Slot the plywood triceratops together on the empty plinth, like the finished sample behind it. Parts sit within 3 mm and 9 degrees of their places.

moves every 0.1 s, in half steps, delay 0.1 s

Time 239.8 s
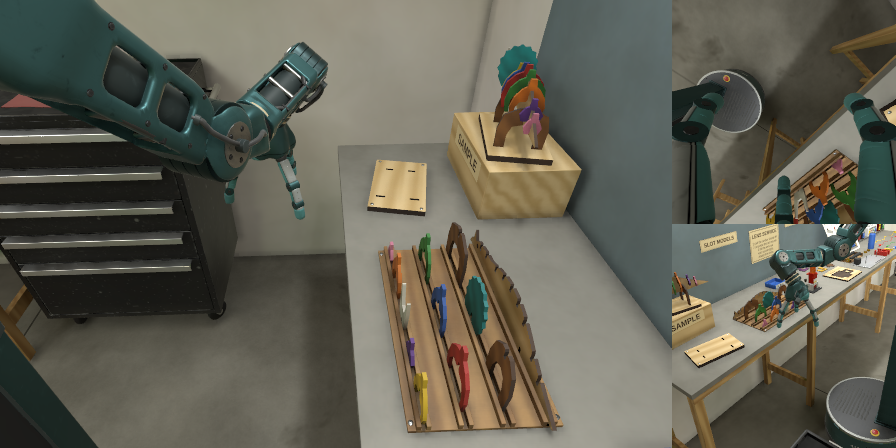C539 R469617420500600500599500517148t500416653i573542653m427542653e461558362

hold
R508500499501504498500t500506500i495497500m505497500
R521498498502512497500t500512500i490494500m510494500
R535496496502522494500t500511500i490494500m510494500
R547494492502530494500t500509500i491495500m509495500
R557494486503536492500t500506500i491495500m509495500
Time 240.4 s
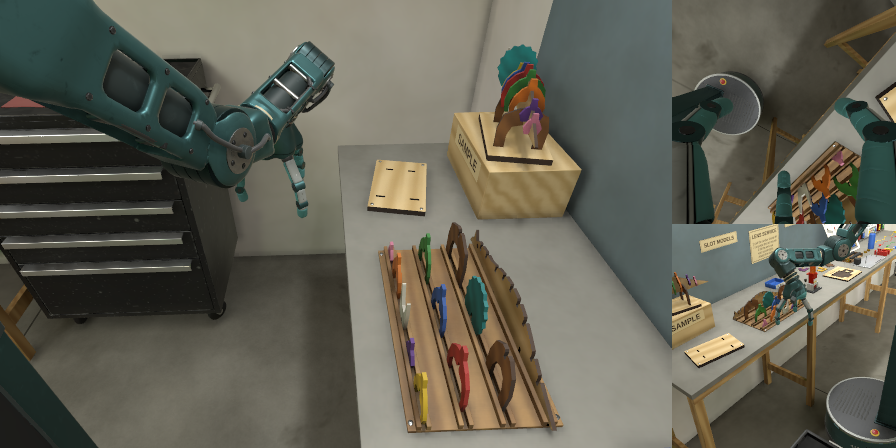C539 R474617419503600501600497506128t500428653i562536653m438536653e462559360

R563494481503538492500t500505500i491495500m509495500
R562496476501538491500t500505500i491495500m509495500
R561496473501538491500t500507500i491495500m509495500
R559498466501540491500t500508500i491495500m509495500
R558498460500540493500t500508500i490494500m510494500
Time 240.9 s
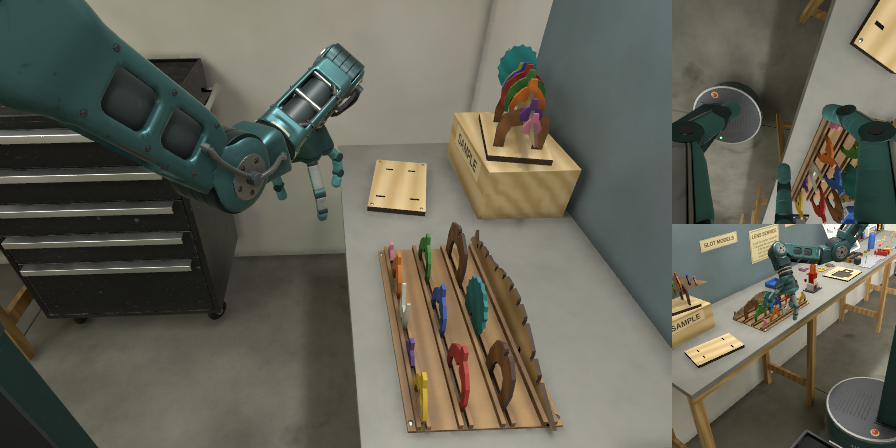C539 R490615414510599501596490472101t500437653i549528653m451528653e466563353

R558498458500538493500t500508500i490494500m510494500
R557498452500538493500t500508500i490494500m510494500
R553500447499538494500t500508500i489494500m511494500
R552502441497540493500t500509500i489494500m511494500
R550502437497540493500t500512500i489494500m511494500
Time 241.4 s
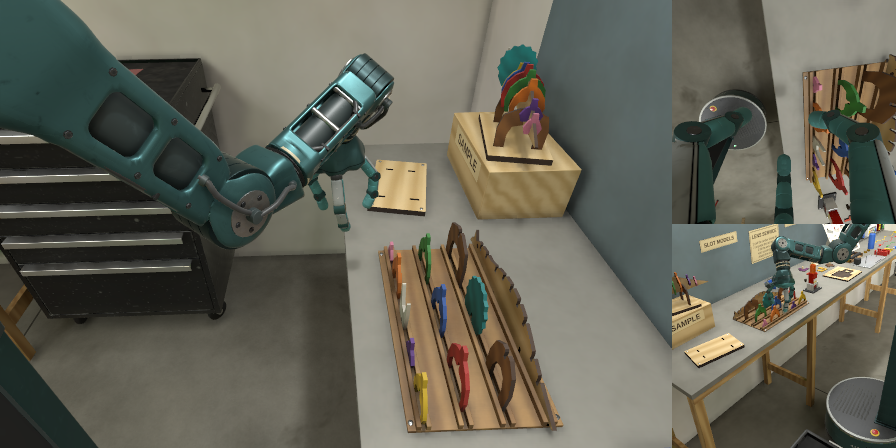C539 R504615401515599496579486441070t500450653i534520653m466520653e468567344

R548502433498538496500t500512500i489493500m511493500
R543502430498538496500t500513499i489493499m511493499
R539504425496540495500t500513499i494497499m506497499
R535502424496540495500t500513500i495497500m505497500
R532502422496538495500t500512500
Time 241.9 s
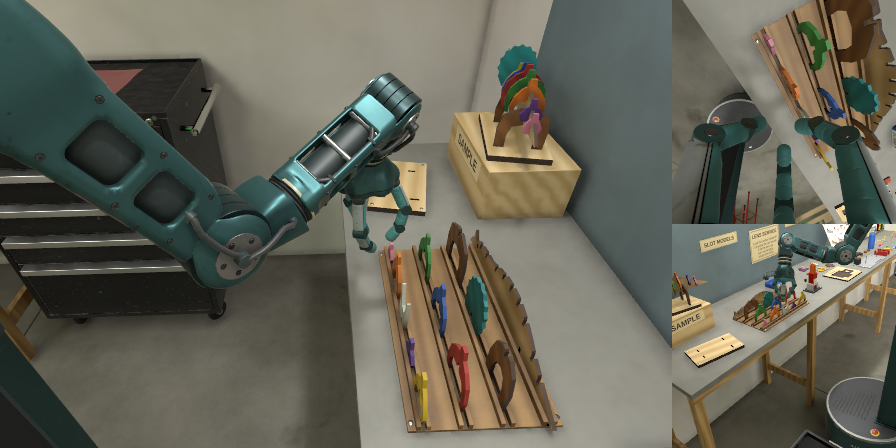C539 R517616381516598487550481415033t500472652i520512652m480511652e467572332

R528502419498538496500t500503499i493496498m507496498
R525502417497540498500t500514493i479488488m521488488
R522500415497540498500t500503499i496498498m504498498
R517500414498538496500t500511496i489494494m510494494
R512498415498538496500t500494504i511506506m489506506
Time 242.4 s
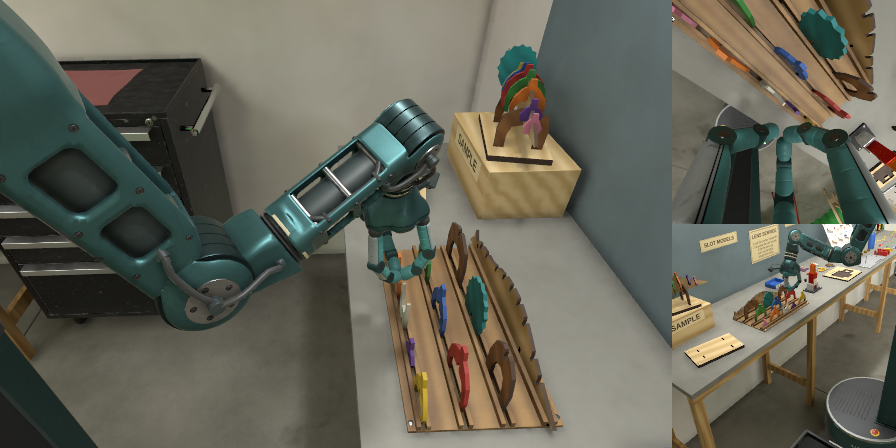C539 R523616361513597481520479404007t500483649i508505648m492505648e465575324

R506498416500540497500t500496503
R504496419500538497500
R502496422500538497500
R499494436500532497500
R498496452500524497500
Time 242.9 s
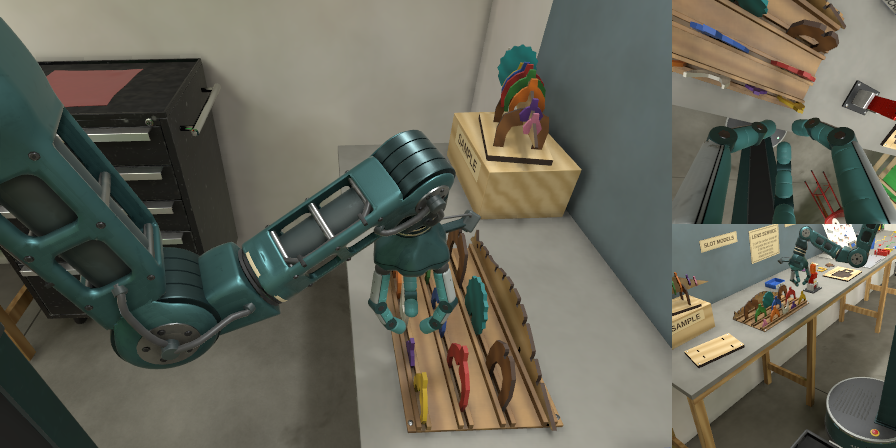C539 R524615340508597478486479403024t500480652i517510653m483510653e459578316

R498498472500514497500
hold
hold
hold
hold
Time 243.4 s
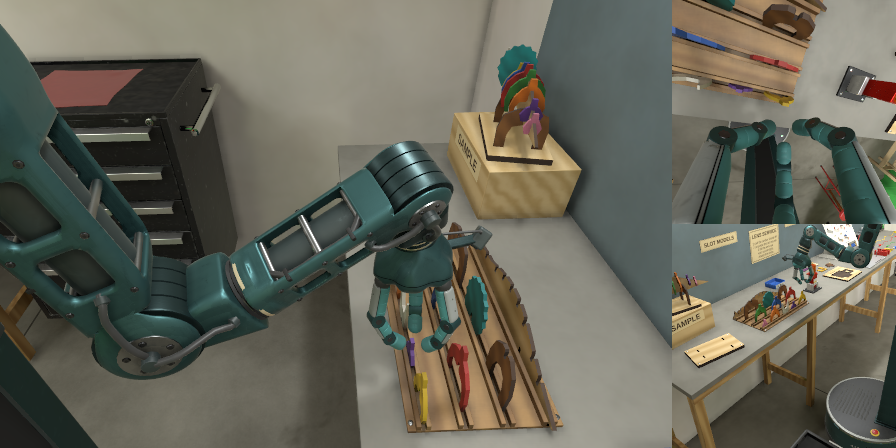C539 R524615335508597477477479405024t500480652i518510653m483510653e456579313

B501500501
B504500510
B510500526
B517501544
B522501557
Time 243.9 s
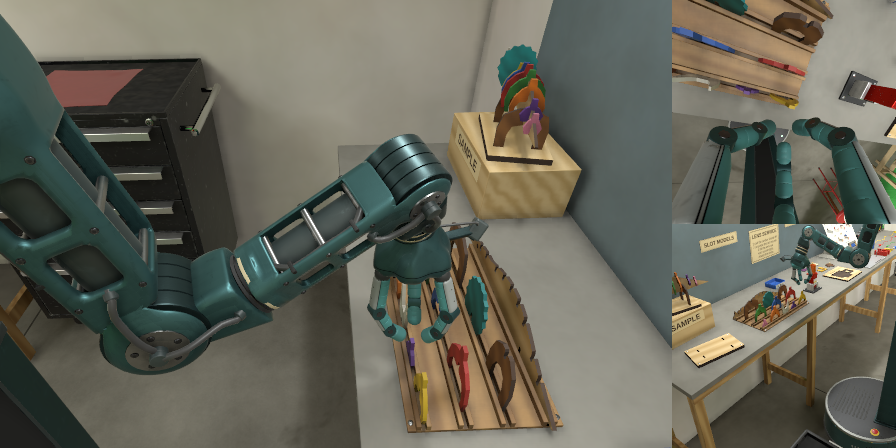C539 R524614340509597477482479404024t500480652i518510653m483510653e458579315

R505502504 B526502566
B528502571
R500500503 B528502571
B526502563
B522501554
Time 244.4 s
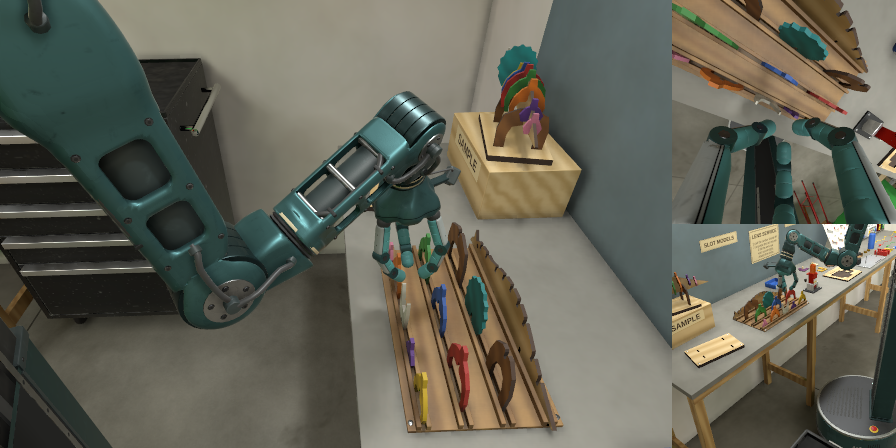C539 R526615369514597480506479402024t500480652i518510653m483510653e467578327

B517501541
B509500525
R498498497
R499498494 B500500501
B501500501
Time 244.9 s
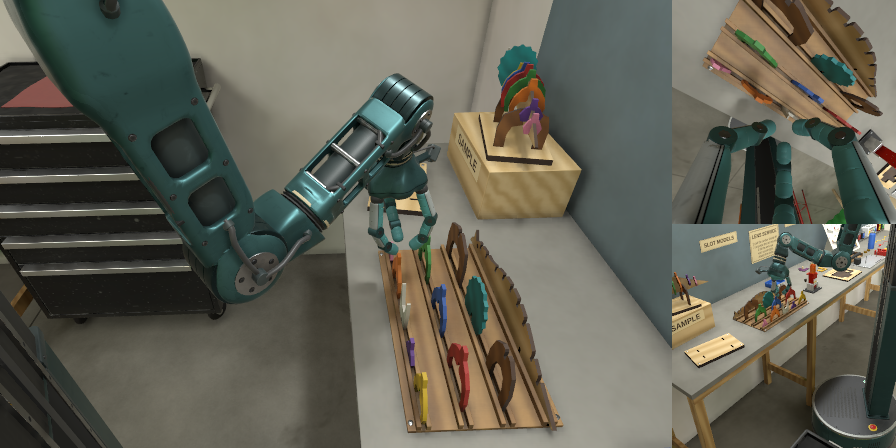C539 R525615381516597481516479404024t500480652i518510653m483510653e471578335

B502500504
B502500507
B503500508
B504500510
B505500511
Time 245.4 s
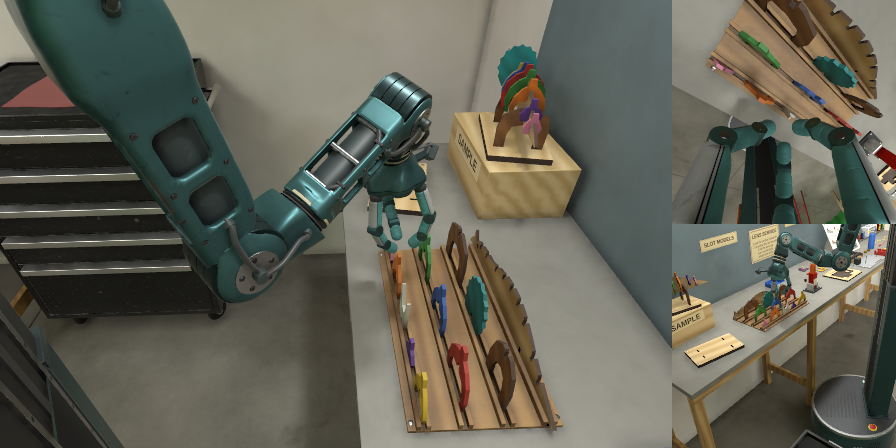C539 R525615383516597482518479404024t500480652i518510653m483510653e471579336

B504500512
B505500512
B505500514
B506500515
B506500516
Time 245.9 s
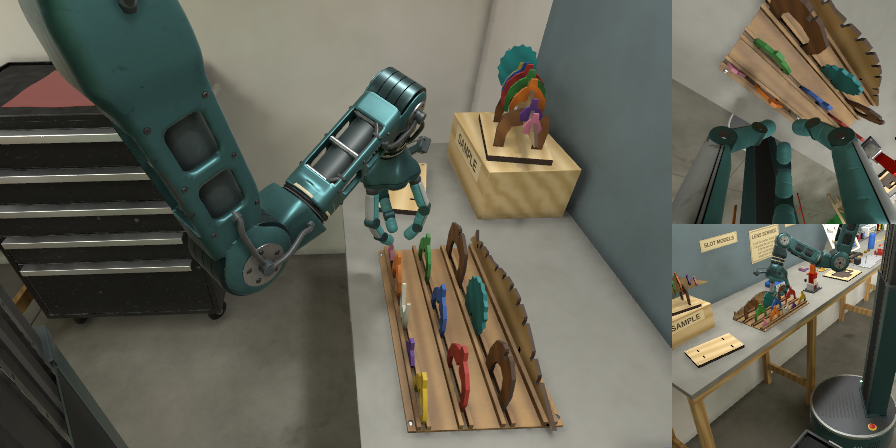C539 R524615388517597483522479405024t500480652i518510653m483510653e472578338

B507500517
B507500518
B507500518
B507500518
B507500518
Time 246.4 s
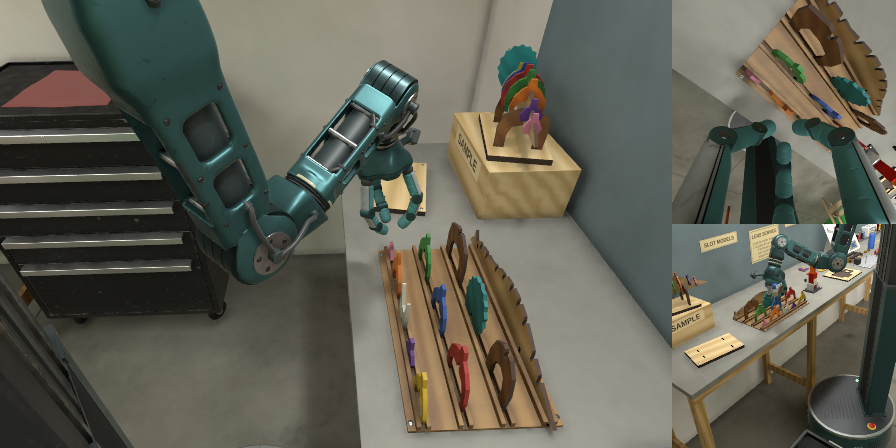C539 R522615395518597484528479406024t500480652i518510653m483510653e474578342

B508500518
B508500518
B507500519
B507500518
B507500518
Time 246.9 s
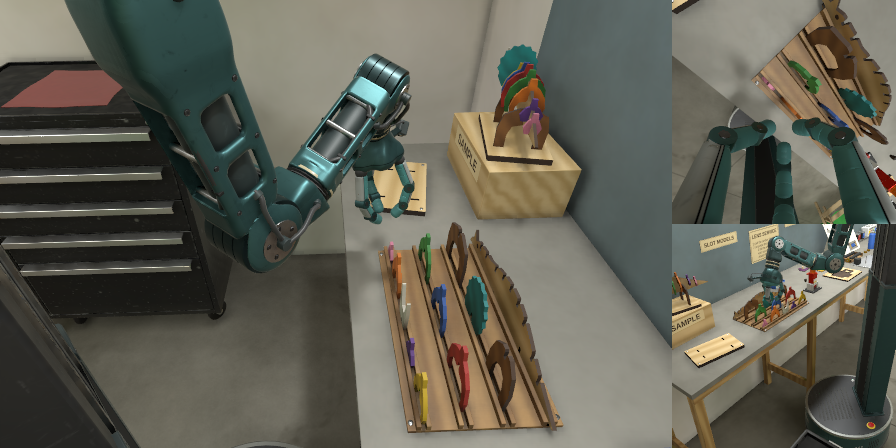C539 R519615402519597485534479408024t500480652i518510653m483510653e475578347

B507500517
B506500516
B506500515
B505500514
B505500513
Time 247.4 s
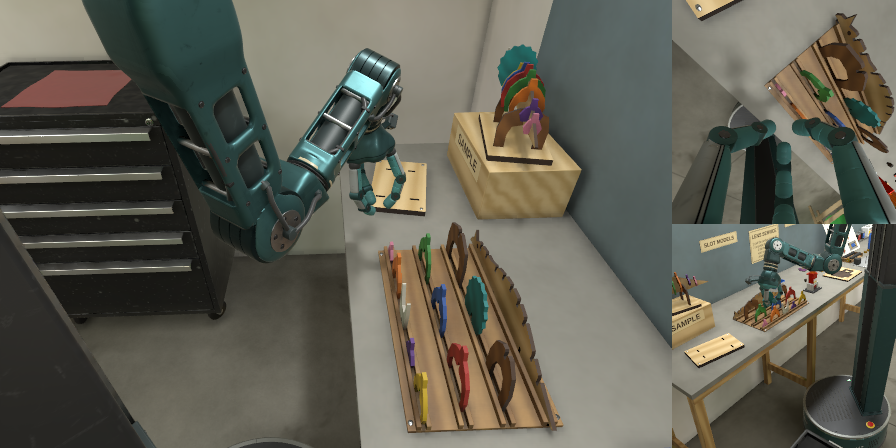C539 R517615408520597486539479410024t500480652i518510653m483510653e475578350

B505500512
B505500511
B504500510
B503500508
B502500506
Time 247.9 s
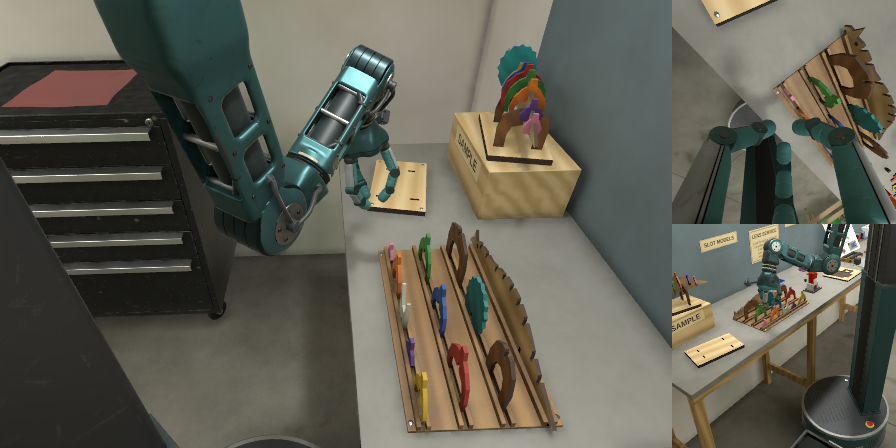C539 R515615413521597487543479412024t500480652i518510653m483510653e476578353

B502500504
B501500503
hold
hold
hold
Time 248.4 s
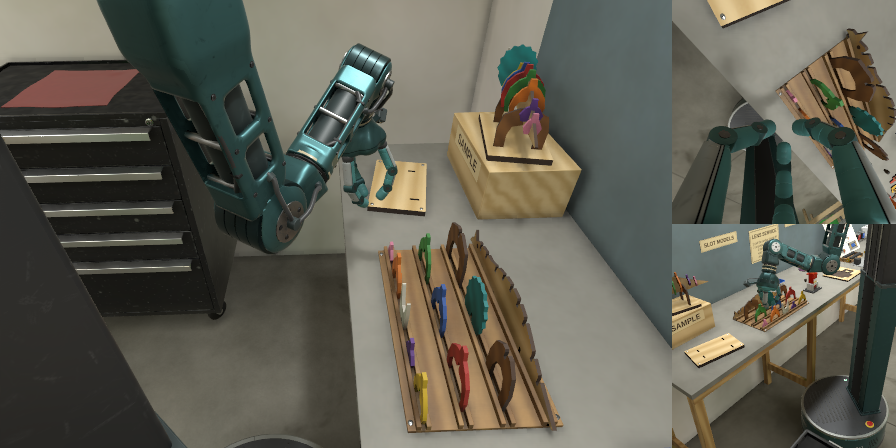C539 R514615414521597487544479413024t500480652i518510653m483510653e476578354

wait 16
B500500502
B500500504
B500500507
B500500509
B500500512
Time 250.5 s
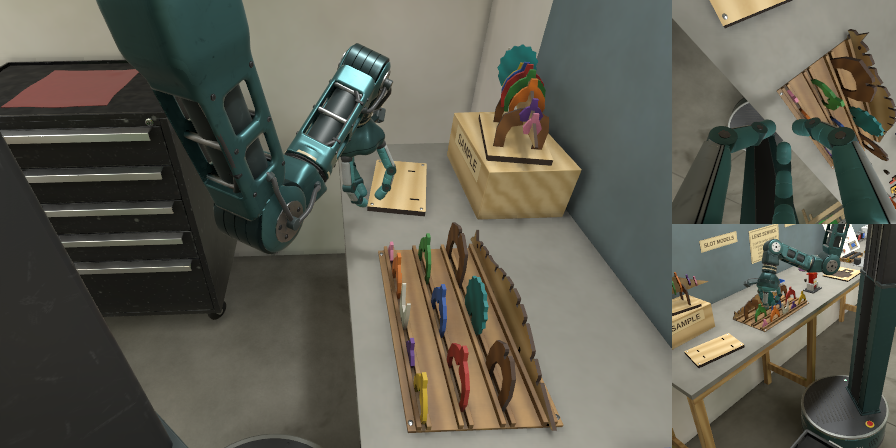C539 R513615415521597487545479413024t500480652i518510653m483510653e475578355

B500500514
B500500515
B500500516
B500500517
B500500518
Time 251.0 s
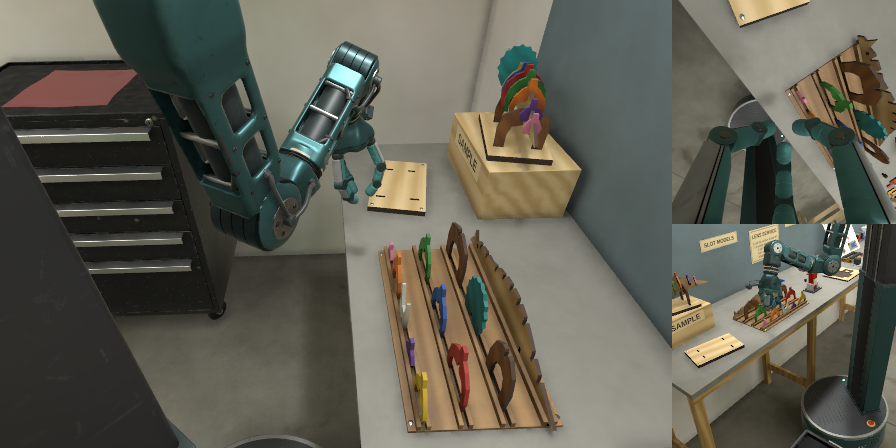C539 R509615417522597488549479415024t500480652i518510653m483510653e474578355

B500500518
B500500517
B500500516
B500500515
B500500515
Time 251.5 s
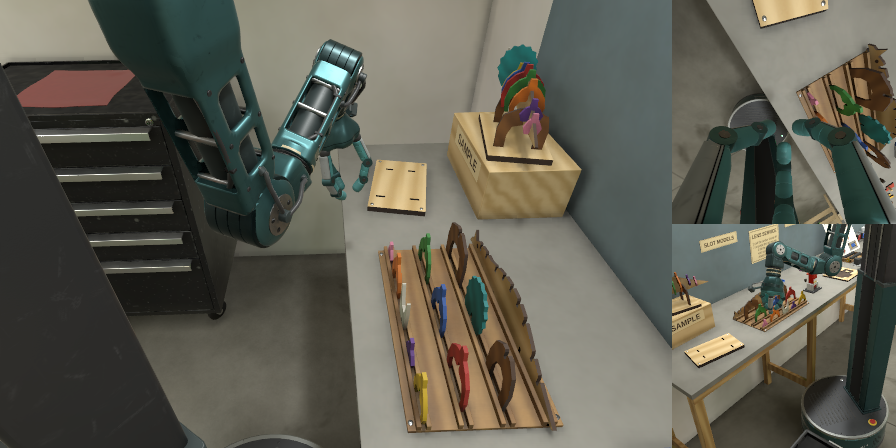C539 R503615420522597490554479419024t500480652i518510653m483510653e472578357

B500500513
B500500511
B500500508
B500500506
hold
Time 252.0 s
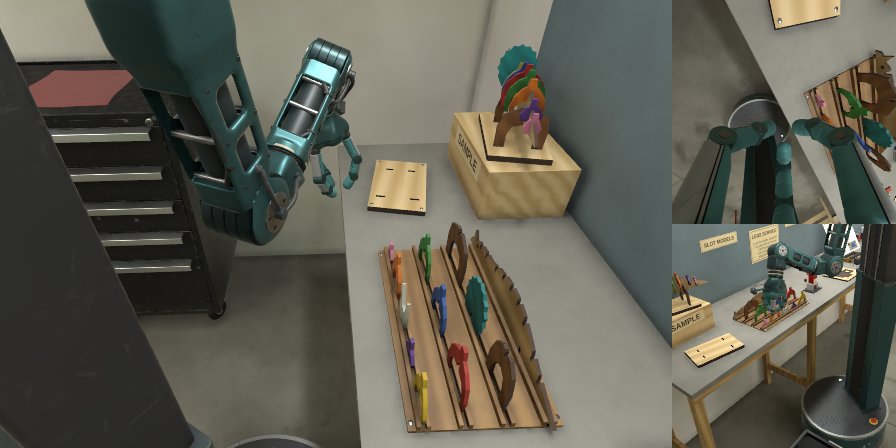C539 R498615423523597491558479421024t500480652i518510653m483510653e471578358

hold
hold
hold
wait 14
B497500500
B485500500
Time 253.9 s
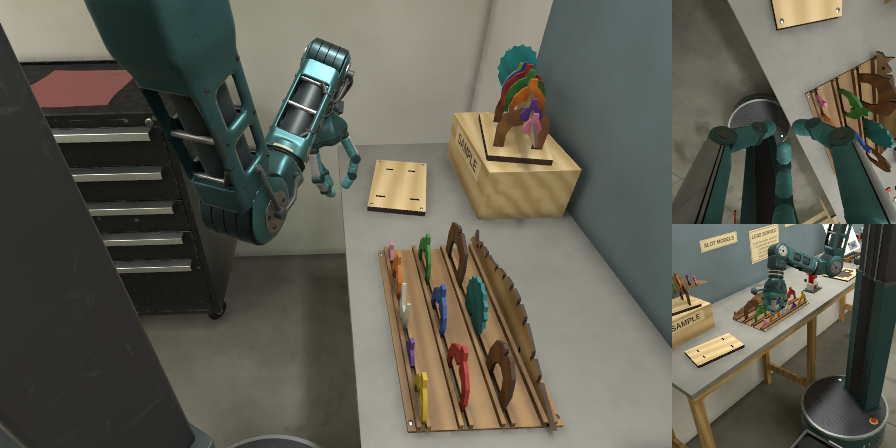C539 R498615423523597491558479421024t500480652i518510653m483510653e471578358

B469500500
B455500501
B447500501
B446500501
B452500501
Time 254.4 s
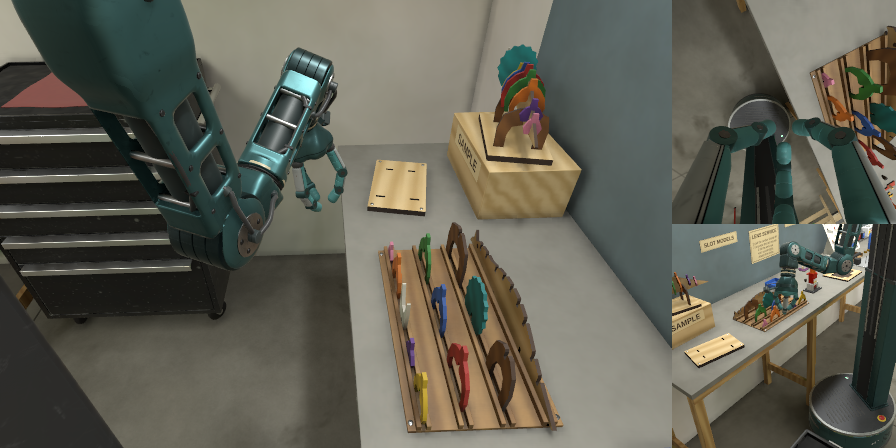C539 R490615409523597491558479421024t500480652i518510653m483510653e462578344

B466500501
B483500500
B496500505
B502500516
B502500531
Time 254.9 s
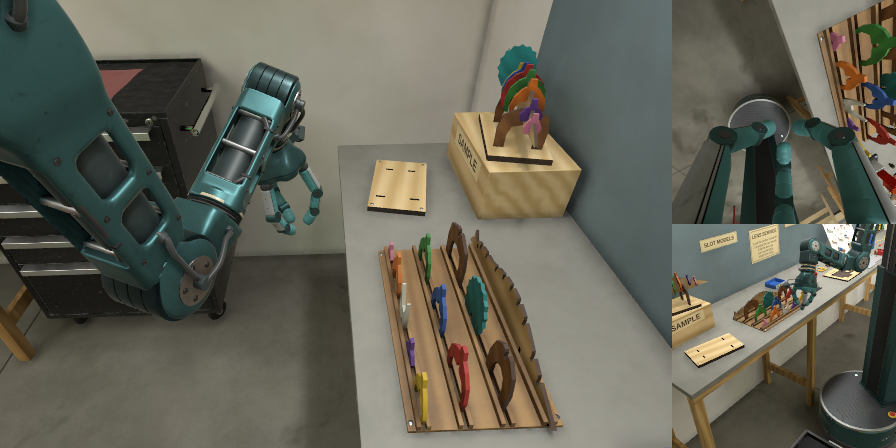C539 R481614395523597491558479422024t500480652i518510653m482510653e454579330

B500500544
R494496496 B499500556
R494498496 B499500565
B500500572
B500500577
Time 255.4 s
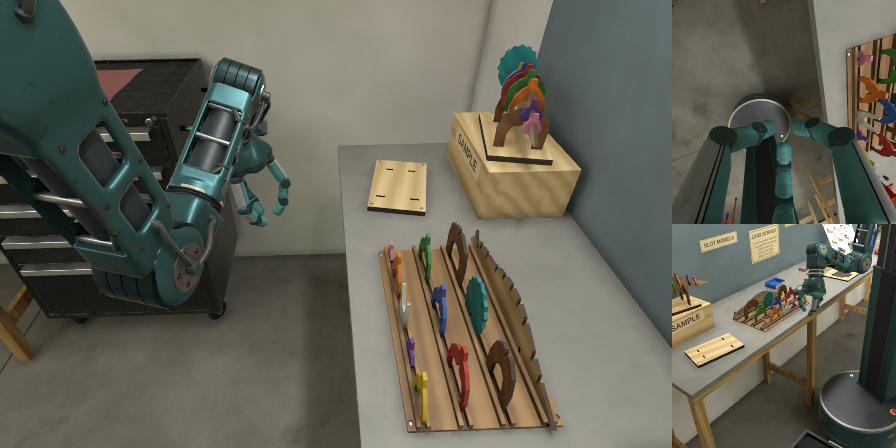C539 R461615402524597496572479434024t500480652i518510653m482510653e447578333

B500500579
B500500578
B500500574
R497498497 B500500567
B500500559
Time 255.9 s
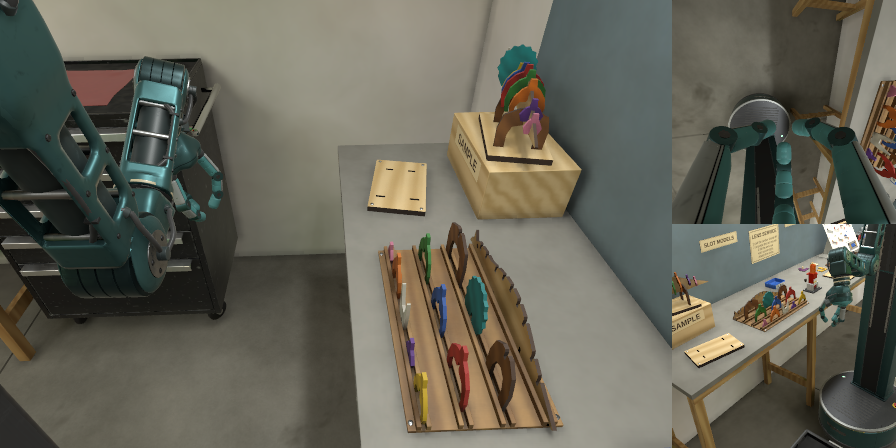C539 R434615405524597502586479454024t500480652i518510653m482510653e438579335

R502500501 B500500548
B500500536
R504500502 B500500522
B501500509
R503500499 B507500501
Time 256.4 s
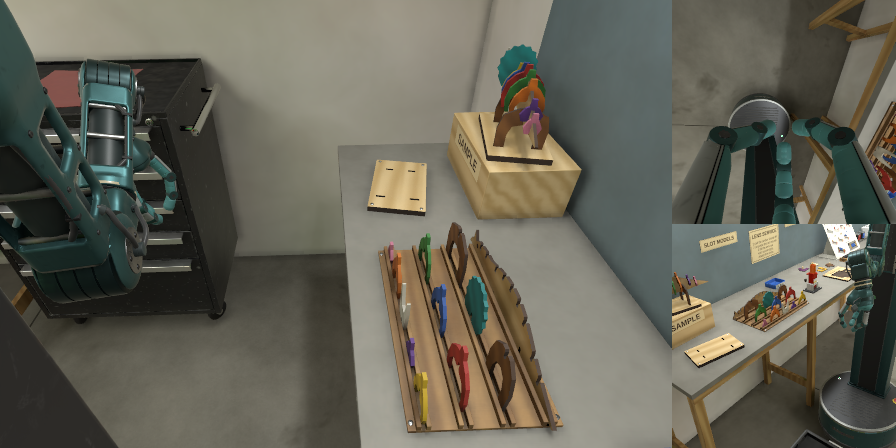C539 R417615404524597505593479469024t500480652i518510653m482510653e432578334

B517500499
B529500499
B540500500
R498504511 B550500500
B558500500
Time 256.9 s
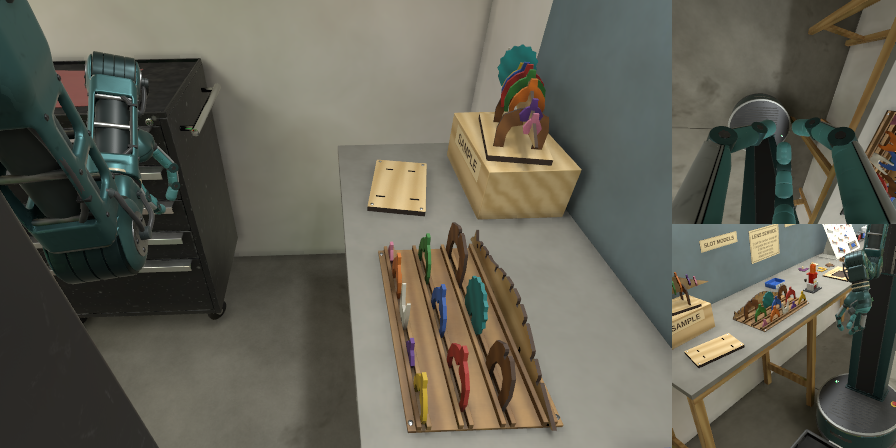C539 R417614413524597506593479469024t500480652i518510653m482510653e431579345

B564500500
B568500500
B569500499
B568500499
B566500500
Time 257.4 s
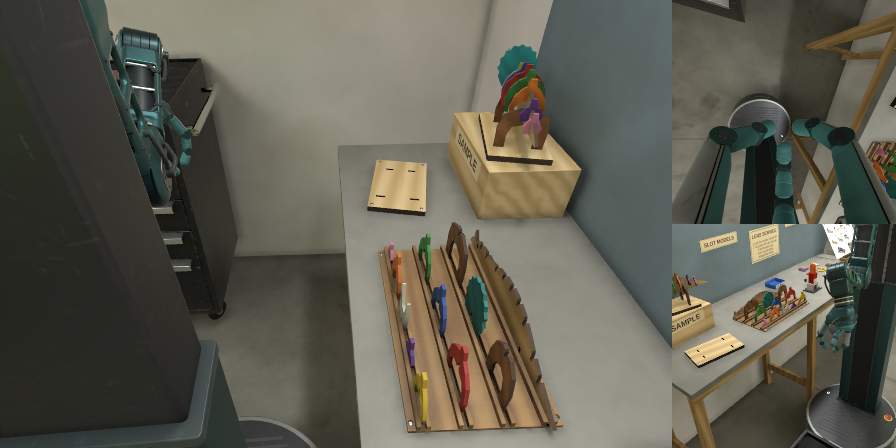C539 R414615447524597506593479469024t500480652i518510653m482510653e429578378

B561500500
B555500500
B546500500
B535500500
B525500500
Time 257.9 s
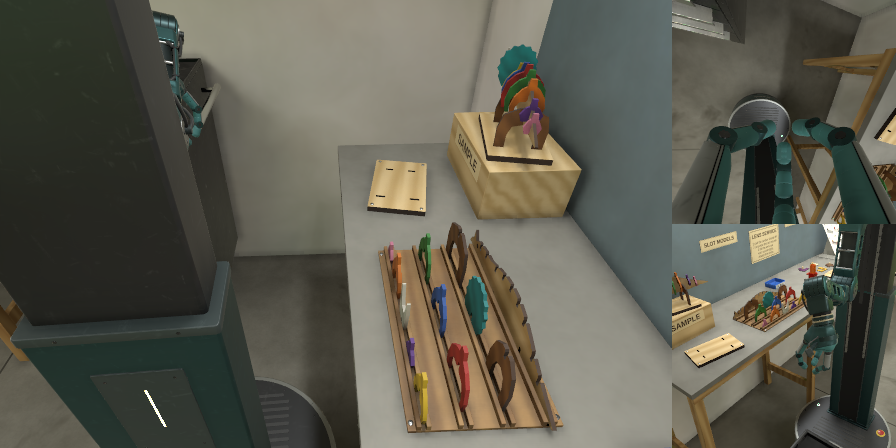C539 R412615478524597505593479469024t500480652i518510653m482510653e427578408

B513500500
B504500498
B500500494
B501500487
B502500481
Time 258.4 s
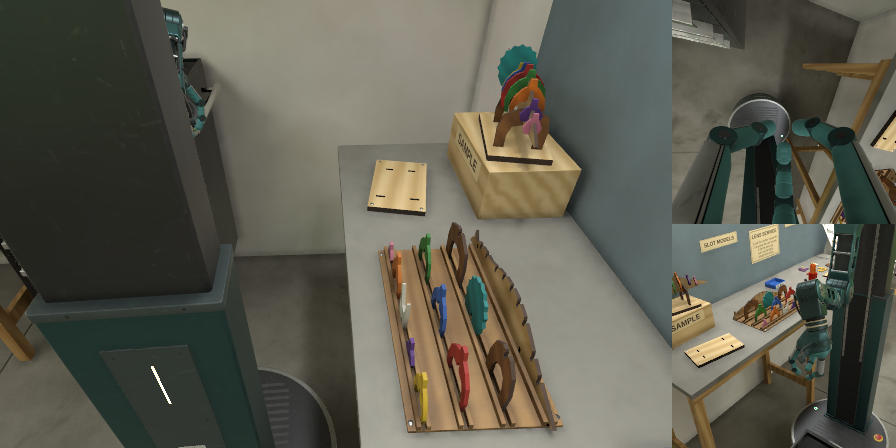C539 R412615484524597505592479468024t500480652i518510653m482510653e426578415

B503500474
B504500469
R502500501 B505500462
B506500457
B506500451
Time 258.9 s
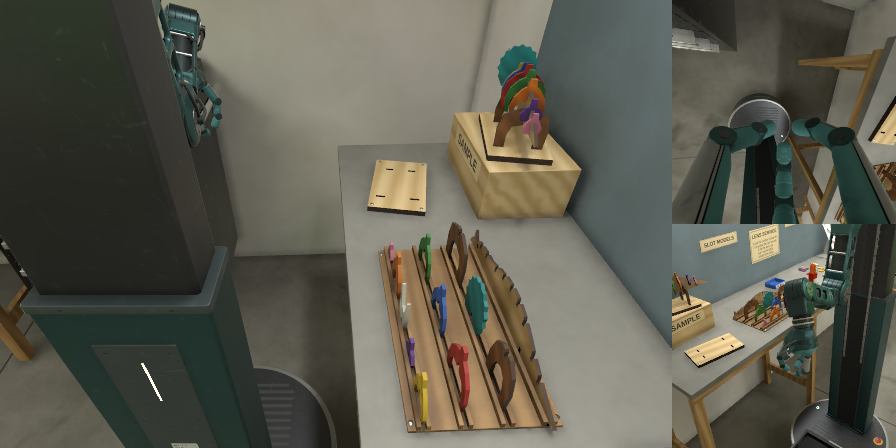C539 R422615488524597503589479460024t500480652i518510653m482510653e430578417

B507499446
B507499441
B508499437
R502500501 B509499433
B509499428
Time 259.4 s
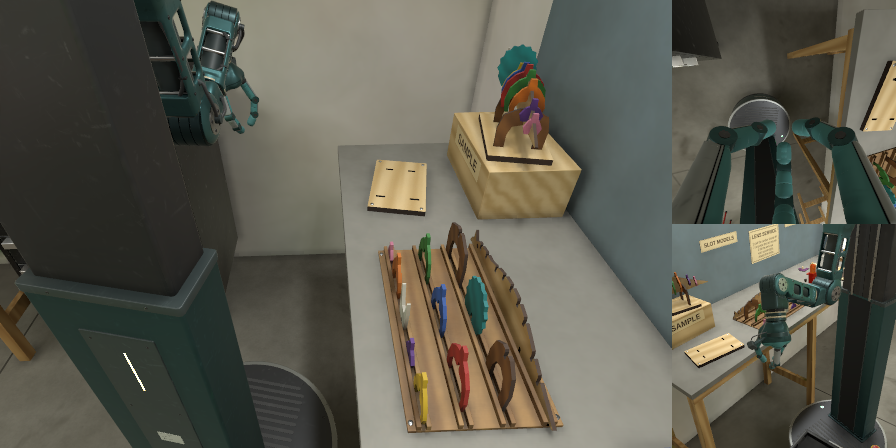C539 R447615491524597498578479441024t500480652i518510653m482510653e440579421

B509499426
B510499422
B511499419
B511499416
B510499414
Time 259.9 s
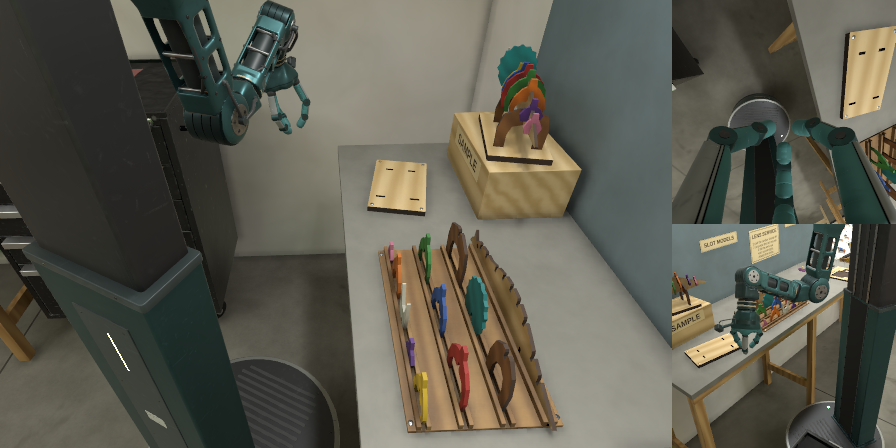C539 R475615488523597492560479423024t500480652i518510653m482510653e450578422

B510499413
B511499412
B512499411
R502500499 B511499410
B511499410
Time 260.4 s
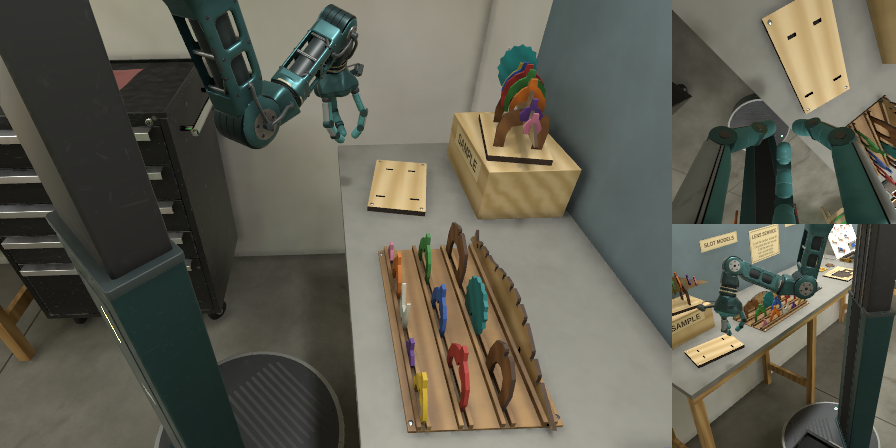C539 R511615472519597484530479407024t500480652i518510653m482510653e465578419

B511499412
B511499413
B511499414
B510499416
B510499419
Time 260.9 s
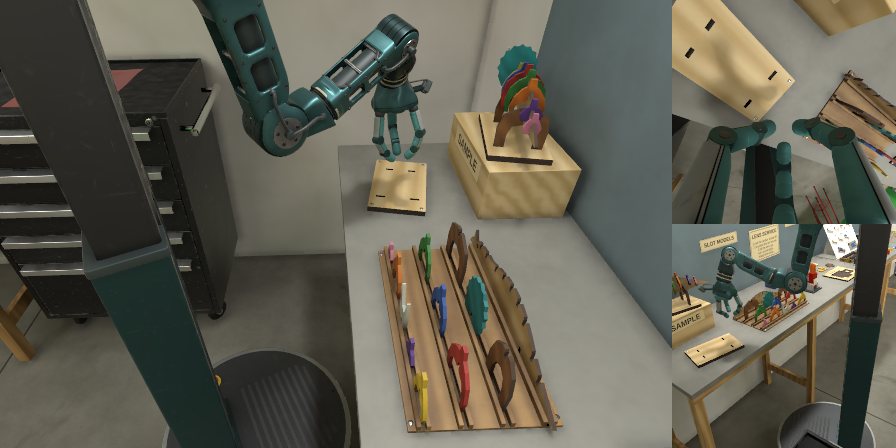C539 R535615451513597480503479402024t500480652i518510653m482510653e475578413

B510499422
B510499425
B509499428
R499500502 B508499433
B507499437
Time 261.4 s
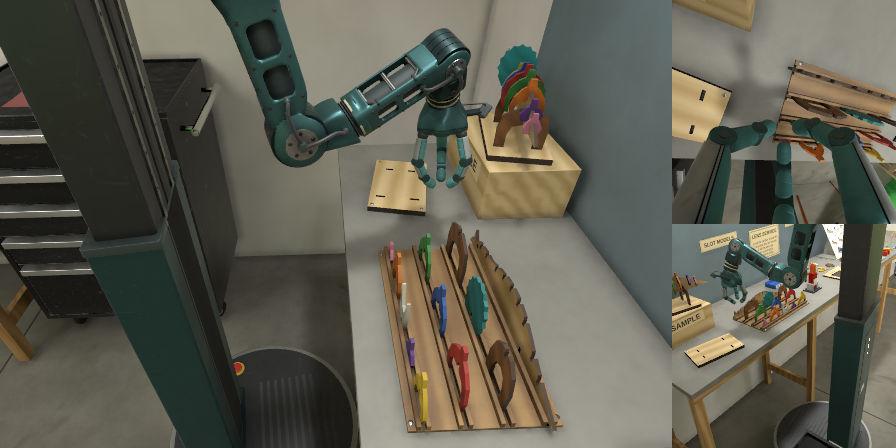C539 R552615424507597477475479405024t500480652i518510653m482510653e483578405

B507499442
B507499447
B506499453
B505499458
B504499463
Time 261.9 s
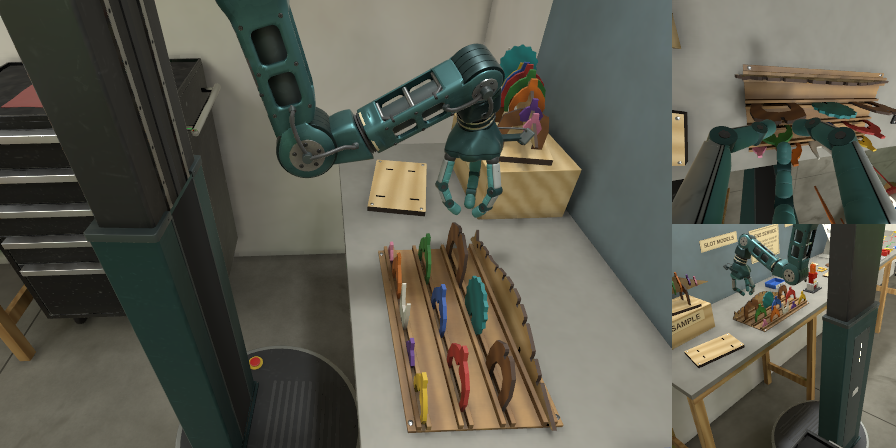C539 R559615401502597476455479413024t500480652i518510653m482510653e488578396

B504499469
B503499476
R499500502 B502499482
B501499488
hold
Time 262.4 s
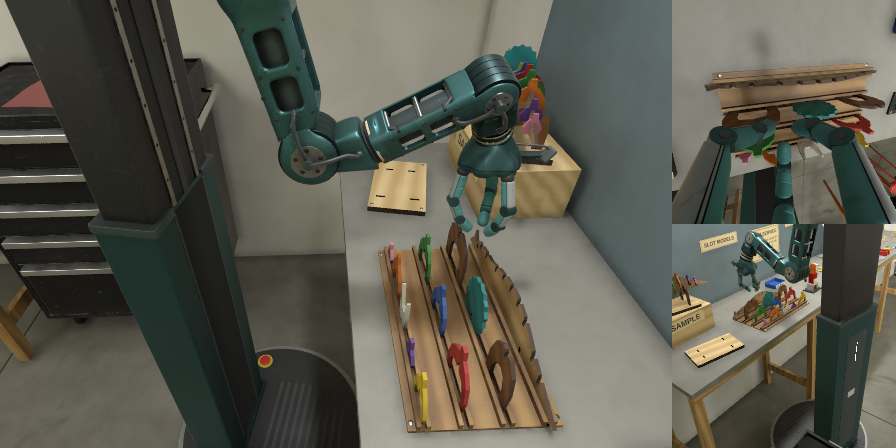C539 R560615391500597476448479417024t500480652i518510653m482510653e490578393

R499500502
hold
hold
hold
R496508513504498501500 B500500500
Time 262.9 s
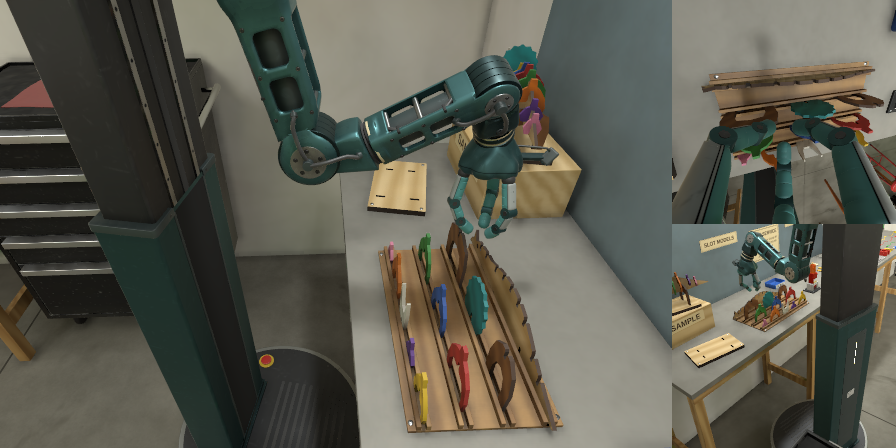C539 R560615390499597476447479418024t500480652i518510653m482510653e490579393

R494516529508496500500
R490524543515492500500
R488530549518492501500
R491532537515494500500
R494528519508496500500
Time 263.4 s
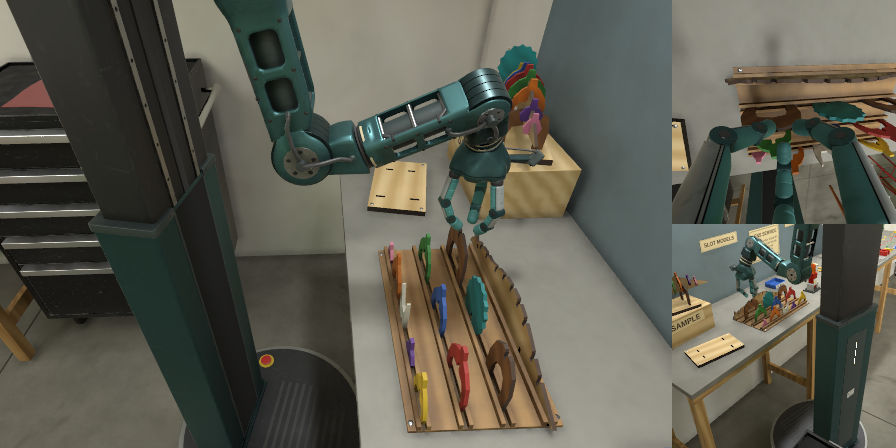C539 R558620399500599486451487414024t500480652i518510653m482510653e487579393

R498518508
hold
hold
hold
R498514499
R499528498t500503500i497498500m503498500
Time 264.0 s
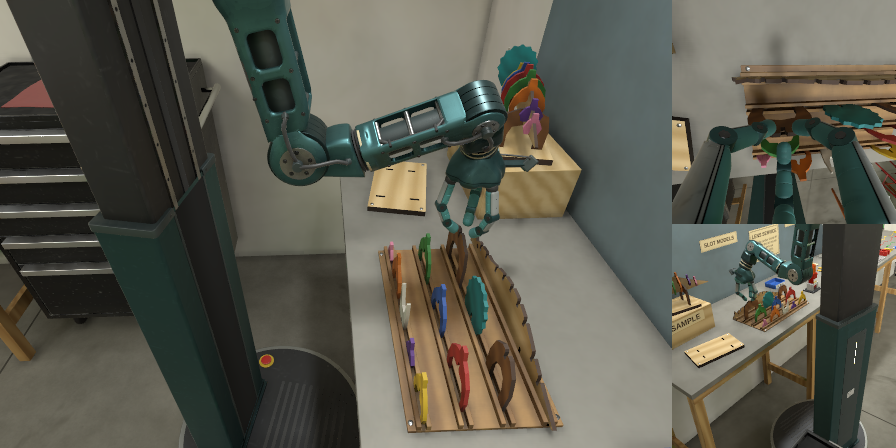C539 R558623401500599488452489413024t500480652i518510653m482510653e485579394

R499536498t500505500i495497500m505497500
R500532500t500505500
R500520500t500505500i495497499m505497499
Rt500505500i495497499m505497499
R500500500t500505500i495497500m505497500
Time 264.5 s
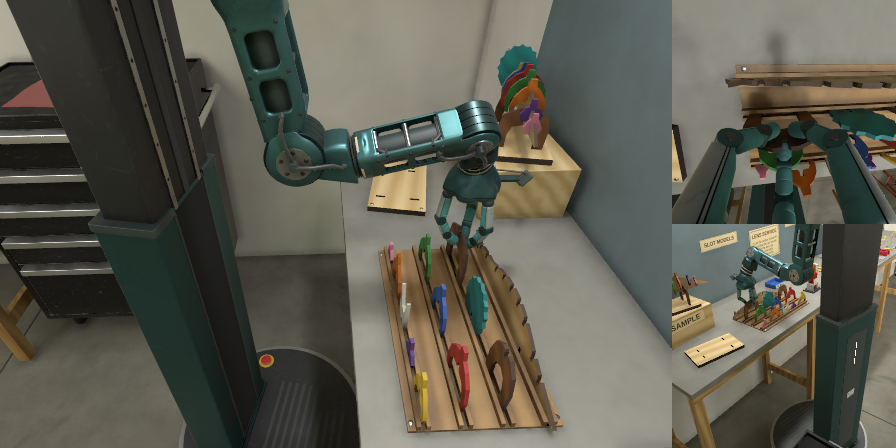C539 R558631401500599488452489413012t500486652i512507653m488507653e484580393

Rt500499500m501500500
Rt500499500i495497500
Ri494496499
Rt500514493i484491489m518489489
Rt500526485i471483474m533481475
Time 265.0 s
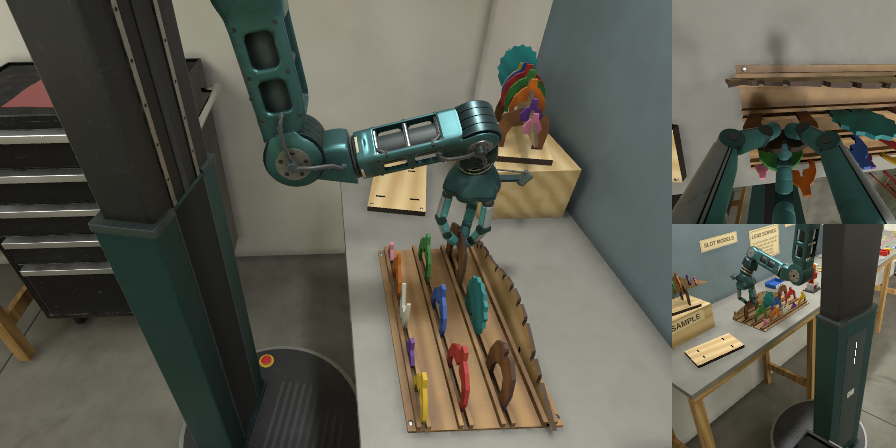C539 R558630401500599488452489413008t500487653i508504654m487507654e484580393

R500494500t500531477i463479460m541476460
R500486500t500526480i466480463
R502480501t500523482i467481465
R502480501
R502486501
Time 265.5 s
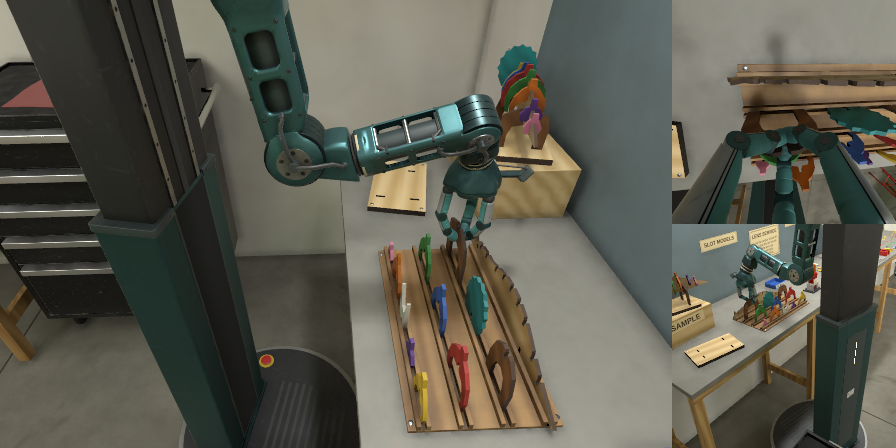C539 R558628401500599488452489413000t500498647i503502650m487507653e484579393

hold
hold
hold
R494490513499492498500
R488480528499484496500i468482466
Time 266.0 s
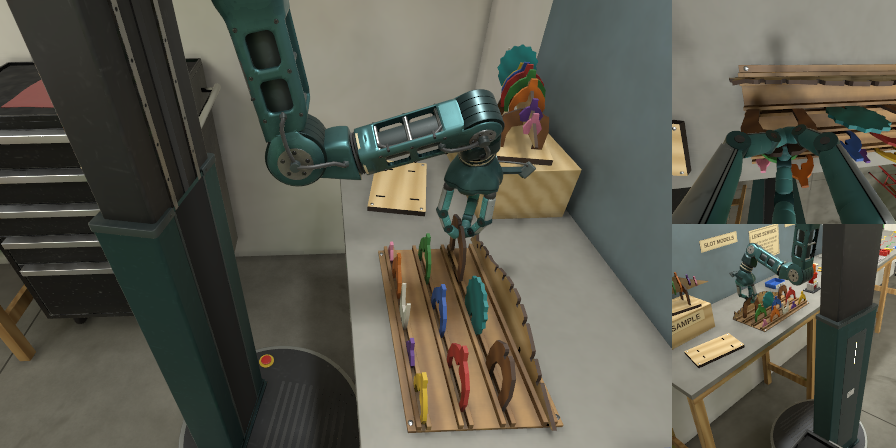C539 R558626401500599488453489413000t500498647i503502650m487507653e484579393

R482482541499476496500
R479490544499472496500
R478496546500468494500
R480498548502464494500
R478500548502462494500
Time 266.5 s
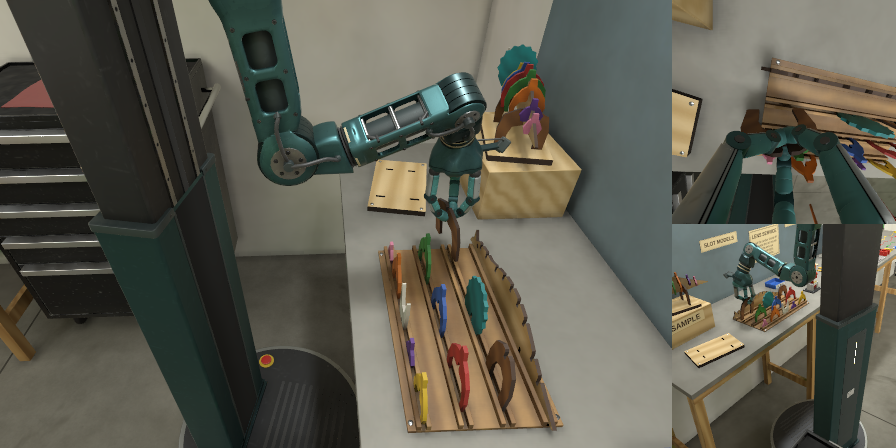C539 R553623412508599488475490404000t500498647i503502650m487507653e481580395

R480500546502462492500
R480502546502462492500
R478502546504462493500
R478502546504462493500
R479502544504464493500
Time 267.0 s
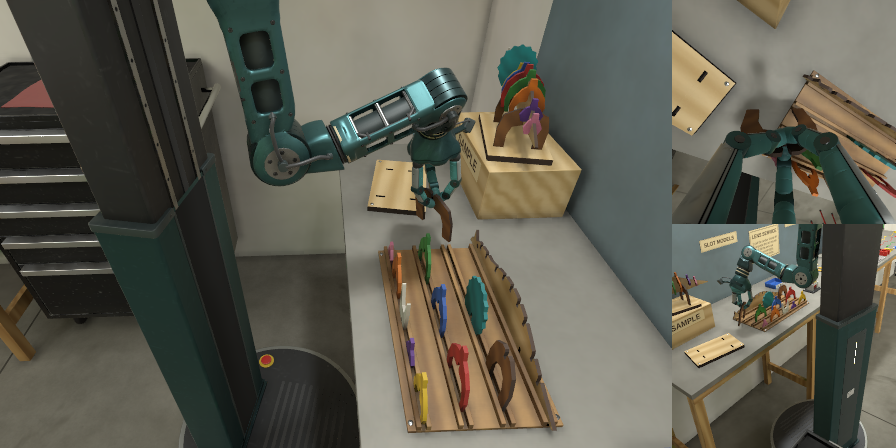C539 R548624424518598494508493401000t500498647i503502650m487507653e477580395

R481502544504464495500
R481502544506462495500
R481504544506462495500
R479504544506462495500
R479504544506462495500
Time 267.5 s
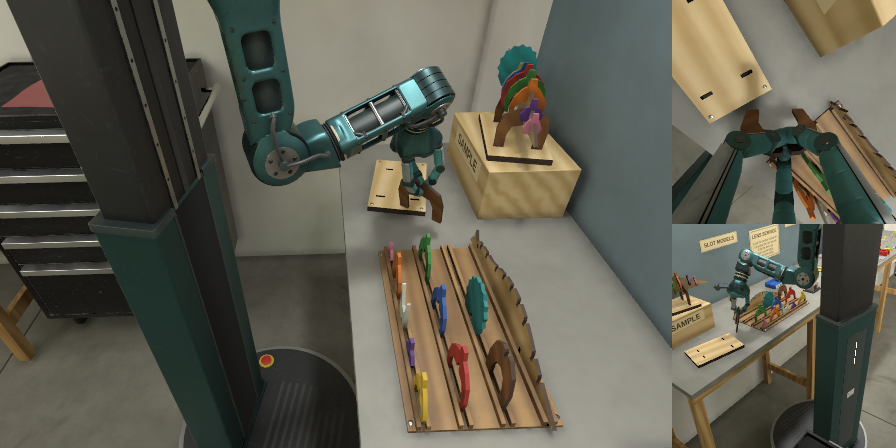C539 R543624436524597505540495409000t500498647i503502650m487507653e476580395

R481502544506462495500
R482504543507462496500
R482504541507464496500
R481506544505466497500
R480508546504470499500
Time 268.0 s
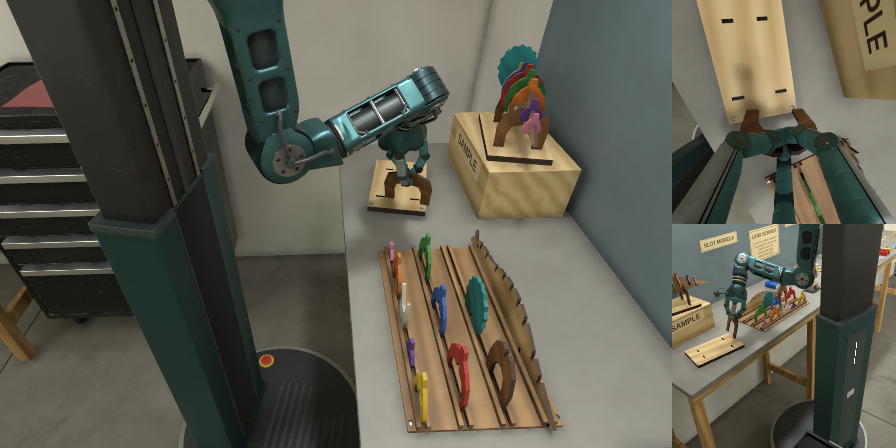C539 R538625448524595518568497427000t500498647i503501650m487507653e477580396

R483512537504478499500
R490514522502488499500
R495512509
hold
R500500500
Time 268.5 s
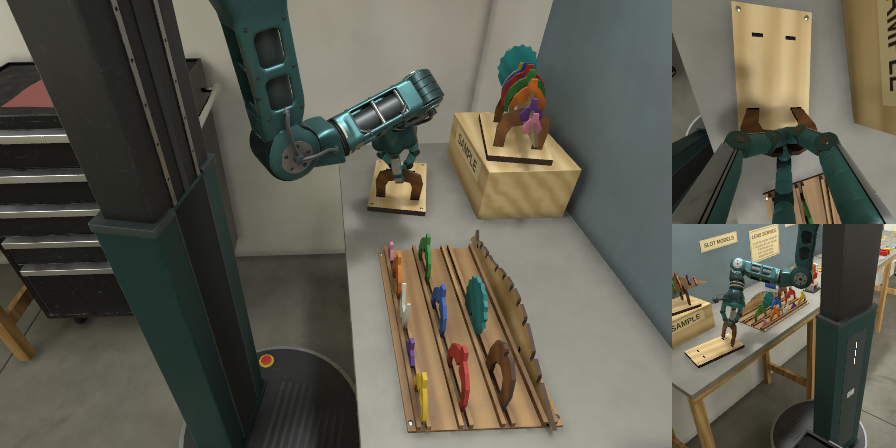C539 R535628455522595523578497437000t500498647i503501650m487507653e479580398

hold
hold
R499504504
R500506508498500499500
R500506506
R500504500
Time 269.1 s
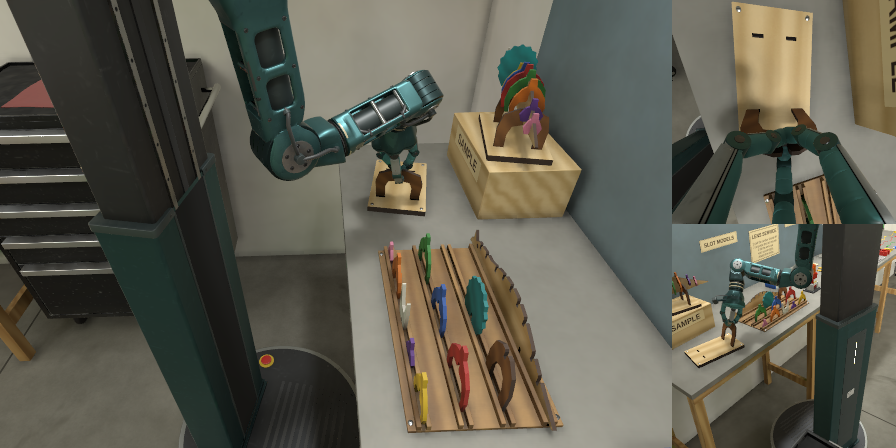C539 R535629456522595523577497437000t500498647i503501650m487507653e479580398

R499504496
R500502494
R498502493
R498500493
R500500500496500501500
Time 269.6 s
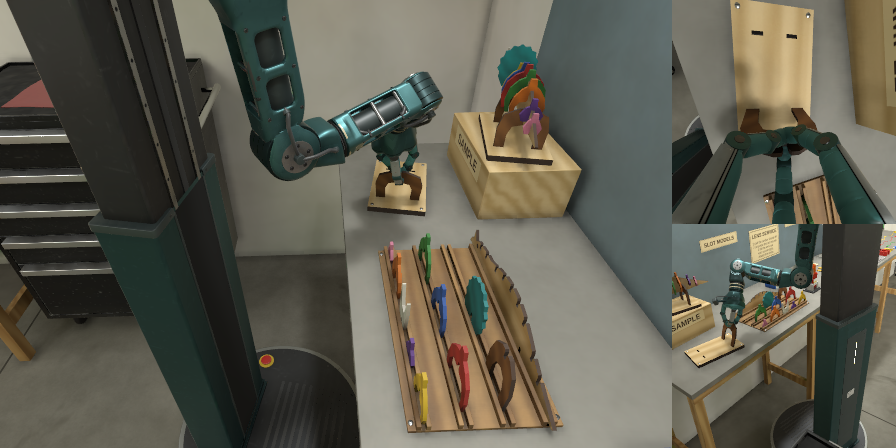C539 R535630455522595522577497437000t500498647i503502650m487507653e479580398

R502500507489500501500
R503502518478500504500
R505502526471498506500
R506502531469498506500
R506508531469500506500i466481464
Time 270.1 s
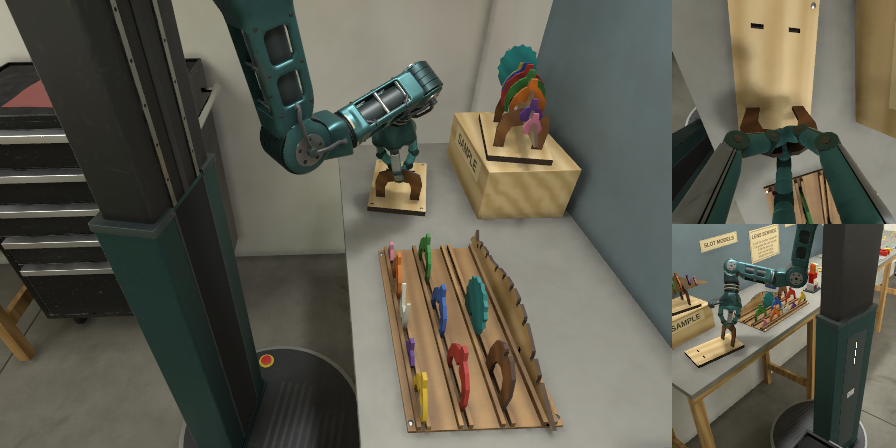C539 R535630457520598510578491438000t500498647i504502651m488507653e484579403

R507512527472500504500
R507516521478500504500
R505518510489500503500
R505520504m541476461
R504520499
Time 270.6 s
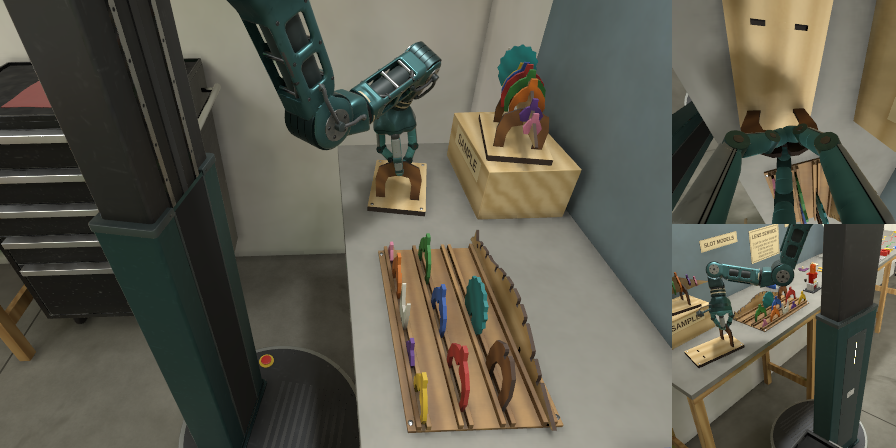C539 R536630463516598489578480441000t500498647i504502651m488507653e493575414

hold
hold
Rt500522484
R505518497
R505510497
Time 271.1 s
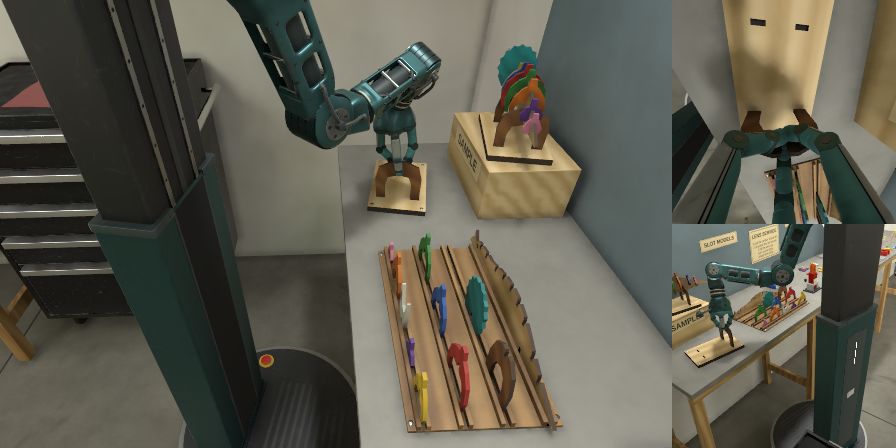C539 R536630463516598489578480441000t500497647i505503651m488507653e493575414

R505502497
R506494500
R504488499
R504488499
hold
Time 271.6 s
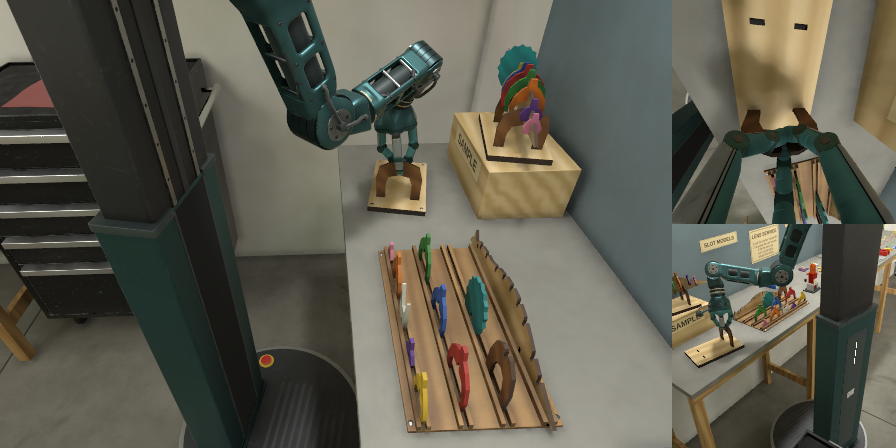C539 R536629463516598489578481441000t500497647i504502651m488507653e493576413

hold
hold
R497500489513500499500
R496502476523502498500
R494502469530504498500
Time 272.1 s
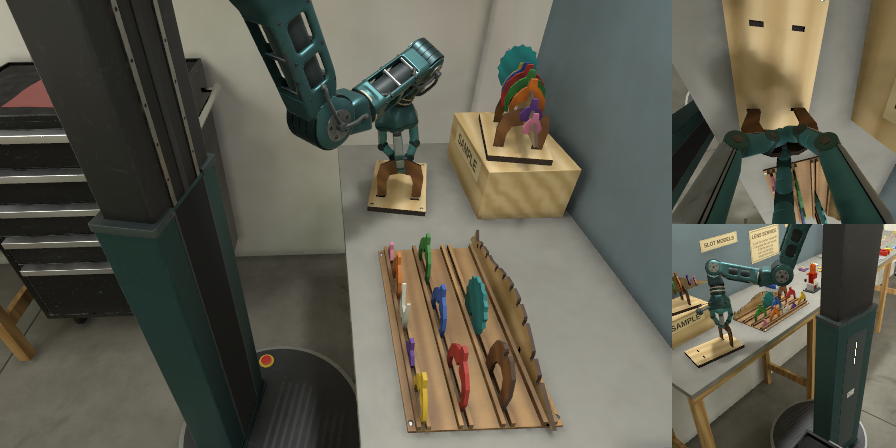C539 R536628462516598492578482440000t500497647i504502651m488507653e492576412

R494500469532504499500
R494502469532502499500
R496502472530502498500
R496502484520502497500
hold
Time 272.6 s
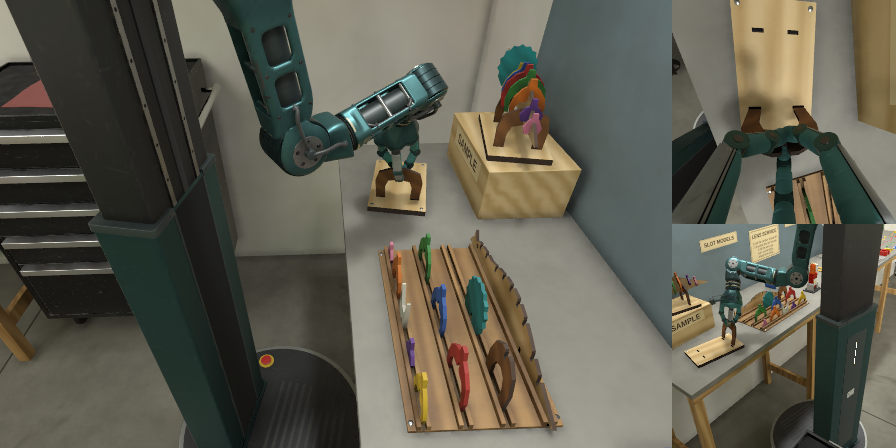C539 R535628455518597519576499436000t500497647i504502651m488507653e482580399

R502500501
hold
hold
R501504504
R504506509499500502500
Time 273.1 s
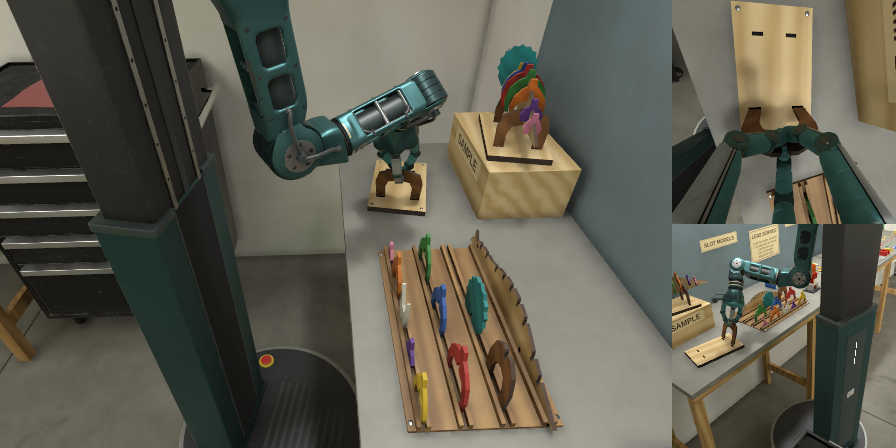C539 R535628455519596522576500435000t500497647i504502651m488507653e480580398

R502506507
R500504500
R499504496
R500502494
R498502493
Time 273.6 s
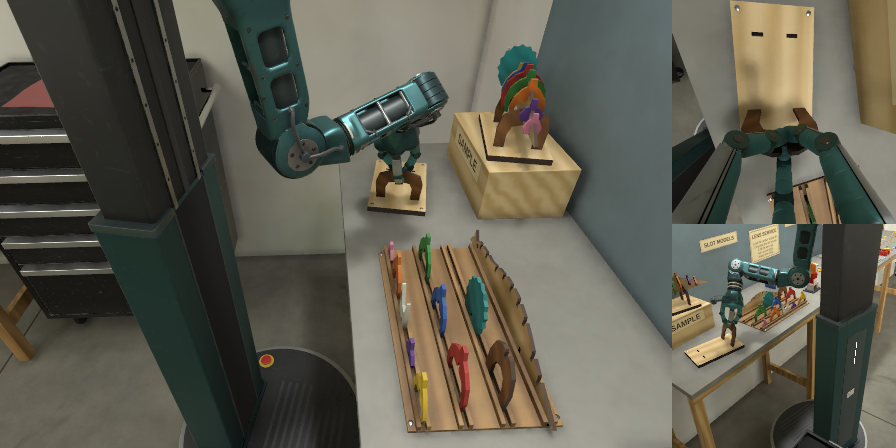C539 R535630455518596522576501435000t500497647i504502651m488507653e481580399

R498502493498500499500
R500500500494500500500
R502500507487500502500
R503500518478500504500
R504502522474500505500
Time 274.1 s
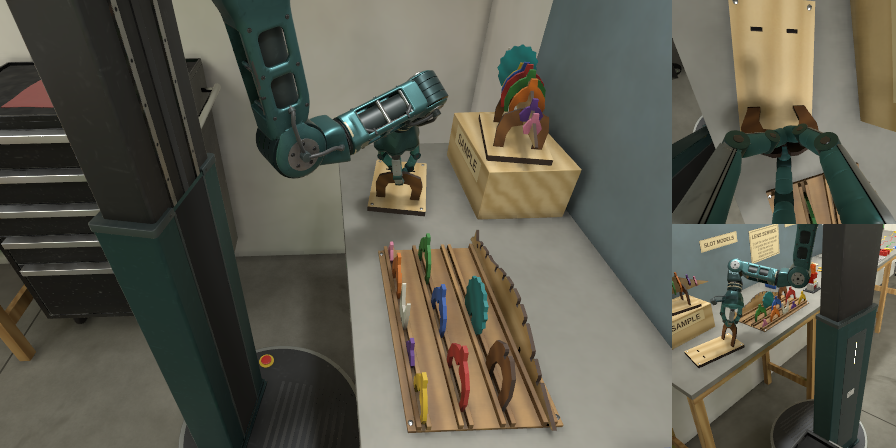C539 R535630455517597518576498435000t500498647i504502651m488507653e482580400

R501502517480500505500
hold
hold
hold
R499496498
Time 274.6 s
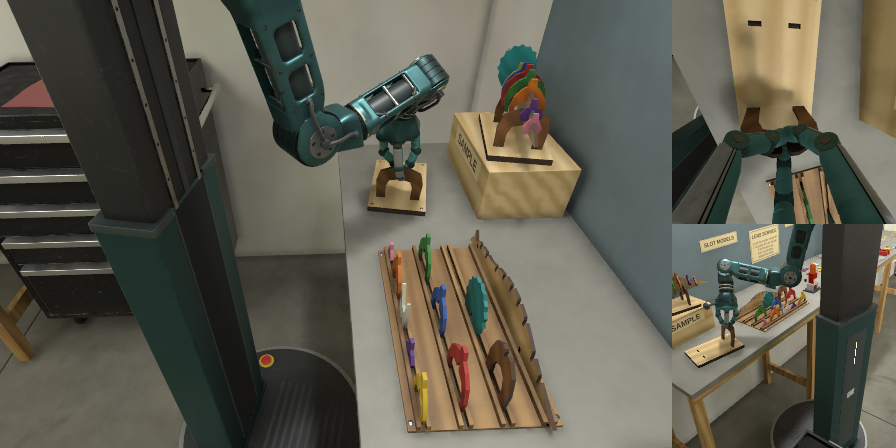C539 R536629458515599505576492436000t500498647i504502651m488507653e488578405

R498488499
R500488500
hold
hold
hold
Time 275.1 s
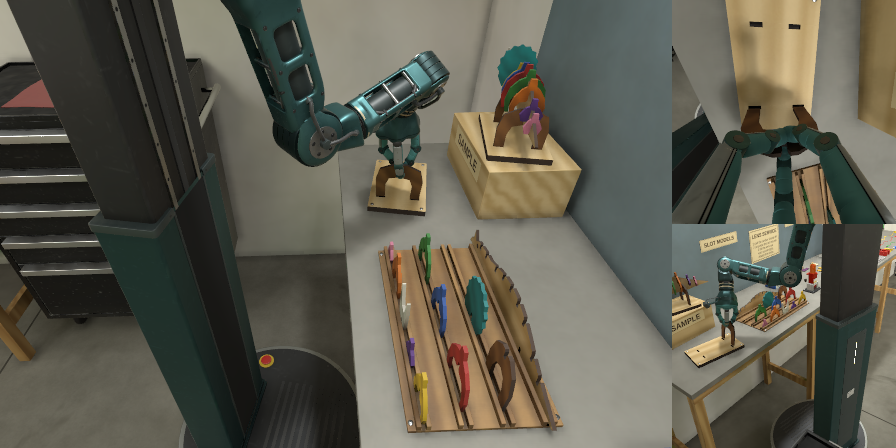C539 R536628458515599505576492436000t500498647i504502651m488507653e488578405

R498500493509502496500
R498500487518502495500
R495502480523502494500
R495502480521500493500
R496502486511500497500
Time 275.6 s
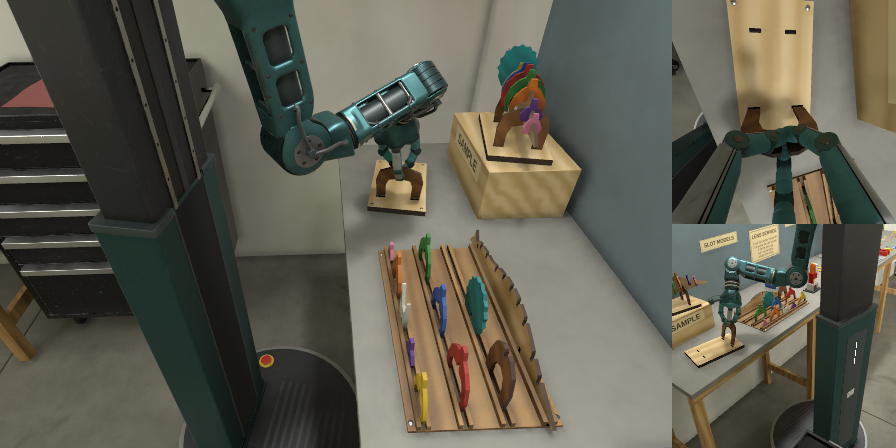C539 R535628455519596519575498434000t500498647i504502651m488507653e481580399

R499500498504500499500
hold
R501502502
hold
R502506507
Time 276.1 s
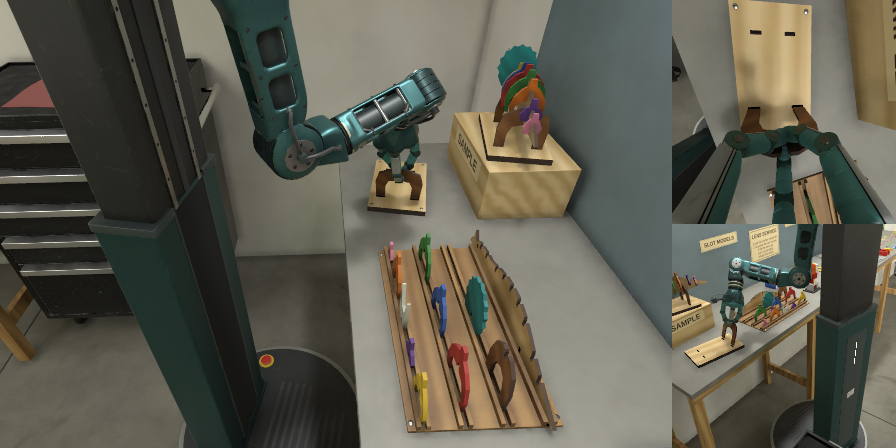C539 R535628455519596521575499434000t500498647i504502651m488507653e480580398

R503510511
R502508507
R500504500
R499502496
R500502494
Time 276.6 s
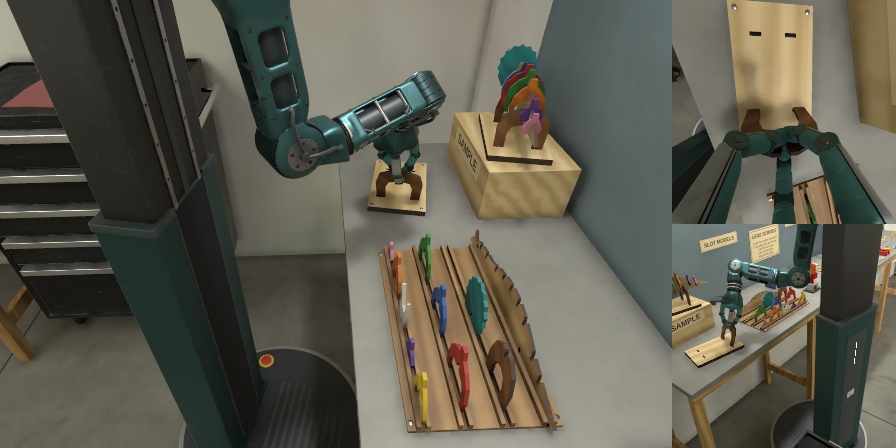C539 R535630456519596520575499434000t500498647i504502651m488507653e481580399

R500502494
R498502493498500499500
R499500498493500502500
R500500506487500502500
R503500518478500504500
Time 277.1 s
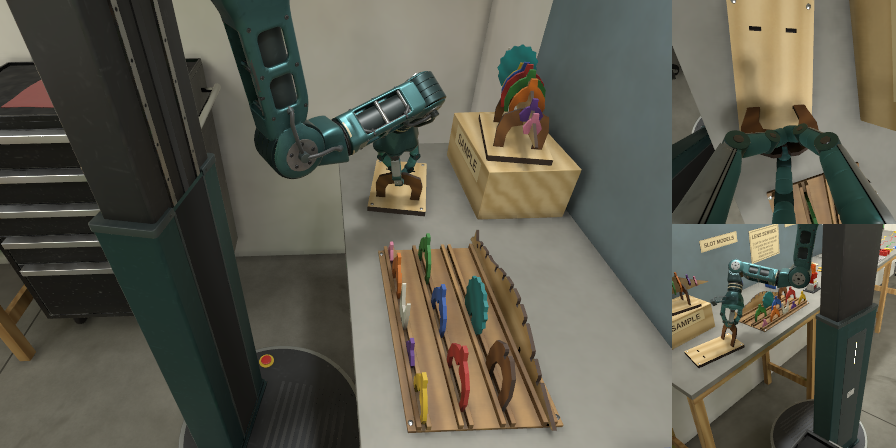C539 R535630455519597518576498435000t500498647i504503651m487507653e481580399

R504502522474500505500
R503502518480500505500
hold
hold
hold
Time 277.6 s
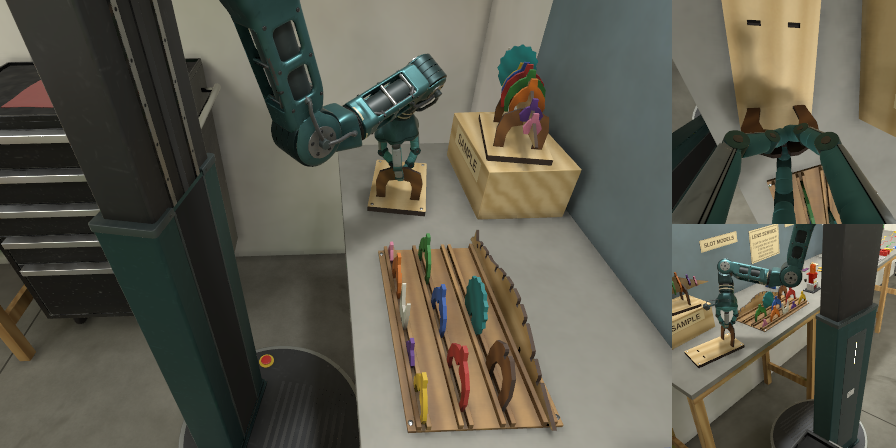C539 R536630458516599504576490435000t500497647i506503652m488507653e487578405

R501496498
R500488500
R502488501
R500492500
hold
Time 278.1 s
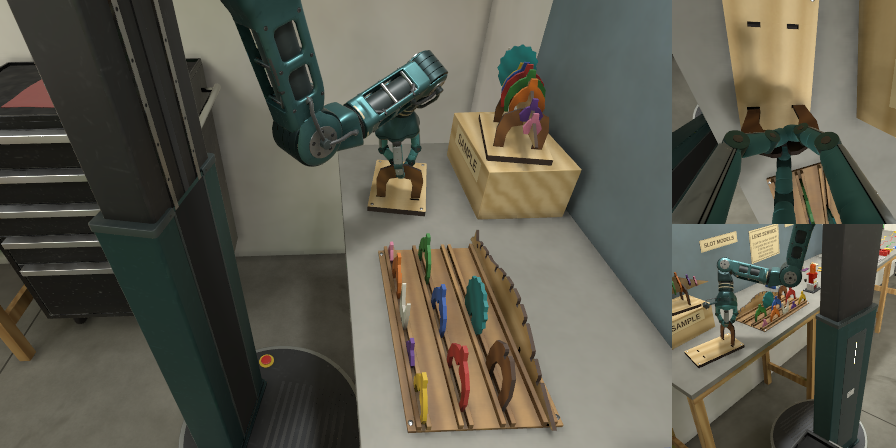C539 R536628458516599504576490435000t500497647i506503652m488507653e487578405

hold
R498502493508504500500
R498504487517506499500
R497504480521508498500
R495502480520508497500
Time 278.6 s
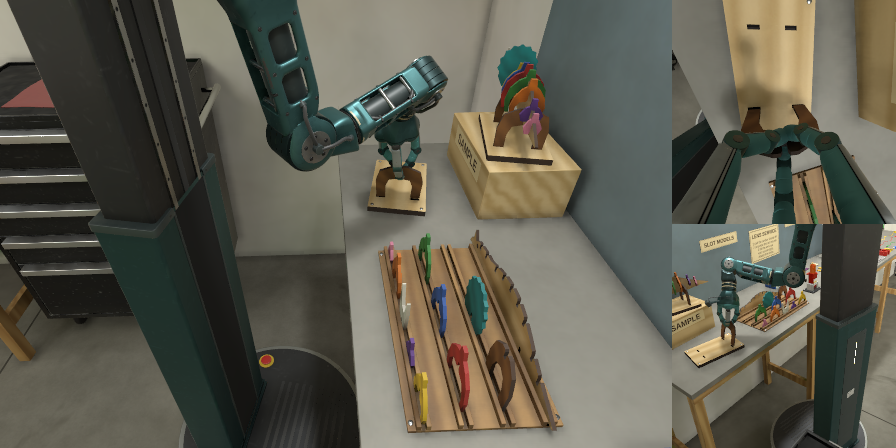C539 R535628457517598511574495433000t500497647i506503652m488507653e485579403

R498500487513506499500
hold
hold
hold
hold
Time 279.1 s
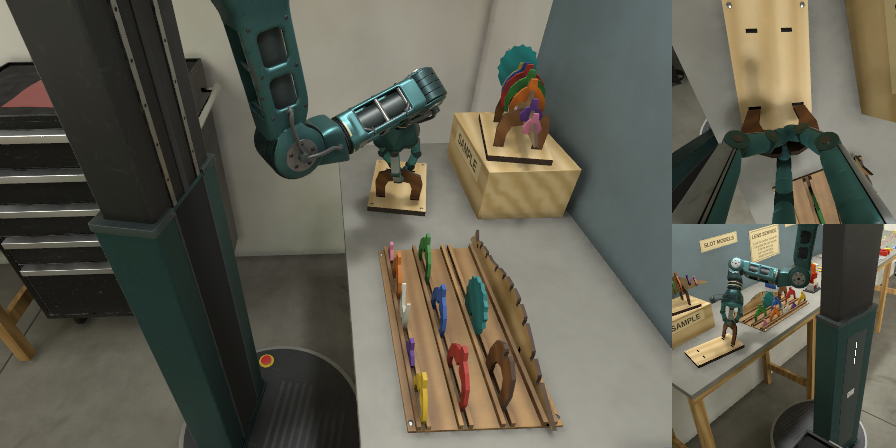C539 R535628455517597518571500430000t500497647i506503652m488507653e481580399

R500504506501500498500
R499506510
R500506506
R500504500500498500500
R501502496
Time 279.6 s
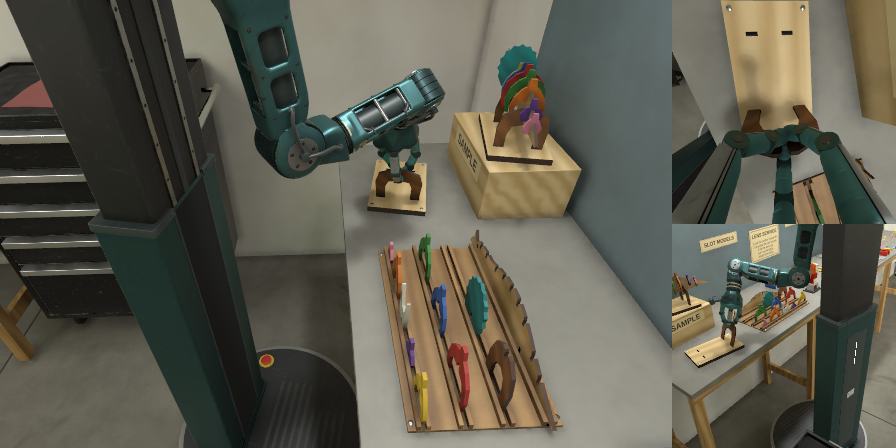C539 R535629456518597518572500430000t500497647i506503652m488507653e481580399

R500502494
R498502493
R498502493
R499500498496500501500
R500500506489500503500
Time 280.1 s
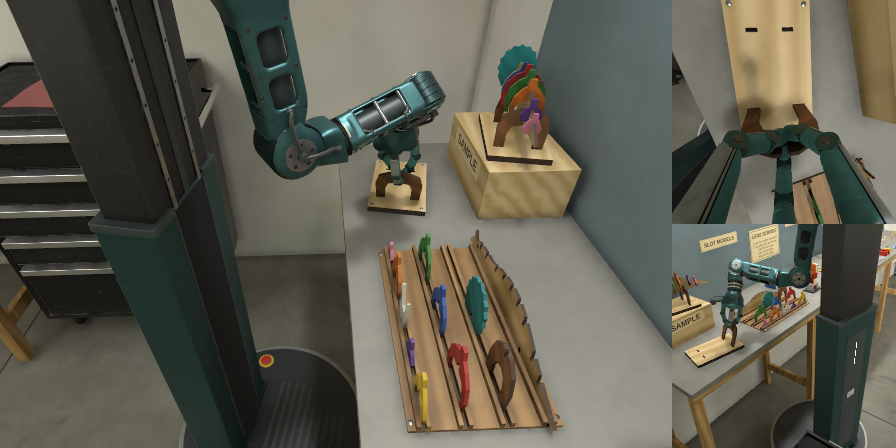C539 R535630455518597518572500431000t500497647i506503652m488507653e480580399

R503500518478500504500
R505502524472500504500
R505502518480500505500
hold
hold
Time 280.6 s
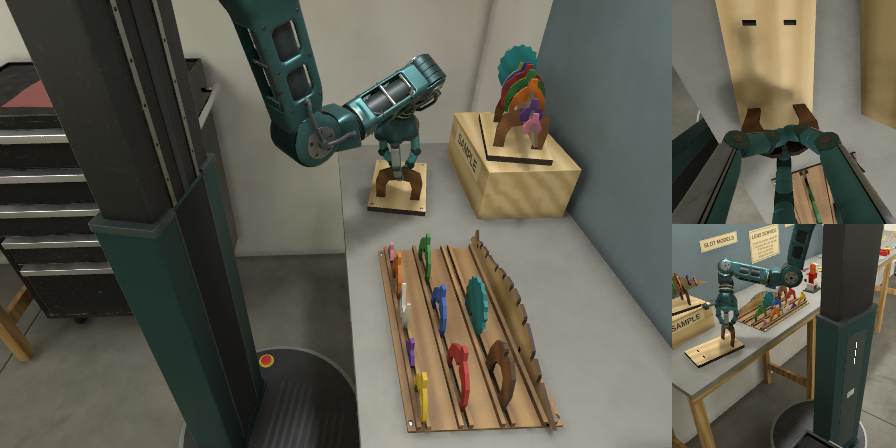C539 R536630458515599503572491431000t500497647i506503652m488507653e487578405

hold
R500506508487500502500
R502510521474500505500
R505512526469500506500
R504512522476500505500
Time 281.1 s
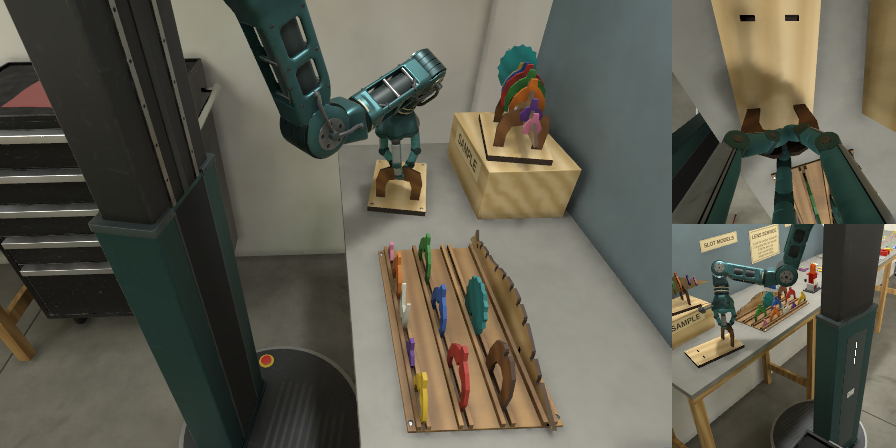C539 R536631461512599489572483433000t500497647i506503652m488507653e493576412

R501512511486500504500
R499510502
hold
R499506496500500500500
hold
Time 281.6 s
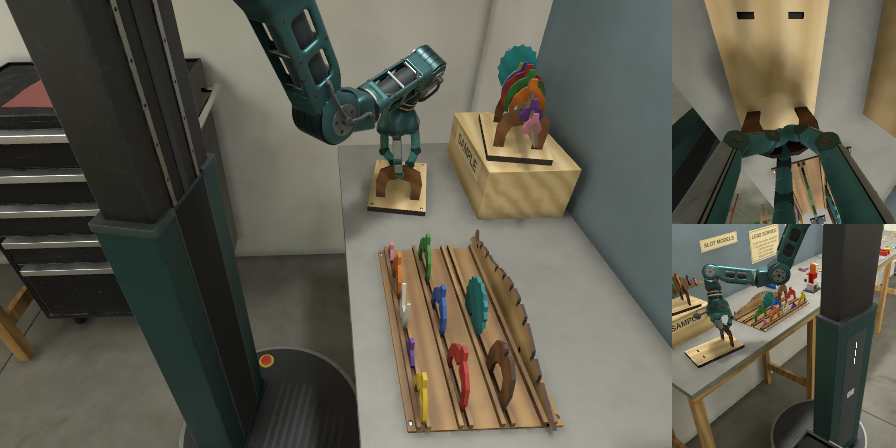C539 R536632462511598483573481434000t500497647i506503652m488507653e495574415

hold
R500504500t500517489i471483474m534480473
R500502500t500506497i489494493m513493493
R501500498t500499500i501500500m499500500
Rt500499500
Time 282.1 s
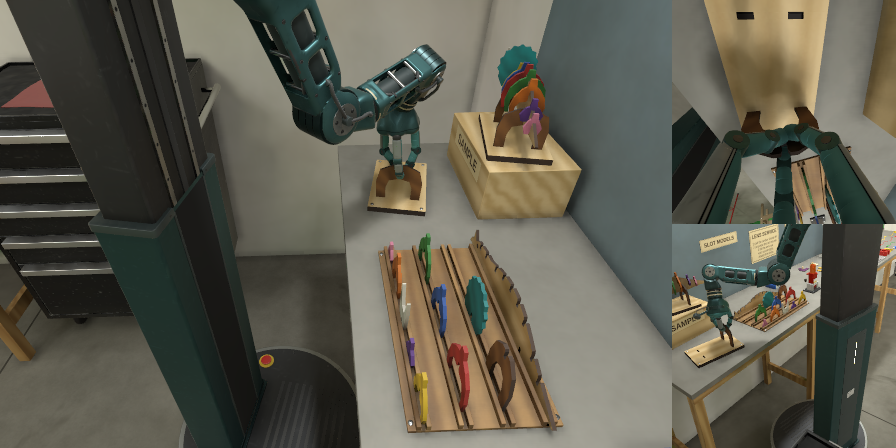C539 R536632462511598483573480434001t500497648i507504653m487507654e495574416

R500500500t500498500i500500499m499501500
R499498502t500498500i500500499m499500499
R498484499t500493501i505503499m497502499
R500468500t500489503i508505499m496503498
R501452498500506500500t500489504
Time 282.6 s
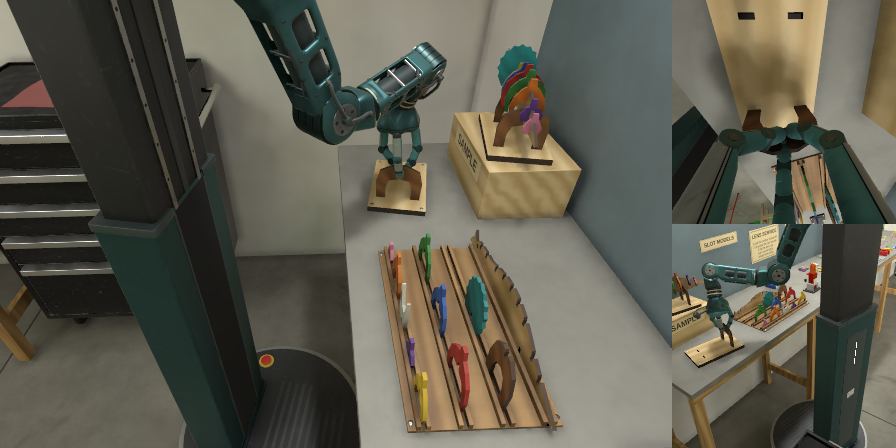C539 R536630462511598483573481434010t500491648i511506652m484509653e495574415

R501448496500512500500t500492503m499501499
R502458484500516500500t500495502m501500500
R507476469502520501500
R509490448502526501500t500498501
R512498437502532501500
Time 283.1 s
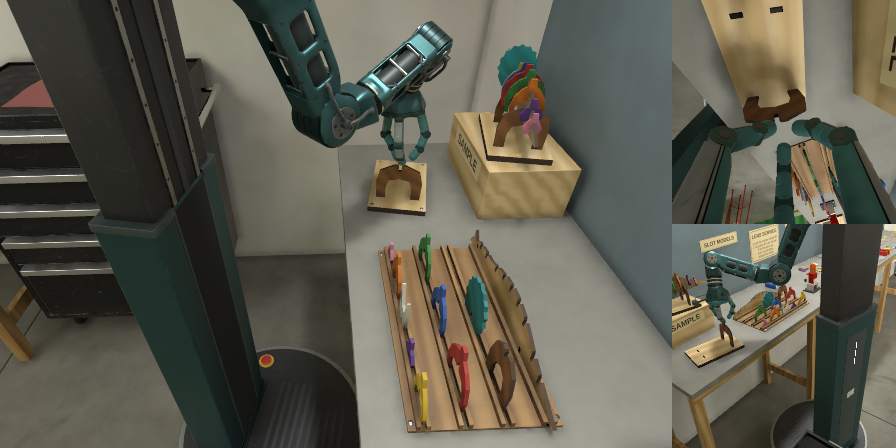C539 R537620458508598483563481425023t500481652i517510652m482510652e495575414

R511500439500536500500
R509500448500536500500
R507500454502538501500
R509502455502538501500
R509500453502538501500
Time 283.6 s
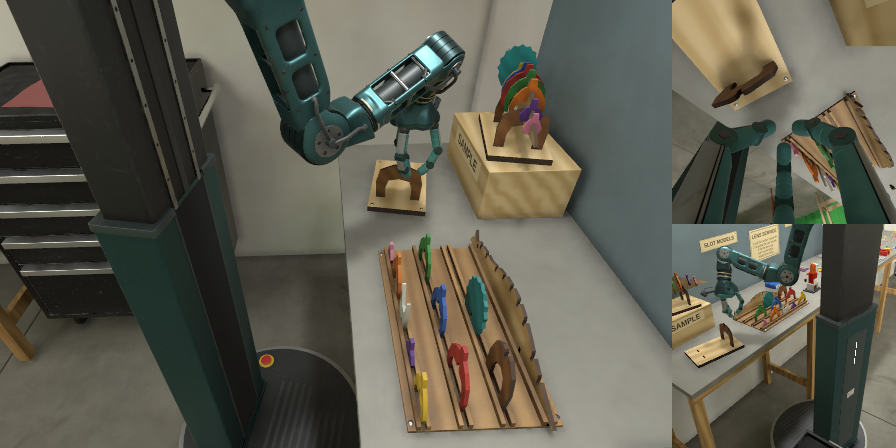C539 R539620444502598483536483408024t500480653i517510652m482510652e491577405

R510500451502538501500
R508500450502540501500
R508500450501540498500
R508500450501538498500
R508500450501538498500
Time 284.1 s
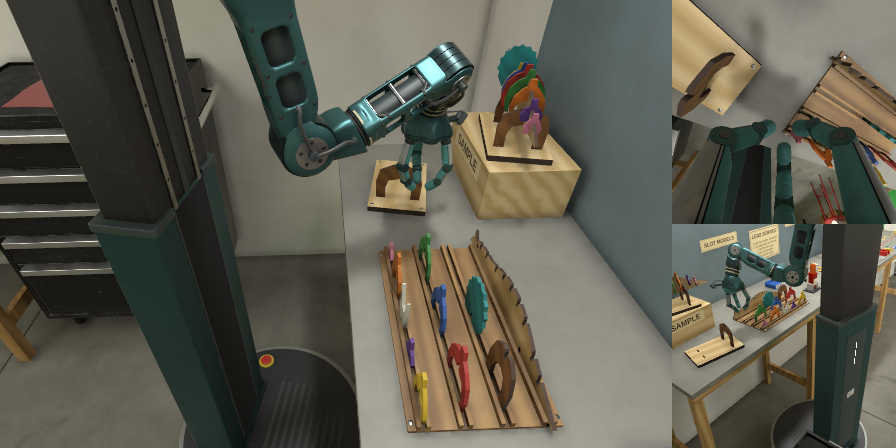C539 R542620430496599485498485401024t500480653i517510652m482510652e485579398

R509500448502538499500
R511500449502540499500
R509502448502540499500
R509500446501538498500
R510500445501538498500
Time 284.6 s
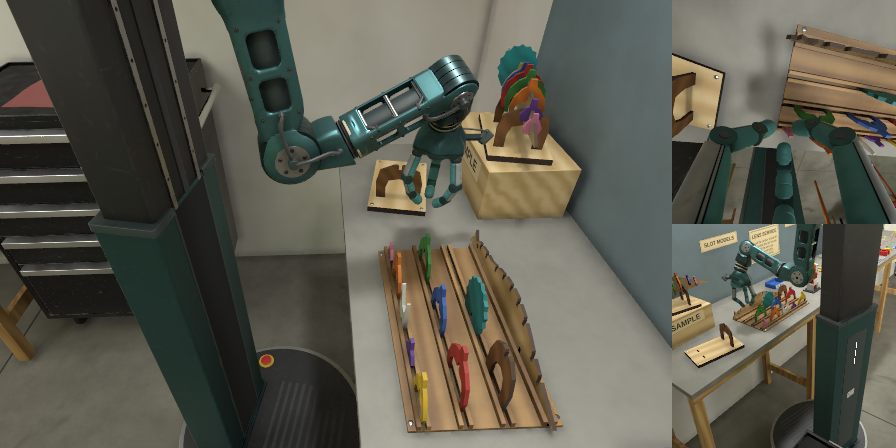C539 R544620418492599490467488406024t500480653i517510652m482510652e481580396

R510500445501538498500
R510500445501538498500
R508502442501538498500
R509502438501538496500
R510500436501538496500
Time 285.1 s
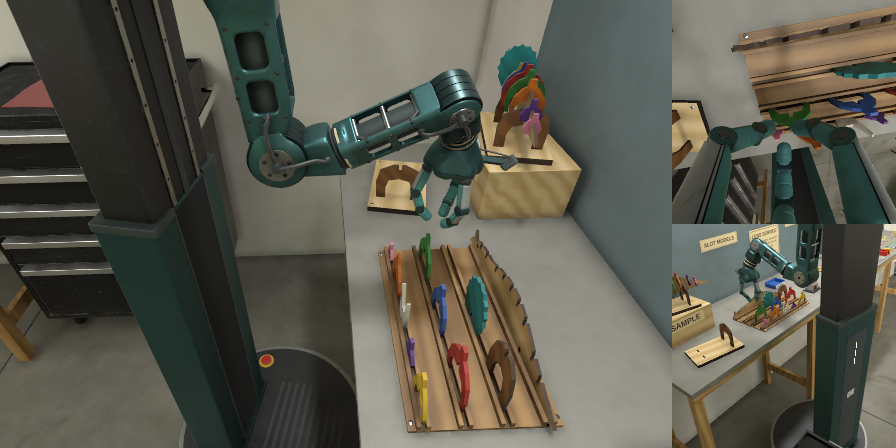C539 R546620403491599494437490423024t500480653i517510652m482510652e477580394

R511500434501540496500
R511500432501540496500
R512502429499538496500
R511502424499538496500
R514502417499538496500
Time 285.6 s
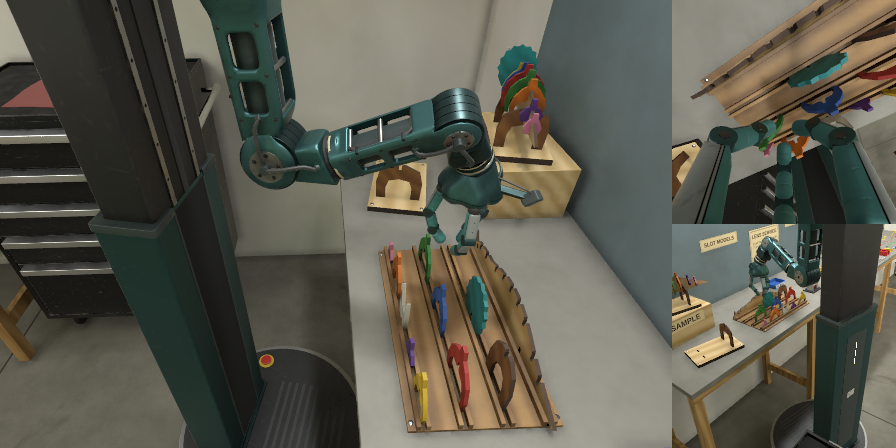C539 R549620385493600498414493450024t500480653i517510652m482510652e476580393

R515502411499538496500
R516502401499538496500
R516502392499536496500
R517502388497534495500
R517504388497530495500
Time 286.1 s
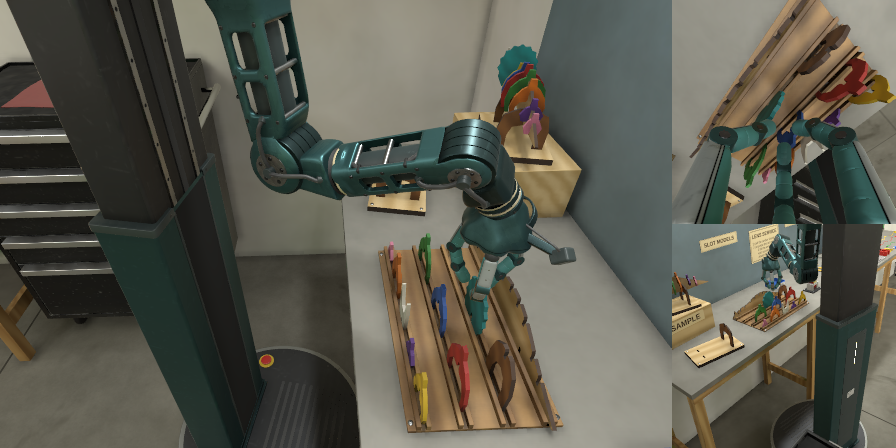C539 R553621360497600501402497481024t500480653i517510652m482510652e481580389

R517506399497524495500
R515508411499516498500
R509516438498508499500
R506520466
R501516488
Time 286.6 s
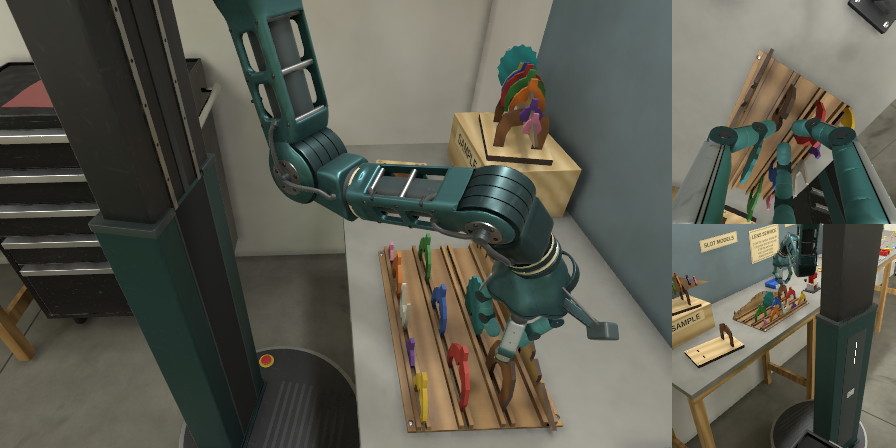C539 R557624337499600501400499497024t500480653i517510652m482510652e490577379

hold
hold
hold
R502516501501500498500
R502530501t500503500i498499500m502499500
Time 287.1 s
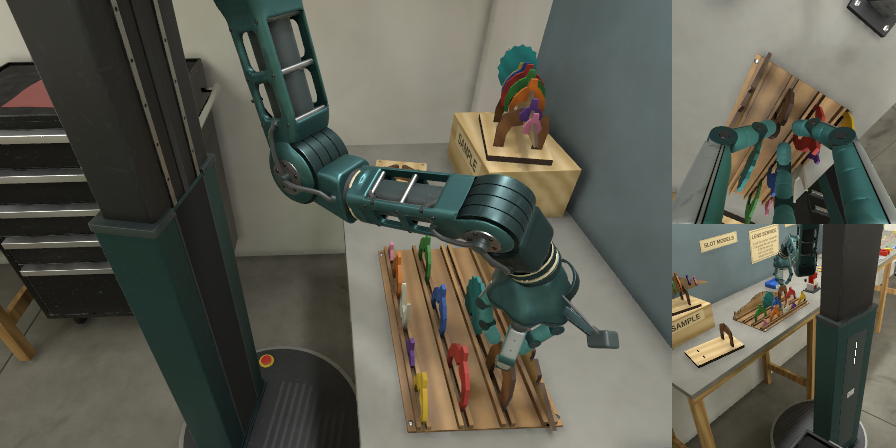C539 R557625337500600500400500497024t500480653i517510652m482510652e490577379

R501538502t500505500i497498500m504498500
R499532502t500505500
R499520502t500505500i496498500m504498500
R500508500t500505500i496498500m504498500
Rt500505500i496498500m504498500
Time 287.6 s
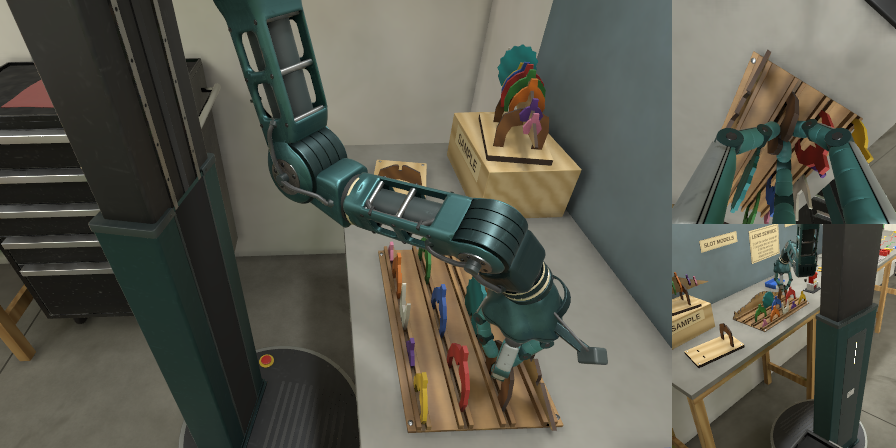C539 R557633337500600500400500497014t500486653i514508652m486508652e489577379

R500500500t500500499i501500500m504498500
Rt500499499m505497500
Rt500508496i492495496m508496496
Rt500522489i476486485m522487484
R500498500t500532480i465480471m532481470
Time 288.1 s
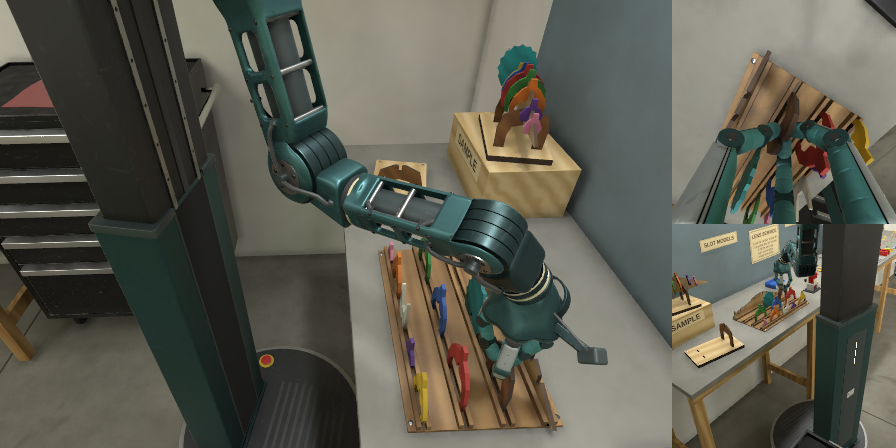C539 R557633337500600500400500497007t500487652i510506651m491505652e489577379

R500492500t500535475i467481469m533480467
R500486500t500536474i470482471m530482470
R500482500t500535475i471482472m529482471
R500480500i469482469m529482472
R500486500m529482472
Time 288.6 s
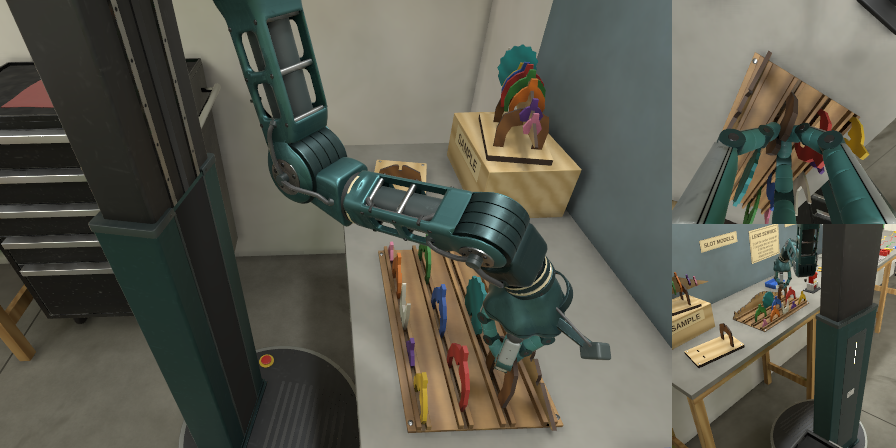C539 R557630337500600500400500497001t500487653i506503649m494503650e489577379

Ri469481469m528482472
Ri469481469m528482473
Rm528481472
R500496500m532482468
R499478502500498500500
R498452506499496498500
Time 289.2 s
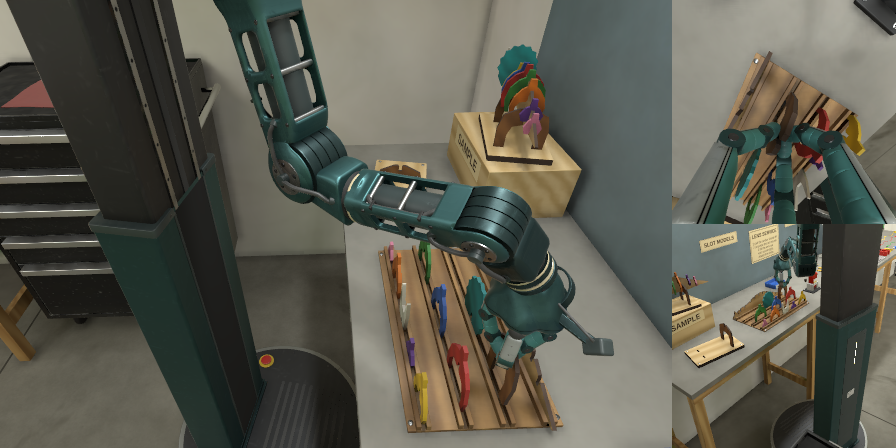C539 R557627337500600500400500497000t500487653i505503649m495503650e489577379

R499426516499492496500
R497410532501488496500
R494410557501488496500
R490422578501488496500
R487446596502482494500
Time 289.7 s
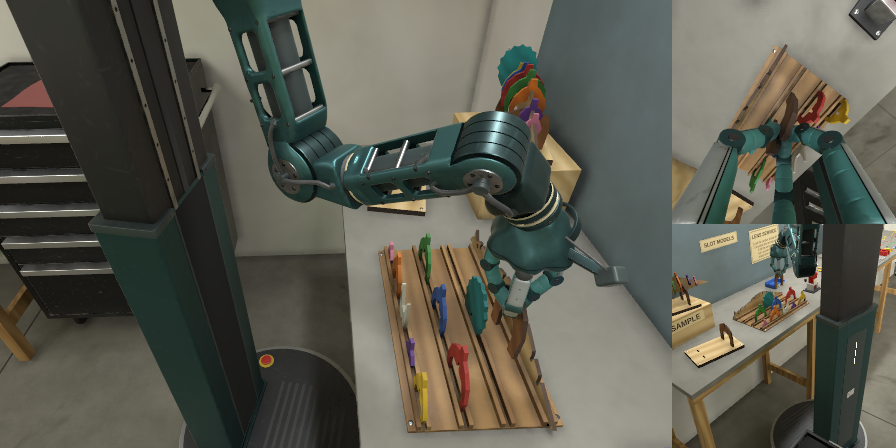C539 R556606348505600500401504487000t500487653i505503649m495503650e488578382

R486466606502476494500
R486486613502472492500
R488496615504468493500
R486504615504466493500
R486506615504466493500
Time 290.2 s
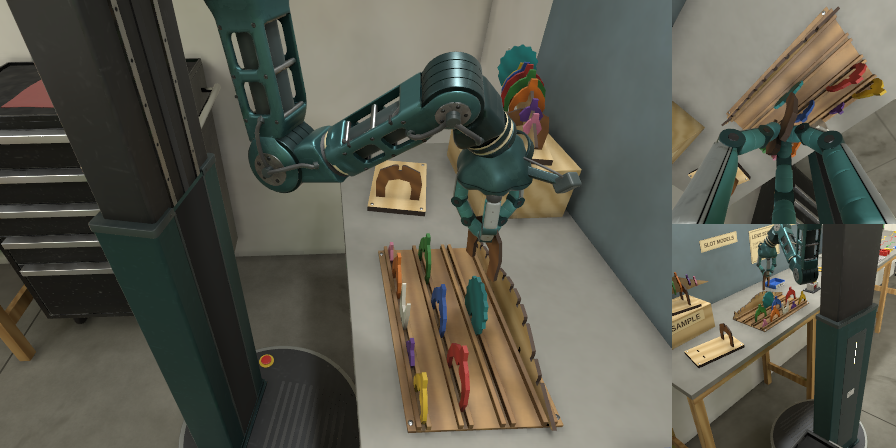C539 R553602374510599503407510465000t500487653i505503649m495503650e480580390

R486508615506464493500
R488506615506462493500
R486506613506462493500
R486506613507462491500
R486506613509462492500
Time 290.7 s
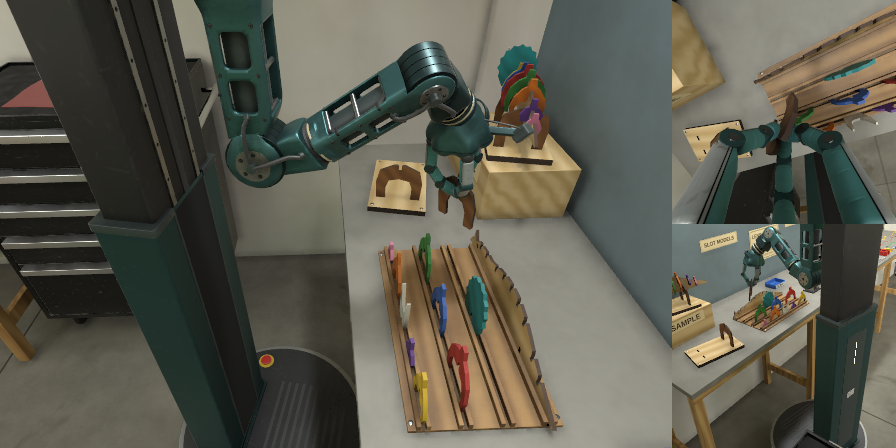C539 R549604407515598511426518435000t500487653i505503649m495503650e469580394

R488506615508464494500
R488506615507464496500
R488506615507466496500
R488504613508468494500
R488504613510468495500
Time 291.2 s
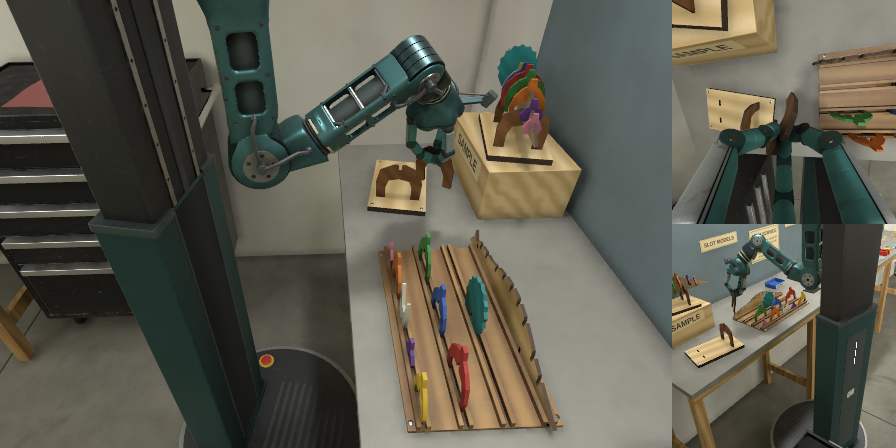C539 R545605437514597521451525417000t500487653i505503649m495503650e471580393

R488506613509470496500
R490510616509472496500
R488518613509474498500
R489528609509476498500
R491542604507480498500
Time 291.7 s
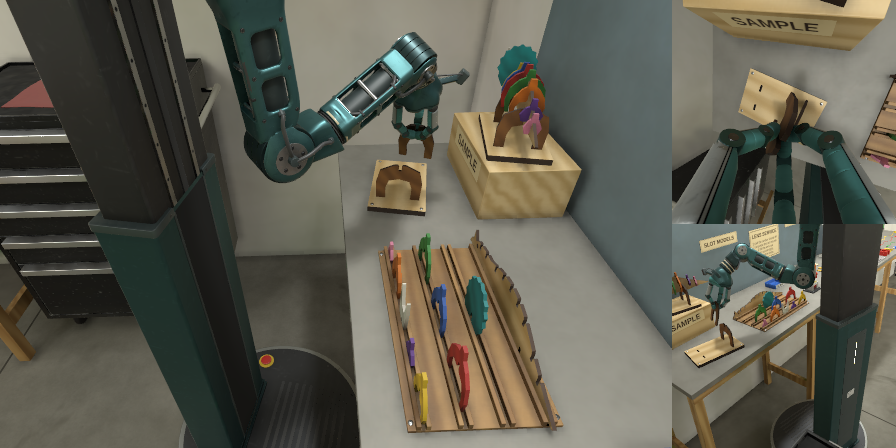C539 R542608464511595529471531409000t500487653i505503649m495503650e477580397

R491558595507484498500
R493576575504488499500
R496586551
R501578527502498499500
R502560509
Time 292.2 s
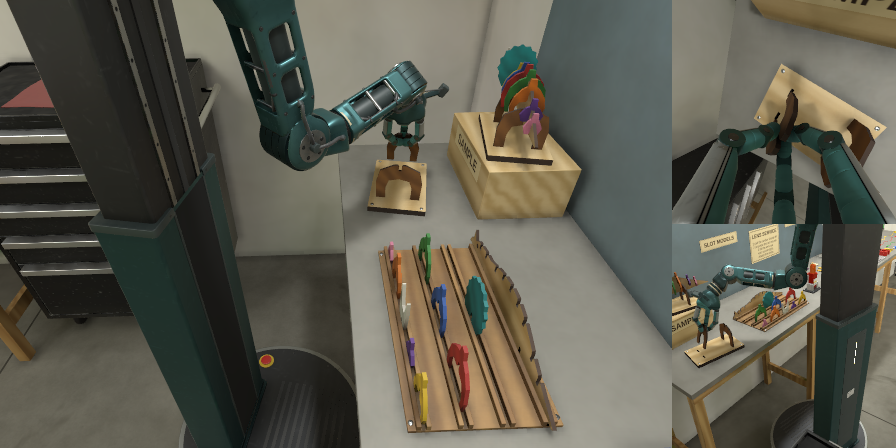C539 R540625483508594533482534408000t500487653i505503649m495503650e483579403

R502532501
hold
hold
hold
R502504507499498502500
R503508511
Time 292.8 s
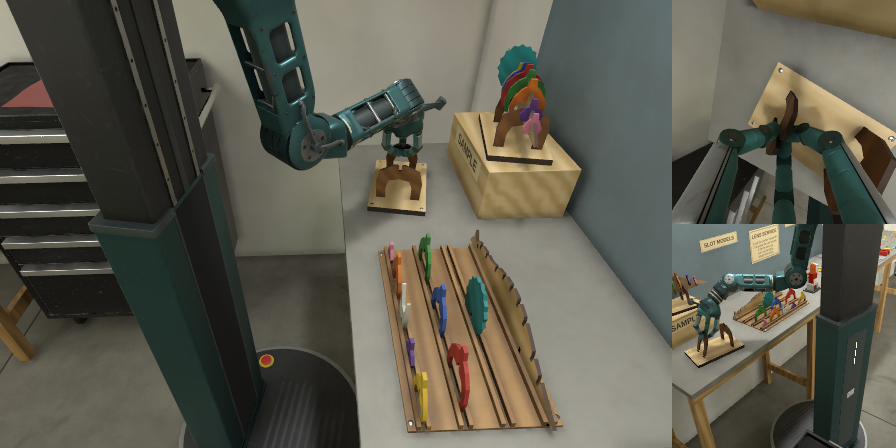C539 R540631484509594534482535408000t500487653i505503649m495503650e483579404

R502506507
R501504498
R500502494
R498502493
R498502493
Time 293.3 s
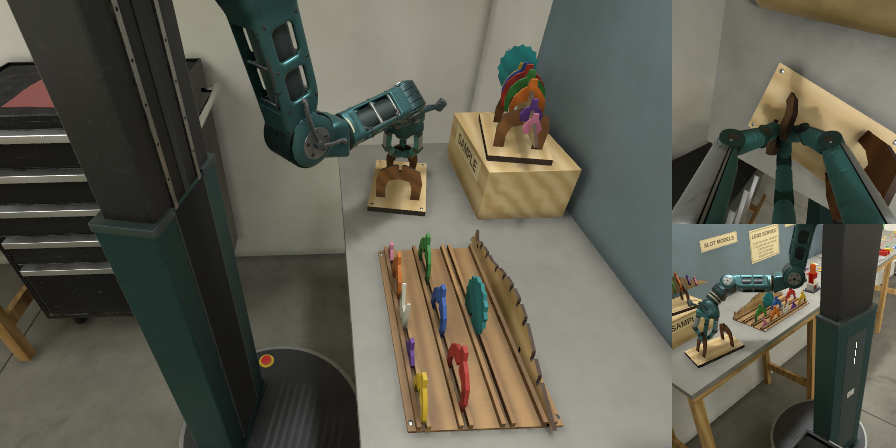C539 R540633485508594534483535408000t500487653i505503649m495503650e484579405

R500502494
R501500498496498501500
R501500504489498503500
R502498515478500504500
R504498522471500506500
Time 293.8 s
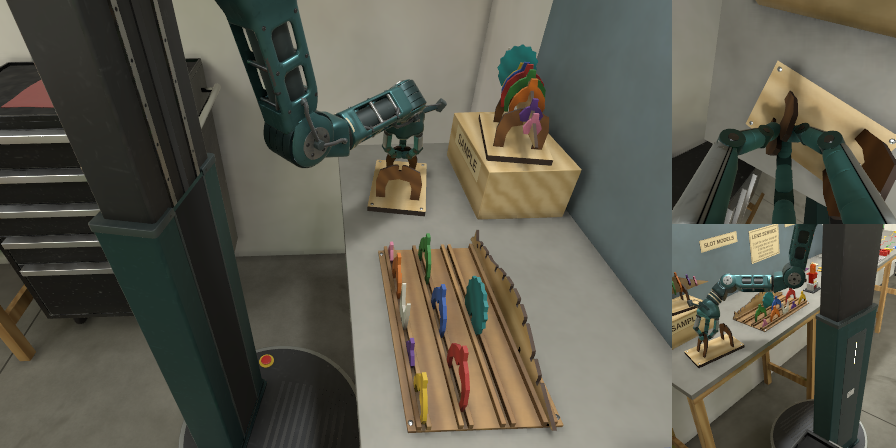C539 R540633484507595531483532407000t500487653i505503649m495503650e485579405

R505500526467500505500
R505504526467500505500
R504506524472500504500
R505506520478500504500
R503510511
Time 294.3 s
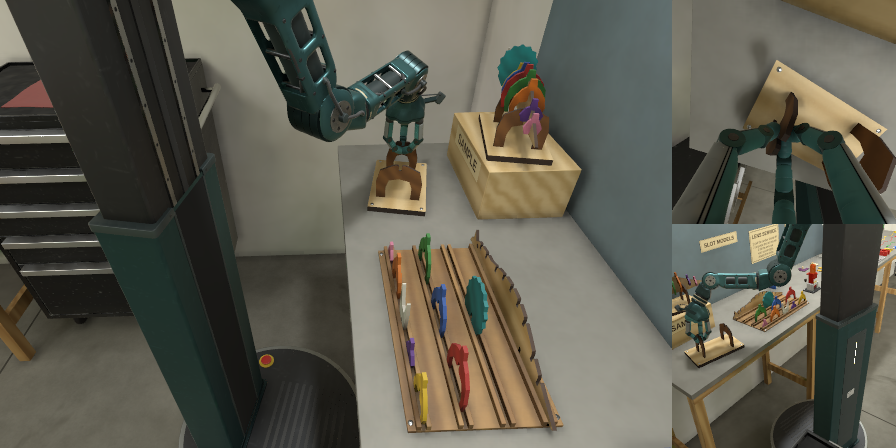C539 R541633490503600506482506402000t500487653i505503649m495503650e494574419

R501510504496500501500
R500508500
R500506500
hold
hold
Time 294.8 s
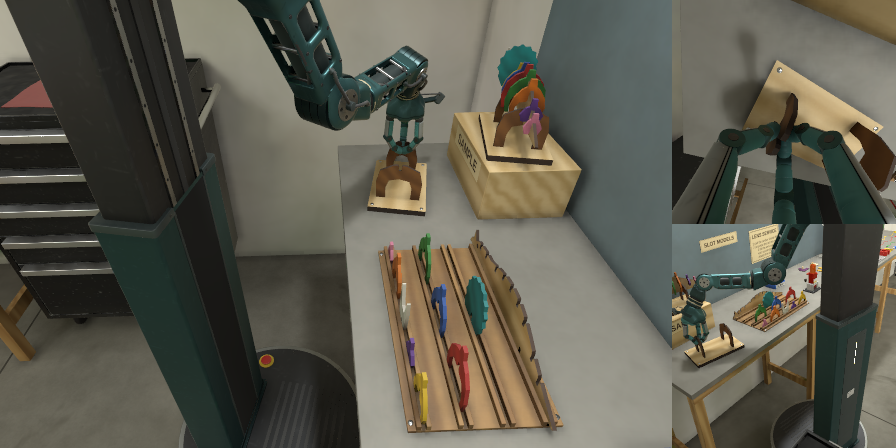C539 R541634491502600500482500402000t500487653i505503649m495503649e496572423

R501504498t500519489i482490486m518490486
R501502498t500501500i499500500m501500500
Rt500499500i501500500m499500500
R500500500t500499500i501501500m499501500
Rt500499499i501501499m499501499
R500498500t500498499i502501499m498501499
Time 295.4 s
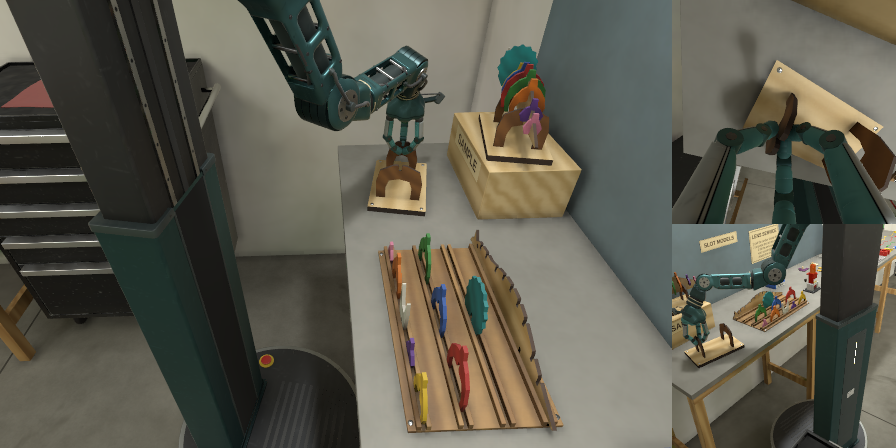C539 R541634491502600500482500402006t500484653i507504650m492504650e495572423

R500486500t500495499i508504501m492504501
R501468498t500495499i510506502m490506502
R500448494500504500500t500497500i508504503m492504503
R498436485500506500500t500500501
R498438458500510500500t500501500
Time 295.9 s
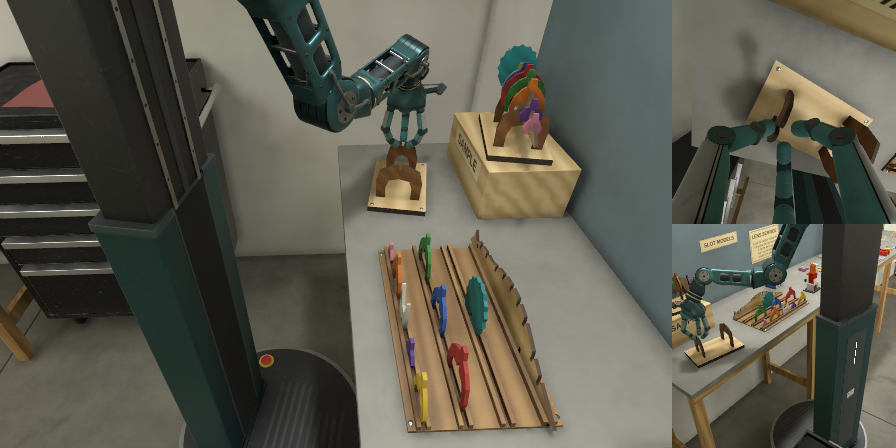C539 R541626490502600500481501402024t500479652i517510652m483510652e495572422

R496448428499516502500
R492460404499524502500
R491472395499530502500
R490484391498534501500
R490488391498534501500
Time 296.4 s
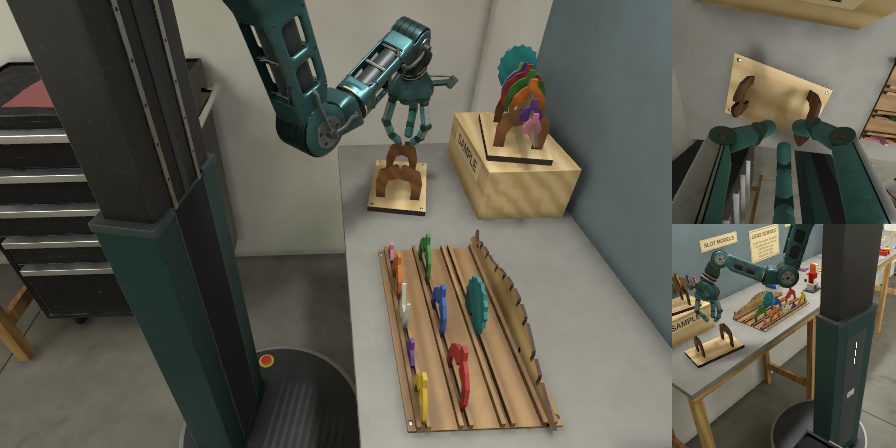C539 R539614466501600501459501409024t500480652i517510652m482510653e486578407

R490492391498536499500
R490494391498536499500
R490494391498536501500
R490496391499536502500
R489498393500538500500
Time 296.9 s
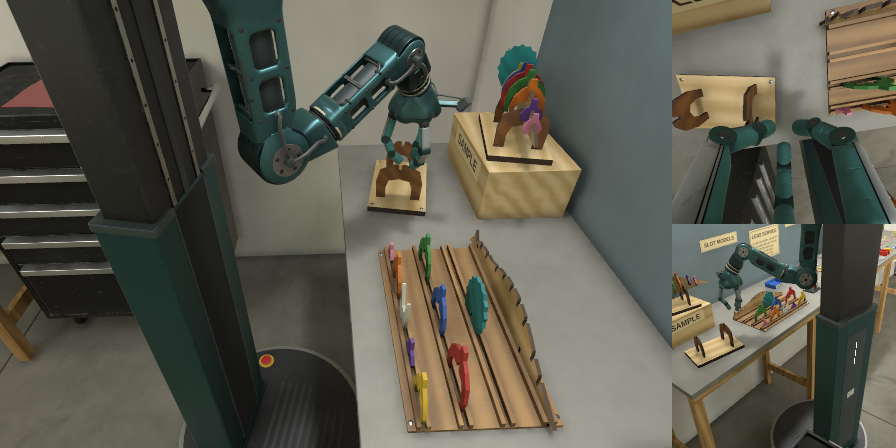C539 R537612441501600500435500424024t500480652i517510652m482510653e475580396

R487500392498538499500
R487500392498536501500
R485502392498536501500
R485506392498536499500
R485508392498536499500
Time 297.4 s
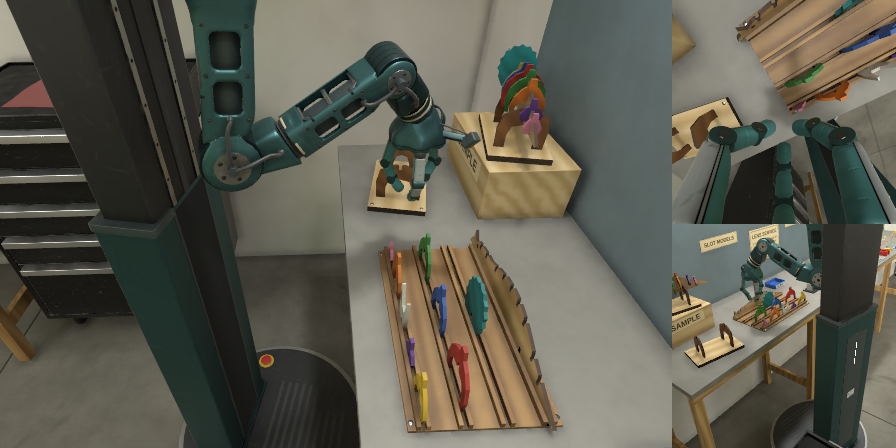C539 R533612413500600500413500450024t500480652i517510652m482510653e459579390

R484510389498536499500
R483512391498536501500
R485518394498536501500
R484526396498534501500
R486542402498528499500
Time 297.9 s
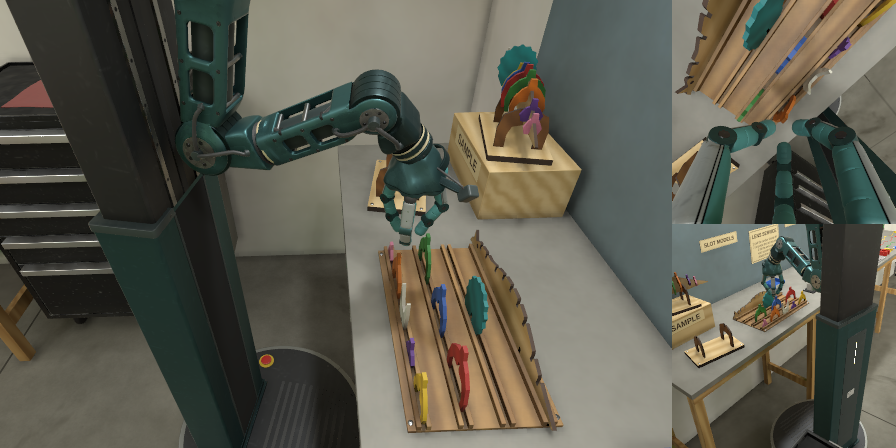C539 R528615385500600500402500481024t500480652i517510652m482510653e451578399

R489556414498522499500
R492574441498516501500
R495582467498512501500
R497572489
R499552498
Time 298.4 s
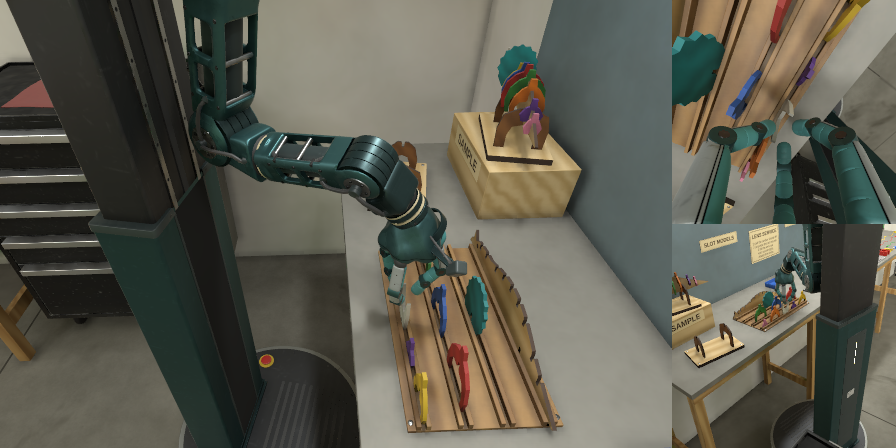C539 R526632369499600500400499497024t500480652i517510652m482510653e455578405

R500528500
R500510500
hold
hold
R500510500501500498500
R500520500t500502500i498499500m503498500
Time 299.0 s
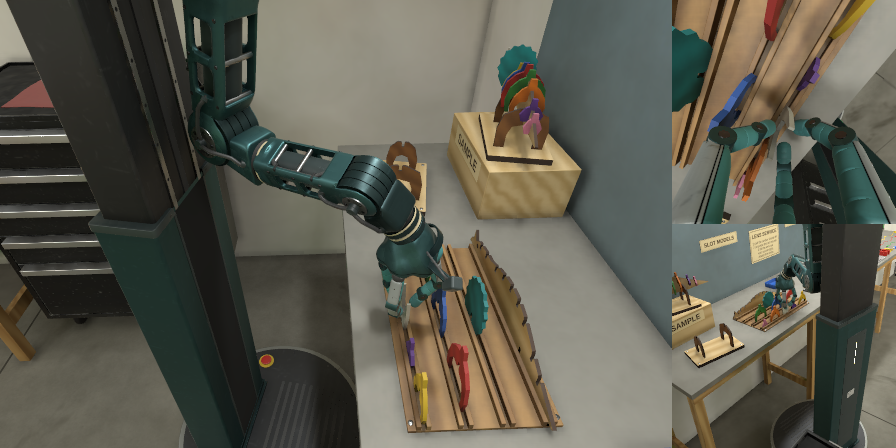C539 R526637369499600500400499497024t500480652i517510652m482510653e454578406

R500526500t500504500i496498500m505497500
R500522500t500504500i496498500
R500514500t500504500i496498500m505497499
Rt500504500i496497500m505497500
Rt500504500i496497500m505497500
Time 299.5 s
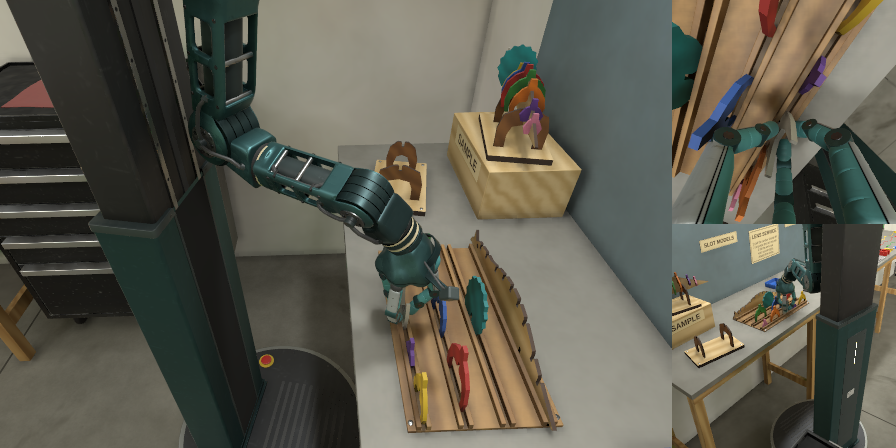C539 R526643369500600500400500497015t500484652i514508652m487507653e455578406

Rt500502500i495497500m505497500
Rt500499500i495497500m500500499
Ri495497499
Ri494497499
Rt500515493i485491490m517490490
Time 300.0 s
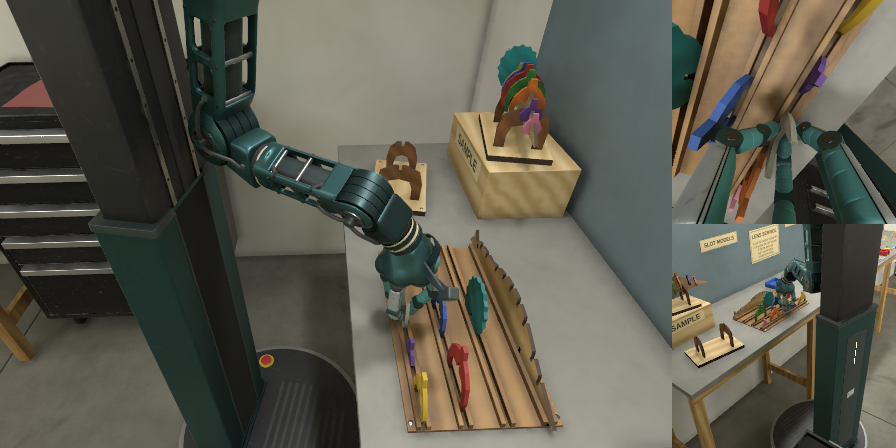C539 R526643369500600500400500497008t500484653i508505653m490506652e454578406

R501492498t500527484i472484476m531482476
R501486498t500535475i465479462m538478463
R500480500i465480462
R499482502t500532477m535480465
R500488500
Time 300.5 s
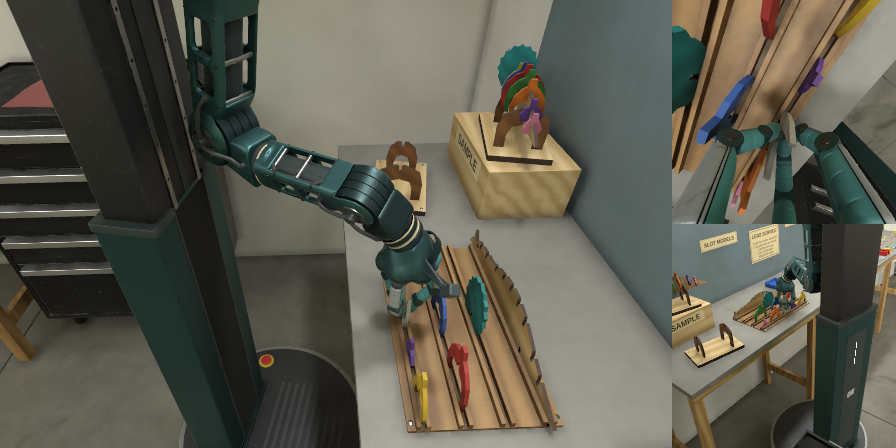C539 R526640369500600500400500497000t500487652i505503651m495503650e454578406

hold
hold
hold
R502478501500498500500
R503452503500492500500
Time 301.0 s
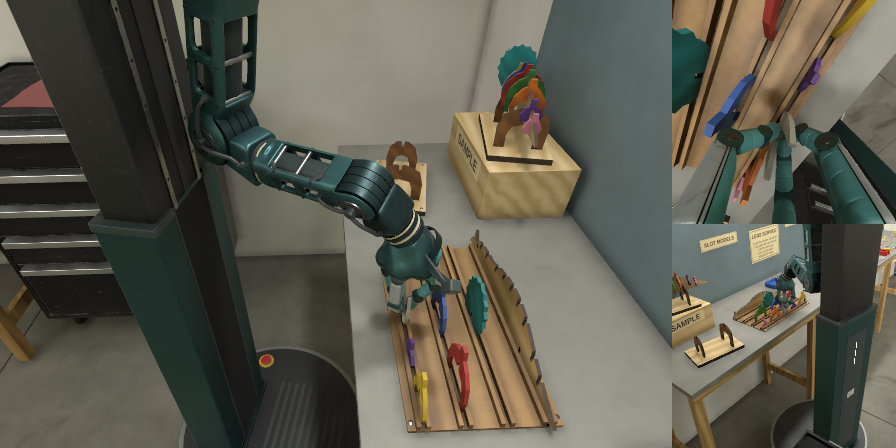C539 R526637369500600500400500497000t500487652i505503651m495503650e454578406

R509426507502482501500
R514414510502474501500
R526420518502468501500
R537438529502464501500
R546466536502460501500
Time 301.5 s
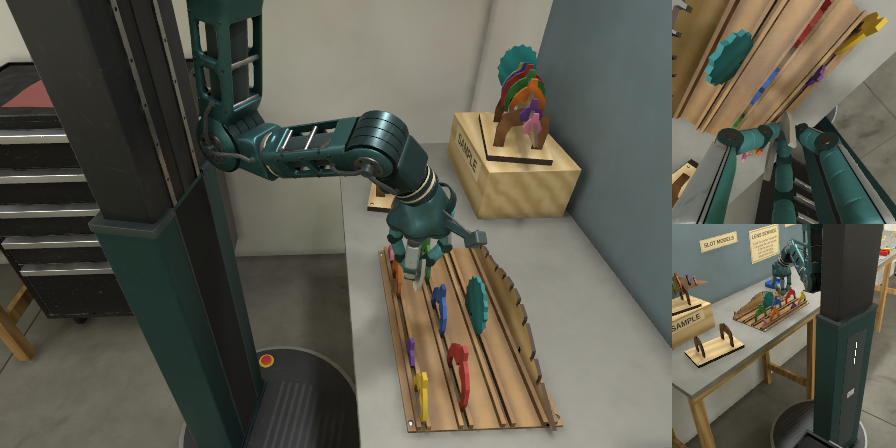C539 R530620372500600501403500477000t500487652i505503651m495503650e458579403

R551490540502460501500
R551508540502462501500
R547514539500462500500
R544516536500462500500
R542516535502462501500
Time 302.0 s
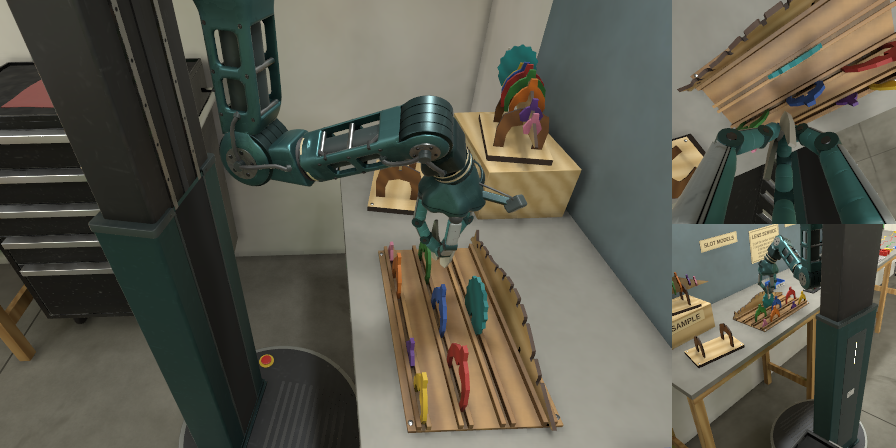C539 R542619382499600500417499444000t500487652i505503651m495503650e468580395

R543514533502462501500
R541512532502460499500
R539510532502460499500
R537510531500462500500
R537508531500462500500
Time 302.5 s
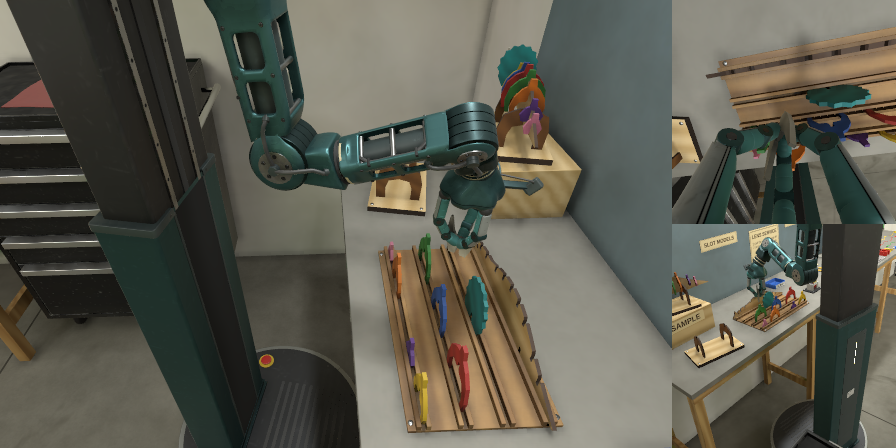C539 R553622390499600501441500419000t500487652i505503651m495503650e480580392

R535508529502462501500
R535508529502462501500
R535508529500462500500
R533506528500462500500
R532508528502462501500
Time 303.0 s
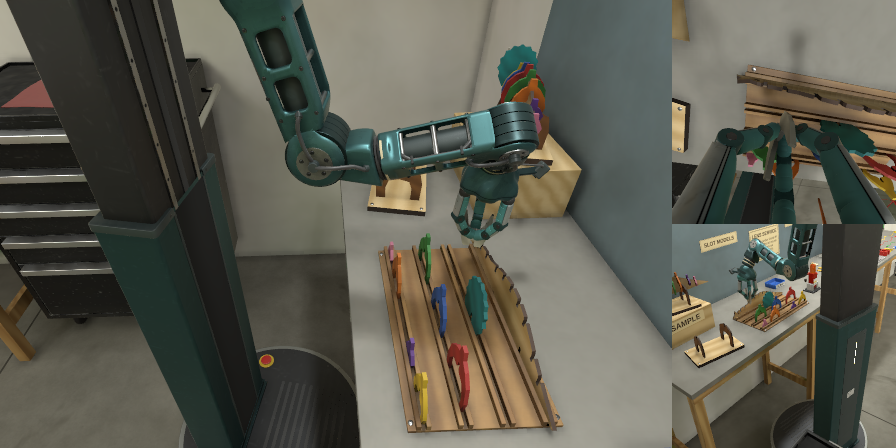C539 R563625399498600500476499403000t500487652i505503651m495503650e495577390

R538514534502466501500
R541520537500468500500
R533526528501476498500
R518528516501484498500
R507518504
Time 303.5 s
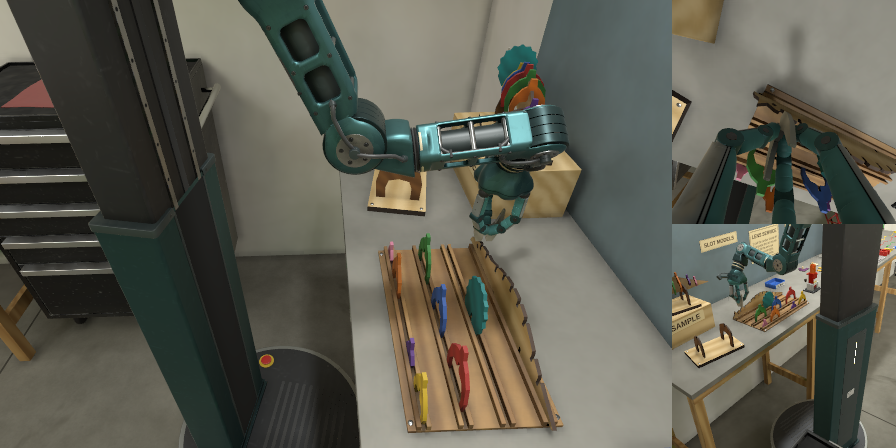C539 R571630406497600500499500400000t500487652i505503651m495503650e506573392

R500506500500498500500
hold
hold
R500504500501500498500
R499508498501498498500
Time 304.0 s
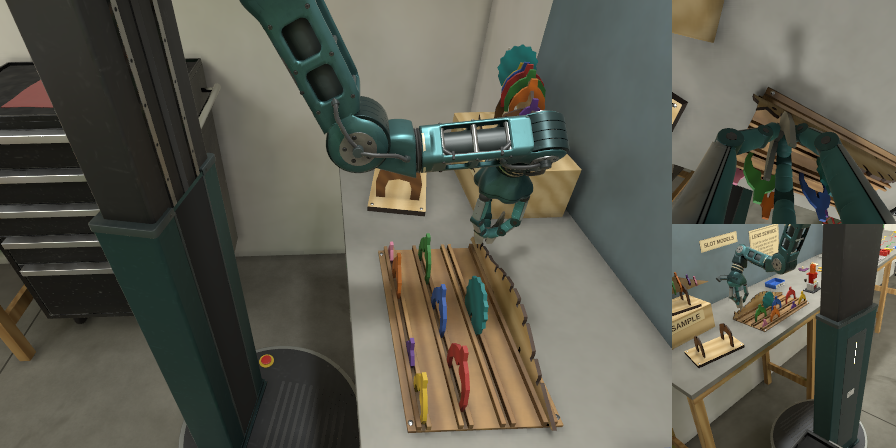C539 R571631406498600500501500400000t500487652i505503651m495503650e507573392

R497514497
R498520499
R498524499
R500522500
R500520500
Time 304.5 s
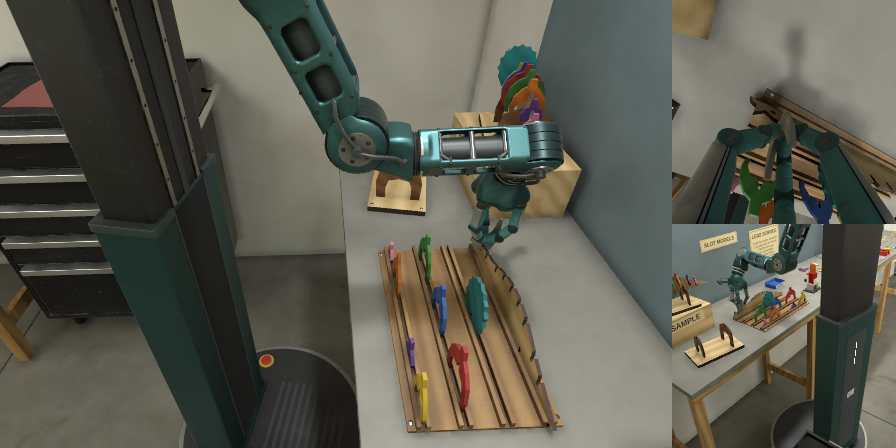C539 R571636406498600500502500400000t500487652i505503651m495503650e507573392

R500518500
R500512500
Ri466480464
hold
hold
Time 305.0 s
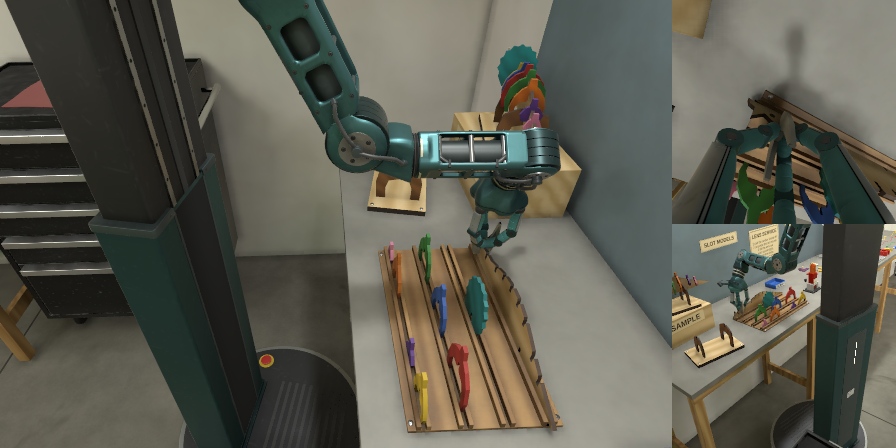C539 R571637406499600500502500400000t500487652i505503651m495503650e507573392

R500504500t500517490i480488484m520488485
R500502500t500501500i499500500m501500500
Rt500499500i501500500m499500500
R500502500t500499500i501501500m499501500
Rt500499499i502501500m499501499
R500500500t500499499i502501500m499501499
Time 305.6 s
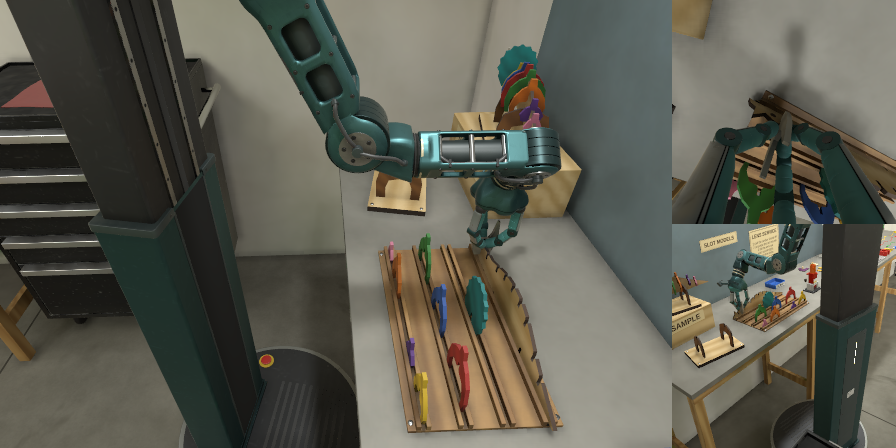C539 R571637406498600500502500400005t500484653i506504651m492505651e507573392

R500490500t500494499i511507500m493504500
R499480498t500493500i514508501m492504501
R500476494t500495500i510506501
R499482489t500500501i504502501m496502501
R501494484t500503501m498501501
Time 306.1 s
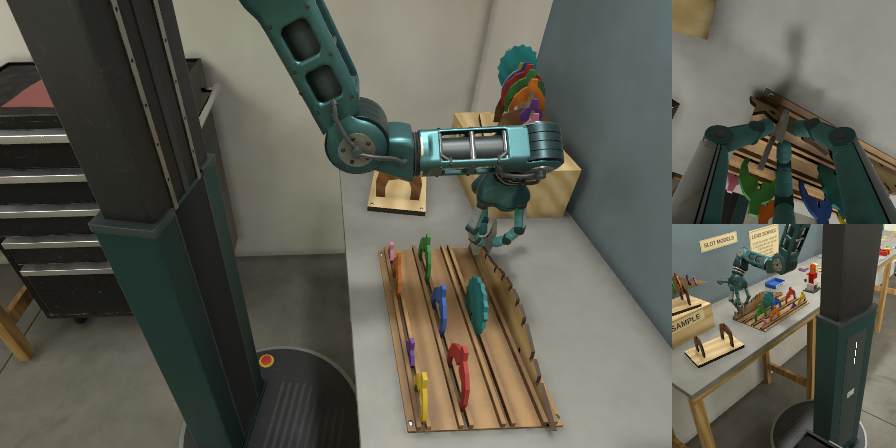C539 R571634406498600500502500400024t500477652i518510652m485509651e507573392

R501506482m498501501
R501516488
R501520496
R500516500
Rt500499500
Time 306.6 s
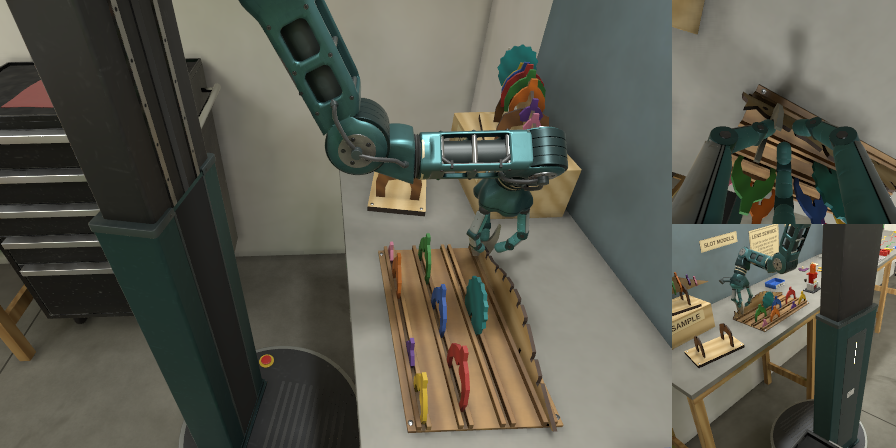C539 R571636403499600501502501400024t500481652i518510652m483510652e507573390

hold
hold
R501488498t500498501
R499468498
R500446500498502499500
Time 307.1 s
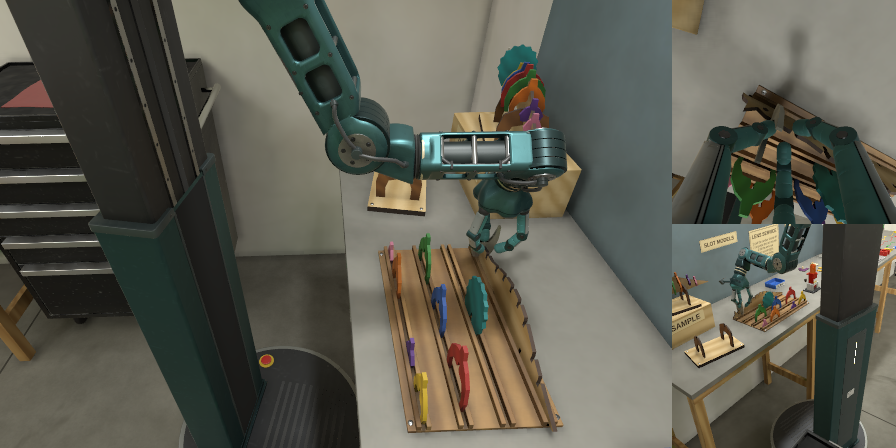C539 R571634402498600501502501400025t500480652i518510652m482510652e507573390

R497436497498504499500
R487440480500514500500
R478452462500524500500
R473468455500530500500
R475480455499532502500
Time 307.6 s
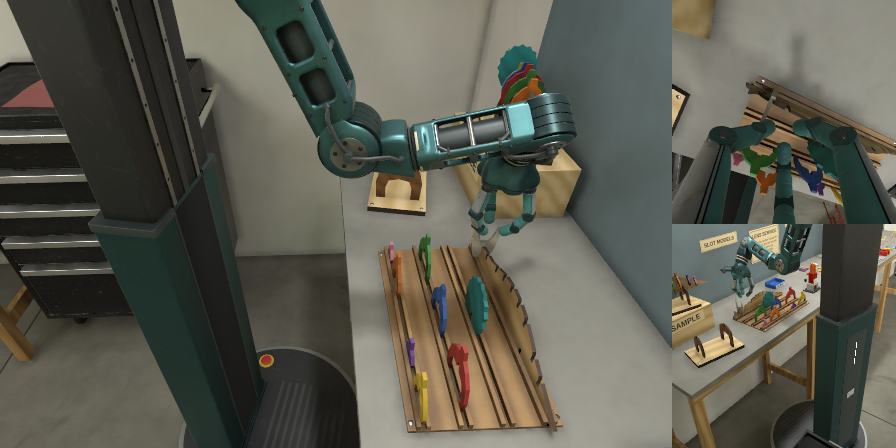C539 R569621399499600500493500400025t500479653i518510652m482510652e504574389

R475486455499534502500
R475490457500538500500
R475492457500540500500
R475494457498538499500
R473494455498538499500
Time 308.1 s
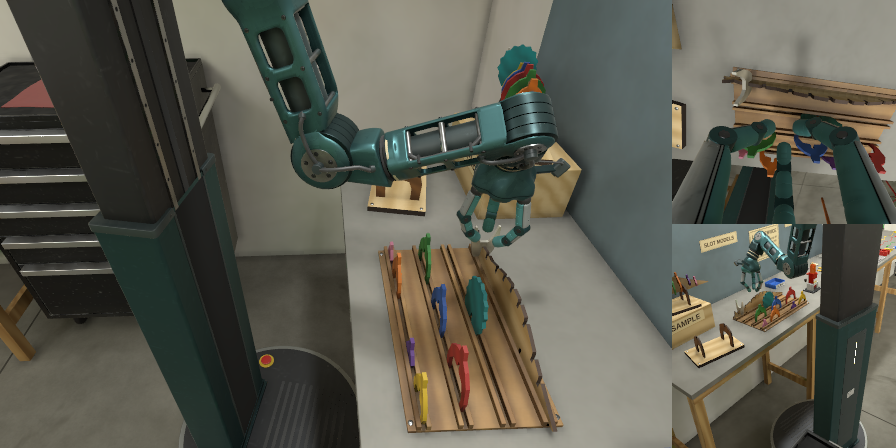C539 R562617387499600501461500408025t500479653i518510652m482510652e495577387

R475494455500540500500
R475496457500540500500
R475498457498538499500
R475498457498538499500
R475500457500538500500
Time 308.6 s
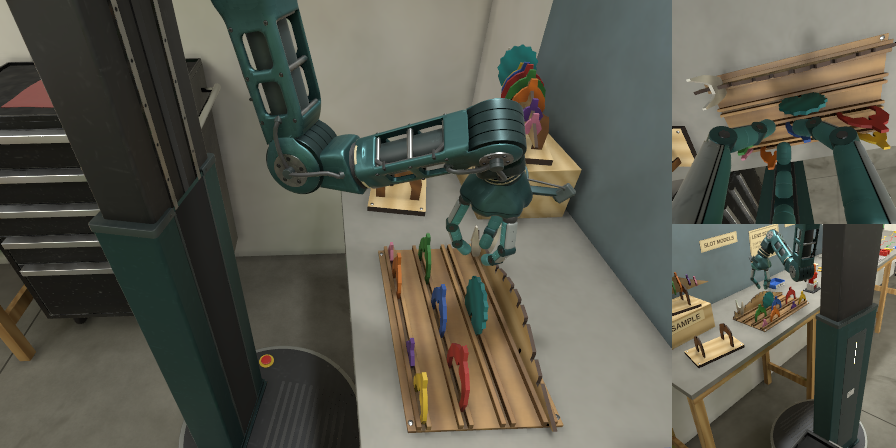C539 R556616376500600501432500427025t500479653i518510652m482510652e486579387

R475500457500540500500
R473502457498540501500
R473502457498538501500
R473504457498538499500
R475504457500540500500
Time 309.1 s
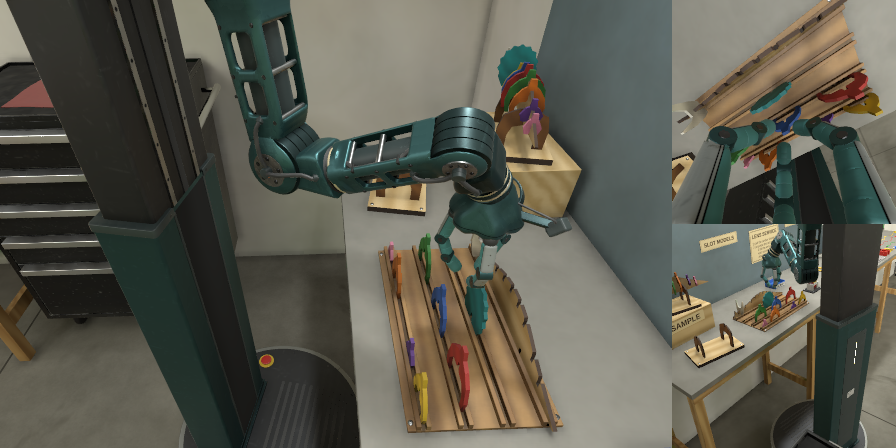C539 R549616364500600501411500455025t500479653i518510652m482510652e480580389

R475506457500540500500
R475506455498538499500
R473508457498538501500
R473510457499538502500
R473510457500540500500
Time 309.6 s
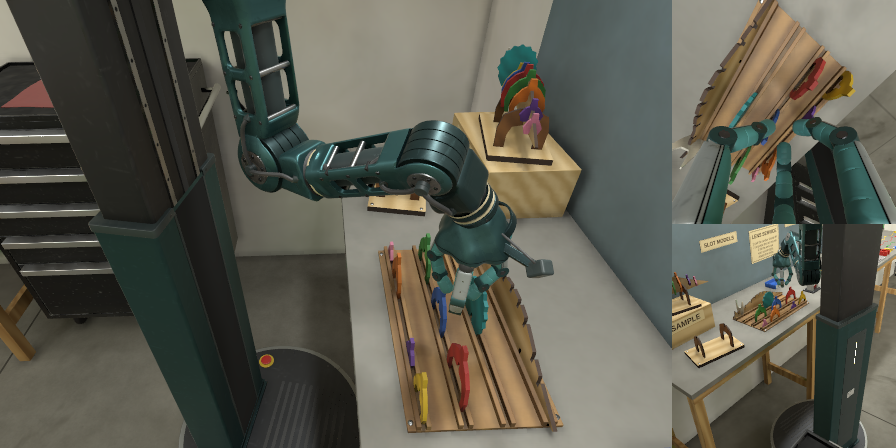C539 R542617353500600500401500489025t500479653i518510652m482510652e476580390

R473510457498540499500
R473512457498538501500
R474512459498538501500
R474514459498536499500
R470520454498534499500
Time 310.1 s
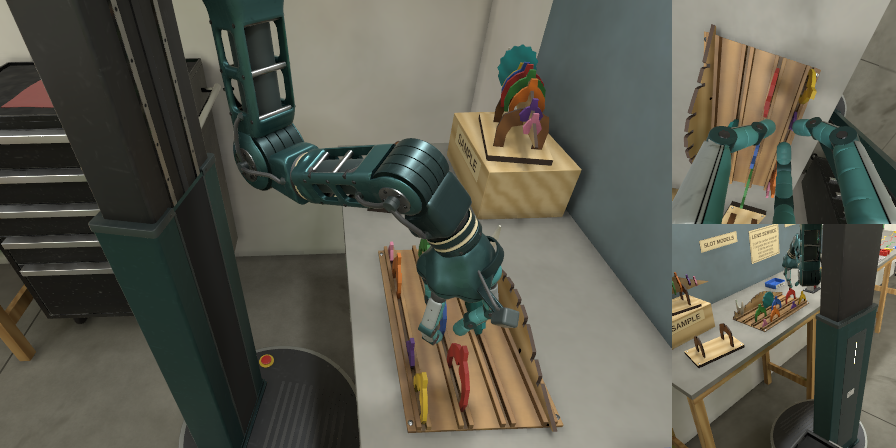C539 R534621341500600500404500527025t500479653i518510652m482510652e474580392

R469526449500530500500
R475532457499524502500
R485534473499516502500
R493522490
R499508498498502499500
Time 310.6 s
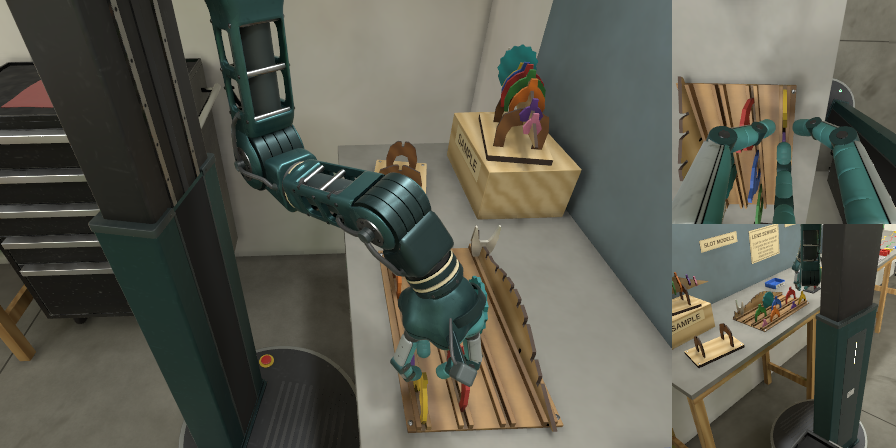C539 R529627331499600500412499547025t500479653i518510652m482510652e474580391

hold
R499500502
hold
R500508500
R502518501t500503500i498499501m502499500
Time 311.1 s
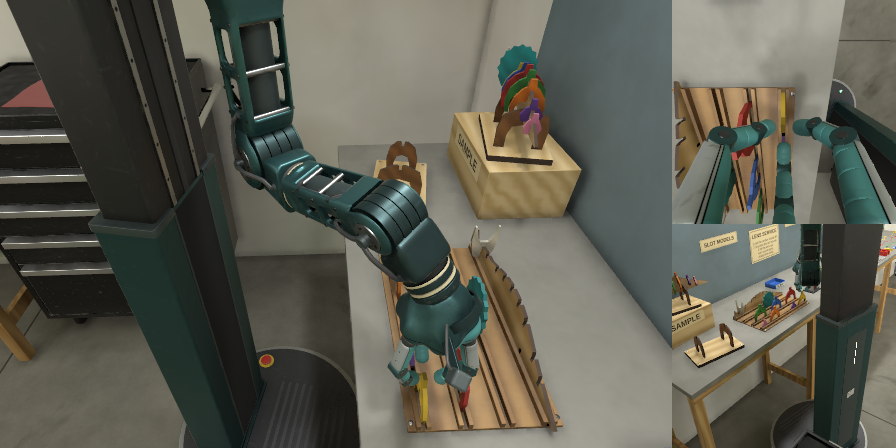C539 R528628331500600499412500547025t500479653i518510652m482510652e473580392

R501522502t500506500i497498501m504497500
R501518502i496498500
R500510500t500506500i495497500m505497500
Rt500505500i495497500m505497500
Rt500504500i495497500m505497500
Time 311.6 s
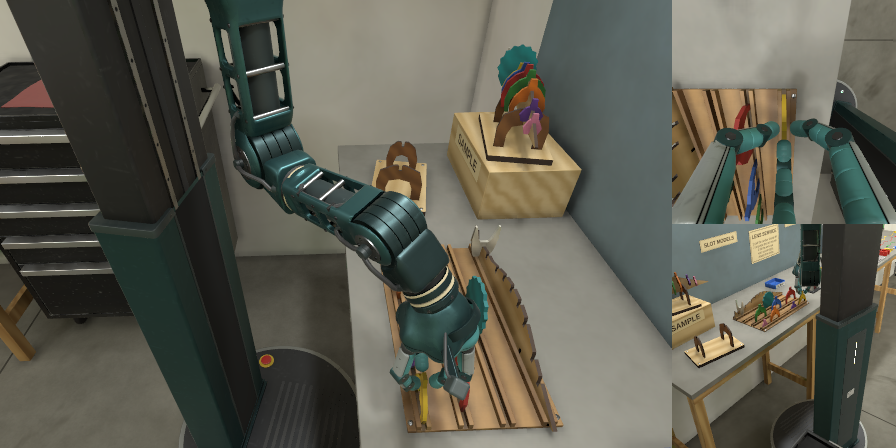C539 R529633331500600500412500547015t500486653i514508653m487508653e473580392

R500500500t500503499i497498499m503498499
Rt500506497i492496496m507496496
Rt500509495i489494493m511494493
hold
Rt500509496i489494493
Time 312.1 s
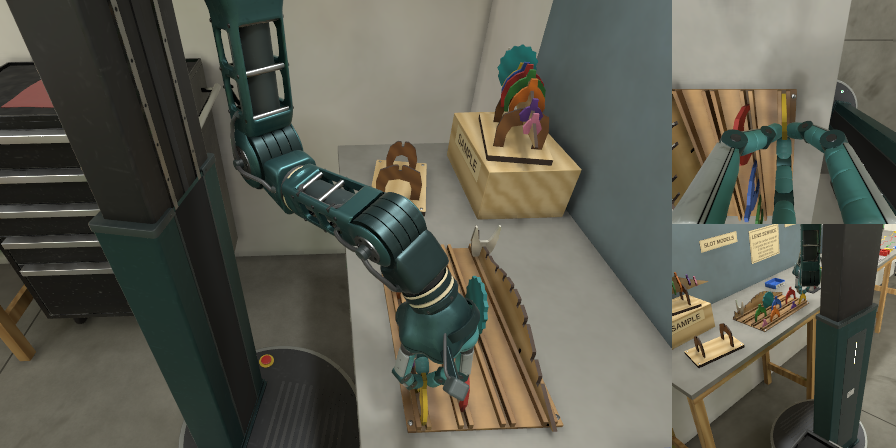C539 R528633331500600500412500547005t500490652i510506652m491505652e473580392

R500494500m510494494
R500486500i489493493
R500480500t500509495
R500480500i488493493
R500488500m511494494
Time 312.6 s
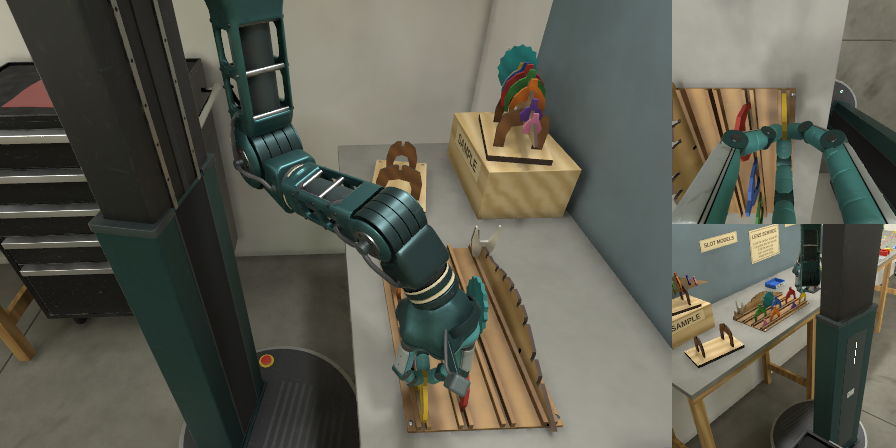C539 R528630331500600499412500547003t500491652i510506652m492505651e473580392

R500496500502500501500
hold
hold
R500480500500496500500
R502454501500490500500
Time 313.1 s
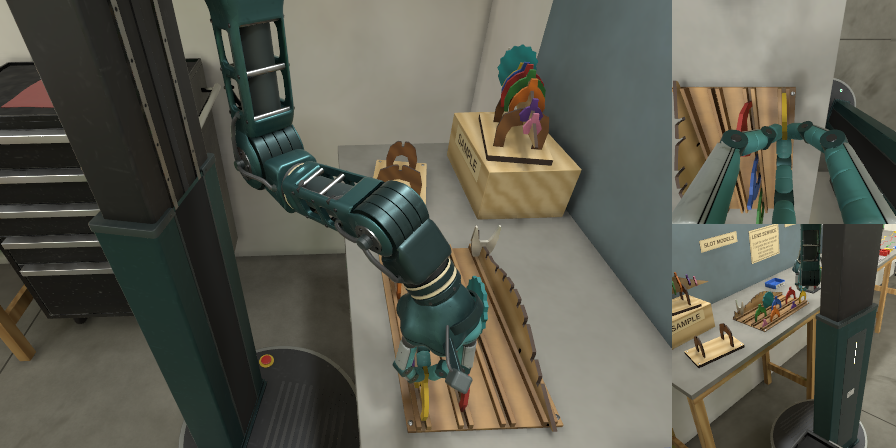C539 R528629331500600500412499547003t500491652i510506652m492505651e474580392

R505428506500484500500
R507412510500478500500
R515408521500470500500
R523416529502466501500
R530434540502462501500
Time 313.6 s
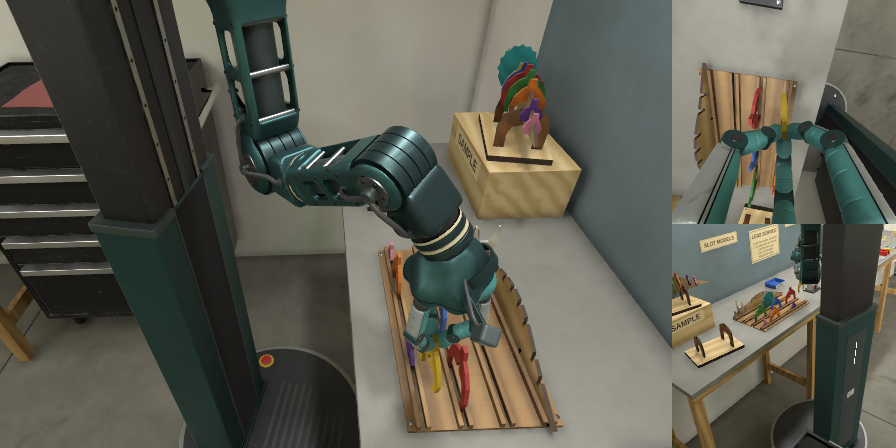C539 R531609334500600500404500529003t500491652i510506652m492505651e478580386

R536456548501462502500
R538480555501462502500
R540496555502462501500
R540506557502462501500
R540508555502462501500
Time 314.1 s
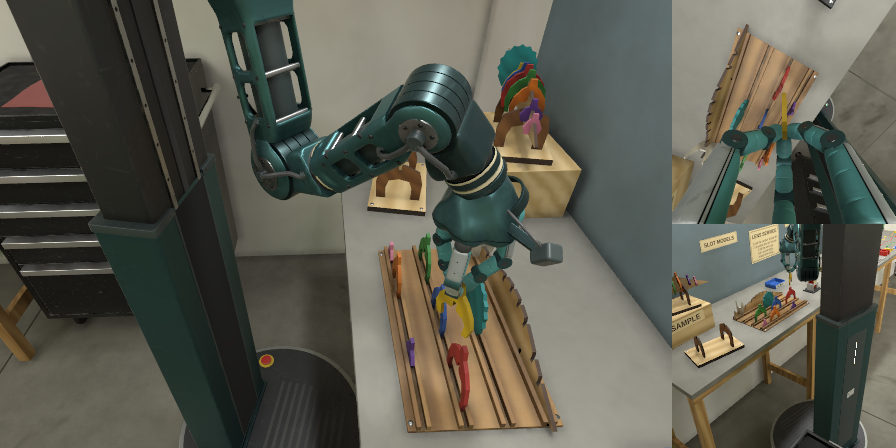C539 R540601347499600500400499495003t500491652i510506652m492505651e483579384

R542508556502464501500
R542506556502464499500
R544504556502462499500
R542500556500462500500
R544498556500462500500
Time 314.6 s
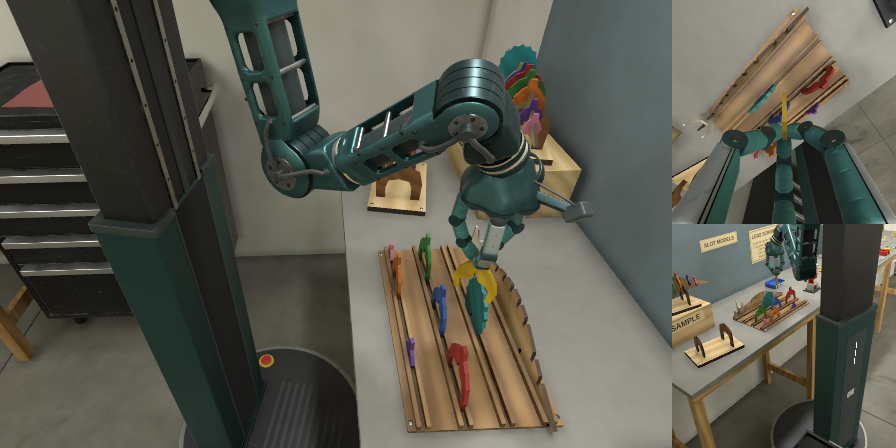C539 R550602361498600500406498466003t500491652i510506652m492505651e487579384

R544496556502464501500t500510495i488492493
R544496556502464501500i488492493
R546494557502462501500i488492493
R546498557501462498500i488492493
R545506554501464498500i488492493m510494494
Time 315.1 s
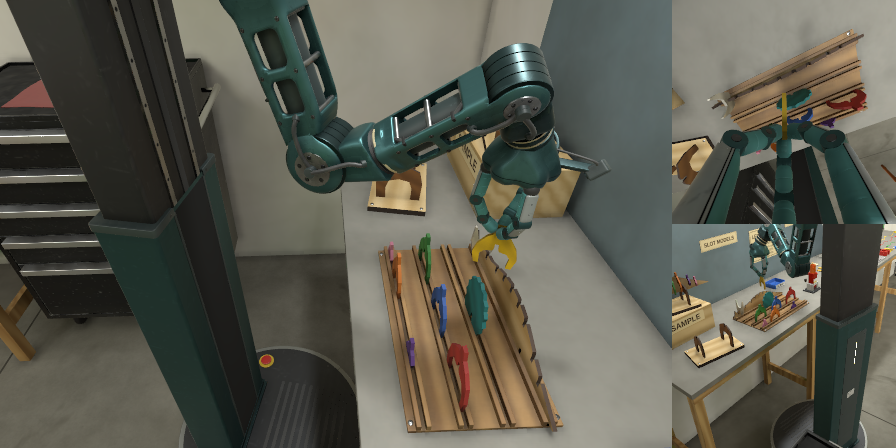C539 R562602375497600499423498436003t500491652i510506652m492505651e496576385

R538532548500466500500i488492493
R532556540502466501500i488492493
R521578527502472501500i488491493
R513586514500478500500i488491493
R505576506500484500500i489491493
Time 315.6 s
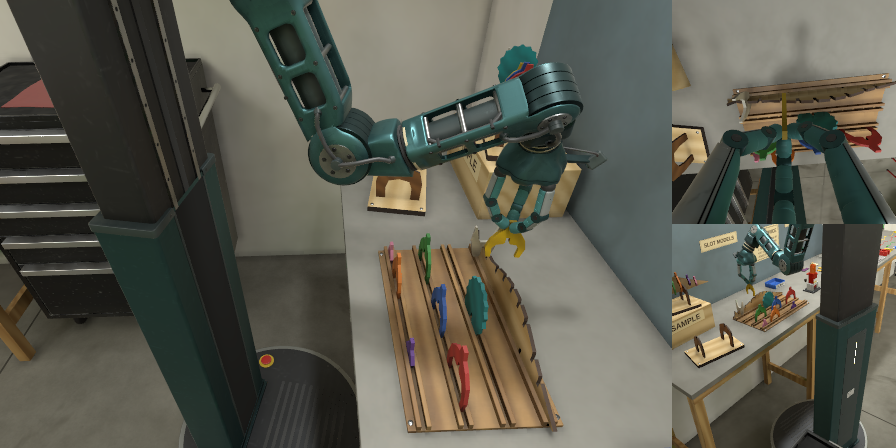C539 R571614387497600499447497415003t500491652i510506652m492505651e502575387

R499552502501490498500i489492492m509495494
R500526500t500509495i490492493
R498510499501498498500i490492493m509495495
Rt500510495i489492493
Ri489491492m510494494
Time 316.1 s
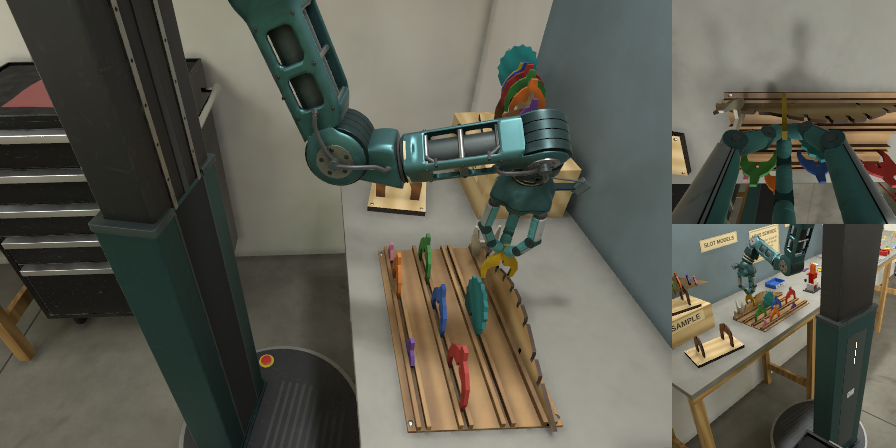C539 R571624388498600499453498412003t500491652i510506652m492505651e501575387

Ri489491493
R499502498i489491493
R497508497498500499500i489491493
R497516497i489491492
R498520499i489491492
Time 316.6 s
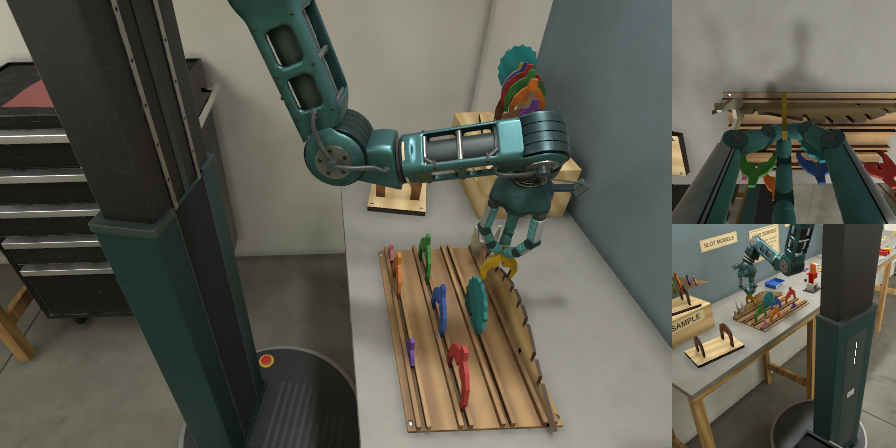C539 R571625387498600499453498412003t500491652i510506652m492505651e500575387

R500522500i489491492
R500522500i489491493
R500526500i489491493
R500524500i489491493
R500522500t501510494i489491493
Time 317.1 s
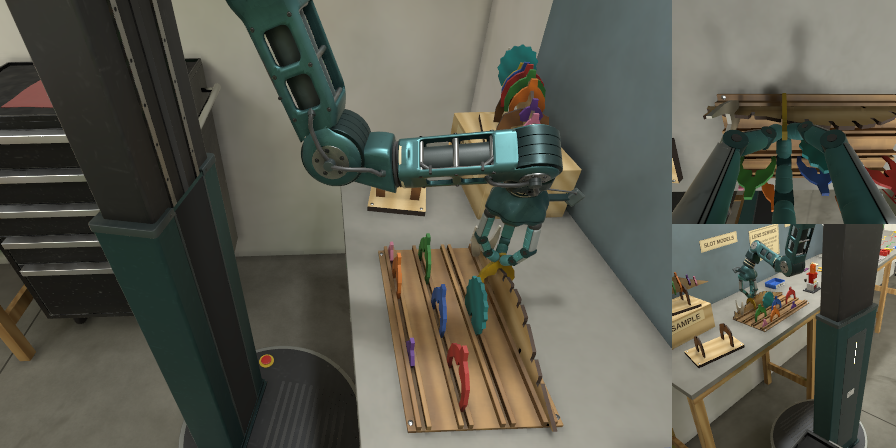C539 R571630387498600498453498412003t500491652i510505651m492504651e500575387

R500520500i489491493m509495495
Ri489491493
Rt501510495i489491493
R498506499t501510495i489491493
Rt501510495i489491493
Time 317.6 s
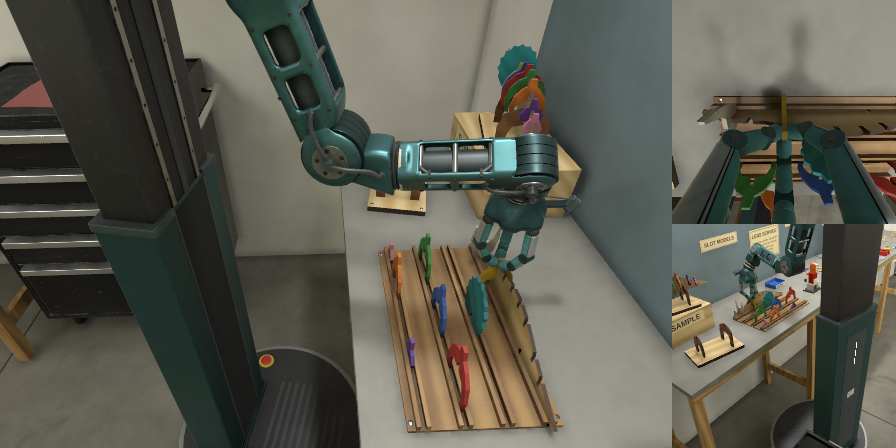C539 R571632387499600498453498412003t500491651i509505651m492504651e500576387

Rt500508496i492493495m507496496
R498504499t500503499i497498499m502499499
R498502499t500499500i501500500m499500500
R498500499t500499500m499501500
Rt500498500i501501500m498501500
Rt500498500i502501500m498501500
R500498500t500494500i505503500m494503500
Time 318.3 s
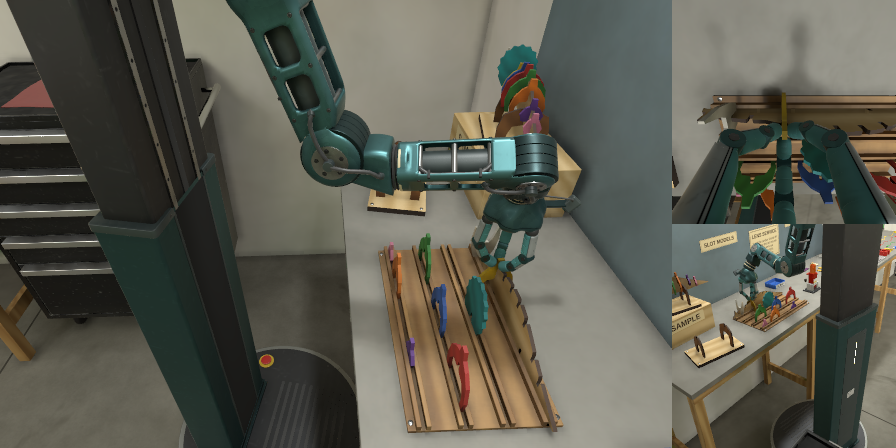C539 R571632387498600498453498412007t500488652i511506652m491505651e499576387

R500484500t500492500i508505500m493504501
R500468500
R500458500498508499500i503502501m496502501
R499456498499518498500
R497458497499528498500
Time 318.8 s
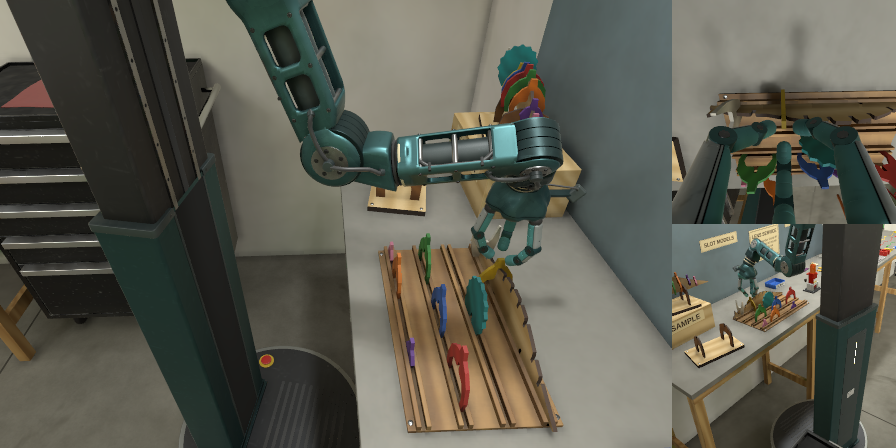C539 R571626387499600497450497414024t500480652i518511652m484509652e499576388

R493464494499534496500
R491470489497536495500
R486476483497538495500
R481486478497538497500
R481496474497538497500
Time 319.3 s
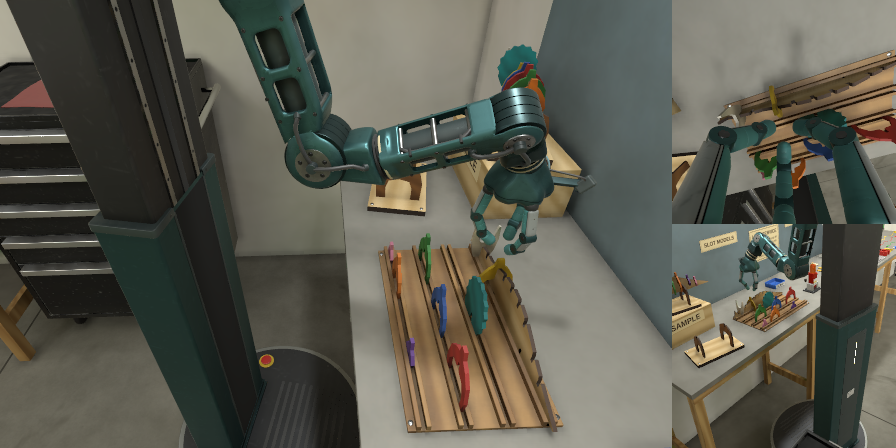C539 R568617384502600496426498433024t500480652i518510653m483510652e493578389

R479504473497536497500
R479506473497536497500
R479506473497538497500
R479504473494538498500
R476504474494538498500
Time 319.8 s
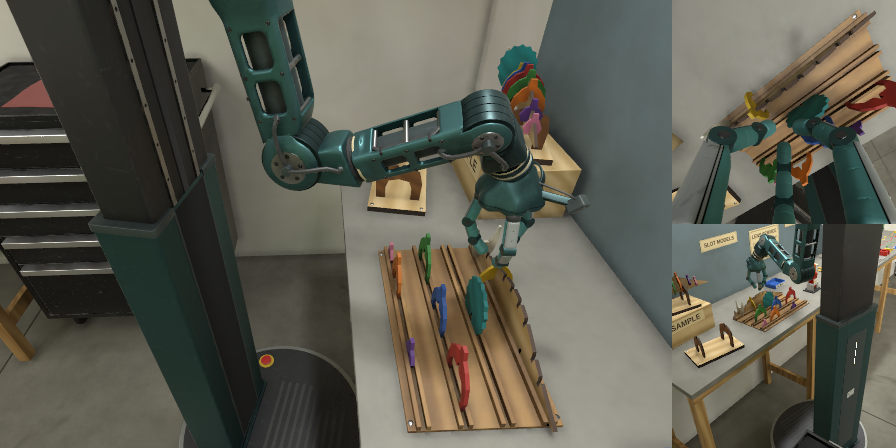C539 R563618377502600493408499462024t500480652i518510653m483510652e485579390

R479504473494536498500
R477508472496536499500
R479510473496532499500
R483516479496524499500
R490522485496516499500
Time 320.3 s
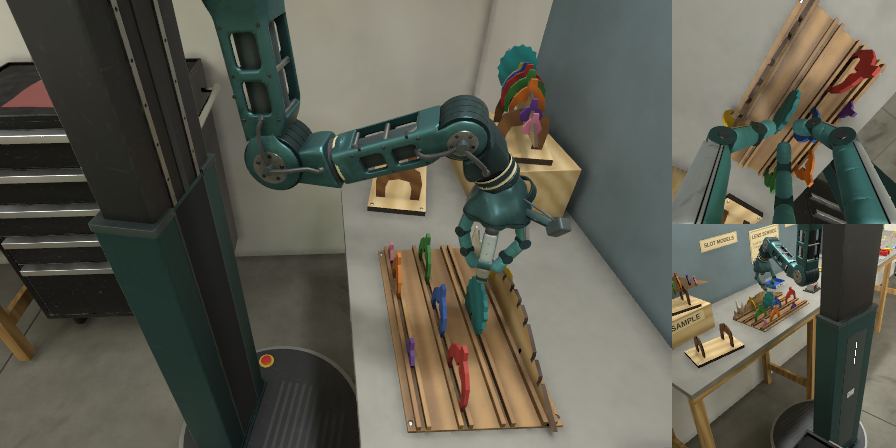C539 R557620370501599489400500492024t500480652i518510653m483510652e478580392

R493518494
hold
hold
hold
R502514499
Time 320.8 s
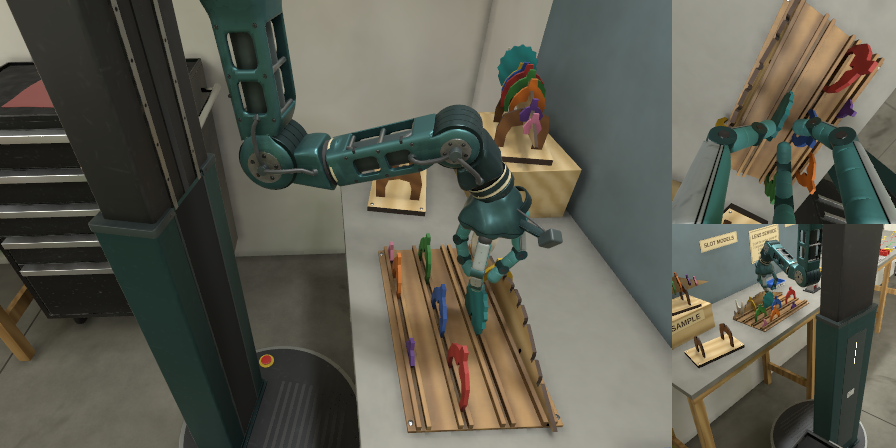C539 R556623369500599487400500497024t500480652i518510653m483510652e476580393

R502528499502500501500t500502500i497498500m502499500
R501534498t500504500i495497500m504498500
R500530500
R500520500t500504500i495497499m504498500
Rt500504501i495497500m504498500
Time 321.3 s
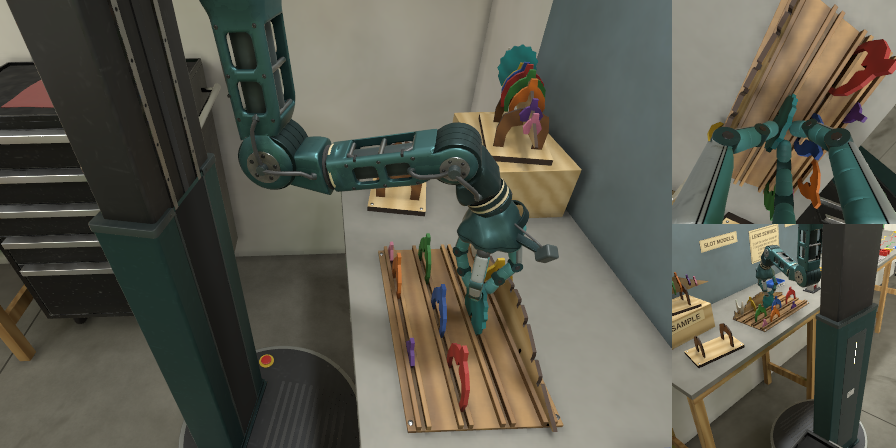C539 R556630369500599488400499497016t500484652i514508653m486508652e476580393

Rt500504500m504498500
Rt500499500i496498500m504498500
Rt500499500i495497500m501500500
Ri494497500
Rt500508496i492495495m508495495
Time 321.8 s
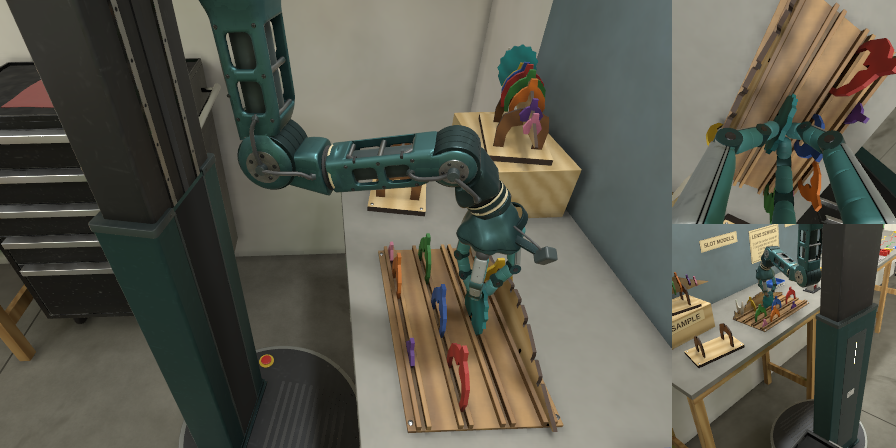C539 R556630368500599488400500497009t500484653i509505653m490506653e476580393

R500498500t500522488i478487482m524486483
R500492500t500532479i468481467m534480469
R500486500t500533476i466480464m533480467
R500482500m534481466
R500480500i467480466
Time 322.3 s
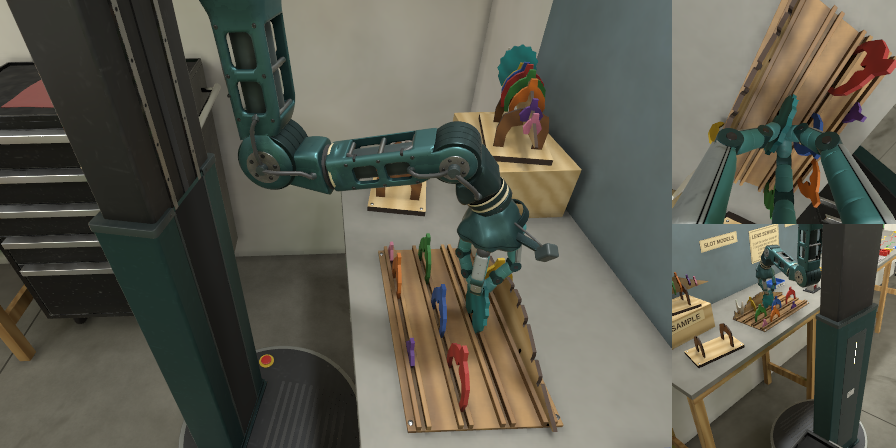C539 R556628368500599488400500497000t500487652i505503651m494503650e476580393

R500486500t500532478i467480466
Ri467480466
hold
hold
R500484500500492500500
R499466502500484500500i467480466
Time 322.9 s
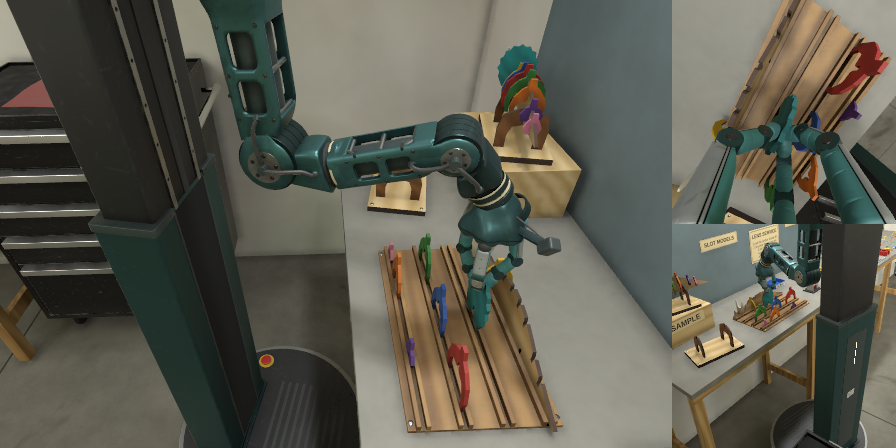C539 R556626369500599488400499497000t500487652i505503651m495503650e476580392

R501454502500476500500i468480466
R503452503500472500500i468479466
R505452506500466500500i468479466
R504456507502462501500i468479466
R505458510502462501500i468479466
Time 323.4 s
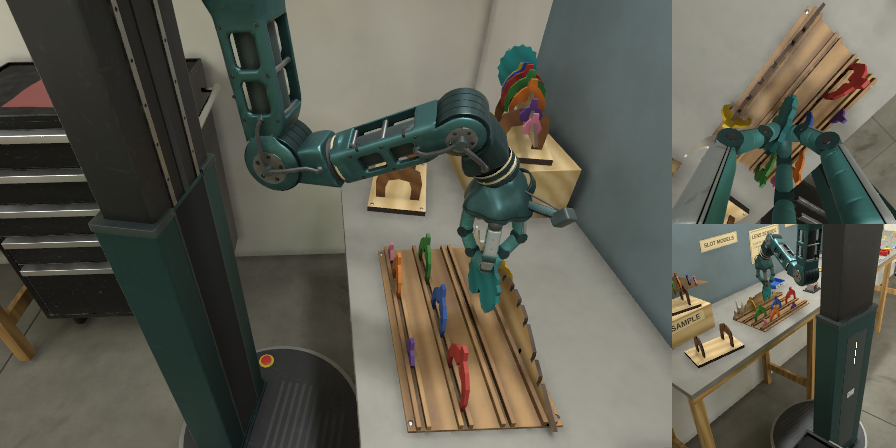C539 R557615369503599488403500476000t500487652i505503651m495503650e479580391

R508460515502462501500i468479466
R511466520501462502500i468479466
R514470525499462502500t499532477i468479466
R516478532500462500500t499532477i468479466
R519486537502462501500i468479467
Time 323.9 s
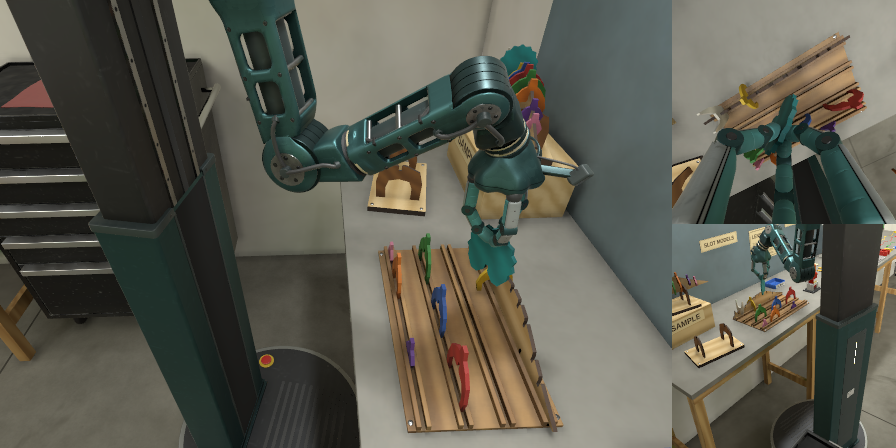C539 R559605374506599490417499444000t500487651i505503651m495503650e486579389

R520492539502462501500i468479467
R521496537502462501500i468479467
R521500537502462501500i469478467
R521502537501462502500t499532477i469478467
R520504539501462502500t499532477i469478467
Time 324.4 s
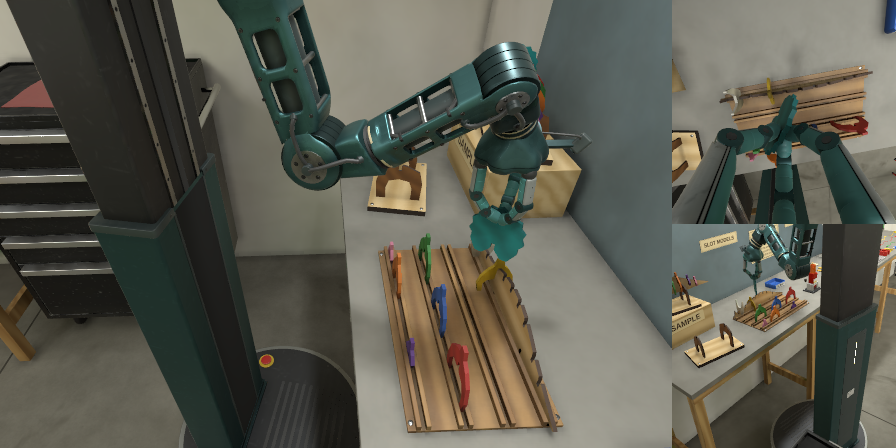C539 R565603384508599494444500417000t500487651i505503651m495503650e495577388

R522508538502462501500t499532477i469478467
R521514537502462501500t499532477i469478467
R519518535500462500500t499532477i469478467
R516526530500462500500t499532477i469478467
R514532523500462500500t499532477i469478467
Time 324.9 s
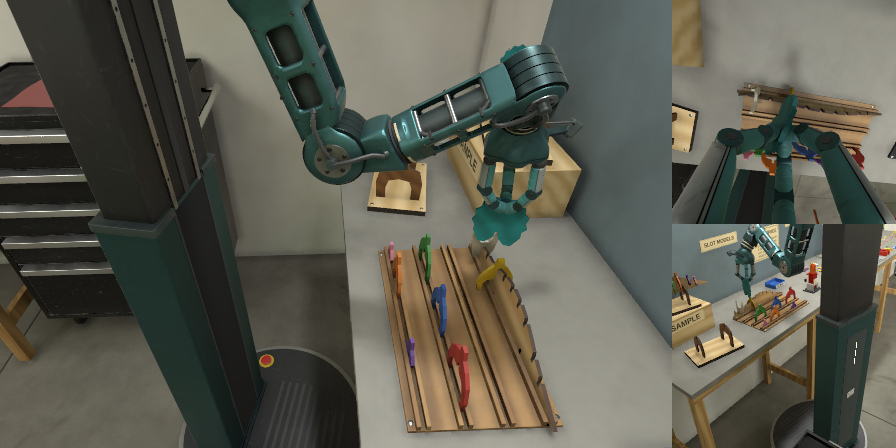C539 R570607394509600497476499403000t500487651i505503651m495503650e501575389

R510540517502468501500t499532477i469478467
R507546512502474501500t499532477i469478467
R504546507500480500500t499532477i469478467
R501540502500484500500t499532477i469477467
R500524500t499532477i470477467
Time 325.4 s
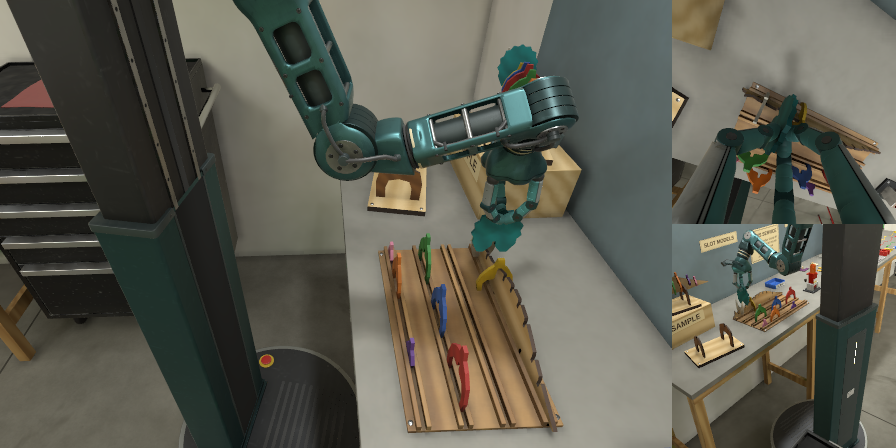C539 R572617398509600500499500400000t500487651i505503651m495503650e503574389

Rt499532477i470477467
Rt499532477i470477468
Rt499532477i470477468
Rt499532477i470477468
R498502499498500499500t500532478i466480464
R496506501499500498500
R496514501
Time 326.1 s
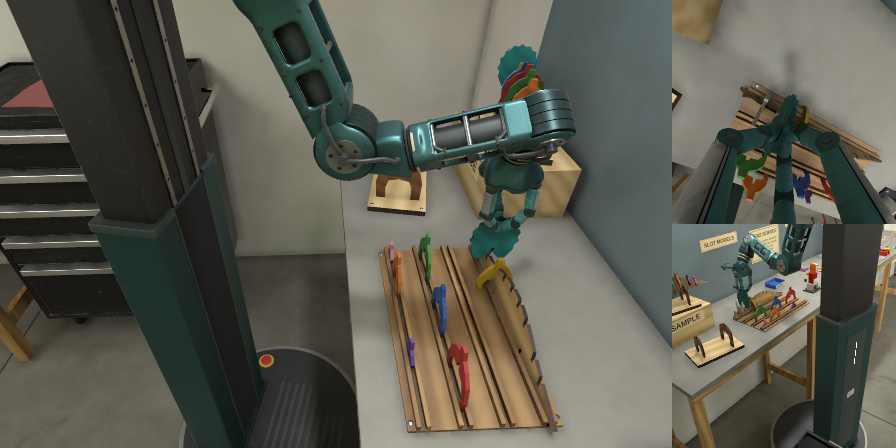C539 R572620398509600500503499400000t500487651i505503651m495503650e503574389

R498520499
R500522500
R500522500
R500524500
R500522500
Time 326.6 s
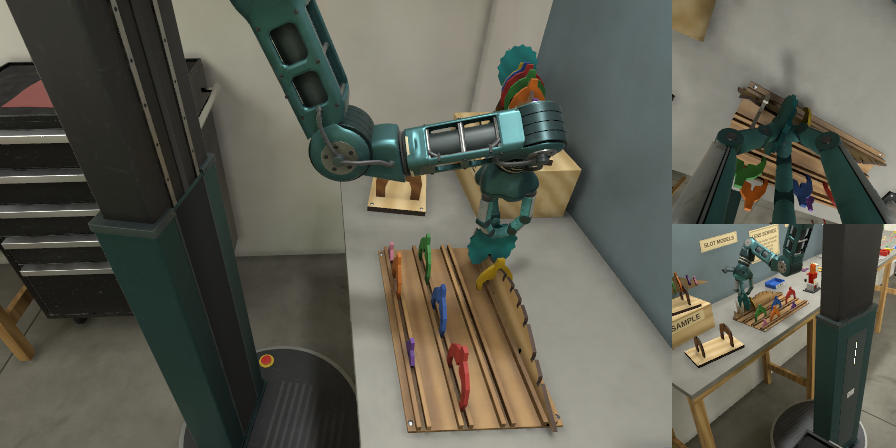C539 R572624398510600500503499400000t500487652i505503651m495503650e502575389

R500520500
R500514500
R500508500
hold
hold
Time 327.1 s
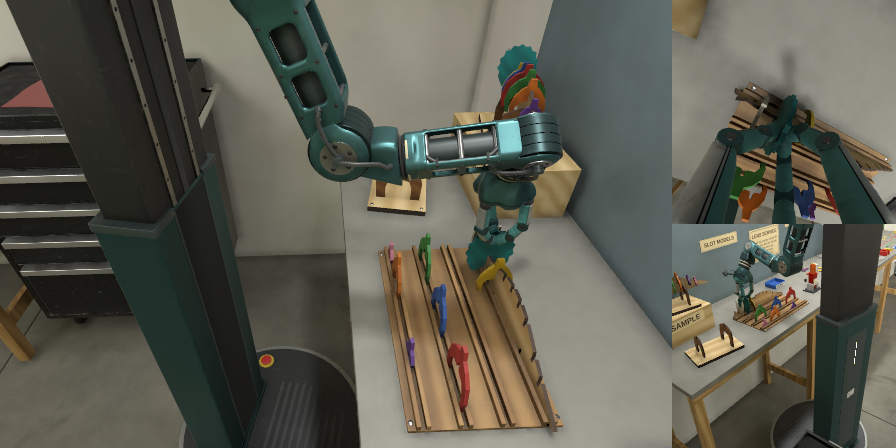C539 R572628398510599500503499400000t500487652i505503651m495503650e501575389

R500502500t500517491i480489485m519489486
Rt500500501i499500500m501500500
R500500500t500499500i501500500m499500500
Rt500499500i501501500m499501500
Rt500499498i501501499m499501499
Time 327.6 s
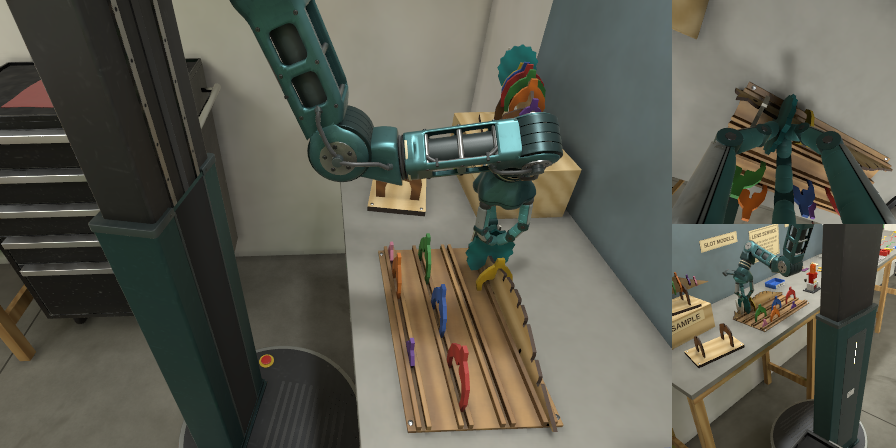C539 R572628398510600500503499400005t500484653i507504652m493504651e501575389

R500498500t500499499i502501499m498501499
R500484500t500494500i509505500m492505501
R499470502t500493500i512507501m489506502
R498460501t500495500i508505501m492505502
R491458504t500500501m496502501
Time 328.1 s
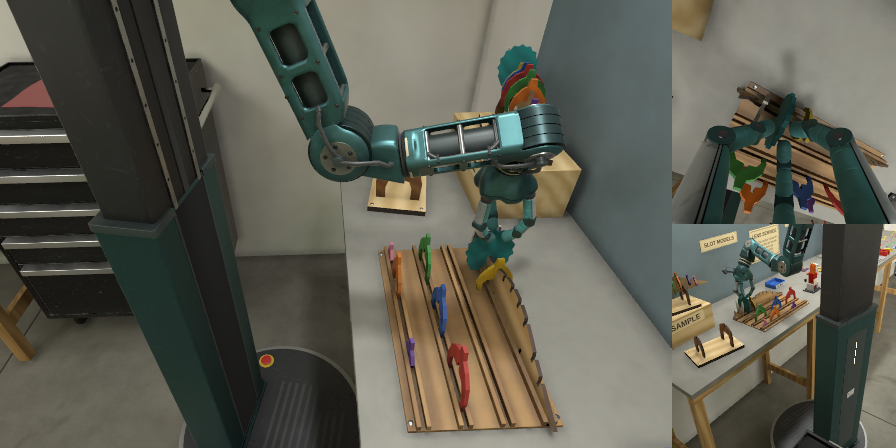C539 R571624398510600500503499400023t500478652i516509652m484509651e501575390

R472466511499498502500t500503501
R446482520
R423498530499498504500
R407510534500498506500
R401518532500498506500
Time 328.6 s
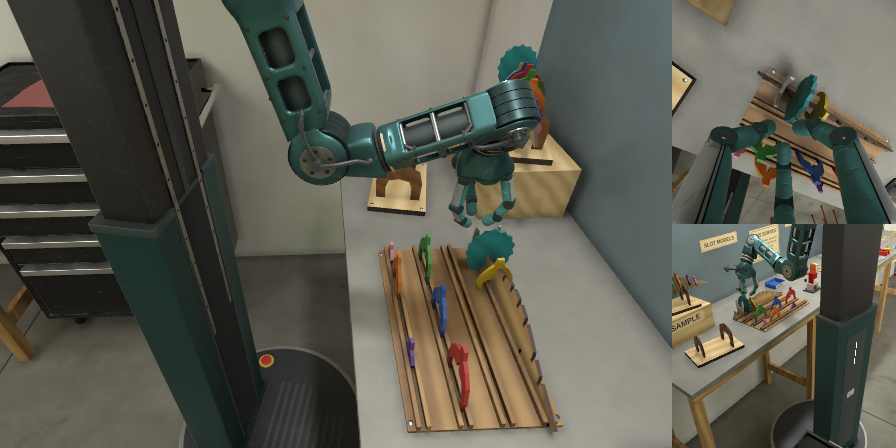C539 R559619403508600499504499400024t500480653i518510652m483510652e493578391

R401524526500500508500
R403528520500500508500
R406534517502502507500
R417546514502502507500
R435556510500502506500
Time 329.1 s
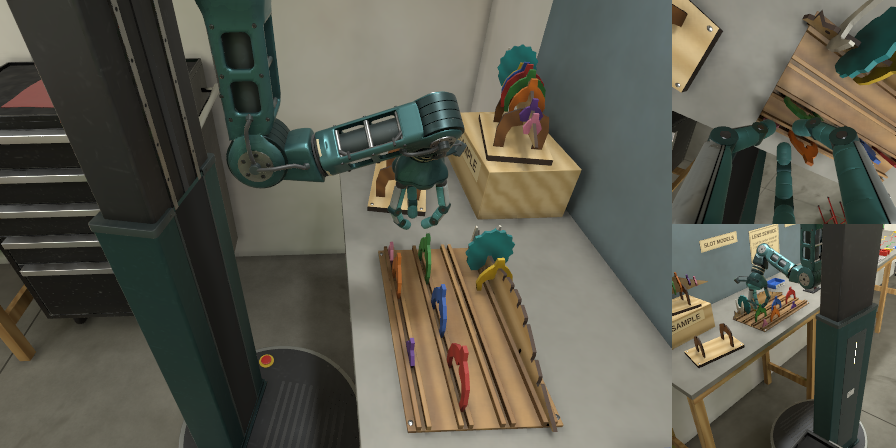C539 R534626408502600500504500400024t500480653i518510652m483510652e470580394

R461556505
R483546501
R496526499
hold
hold
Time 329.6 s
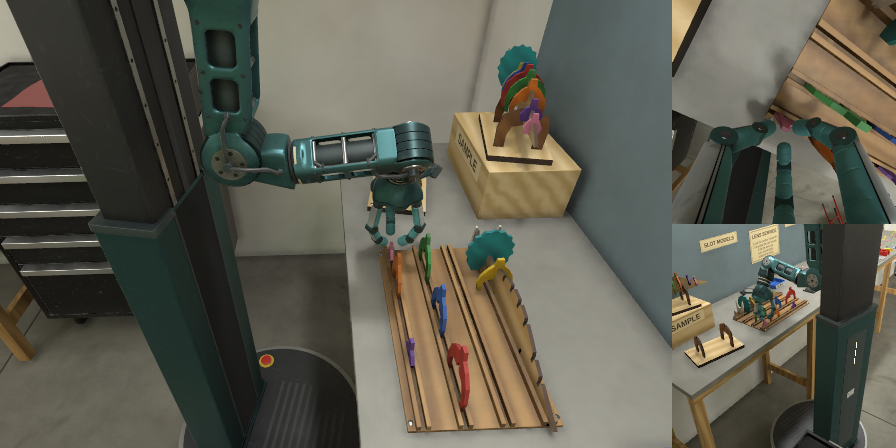C539 R526637409500600499503499400024t500480653i518510652m483510652e461580394

R500500500
hold
R500508500
R500516500t500504500i498499501m501499501
R500522500t500506500i497498501m503498501
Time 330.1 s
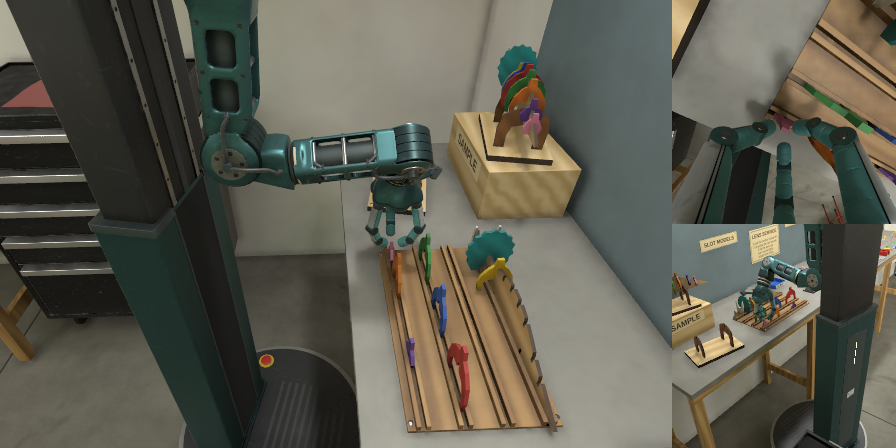C539 R526638409500600500503500400024t500480653i518510652m483510652e461580394

R500520500t500506499i496498500m504498500
Rt500506500i495497500m505497500
Ri495497500m505497500
R500500500t500503500i495497500m505497500
Rt500503498i496498498m504498498
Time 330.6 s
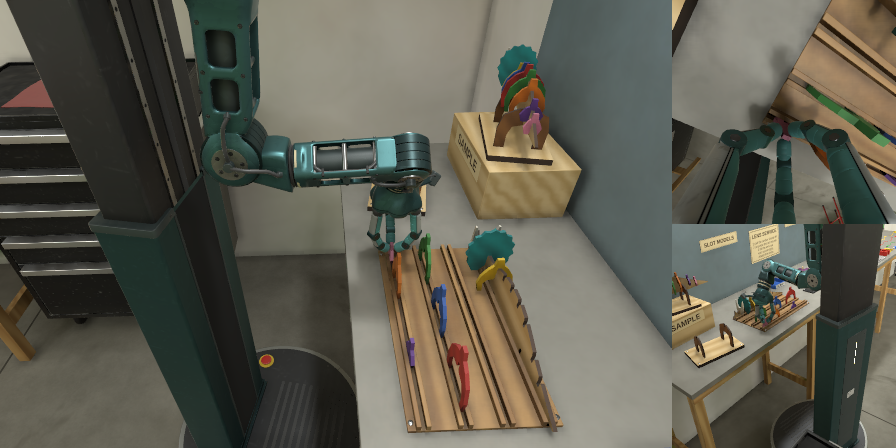C539 R526641409500600499503499400009t500489653i512507653m488507653e461580394

Rt500507497i492495496m508495496
Rt500510495i488493493m512493493
Rt500510495i487493492m513493492
Rt500507496
R500492500t500502500i489494494m510494494
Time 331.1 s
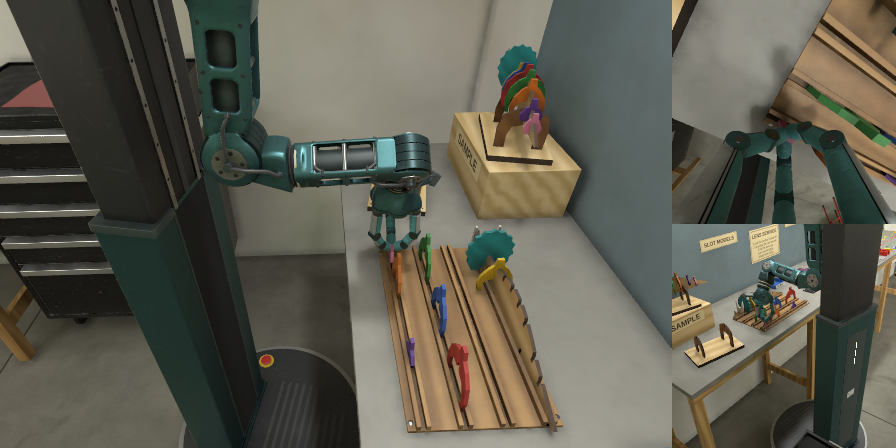C539 R526641409500600500503500400000t500497649i509505652m491505652e461580394

R500486500t500499501i490495494m510495494
R500482500i490495494m510495494
R500482500t500498501i491497496m508497496
R500486500t500497502i493498497m507498497
Rt500499500i495497497m505497497
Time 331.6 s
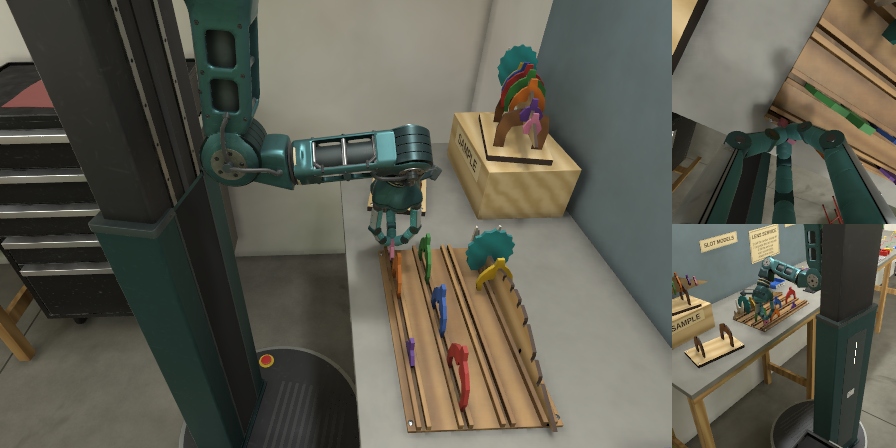C539 R526637409500600500503500400000t500496650i509505652m491505652e461580394

Ri496497498m504498498
Rt500495502i499500501m500500501
R500496500500502500500
R502478501500506500500
R502454499500510500500i498499499
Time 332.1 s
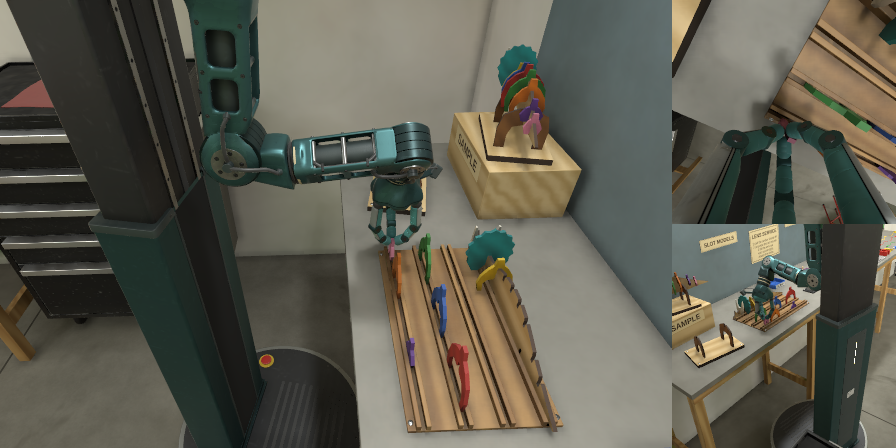C539 R526636409500600500502500400006t500490652i510506654m490506653e461580394

R504424493500516500500m502499499
R508406486500524500500
R517406476499532502500i498499499m503498499
R525420464498538501500
R535446452498540501500i497498498
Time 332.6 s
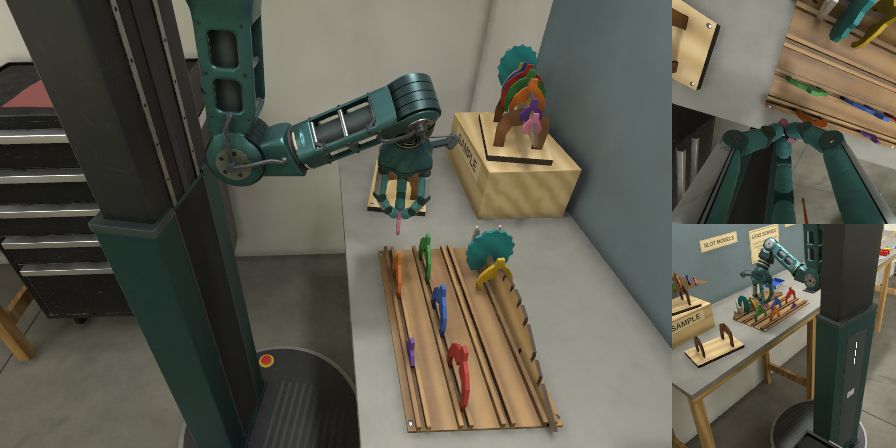C539 R529614404500600499478499402006t500490653i510506653m490506653e465580394

R539472445498540501500m503498498
R542496441499540502500
R543510437498540499500
R544516436498540499500m503498498
R544516436498540499500i496498498
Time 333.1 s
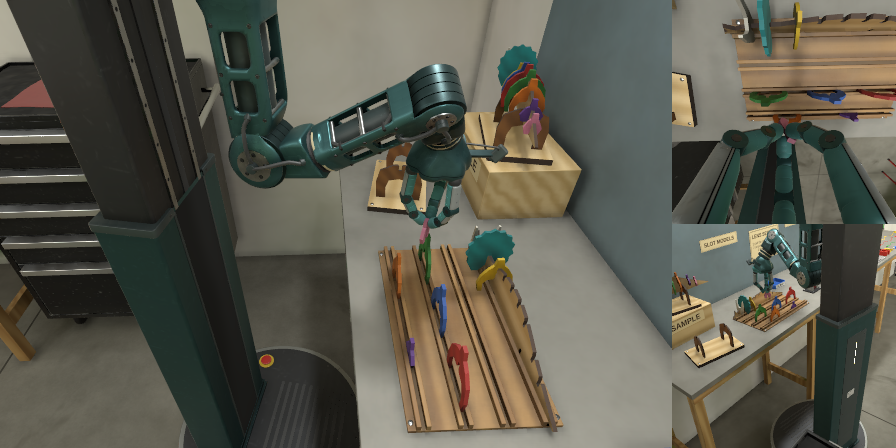C539 R539612391499600499448498415005t500490653i510506653m490506653e472580394

R544516434498540501500
R545516432498540501500m504498498
R548516428498540499500
R548516428498540499500
R548516426498540499500
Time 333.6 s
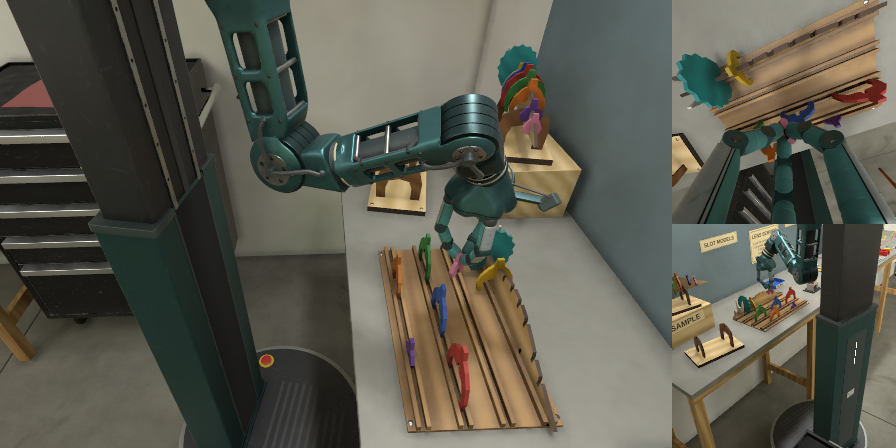C539 R551616373497600499421497439005t500490653i510506653m490506653e481580390

R551516425498540501500
R551516425498540501500i495497498
R551516423498540499500i495497497m505497498
R552516419498540499500
R555518416498538501500
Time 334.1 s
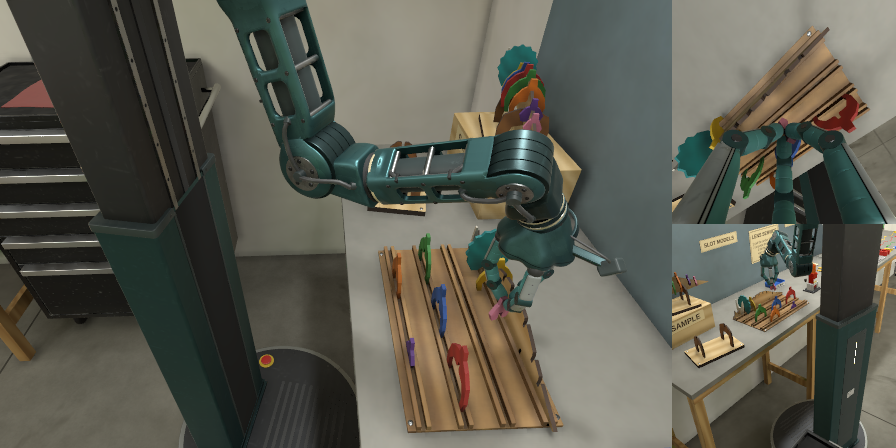C539 R564620353495600500404495471005t500490653i509505653m490506653e493577382

R555528418498532501500
R551540425498526499500
R533546449498518499500m505497497
R515544475498512499500
R504528495
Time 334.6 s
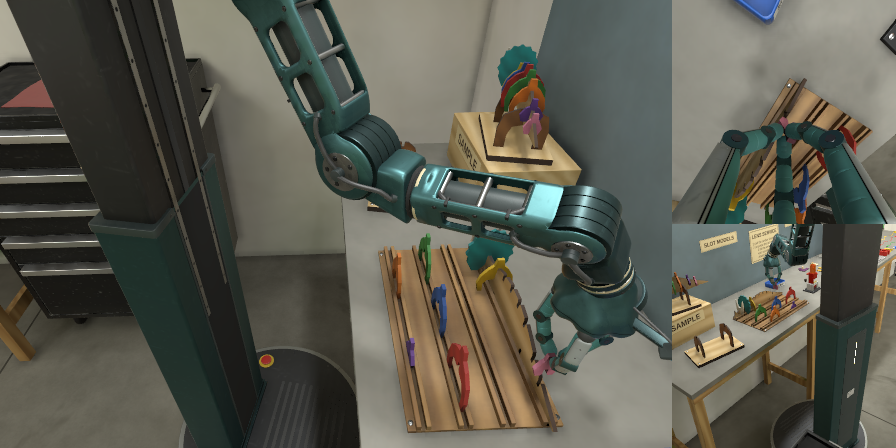C539 R575630335494600500400494496005t500490653i509505653m491505653e506570371

R499510502
hold
Ri494497497
hold
R502502501501500498500
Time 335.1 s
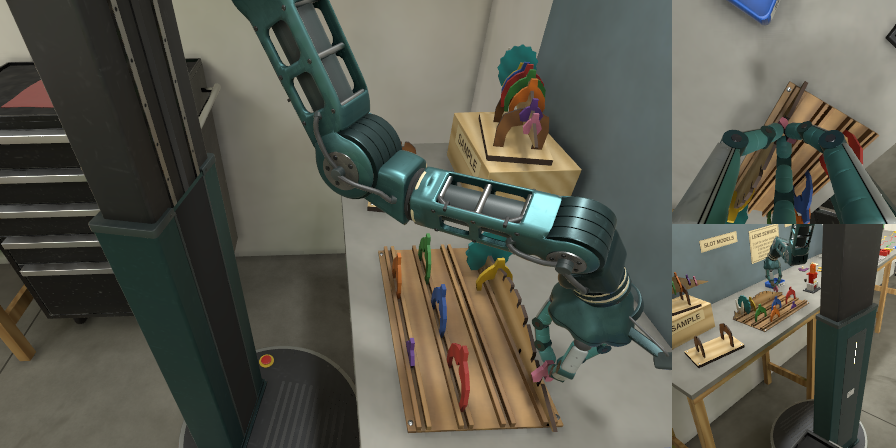C539 R576632335494600500400494497005t500490653i509505652m491505653e506570371

R502504501502500499500
R501508502504500499500
R501512502
R500516500502500499500
R499516496504500499500
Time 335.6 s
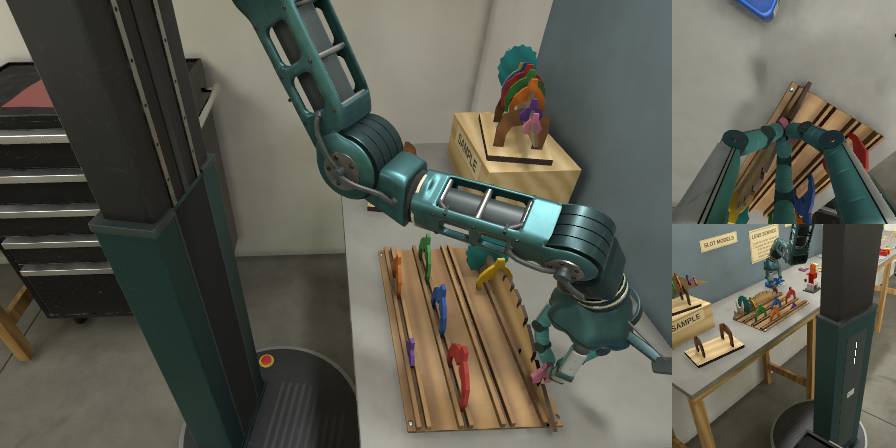C539 R576634335495600502400495497005t500490653i509505652m491505652e507569370

R500516494508500500500i494496497m505497497
R499516496508500500500
R499518496506500500500
R499518498504500501500
R498516499
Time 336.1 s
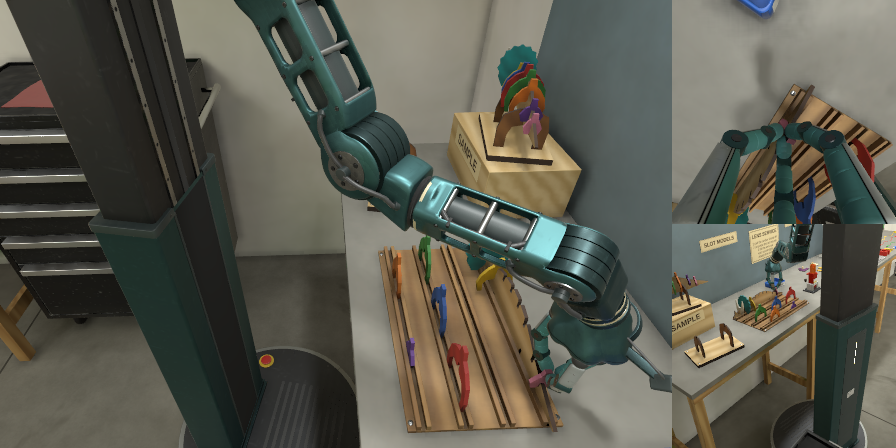C539 R576637334495600507400496497004t500490653i509505652m491505652e508568368

R500510500
R499508502m506497498
R499502502498500499500
R499500504494500500500i494496498
R500498506492500500500
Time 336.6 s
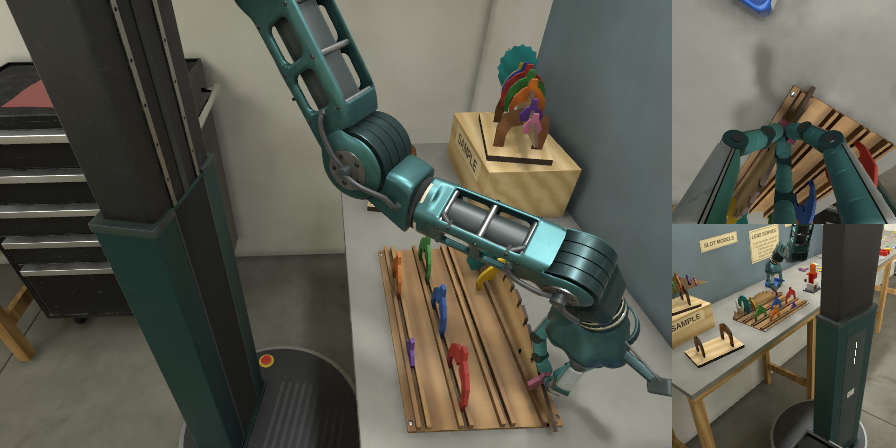C539 R576639335495600507400496497005t500490653i509505652m491505653e509567367

R500496506494500500500
hold
R500498500498500499500
Ri494496496m507496496
hold
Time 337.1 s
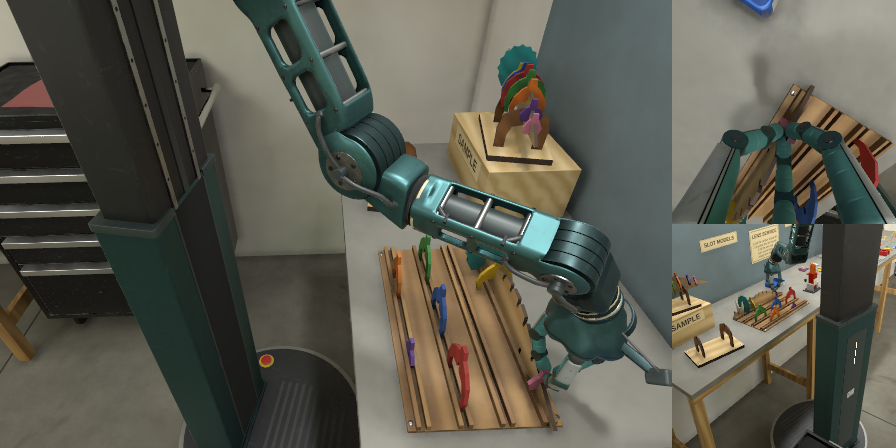C539 R576638335495600503400495497005t500490653i509505653m490506653e507569370

Rt500497500i497498496m504498496
R500498500t500491500i502501497m498501497
Rt500491500i505503497m495503497
Ri506504498m494503498
Ri506504500m494503500
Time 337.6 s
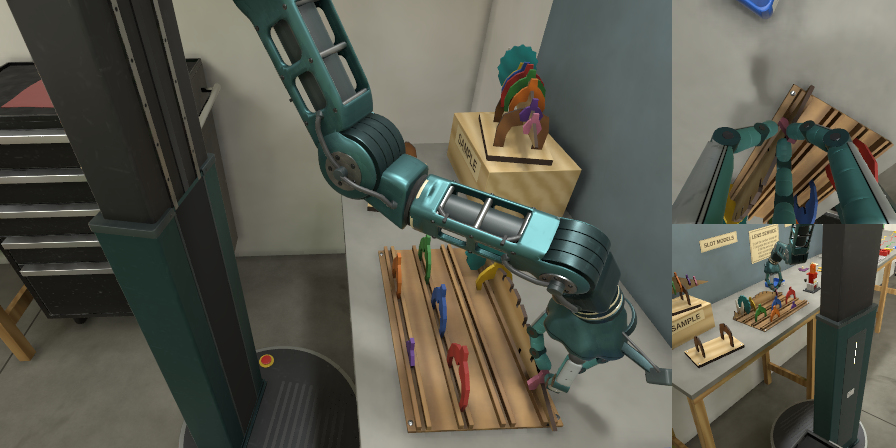C539 R576638335495600503400496497014t500481653i512507650m488507650e507569370

Ri505503502m496503502
R500496500i503502503
R500484500m499501502
R496472501i500500501
R486468504500502500500
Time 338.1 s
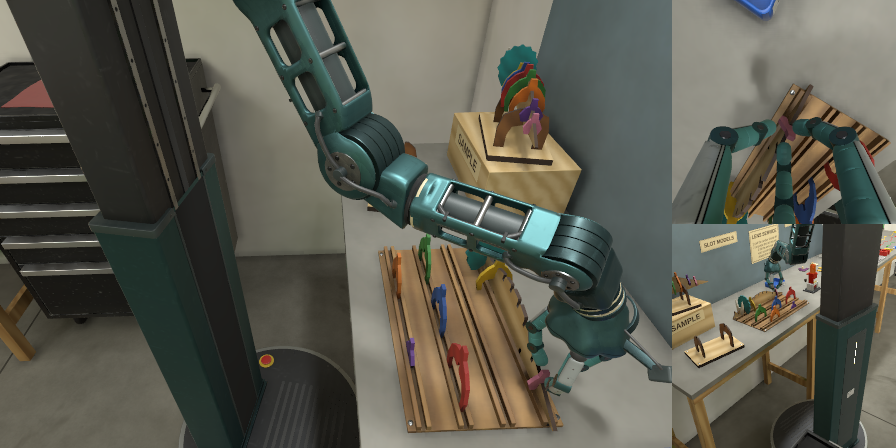C539 R576636335496600503400496497024t500480653i518510652m482510652e507569370

R470468510500506500500
R449462517500512500500
R431458524498518499500
R417456528498524499500
R410462532499528498500
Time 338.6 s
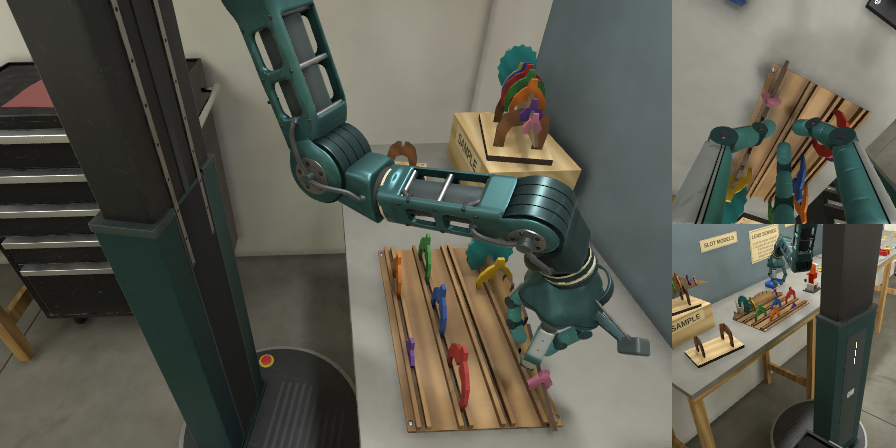C539 R564626339497600502400497507024t500480653i518510652m483510652e497575376

R403476533499530498500
R401496532498532499500
R403516533498532499500
R408532530498530499500
R418546526498528501500
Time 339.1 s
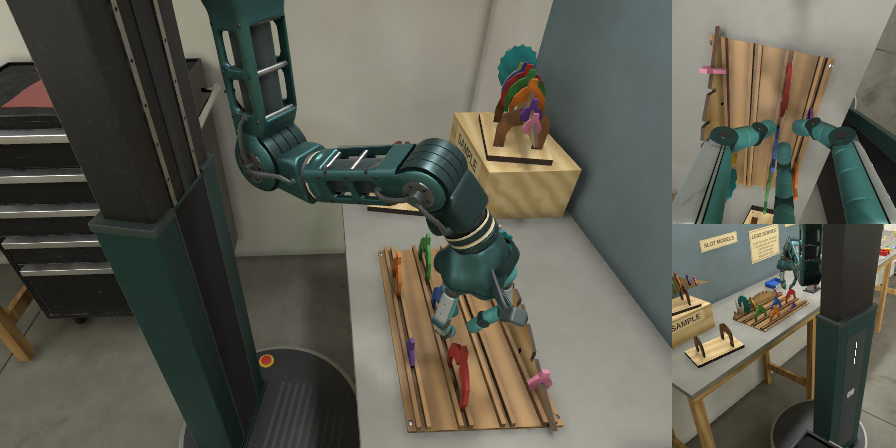C539 R540624347500600501406500534024t500480653i518510652m483510652e475580391

R436552521498522501500
R463550512500514500500
R484540504500508500500
R498522501
hold
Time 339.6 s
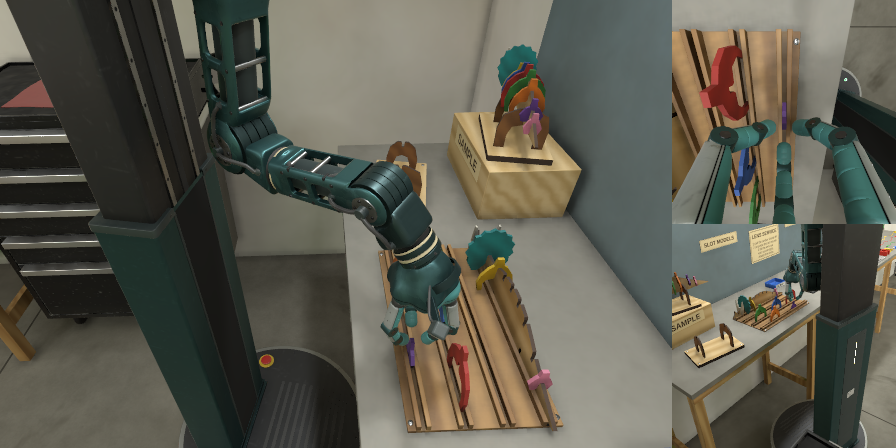C539 R528635351500600500412500548024t500480653i518510652m483510652e462579402

R500500500
hold
R500502500
R500512500
R500520500t500505500i497498500m503498500
R498522499t500506500i496498500m504498500
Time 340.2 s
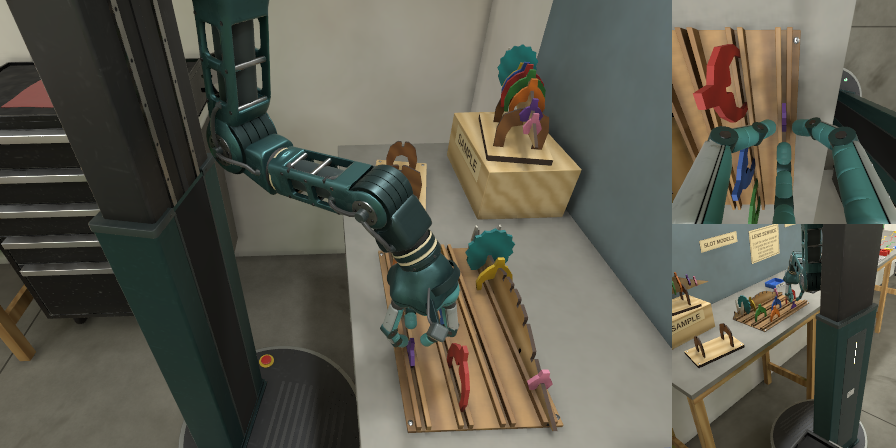C539 R528636351500600500412500548024t500480653i518510652m483510652e462579402

R498518499t500506500i496498500m504498500
R500512500t500506500i496497500m504497500
Ri496497500m504497500
Ri496497500m504497500
Rt500504498i496498498m504498498
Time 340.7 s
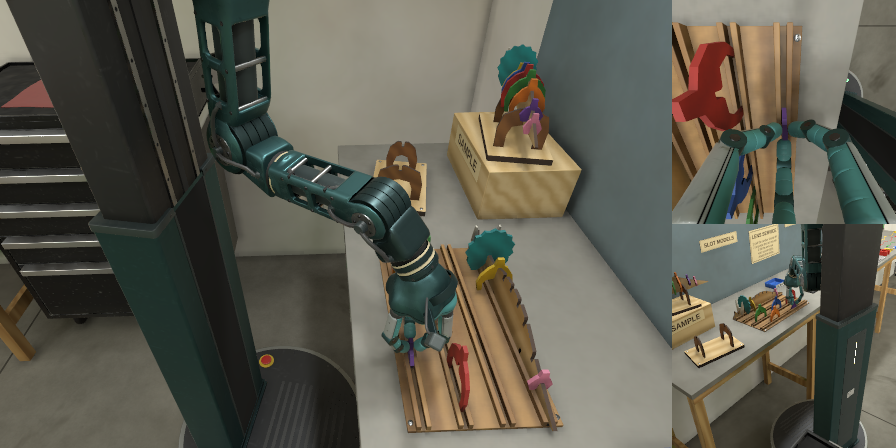C539 R528640351500600500412500548010t500489653i512507653m488507653e462579402

Rt500508496i492495495m508496495
Rt500510495i489493493m511494493
Rt500510494i488493492m511494493
R500498500
R500490500i488493493
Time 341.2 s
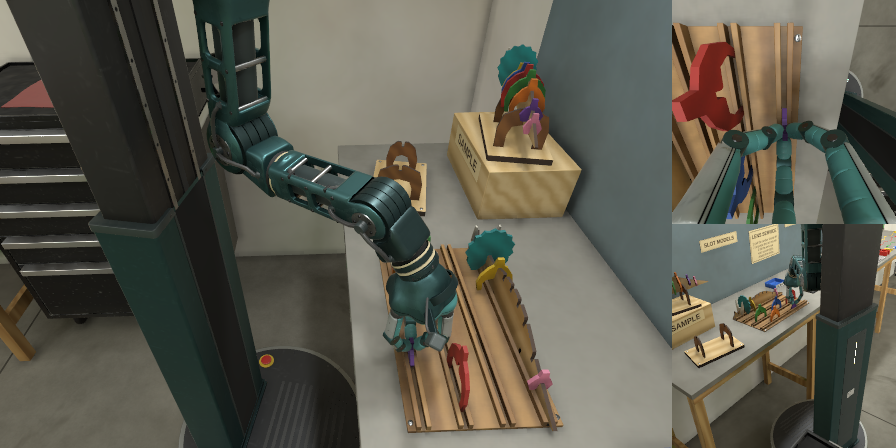C539 R528640351500600500412500548004t500491652i510506652m491505651e462579402

R500484500
R500480500
R500482500
hold
hold
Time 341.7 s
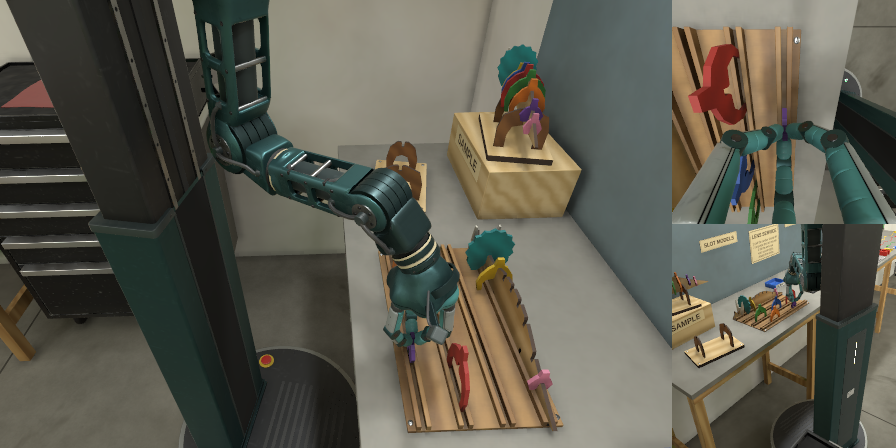C539 R528636351500600500412500548004t500491651i510506651m491505651e462579402

R500500500
hold
R500494500500498500500
R500474500500494500500
R502450501500488500500
R504430499500480500500
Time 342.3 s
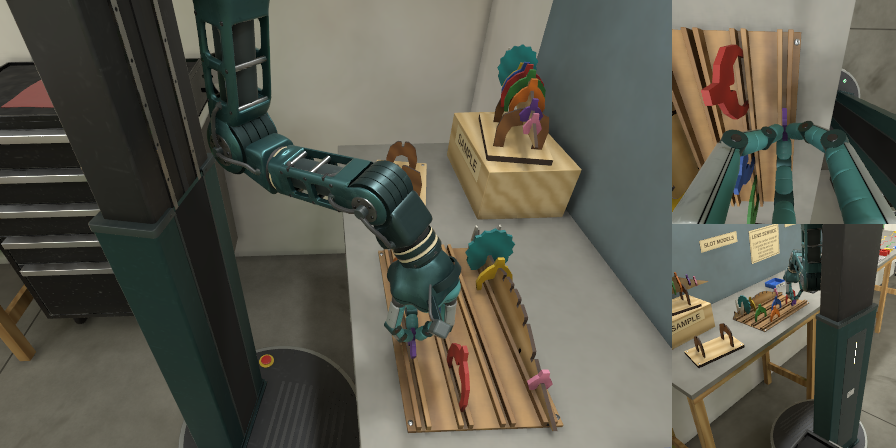C539 R528633351500600500411500545004t500491651i510506651m491505651e462579402

R509422498502472501500
R516426496502464501500
R524438495499462502500
R535454493499462502500
R543472494502462501500
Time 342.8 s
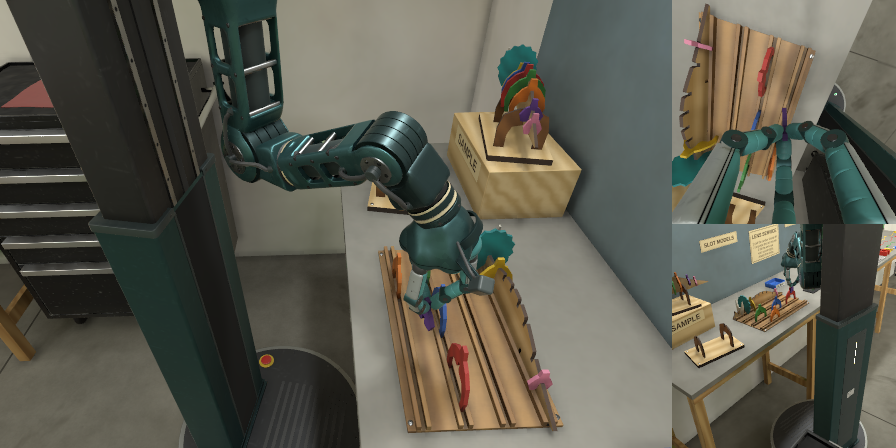C539 R532615350499600499402500518004t500491651i510506651m491505651e468580397

R547494495502460501500
R547512495500460500500
R546518492500462500500t500510495i488492493m509494495
R544518492500462500500
R543516494500462500500i488492493m509494495
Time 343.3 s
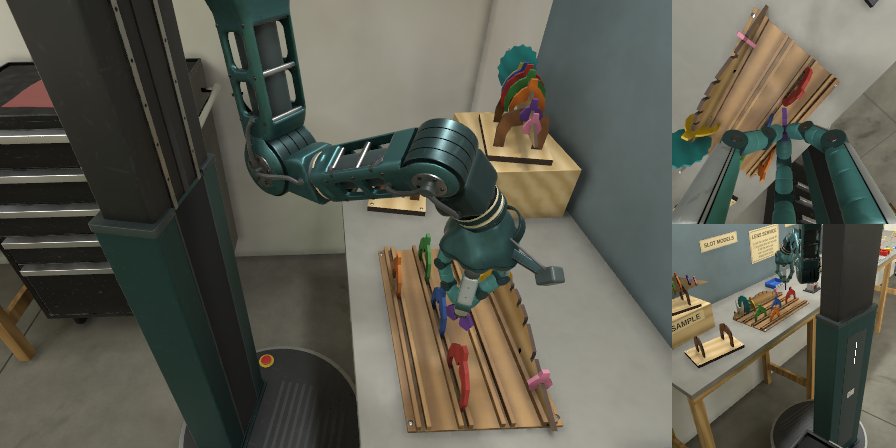C539 R544615349499600499401499483004t500491651i510506651m491505651e479580387

R545516494500462500500i488492492
R544514492500462500500i488492492m509494494
R544510492500462500500i488492492m509494494
R541508493501462498500i489492493
R541506493500462500500i489492493m509494495
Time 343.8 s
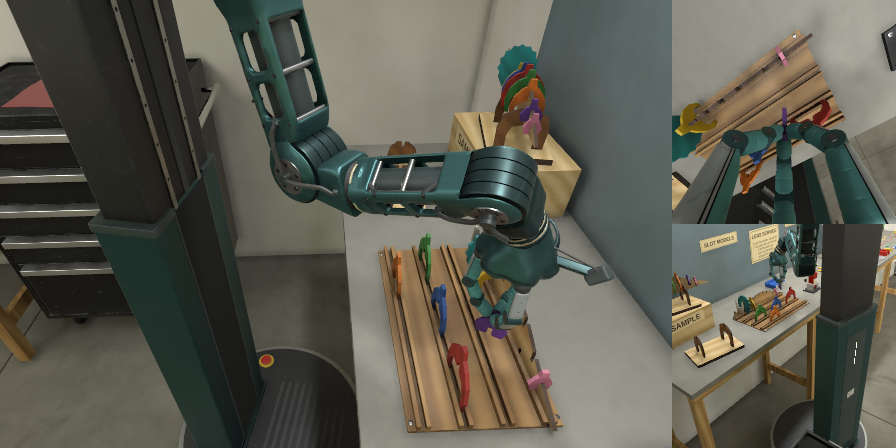C539 R555619347499600499413498451004t500491652i510506651m491505651e490577379

R542504491500460500500i489492493m509494495
R542502491500462500500i489492493m509494495
R540504493501462498500i489492493m509494495
R540510493500464500500i489491493m509494495
R542520491500466500500i489491493m509494495
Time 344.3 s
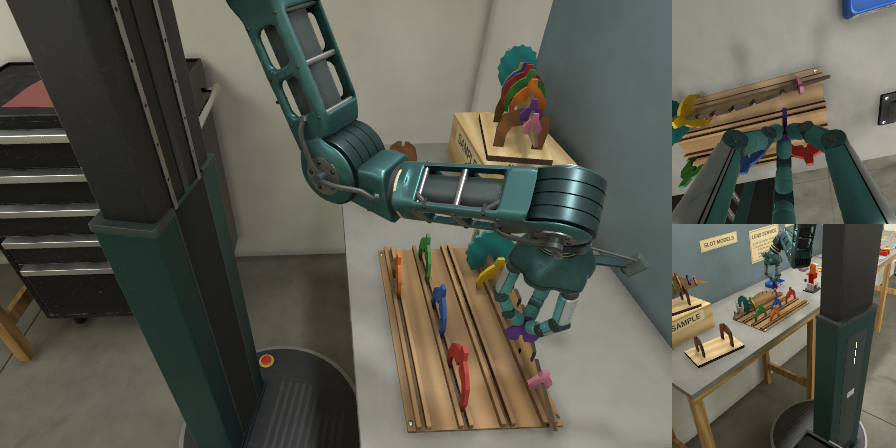C539 R566620345499600498435498424004t500491652i510506651m491505651e501572372

R540528493500470500500i489491493m509494494
R526532495500478500500i489491492m509494494
R511530497500486500500i489491492m509494494
Ri489491493m509494495
R500504500i489491493m509494495
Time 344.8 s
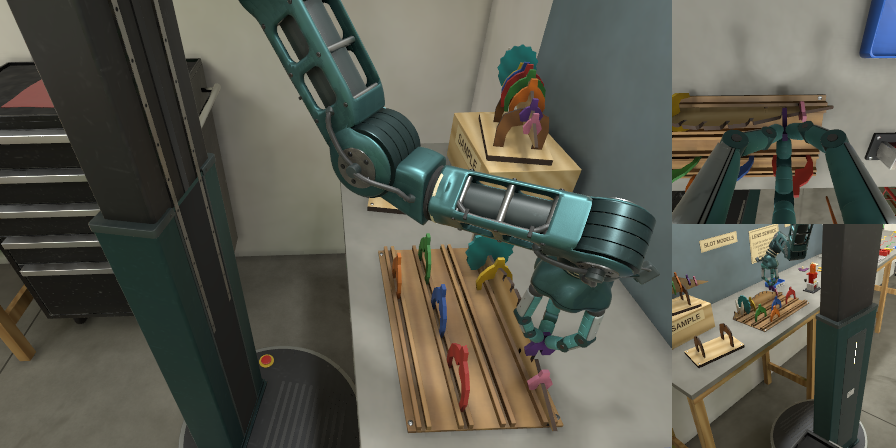C539 R573627343499600499453498412004t500491652i510506651m491505651e511566366

Ri489491493m509494495
Ri489491493m509494495
R500502500i489491493m509494495
R499506502i489491493m509494495
R499510504i489491493m509494495
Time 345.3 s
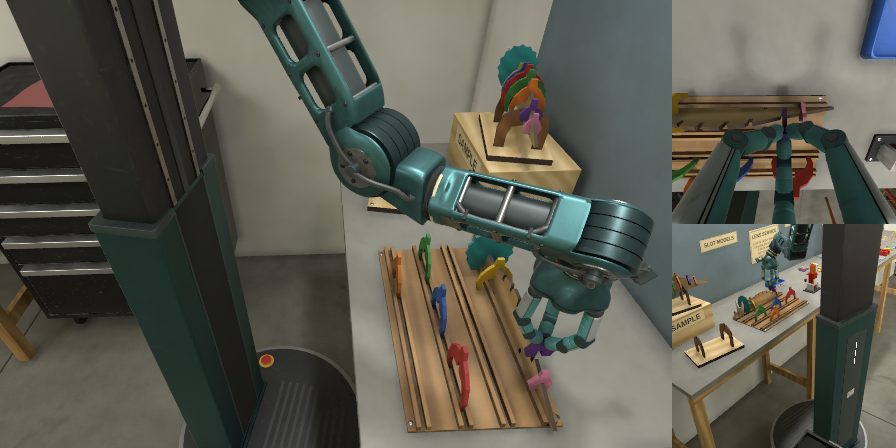C539 R573628343499600498452498412004t500491652i510506651m491505651e511566366

R499516504500498500500i489491492m509494494
R499522502i489491492m509494494
R500522500i489491492m509494494
R498524499i489491493m509494495
R498524499i489491493m508494495
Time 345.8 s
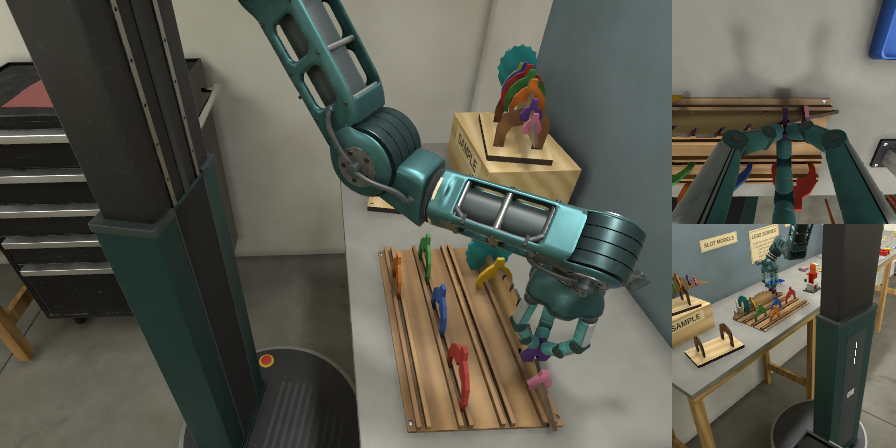C539 R573632344500600498453498412004t500491652i510506651m492505651e511566366

R499526498i489491493m508494495
R498522499i489491493m508494495
R496522499i490491494m506495497
R498522499i490491493m506495497
Ri488493494m509495496
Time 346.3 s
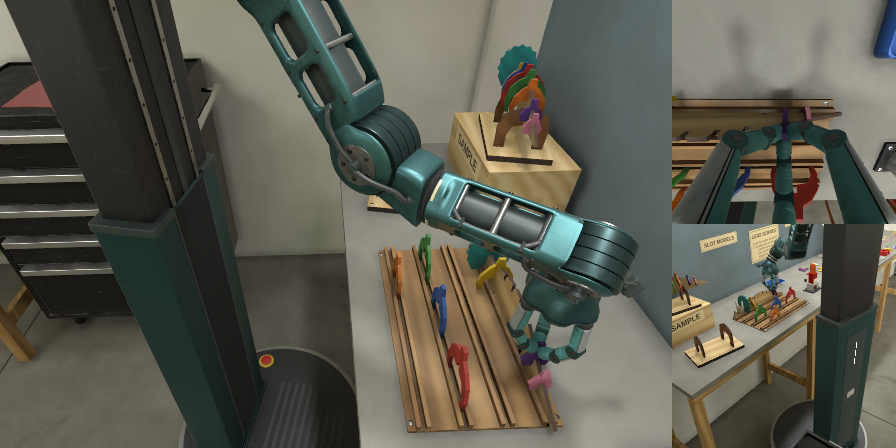C539 R573634344500600498453498412002t500491652i510506651m493504649e512565366

hold
hold
R499506502t500506497i492495495m506497496
R499502502t500501499i498499499m501499499
Rt500499500i501500500m499500500
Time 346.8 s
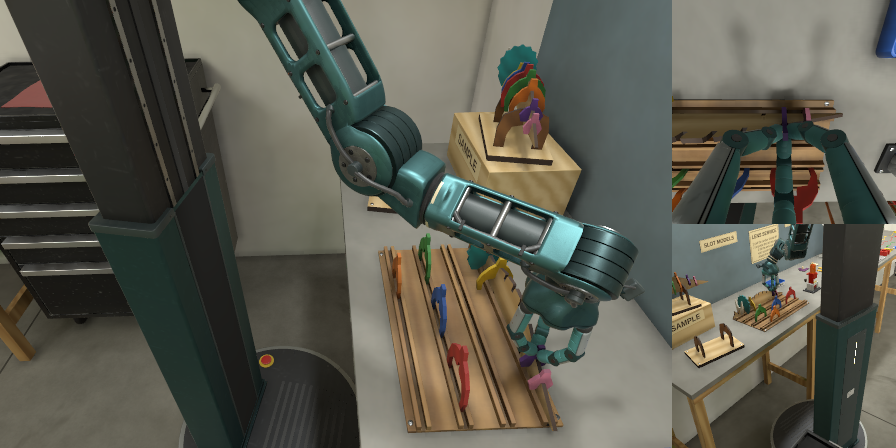C539 R573636343500600498453498412002t500491651i510506652m493504650e512565366

R499500502t500499500i501501500m499501500
R499500502t500498500i501501499m498501500
Rt500497500i502501499m498501500
R500498500501500498500t500490501i506503500m493504501
R502494499501500496500t500488502i507504501m493504502
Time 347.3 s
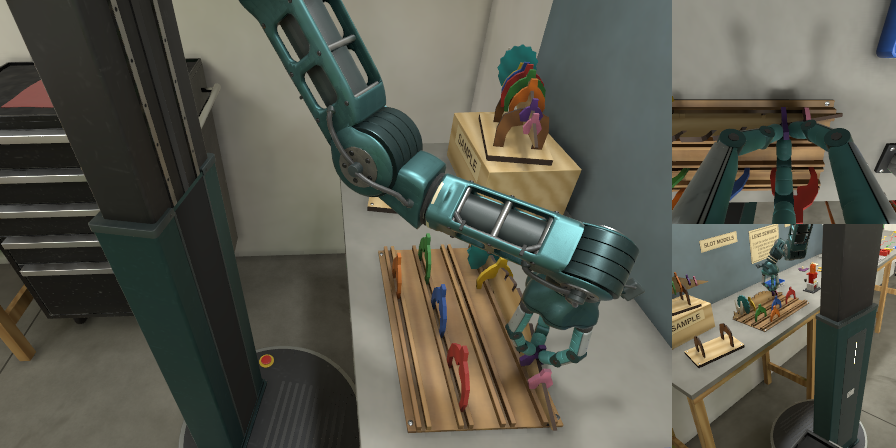C539 R573635344500600499453499412010t500488651i514508651m490506650e511566366

R502494499504500495500t500488502i504503501m493504502
R502496499t500490502i501501501
R500498500502500499500t500493501
hold
Rt500496501
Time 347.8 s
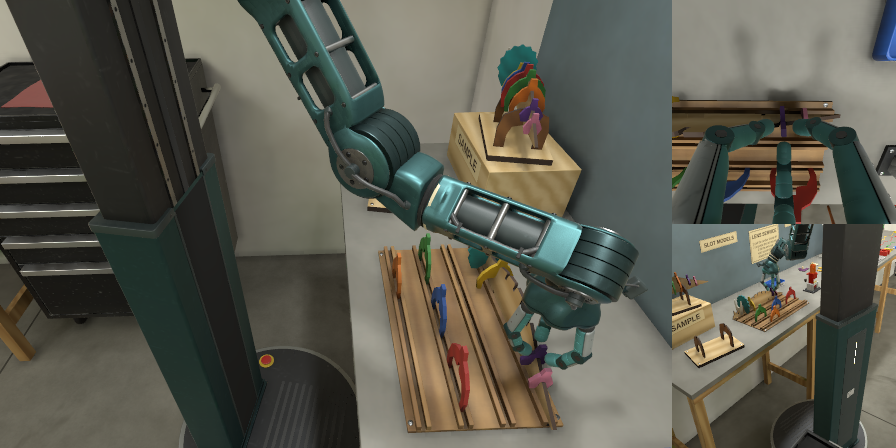C539 R573634343502600501453502412026t500477652i518510653m483510652e511566366

Rt500499501i497498500m501499501
Rt500503501i495497500m503498501
Rt500504501
Rt500505500i495497500m505497500
Rt500506500i495497500m505497500
Rt500506500m505497500
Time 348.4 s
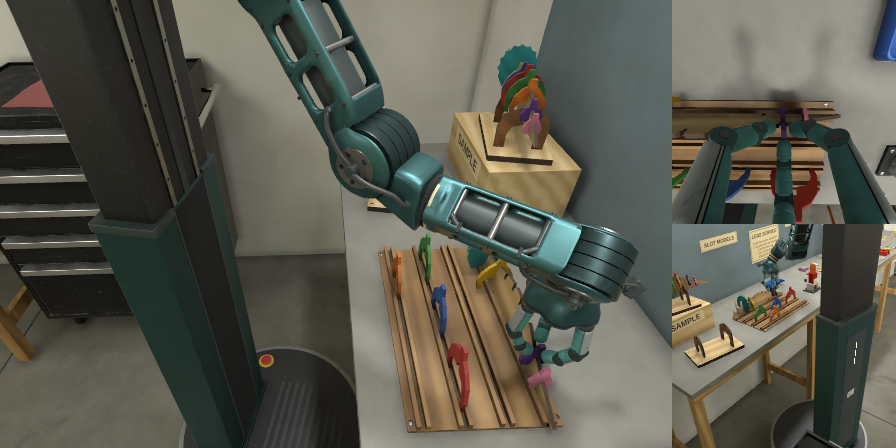C539 R573634343502600501453502412016t500481653i512507653m487507653e511566366

Rt500505500
Rt500505499m502499499
Rt500502498i495497497m505497497
Rt500505496i490494494m509495494
Rt500505497i489494494m509495495
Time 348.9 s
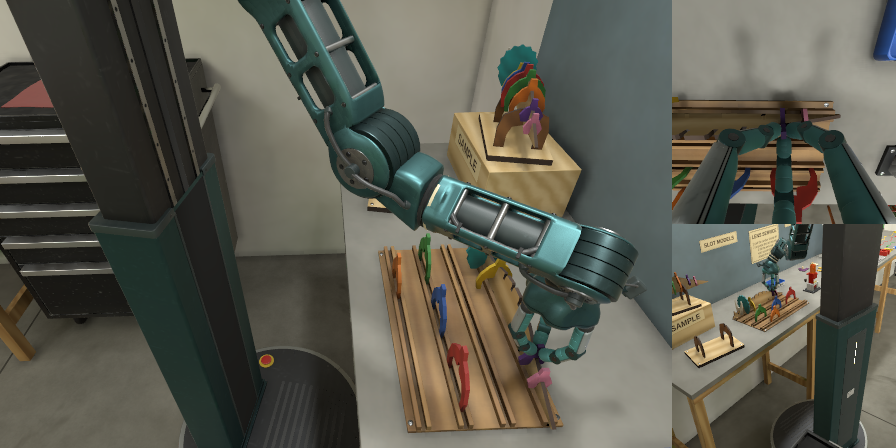C539 R573634343502600501453502412006t500487652i510506653m491505652e511566366

Rt500506498i491495495
Rt500506498
Rt500506497
Ri491494495
Rt500506497m508495496
Ri490494494m508495495
Rt500507497m508495495
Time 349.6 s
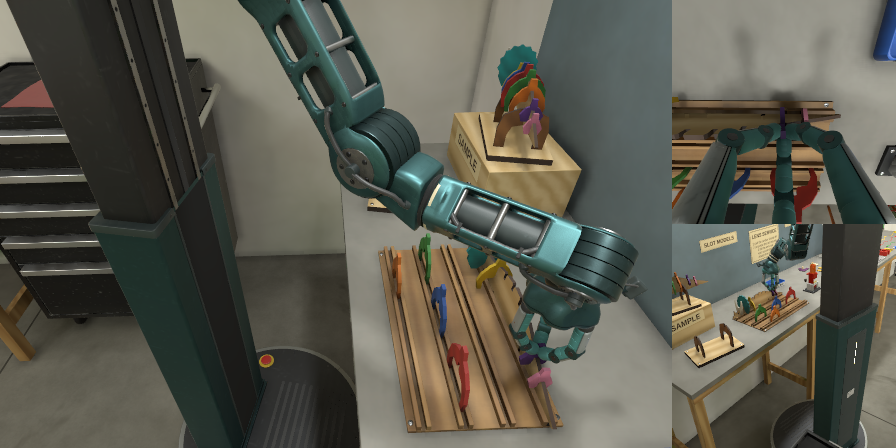C539 R573634343502600501453502412003t500488651i508505652m493504652e511566366

Ri490493494m508495495
Ri490493493m508495495
Rt500507496i489493493m508495495
Ri489492493m508494495
R502500501499504502500t500508496i489492493m509494494
R502500501499506504500i489492493m509494494
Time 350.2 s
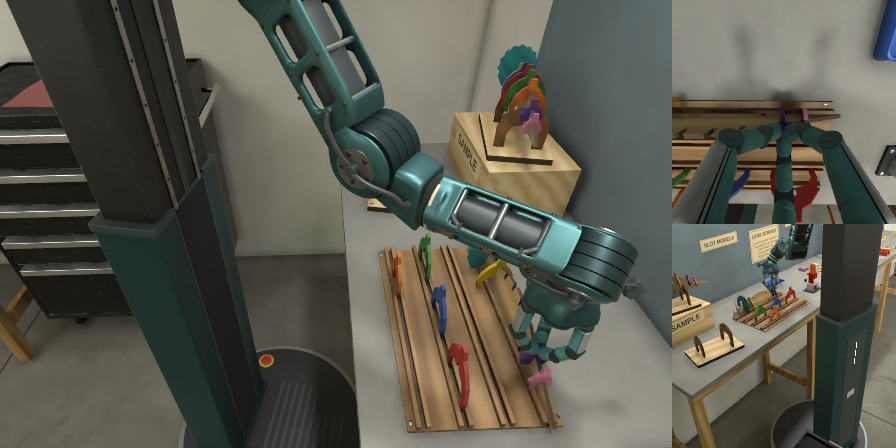C539 R573634343502600501453501412002t500488651i508504652m494504651e511566366

R503498503498506506500i489492492m509494494
R503498503498506506500i488491492m509494494
Ri488491492m509493494
R500500500499502502500i489491492m509493494
Ri489491492m509493494
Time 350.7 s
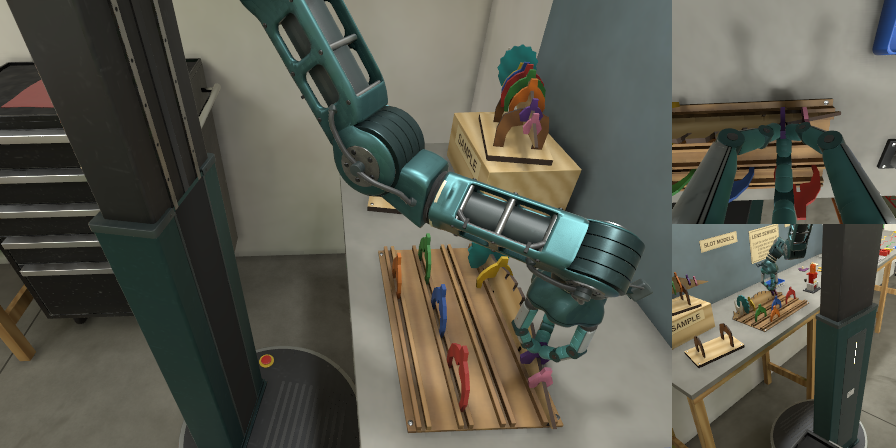C539 R574634344498600499449499414002t500488651i508504652m494504651e512565366

Ri489491492m509493494
Ri489491492m509493494
R500500500499498502500i489491492m509493494
Ri489491492m508493494
R500500500501498502500i489491492m508493494
R500502500502498501500i489491492m508493494
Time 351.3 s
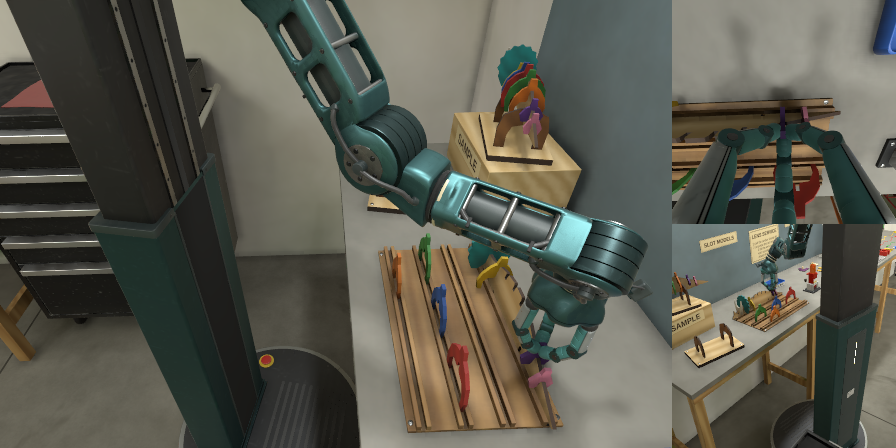C539 R573634344497600499450498414002t500488651i508504652m494504651e513564365

R496504499502498494500t500509496i489490493m508493495
R492506500499500489500i489490493m508493495
R489508501499500487500i490490493m508493495
R491510502501500490500i489490492m508493494
R494514500500500494500i489490492m508493495
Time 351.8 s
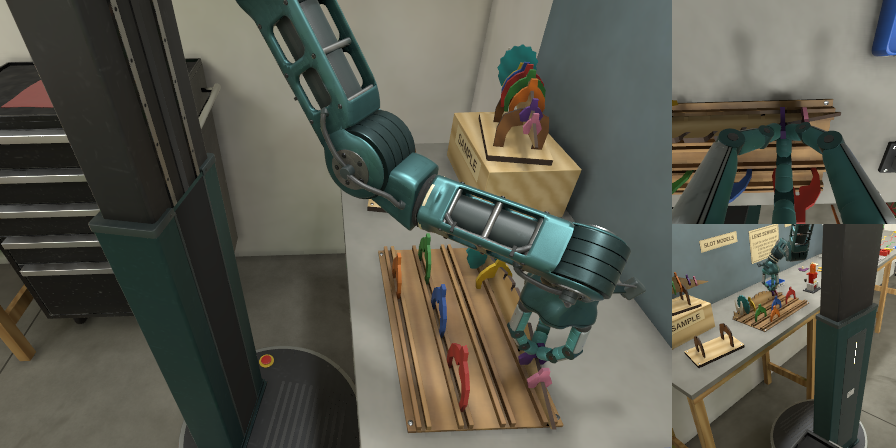C539 R572635344504600500450502413002t500489651i508504652m494504651e510567367

R498516499i489490492m508493495
Rt500509495i489490492m508493495
Rt500508496i489490492m508493495
Ri489490492m508493495
Ri489490492m508493495
Rt500506497i492492494m506495496
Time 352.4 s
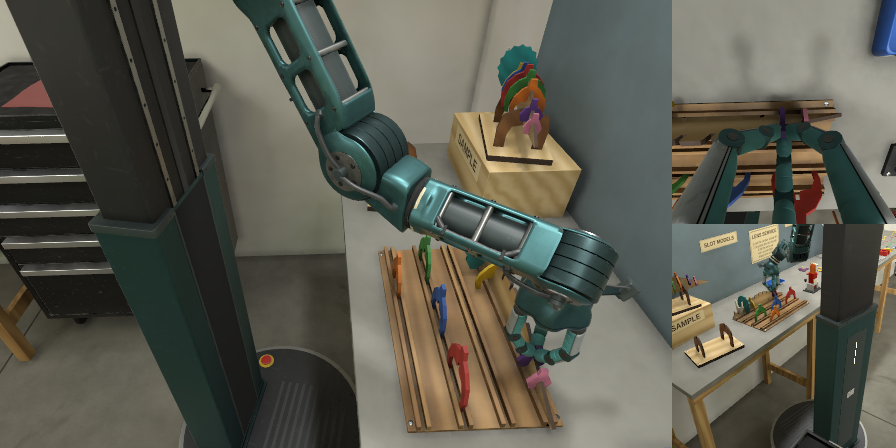C539 R572636343506600499450502413002t500489651i508504652m494504651e508568367

R499506502t500502499i497497498m502498499
R498502501t500499500i501500500m499500500
R499500502t500498500m499501500
R499500502t500498500i501501500m498501500
Rt500497500i502501500m498501500
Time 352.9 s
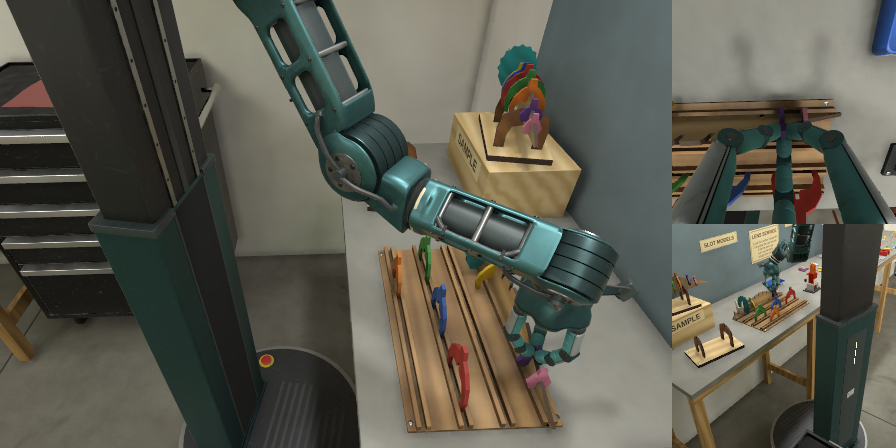C539 R572636343506600499450502413005t500488651i509505652m493504652e508568367

R499498502t500493501i506504500m493504500
R499486502t500490502i508505500m492505501
R499470504t500489502i506504500m493504501
R502458513500498500500t500495501
R504450530t500501500m498501500
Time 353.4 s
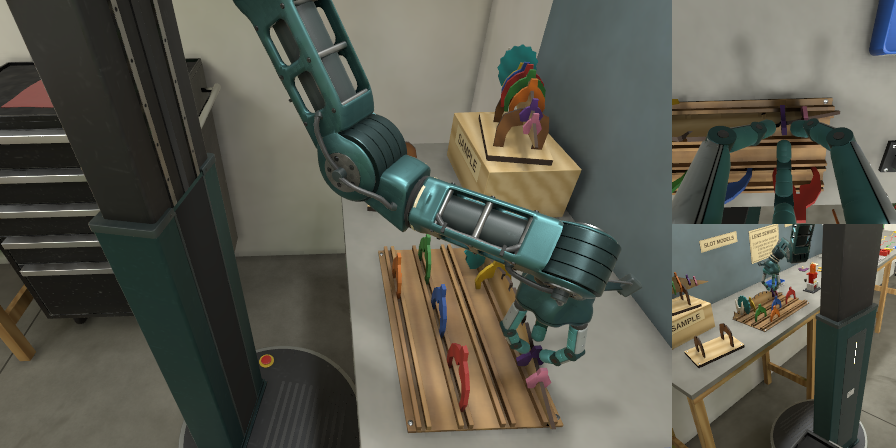C539 R572633344506600499450502413023t500478652i516509652m485509652e507568368

R506454560501498504500t500504500
R507468585502498509500t500503500
R509490592502498509500
R507512585500498508500
R504526557
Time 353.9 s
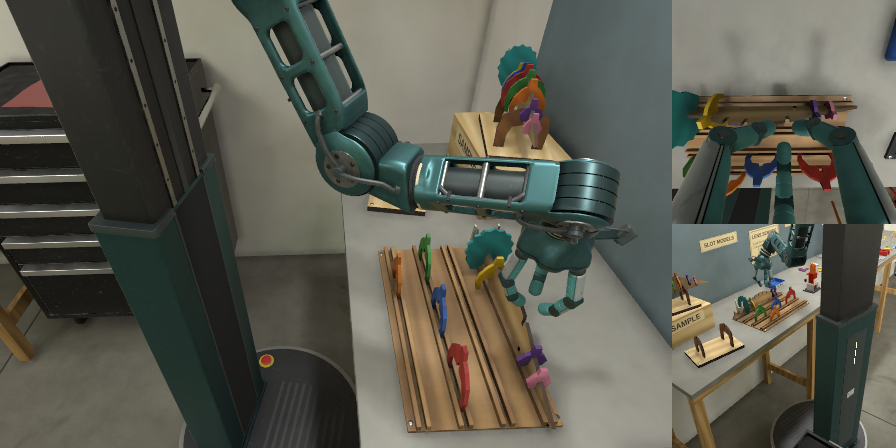C539 R573623360501600500452501412024t500480652i517510652m483510652e506571375

R504528530
R501520511502500501500
hold
hold
hold
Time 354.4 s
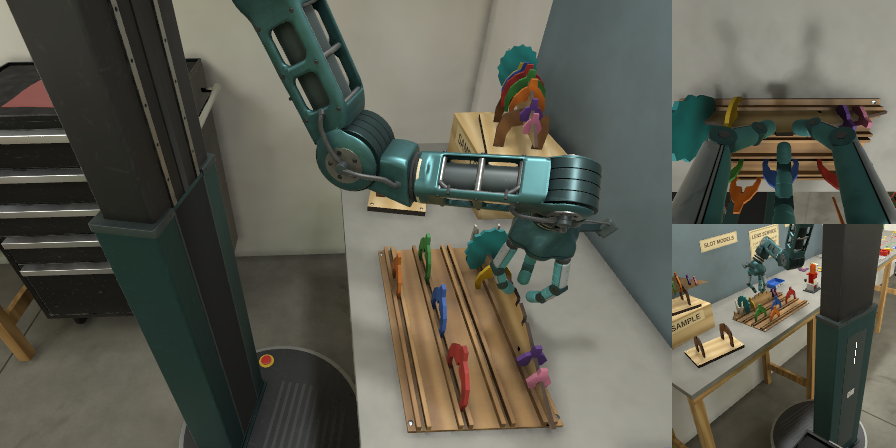C539 R574629368498600500452499412024t500480652i517510652m483510652e506572379

R500516500501500498500
R498534499
R496548499
R498552499t500502500i498499500m502499500
R500548500t500505500i496498500m504498500
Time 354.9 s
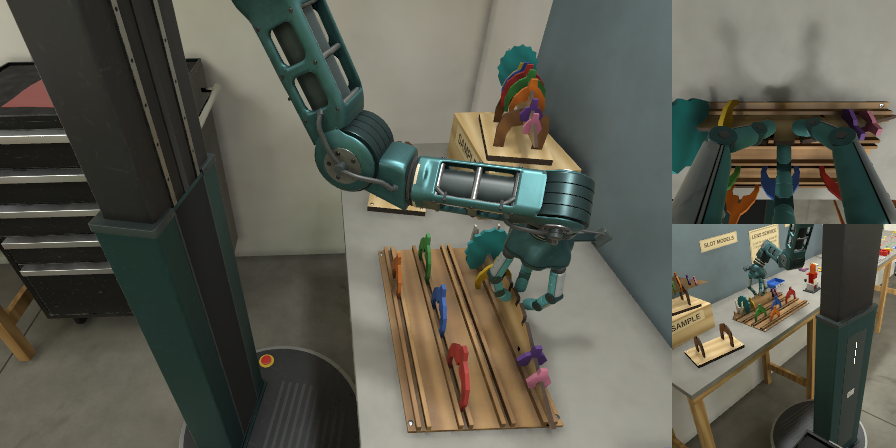C539 R574635368499600500452500412024t500480652i517510652m483510652e505572379

R502540501
R502524501t500505500i496498500m504498500
R500508500t500505500i496498500m504498500
Rt500505500i496498500m504498500
Rt500505500i496498500m501500500
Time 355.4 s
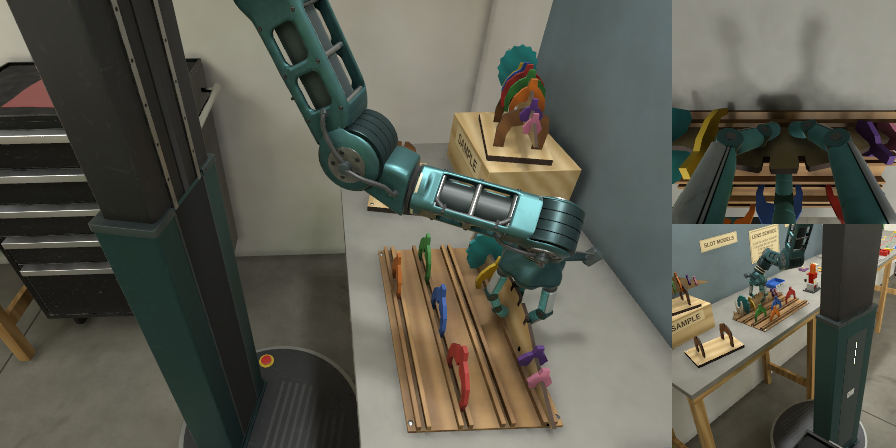C539 R574643368499600500452500412012t500486652i513507652m487507653e507572378

Rt500499500i496497500
Ri495497500
Ri495497500
Rt500501500m502499499
R500492500t500514493i484491488m518490489
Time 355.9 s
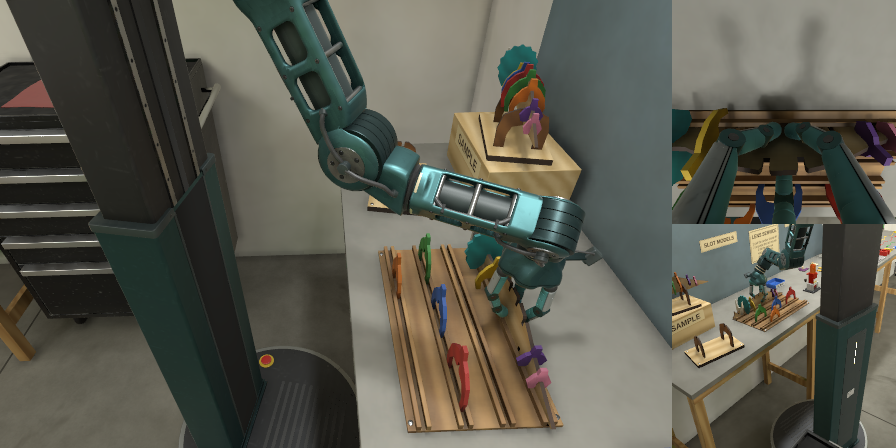C539 R574643368499600500452500412009t500487653i508505654m487508653e506572378

R500482500504500499500t500526484i471483473m532482475
R500476500t500530477i463479460m540477462
R501476498506500500500t500527479i465480463
R500482500m538478464
hold
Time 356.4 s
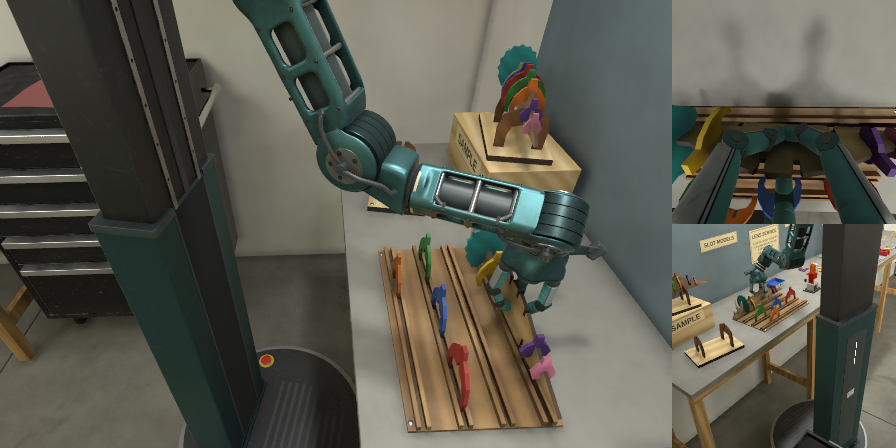C539 R574639368500600503452502412000t500494649i505503651m489507652e506572378

Rt500526481
hold
R500498500
R500486500
R500468500
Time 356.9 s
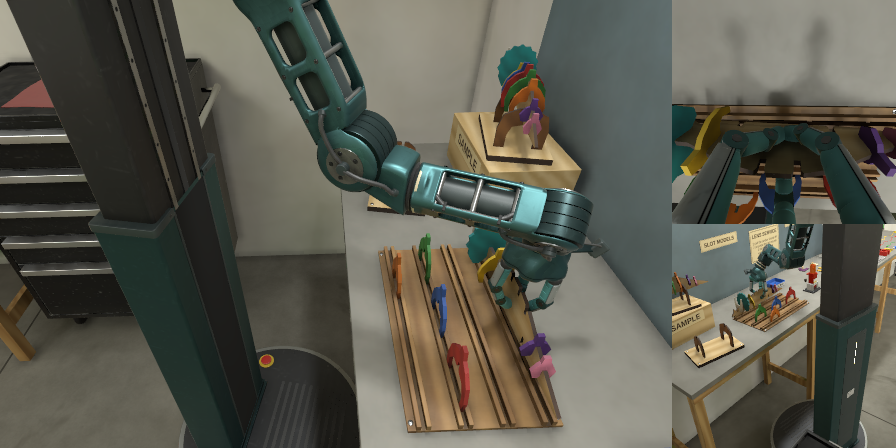C539 R574638368500600504452503412000t500494649i505503651m489507652e506572378

R500448500502500501500
R500434500504500501500
R501424498505500504500
R501424498507500504500
R501436498505500504500
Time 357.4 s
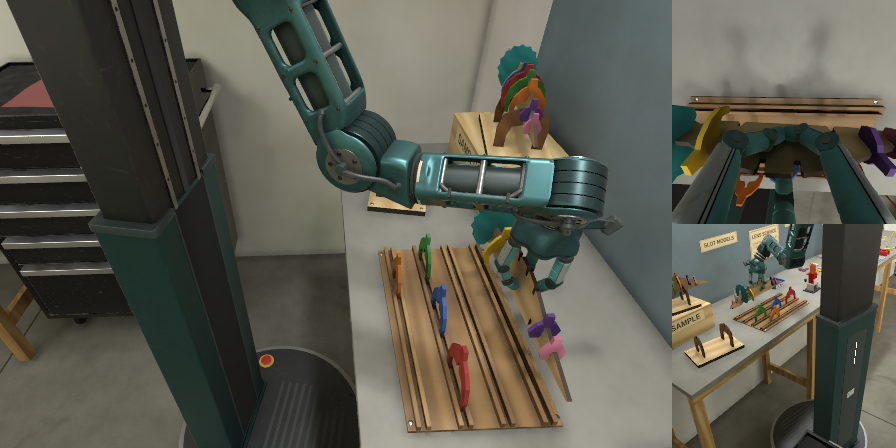C539 R574624368499600506452504412000t500494649i505503651m489507652e506571377

R500456500
R499476502
hold
hold
hold
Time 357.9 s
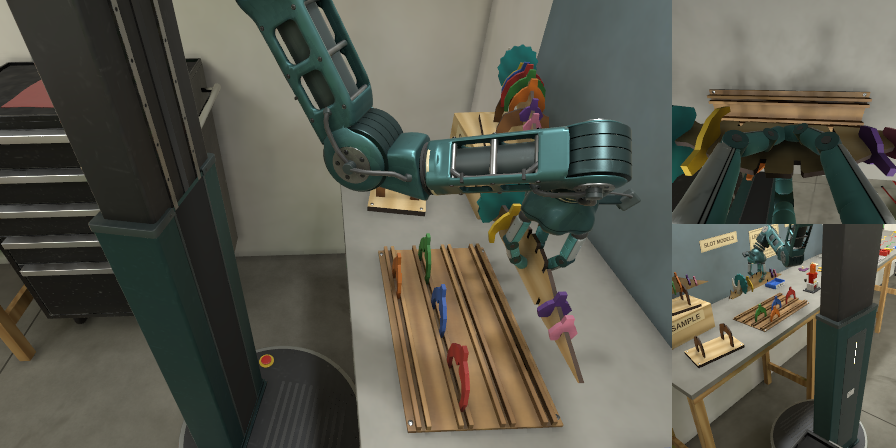C539 R574614368497600508452505412000t500494649i505503651m489507652e508570376

B499500500
B492500500
B478500499
B461500499
B449500499
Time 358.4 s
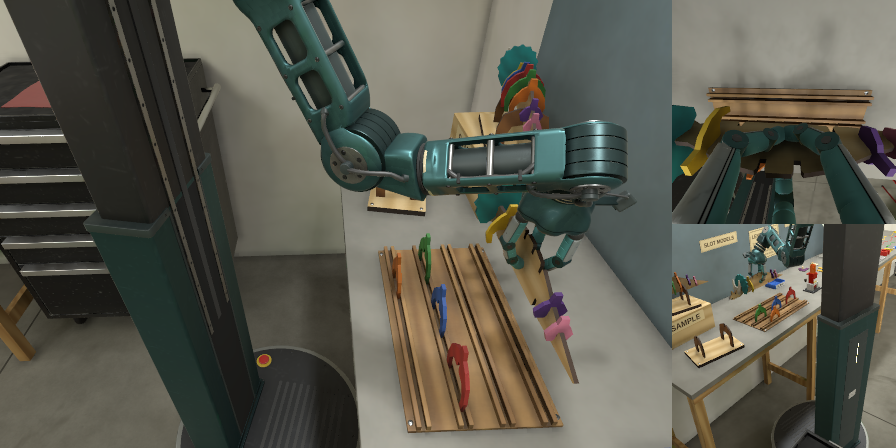C539 R570615369497600508452505412000t500494649i505503651m489507652e500570377

R485492502 B442500499
B441500499
B445500498
B456500499
B470500499
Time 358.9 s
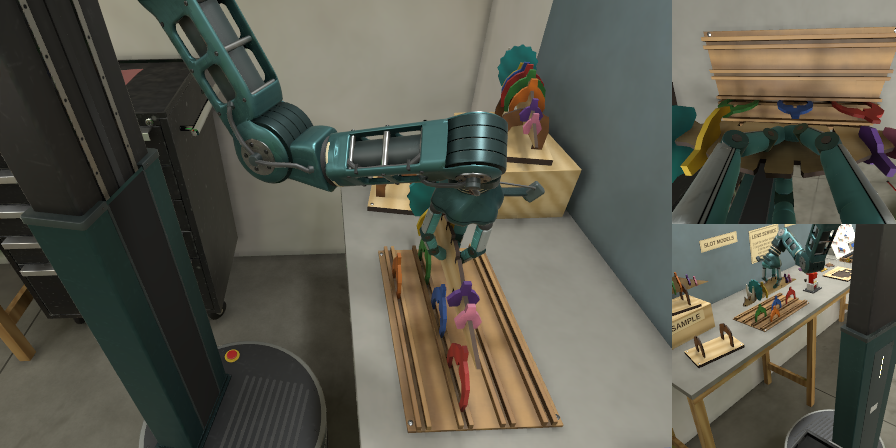C539 R541614373498600508452506412000t500494649i505503651m489507652e477570381

B486500500
hold
hold
hold
hold
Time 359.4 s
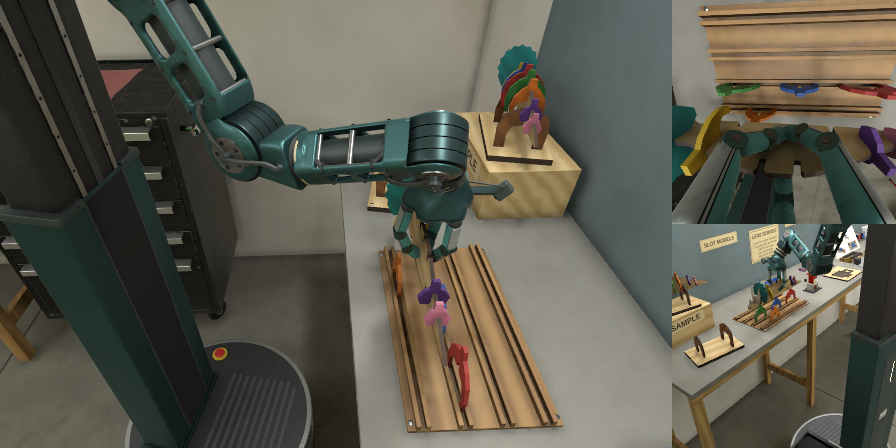C539 R535615374497600508452505413000t500494649i505503651m489507652e469570383

hold
R495494524
R501492548500502500500
R507494579
R507494600500504500500
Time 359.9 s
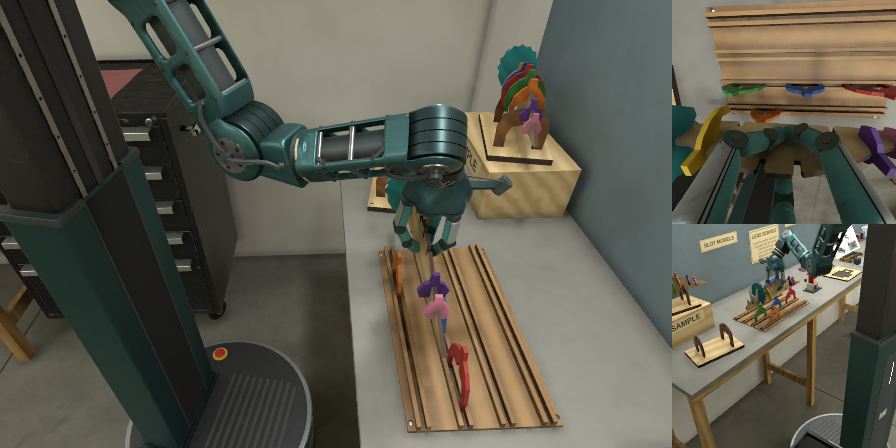C539 R534613380497600508451505413000t500494649i505503651m489507652e468572387

R505492614500506500500
R503492615502506501500
R505492616502506499500
R505492616502508499500
R507494614502508501500
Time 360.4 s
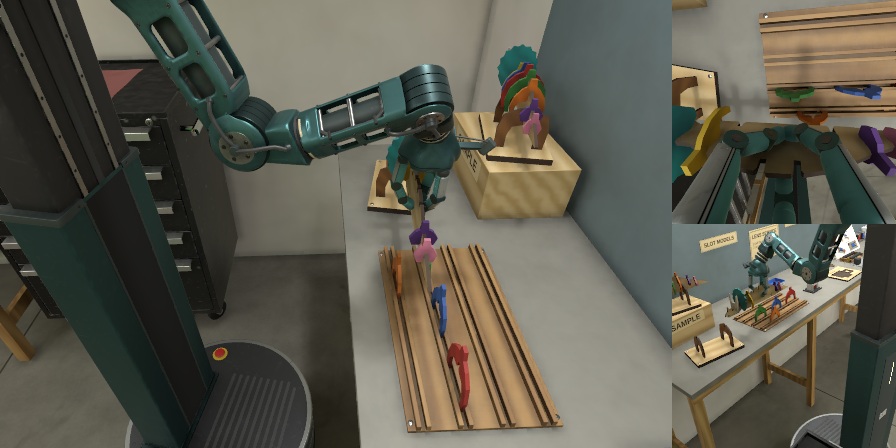C539 R536612410498600508447505415000t500494649i505503651m489507652e465574398

R507496614502508501500
R507496616501506498500
R505496616501506498500
R505494616502508499500
R505496616502508501500
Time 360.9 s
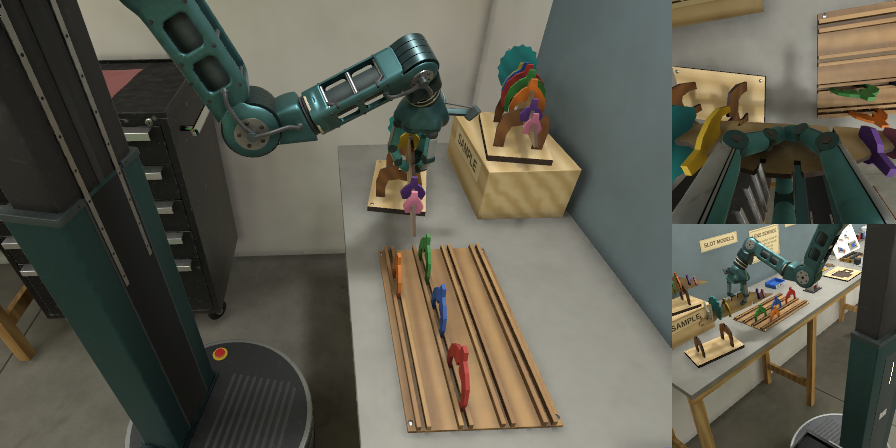C539 R538611437498600508442505419000t500494649i505503651m489507652e466573407

R505500614502508501500
R506502612502506499500
R505508607501506498500
R504516597
R502524567
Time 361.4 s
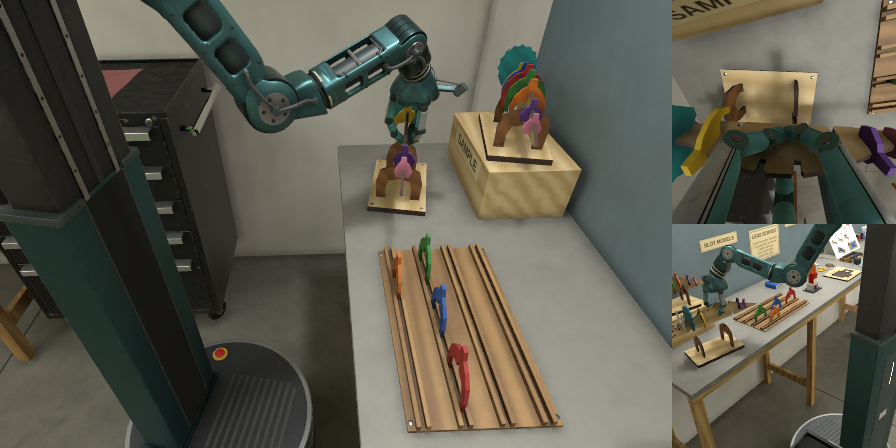C539 R539612466498600508437505423000t500494649i505503651m489507652e471569419

R500528535502502499500
R501520511
hold
hold
hold
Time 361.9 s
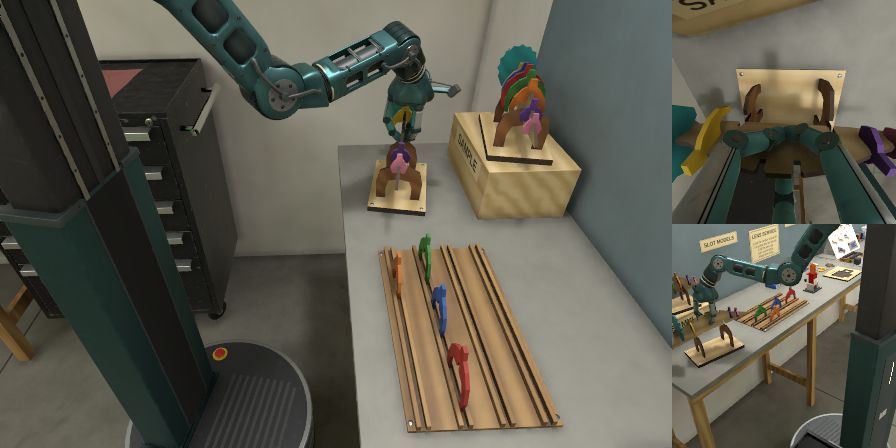C539 R539617476499600508436506423000t500494649i505503651m489507652e472567424

R502502499502500501500
R503506497504498501500
R503508497
R501510496
R502510499
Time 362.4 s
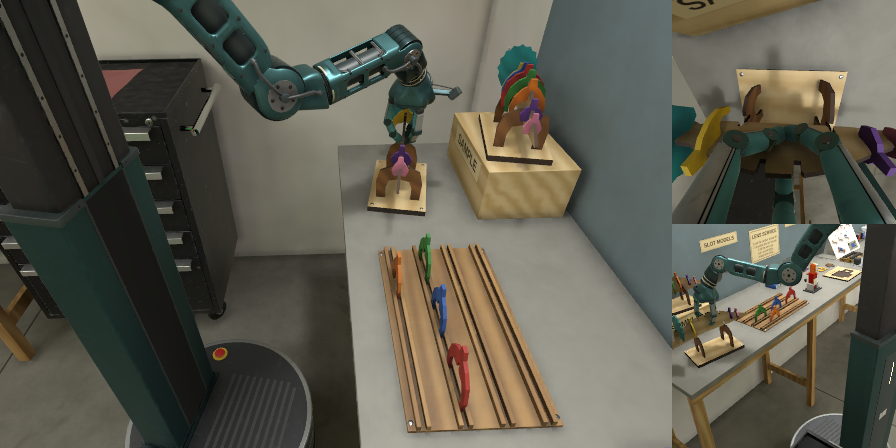C539 R540618476499600510437507423000t500494649i505503651m489507652e472567423

R500512500
R499510502
R496510501
R498510499
R501512498
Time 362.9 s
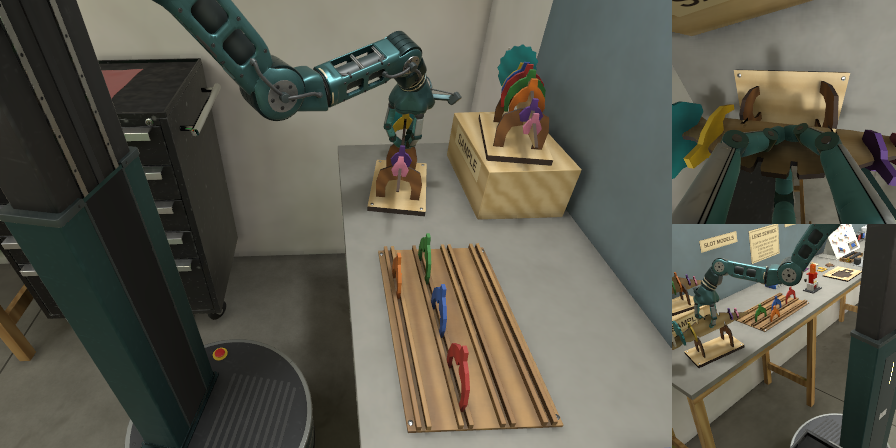C539 R540621476499600510437507423000t500494649i505503651m489507652e472567423

R501512498
R499512498
hold
hold
hold
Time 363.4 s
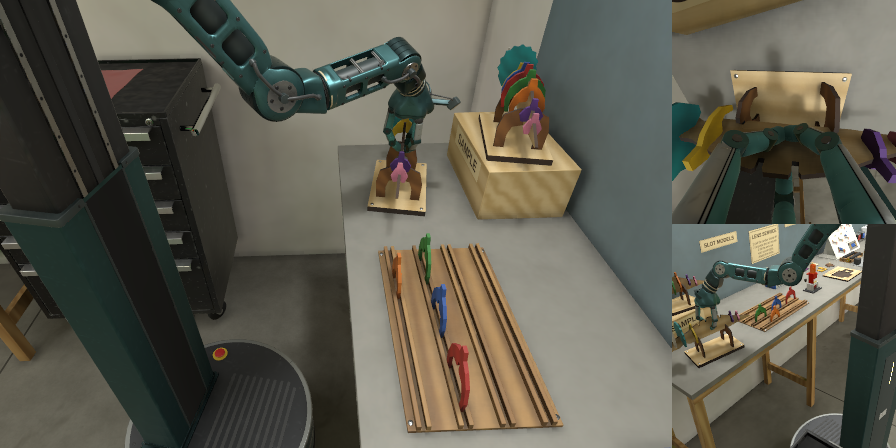C539 R540623475499599510437507423000t500494649i505503651m489507652e472567423

R499502502508500500500
R499502502513500497500
R500502500
R499504502504500499500
hold
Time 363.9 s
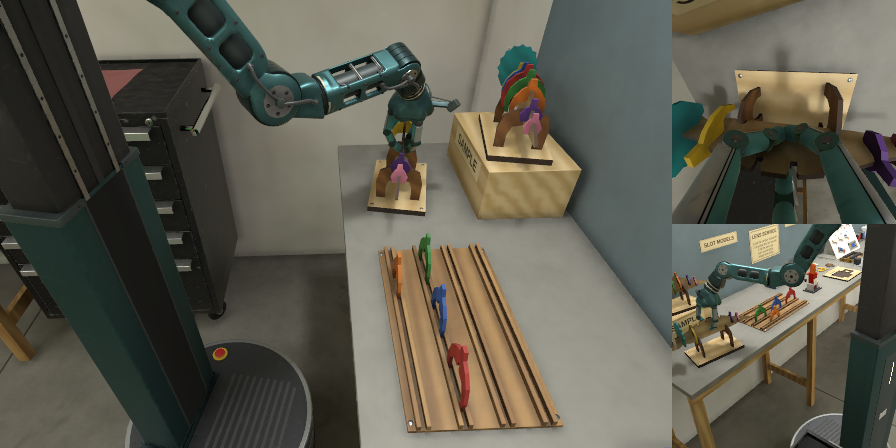C539 R540624476500599515437512423000t500494649i505503651m489507652e471568421

hold
hold
hold
R501502498504500499500
R501506496
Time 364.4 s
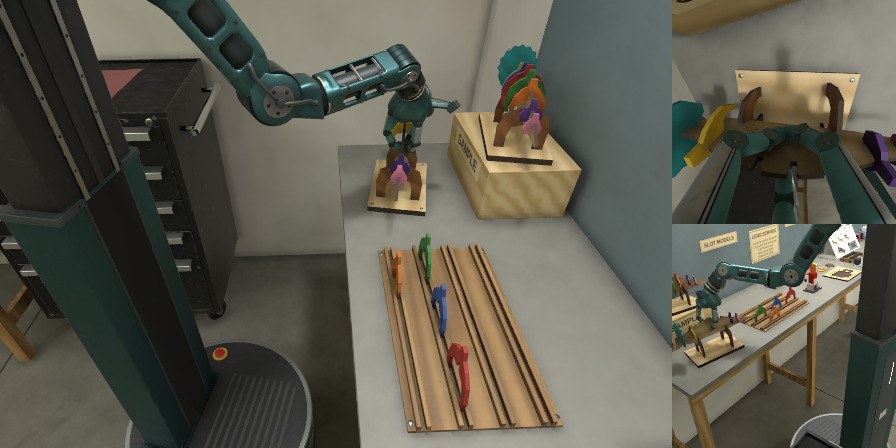C539 R540624476499599516437512424000t500494649i505503651m489507652e471568422

R501510496
R501514498
R500514500
R502512501
hold
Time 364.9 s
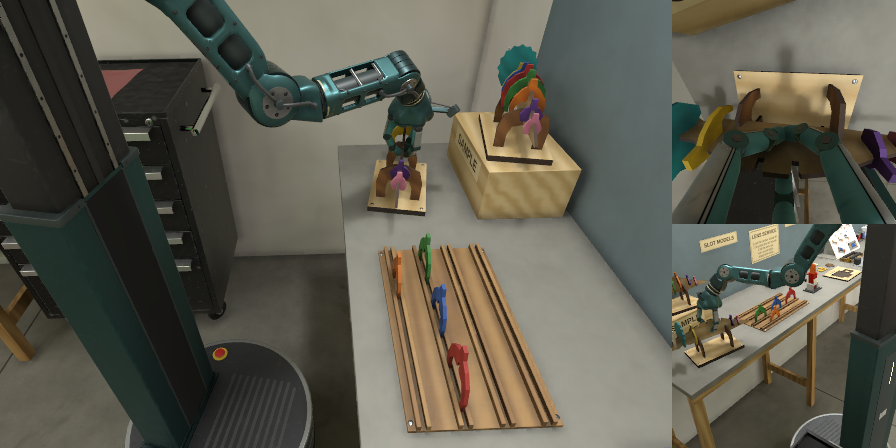C539 R540626476500598518437514424000t500494649i505503651m489507652e471569421

hold
R501506498
hold
Rt500525481i466480465
R501504498t500517488i474485476m530483476
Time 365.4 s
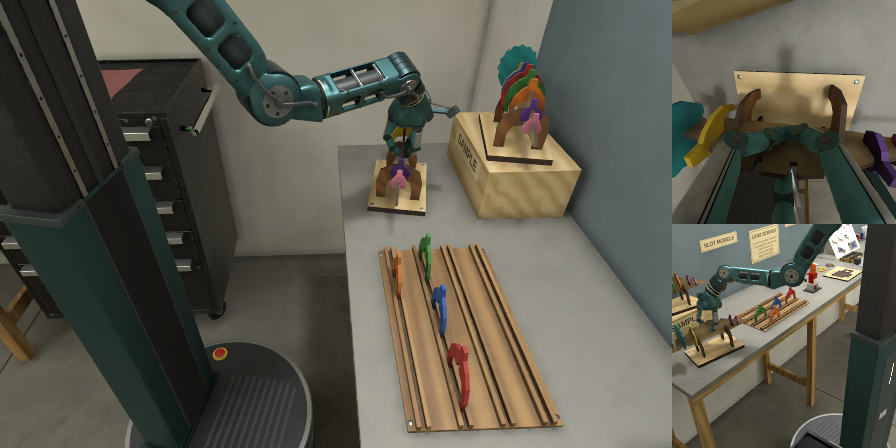C539 R540627476500598518437514424000t500494649i505503651m489507652e471568421

R499500496t500500498i495497493m511494492
R499498496t500487503i511506501m496502500
R501498498t500486503i512507502m494504501
Rt500488503i513507503m494504501
R500494500i507504502
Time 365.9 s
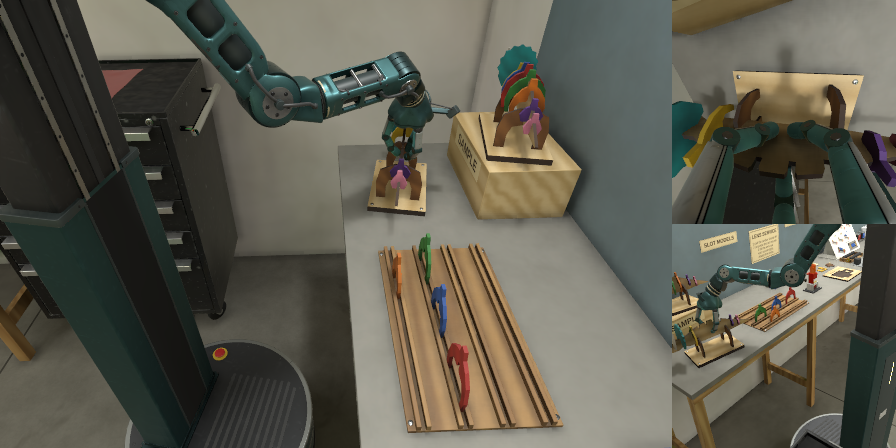C539 R540627476500598518437513424022t500481652i516509652m483510652e471569421

R500484500t500499500i502501500m499501500
R500470500
R500448500
R499432498t500497500i503502500m497502500
R495430495t500491500i508505500m492504500
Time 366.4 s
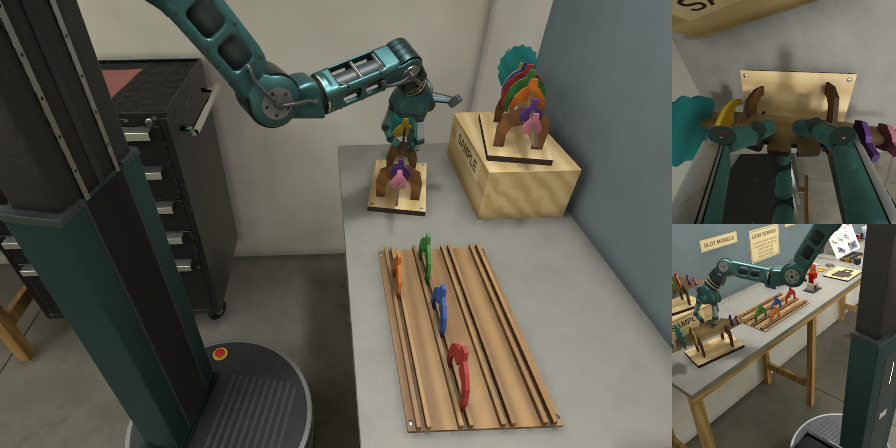C539 R540619475500598518437514424025t500479652i518510652m482510652e471569421

R490438485t500486500i512507500m488507500
R473456461500502500500t500483500i515509500m485508500
R459476441501502498500t500483500i516509500m484509500
R449504430501502498500t500483500i516509500m484509500
R451522432501502498500t500487500i513507500m487507500
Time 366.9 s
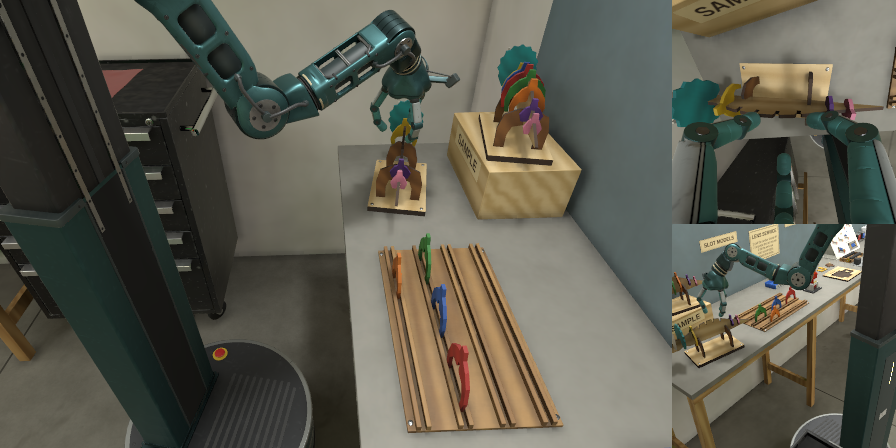C539 R533607465502598518436515425073t500455652i538522652m461522653e463574414

R466534451t500492500
R484534475
R496524493
hold
hold
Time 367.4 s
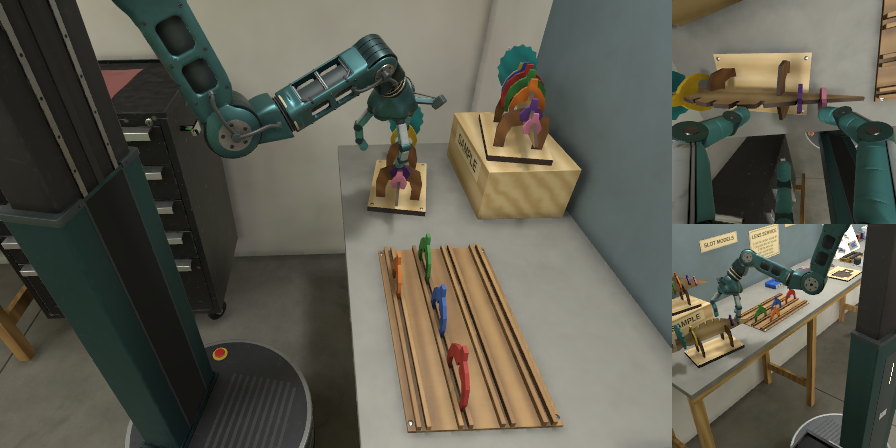C539 R528614458502598519435516425090t500447652i546527652m454527653e456577410

hold
hold
hold
R502506499498502499500
R507512498
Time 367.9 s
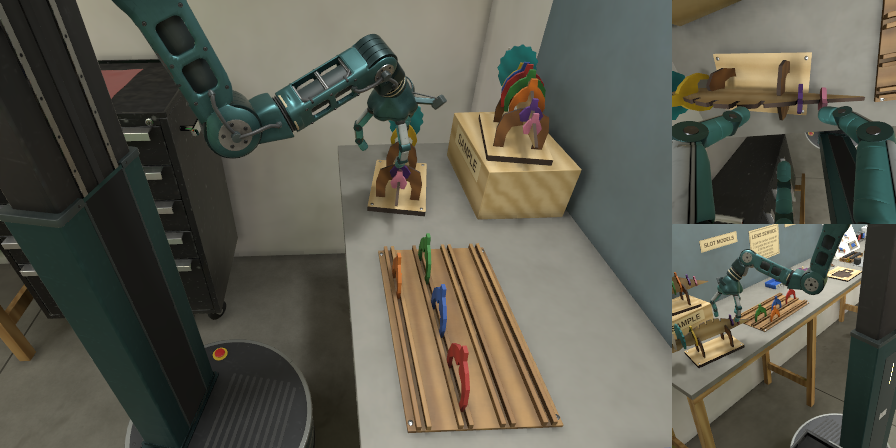C539 R528614458502598518435515425090t500447652i546527652m454527653e456577410

R504514499
R501512498
R499510498
R497512497502500499500
R497514495506500500500
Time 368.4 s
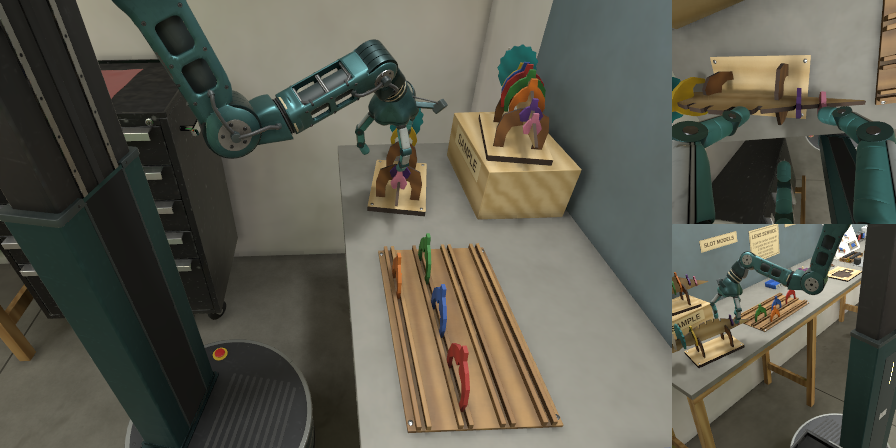C539 R529616457503598518435516426090t500446652i546526652m454527653e456577410

R499514496506500500500
R499512496506500502500i501501501
R499512496504500501500
Ri502501501
Rt500502501
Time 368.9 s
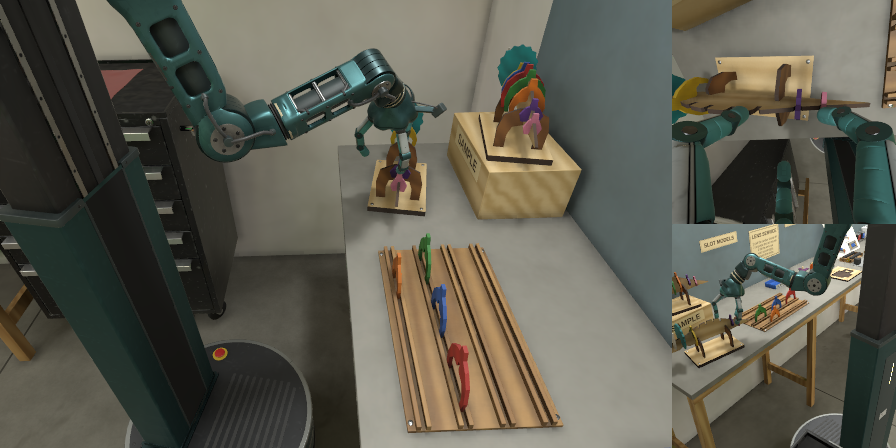C539 R529617457505597523436521427090t500445652i545526652m454527653e454577408

Ri503502501
hold
hold
R498508501497500503500t500502500
R499504502495500505500i503502501
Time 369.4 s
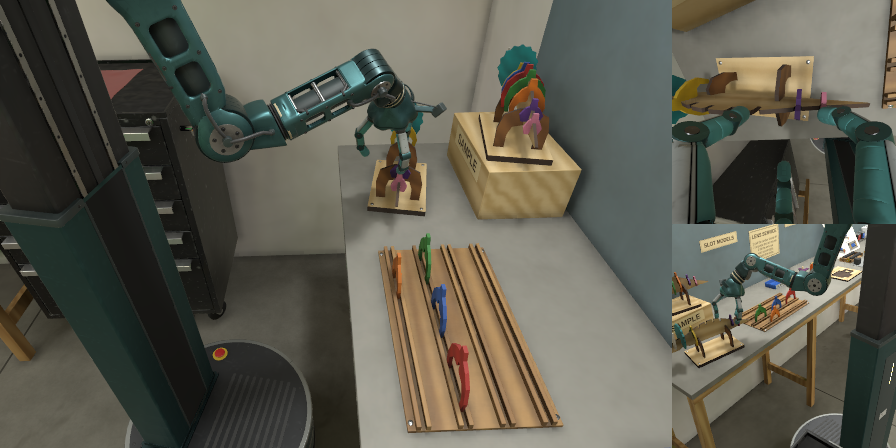C539 R529617457505597523435521427091t500446653i546526653m454527653e454577408

R499500502495500505500i503502500
R499494502495500503500i501501500m501499500
R498484501t500506500i494496500m506497500
R500470500t500511500i491495500m510494500
R500466494499500502500t500512500i490494500m510494500
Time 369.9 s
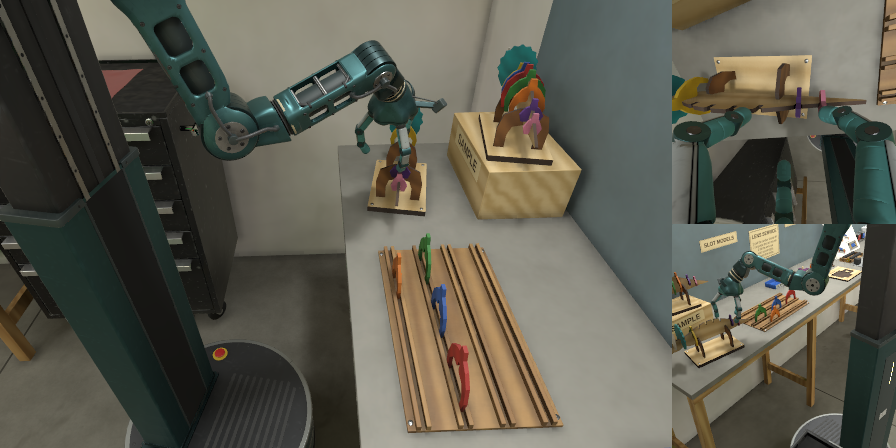C539 R528613457504598520435518426081t500452653i543525653m458524653e455577409

R502472486t500512500i490494500m510494500
R505484466498502501500t500513500i489494500m511494500
R510496441498504501500t500513500i489494500m511494500
R511504416496508501500t500513500i488493500m511494500
R514508400494512500500i488493500m511494500
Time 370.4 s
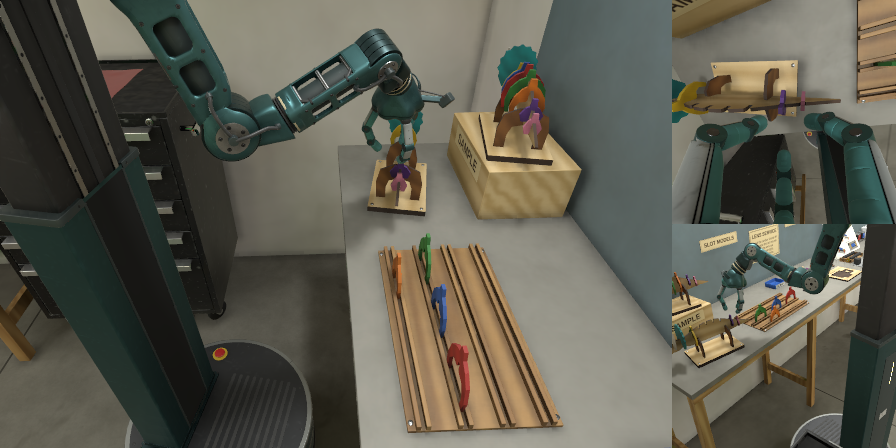C539 R530610448503598519433516427047t500471653i529517653m473516653e456577408

R515510394493512502500t500506499i493496499m505497499
R515510394493512502500t500504499i494496499m505497499
R516510392491512502500t500507498i493496497m507496497
R515512394491512502500t500501500i499499500m500500501
R517512395491510502500t500503499i495497498m504498499
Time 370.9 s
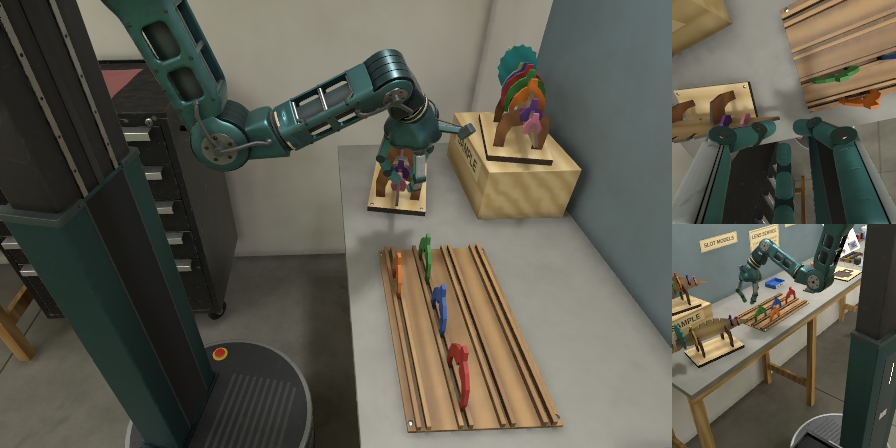C539 R534612420504599512426511434022t500481652i517510652m483510651e455577401

R517512395491510504500t500498501i501501501m499501501
R518512393491512504500
R515516394491512504500
R517516395491512502500
R517518395491510502500
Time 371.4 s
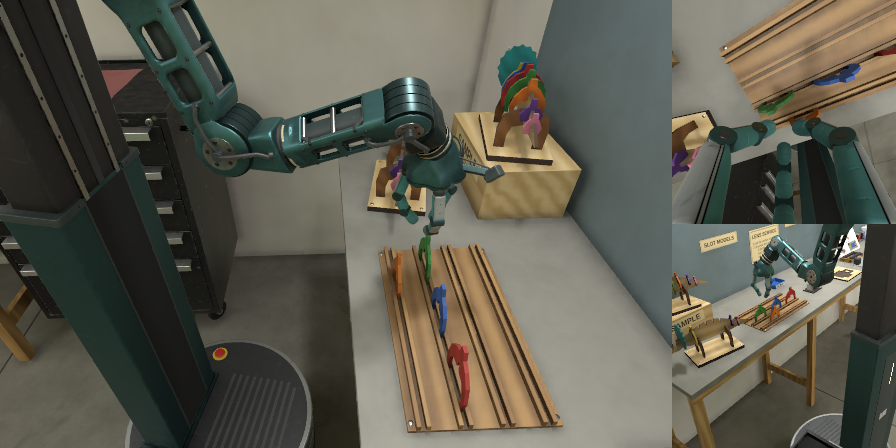C539 R538616390502600505418504442024t500480652i518510652m483510652e461575393

R517522401493510502500
R515528409493508502500
R511532432495506503500
R505534460
R502526484498502499500
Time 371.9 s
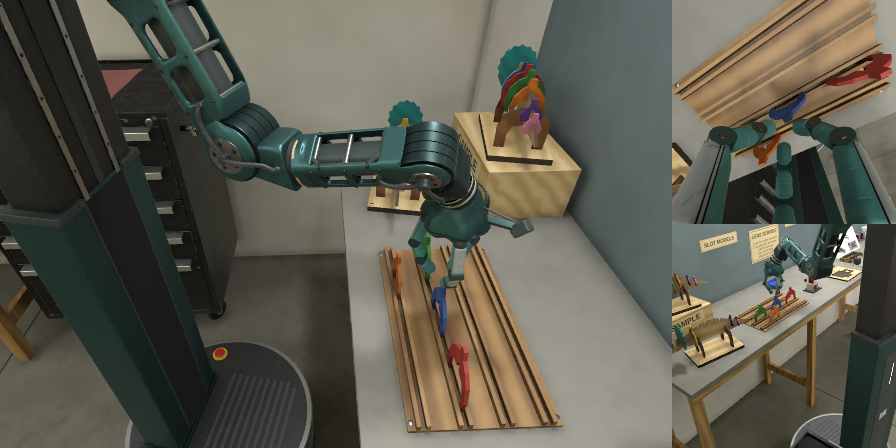C539 R541623370500600501415500447024t500480652i518510652m483510652e466572387

hold
hold
hold
R502508501
R506516502t500503500i498499500m502499500
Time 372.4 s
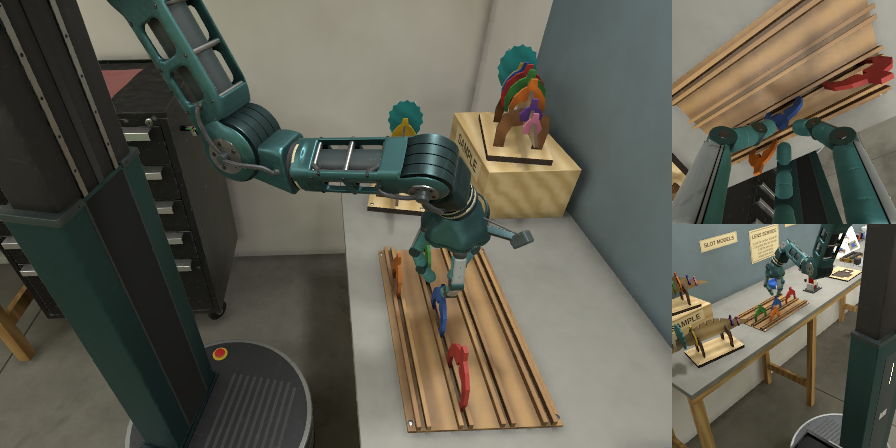C539 R542626369500600500415500448024t500480652i518510652m483510652e466572386

R506522502t500505500i496498500m503498500
R502522501t500505500m504498500
Rt500505500i496498500m504498500
R498506499t500505500i496498500m504498500
Rt500505500i496498500m504498500
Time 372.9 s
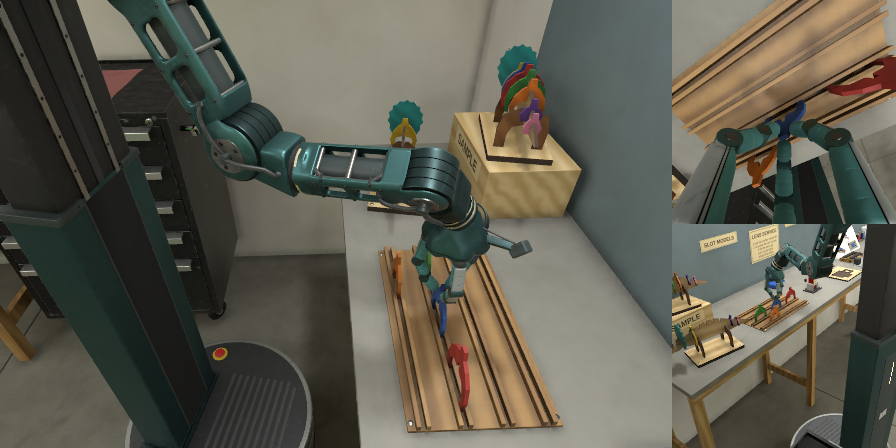C539 R542630369500600500415500448014t500486653i514508653m486508652e467572386

R500500500t500503500i496497500m504498500
Rt500503498i496498498m503498498
Rt500506496i492496495m507496495
Rt500507496i491495494m509495494
Rt500507497
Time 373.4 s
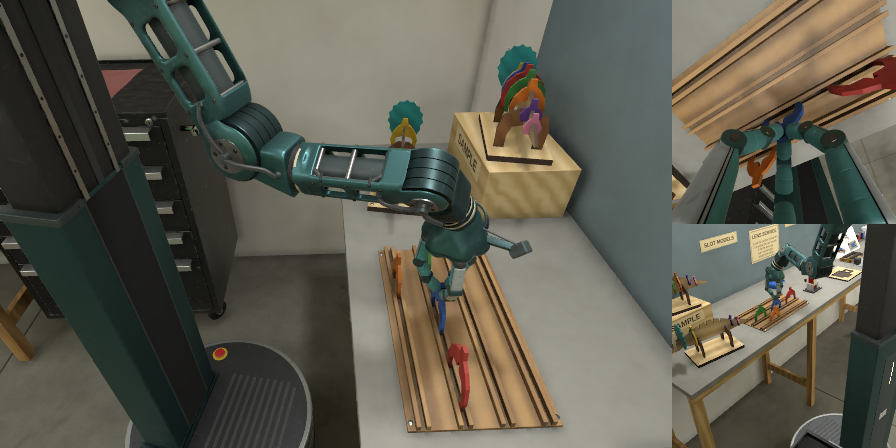C539 R542630369500600500415500448005t500490651i509505651m490506651e467572386

R500492500i493496496m508495496
R500486500
R500482500
R500482500t500507496i492496496m509494495
R500486500m509494495
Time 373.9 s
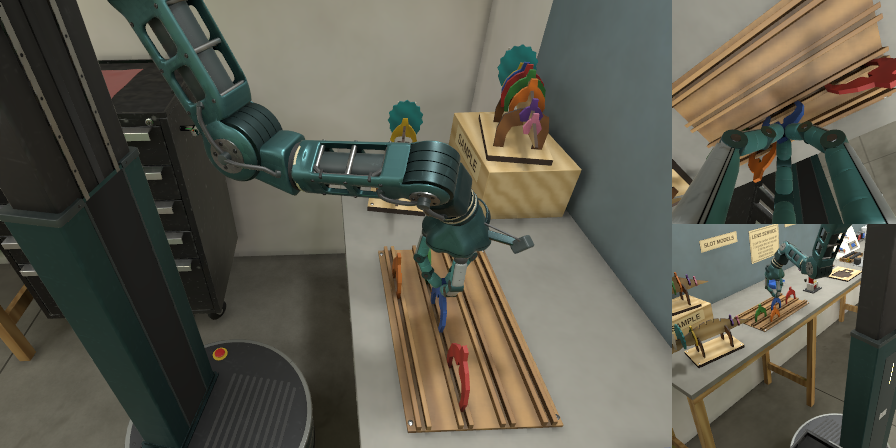C539 R542627369500600500415500448005t500491652i509505651m490506651e467572386

Rm509494495
Rt500508496i492495495m509494494
Rm510493494
R500496500i491495495m510493494
R499480502500496500500m510493494
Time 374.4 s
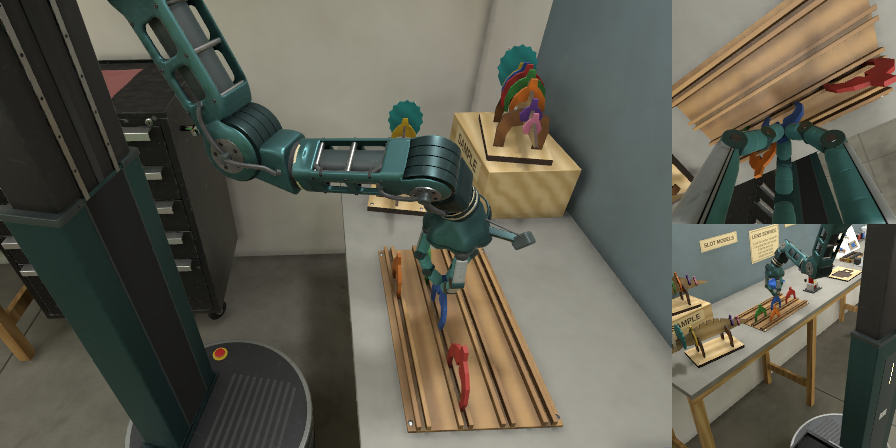C539 R542626369500600500415500448004t500491651i509505651m490506651e467572386

R500456506500492500500m510493494
R500430516500488500500t500509496m510493494
R500414531499484502500t500509495i491494494m511492493
R499414554499476502500m511492493
R498424572499470502500m511492493
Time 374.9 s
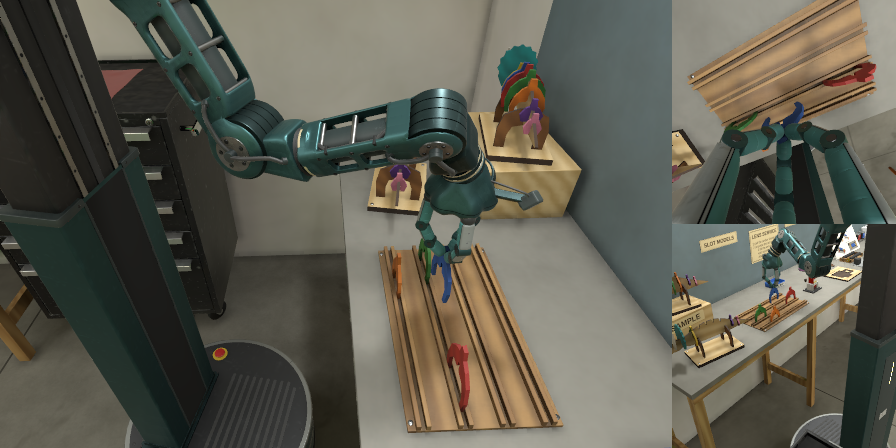C539 R542610374500600499421500439004t500491651i509505651m490506651e468571386

R495444590500466500500m511492493
R497460601500464500500m511492493
R497474607499462502500m511492494
R499484608499462502500i491494495m511492494
R498488610502464501500m511492493
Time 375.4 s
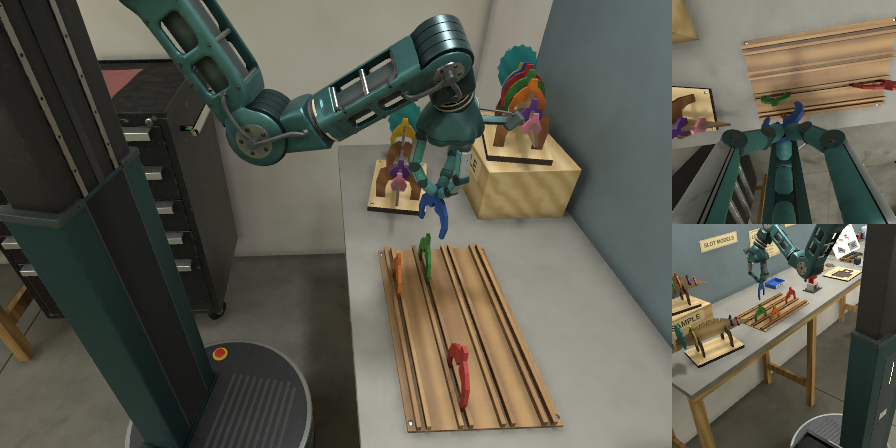C539 R541598398500600498444498417004t500491651i509505651m490506651e473570393

R498490610502464501500m511492493
R498488610500464500500m510491493
R498488610500464500500m510491493
R498486610500466500500m510491493
R498486610502466501500m510491493
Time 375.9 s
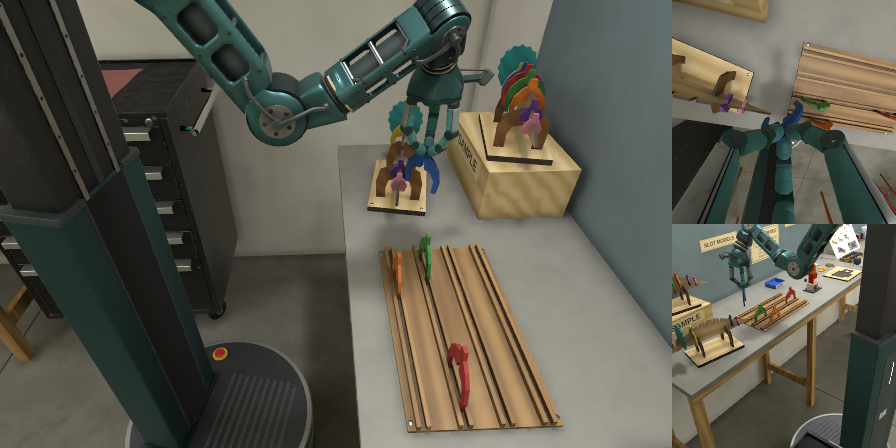C539 R541595430501600498476498403004t500491651i509505651m490506651e478567406

R501484608502466501500m510491493
R501482608500466500500m510491493
R501482608501468498500m510491493
R501482608502468499500m510491493
R501486608502470501500m510491493
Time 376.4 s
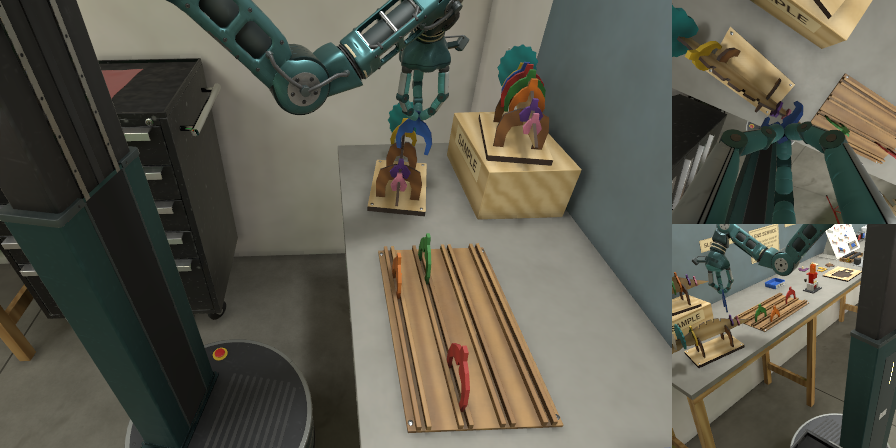C539 R541591455501600498503498400004t500491651i509505651m490506651e484561417

R503490609500470500500m510491493
R501504606501472498500m510491493
R502520602501476498500m510491493
R501546584502482501500m510490493
R500562558502486501500i491494495m510490493
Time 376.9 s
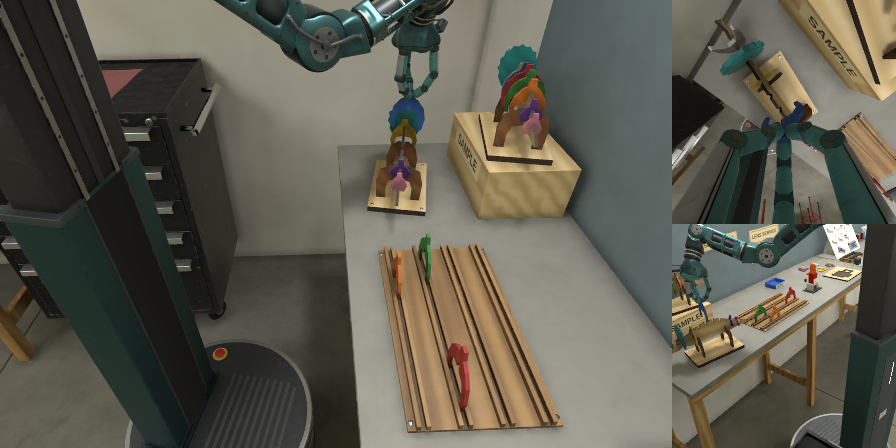C539 R541593483502600498527497404004t500491651i509505651m490506651e489550433

R500562529502490499500i491494495m510490493
R502548509501494498500i491494495m510490493
R500528500t499509495i491494494m510490492
Rt499509495i491494494m510490492
Ri492494495m510490493
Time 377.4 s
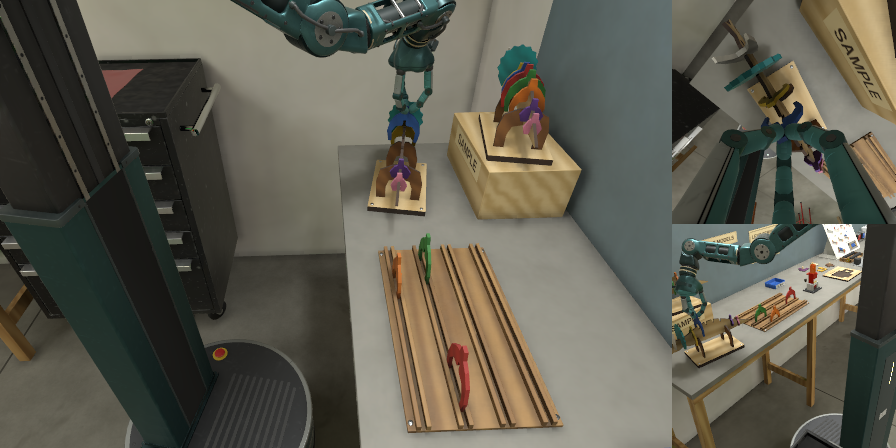C539 R541605489502600498534498406004t500491651i509505651m491505651e491546438

R500500500t499509495i492494495m510490493
Rt499509495i492494495m510490493
R501504496503500497500t499509495i492494495m510490493
R501508496504498495500t499509495i492494495m510490493
R501516496t499509495i492494495m510490493
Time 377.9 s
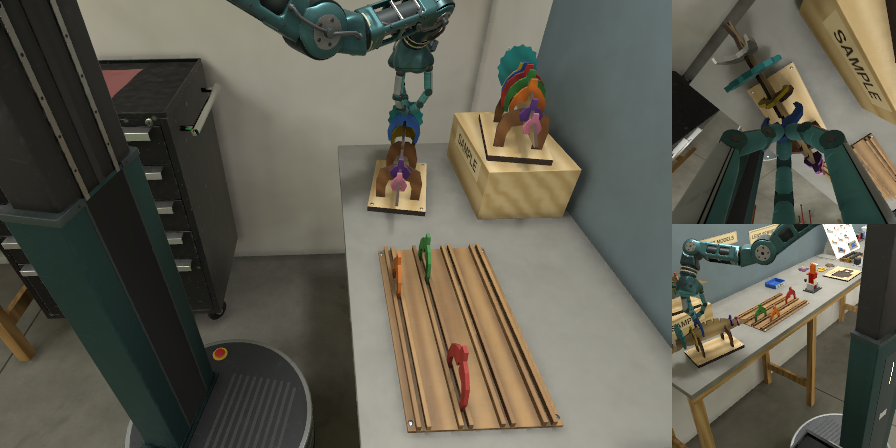C539 R542605489504600499534498406004t500491651i509505651m490506651e490547437

R501520498501500498500i492494495m510490493
R500524500t499510495i492494495m510490493
R500522500t499510495i492494495m510490493
R500524500t499509495i492494495m510490493
R502524501t499509495i492494495m510490493
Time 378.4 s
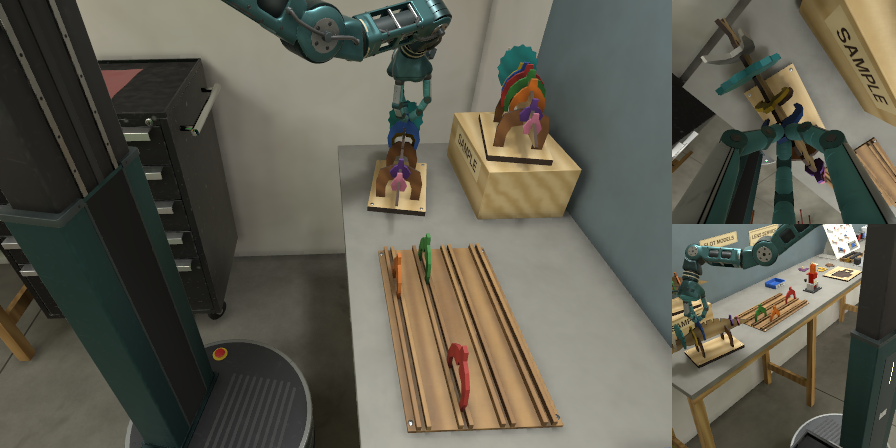C539 R542610488505600500534498406004t500491651i509505651m491505651e489548437

R502522501t499510495i492494495m510490493
R502518501499500502500t499510495i493494495m510489493
Rt499509495i493494495m510489493
Rt499509495i493494495m510489493
Rt499510495i493494496m510489493
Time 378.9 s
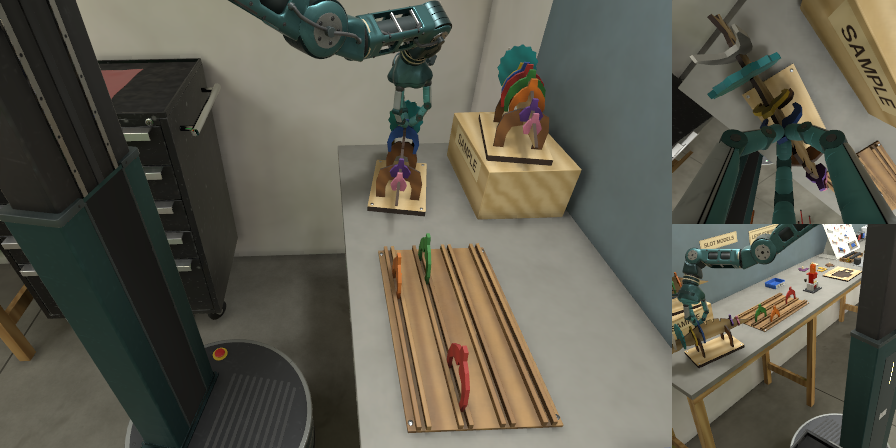C539 R542613489504600500534498406004t500491651i509505651m491505651e491546437

Rt499510495i493494496m510489493
Rt499507497i495496497m508492495
R499502498t500502499i498498499m503497499
Rt500499500i501500500m499500500
R499500498
Rt500499499i502501499m499501499
R500500500t500498500i502501500m498501500
R500498500t500493500i505503500m495503500
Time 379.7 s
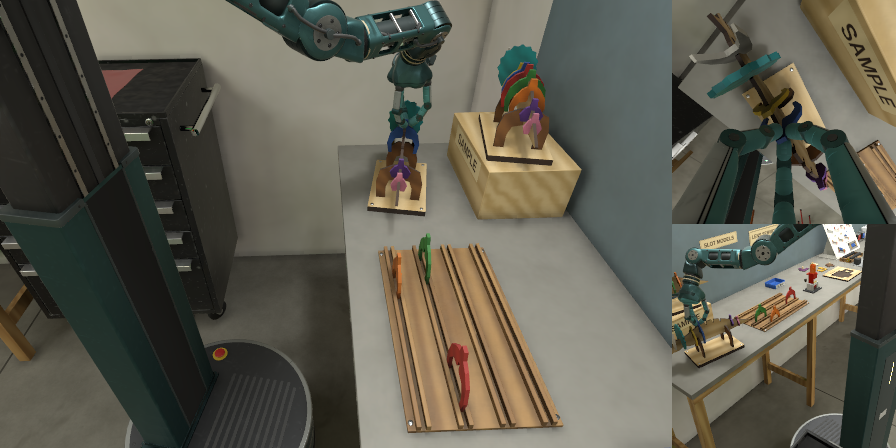C539 R542613488504600500534498406007t500489652i510506651m489506651e490547437

R500482500t500492501i506503501m493504501
R499466498i505503501m495503501
R497448487500506500500i504502501m498501501
R496438470500512500500
R492444440500520500500
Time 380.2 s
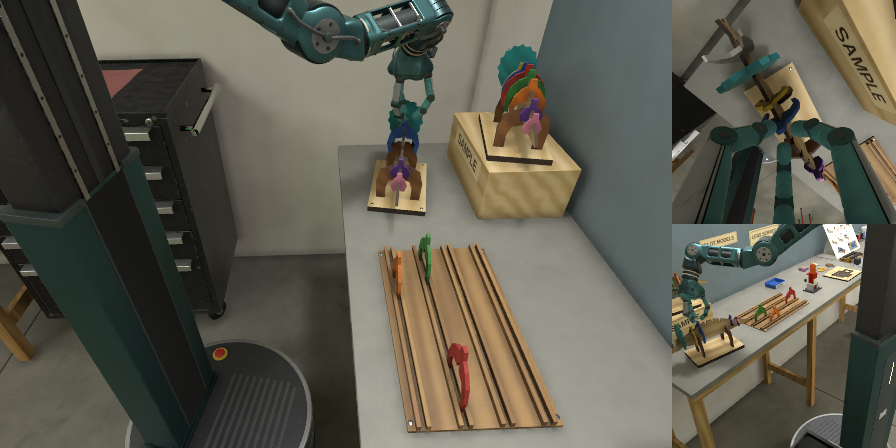C539 R542607487504600500533498405022t500480652i516509652m483510652e489549436

R487460413499526502500
R484480396499532502500
R485492392499536502500
R484502394499538502500
R486504396499540502500
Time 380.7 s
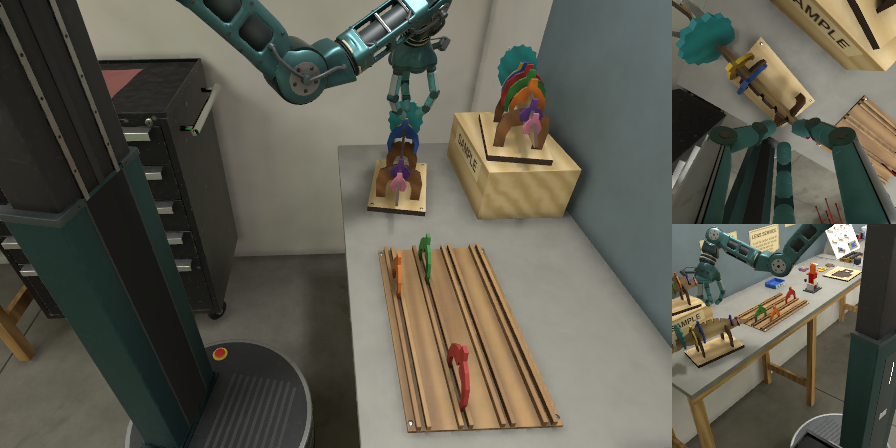C539 R539598466504600499509499400023t500480652i517510652m483510652e481562423

R485508398499540502500
R484508400499538502500
R484510402499538502500
R486510403499538502500
R486512403500538500500
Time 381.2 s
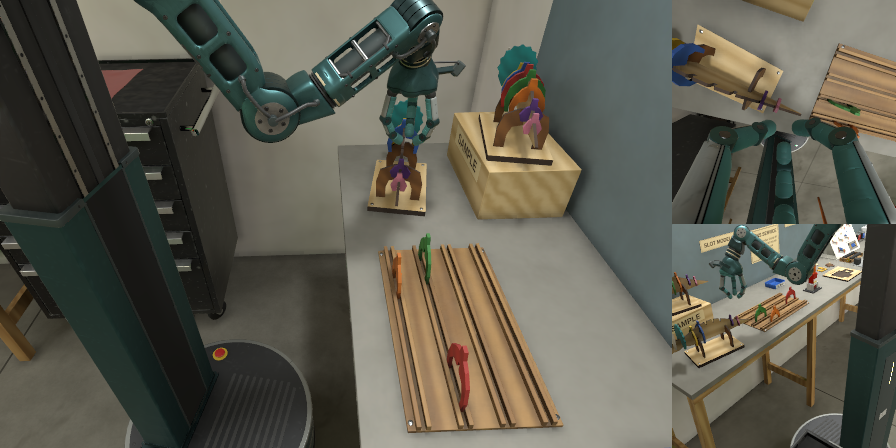C539 R534599437502600499470500404023t500480652i517510652m483510652e469572407

R486514403500540500500
R485516404499540502500
R485516406499538502500
R485518406500538500500
R485526406500538500500
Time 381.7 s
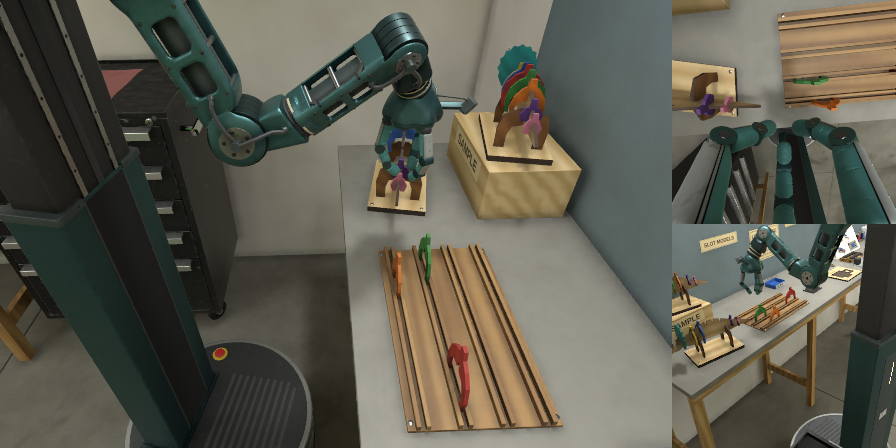C539 R531603414501600500442500419023t500480652i517510652m483510652e461575400

R486540411499538502500
R487558420499536502500
R488576439498530499500
R493586459498522499500
R496574478498514499500
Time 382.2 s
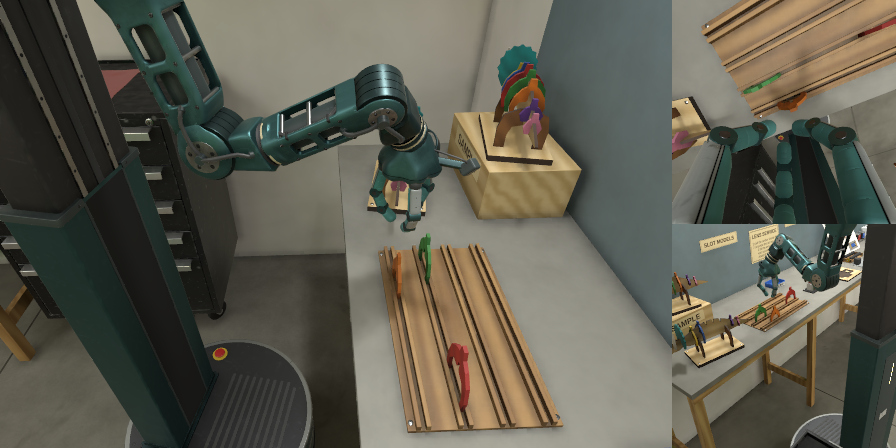C539 R527617392500600500418500443023t500480652i517510652m483510652e450578396

R498554491498508499500
R501528498
R500510500500502500500
hold
hold
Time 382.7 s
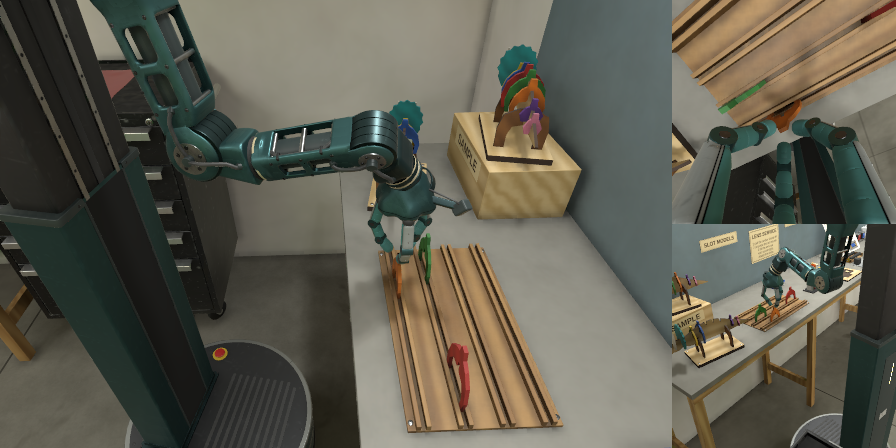C539 R527627390500600500415500448023t500480652i517510652m483510652e448579397

R502508501
R502516501t500503500i498499500m502499500
R502520501t500505500i496498500m504498500
R500518500501500498500m504498500
R500512500t500505500i496498500m504497500
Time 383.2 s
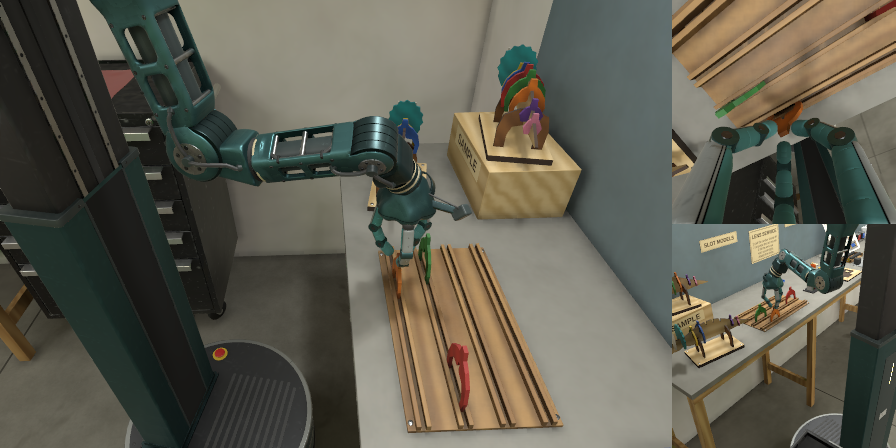C539 R527630390500600500415500448018t500484652i515509652m485509652e448579397

Rt500505500i496498500m504497500
Ri496498500m504497500
Rt500501500i499500500m501499500
Rt500504498i495497497m506497497
Rt500507496i491495495m509495494
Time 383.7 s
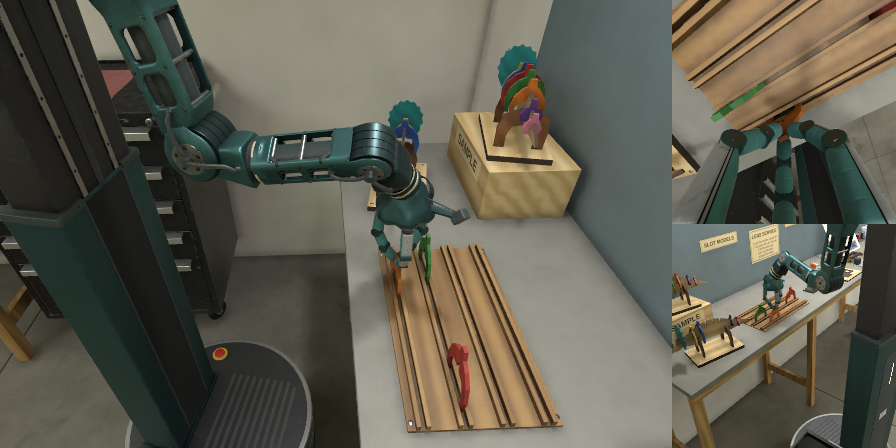C539 R527631390501600500415500448009t500488653i512507653m489506653e448579397

Rm509495494
R500498500t500507497m509495495
R500492500t500507497
R500486500i492495496
R500482500
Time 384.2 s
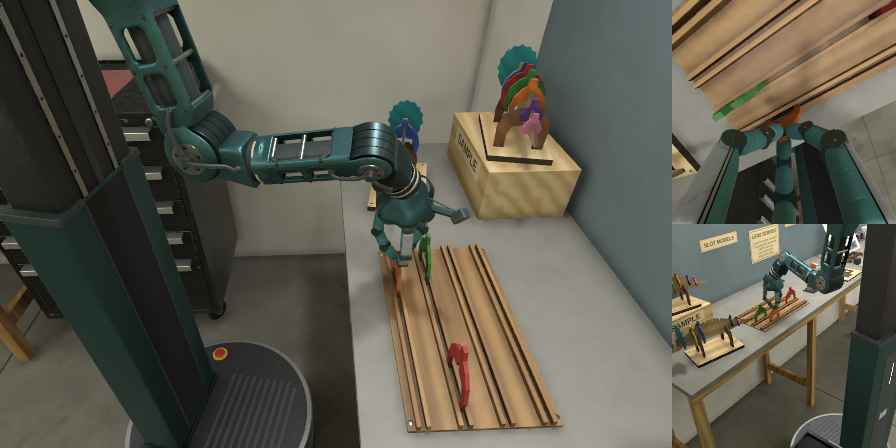C539 R527631390501600500415500448005t500490652i510506651m491505652e448579397

R500480500t500507496i492495495m509494495
Rt500508496i492495495m510494495
Ri492495495
Ri492495495m510494494
Rm510493494
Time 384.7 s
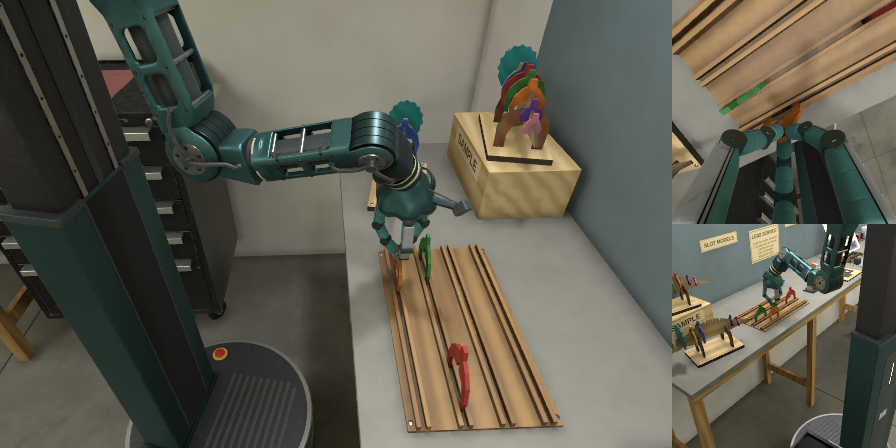C539 R527627390501600500415500448004t500490652i509505651m491505652e448579397

R500496500t500509496i491494495m511493494
R499476502500496500500
R499452502500490500500t500509495m511493493
R500424506500482500500i491494494m511492493
R502404515499476502500i490494494m511492493
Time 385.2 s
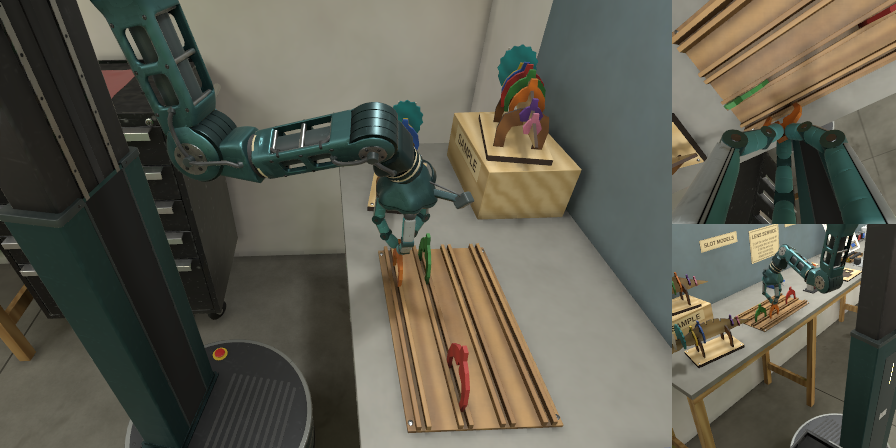C539 R527623390501600500416501445004t500490652i509505651m491505652e449579396

R505398528499468502500t500510495m512492493
R505404541499462502500m511492492
R506424554499460502500m511492492
R508444567499460502500m511492493
R509466577501460502500m511492493
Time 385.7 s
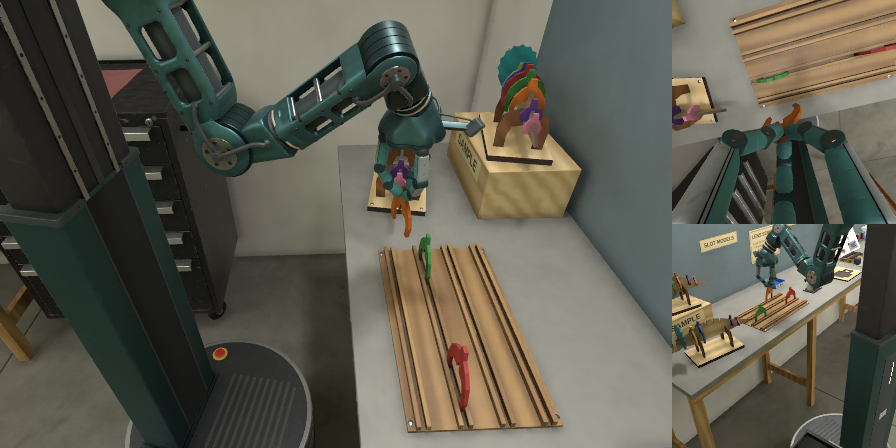C539 R528599398501600499435500424004t500490652i509505651m491505652e461576395

R510482584501460502500m511492493
R509494586500462500500m511492493
R511498586500462500500i491494494m511492493
R511498586500460500500i491494494m511491493
R513498587502460501500i491494494m511491493
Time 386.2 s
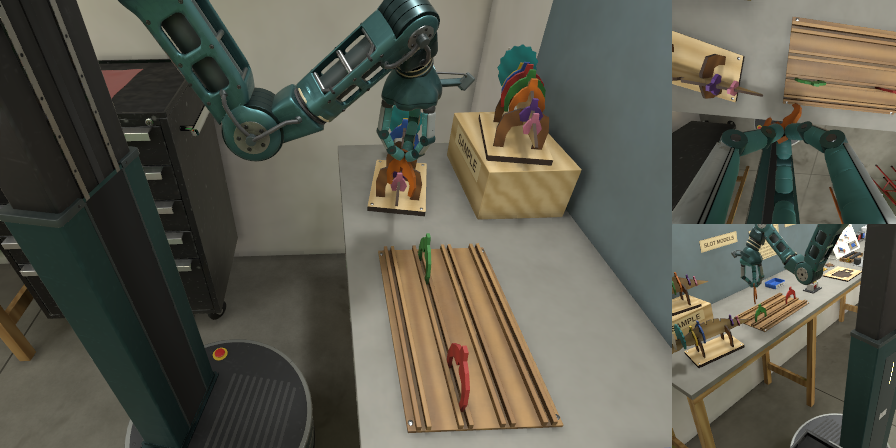C539 R530594419500600498466498406004t500490652i509505651m491505652e469572402

R513500587502460501500i491494494m511491493
R513502587500460500500i491494495m511491493
R514502589500460500500i491494495m511491493
R514502589500462500500i491494495m511491493
R515504587502462501500i491493494m511491493
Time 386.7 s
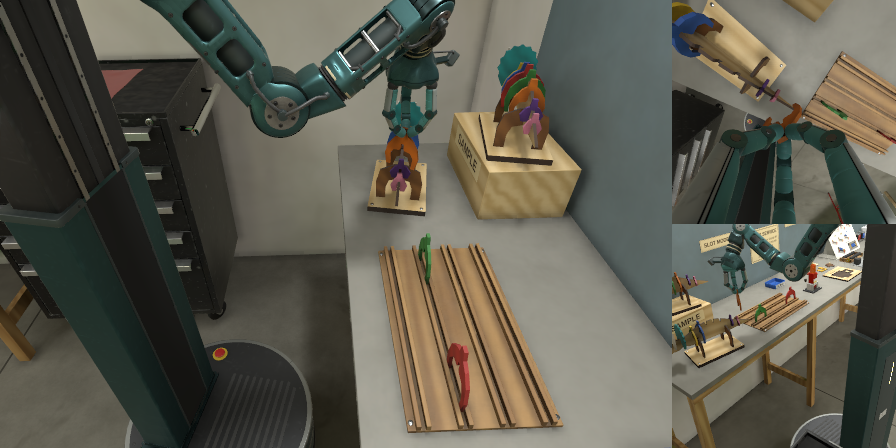C539 R534594442500600498502498400004t500490652i509505651m491505652e477567412

R514508585502464499500i491493494m511491493
R512522574501472498500i491493494m511491493
R511536563501480498500i491493495m511491493
R508546540500486500500m511491493
R503544518500490500500i491493495m511491493
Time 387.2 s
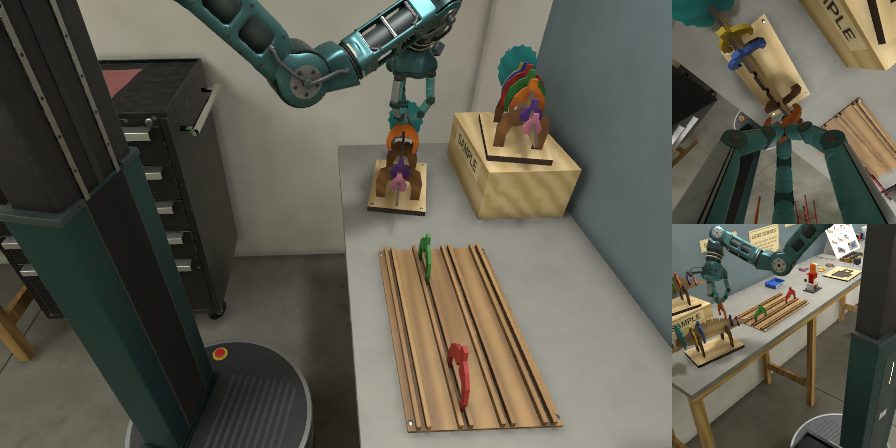C539 R537600464501600498531498405004t500490652i509505651m491505652e484559423

R501528502i491493494m511491493
Ri491493494m511490493
R499500498i491493494m511490493
Ri491493494m511490493
Ri491493494m510490493
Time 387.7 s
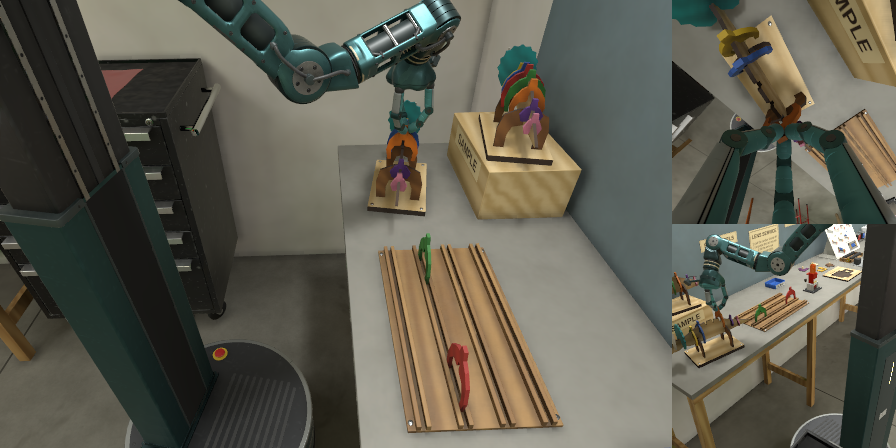C539 R537605465501600498534498406004t500490652i509505651m491505652e484560423

R498504499503500497500i491493494m510490492
R498510499504500493500i491493494m510490492
R499516498i491493494m510490493
R498520499i491493494m510490493
R500522500i491493494m510490493
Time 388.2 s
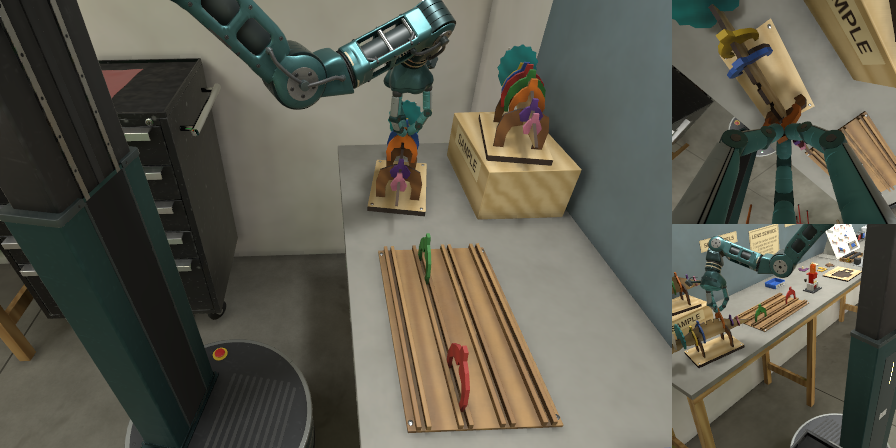C539 R537607465504600500534498406004t500490652i509505651m491505652e482562422

R500524500i491493494m510490493
R501524498i492494495m510490493
R499524498i492494495m510490493
R501520498t499510494i492494495m510490493
R500518500i492494495m510490493
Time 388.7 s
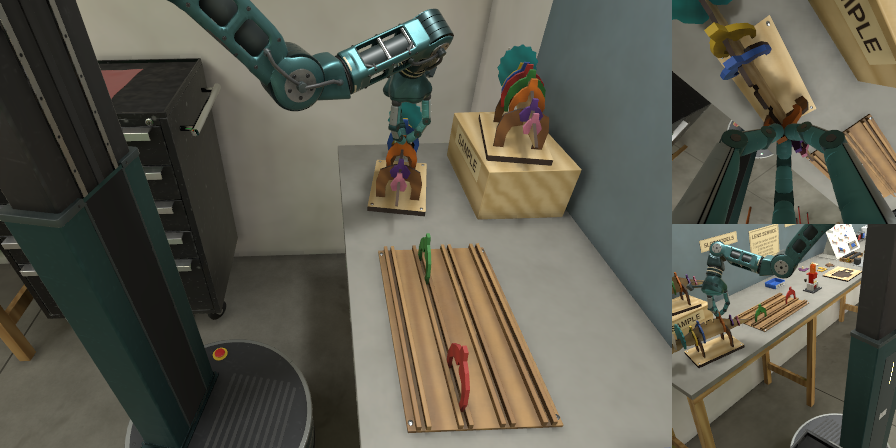C539 R537612465504600500534498406004t500490652i508505651m491505652e481562422

Ri492494495m510490493
Ri492494495m510490493
Ri492494495m510490493
Rt499510495i492494495m510490493
Rt500508496i494495496m508492495
R499502498t500503499i498498499m503497499
Rt500499500i501500500m499500500
R498500499t500499500i501501500m499501500
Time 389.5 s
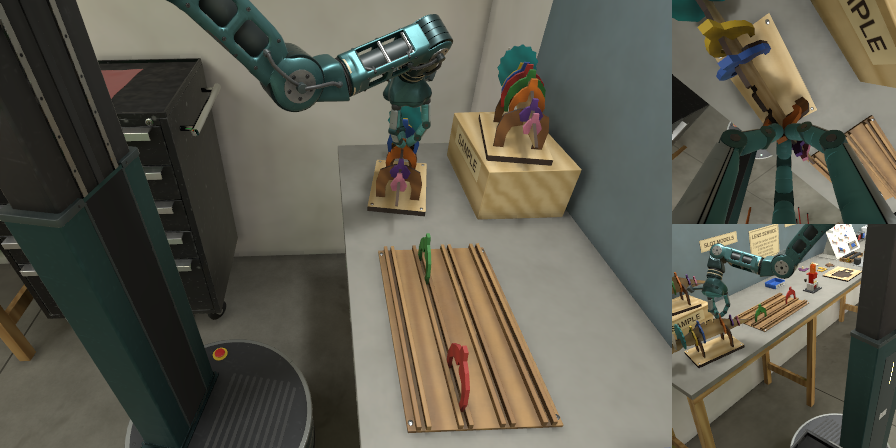C539 R537613465504600500534498406005t500490652i509505651m490506652e481562422

Rt500498500i502501500m498501500
R500500500i502501500
R501498498t500494499i505503500m495503499
R500484500t500491500i506503501m494503500
R500466500i505503501
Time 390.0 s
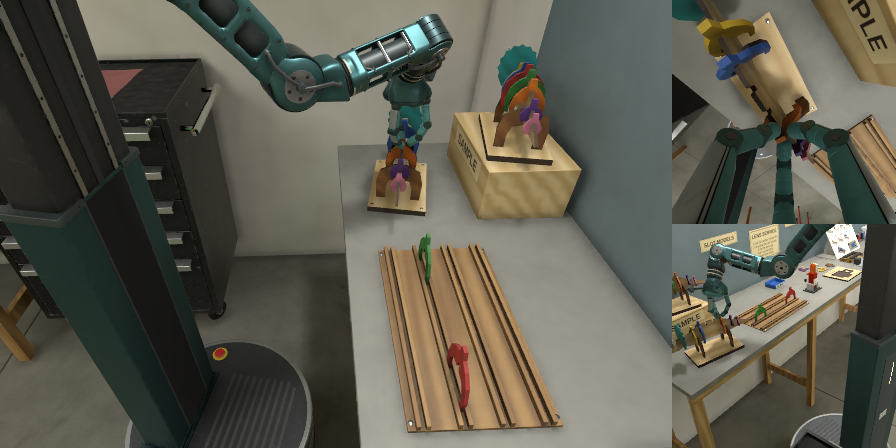C539 R537613465504600500534498406014t500485651i513507651m487508652e481562422

R501442496500506500500t500497501
R501424490500514500500i502501501
R503416474500524500500
R504420455499528502500
R506442435499534502500
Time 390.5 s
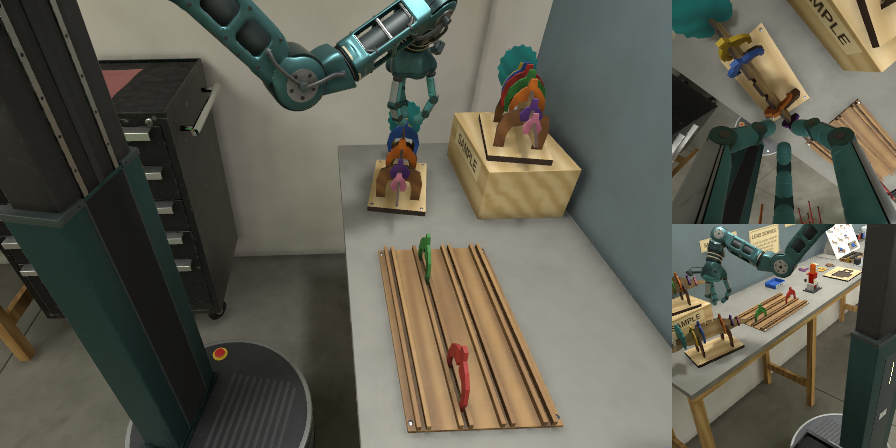C539 R538594460504600499519498402023t500480652i517510653m483510652e482562420

R506468427501536502500
R507490423499538502500
R507498423499538502500
R505504423500538500500
R507506425500538500500
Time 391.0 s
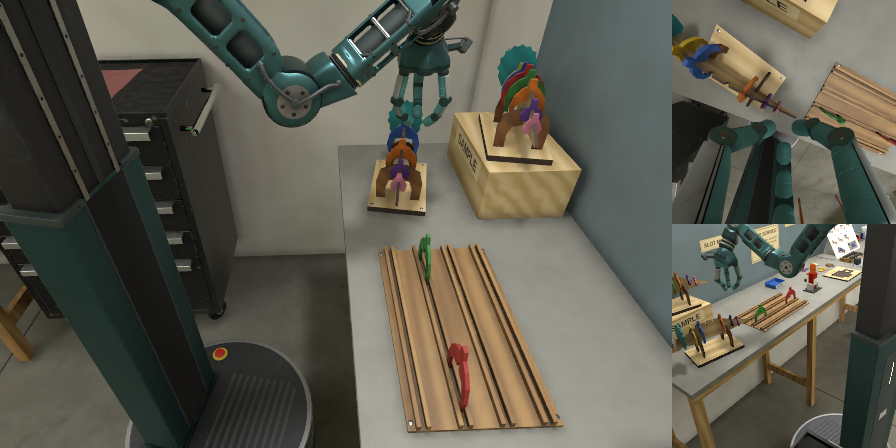C539 R539590442502600499489499401023t500480652i517510653m483510652e481565413

R506508427499536502500
R504508426499536502500
R505510424500538500500
R504510426500538500500
R504514428500538500500
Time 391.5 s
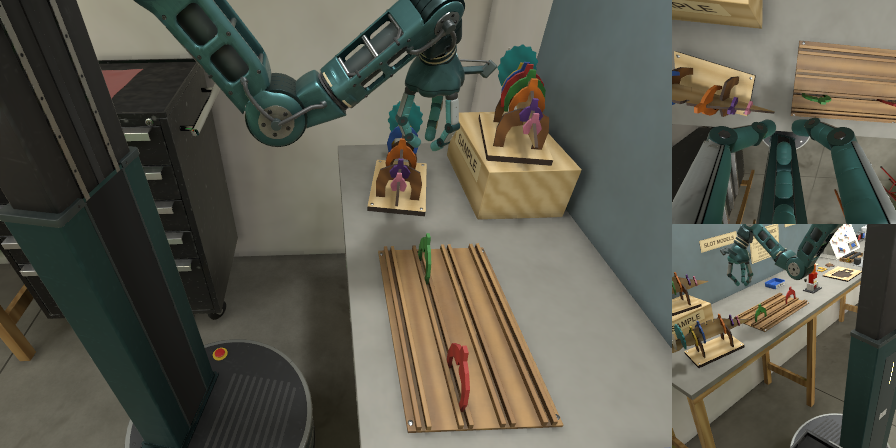C539 R541592421501600499454500411023t500480652i517510653m483510652e475569403

R503518430500536500500
R502534434500538500500
R502550440500538500500
R501570451500536500500
R503584461500534500500
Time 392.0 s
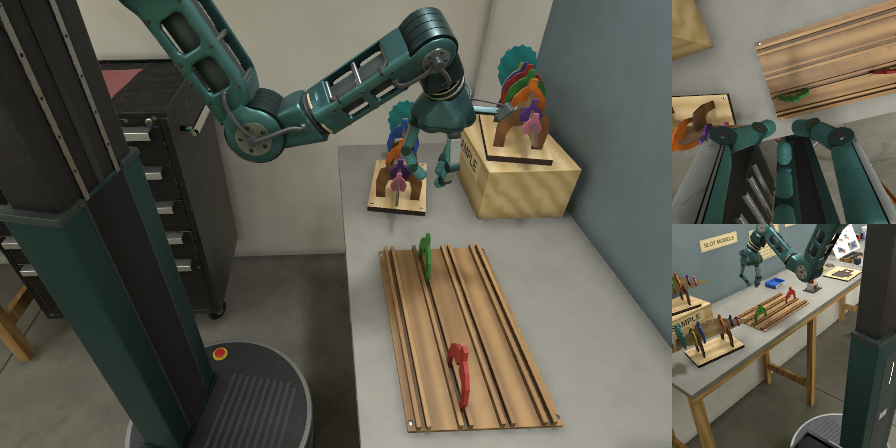C539 R541601406500600500429500429023t500480652i517510653m483510652e470572398

R501594473500530500500
R500592484500524500500
R500576492498516499500
R501554498498510499500
R500528500501506498500
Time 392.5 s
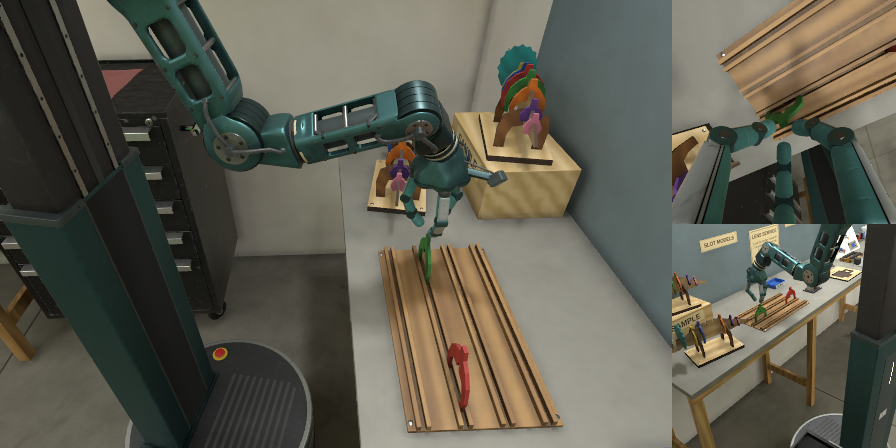C539 R542622400500600500416499447023t500480652i517510653m483510652e462575397

R500510500501502498500
hold
R500498500
hold
hold
R500508500
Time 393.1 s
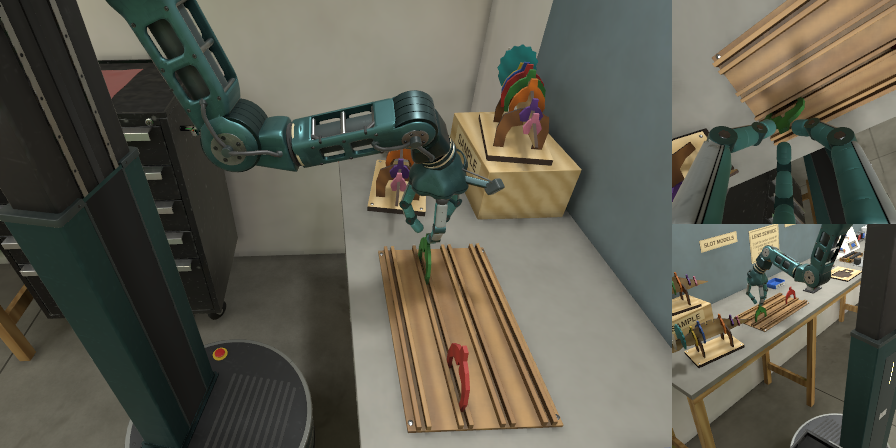C539 R542625400500600500415500448023t500480652i517510653m483510652e461575398

R500516500499500502500t500503500i497498499m502499500
R498520499t500505500i495497499m504498500
R500516500t500505500i495497500
Rt500505500i496498500m504498500
R500502500t500505500i496498500m504498500
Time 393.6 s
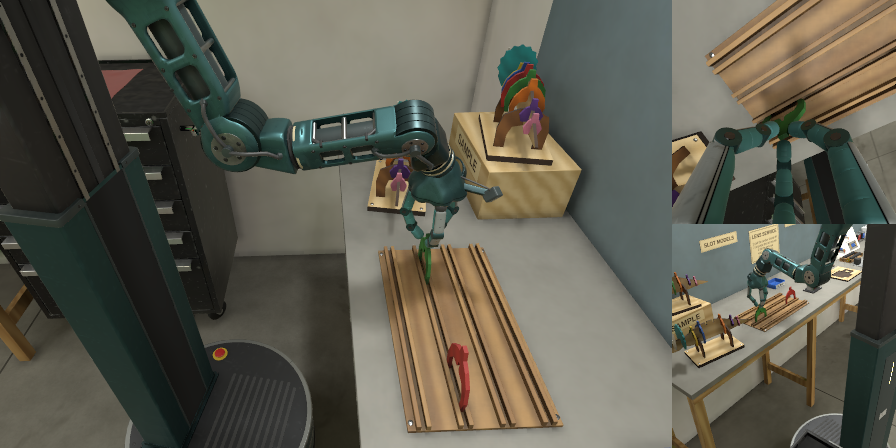C539 R541629400499600499415499448014t500485652i513507652m486508652e461575398

Rt500504500m504498500
Rt500501500m501499500
R500500500t500504498i494497497m505497497
Rt500507496i490494494m509495494
Rt500507496i491495495
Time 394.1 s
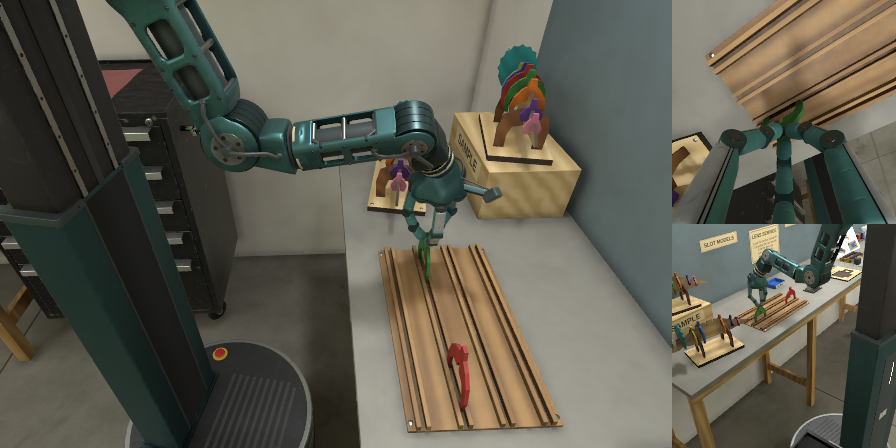C539 R541629400500600499415499448004t500490652i508505651m490506651e461575398

Rt500507497i493496496m508495496
R500492500
R500486500t500507497m508495496
R500480500i493496496
R500480500t500507496m509494495
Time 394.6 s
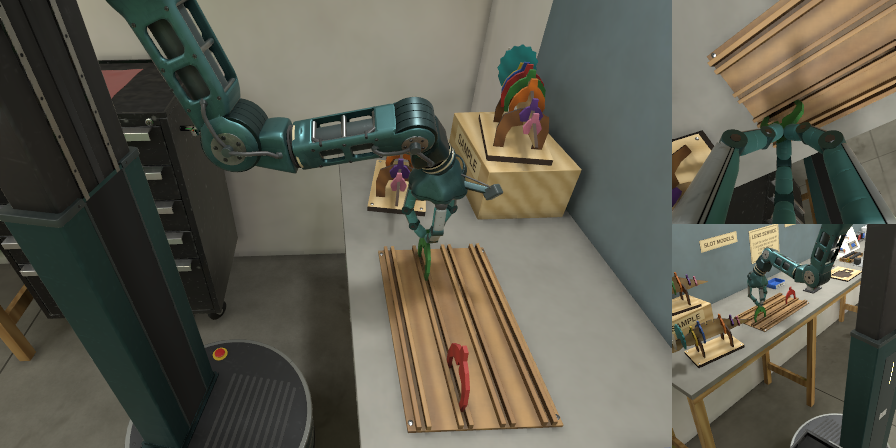C539 R541627400500600499415499448003t500490652i508504651m490506651e461575398

Rm509494495
Rt500508496i492495496m509494495
R500500500m509494495
Ri492495495m509494494
R500496500m510493494
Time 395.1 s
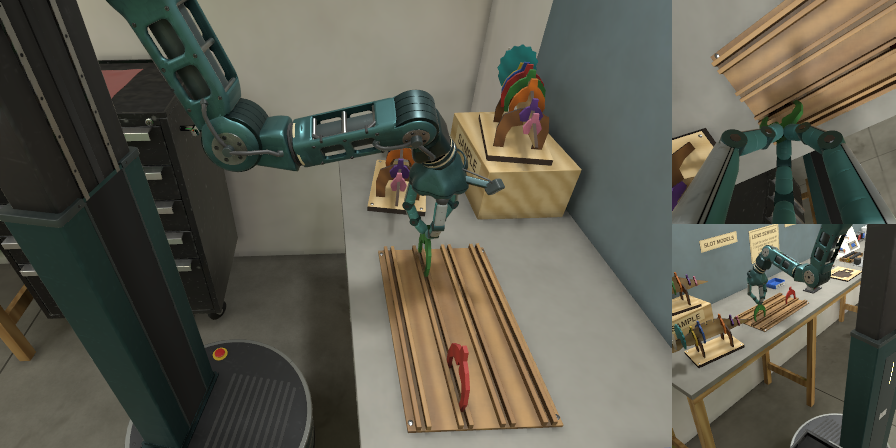C539 R541625400500600499415499448003t500490652i507504651m491505651e461575398

R499478502500496500500t500509495i491495494m510493494
R499452502500490500500m510493494
R500426508500484500500m510493494
R500408515500478500500m510492493
R501400527500470500500i491494494m511492493
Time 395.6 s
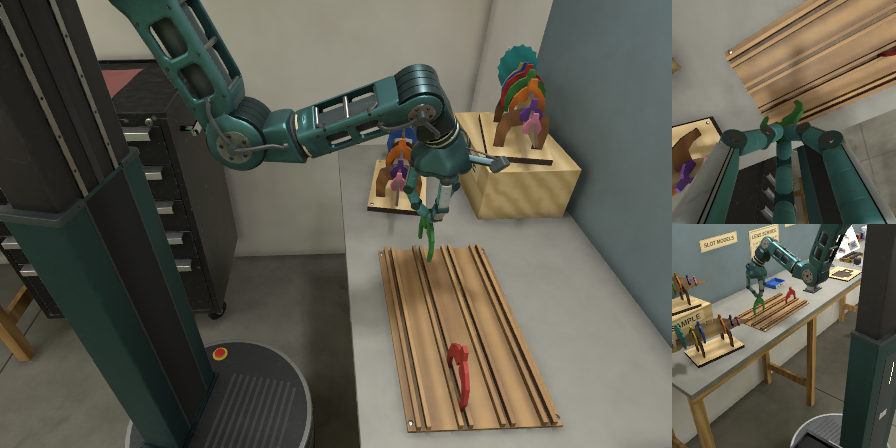C539 R541613401500600499419499441003t500490651i507504651m491505651e463575397

R500404537499464502500m511492493
R499416556499460502500t500510495m510492493
R499432568499460502500m510492493
R499450583500460500500m510492493
R499464591500460500500m510492493
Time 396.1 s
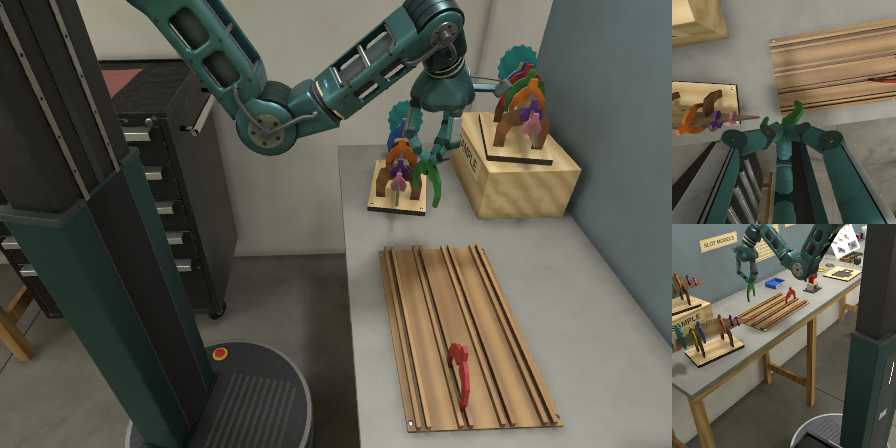C539 R541592414500600498443499418003t500490651i507504651m491505651e474570400

R498472595500460500500m510492494
R498476595499460502500m510491494
R497478593502460501500m510491494
R496478595502460501500m510491493
R496478595500460500500m510491493
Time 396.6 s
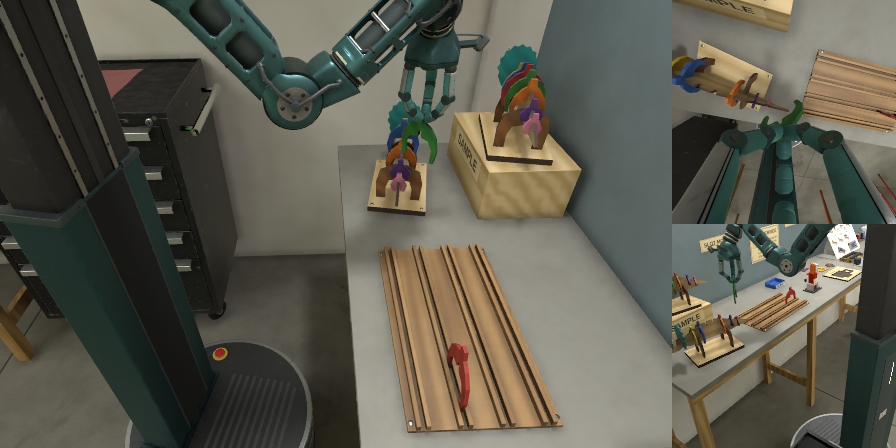C539 R540584441501600498480499402003t500490652i507504651m491505651e483563412

R496478595500460500500i491494495m510491493
R496486595500462500500i491494495m510491493
R494498594500462500500i491494495m510491493
R495524584500462500500i491494494m510491493
R497550570502464499500i491494494m510491493
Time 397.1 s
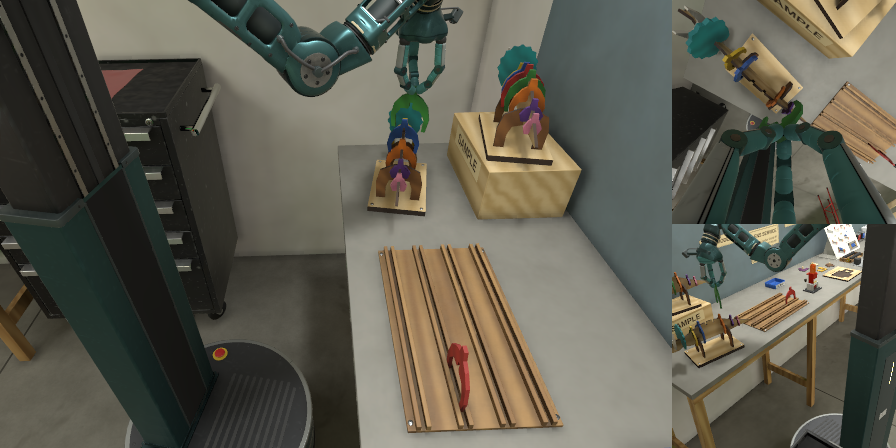C539 R539582464501600498512497401003t500490652i507504651m491505651e488556423

R497574547502470499500i491494494m510491493
R498586529502478499500i491494494m510490493
R499576512500486500500i491494494m510490493
R499556504500490500500i492494494m510490493
R500530500i492494494m510490493
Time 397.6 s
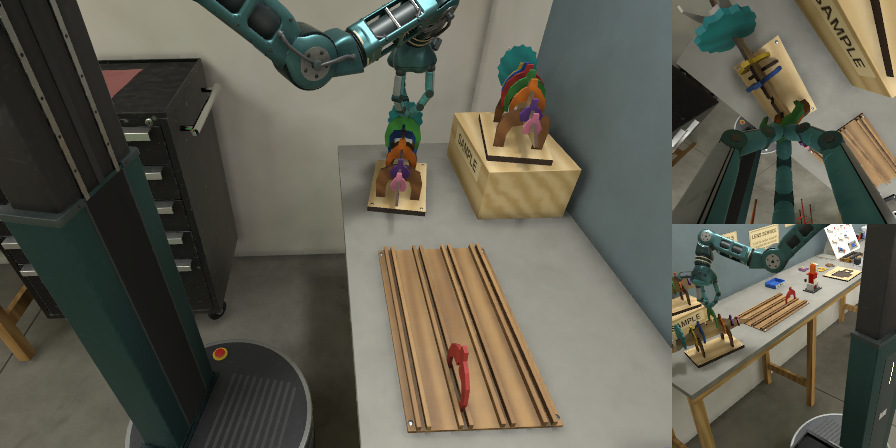C539 R539600473502600498532498405003t500490652i507504651m491505651e486556428

Rt499510495i492494495m510490493
Rt499510495i492494495m510490493
Ri492494495m510490493
Ri492494495m510490493
Rt499510494i492494495m510490493
R500502500501500498500t499510494i492494495m510490493
R499506498501500496500t499510494i492494495m510490493
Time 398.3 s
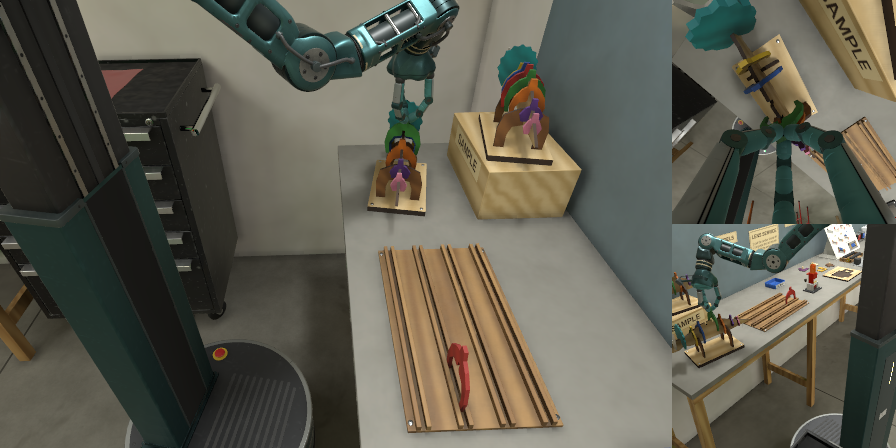C539 R539603473502600498534498406003t500490652i507504651m491505651e486556428

R497512497502500494500t499510495i492494495m510490493
R499518498t499510495i492494495m510490493
R500522500t499510495i492494495m510490493
R500522500t499510494i492494495m510490493
R500522500t499510494i492494495m510490493
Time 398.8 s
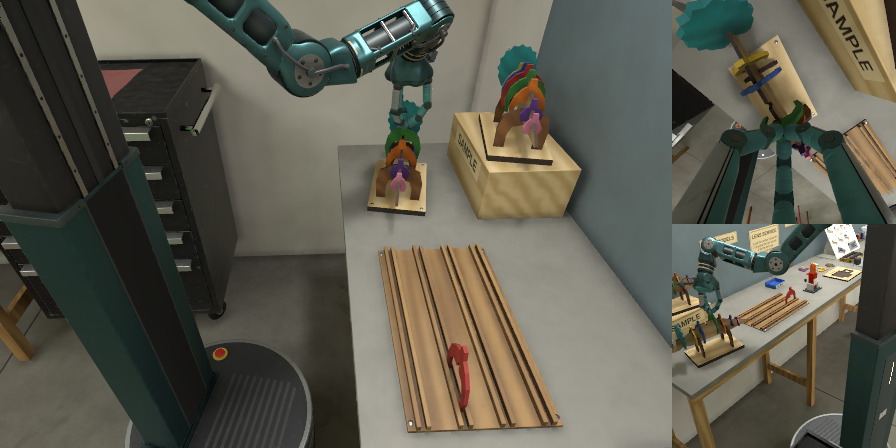C539 R539606473505600499534498406003t500490651i507504651m491505651e484558427

R502526499499500504500i492494495m510490493
R502524499501500504500t499510495i492494495m510490493
R502518499t499510495i492494495m510490493
R502514499499500502500t499510495i493494495m509490493
R502508499499500502500t499510495i493494496m509490493
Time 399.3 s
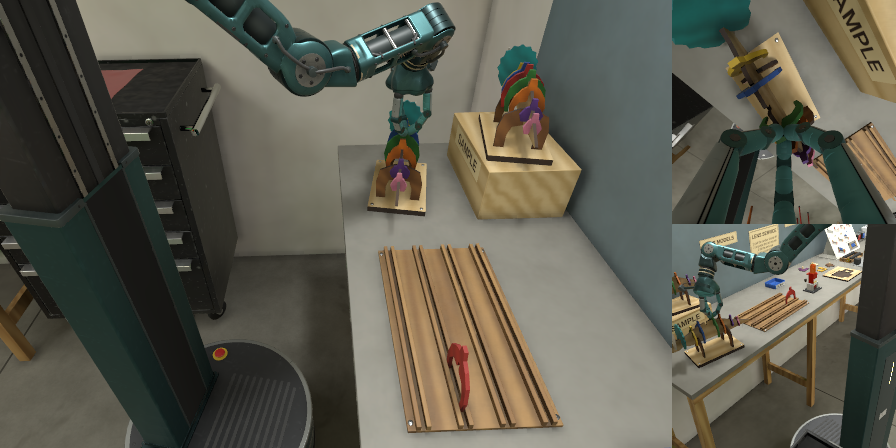C539 R539611472503600500534499406003t500490651i507504651m491505651e485558426

Rt499510495i493494496m509489493
Ri493494495m509489493
Rt499511494i493494495m509489493
Rt500505497i496497498m505495497
R498502499t500499500i500500501m501500500
R498500499i501501500m499500500
Rt500499500i501501500m499501500
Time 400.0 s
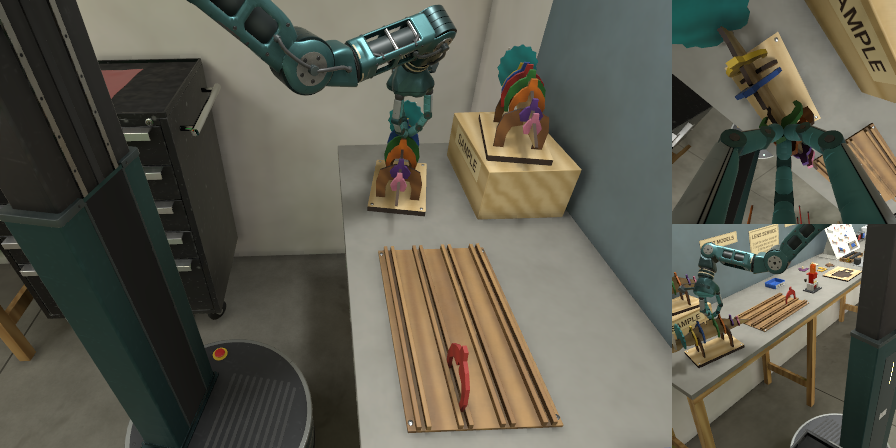C539 R539611472503600500534499406004t500489651i508504651m490506651e485557427

R501500498t500498500i502501500m498501500
Rt500497500i503502500m498501500
R501490498t500492500i507504500m494504500
R500474500i507504501m495503501
R500462492500502500500t500495501
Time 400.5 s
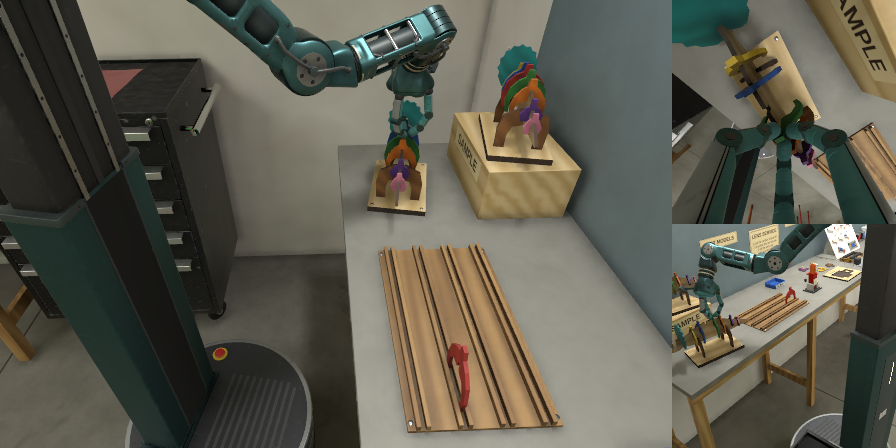C539 R539611472502600500534499406012t500485652i511507651m487507651e485557426

R501460475500506500500i503502501m498501501
R502472449500510500500
R502486418500516500500
R503496395499522502500
R503500387499530502500
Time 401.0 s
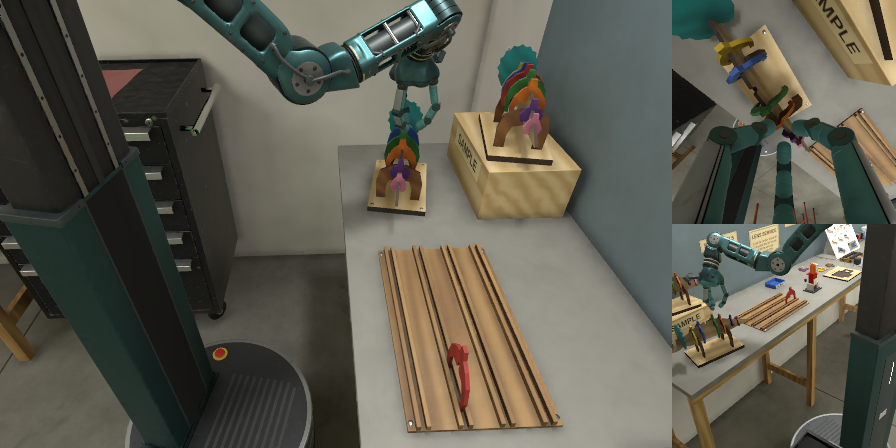C539 R540603462503600500527499404023t500480653i517510652m483510652e483561421

R503504385500534500500
R503506385500536500500
R503506387499536502500
R503506387499538502500
R503508387500538500500
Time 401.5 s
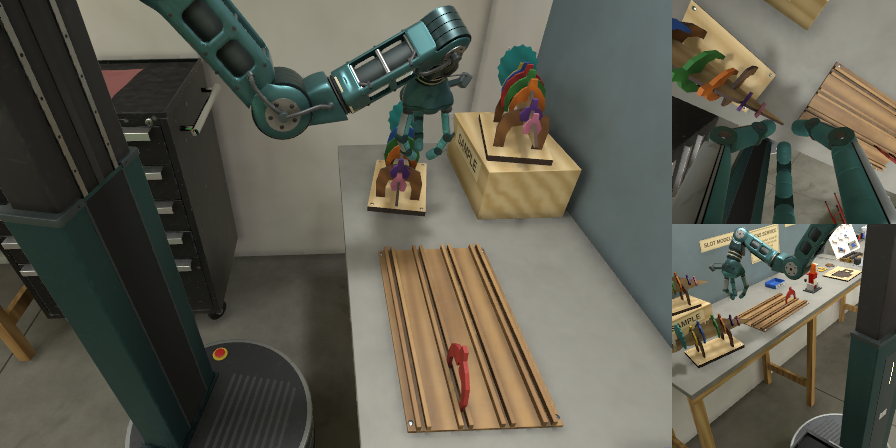C539 R540604432502600500498500400023t500480653i517510652m483510652e477568407

R503510385498536499500
R503510385498536501500
R503510387499538502500
R504512389500538500500
R505514387500536500500
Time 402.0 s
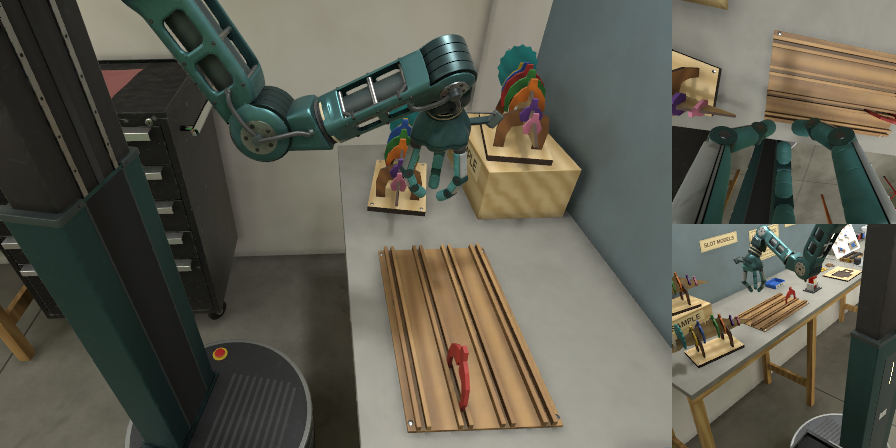C539 R541606403501600500465500406023t500480653i517510652m483510652e473570395

R503516387498536499500
R503518387498536499500
R504522389500536500500
R505522387500536500500
R504524389500534500500
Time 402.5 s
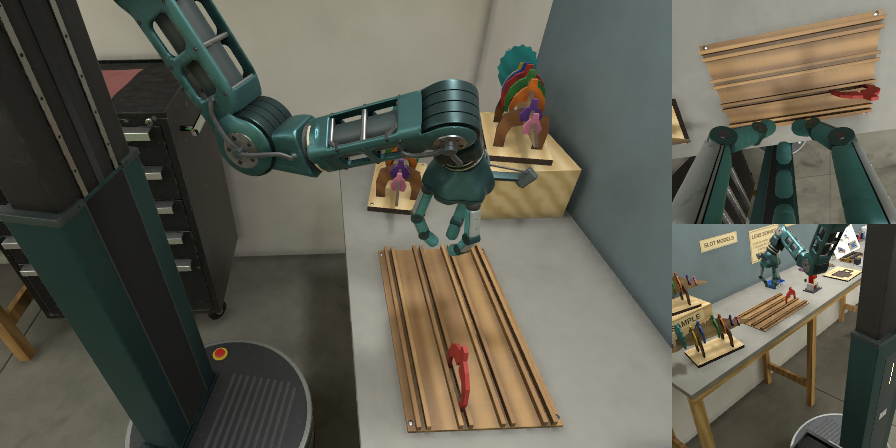C539 R542611373500600500436500423023t500480653i517510652m483510652e472569384

R504524389498532499500
R503528393498530499500
R502530397498524499500
R502534418500516500500
R502536449500510500500
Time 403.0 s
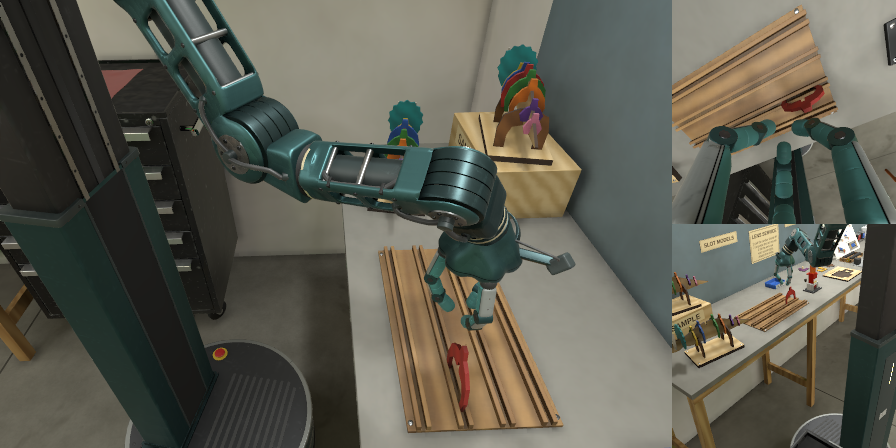C539 R543618345500600500417500444023t500480653i517510653m483510652e474564372

R500530477
R500516494498502499500
hold
hold
hold
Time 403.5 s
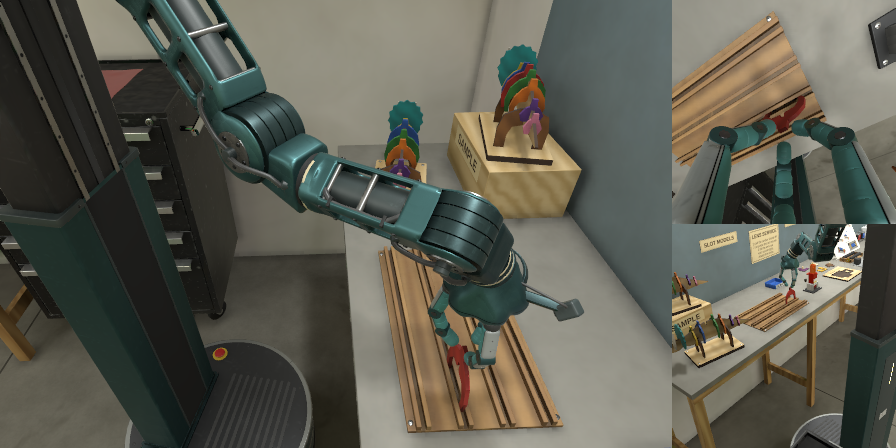C539 R543624338500600500415500448023t500480653i517510653m483510652e476561368

R500508500
R500518500t500503500i498499500m502499500
R501520502t500505500i496497500m504498500
R501518502t500505500m504497500
Rt500505500i495497500m505497500
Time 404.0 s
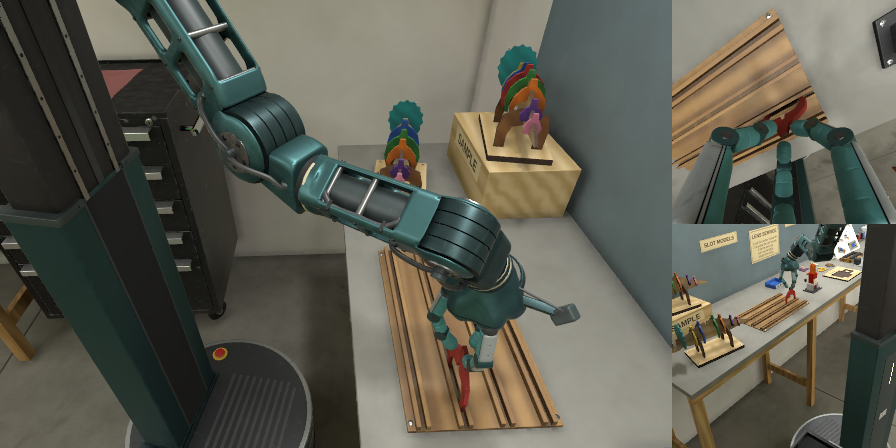C539 R543626338500600500415500448019t500482653i515509653m484509653e476561368

Rt500505500i495497500m505497500
Rt500502499i497499499m502499499
Rt500506497i493496496m507496496
Rt500509495i489494493m511494493
Rt500507497i491495495m509495495
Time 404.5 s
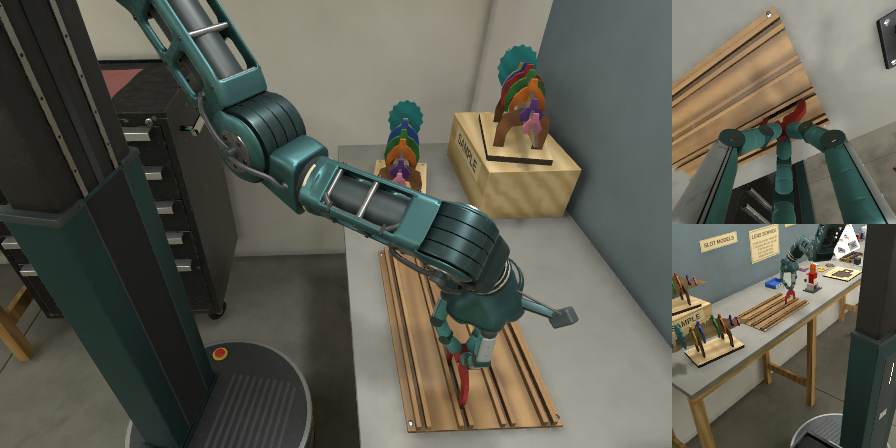C539 R543628338500600500415500448007t500488652i510506652m490506652e476561368

hold
Rt500506497
R500494500t500507497
R500486500m509495495
R500480500
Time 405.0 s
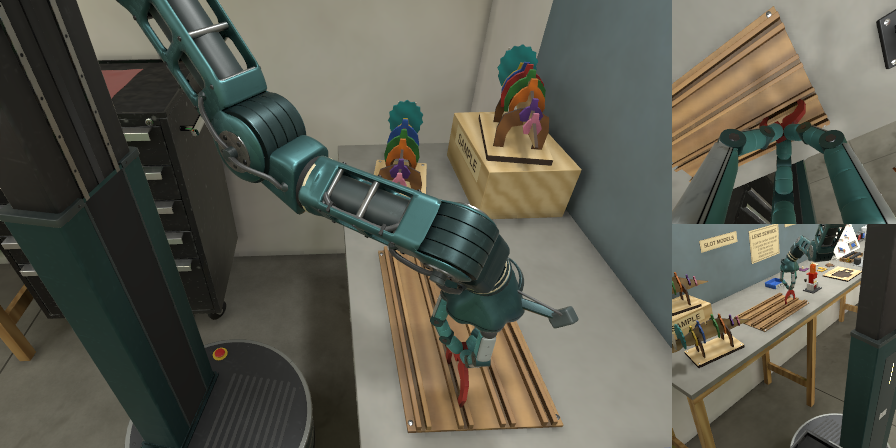C539 R543627338500600500415500448004t500489651i508505651m491505651e476561368

R500480500
Rt500507496m510494495
Rt500508496i492495496
R500500500m510494494
Ri491495495m510494494
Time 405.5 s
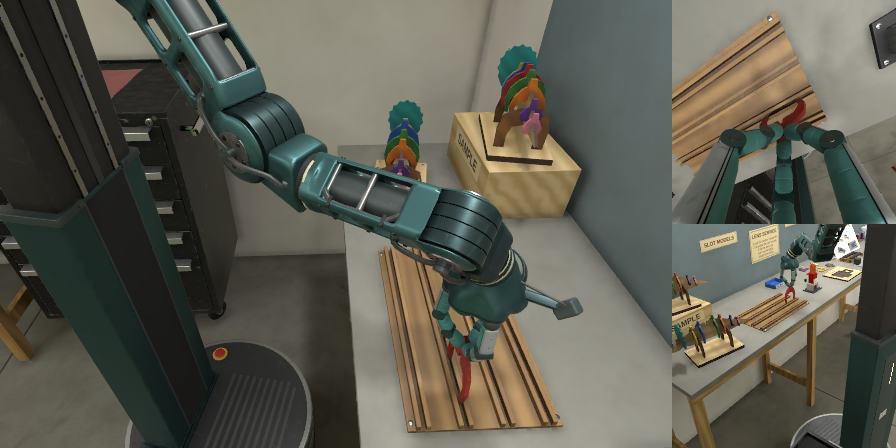C539 R543624338500600500415500448003t500490651i508505651m491505651e476562368

Rm511493494
Rt500509496
R499488504500498500500m511493493
R499468510500496500500t500509495i491495494m511493493
R500448529498492499500i490494494m512493493
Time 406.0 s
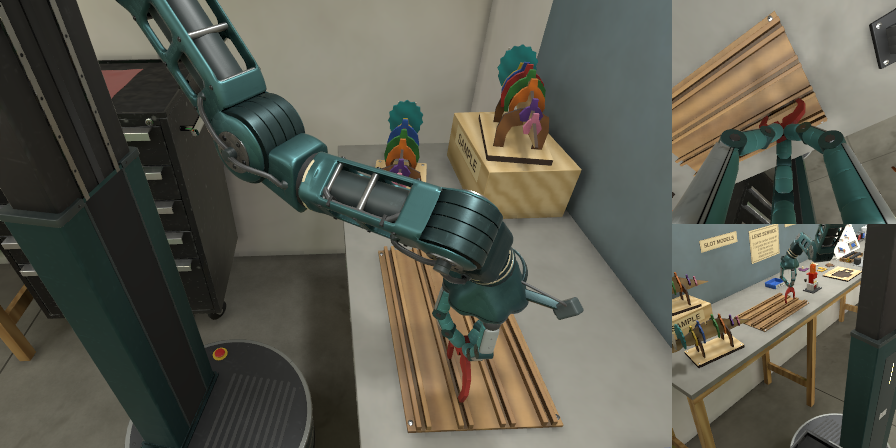C539 R543623338500600500415500447003t500490652i508504651m491505652e476562368

R499436556498488499500t500510495
R498438581499484502500
R498446597499478502500
R499458606500474500500
R498468612502472501500
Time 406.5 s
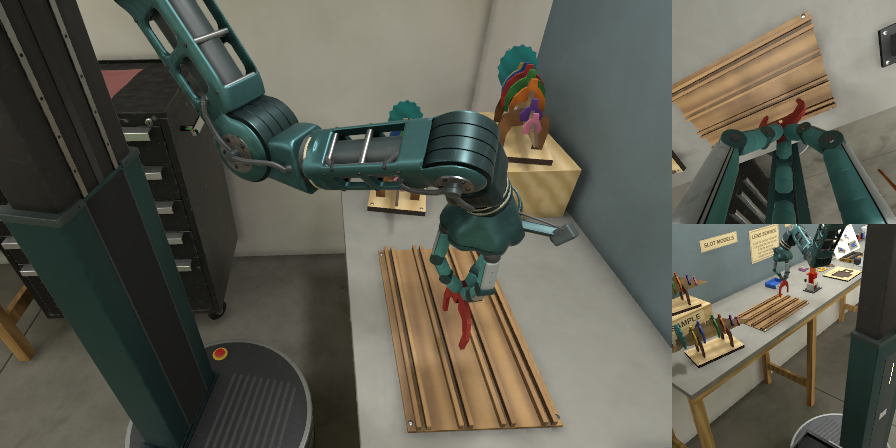C539 R543608353500600499422499437003t500490652i508504651m491505652e474566376

R498474612502470501500
R498474612502468501500i491495494m512492492
R498476612500468500500
R497476613500468500500m511492493
R498478612499468502500m511492493
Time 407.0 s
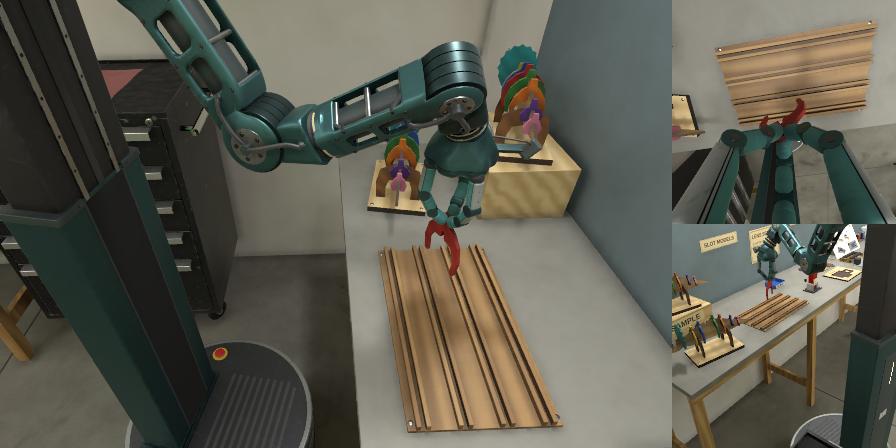C539 R542601383501600499442499419003t500490652i508504651m491505652e474569387

R500478612502468501500i491495495m511492493
R500476612502468501500m511492493
R498476612500468500500m511492493
R498478612500468500500m511492493
R498480612502468501500m511492493
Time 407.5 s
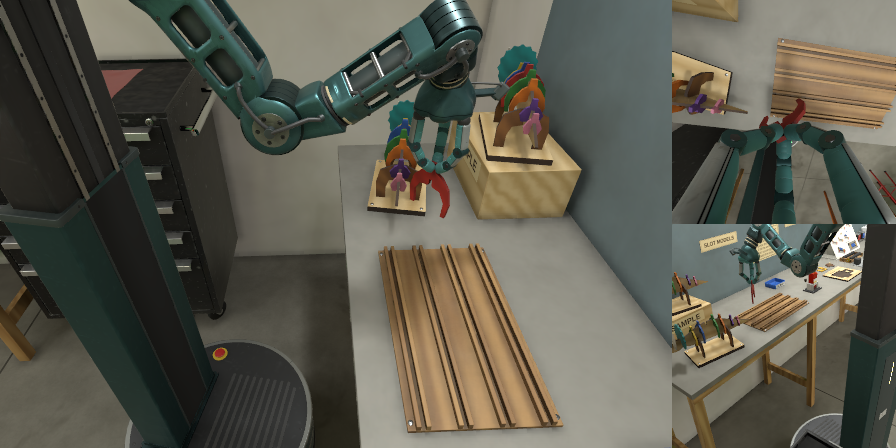C539 R542594415501600498471498404003t500490652i508504651m491505652e478567401

R498478612502468501500m511492493
R497478613500468500500m511492493
R499478614501468498500m511492493
R499480614502466499500m511492493
R498480612502468501500m511491493
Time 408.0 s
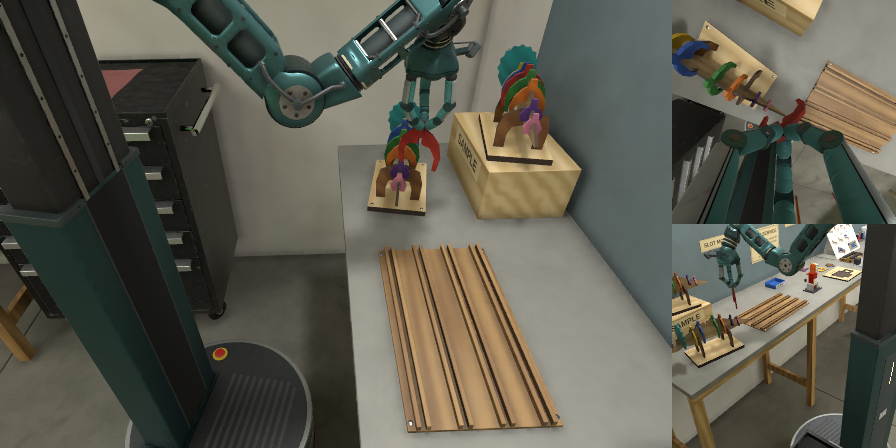C539 R541589444502600498499498400003t500490652i508504651m491505652e484561415

R498482612500468500500m511491493
R498494610500472500500m511491493
R497512607502474499500m511491492
R497536593502478499500m511491492
R498562568502484499500m511491492
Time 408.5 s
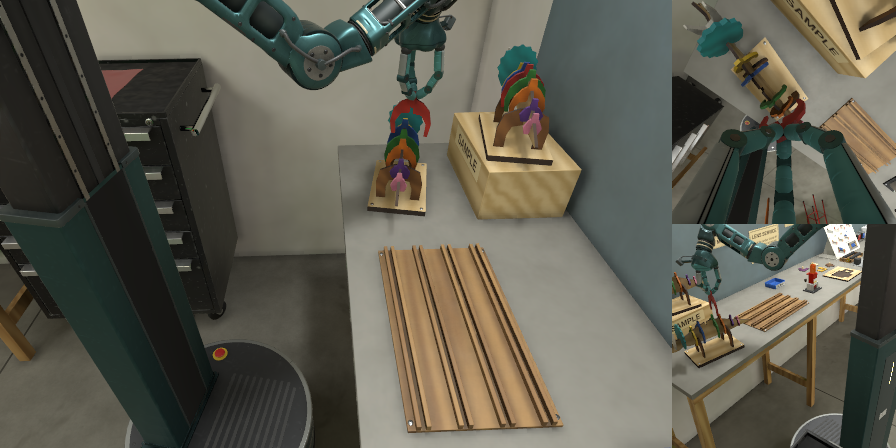C539 R541588470502600499523498403003t500490652i508504651m491505652e488554427

R499572539500488500500m511491492
R500564515500492500500m511491492
R501542502m511491492
R501520498502498499500t499510494m511491492
Rm511491492
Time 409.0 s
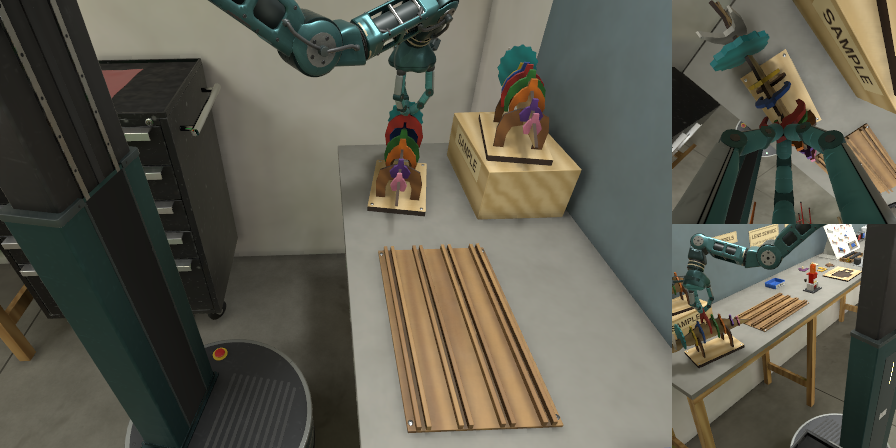C539 R540602481502600499533498406003t500490652i508504651m491505651e488552432

Rm511491492
Rm511491493
R500502500m511491493
R498506499m511491493
R499512498m511491493
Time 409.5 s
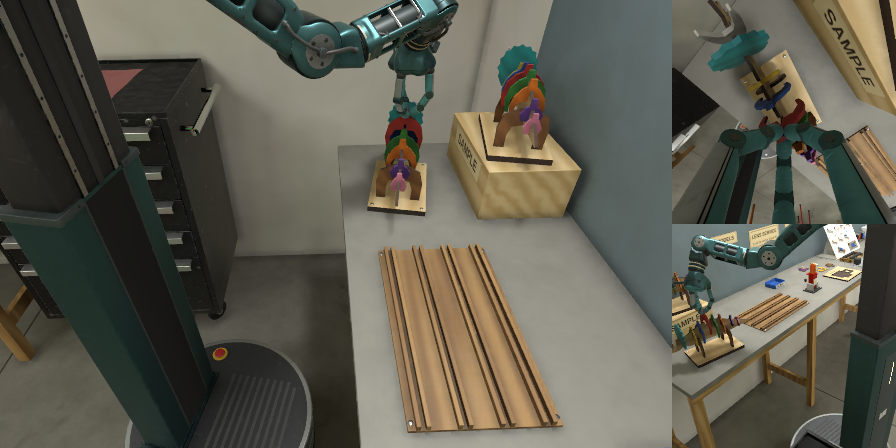C539 R541603480503600500534499406003t500490651i508504651m491505651e488552432

R499518498t499510495m511491493
R501522498t499510495m511491492
R500524500t499510495m511491493
R500524500t499510495m511491493
R500524500t499510495m511491493
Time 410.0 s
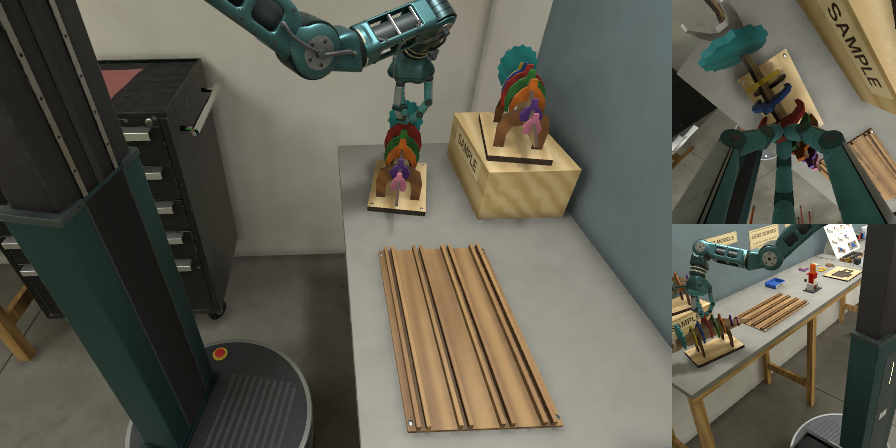C539 R540608480503600500534499406003t500490651i508504651m491505651e488553431

R500522500t499510495m511491493
R500518500t499510495m511491493
R500514500t499510495m511491493
Rt499510495m511491493
Rt499510495i492496496m511491493
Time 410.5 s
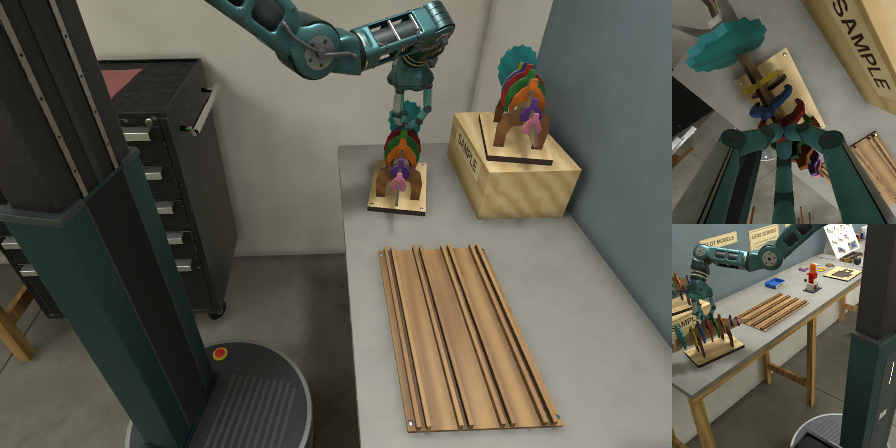C539 R541611480503600500534499406003t500490651i508504651m491505651e488553431

Rt499510495m511490493
Rt499510495m511490493
Rt500505498i496498498m506495497
R501502498t500499500i499500500m501500500
Ri501500500m499500500
R500502500t500499500i502501500m499501500
Rt500499499m498501499
Rt500498500i503502500m498501500
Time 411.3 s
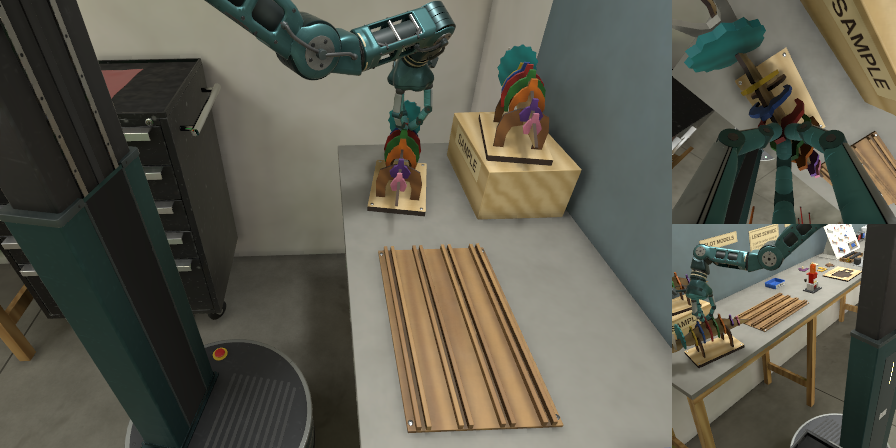C539 R541611480503600500534499406007t500488652i509505651m490506652e488553431

R498492499t500492500i507504500m493504500
R498480499i507504501
R501464502
R502448509t500493501i508505501m493504501
R503432518501502502500t500488501i511507501m489506501
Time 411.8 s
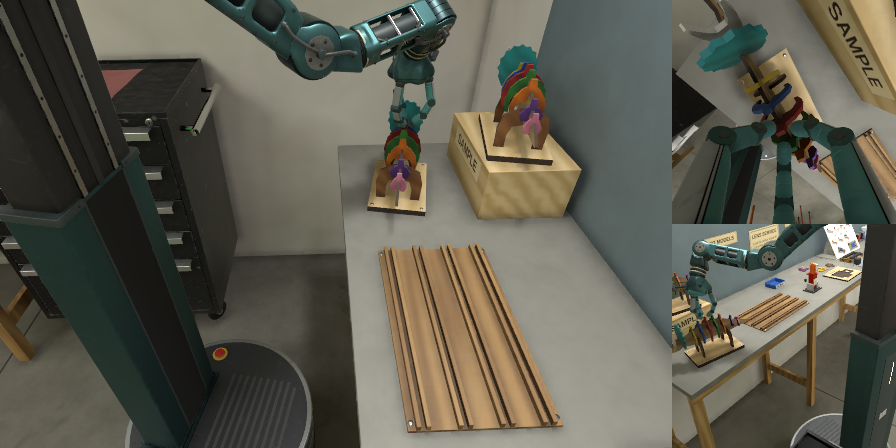C539 R541606481503600500534499406023t500480652i516509652m483510652e488553431

R505420526501502504500t500484500i515509500m486508500
R508416531t500483500i516509500m484509500
R505422533t500488500i512507500
R505436528499498502500t500493500
R504452522
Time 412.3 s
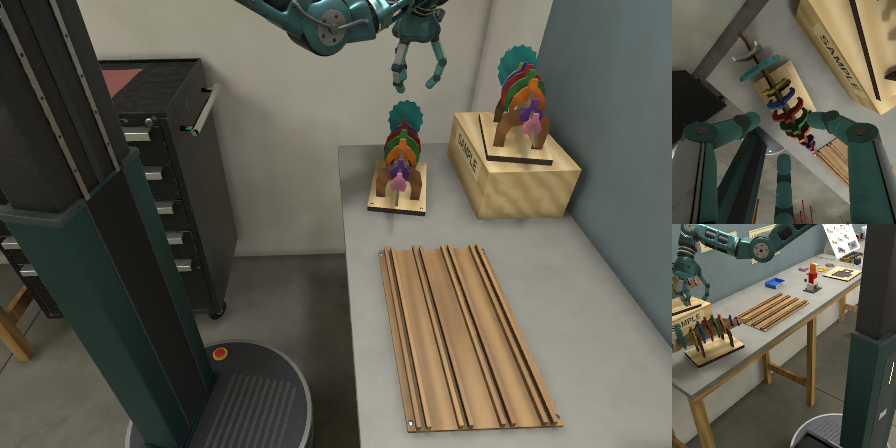C539 R542586488501600500533500406066t500458652i536521653m464521652e492545437

R503470511
R501488504
hold
hold
hold
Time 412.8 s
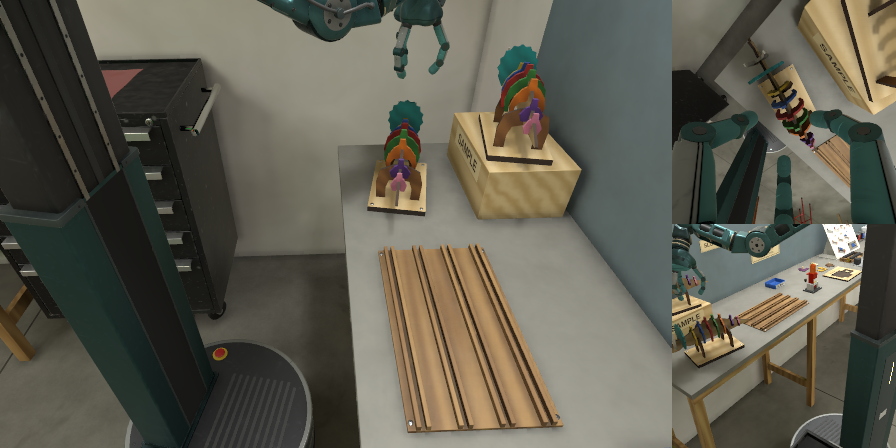C539 R542581490500600500534500406070t500457652i537522653m463521652e494540439

R500500500
hold
hold
hold
hold
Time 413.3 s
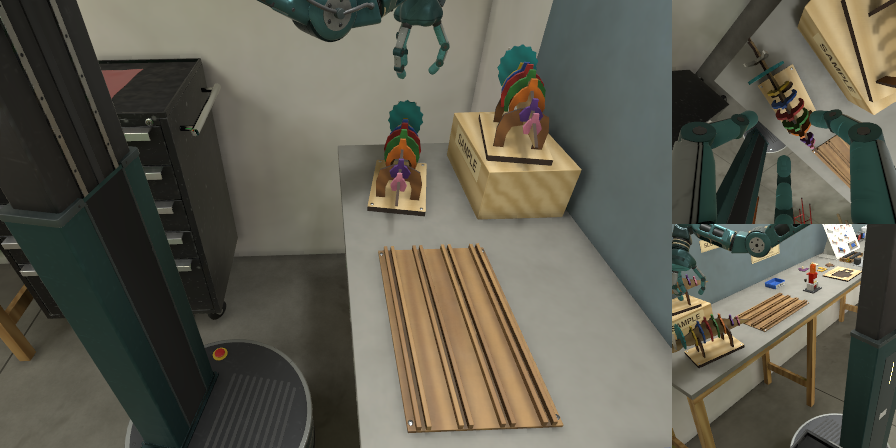C539 R542581490500600500534500406070t500457652i537522653m463521652e494540439

done
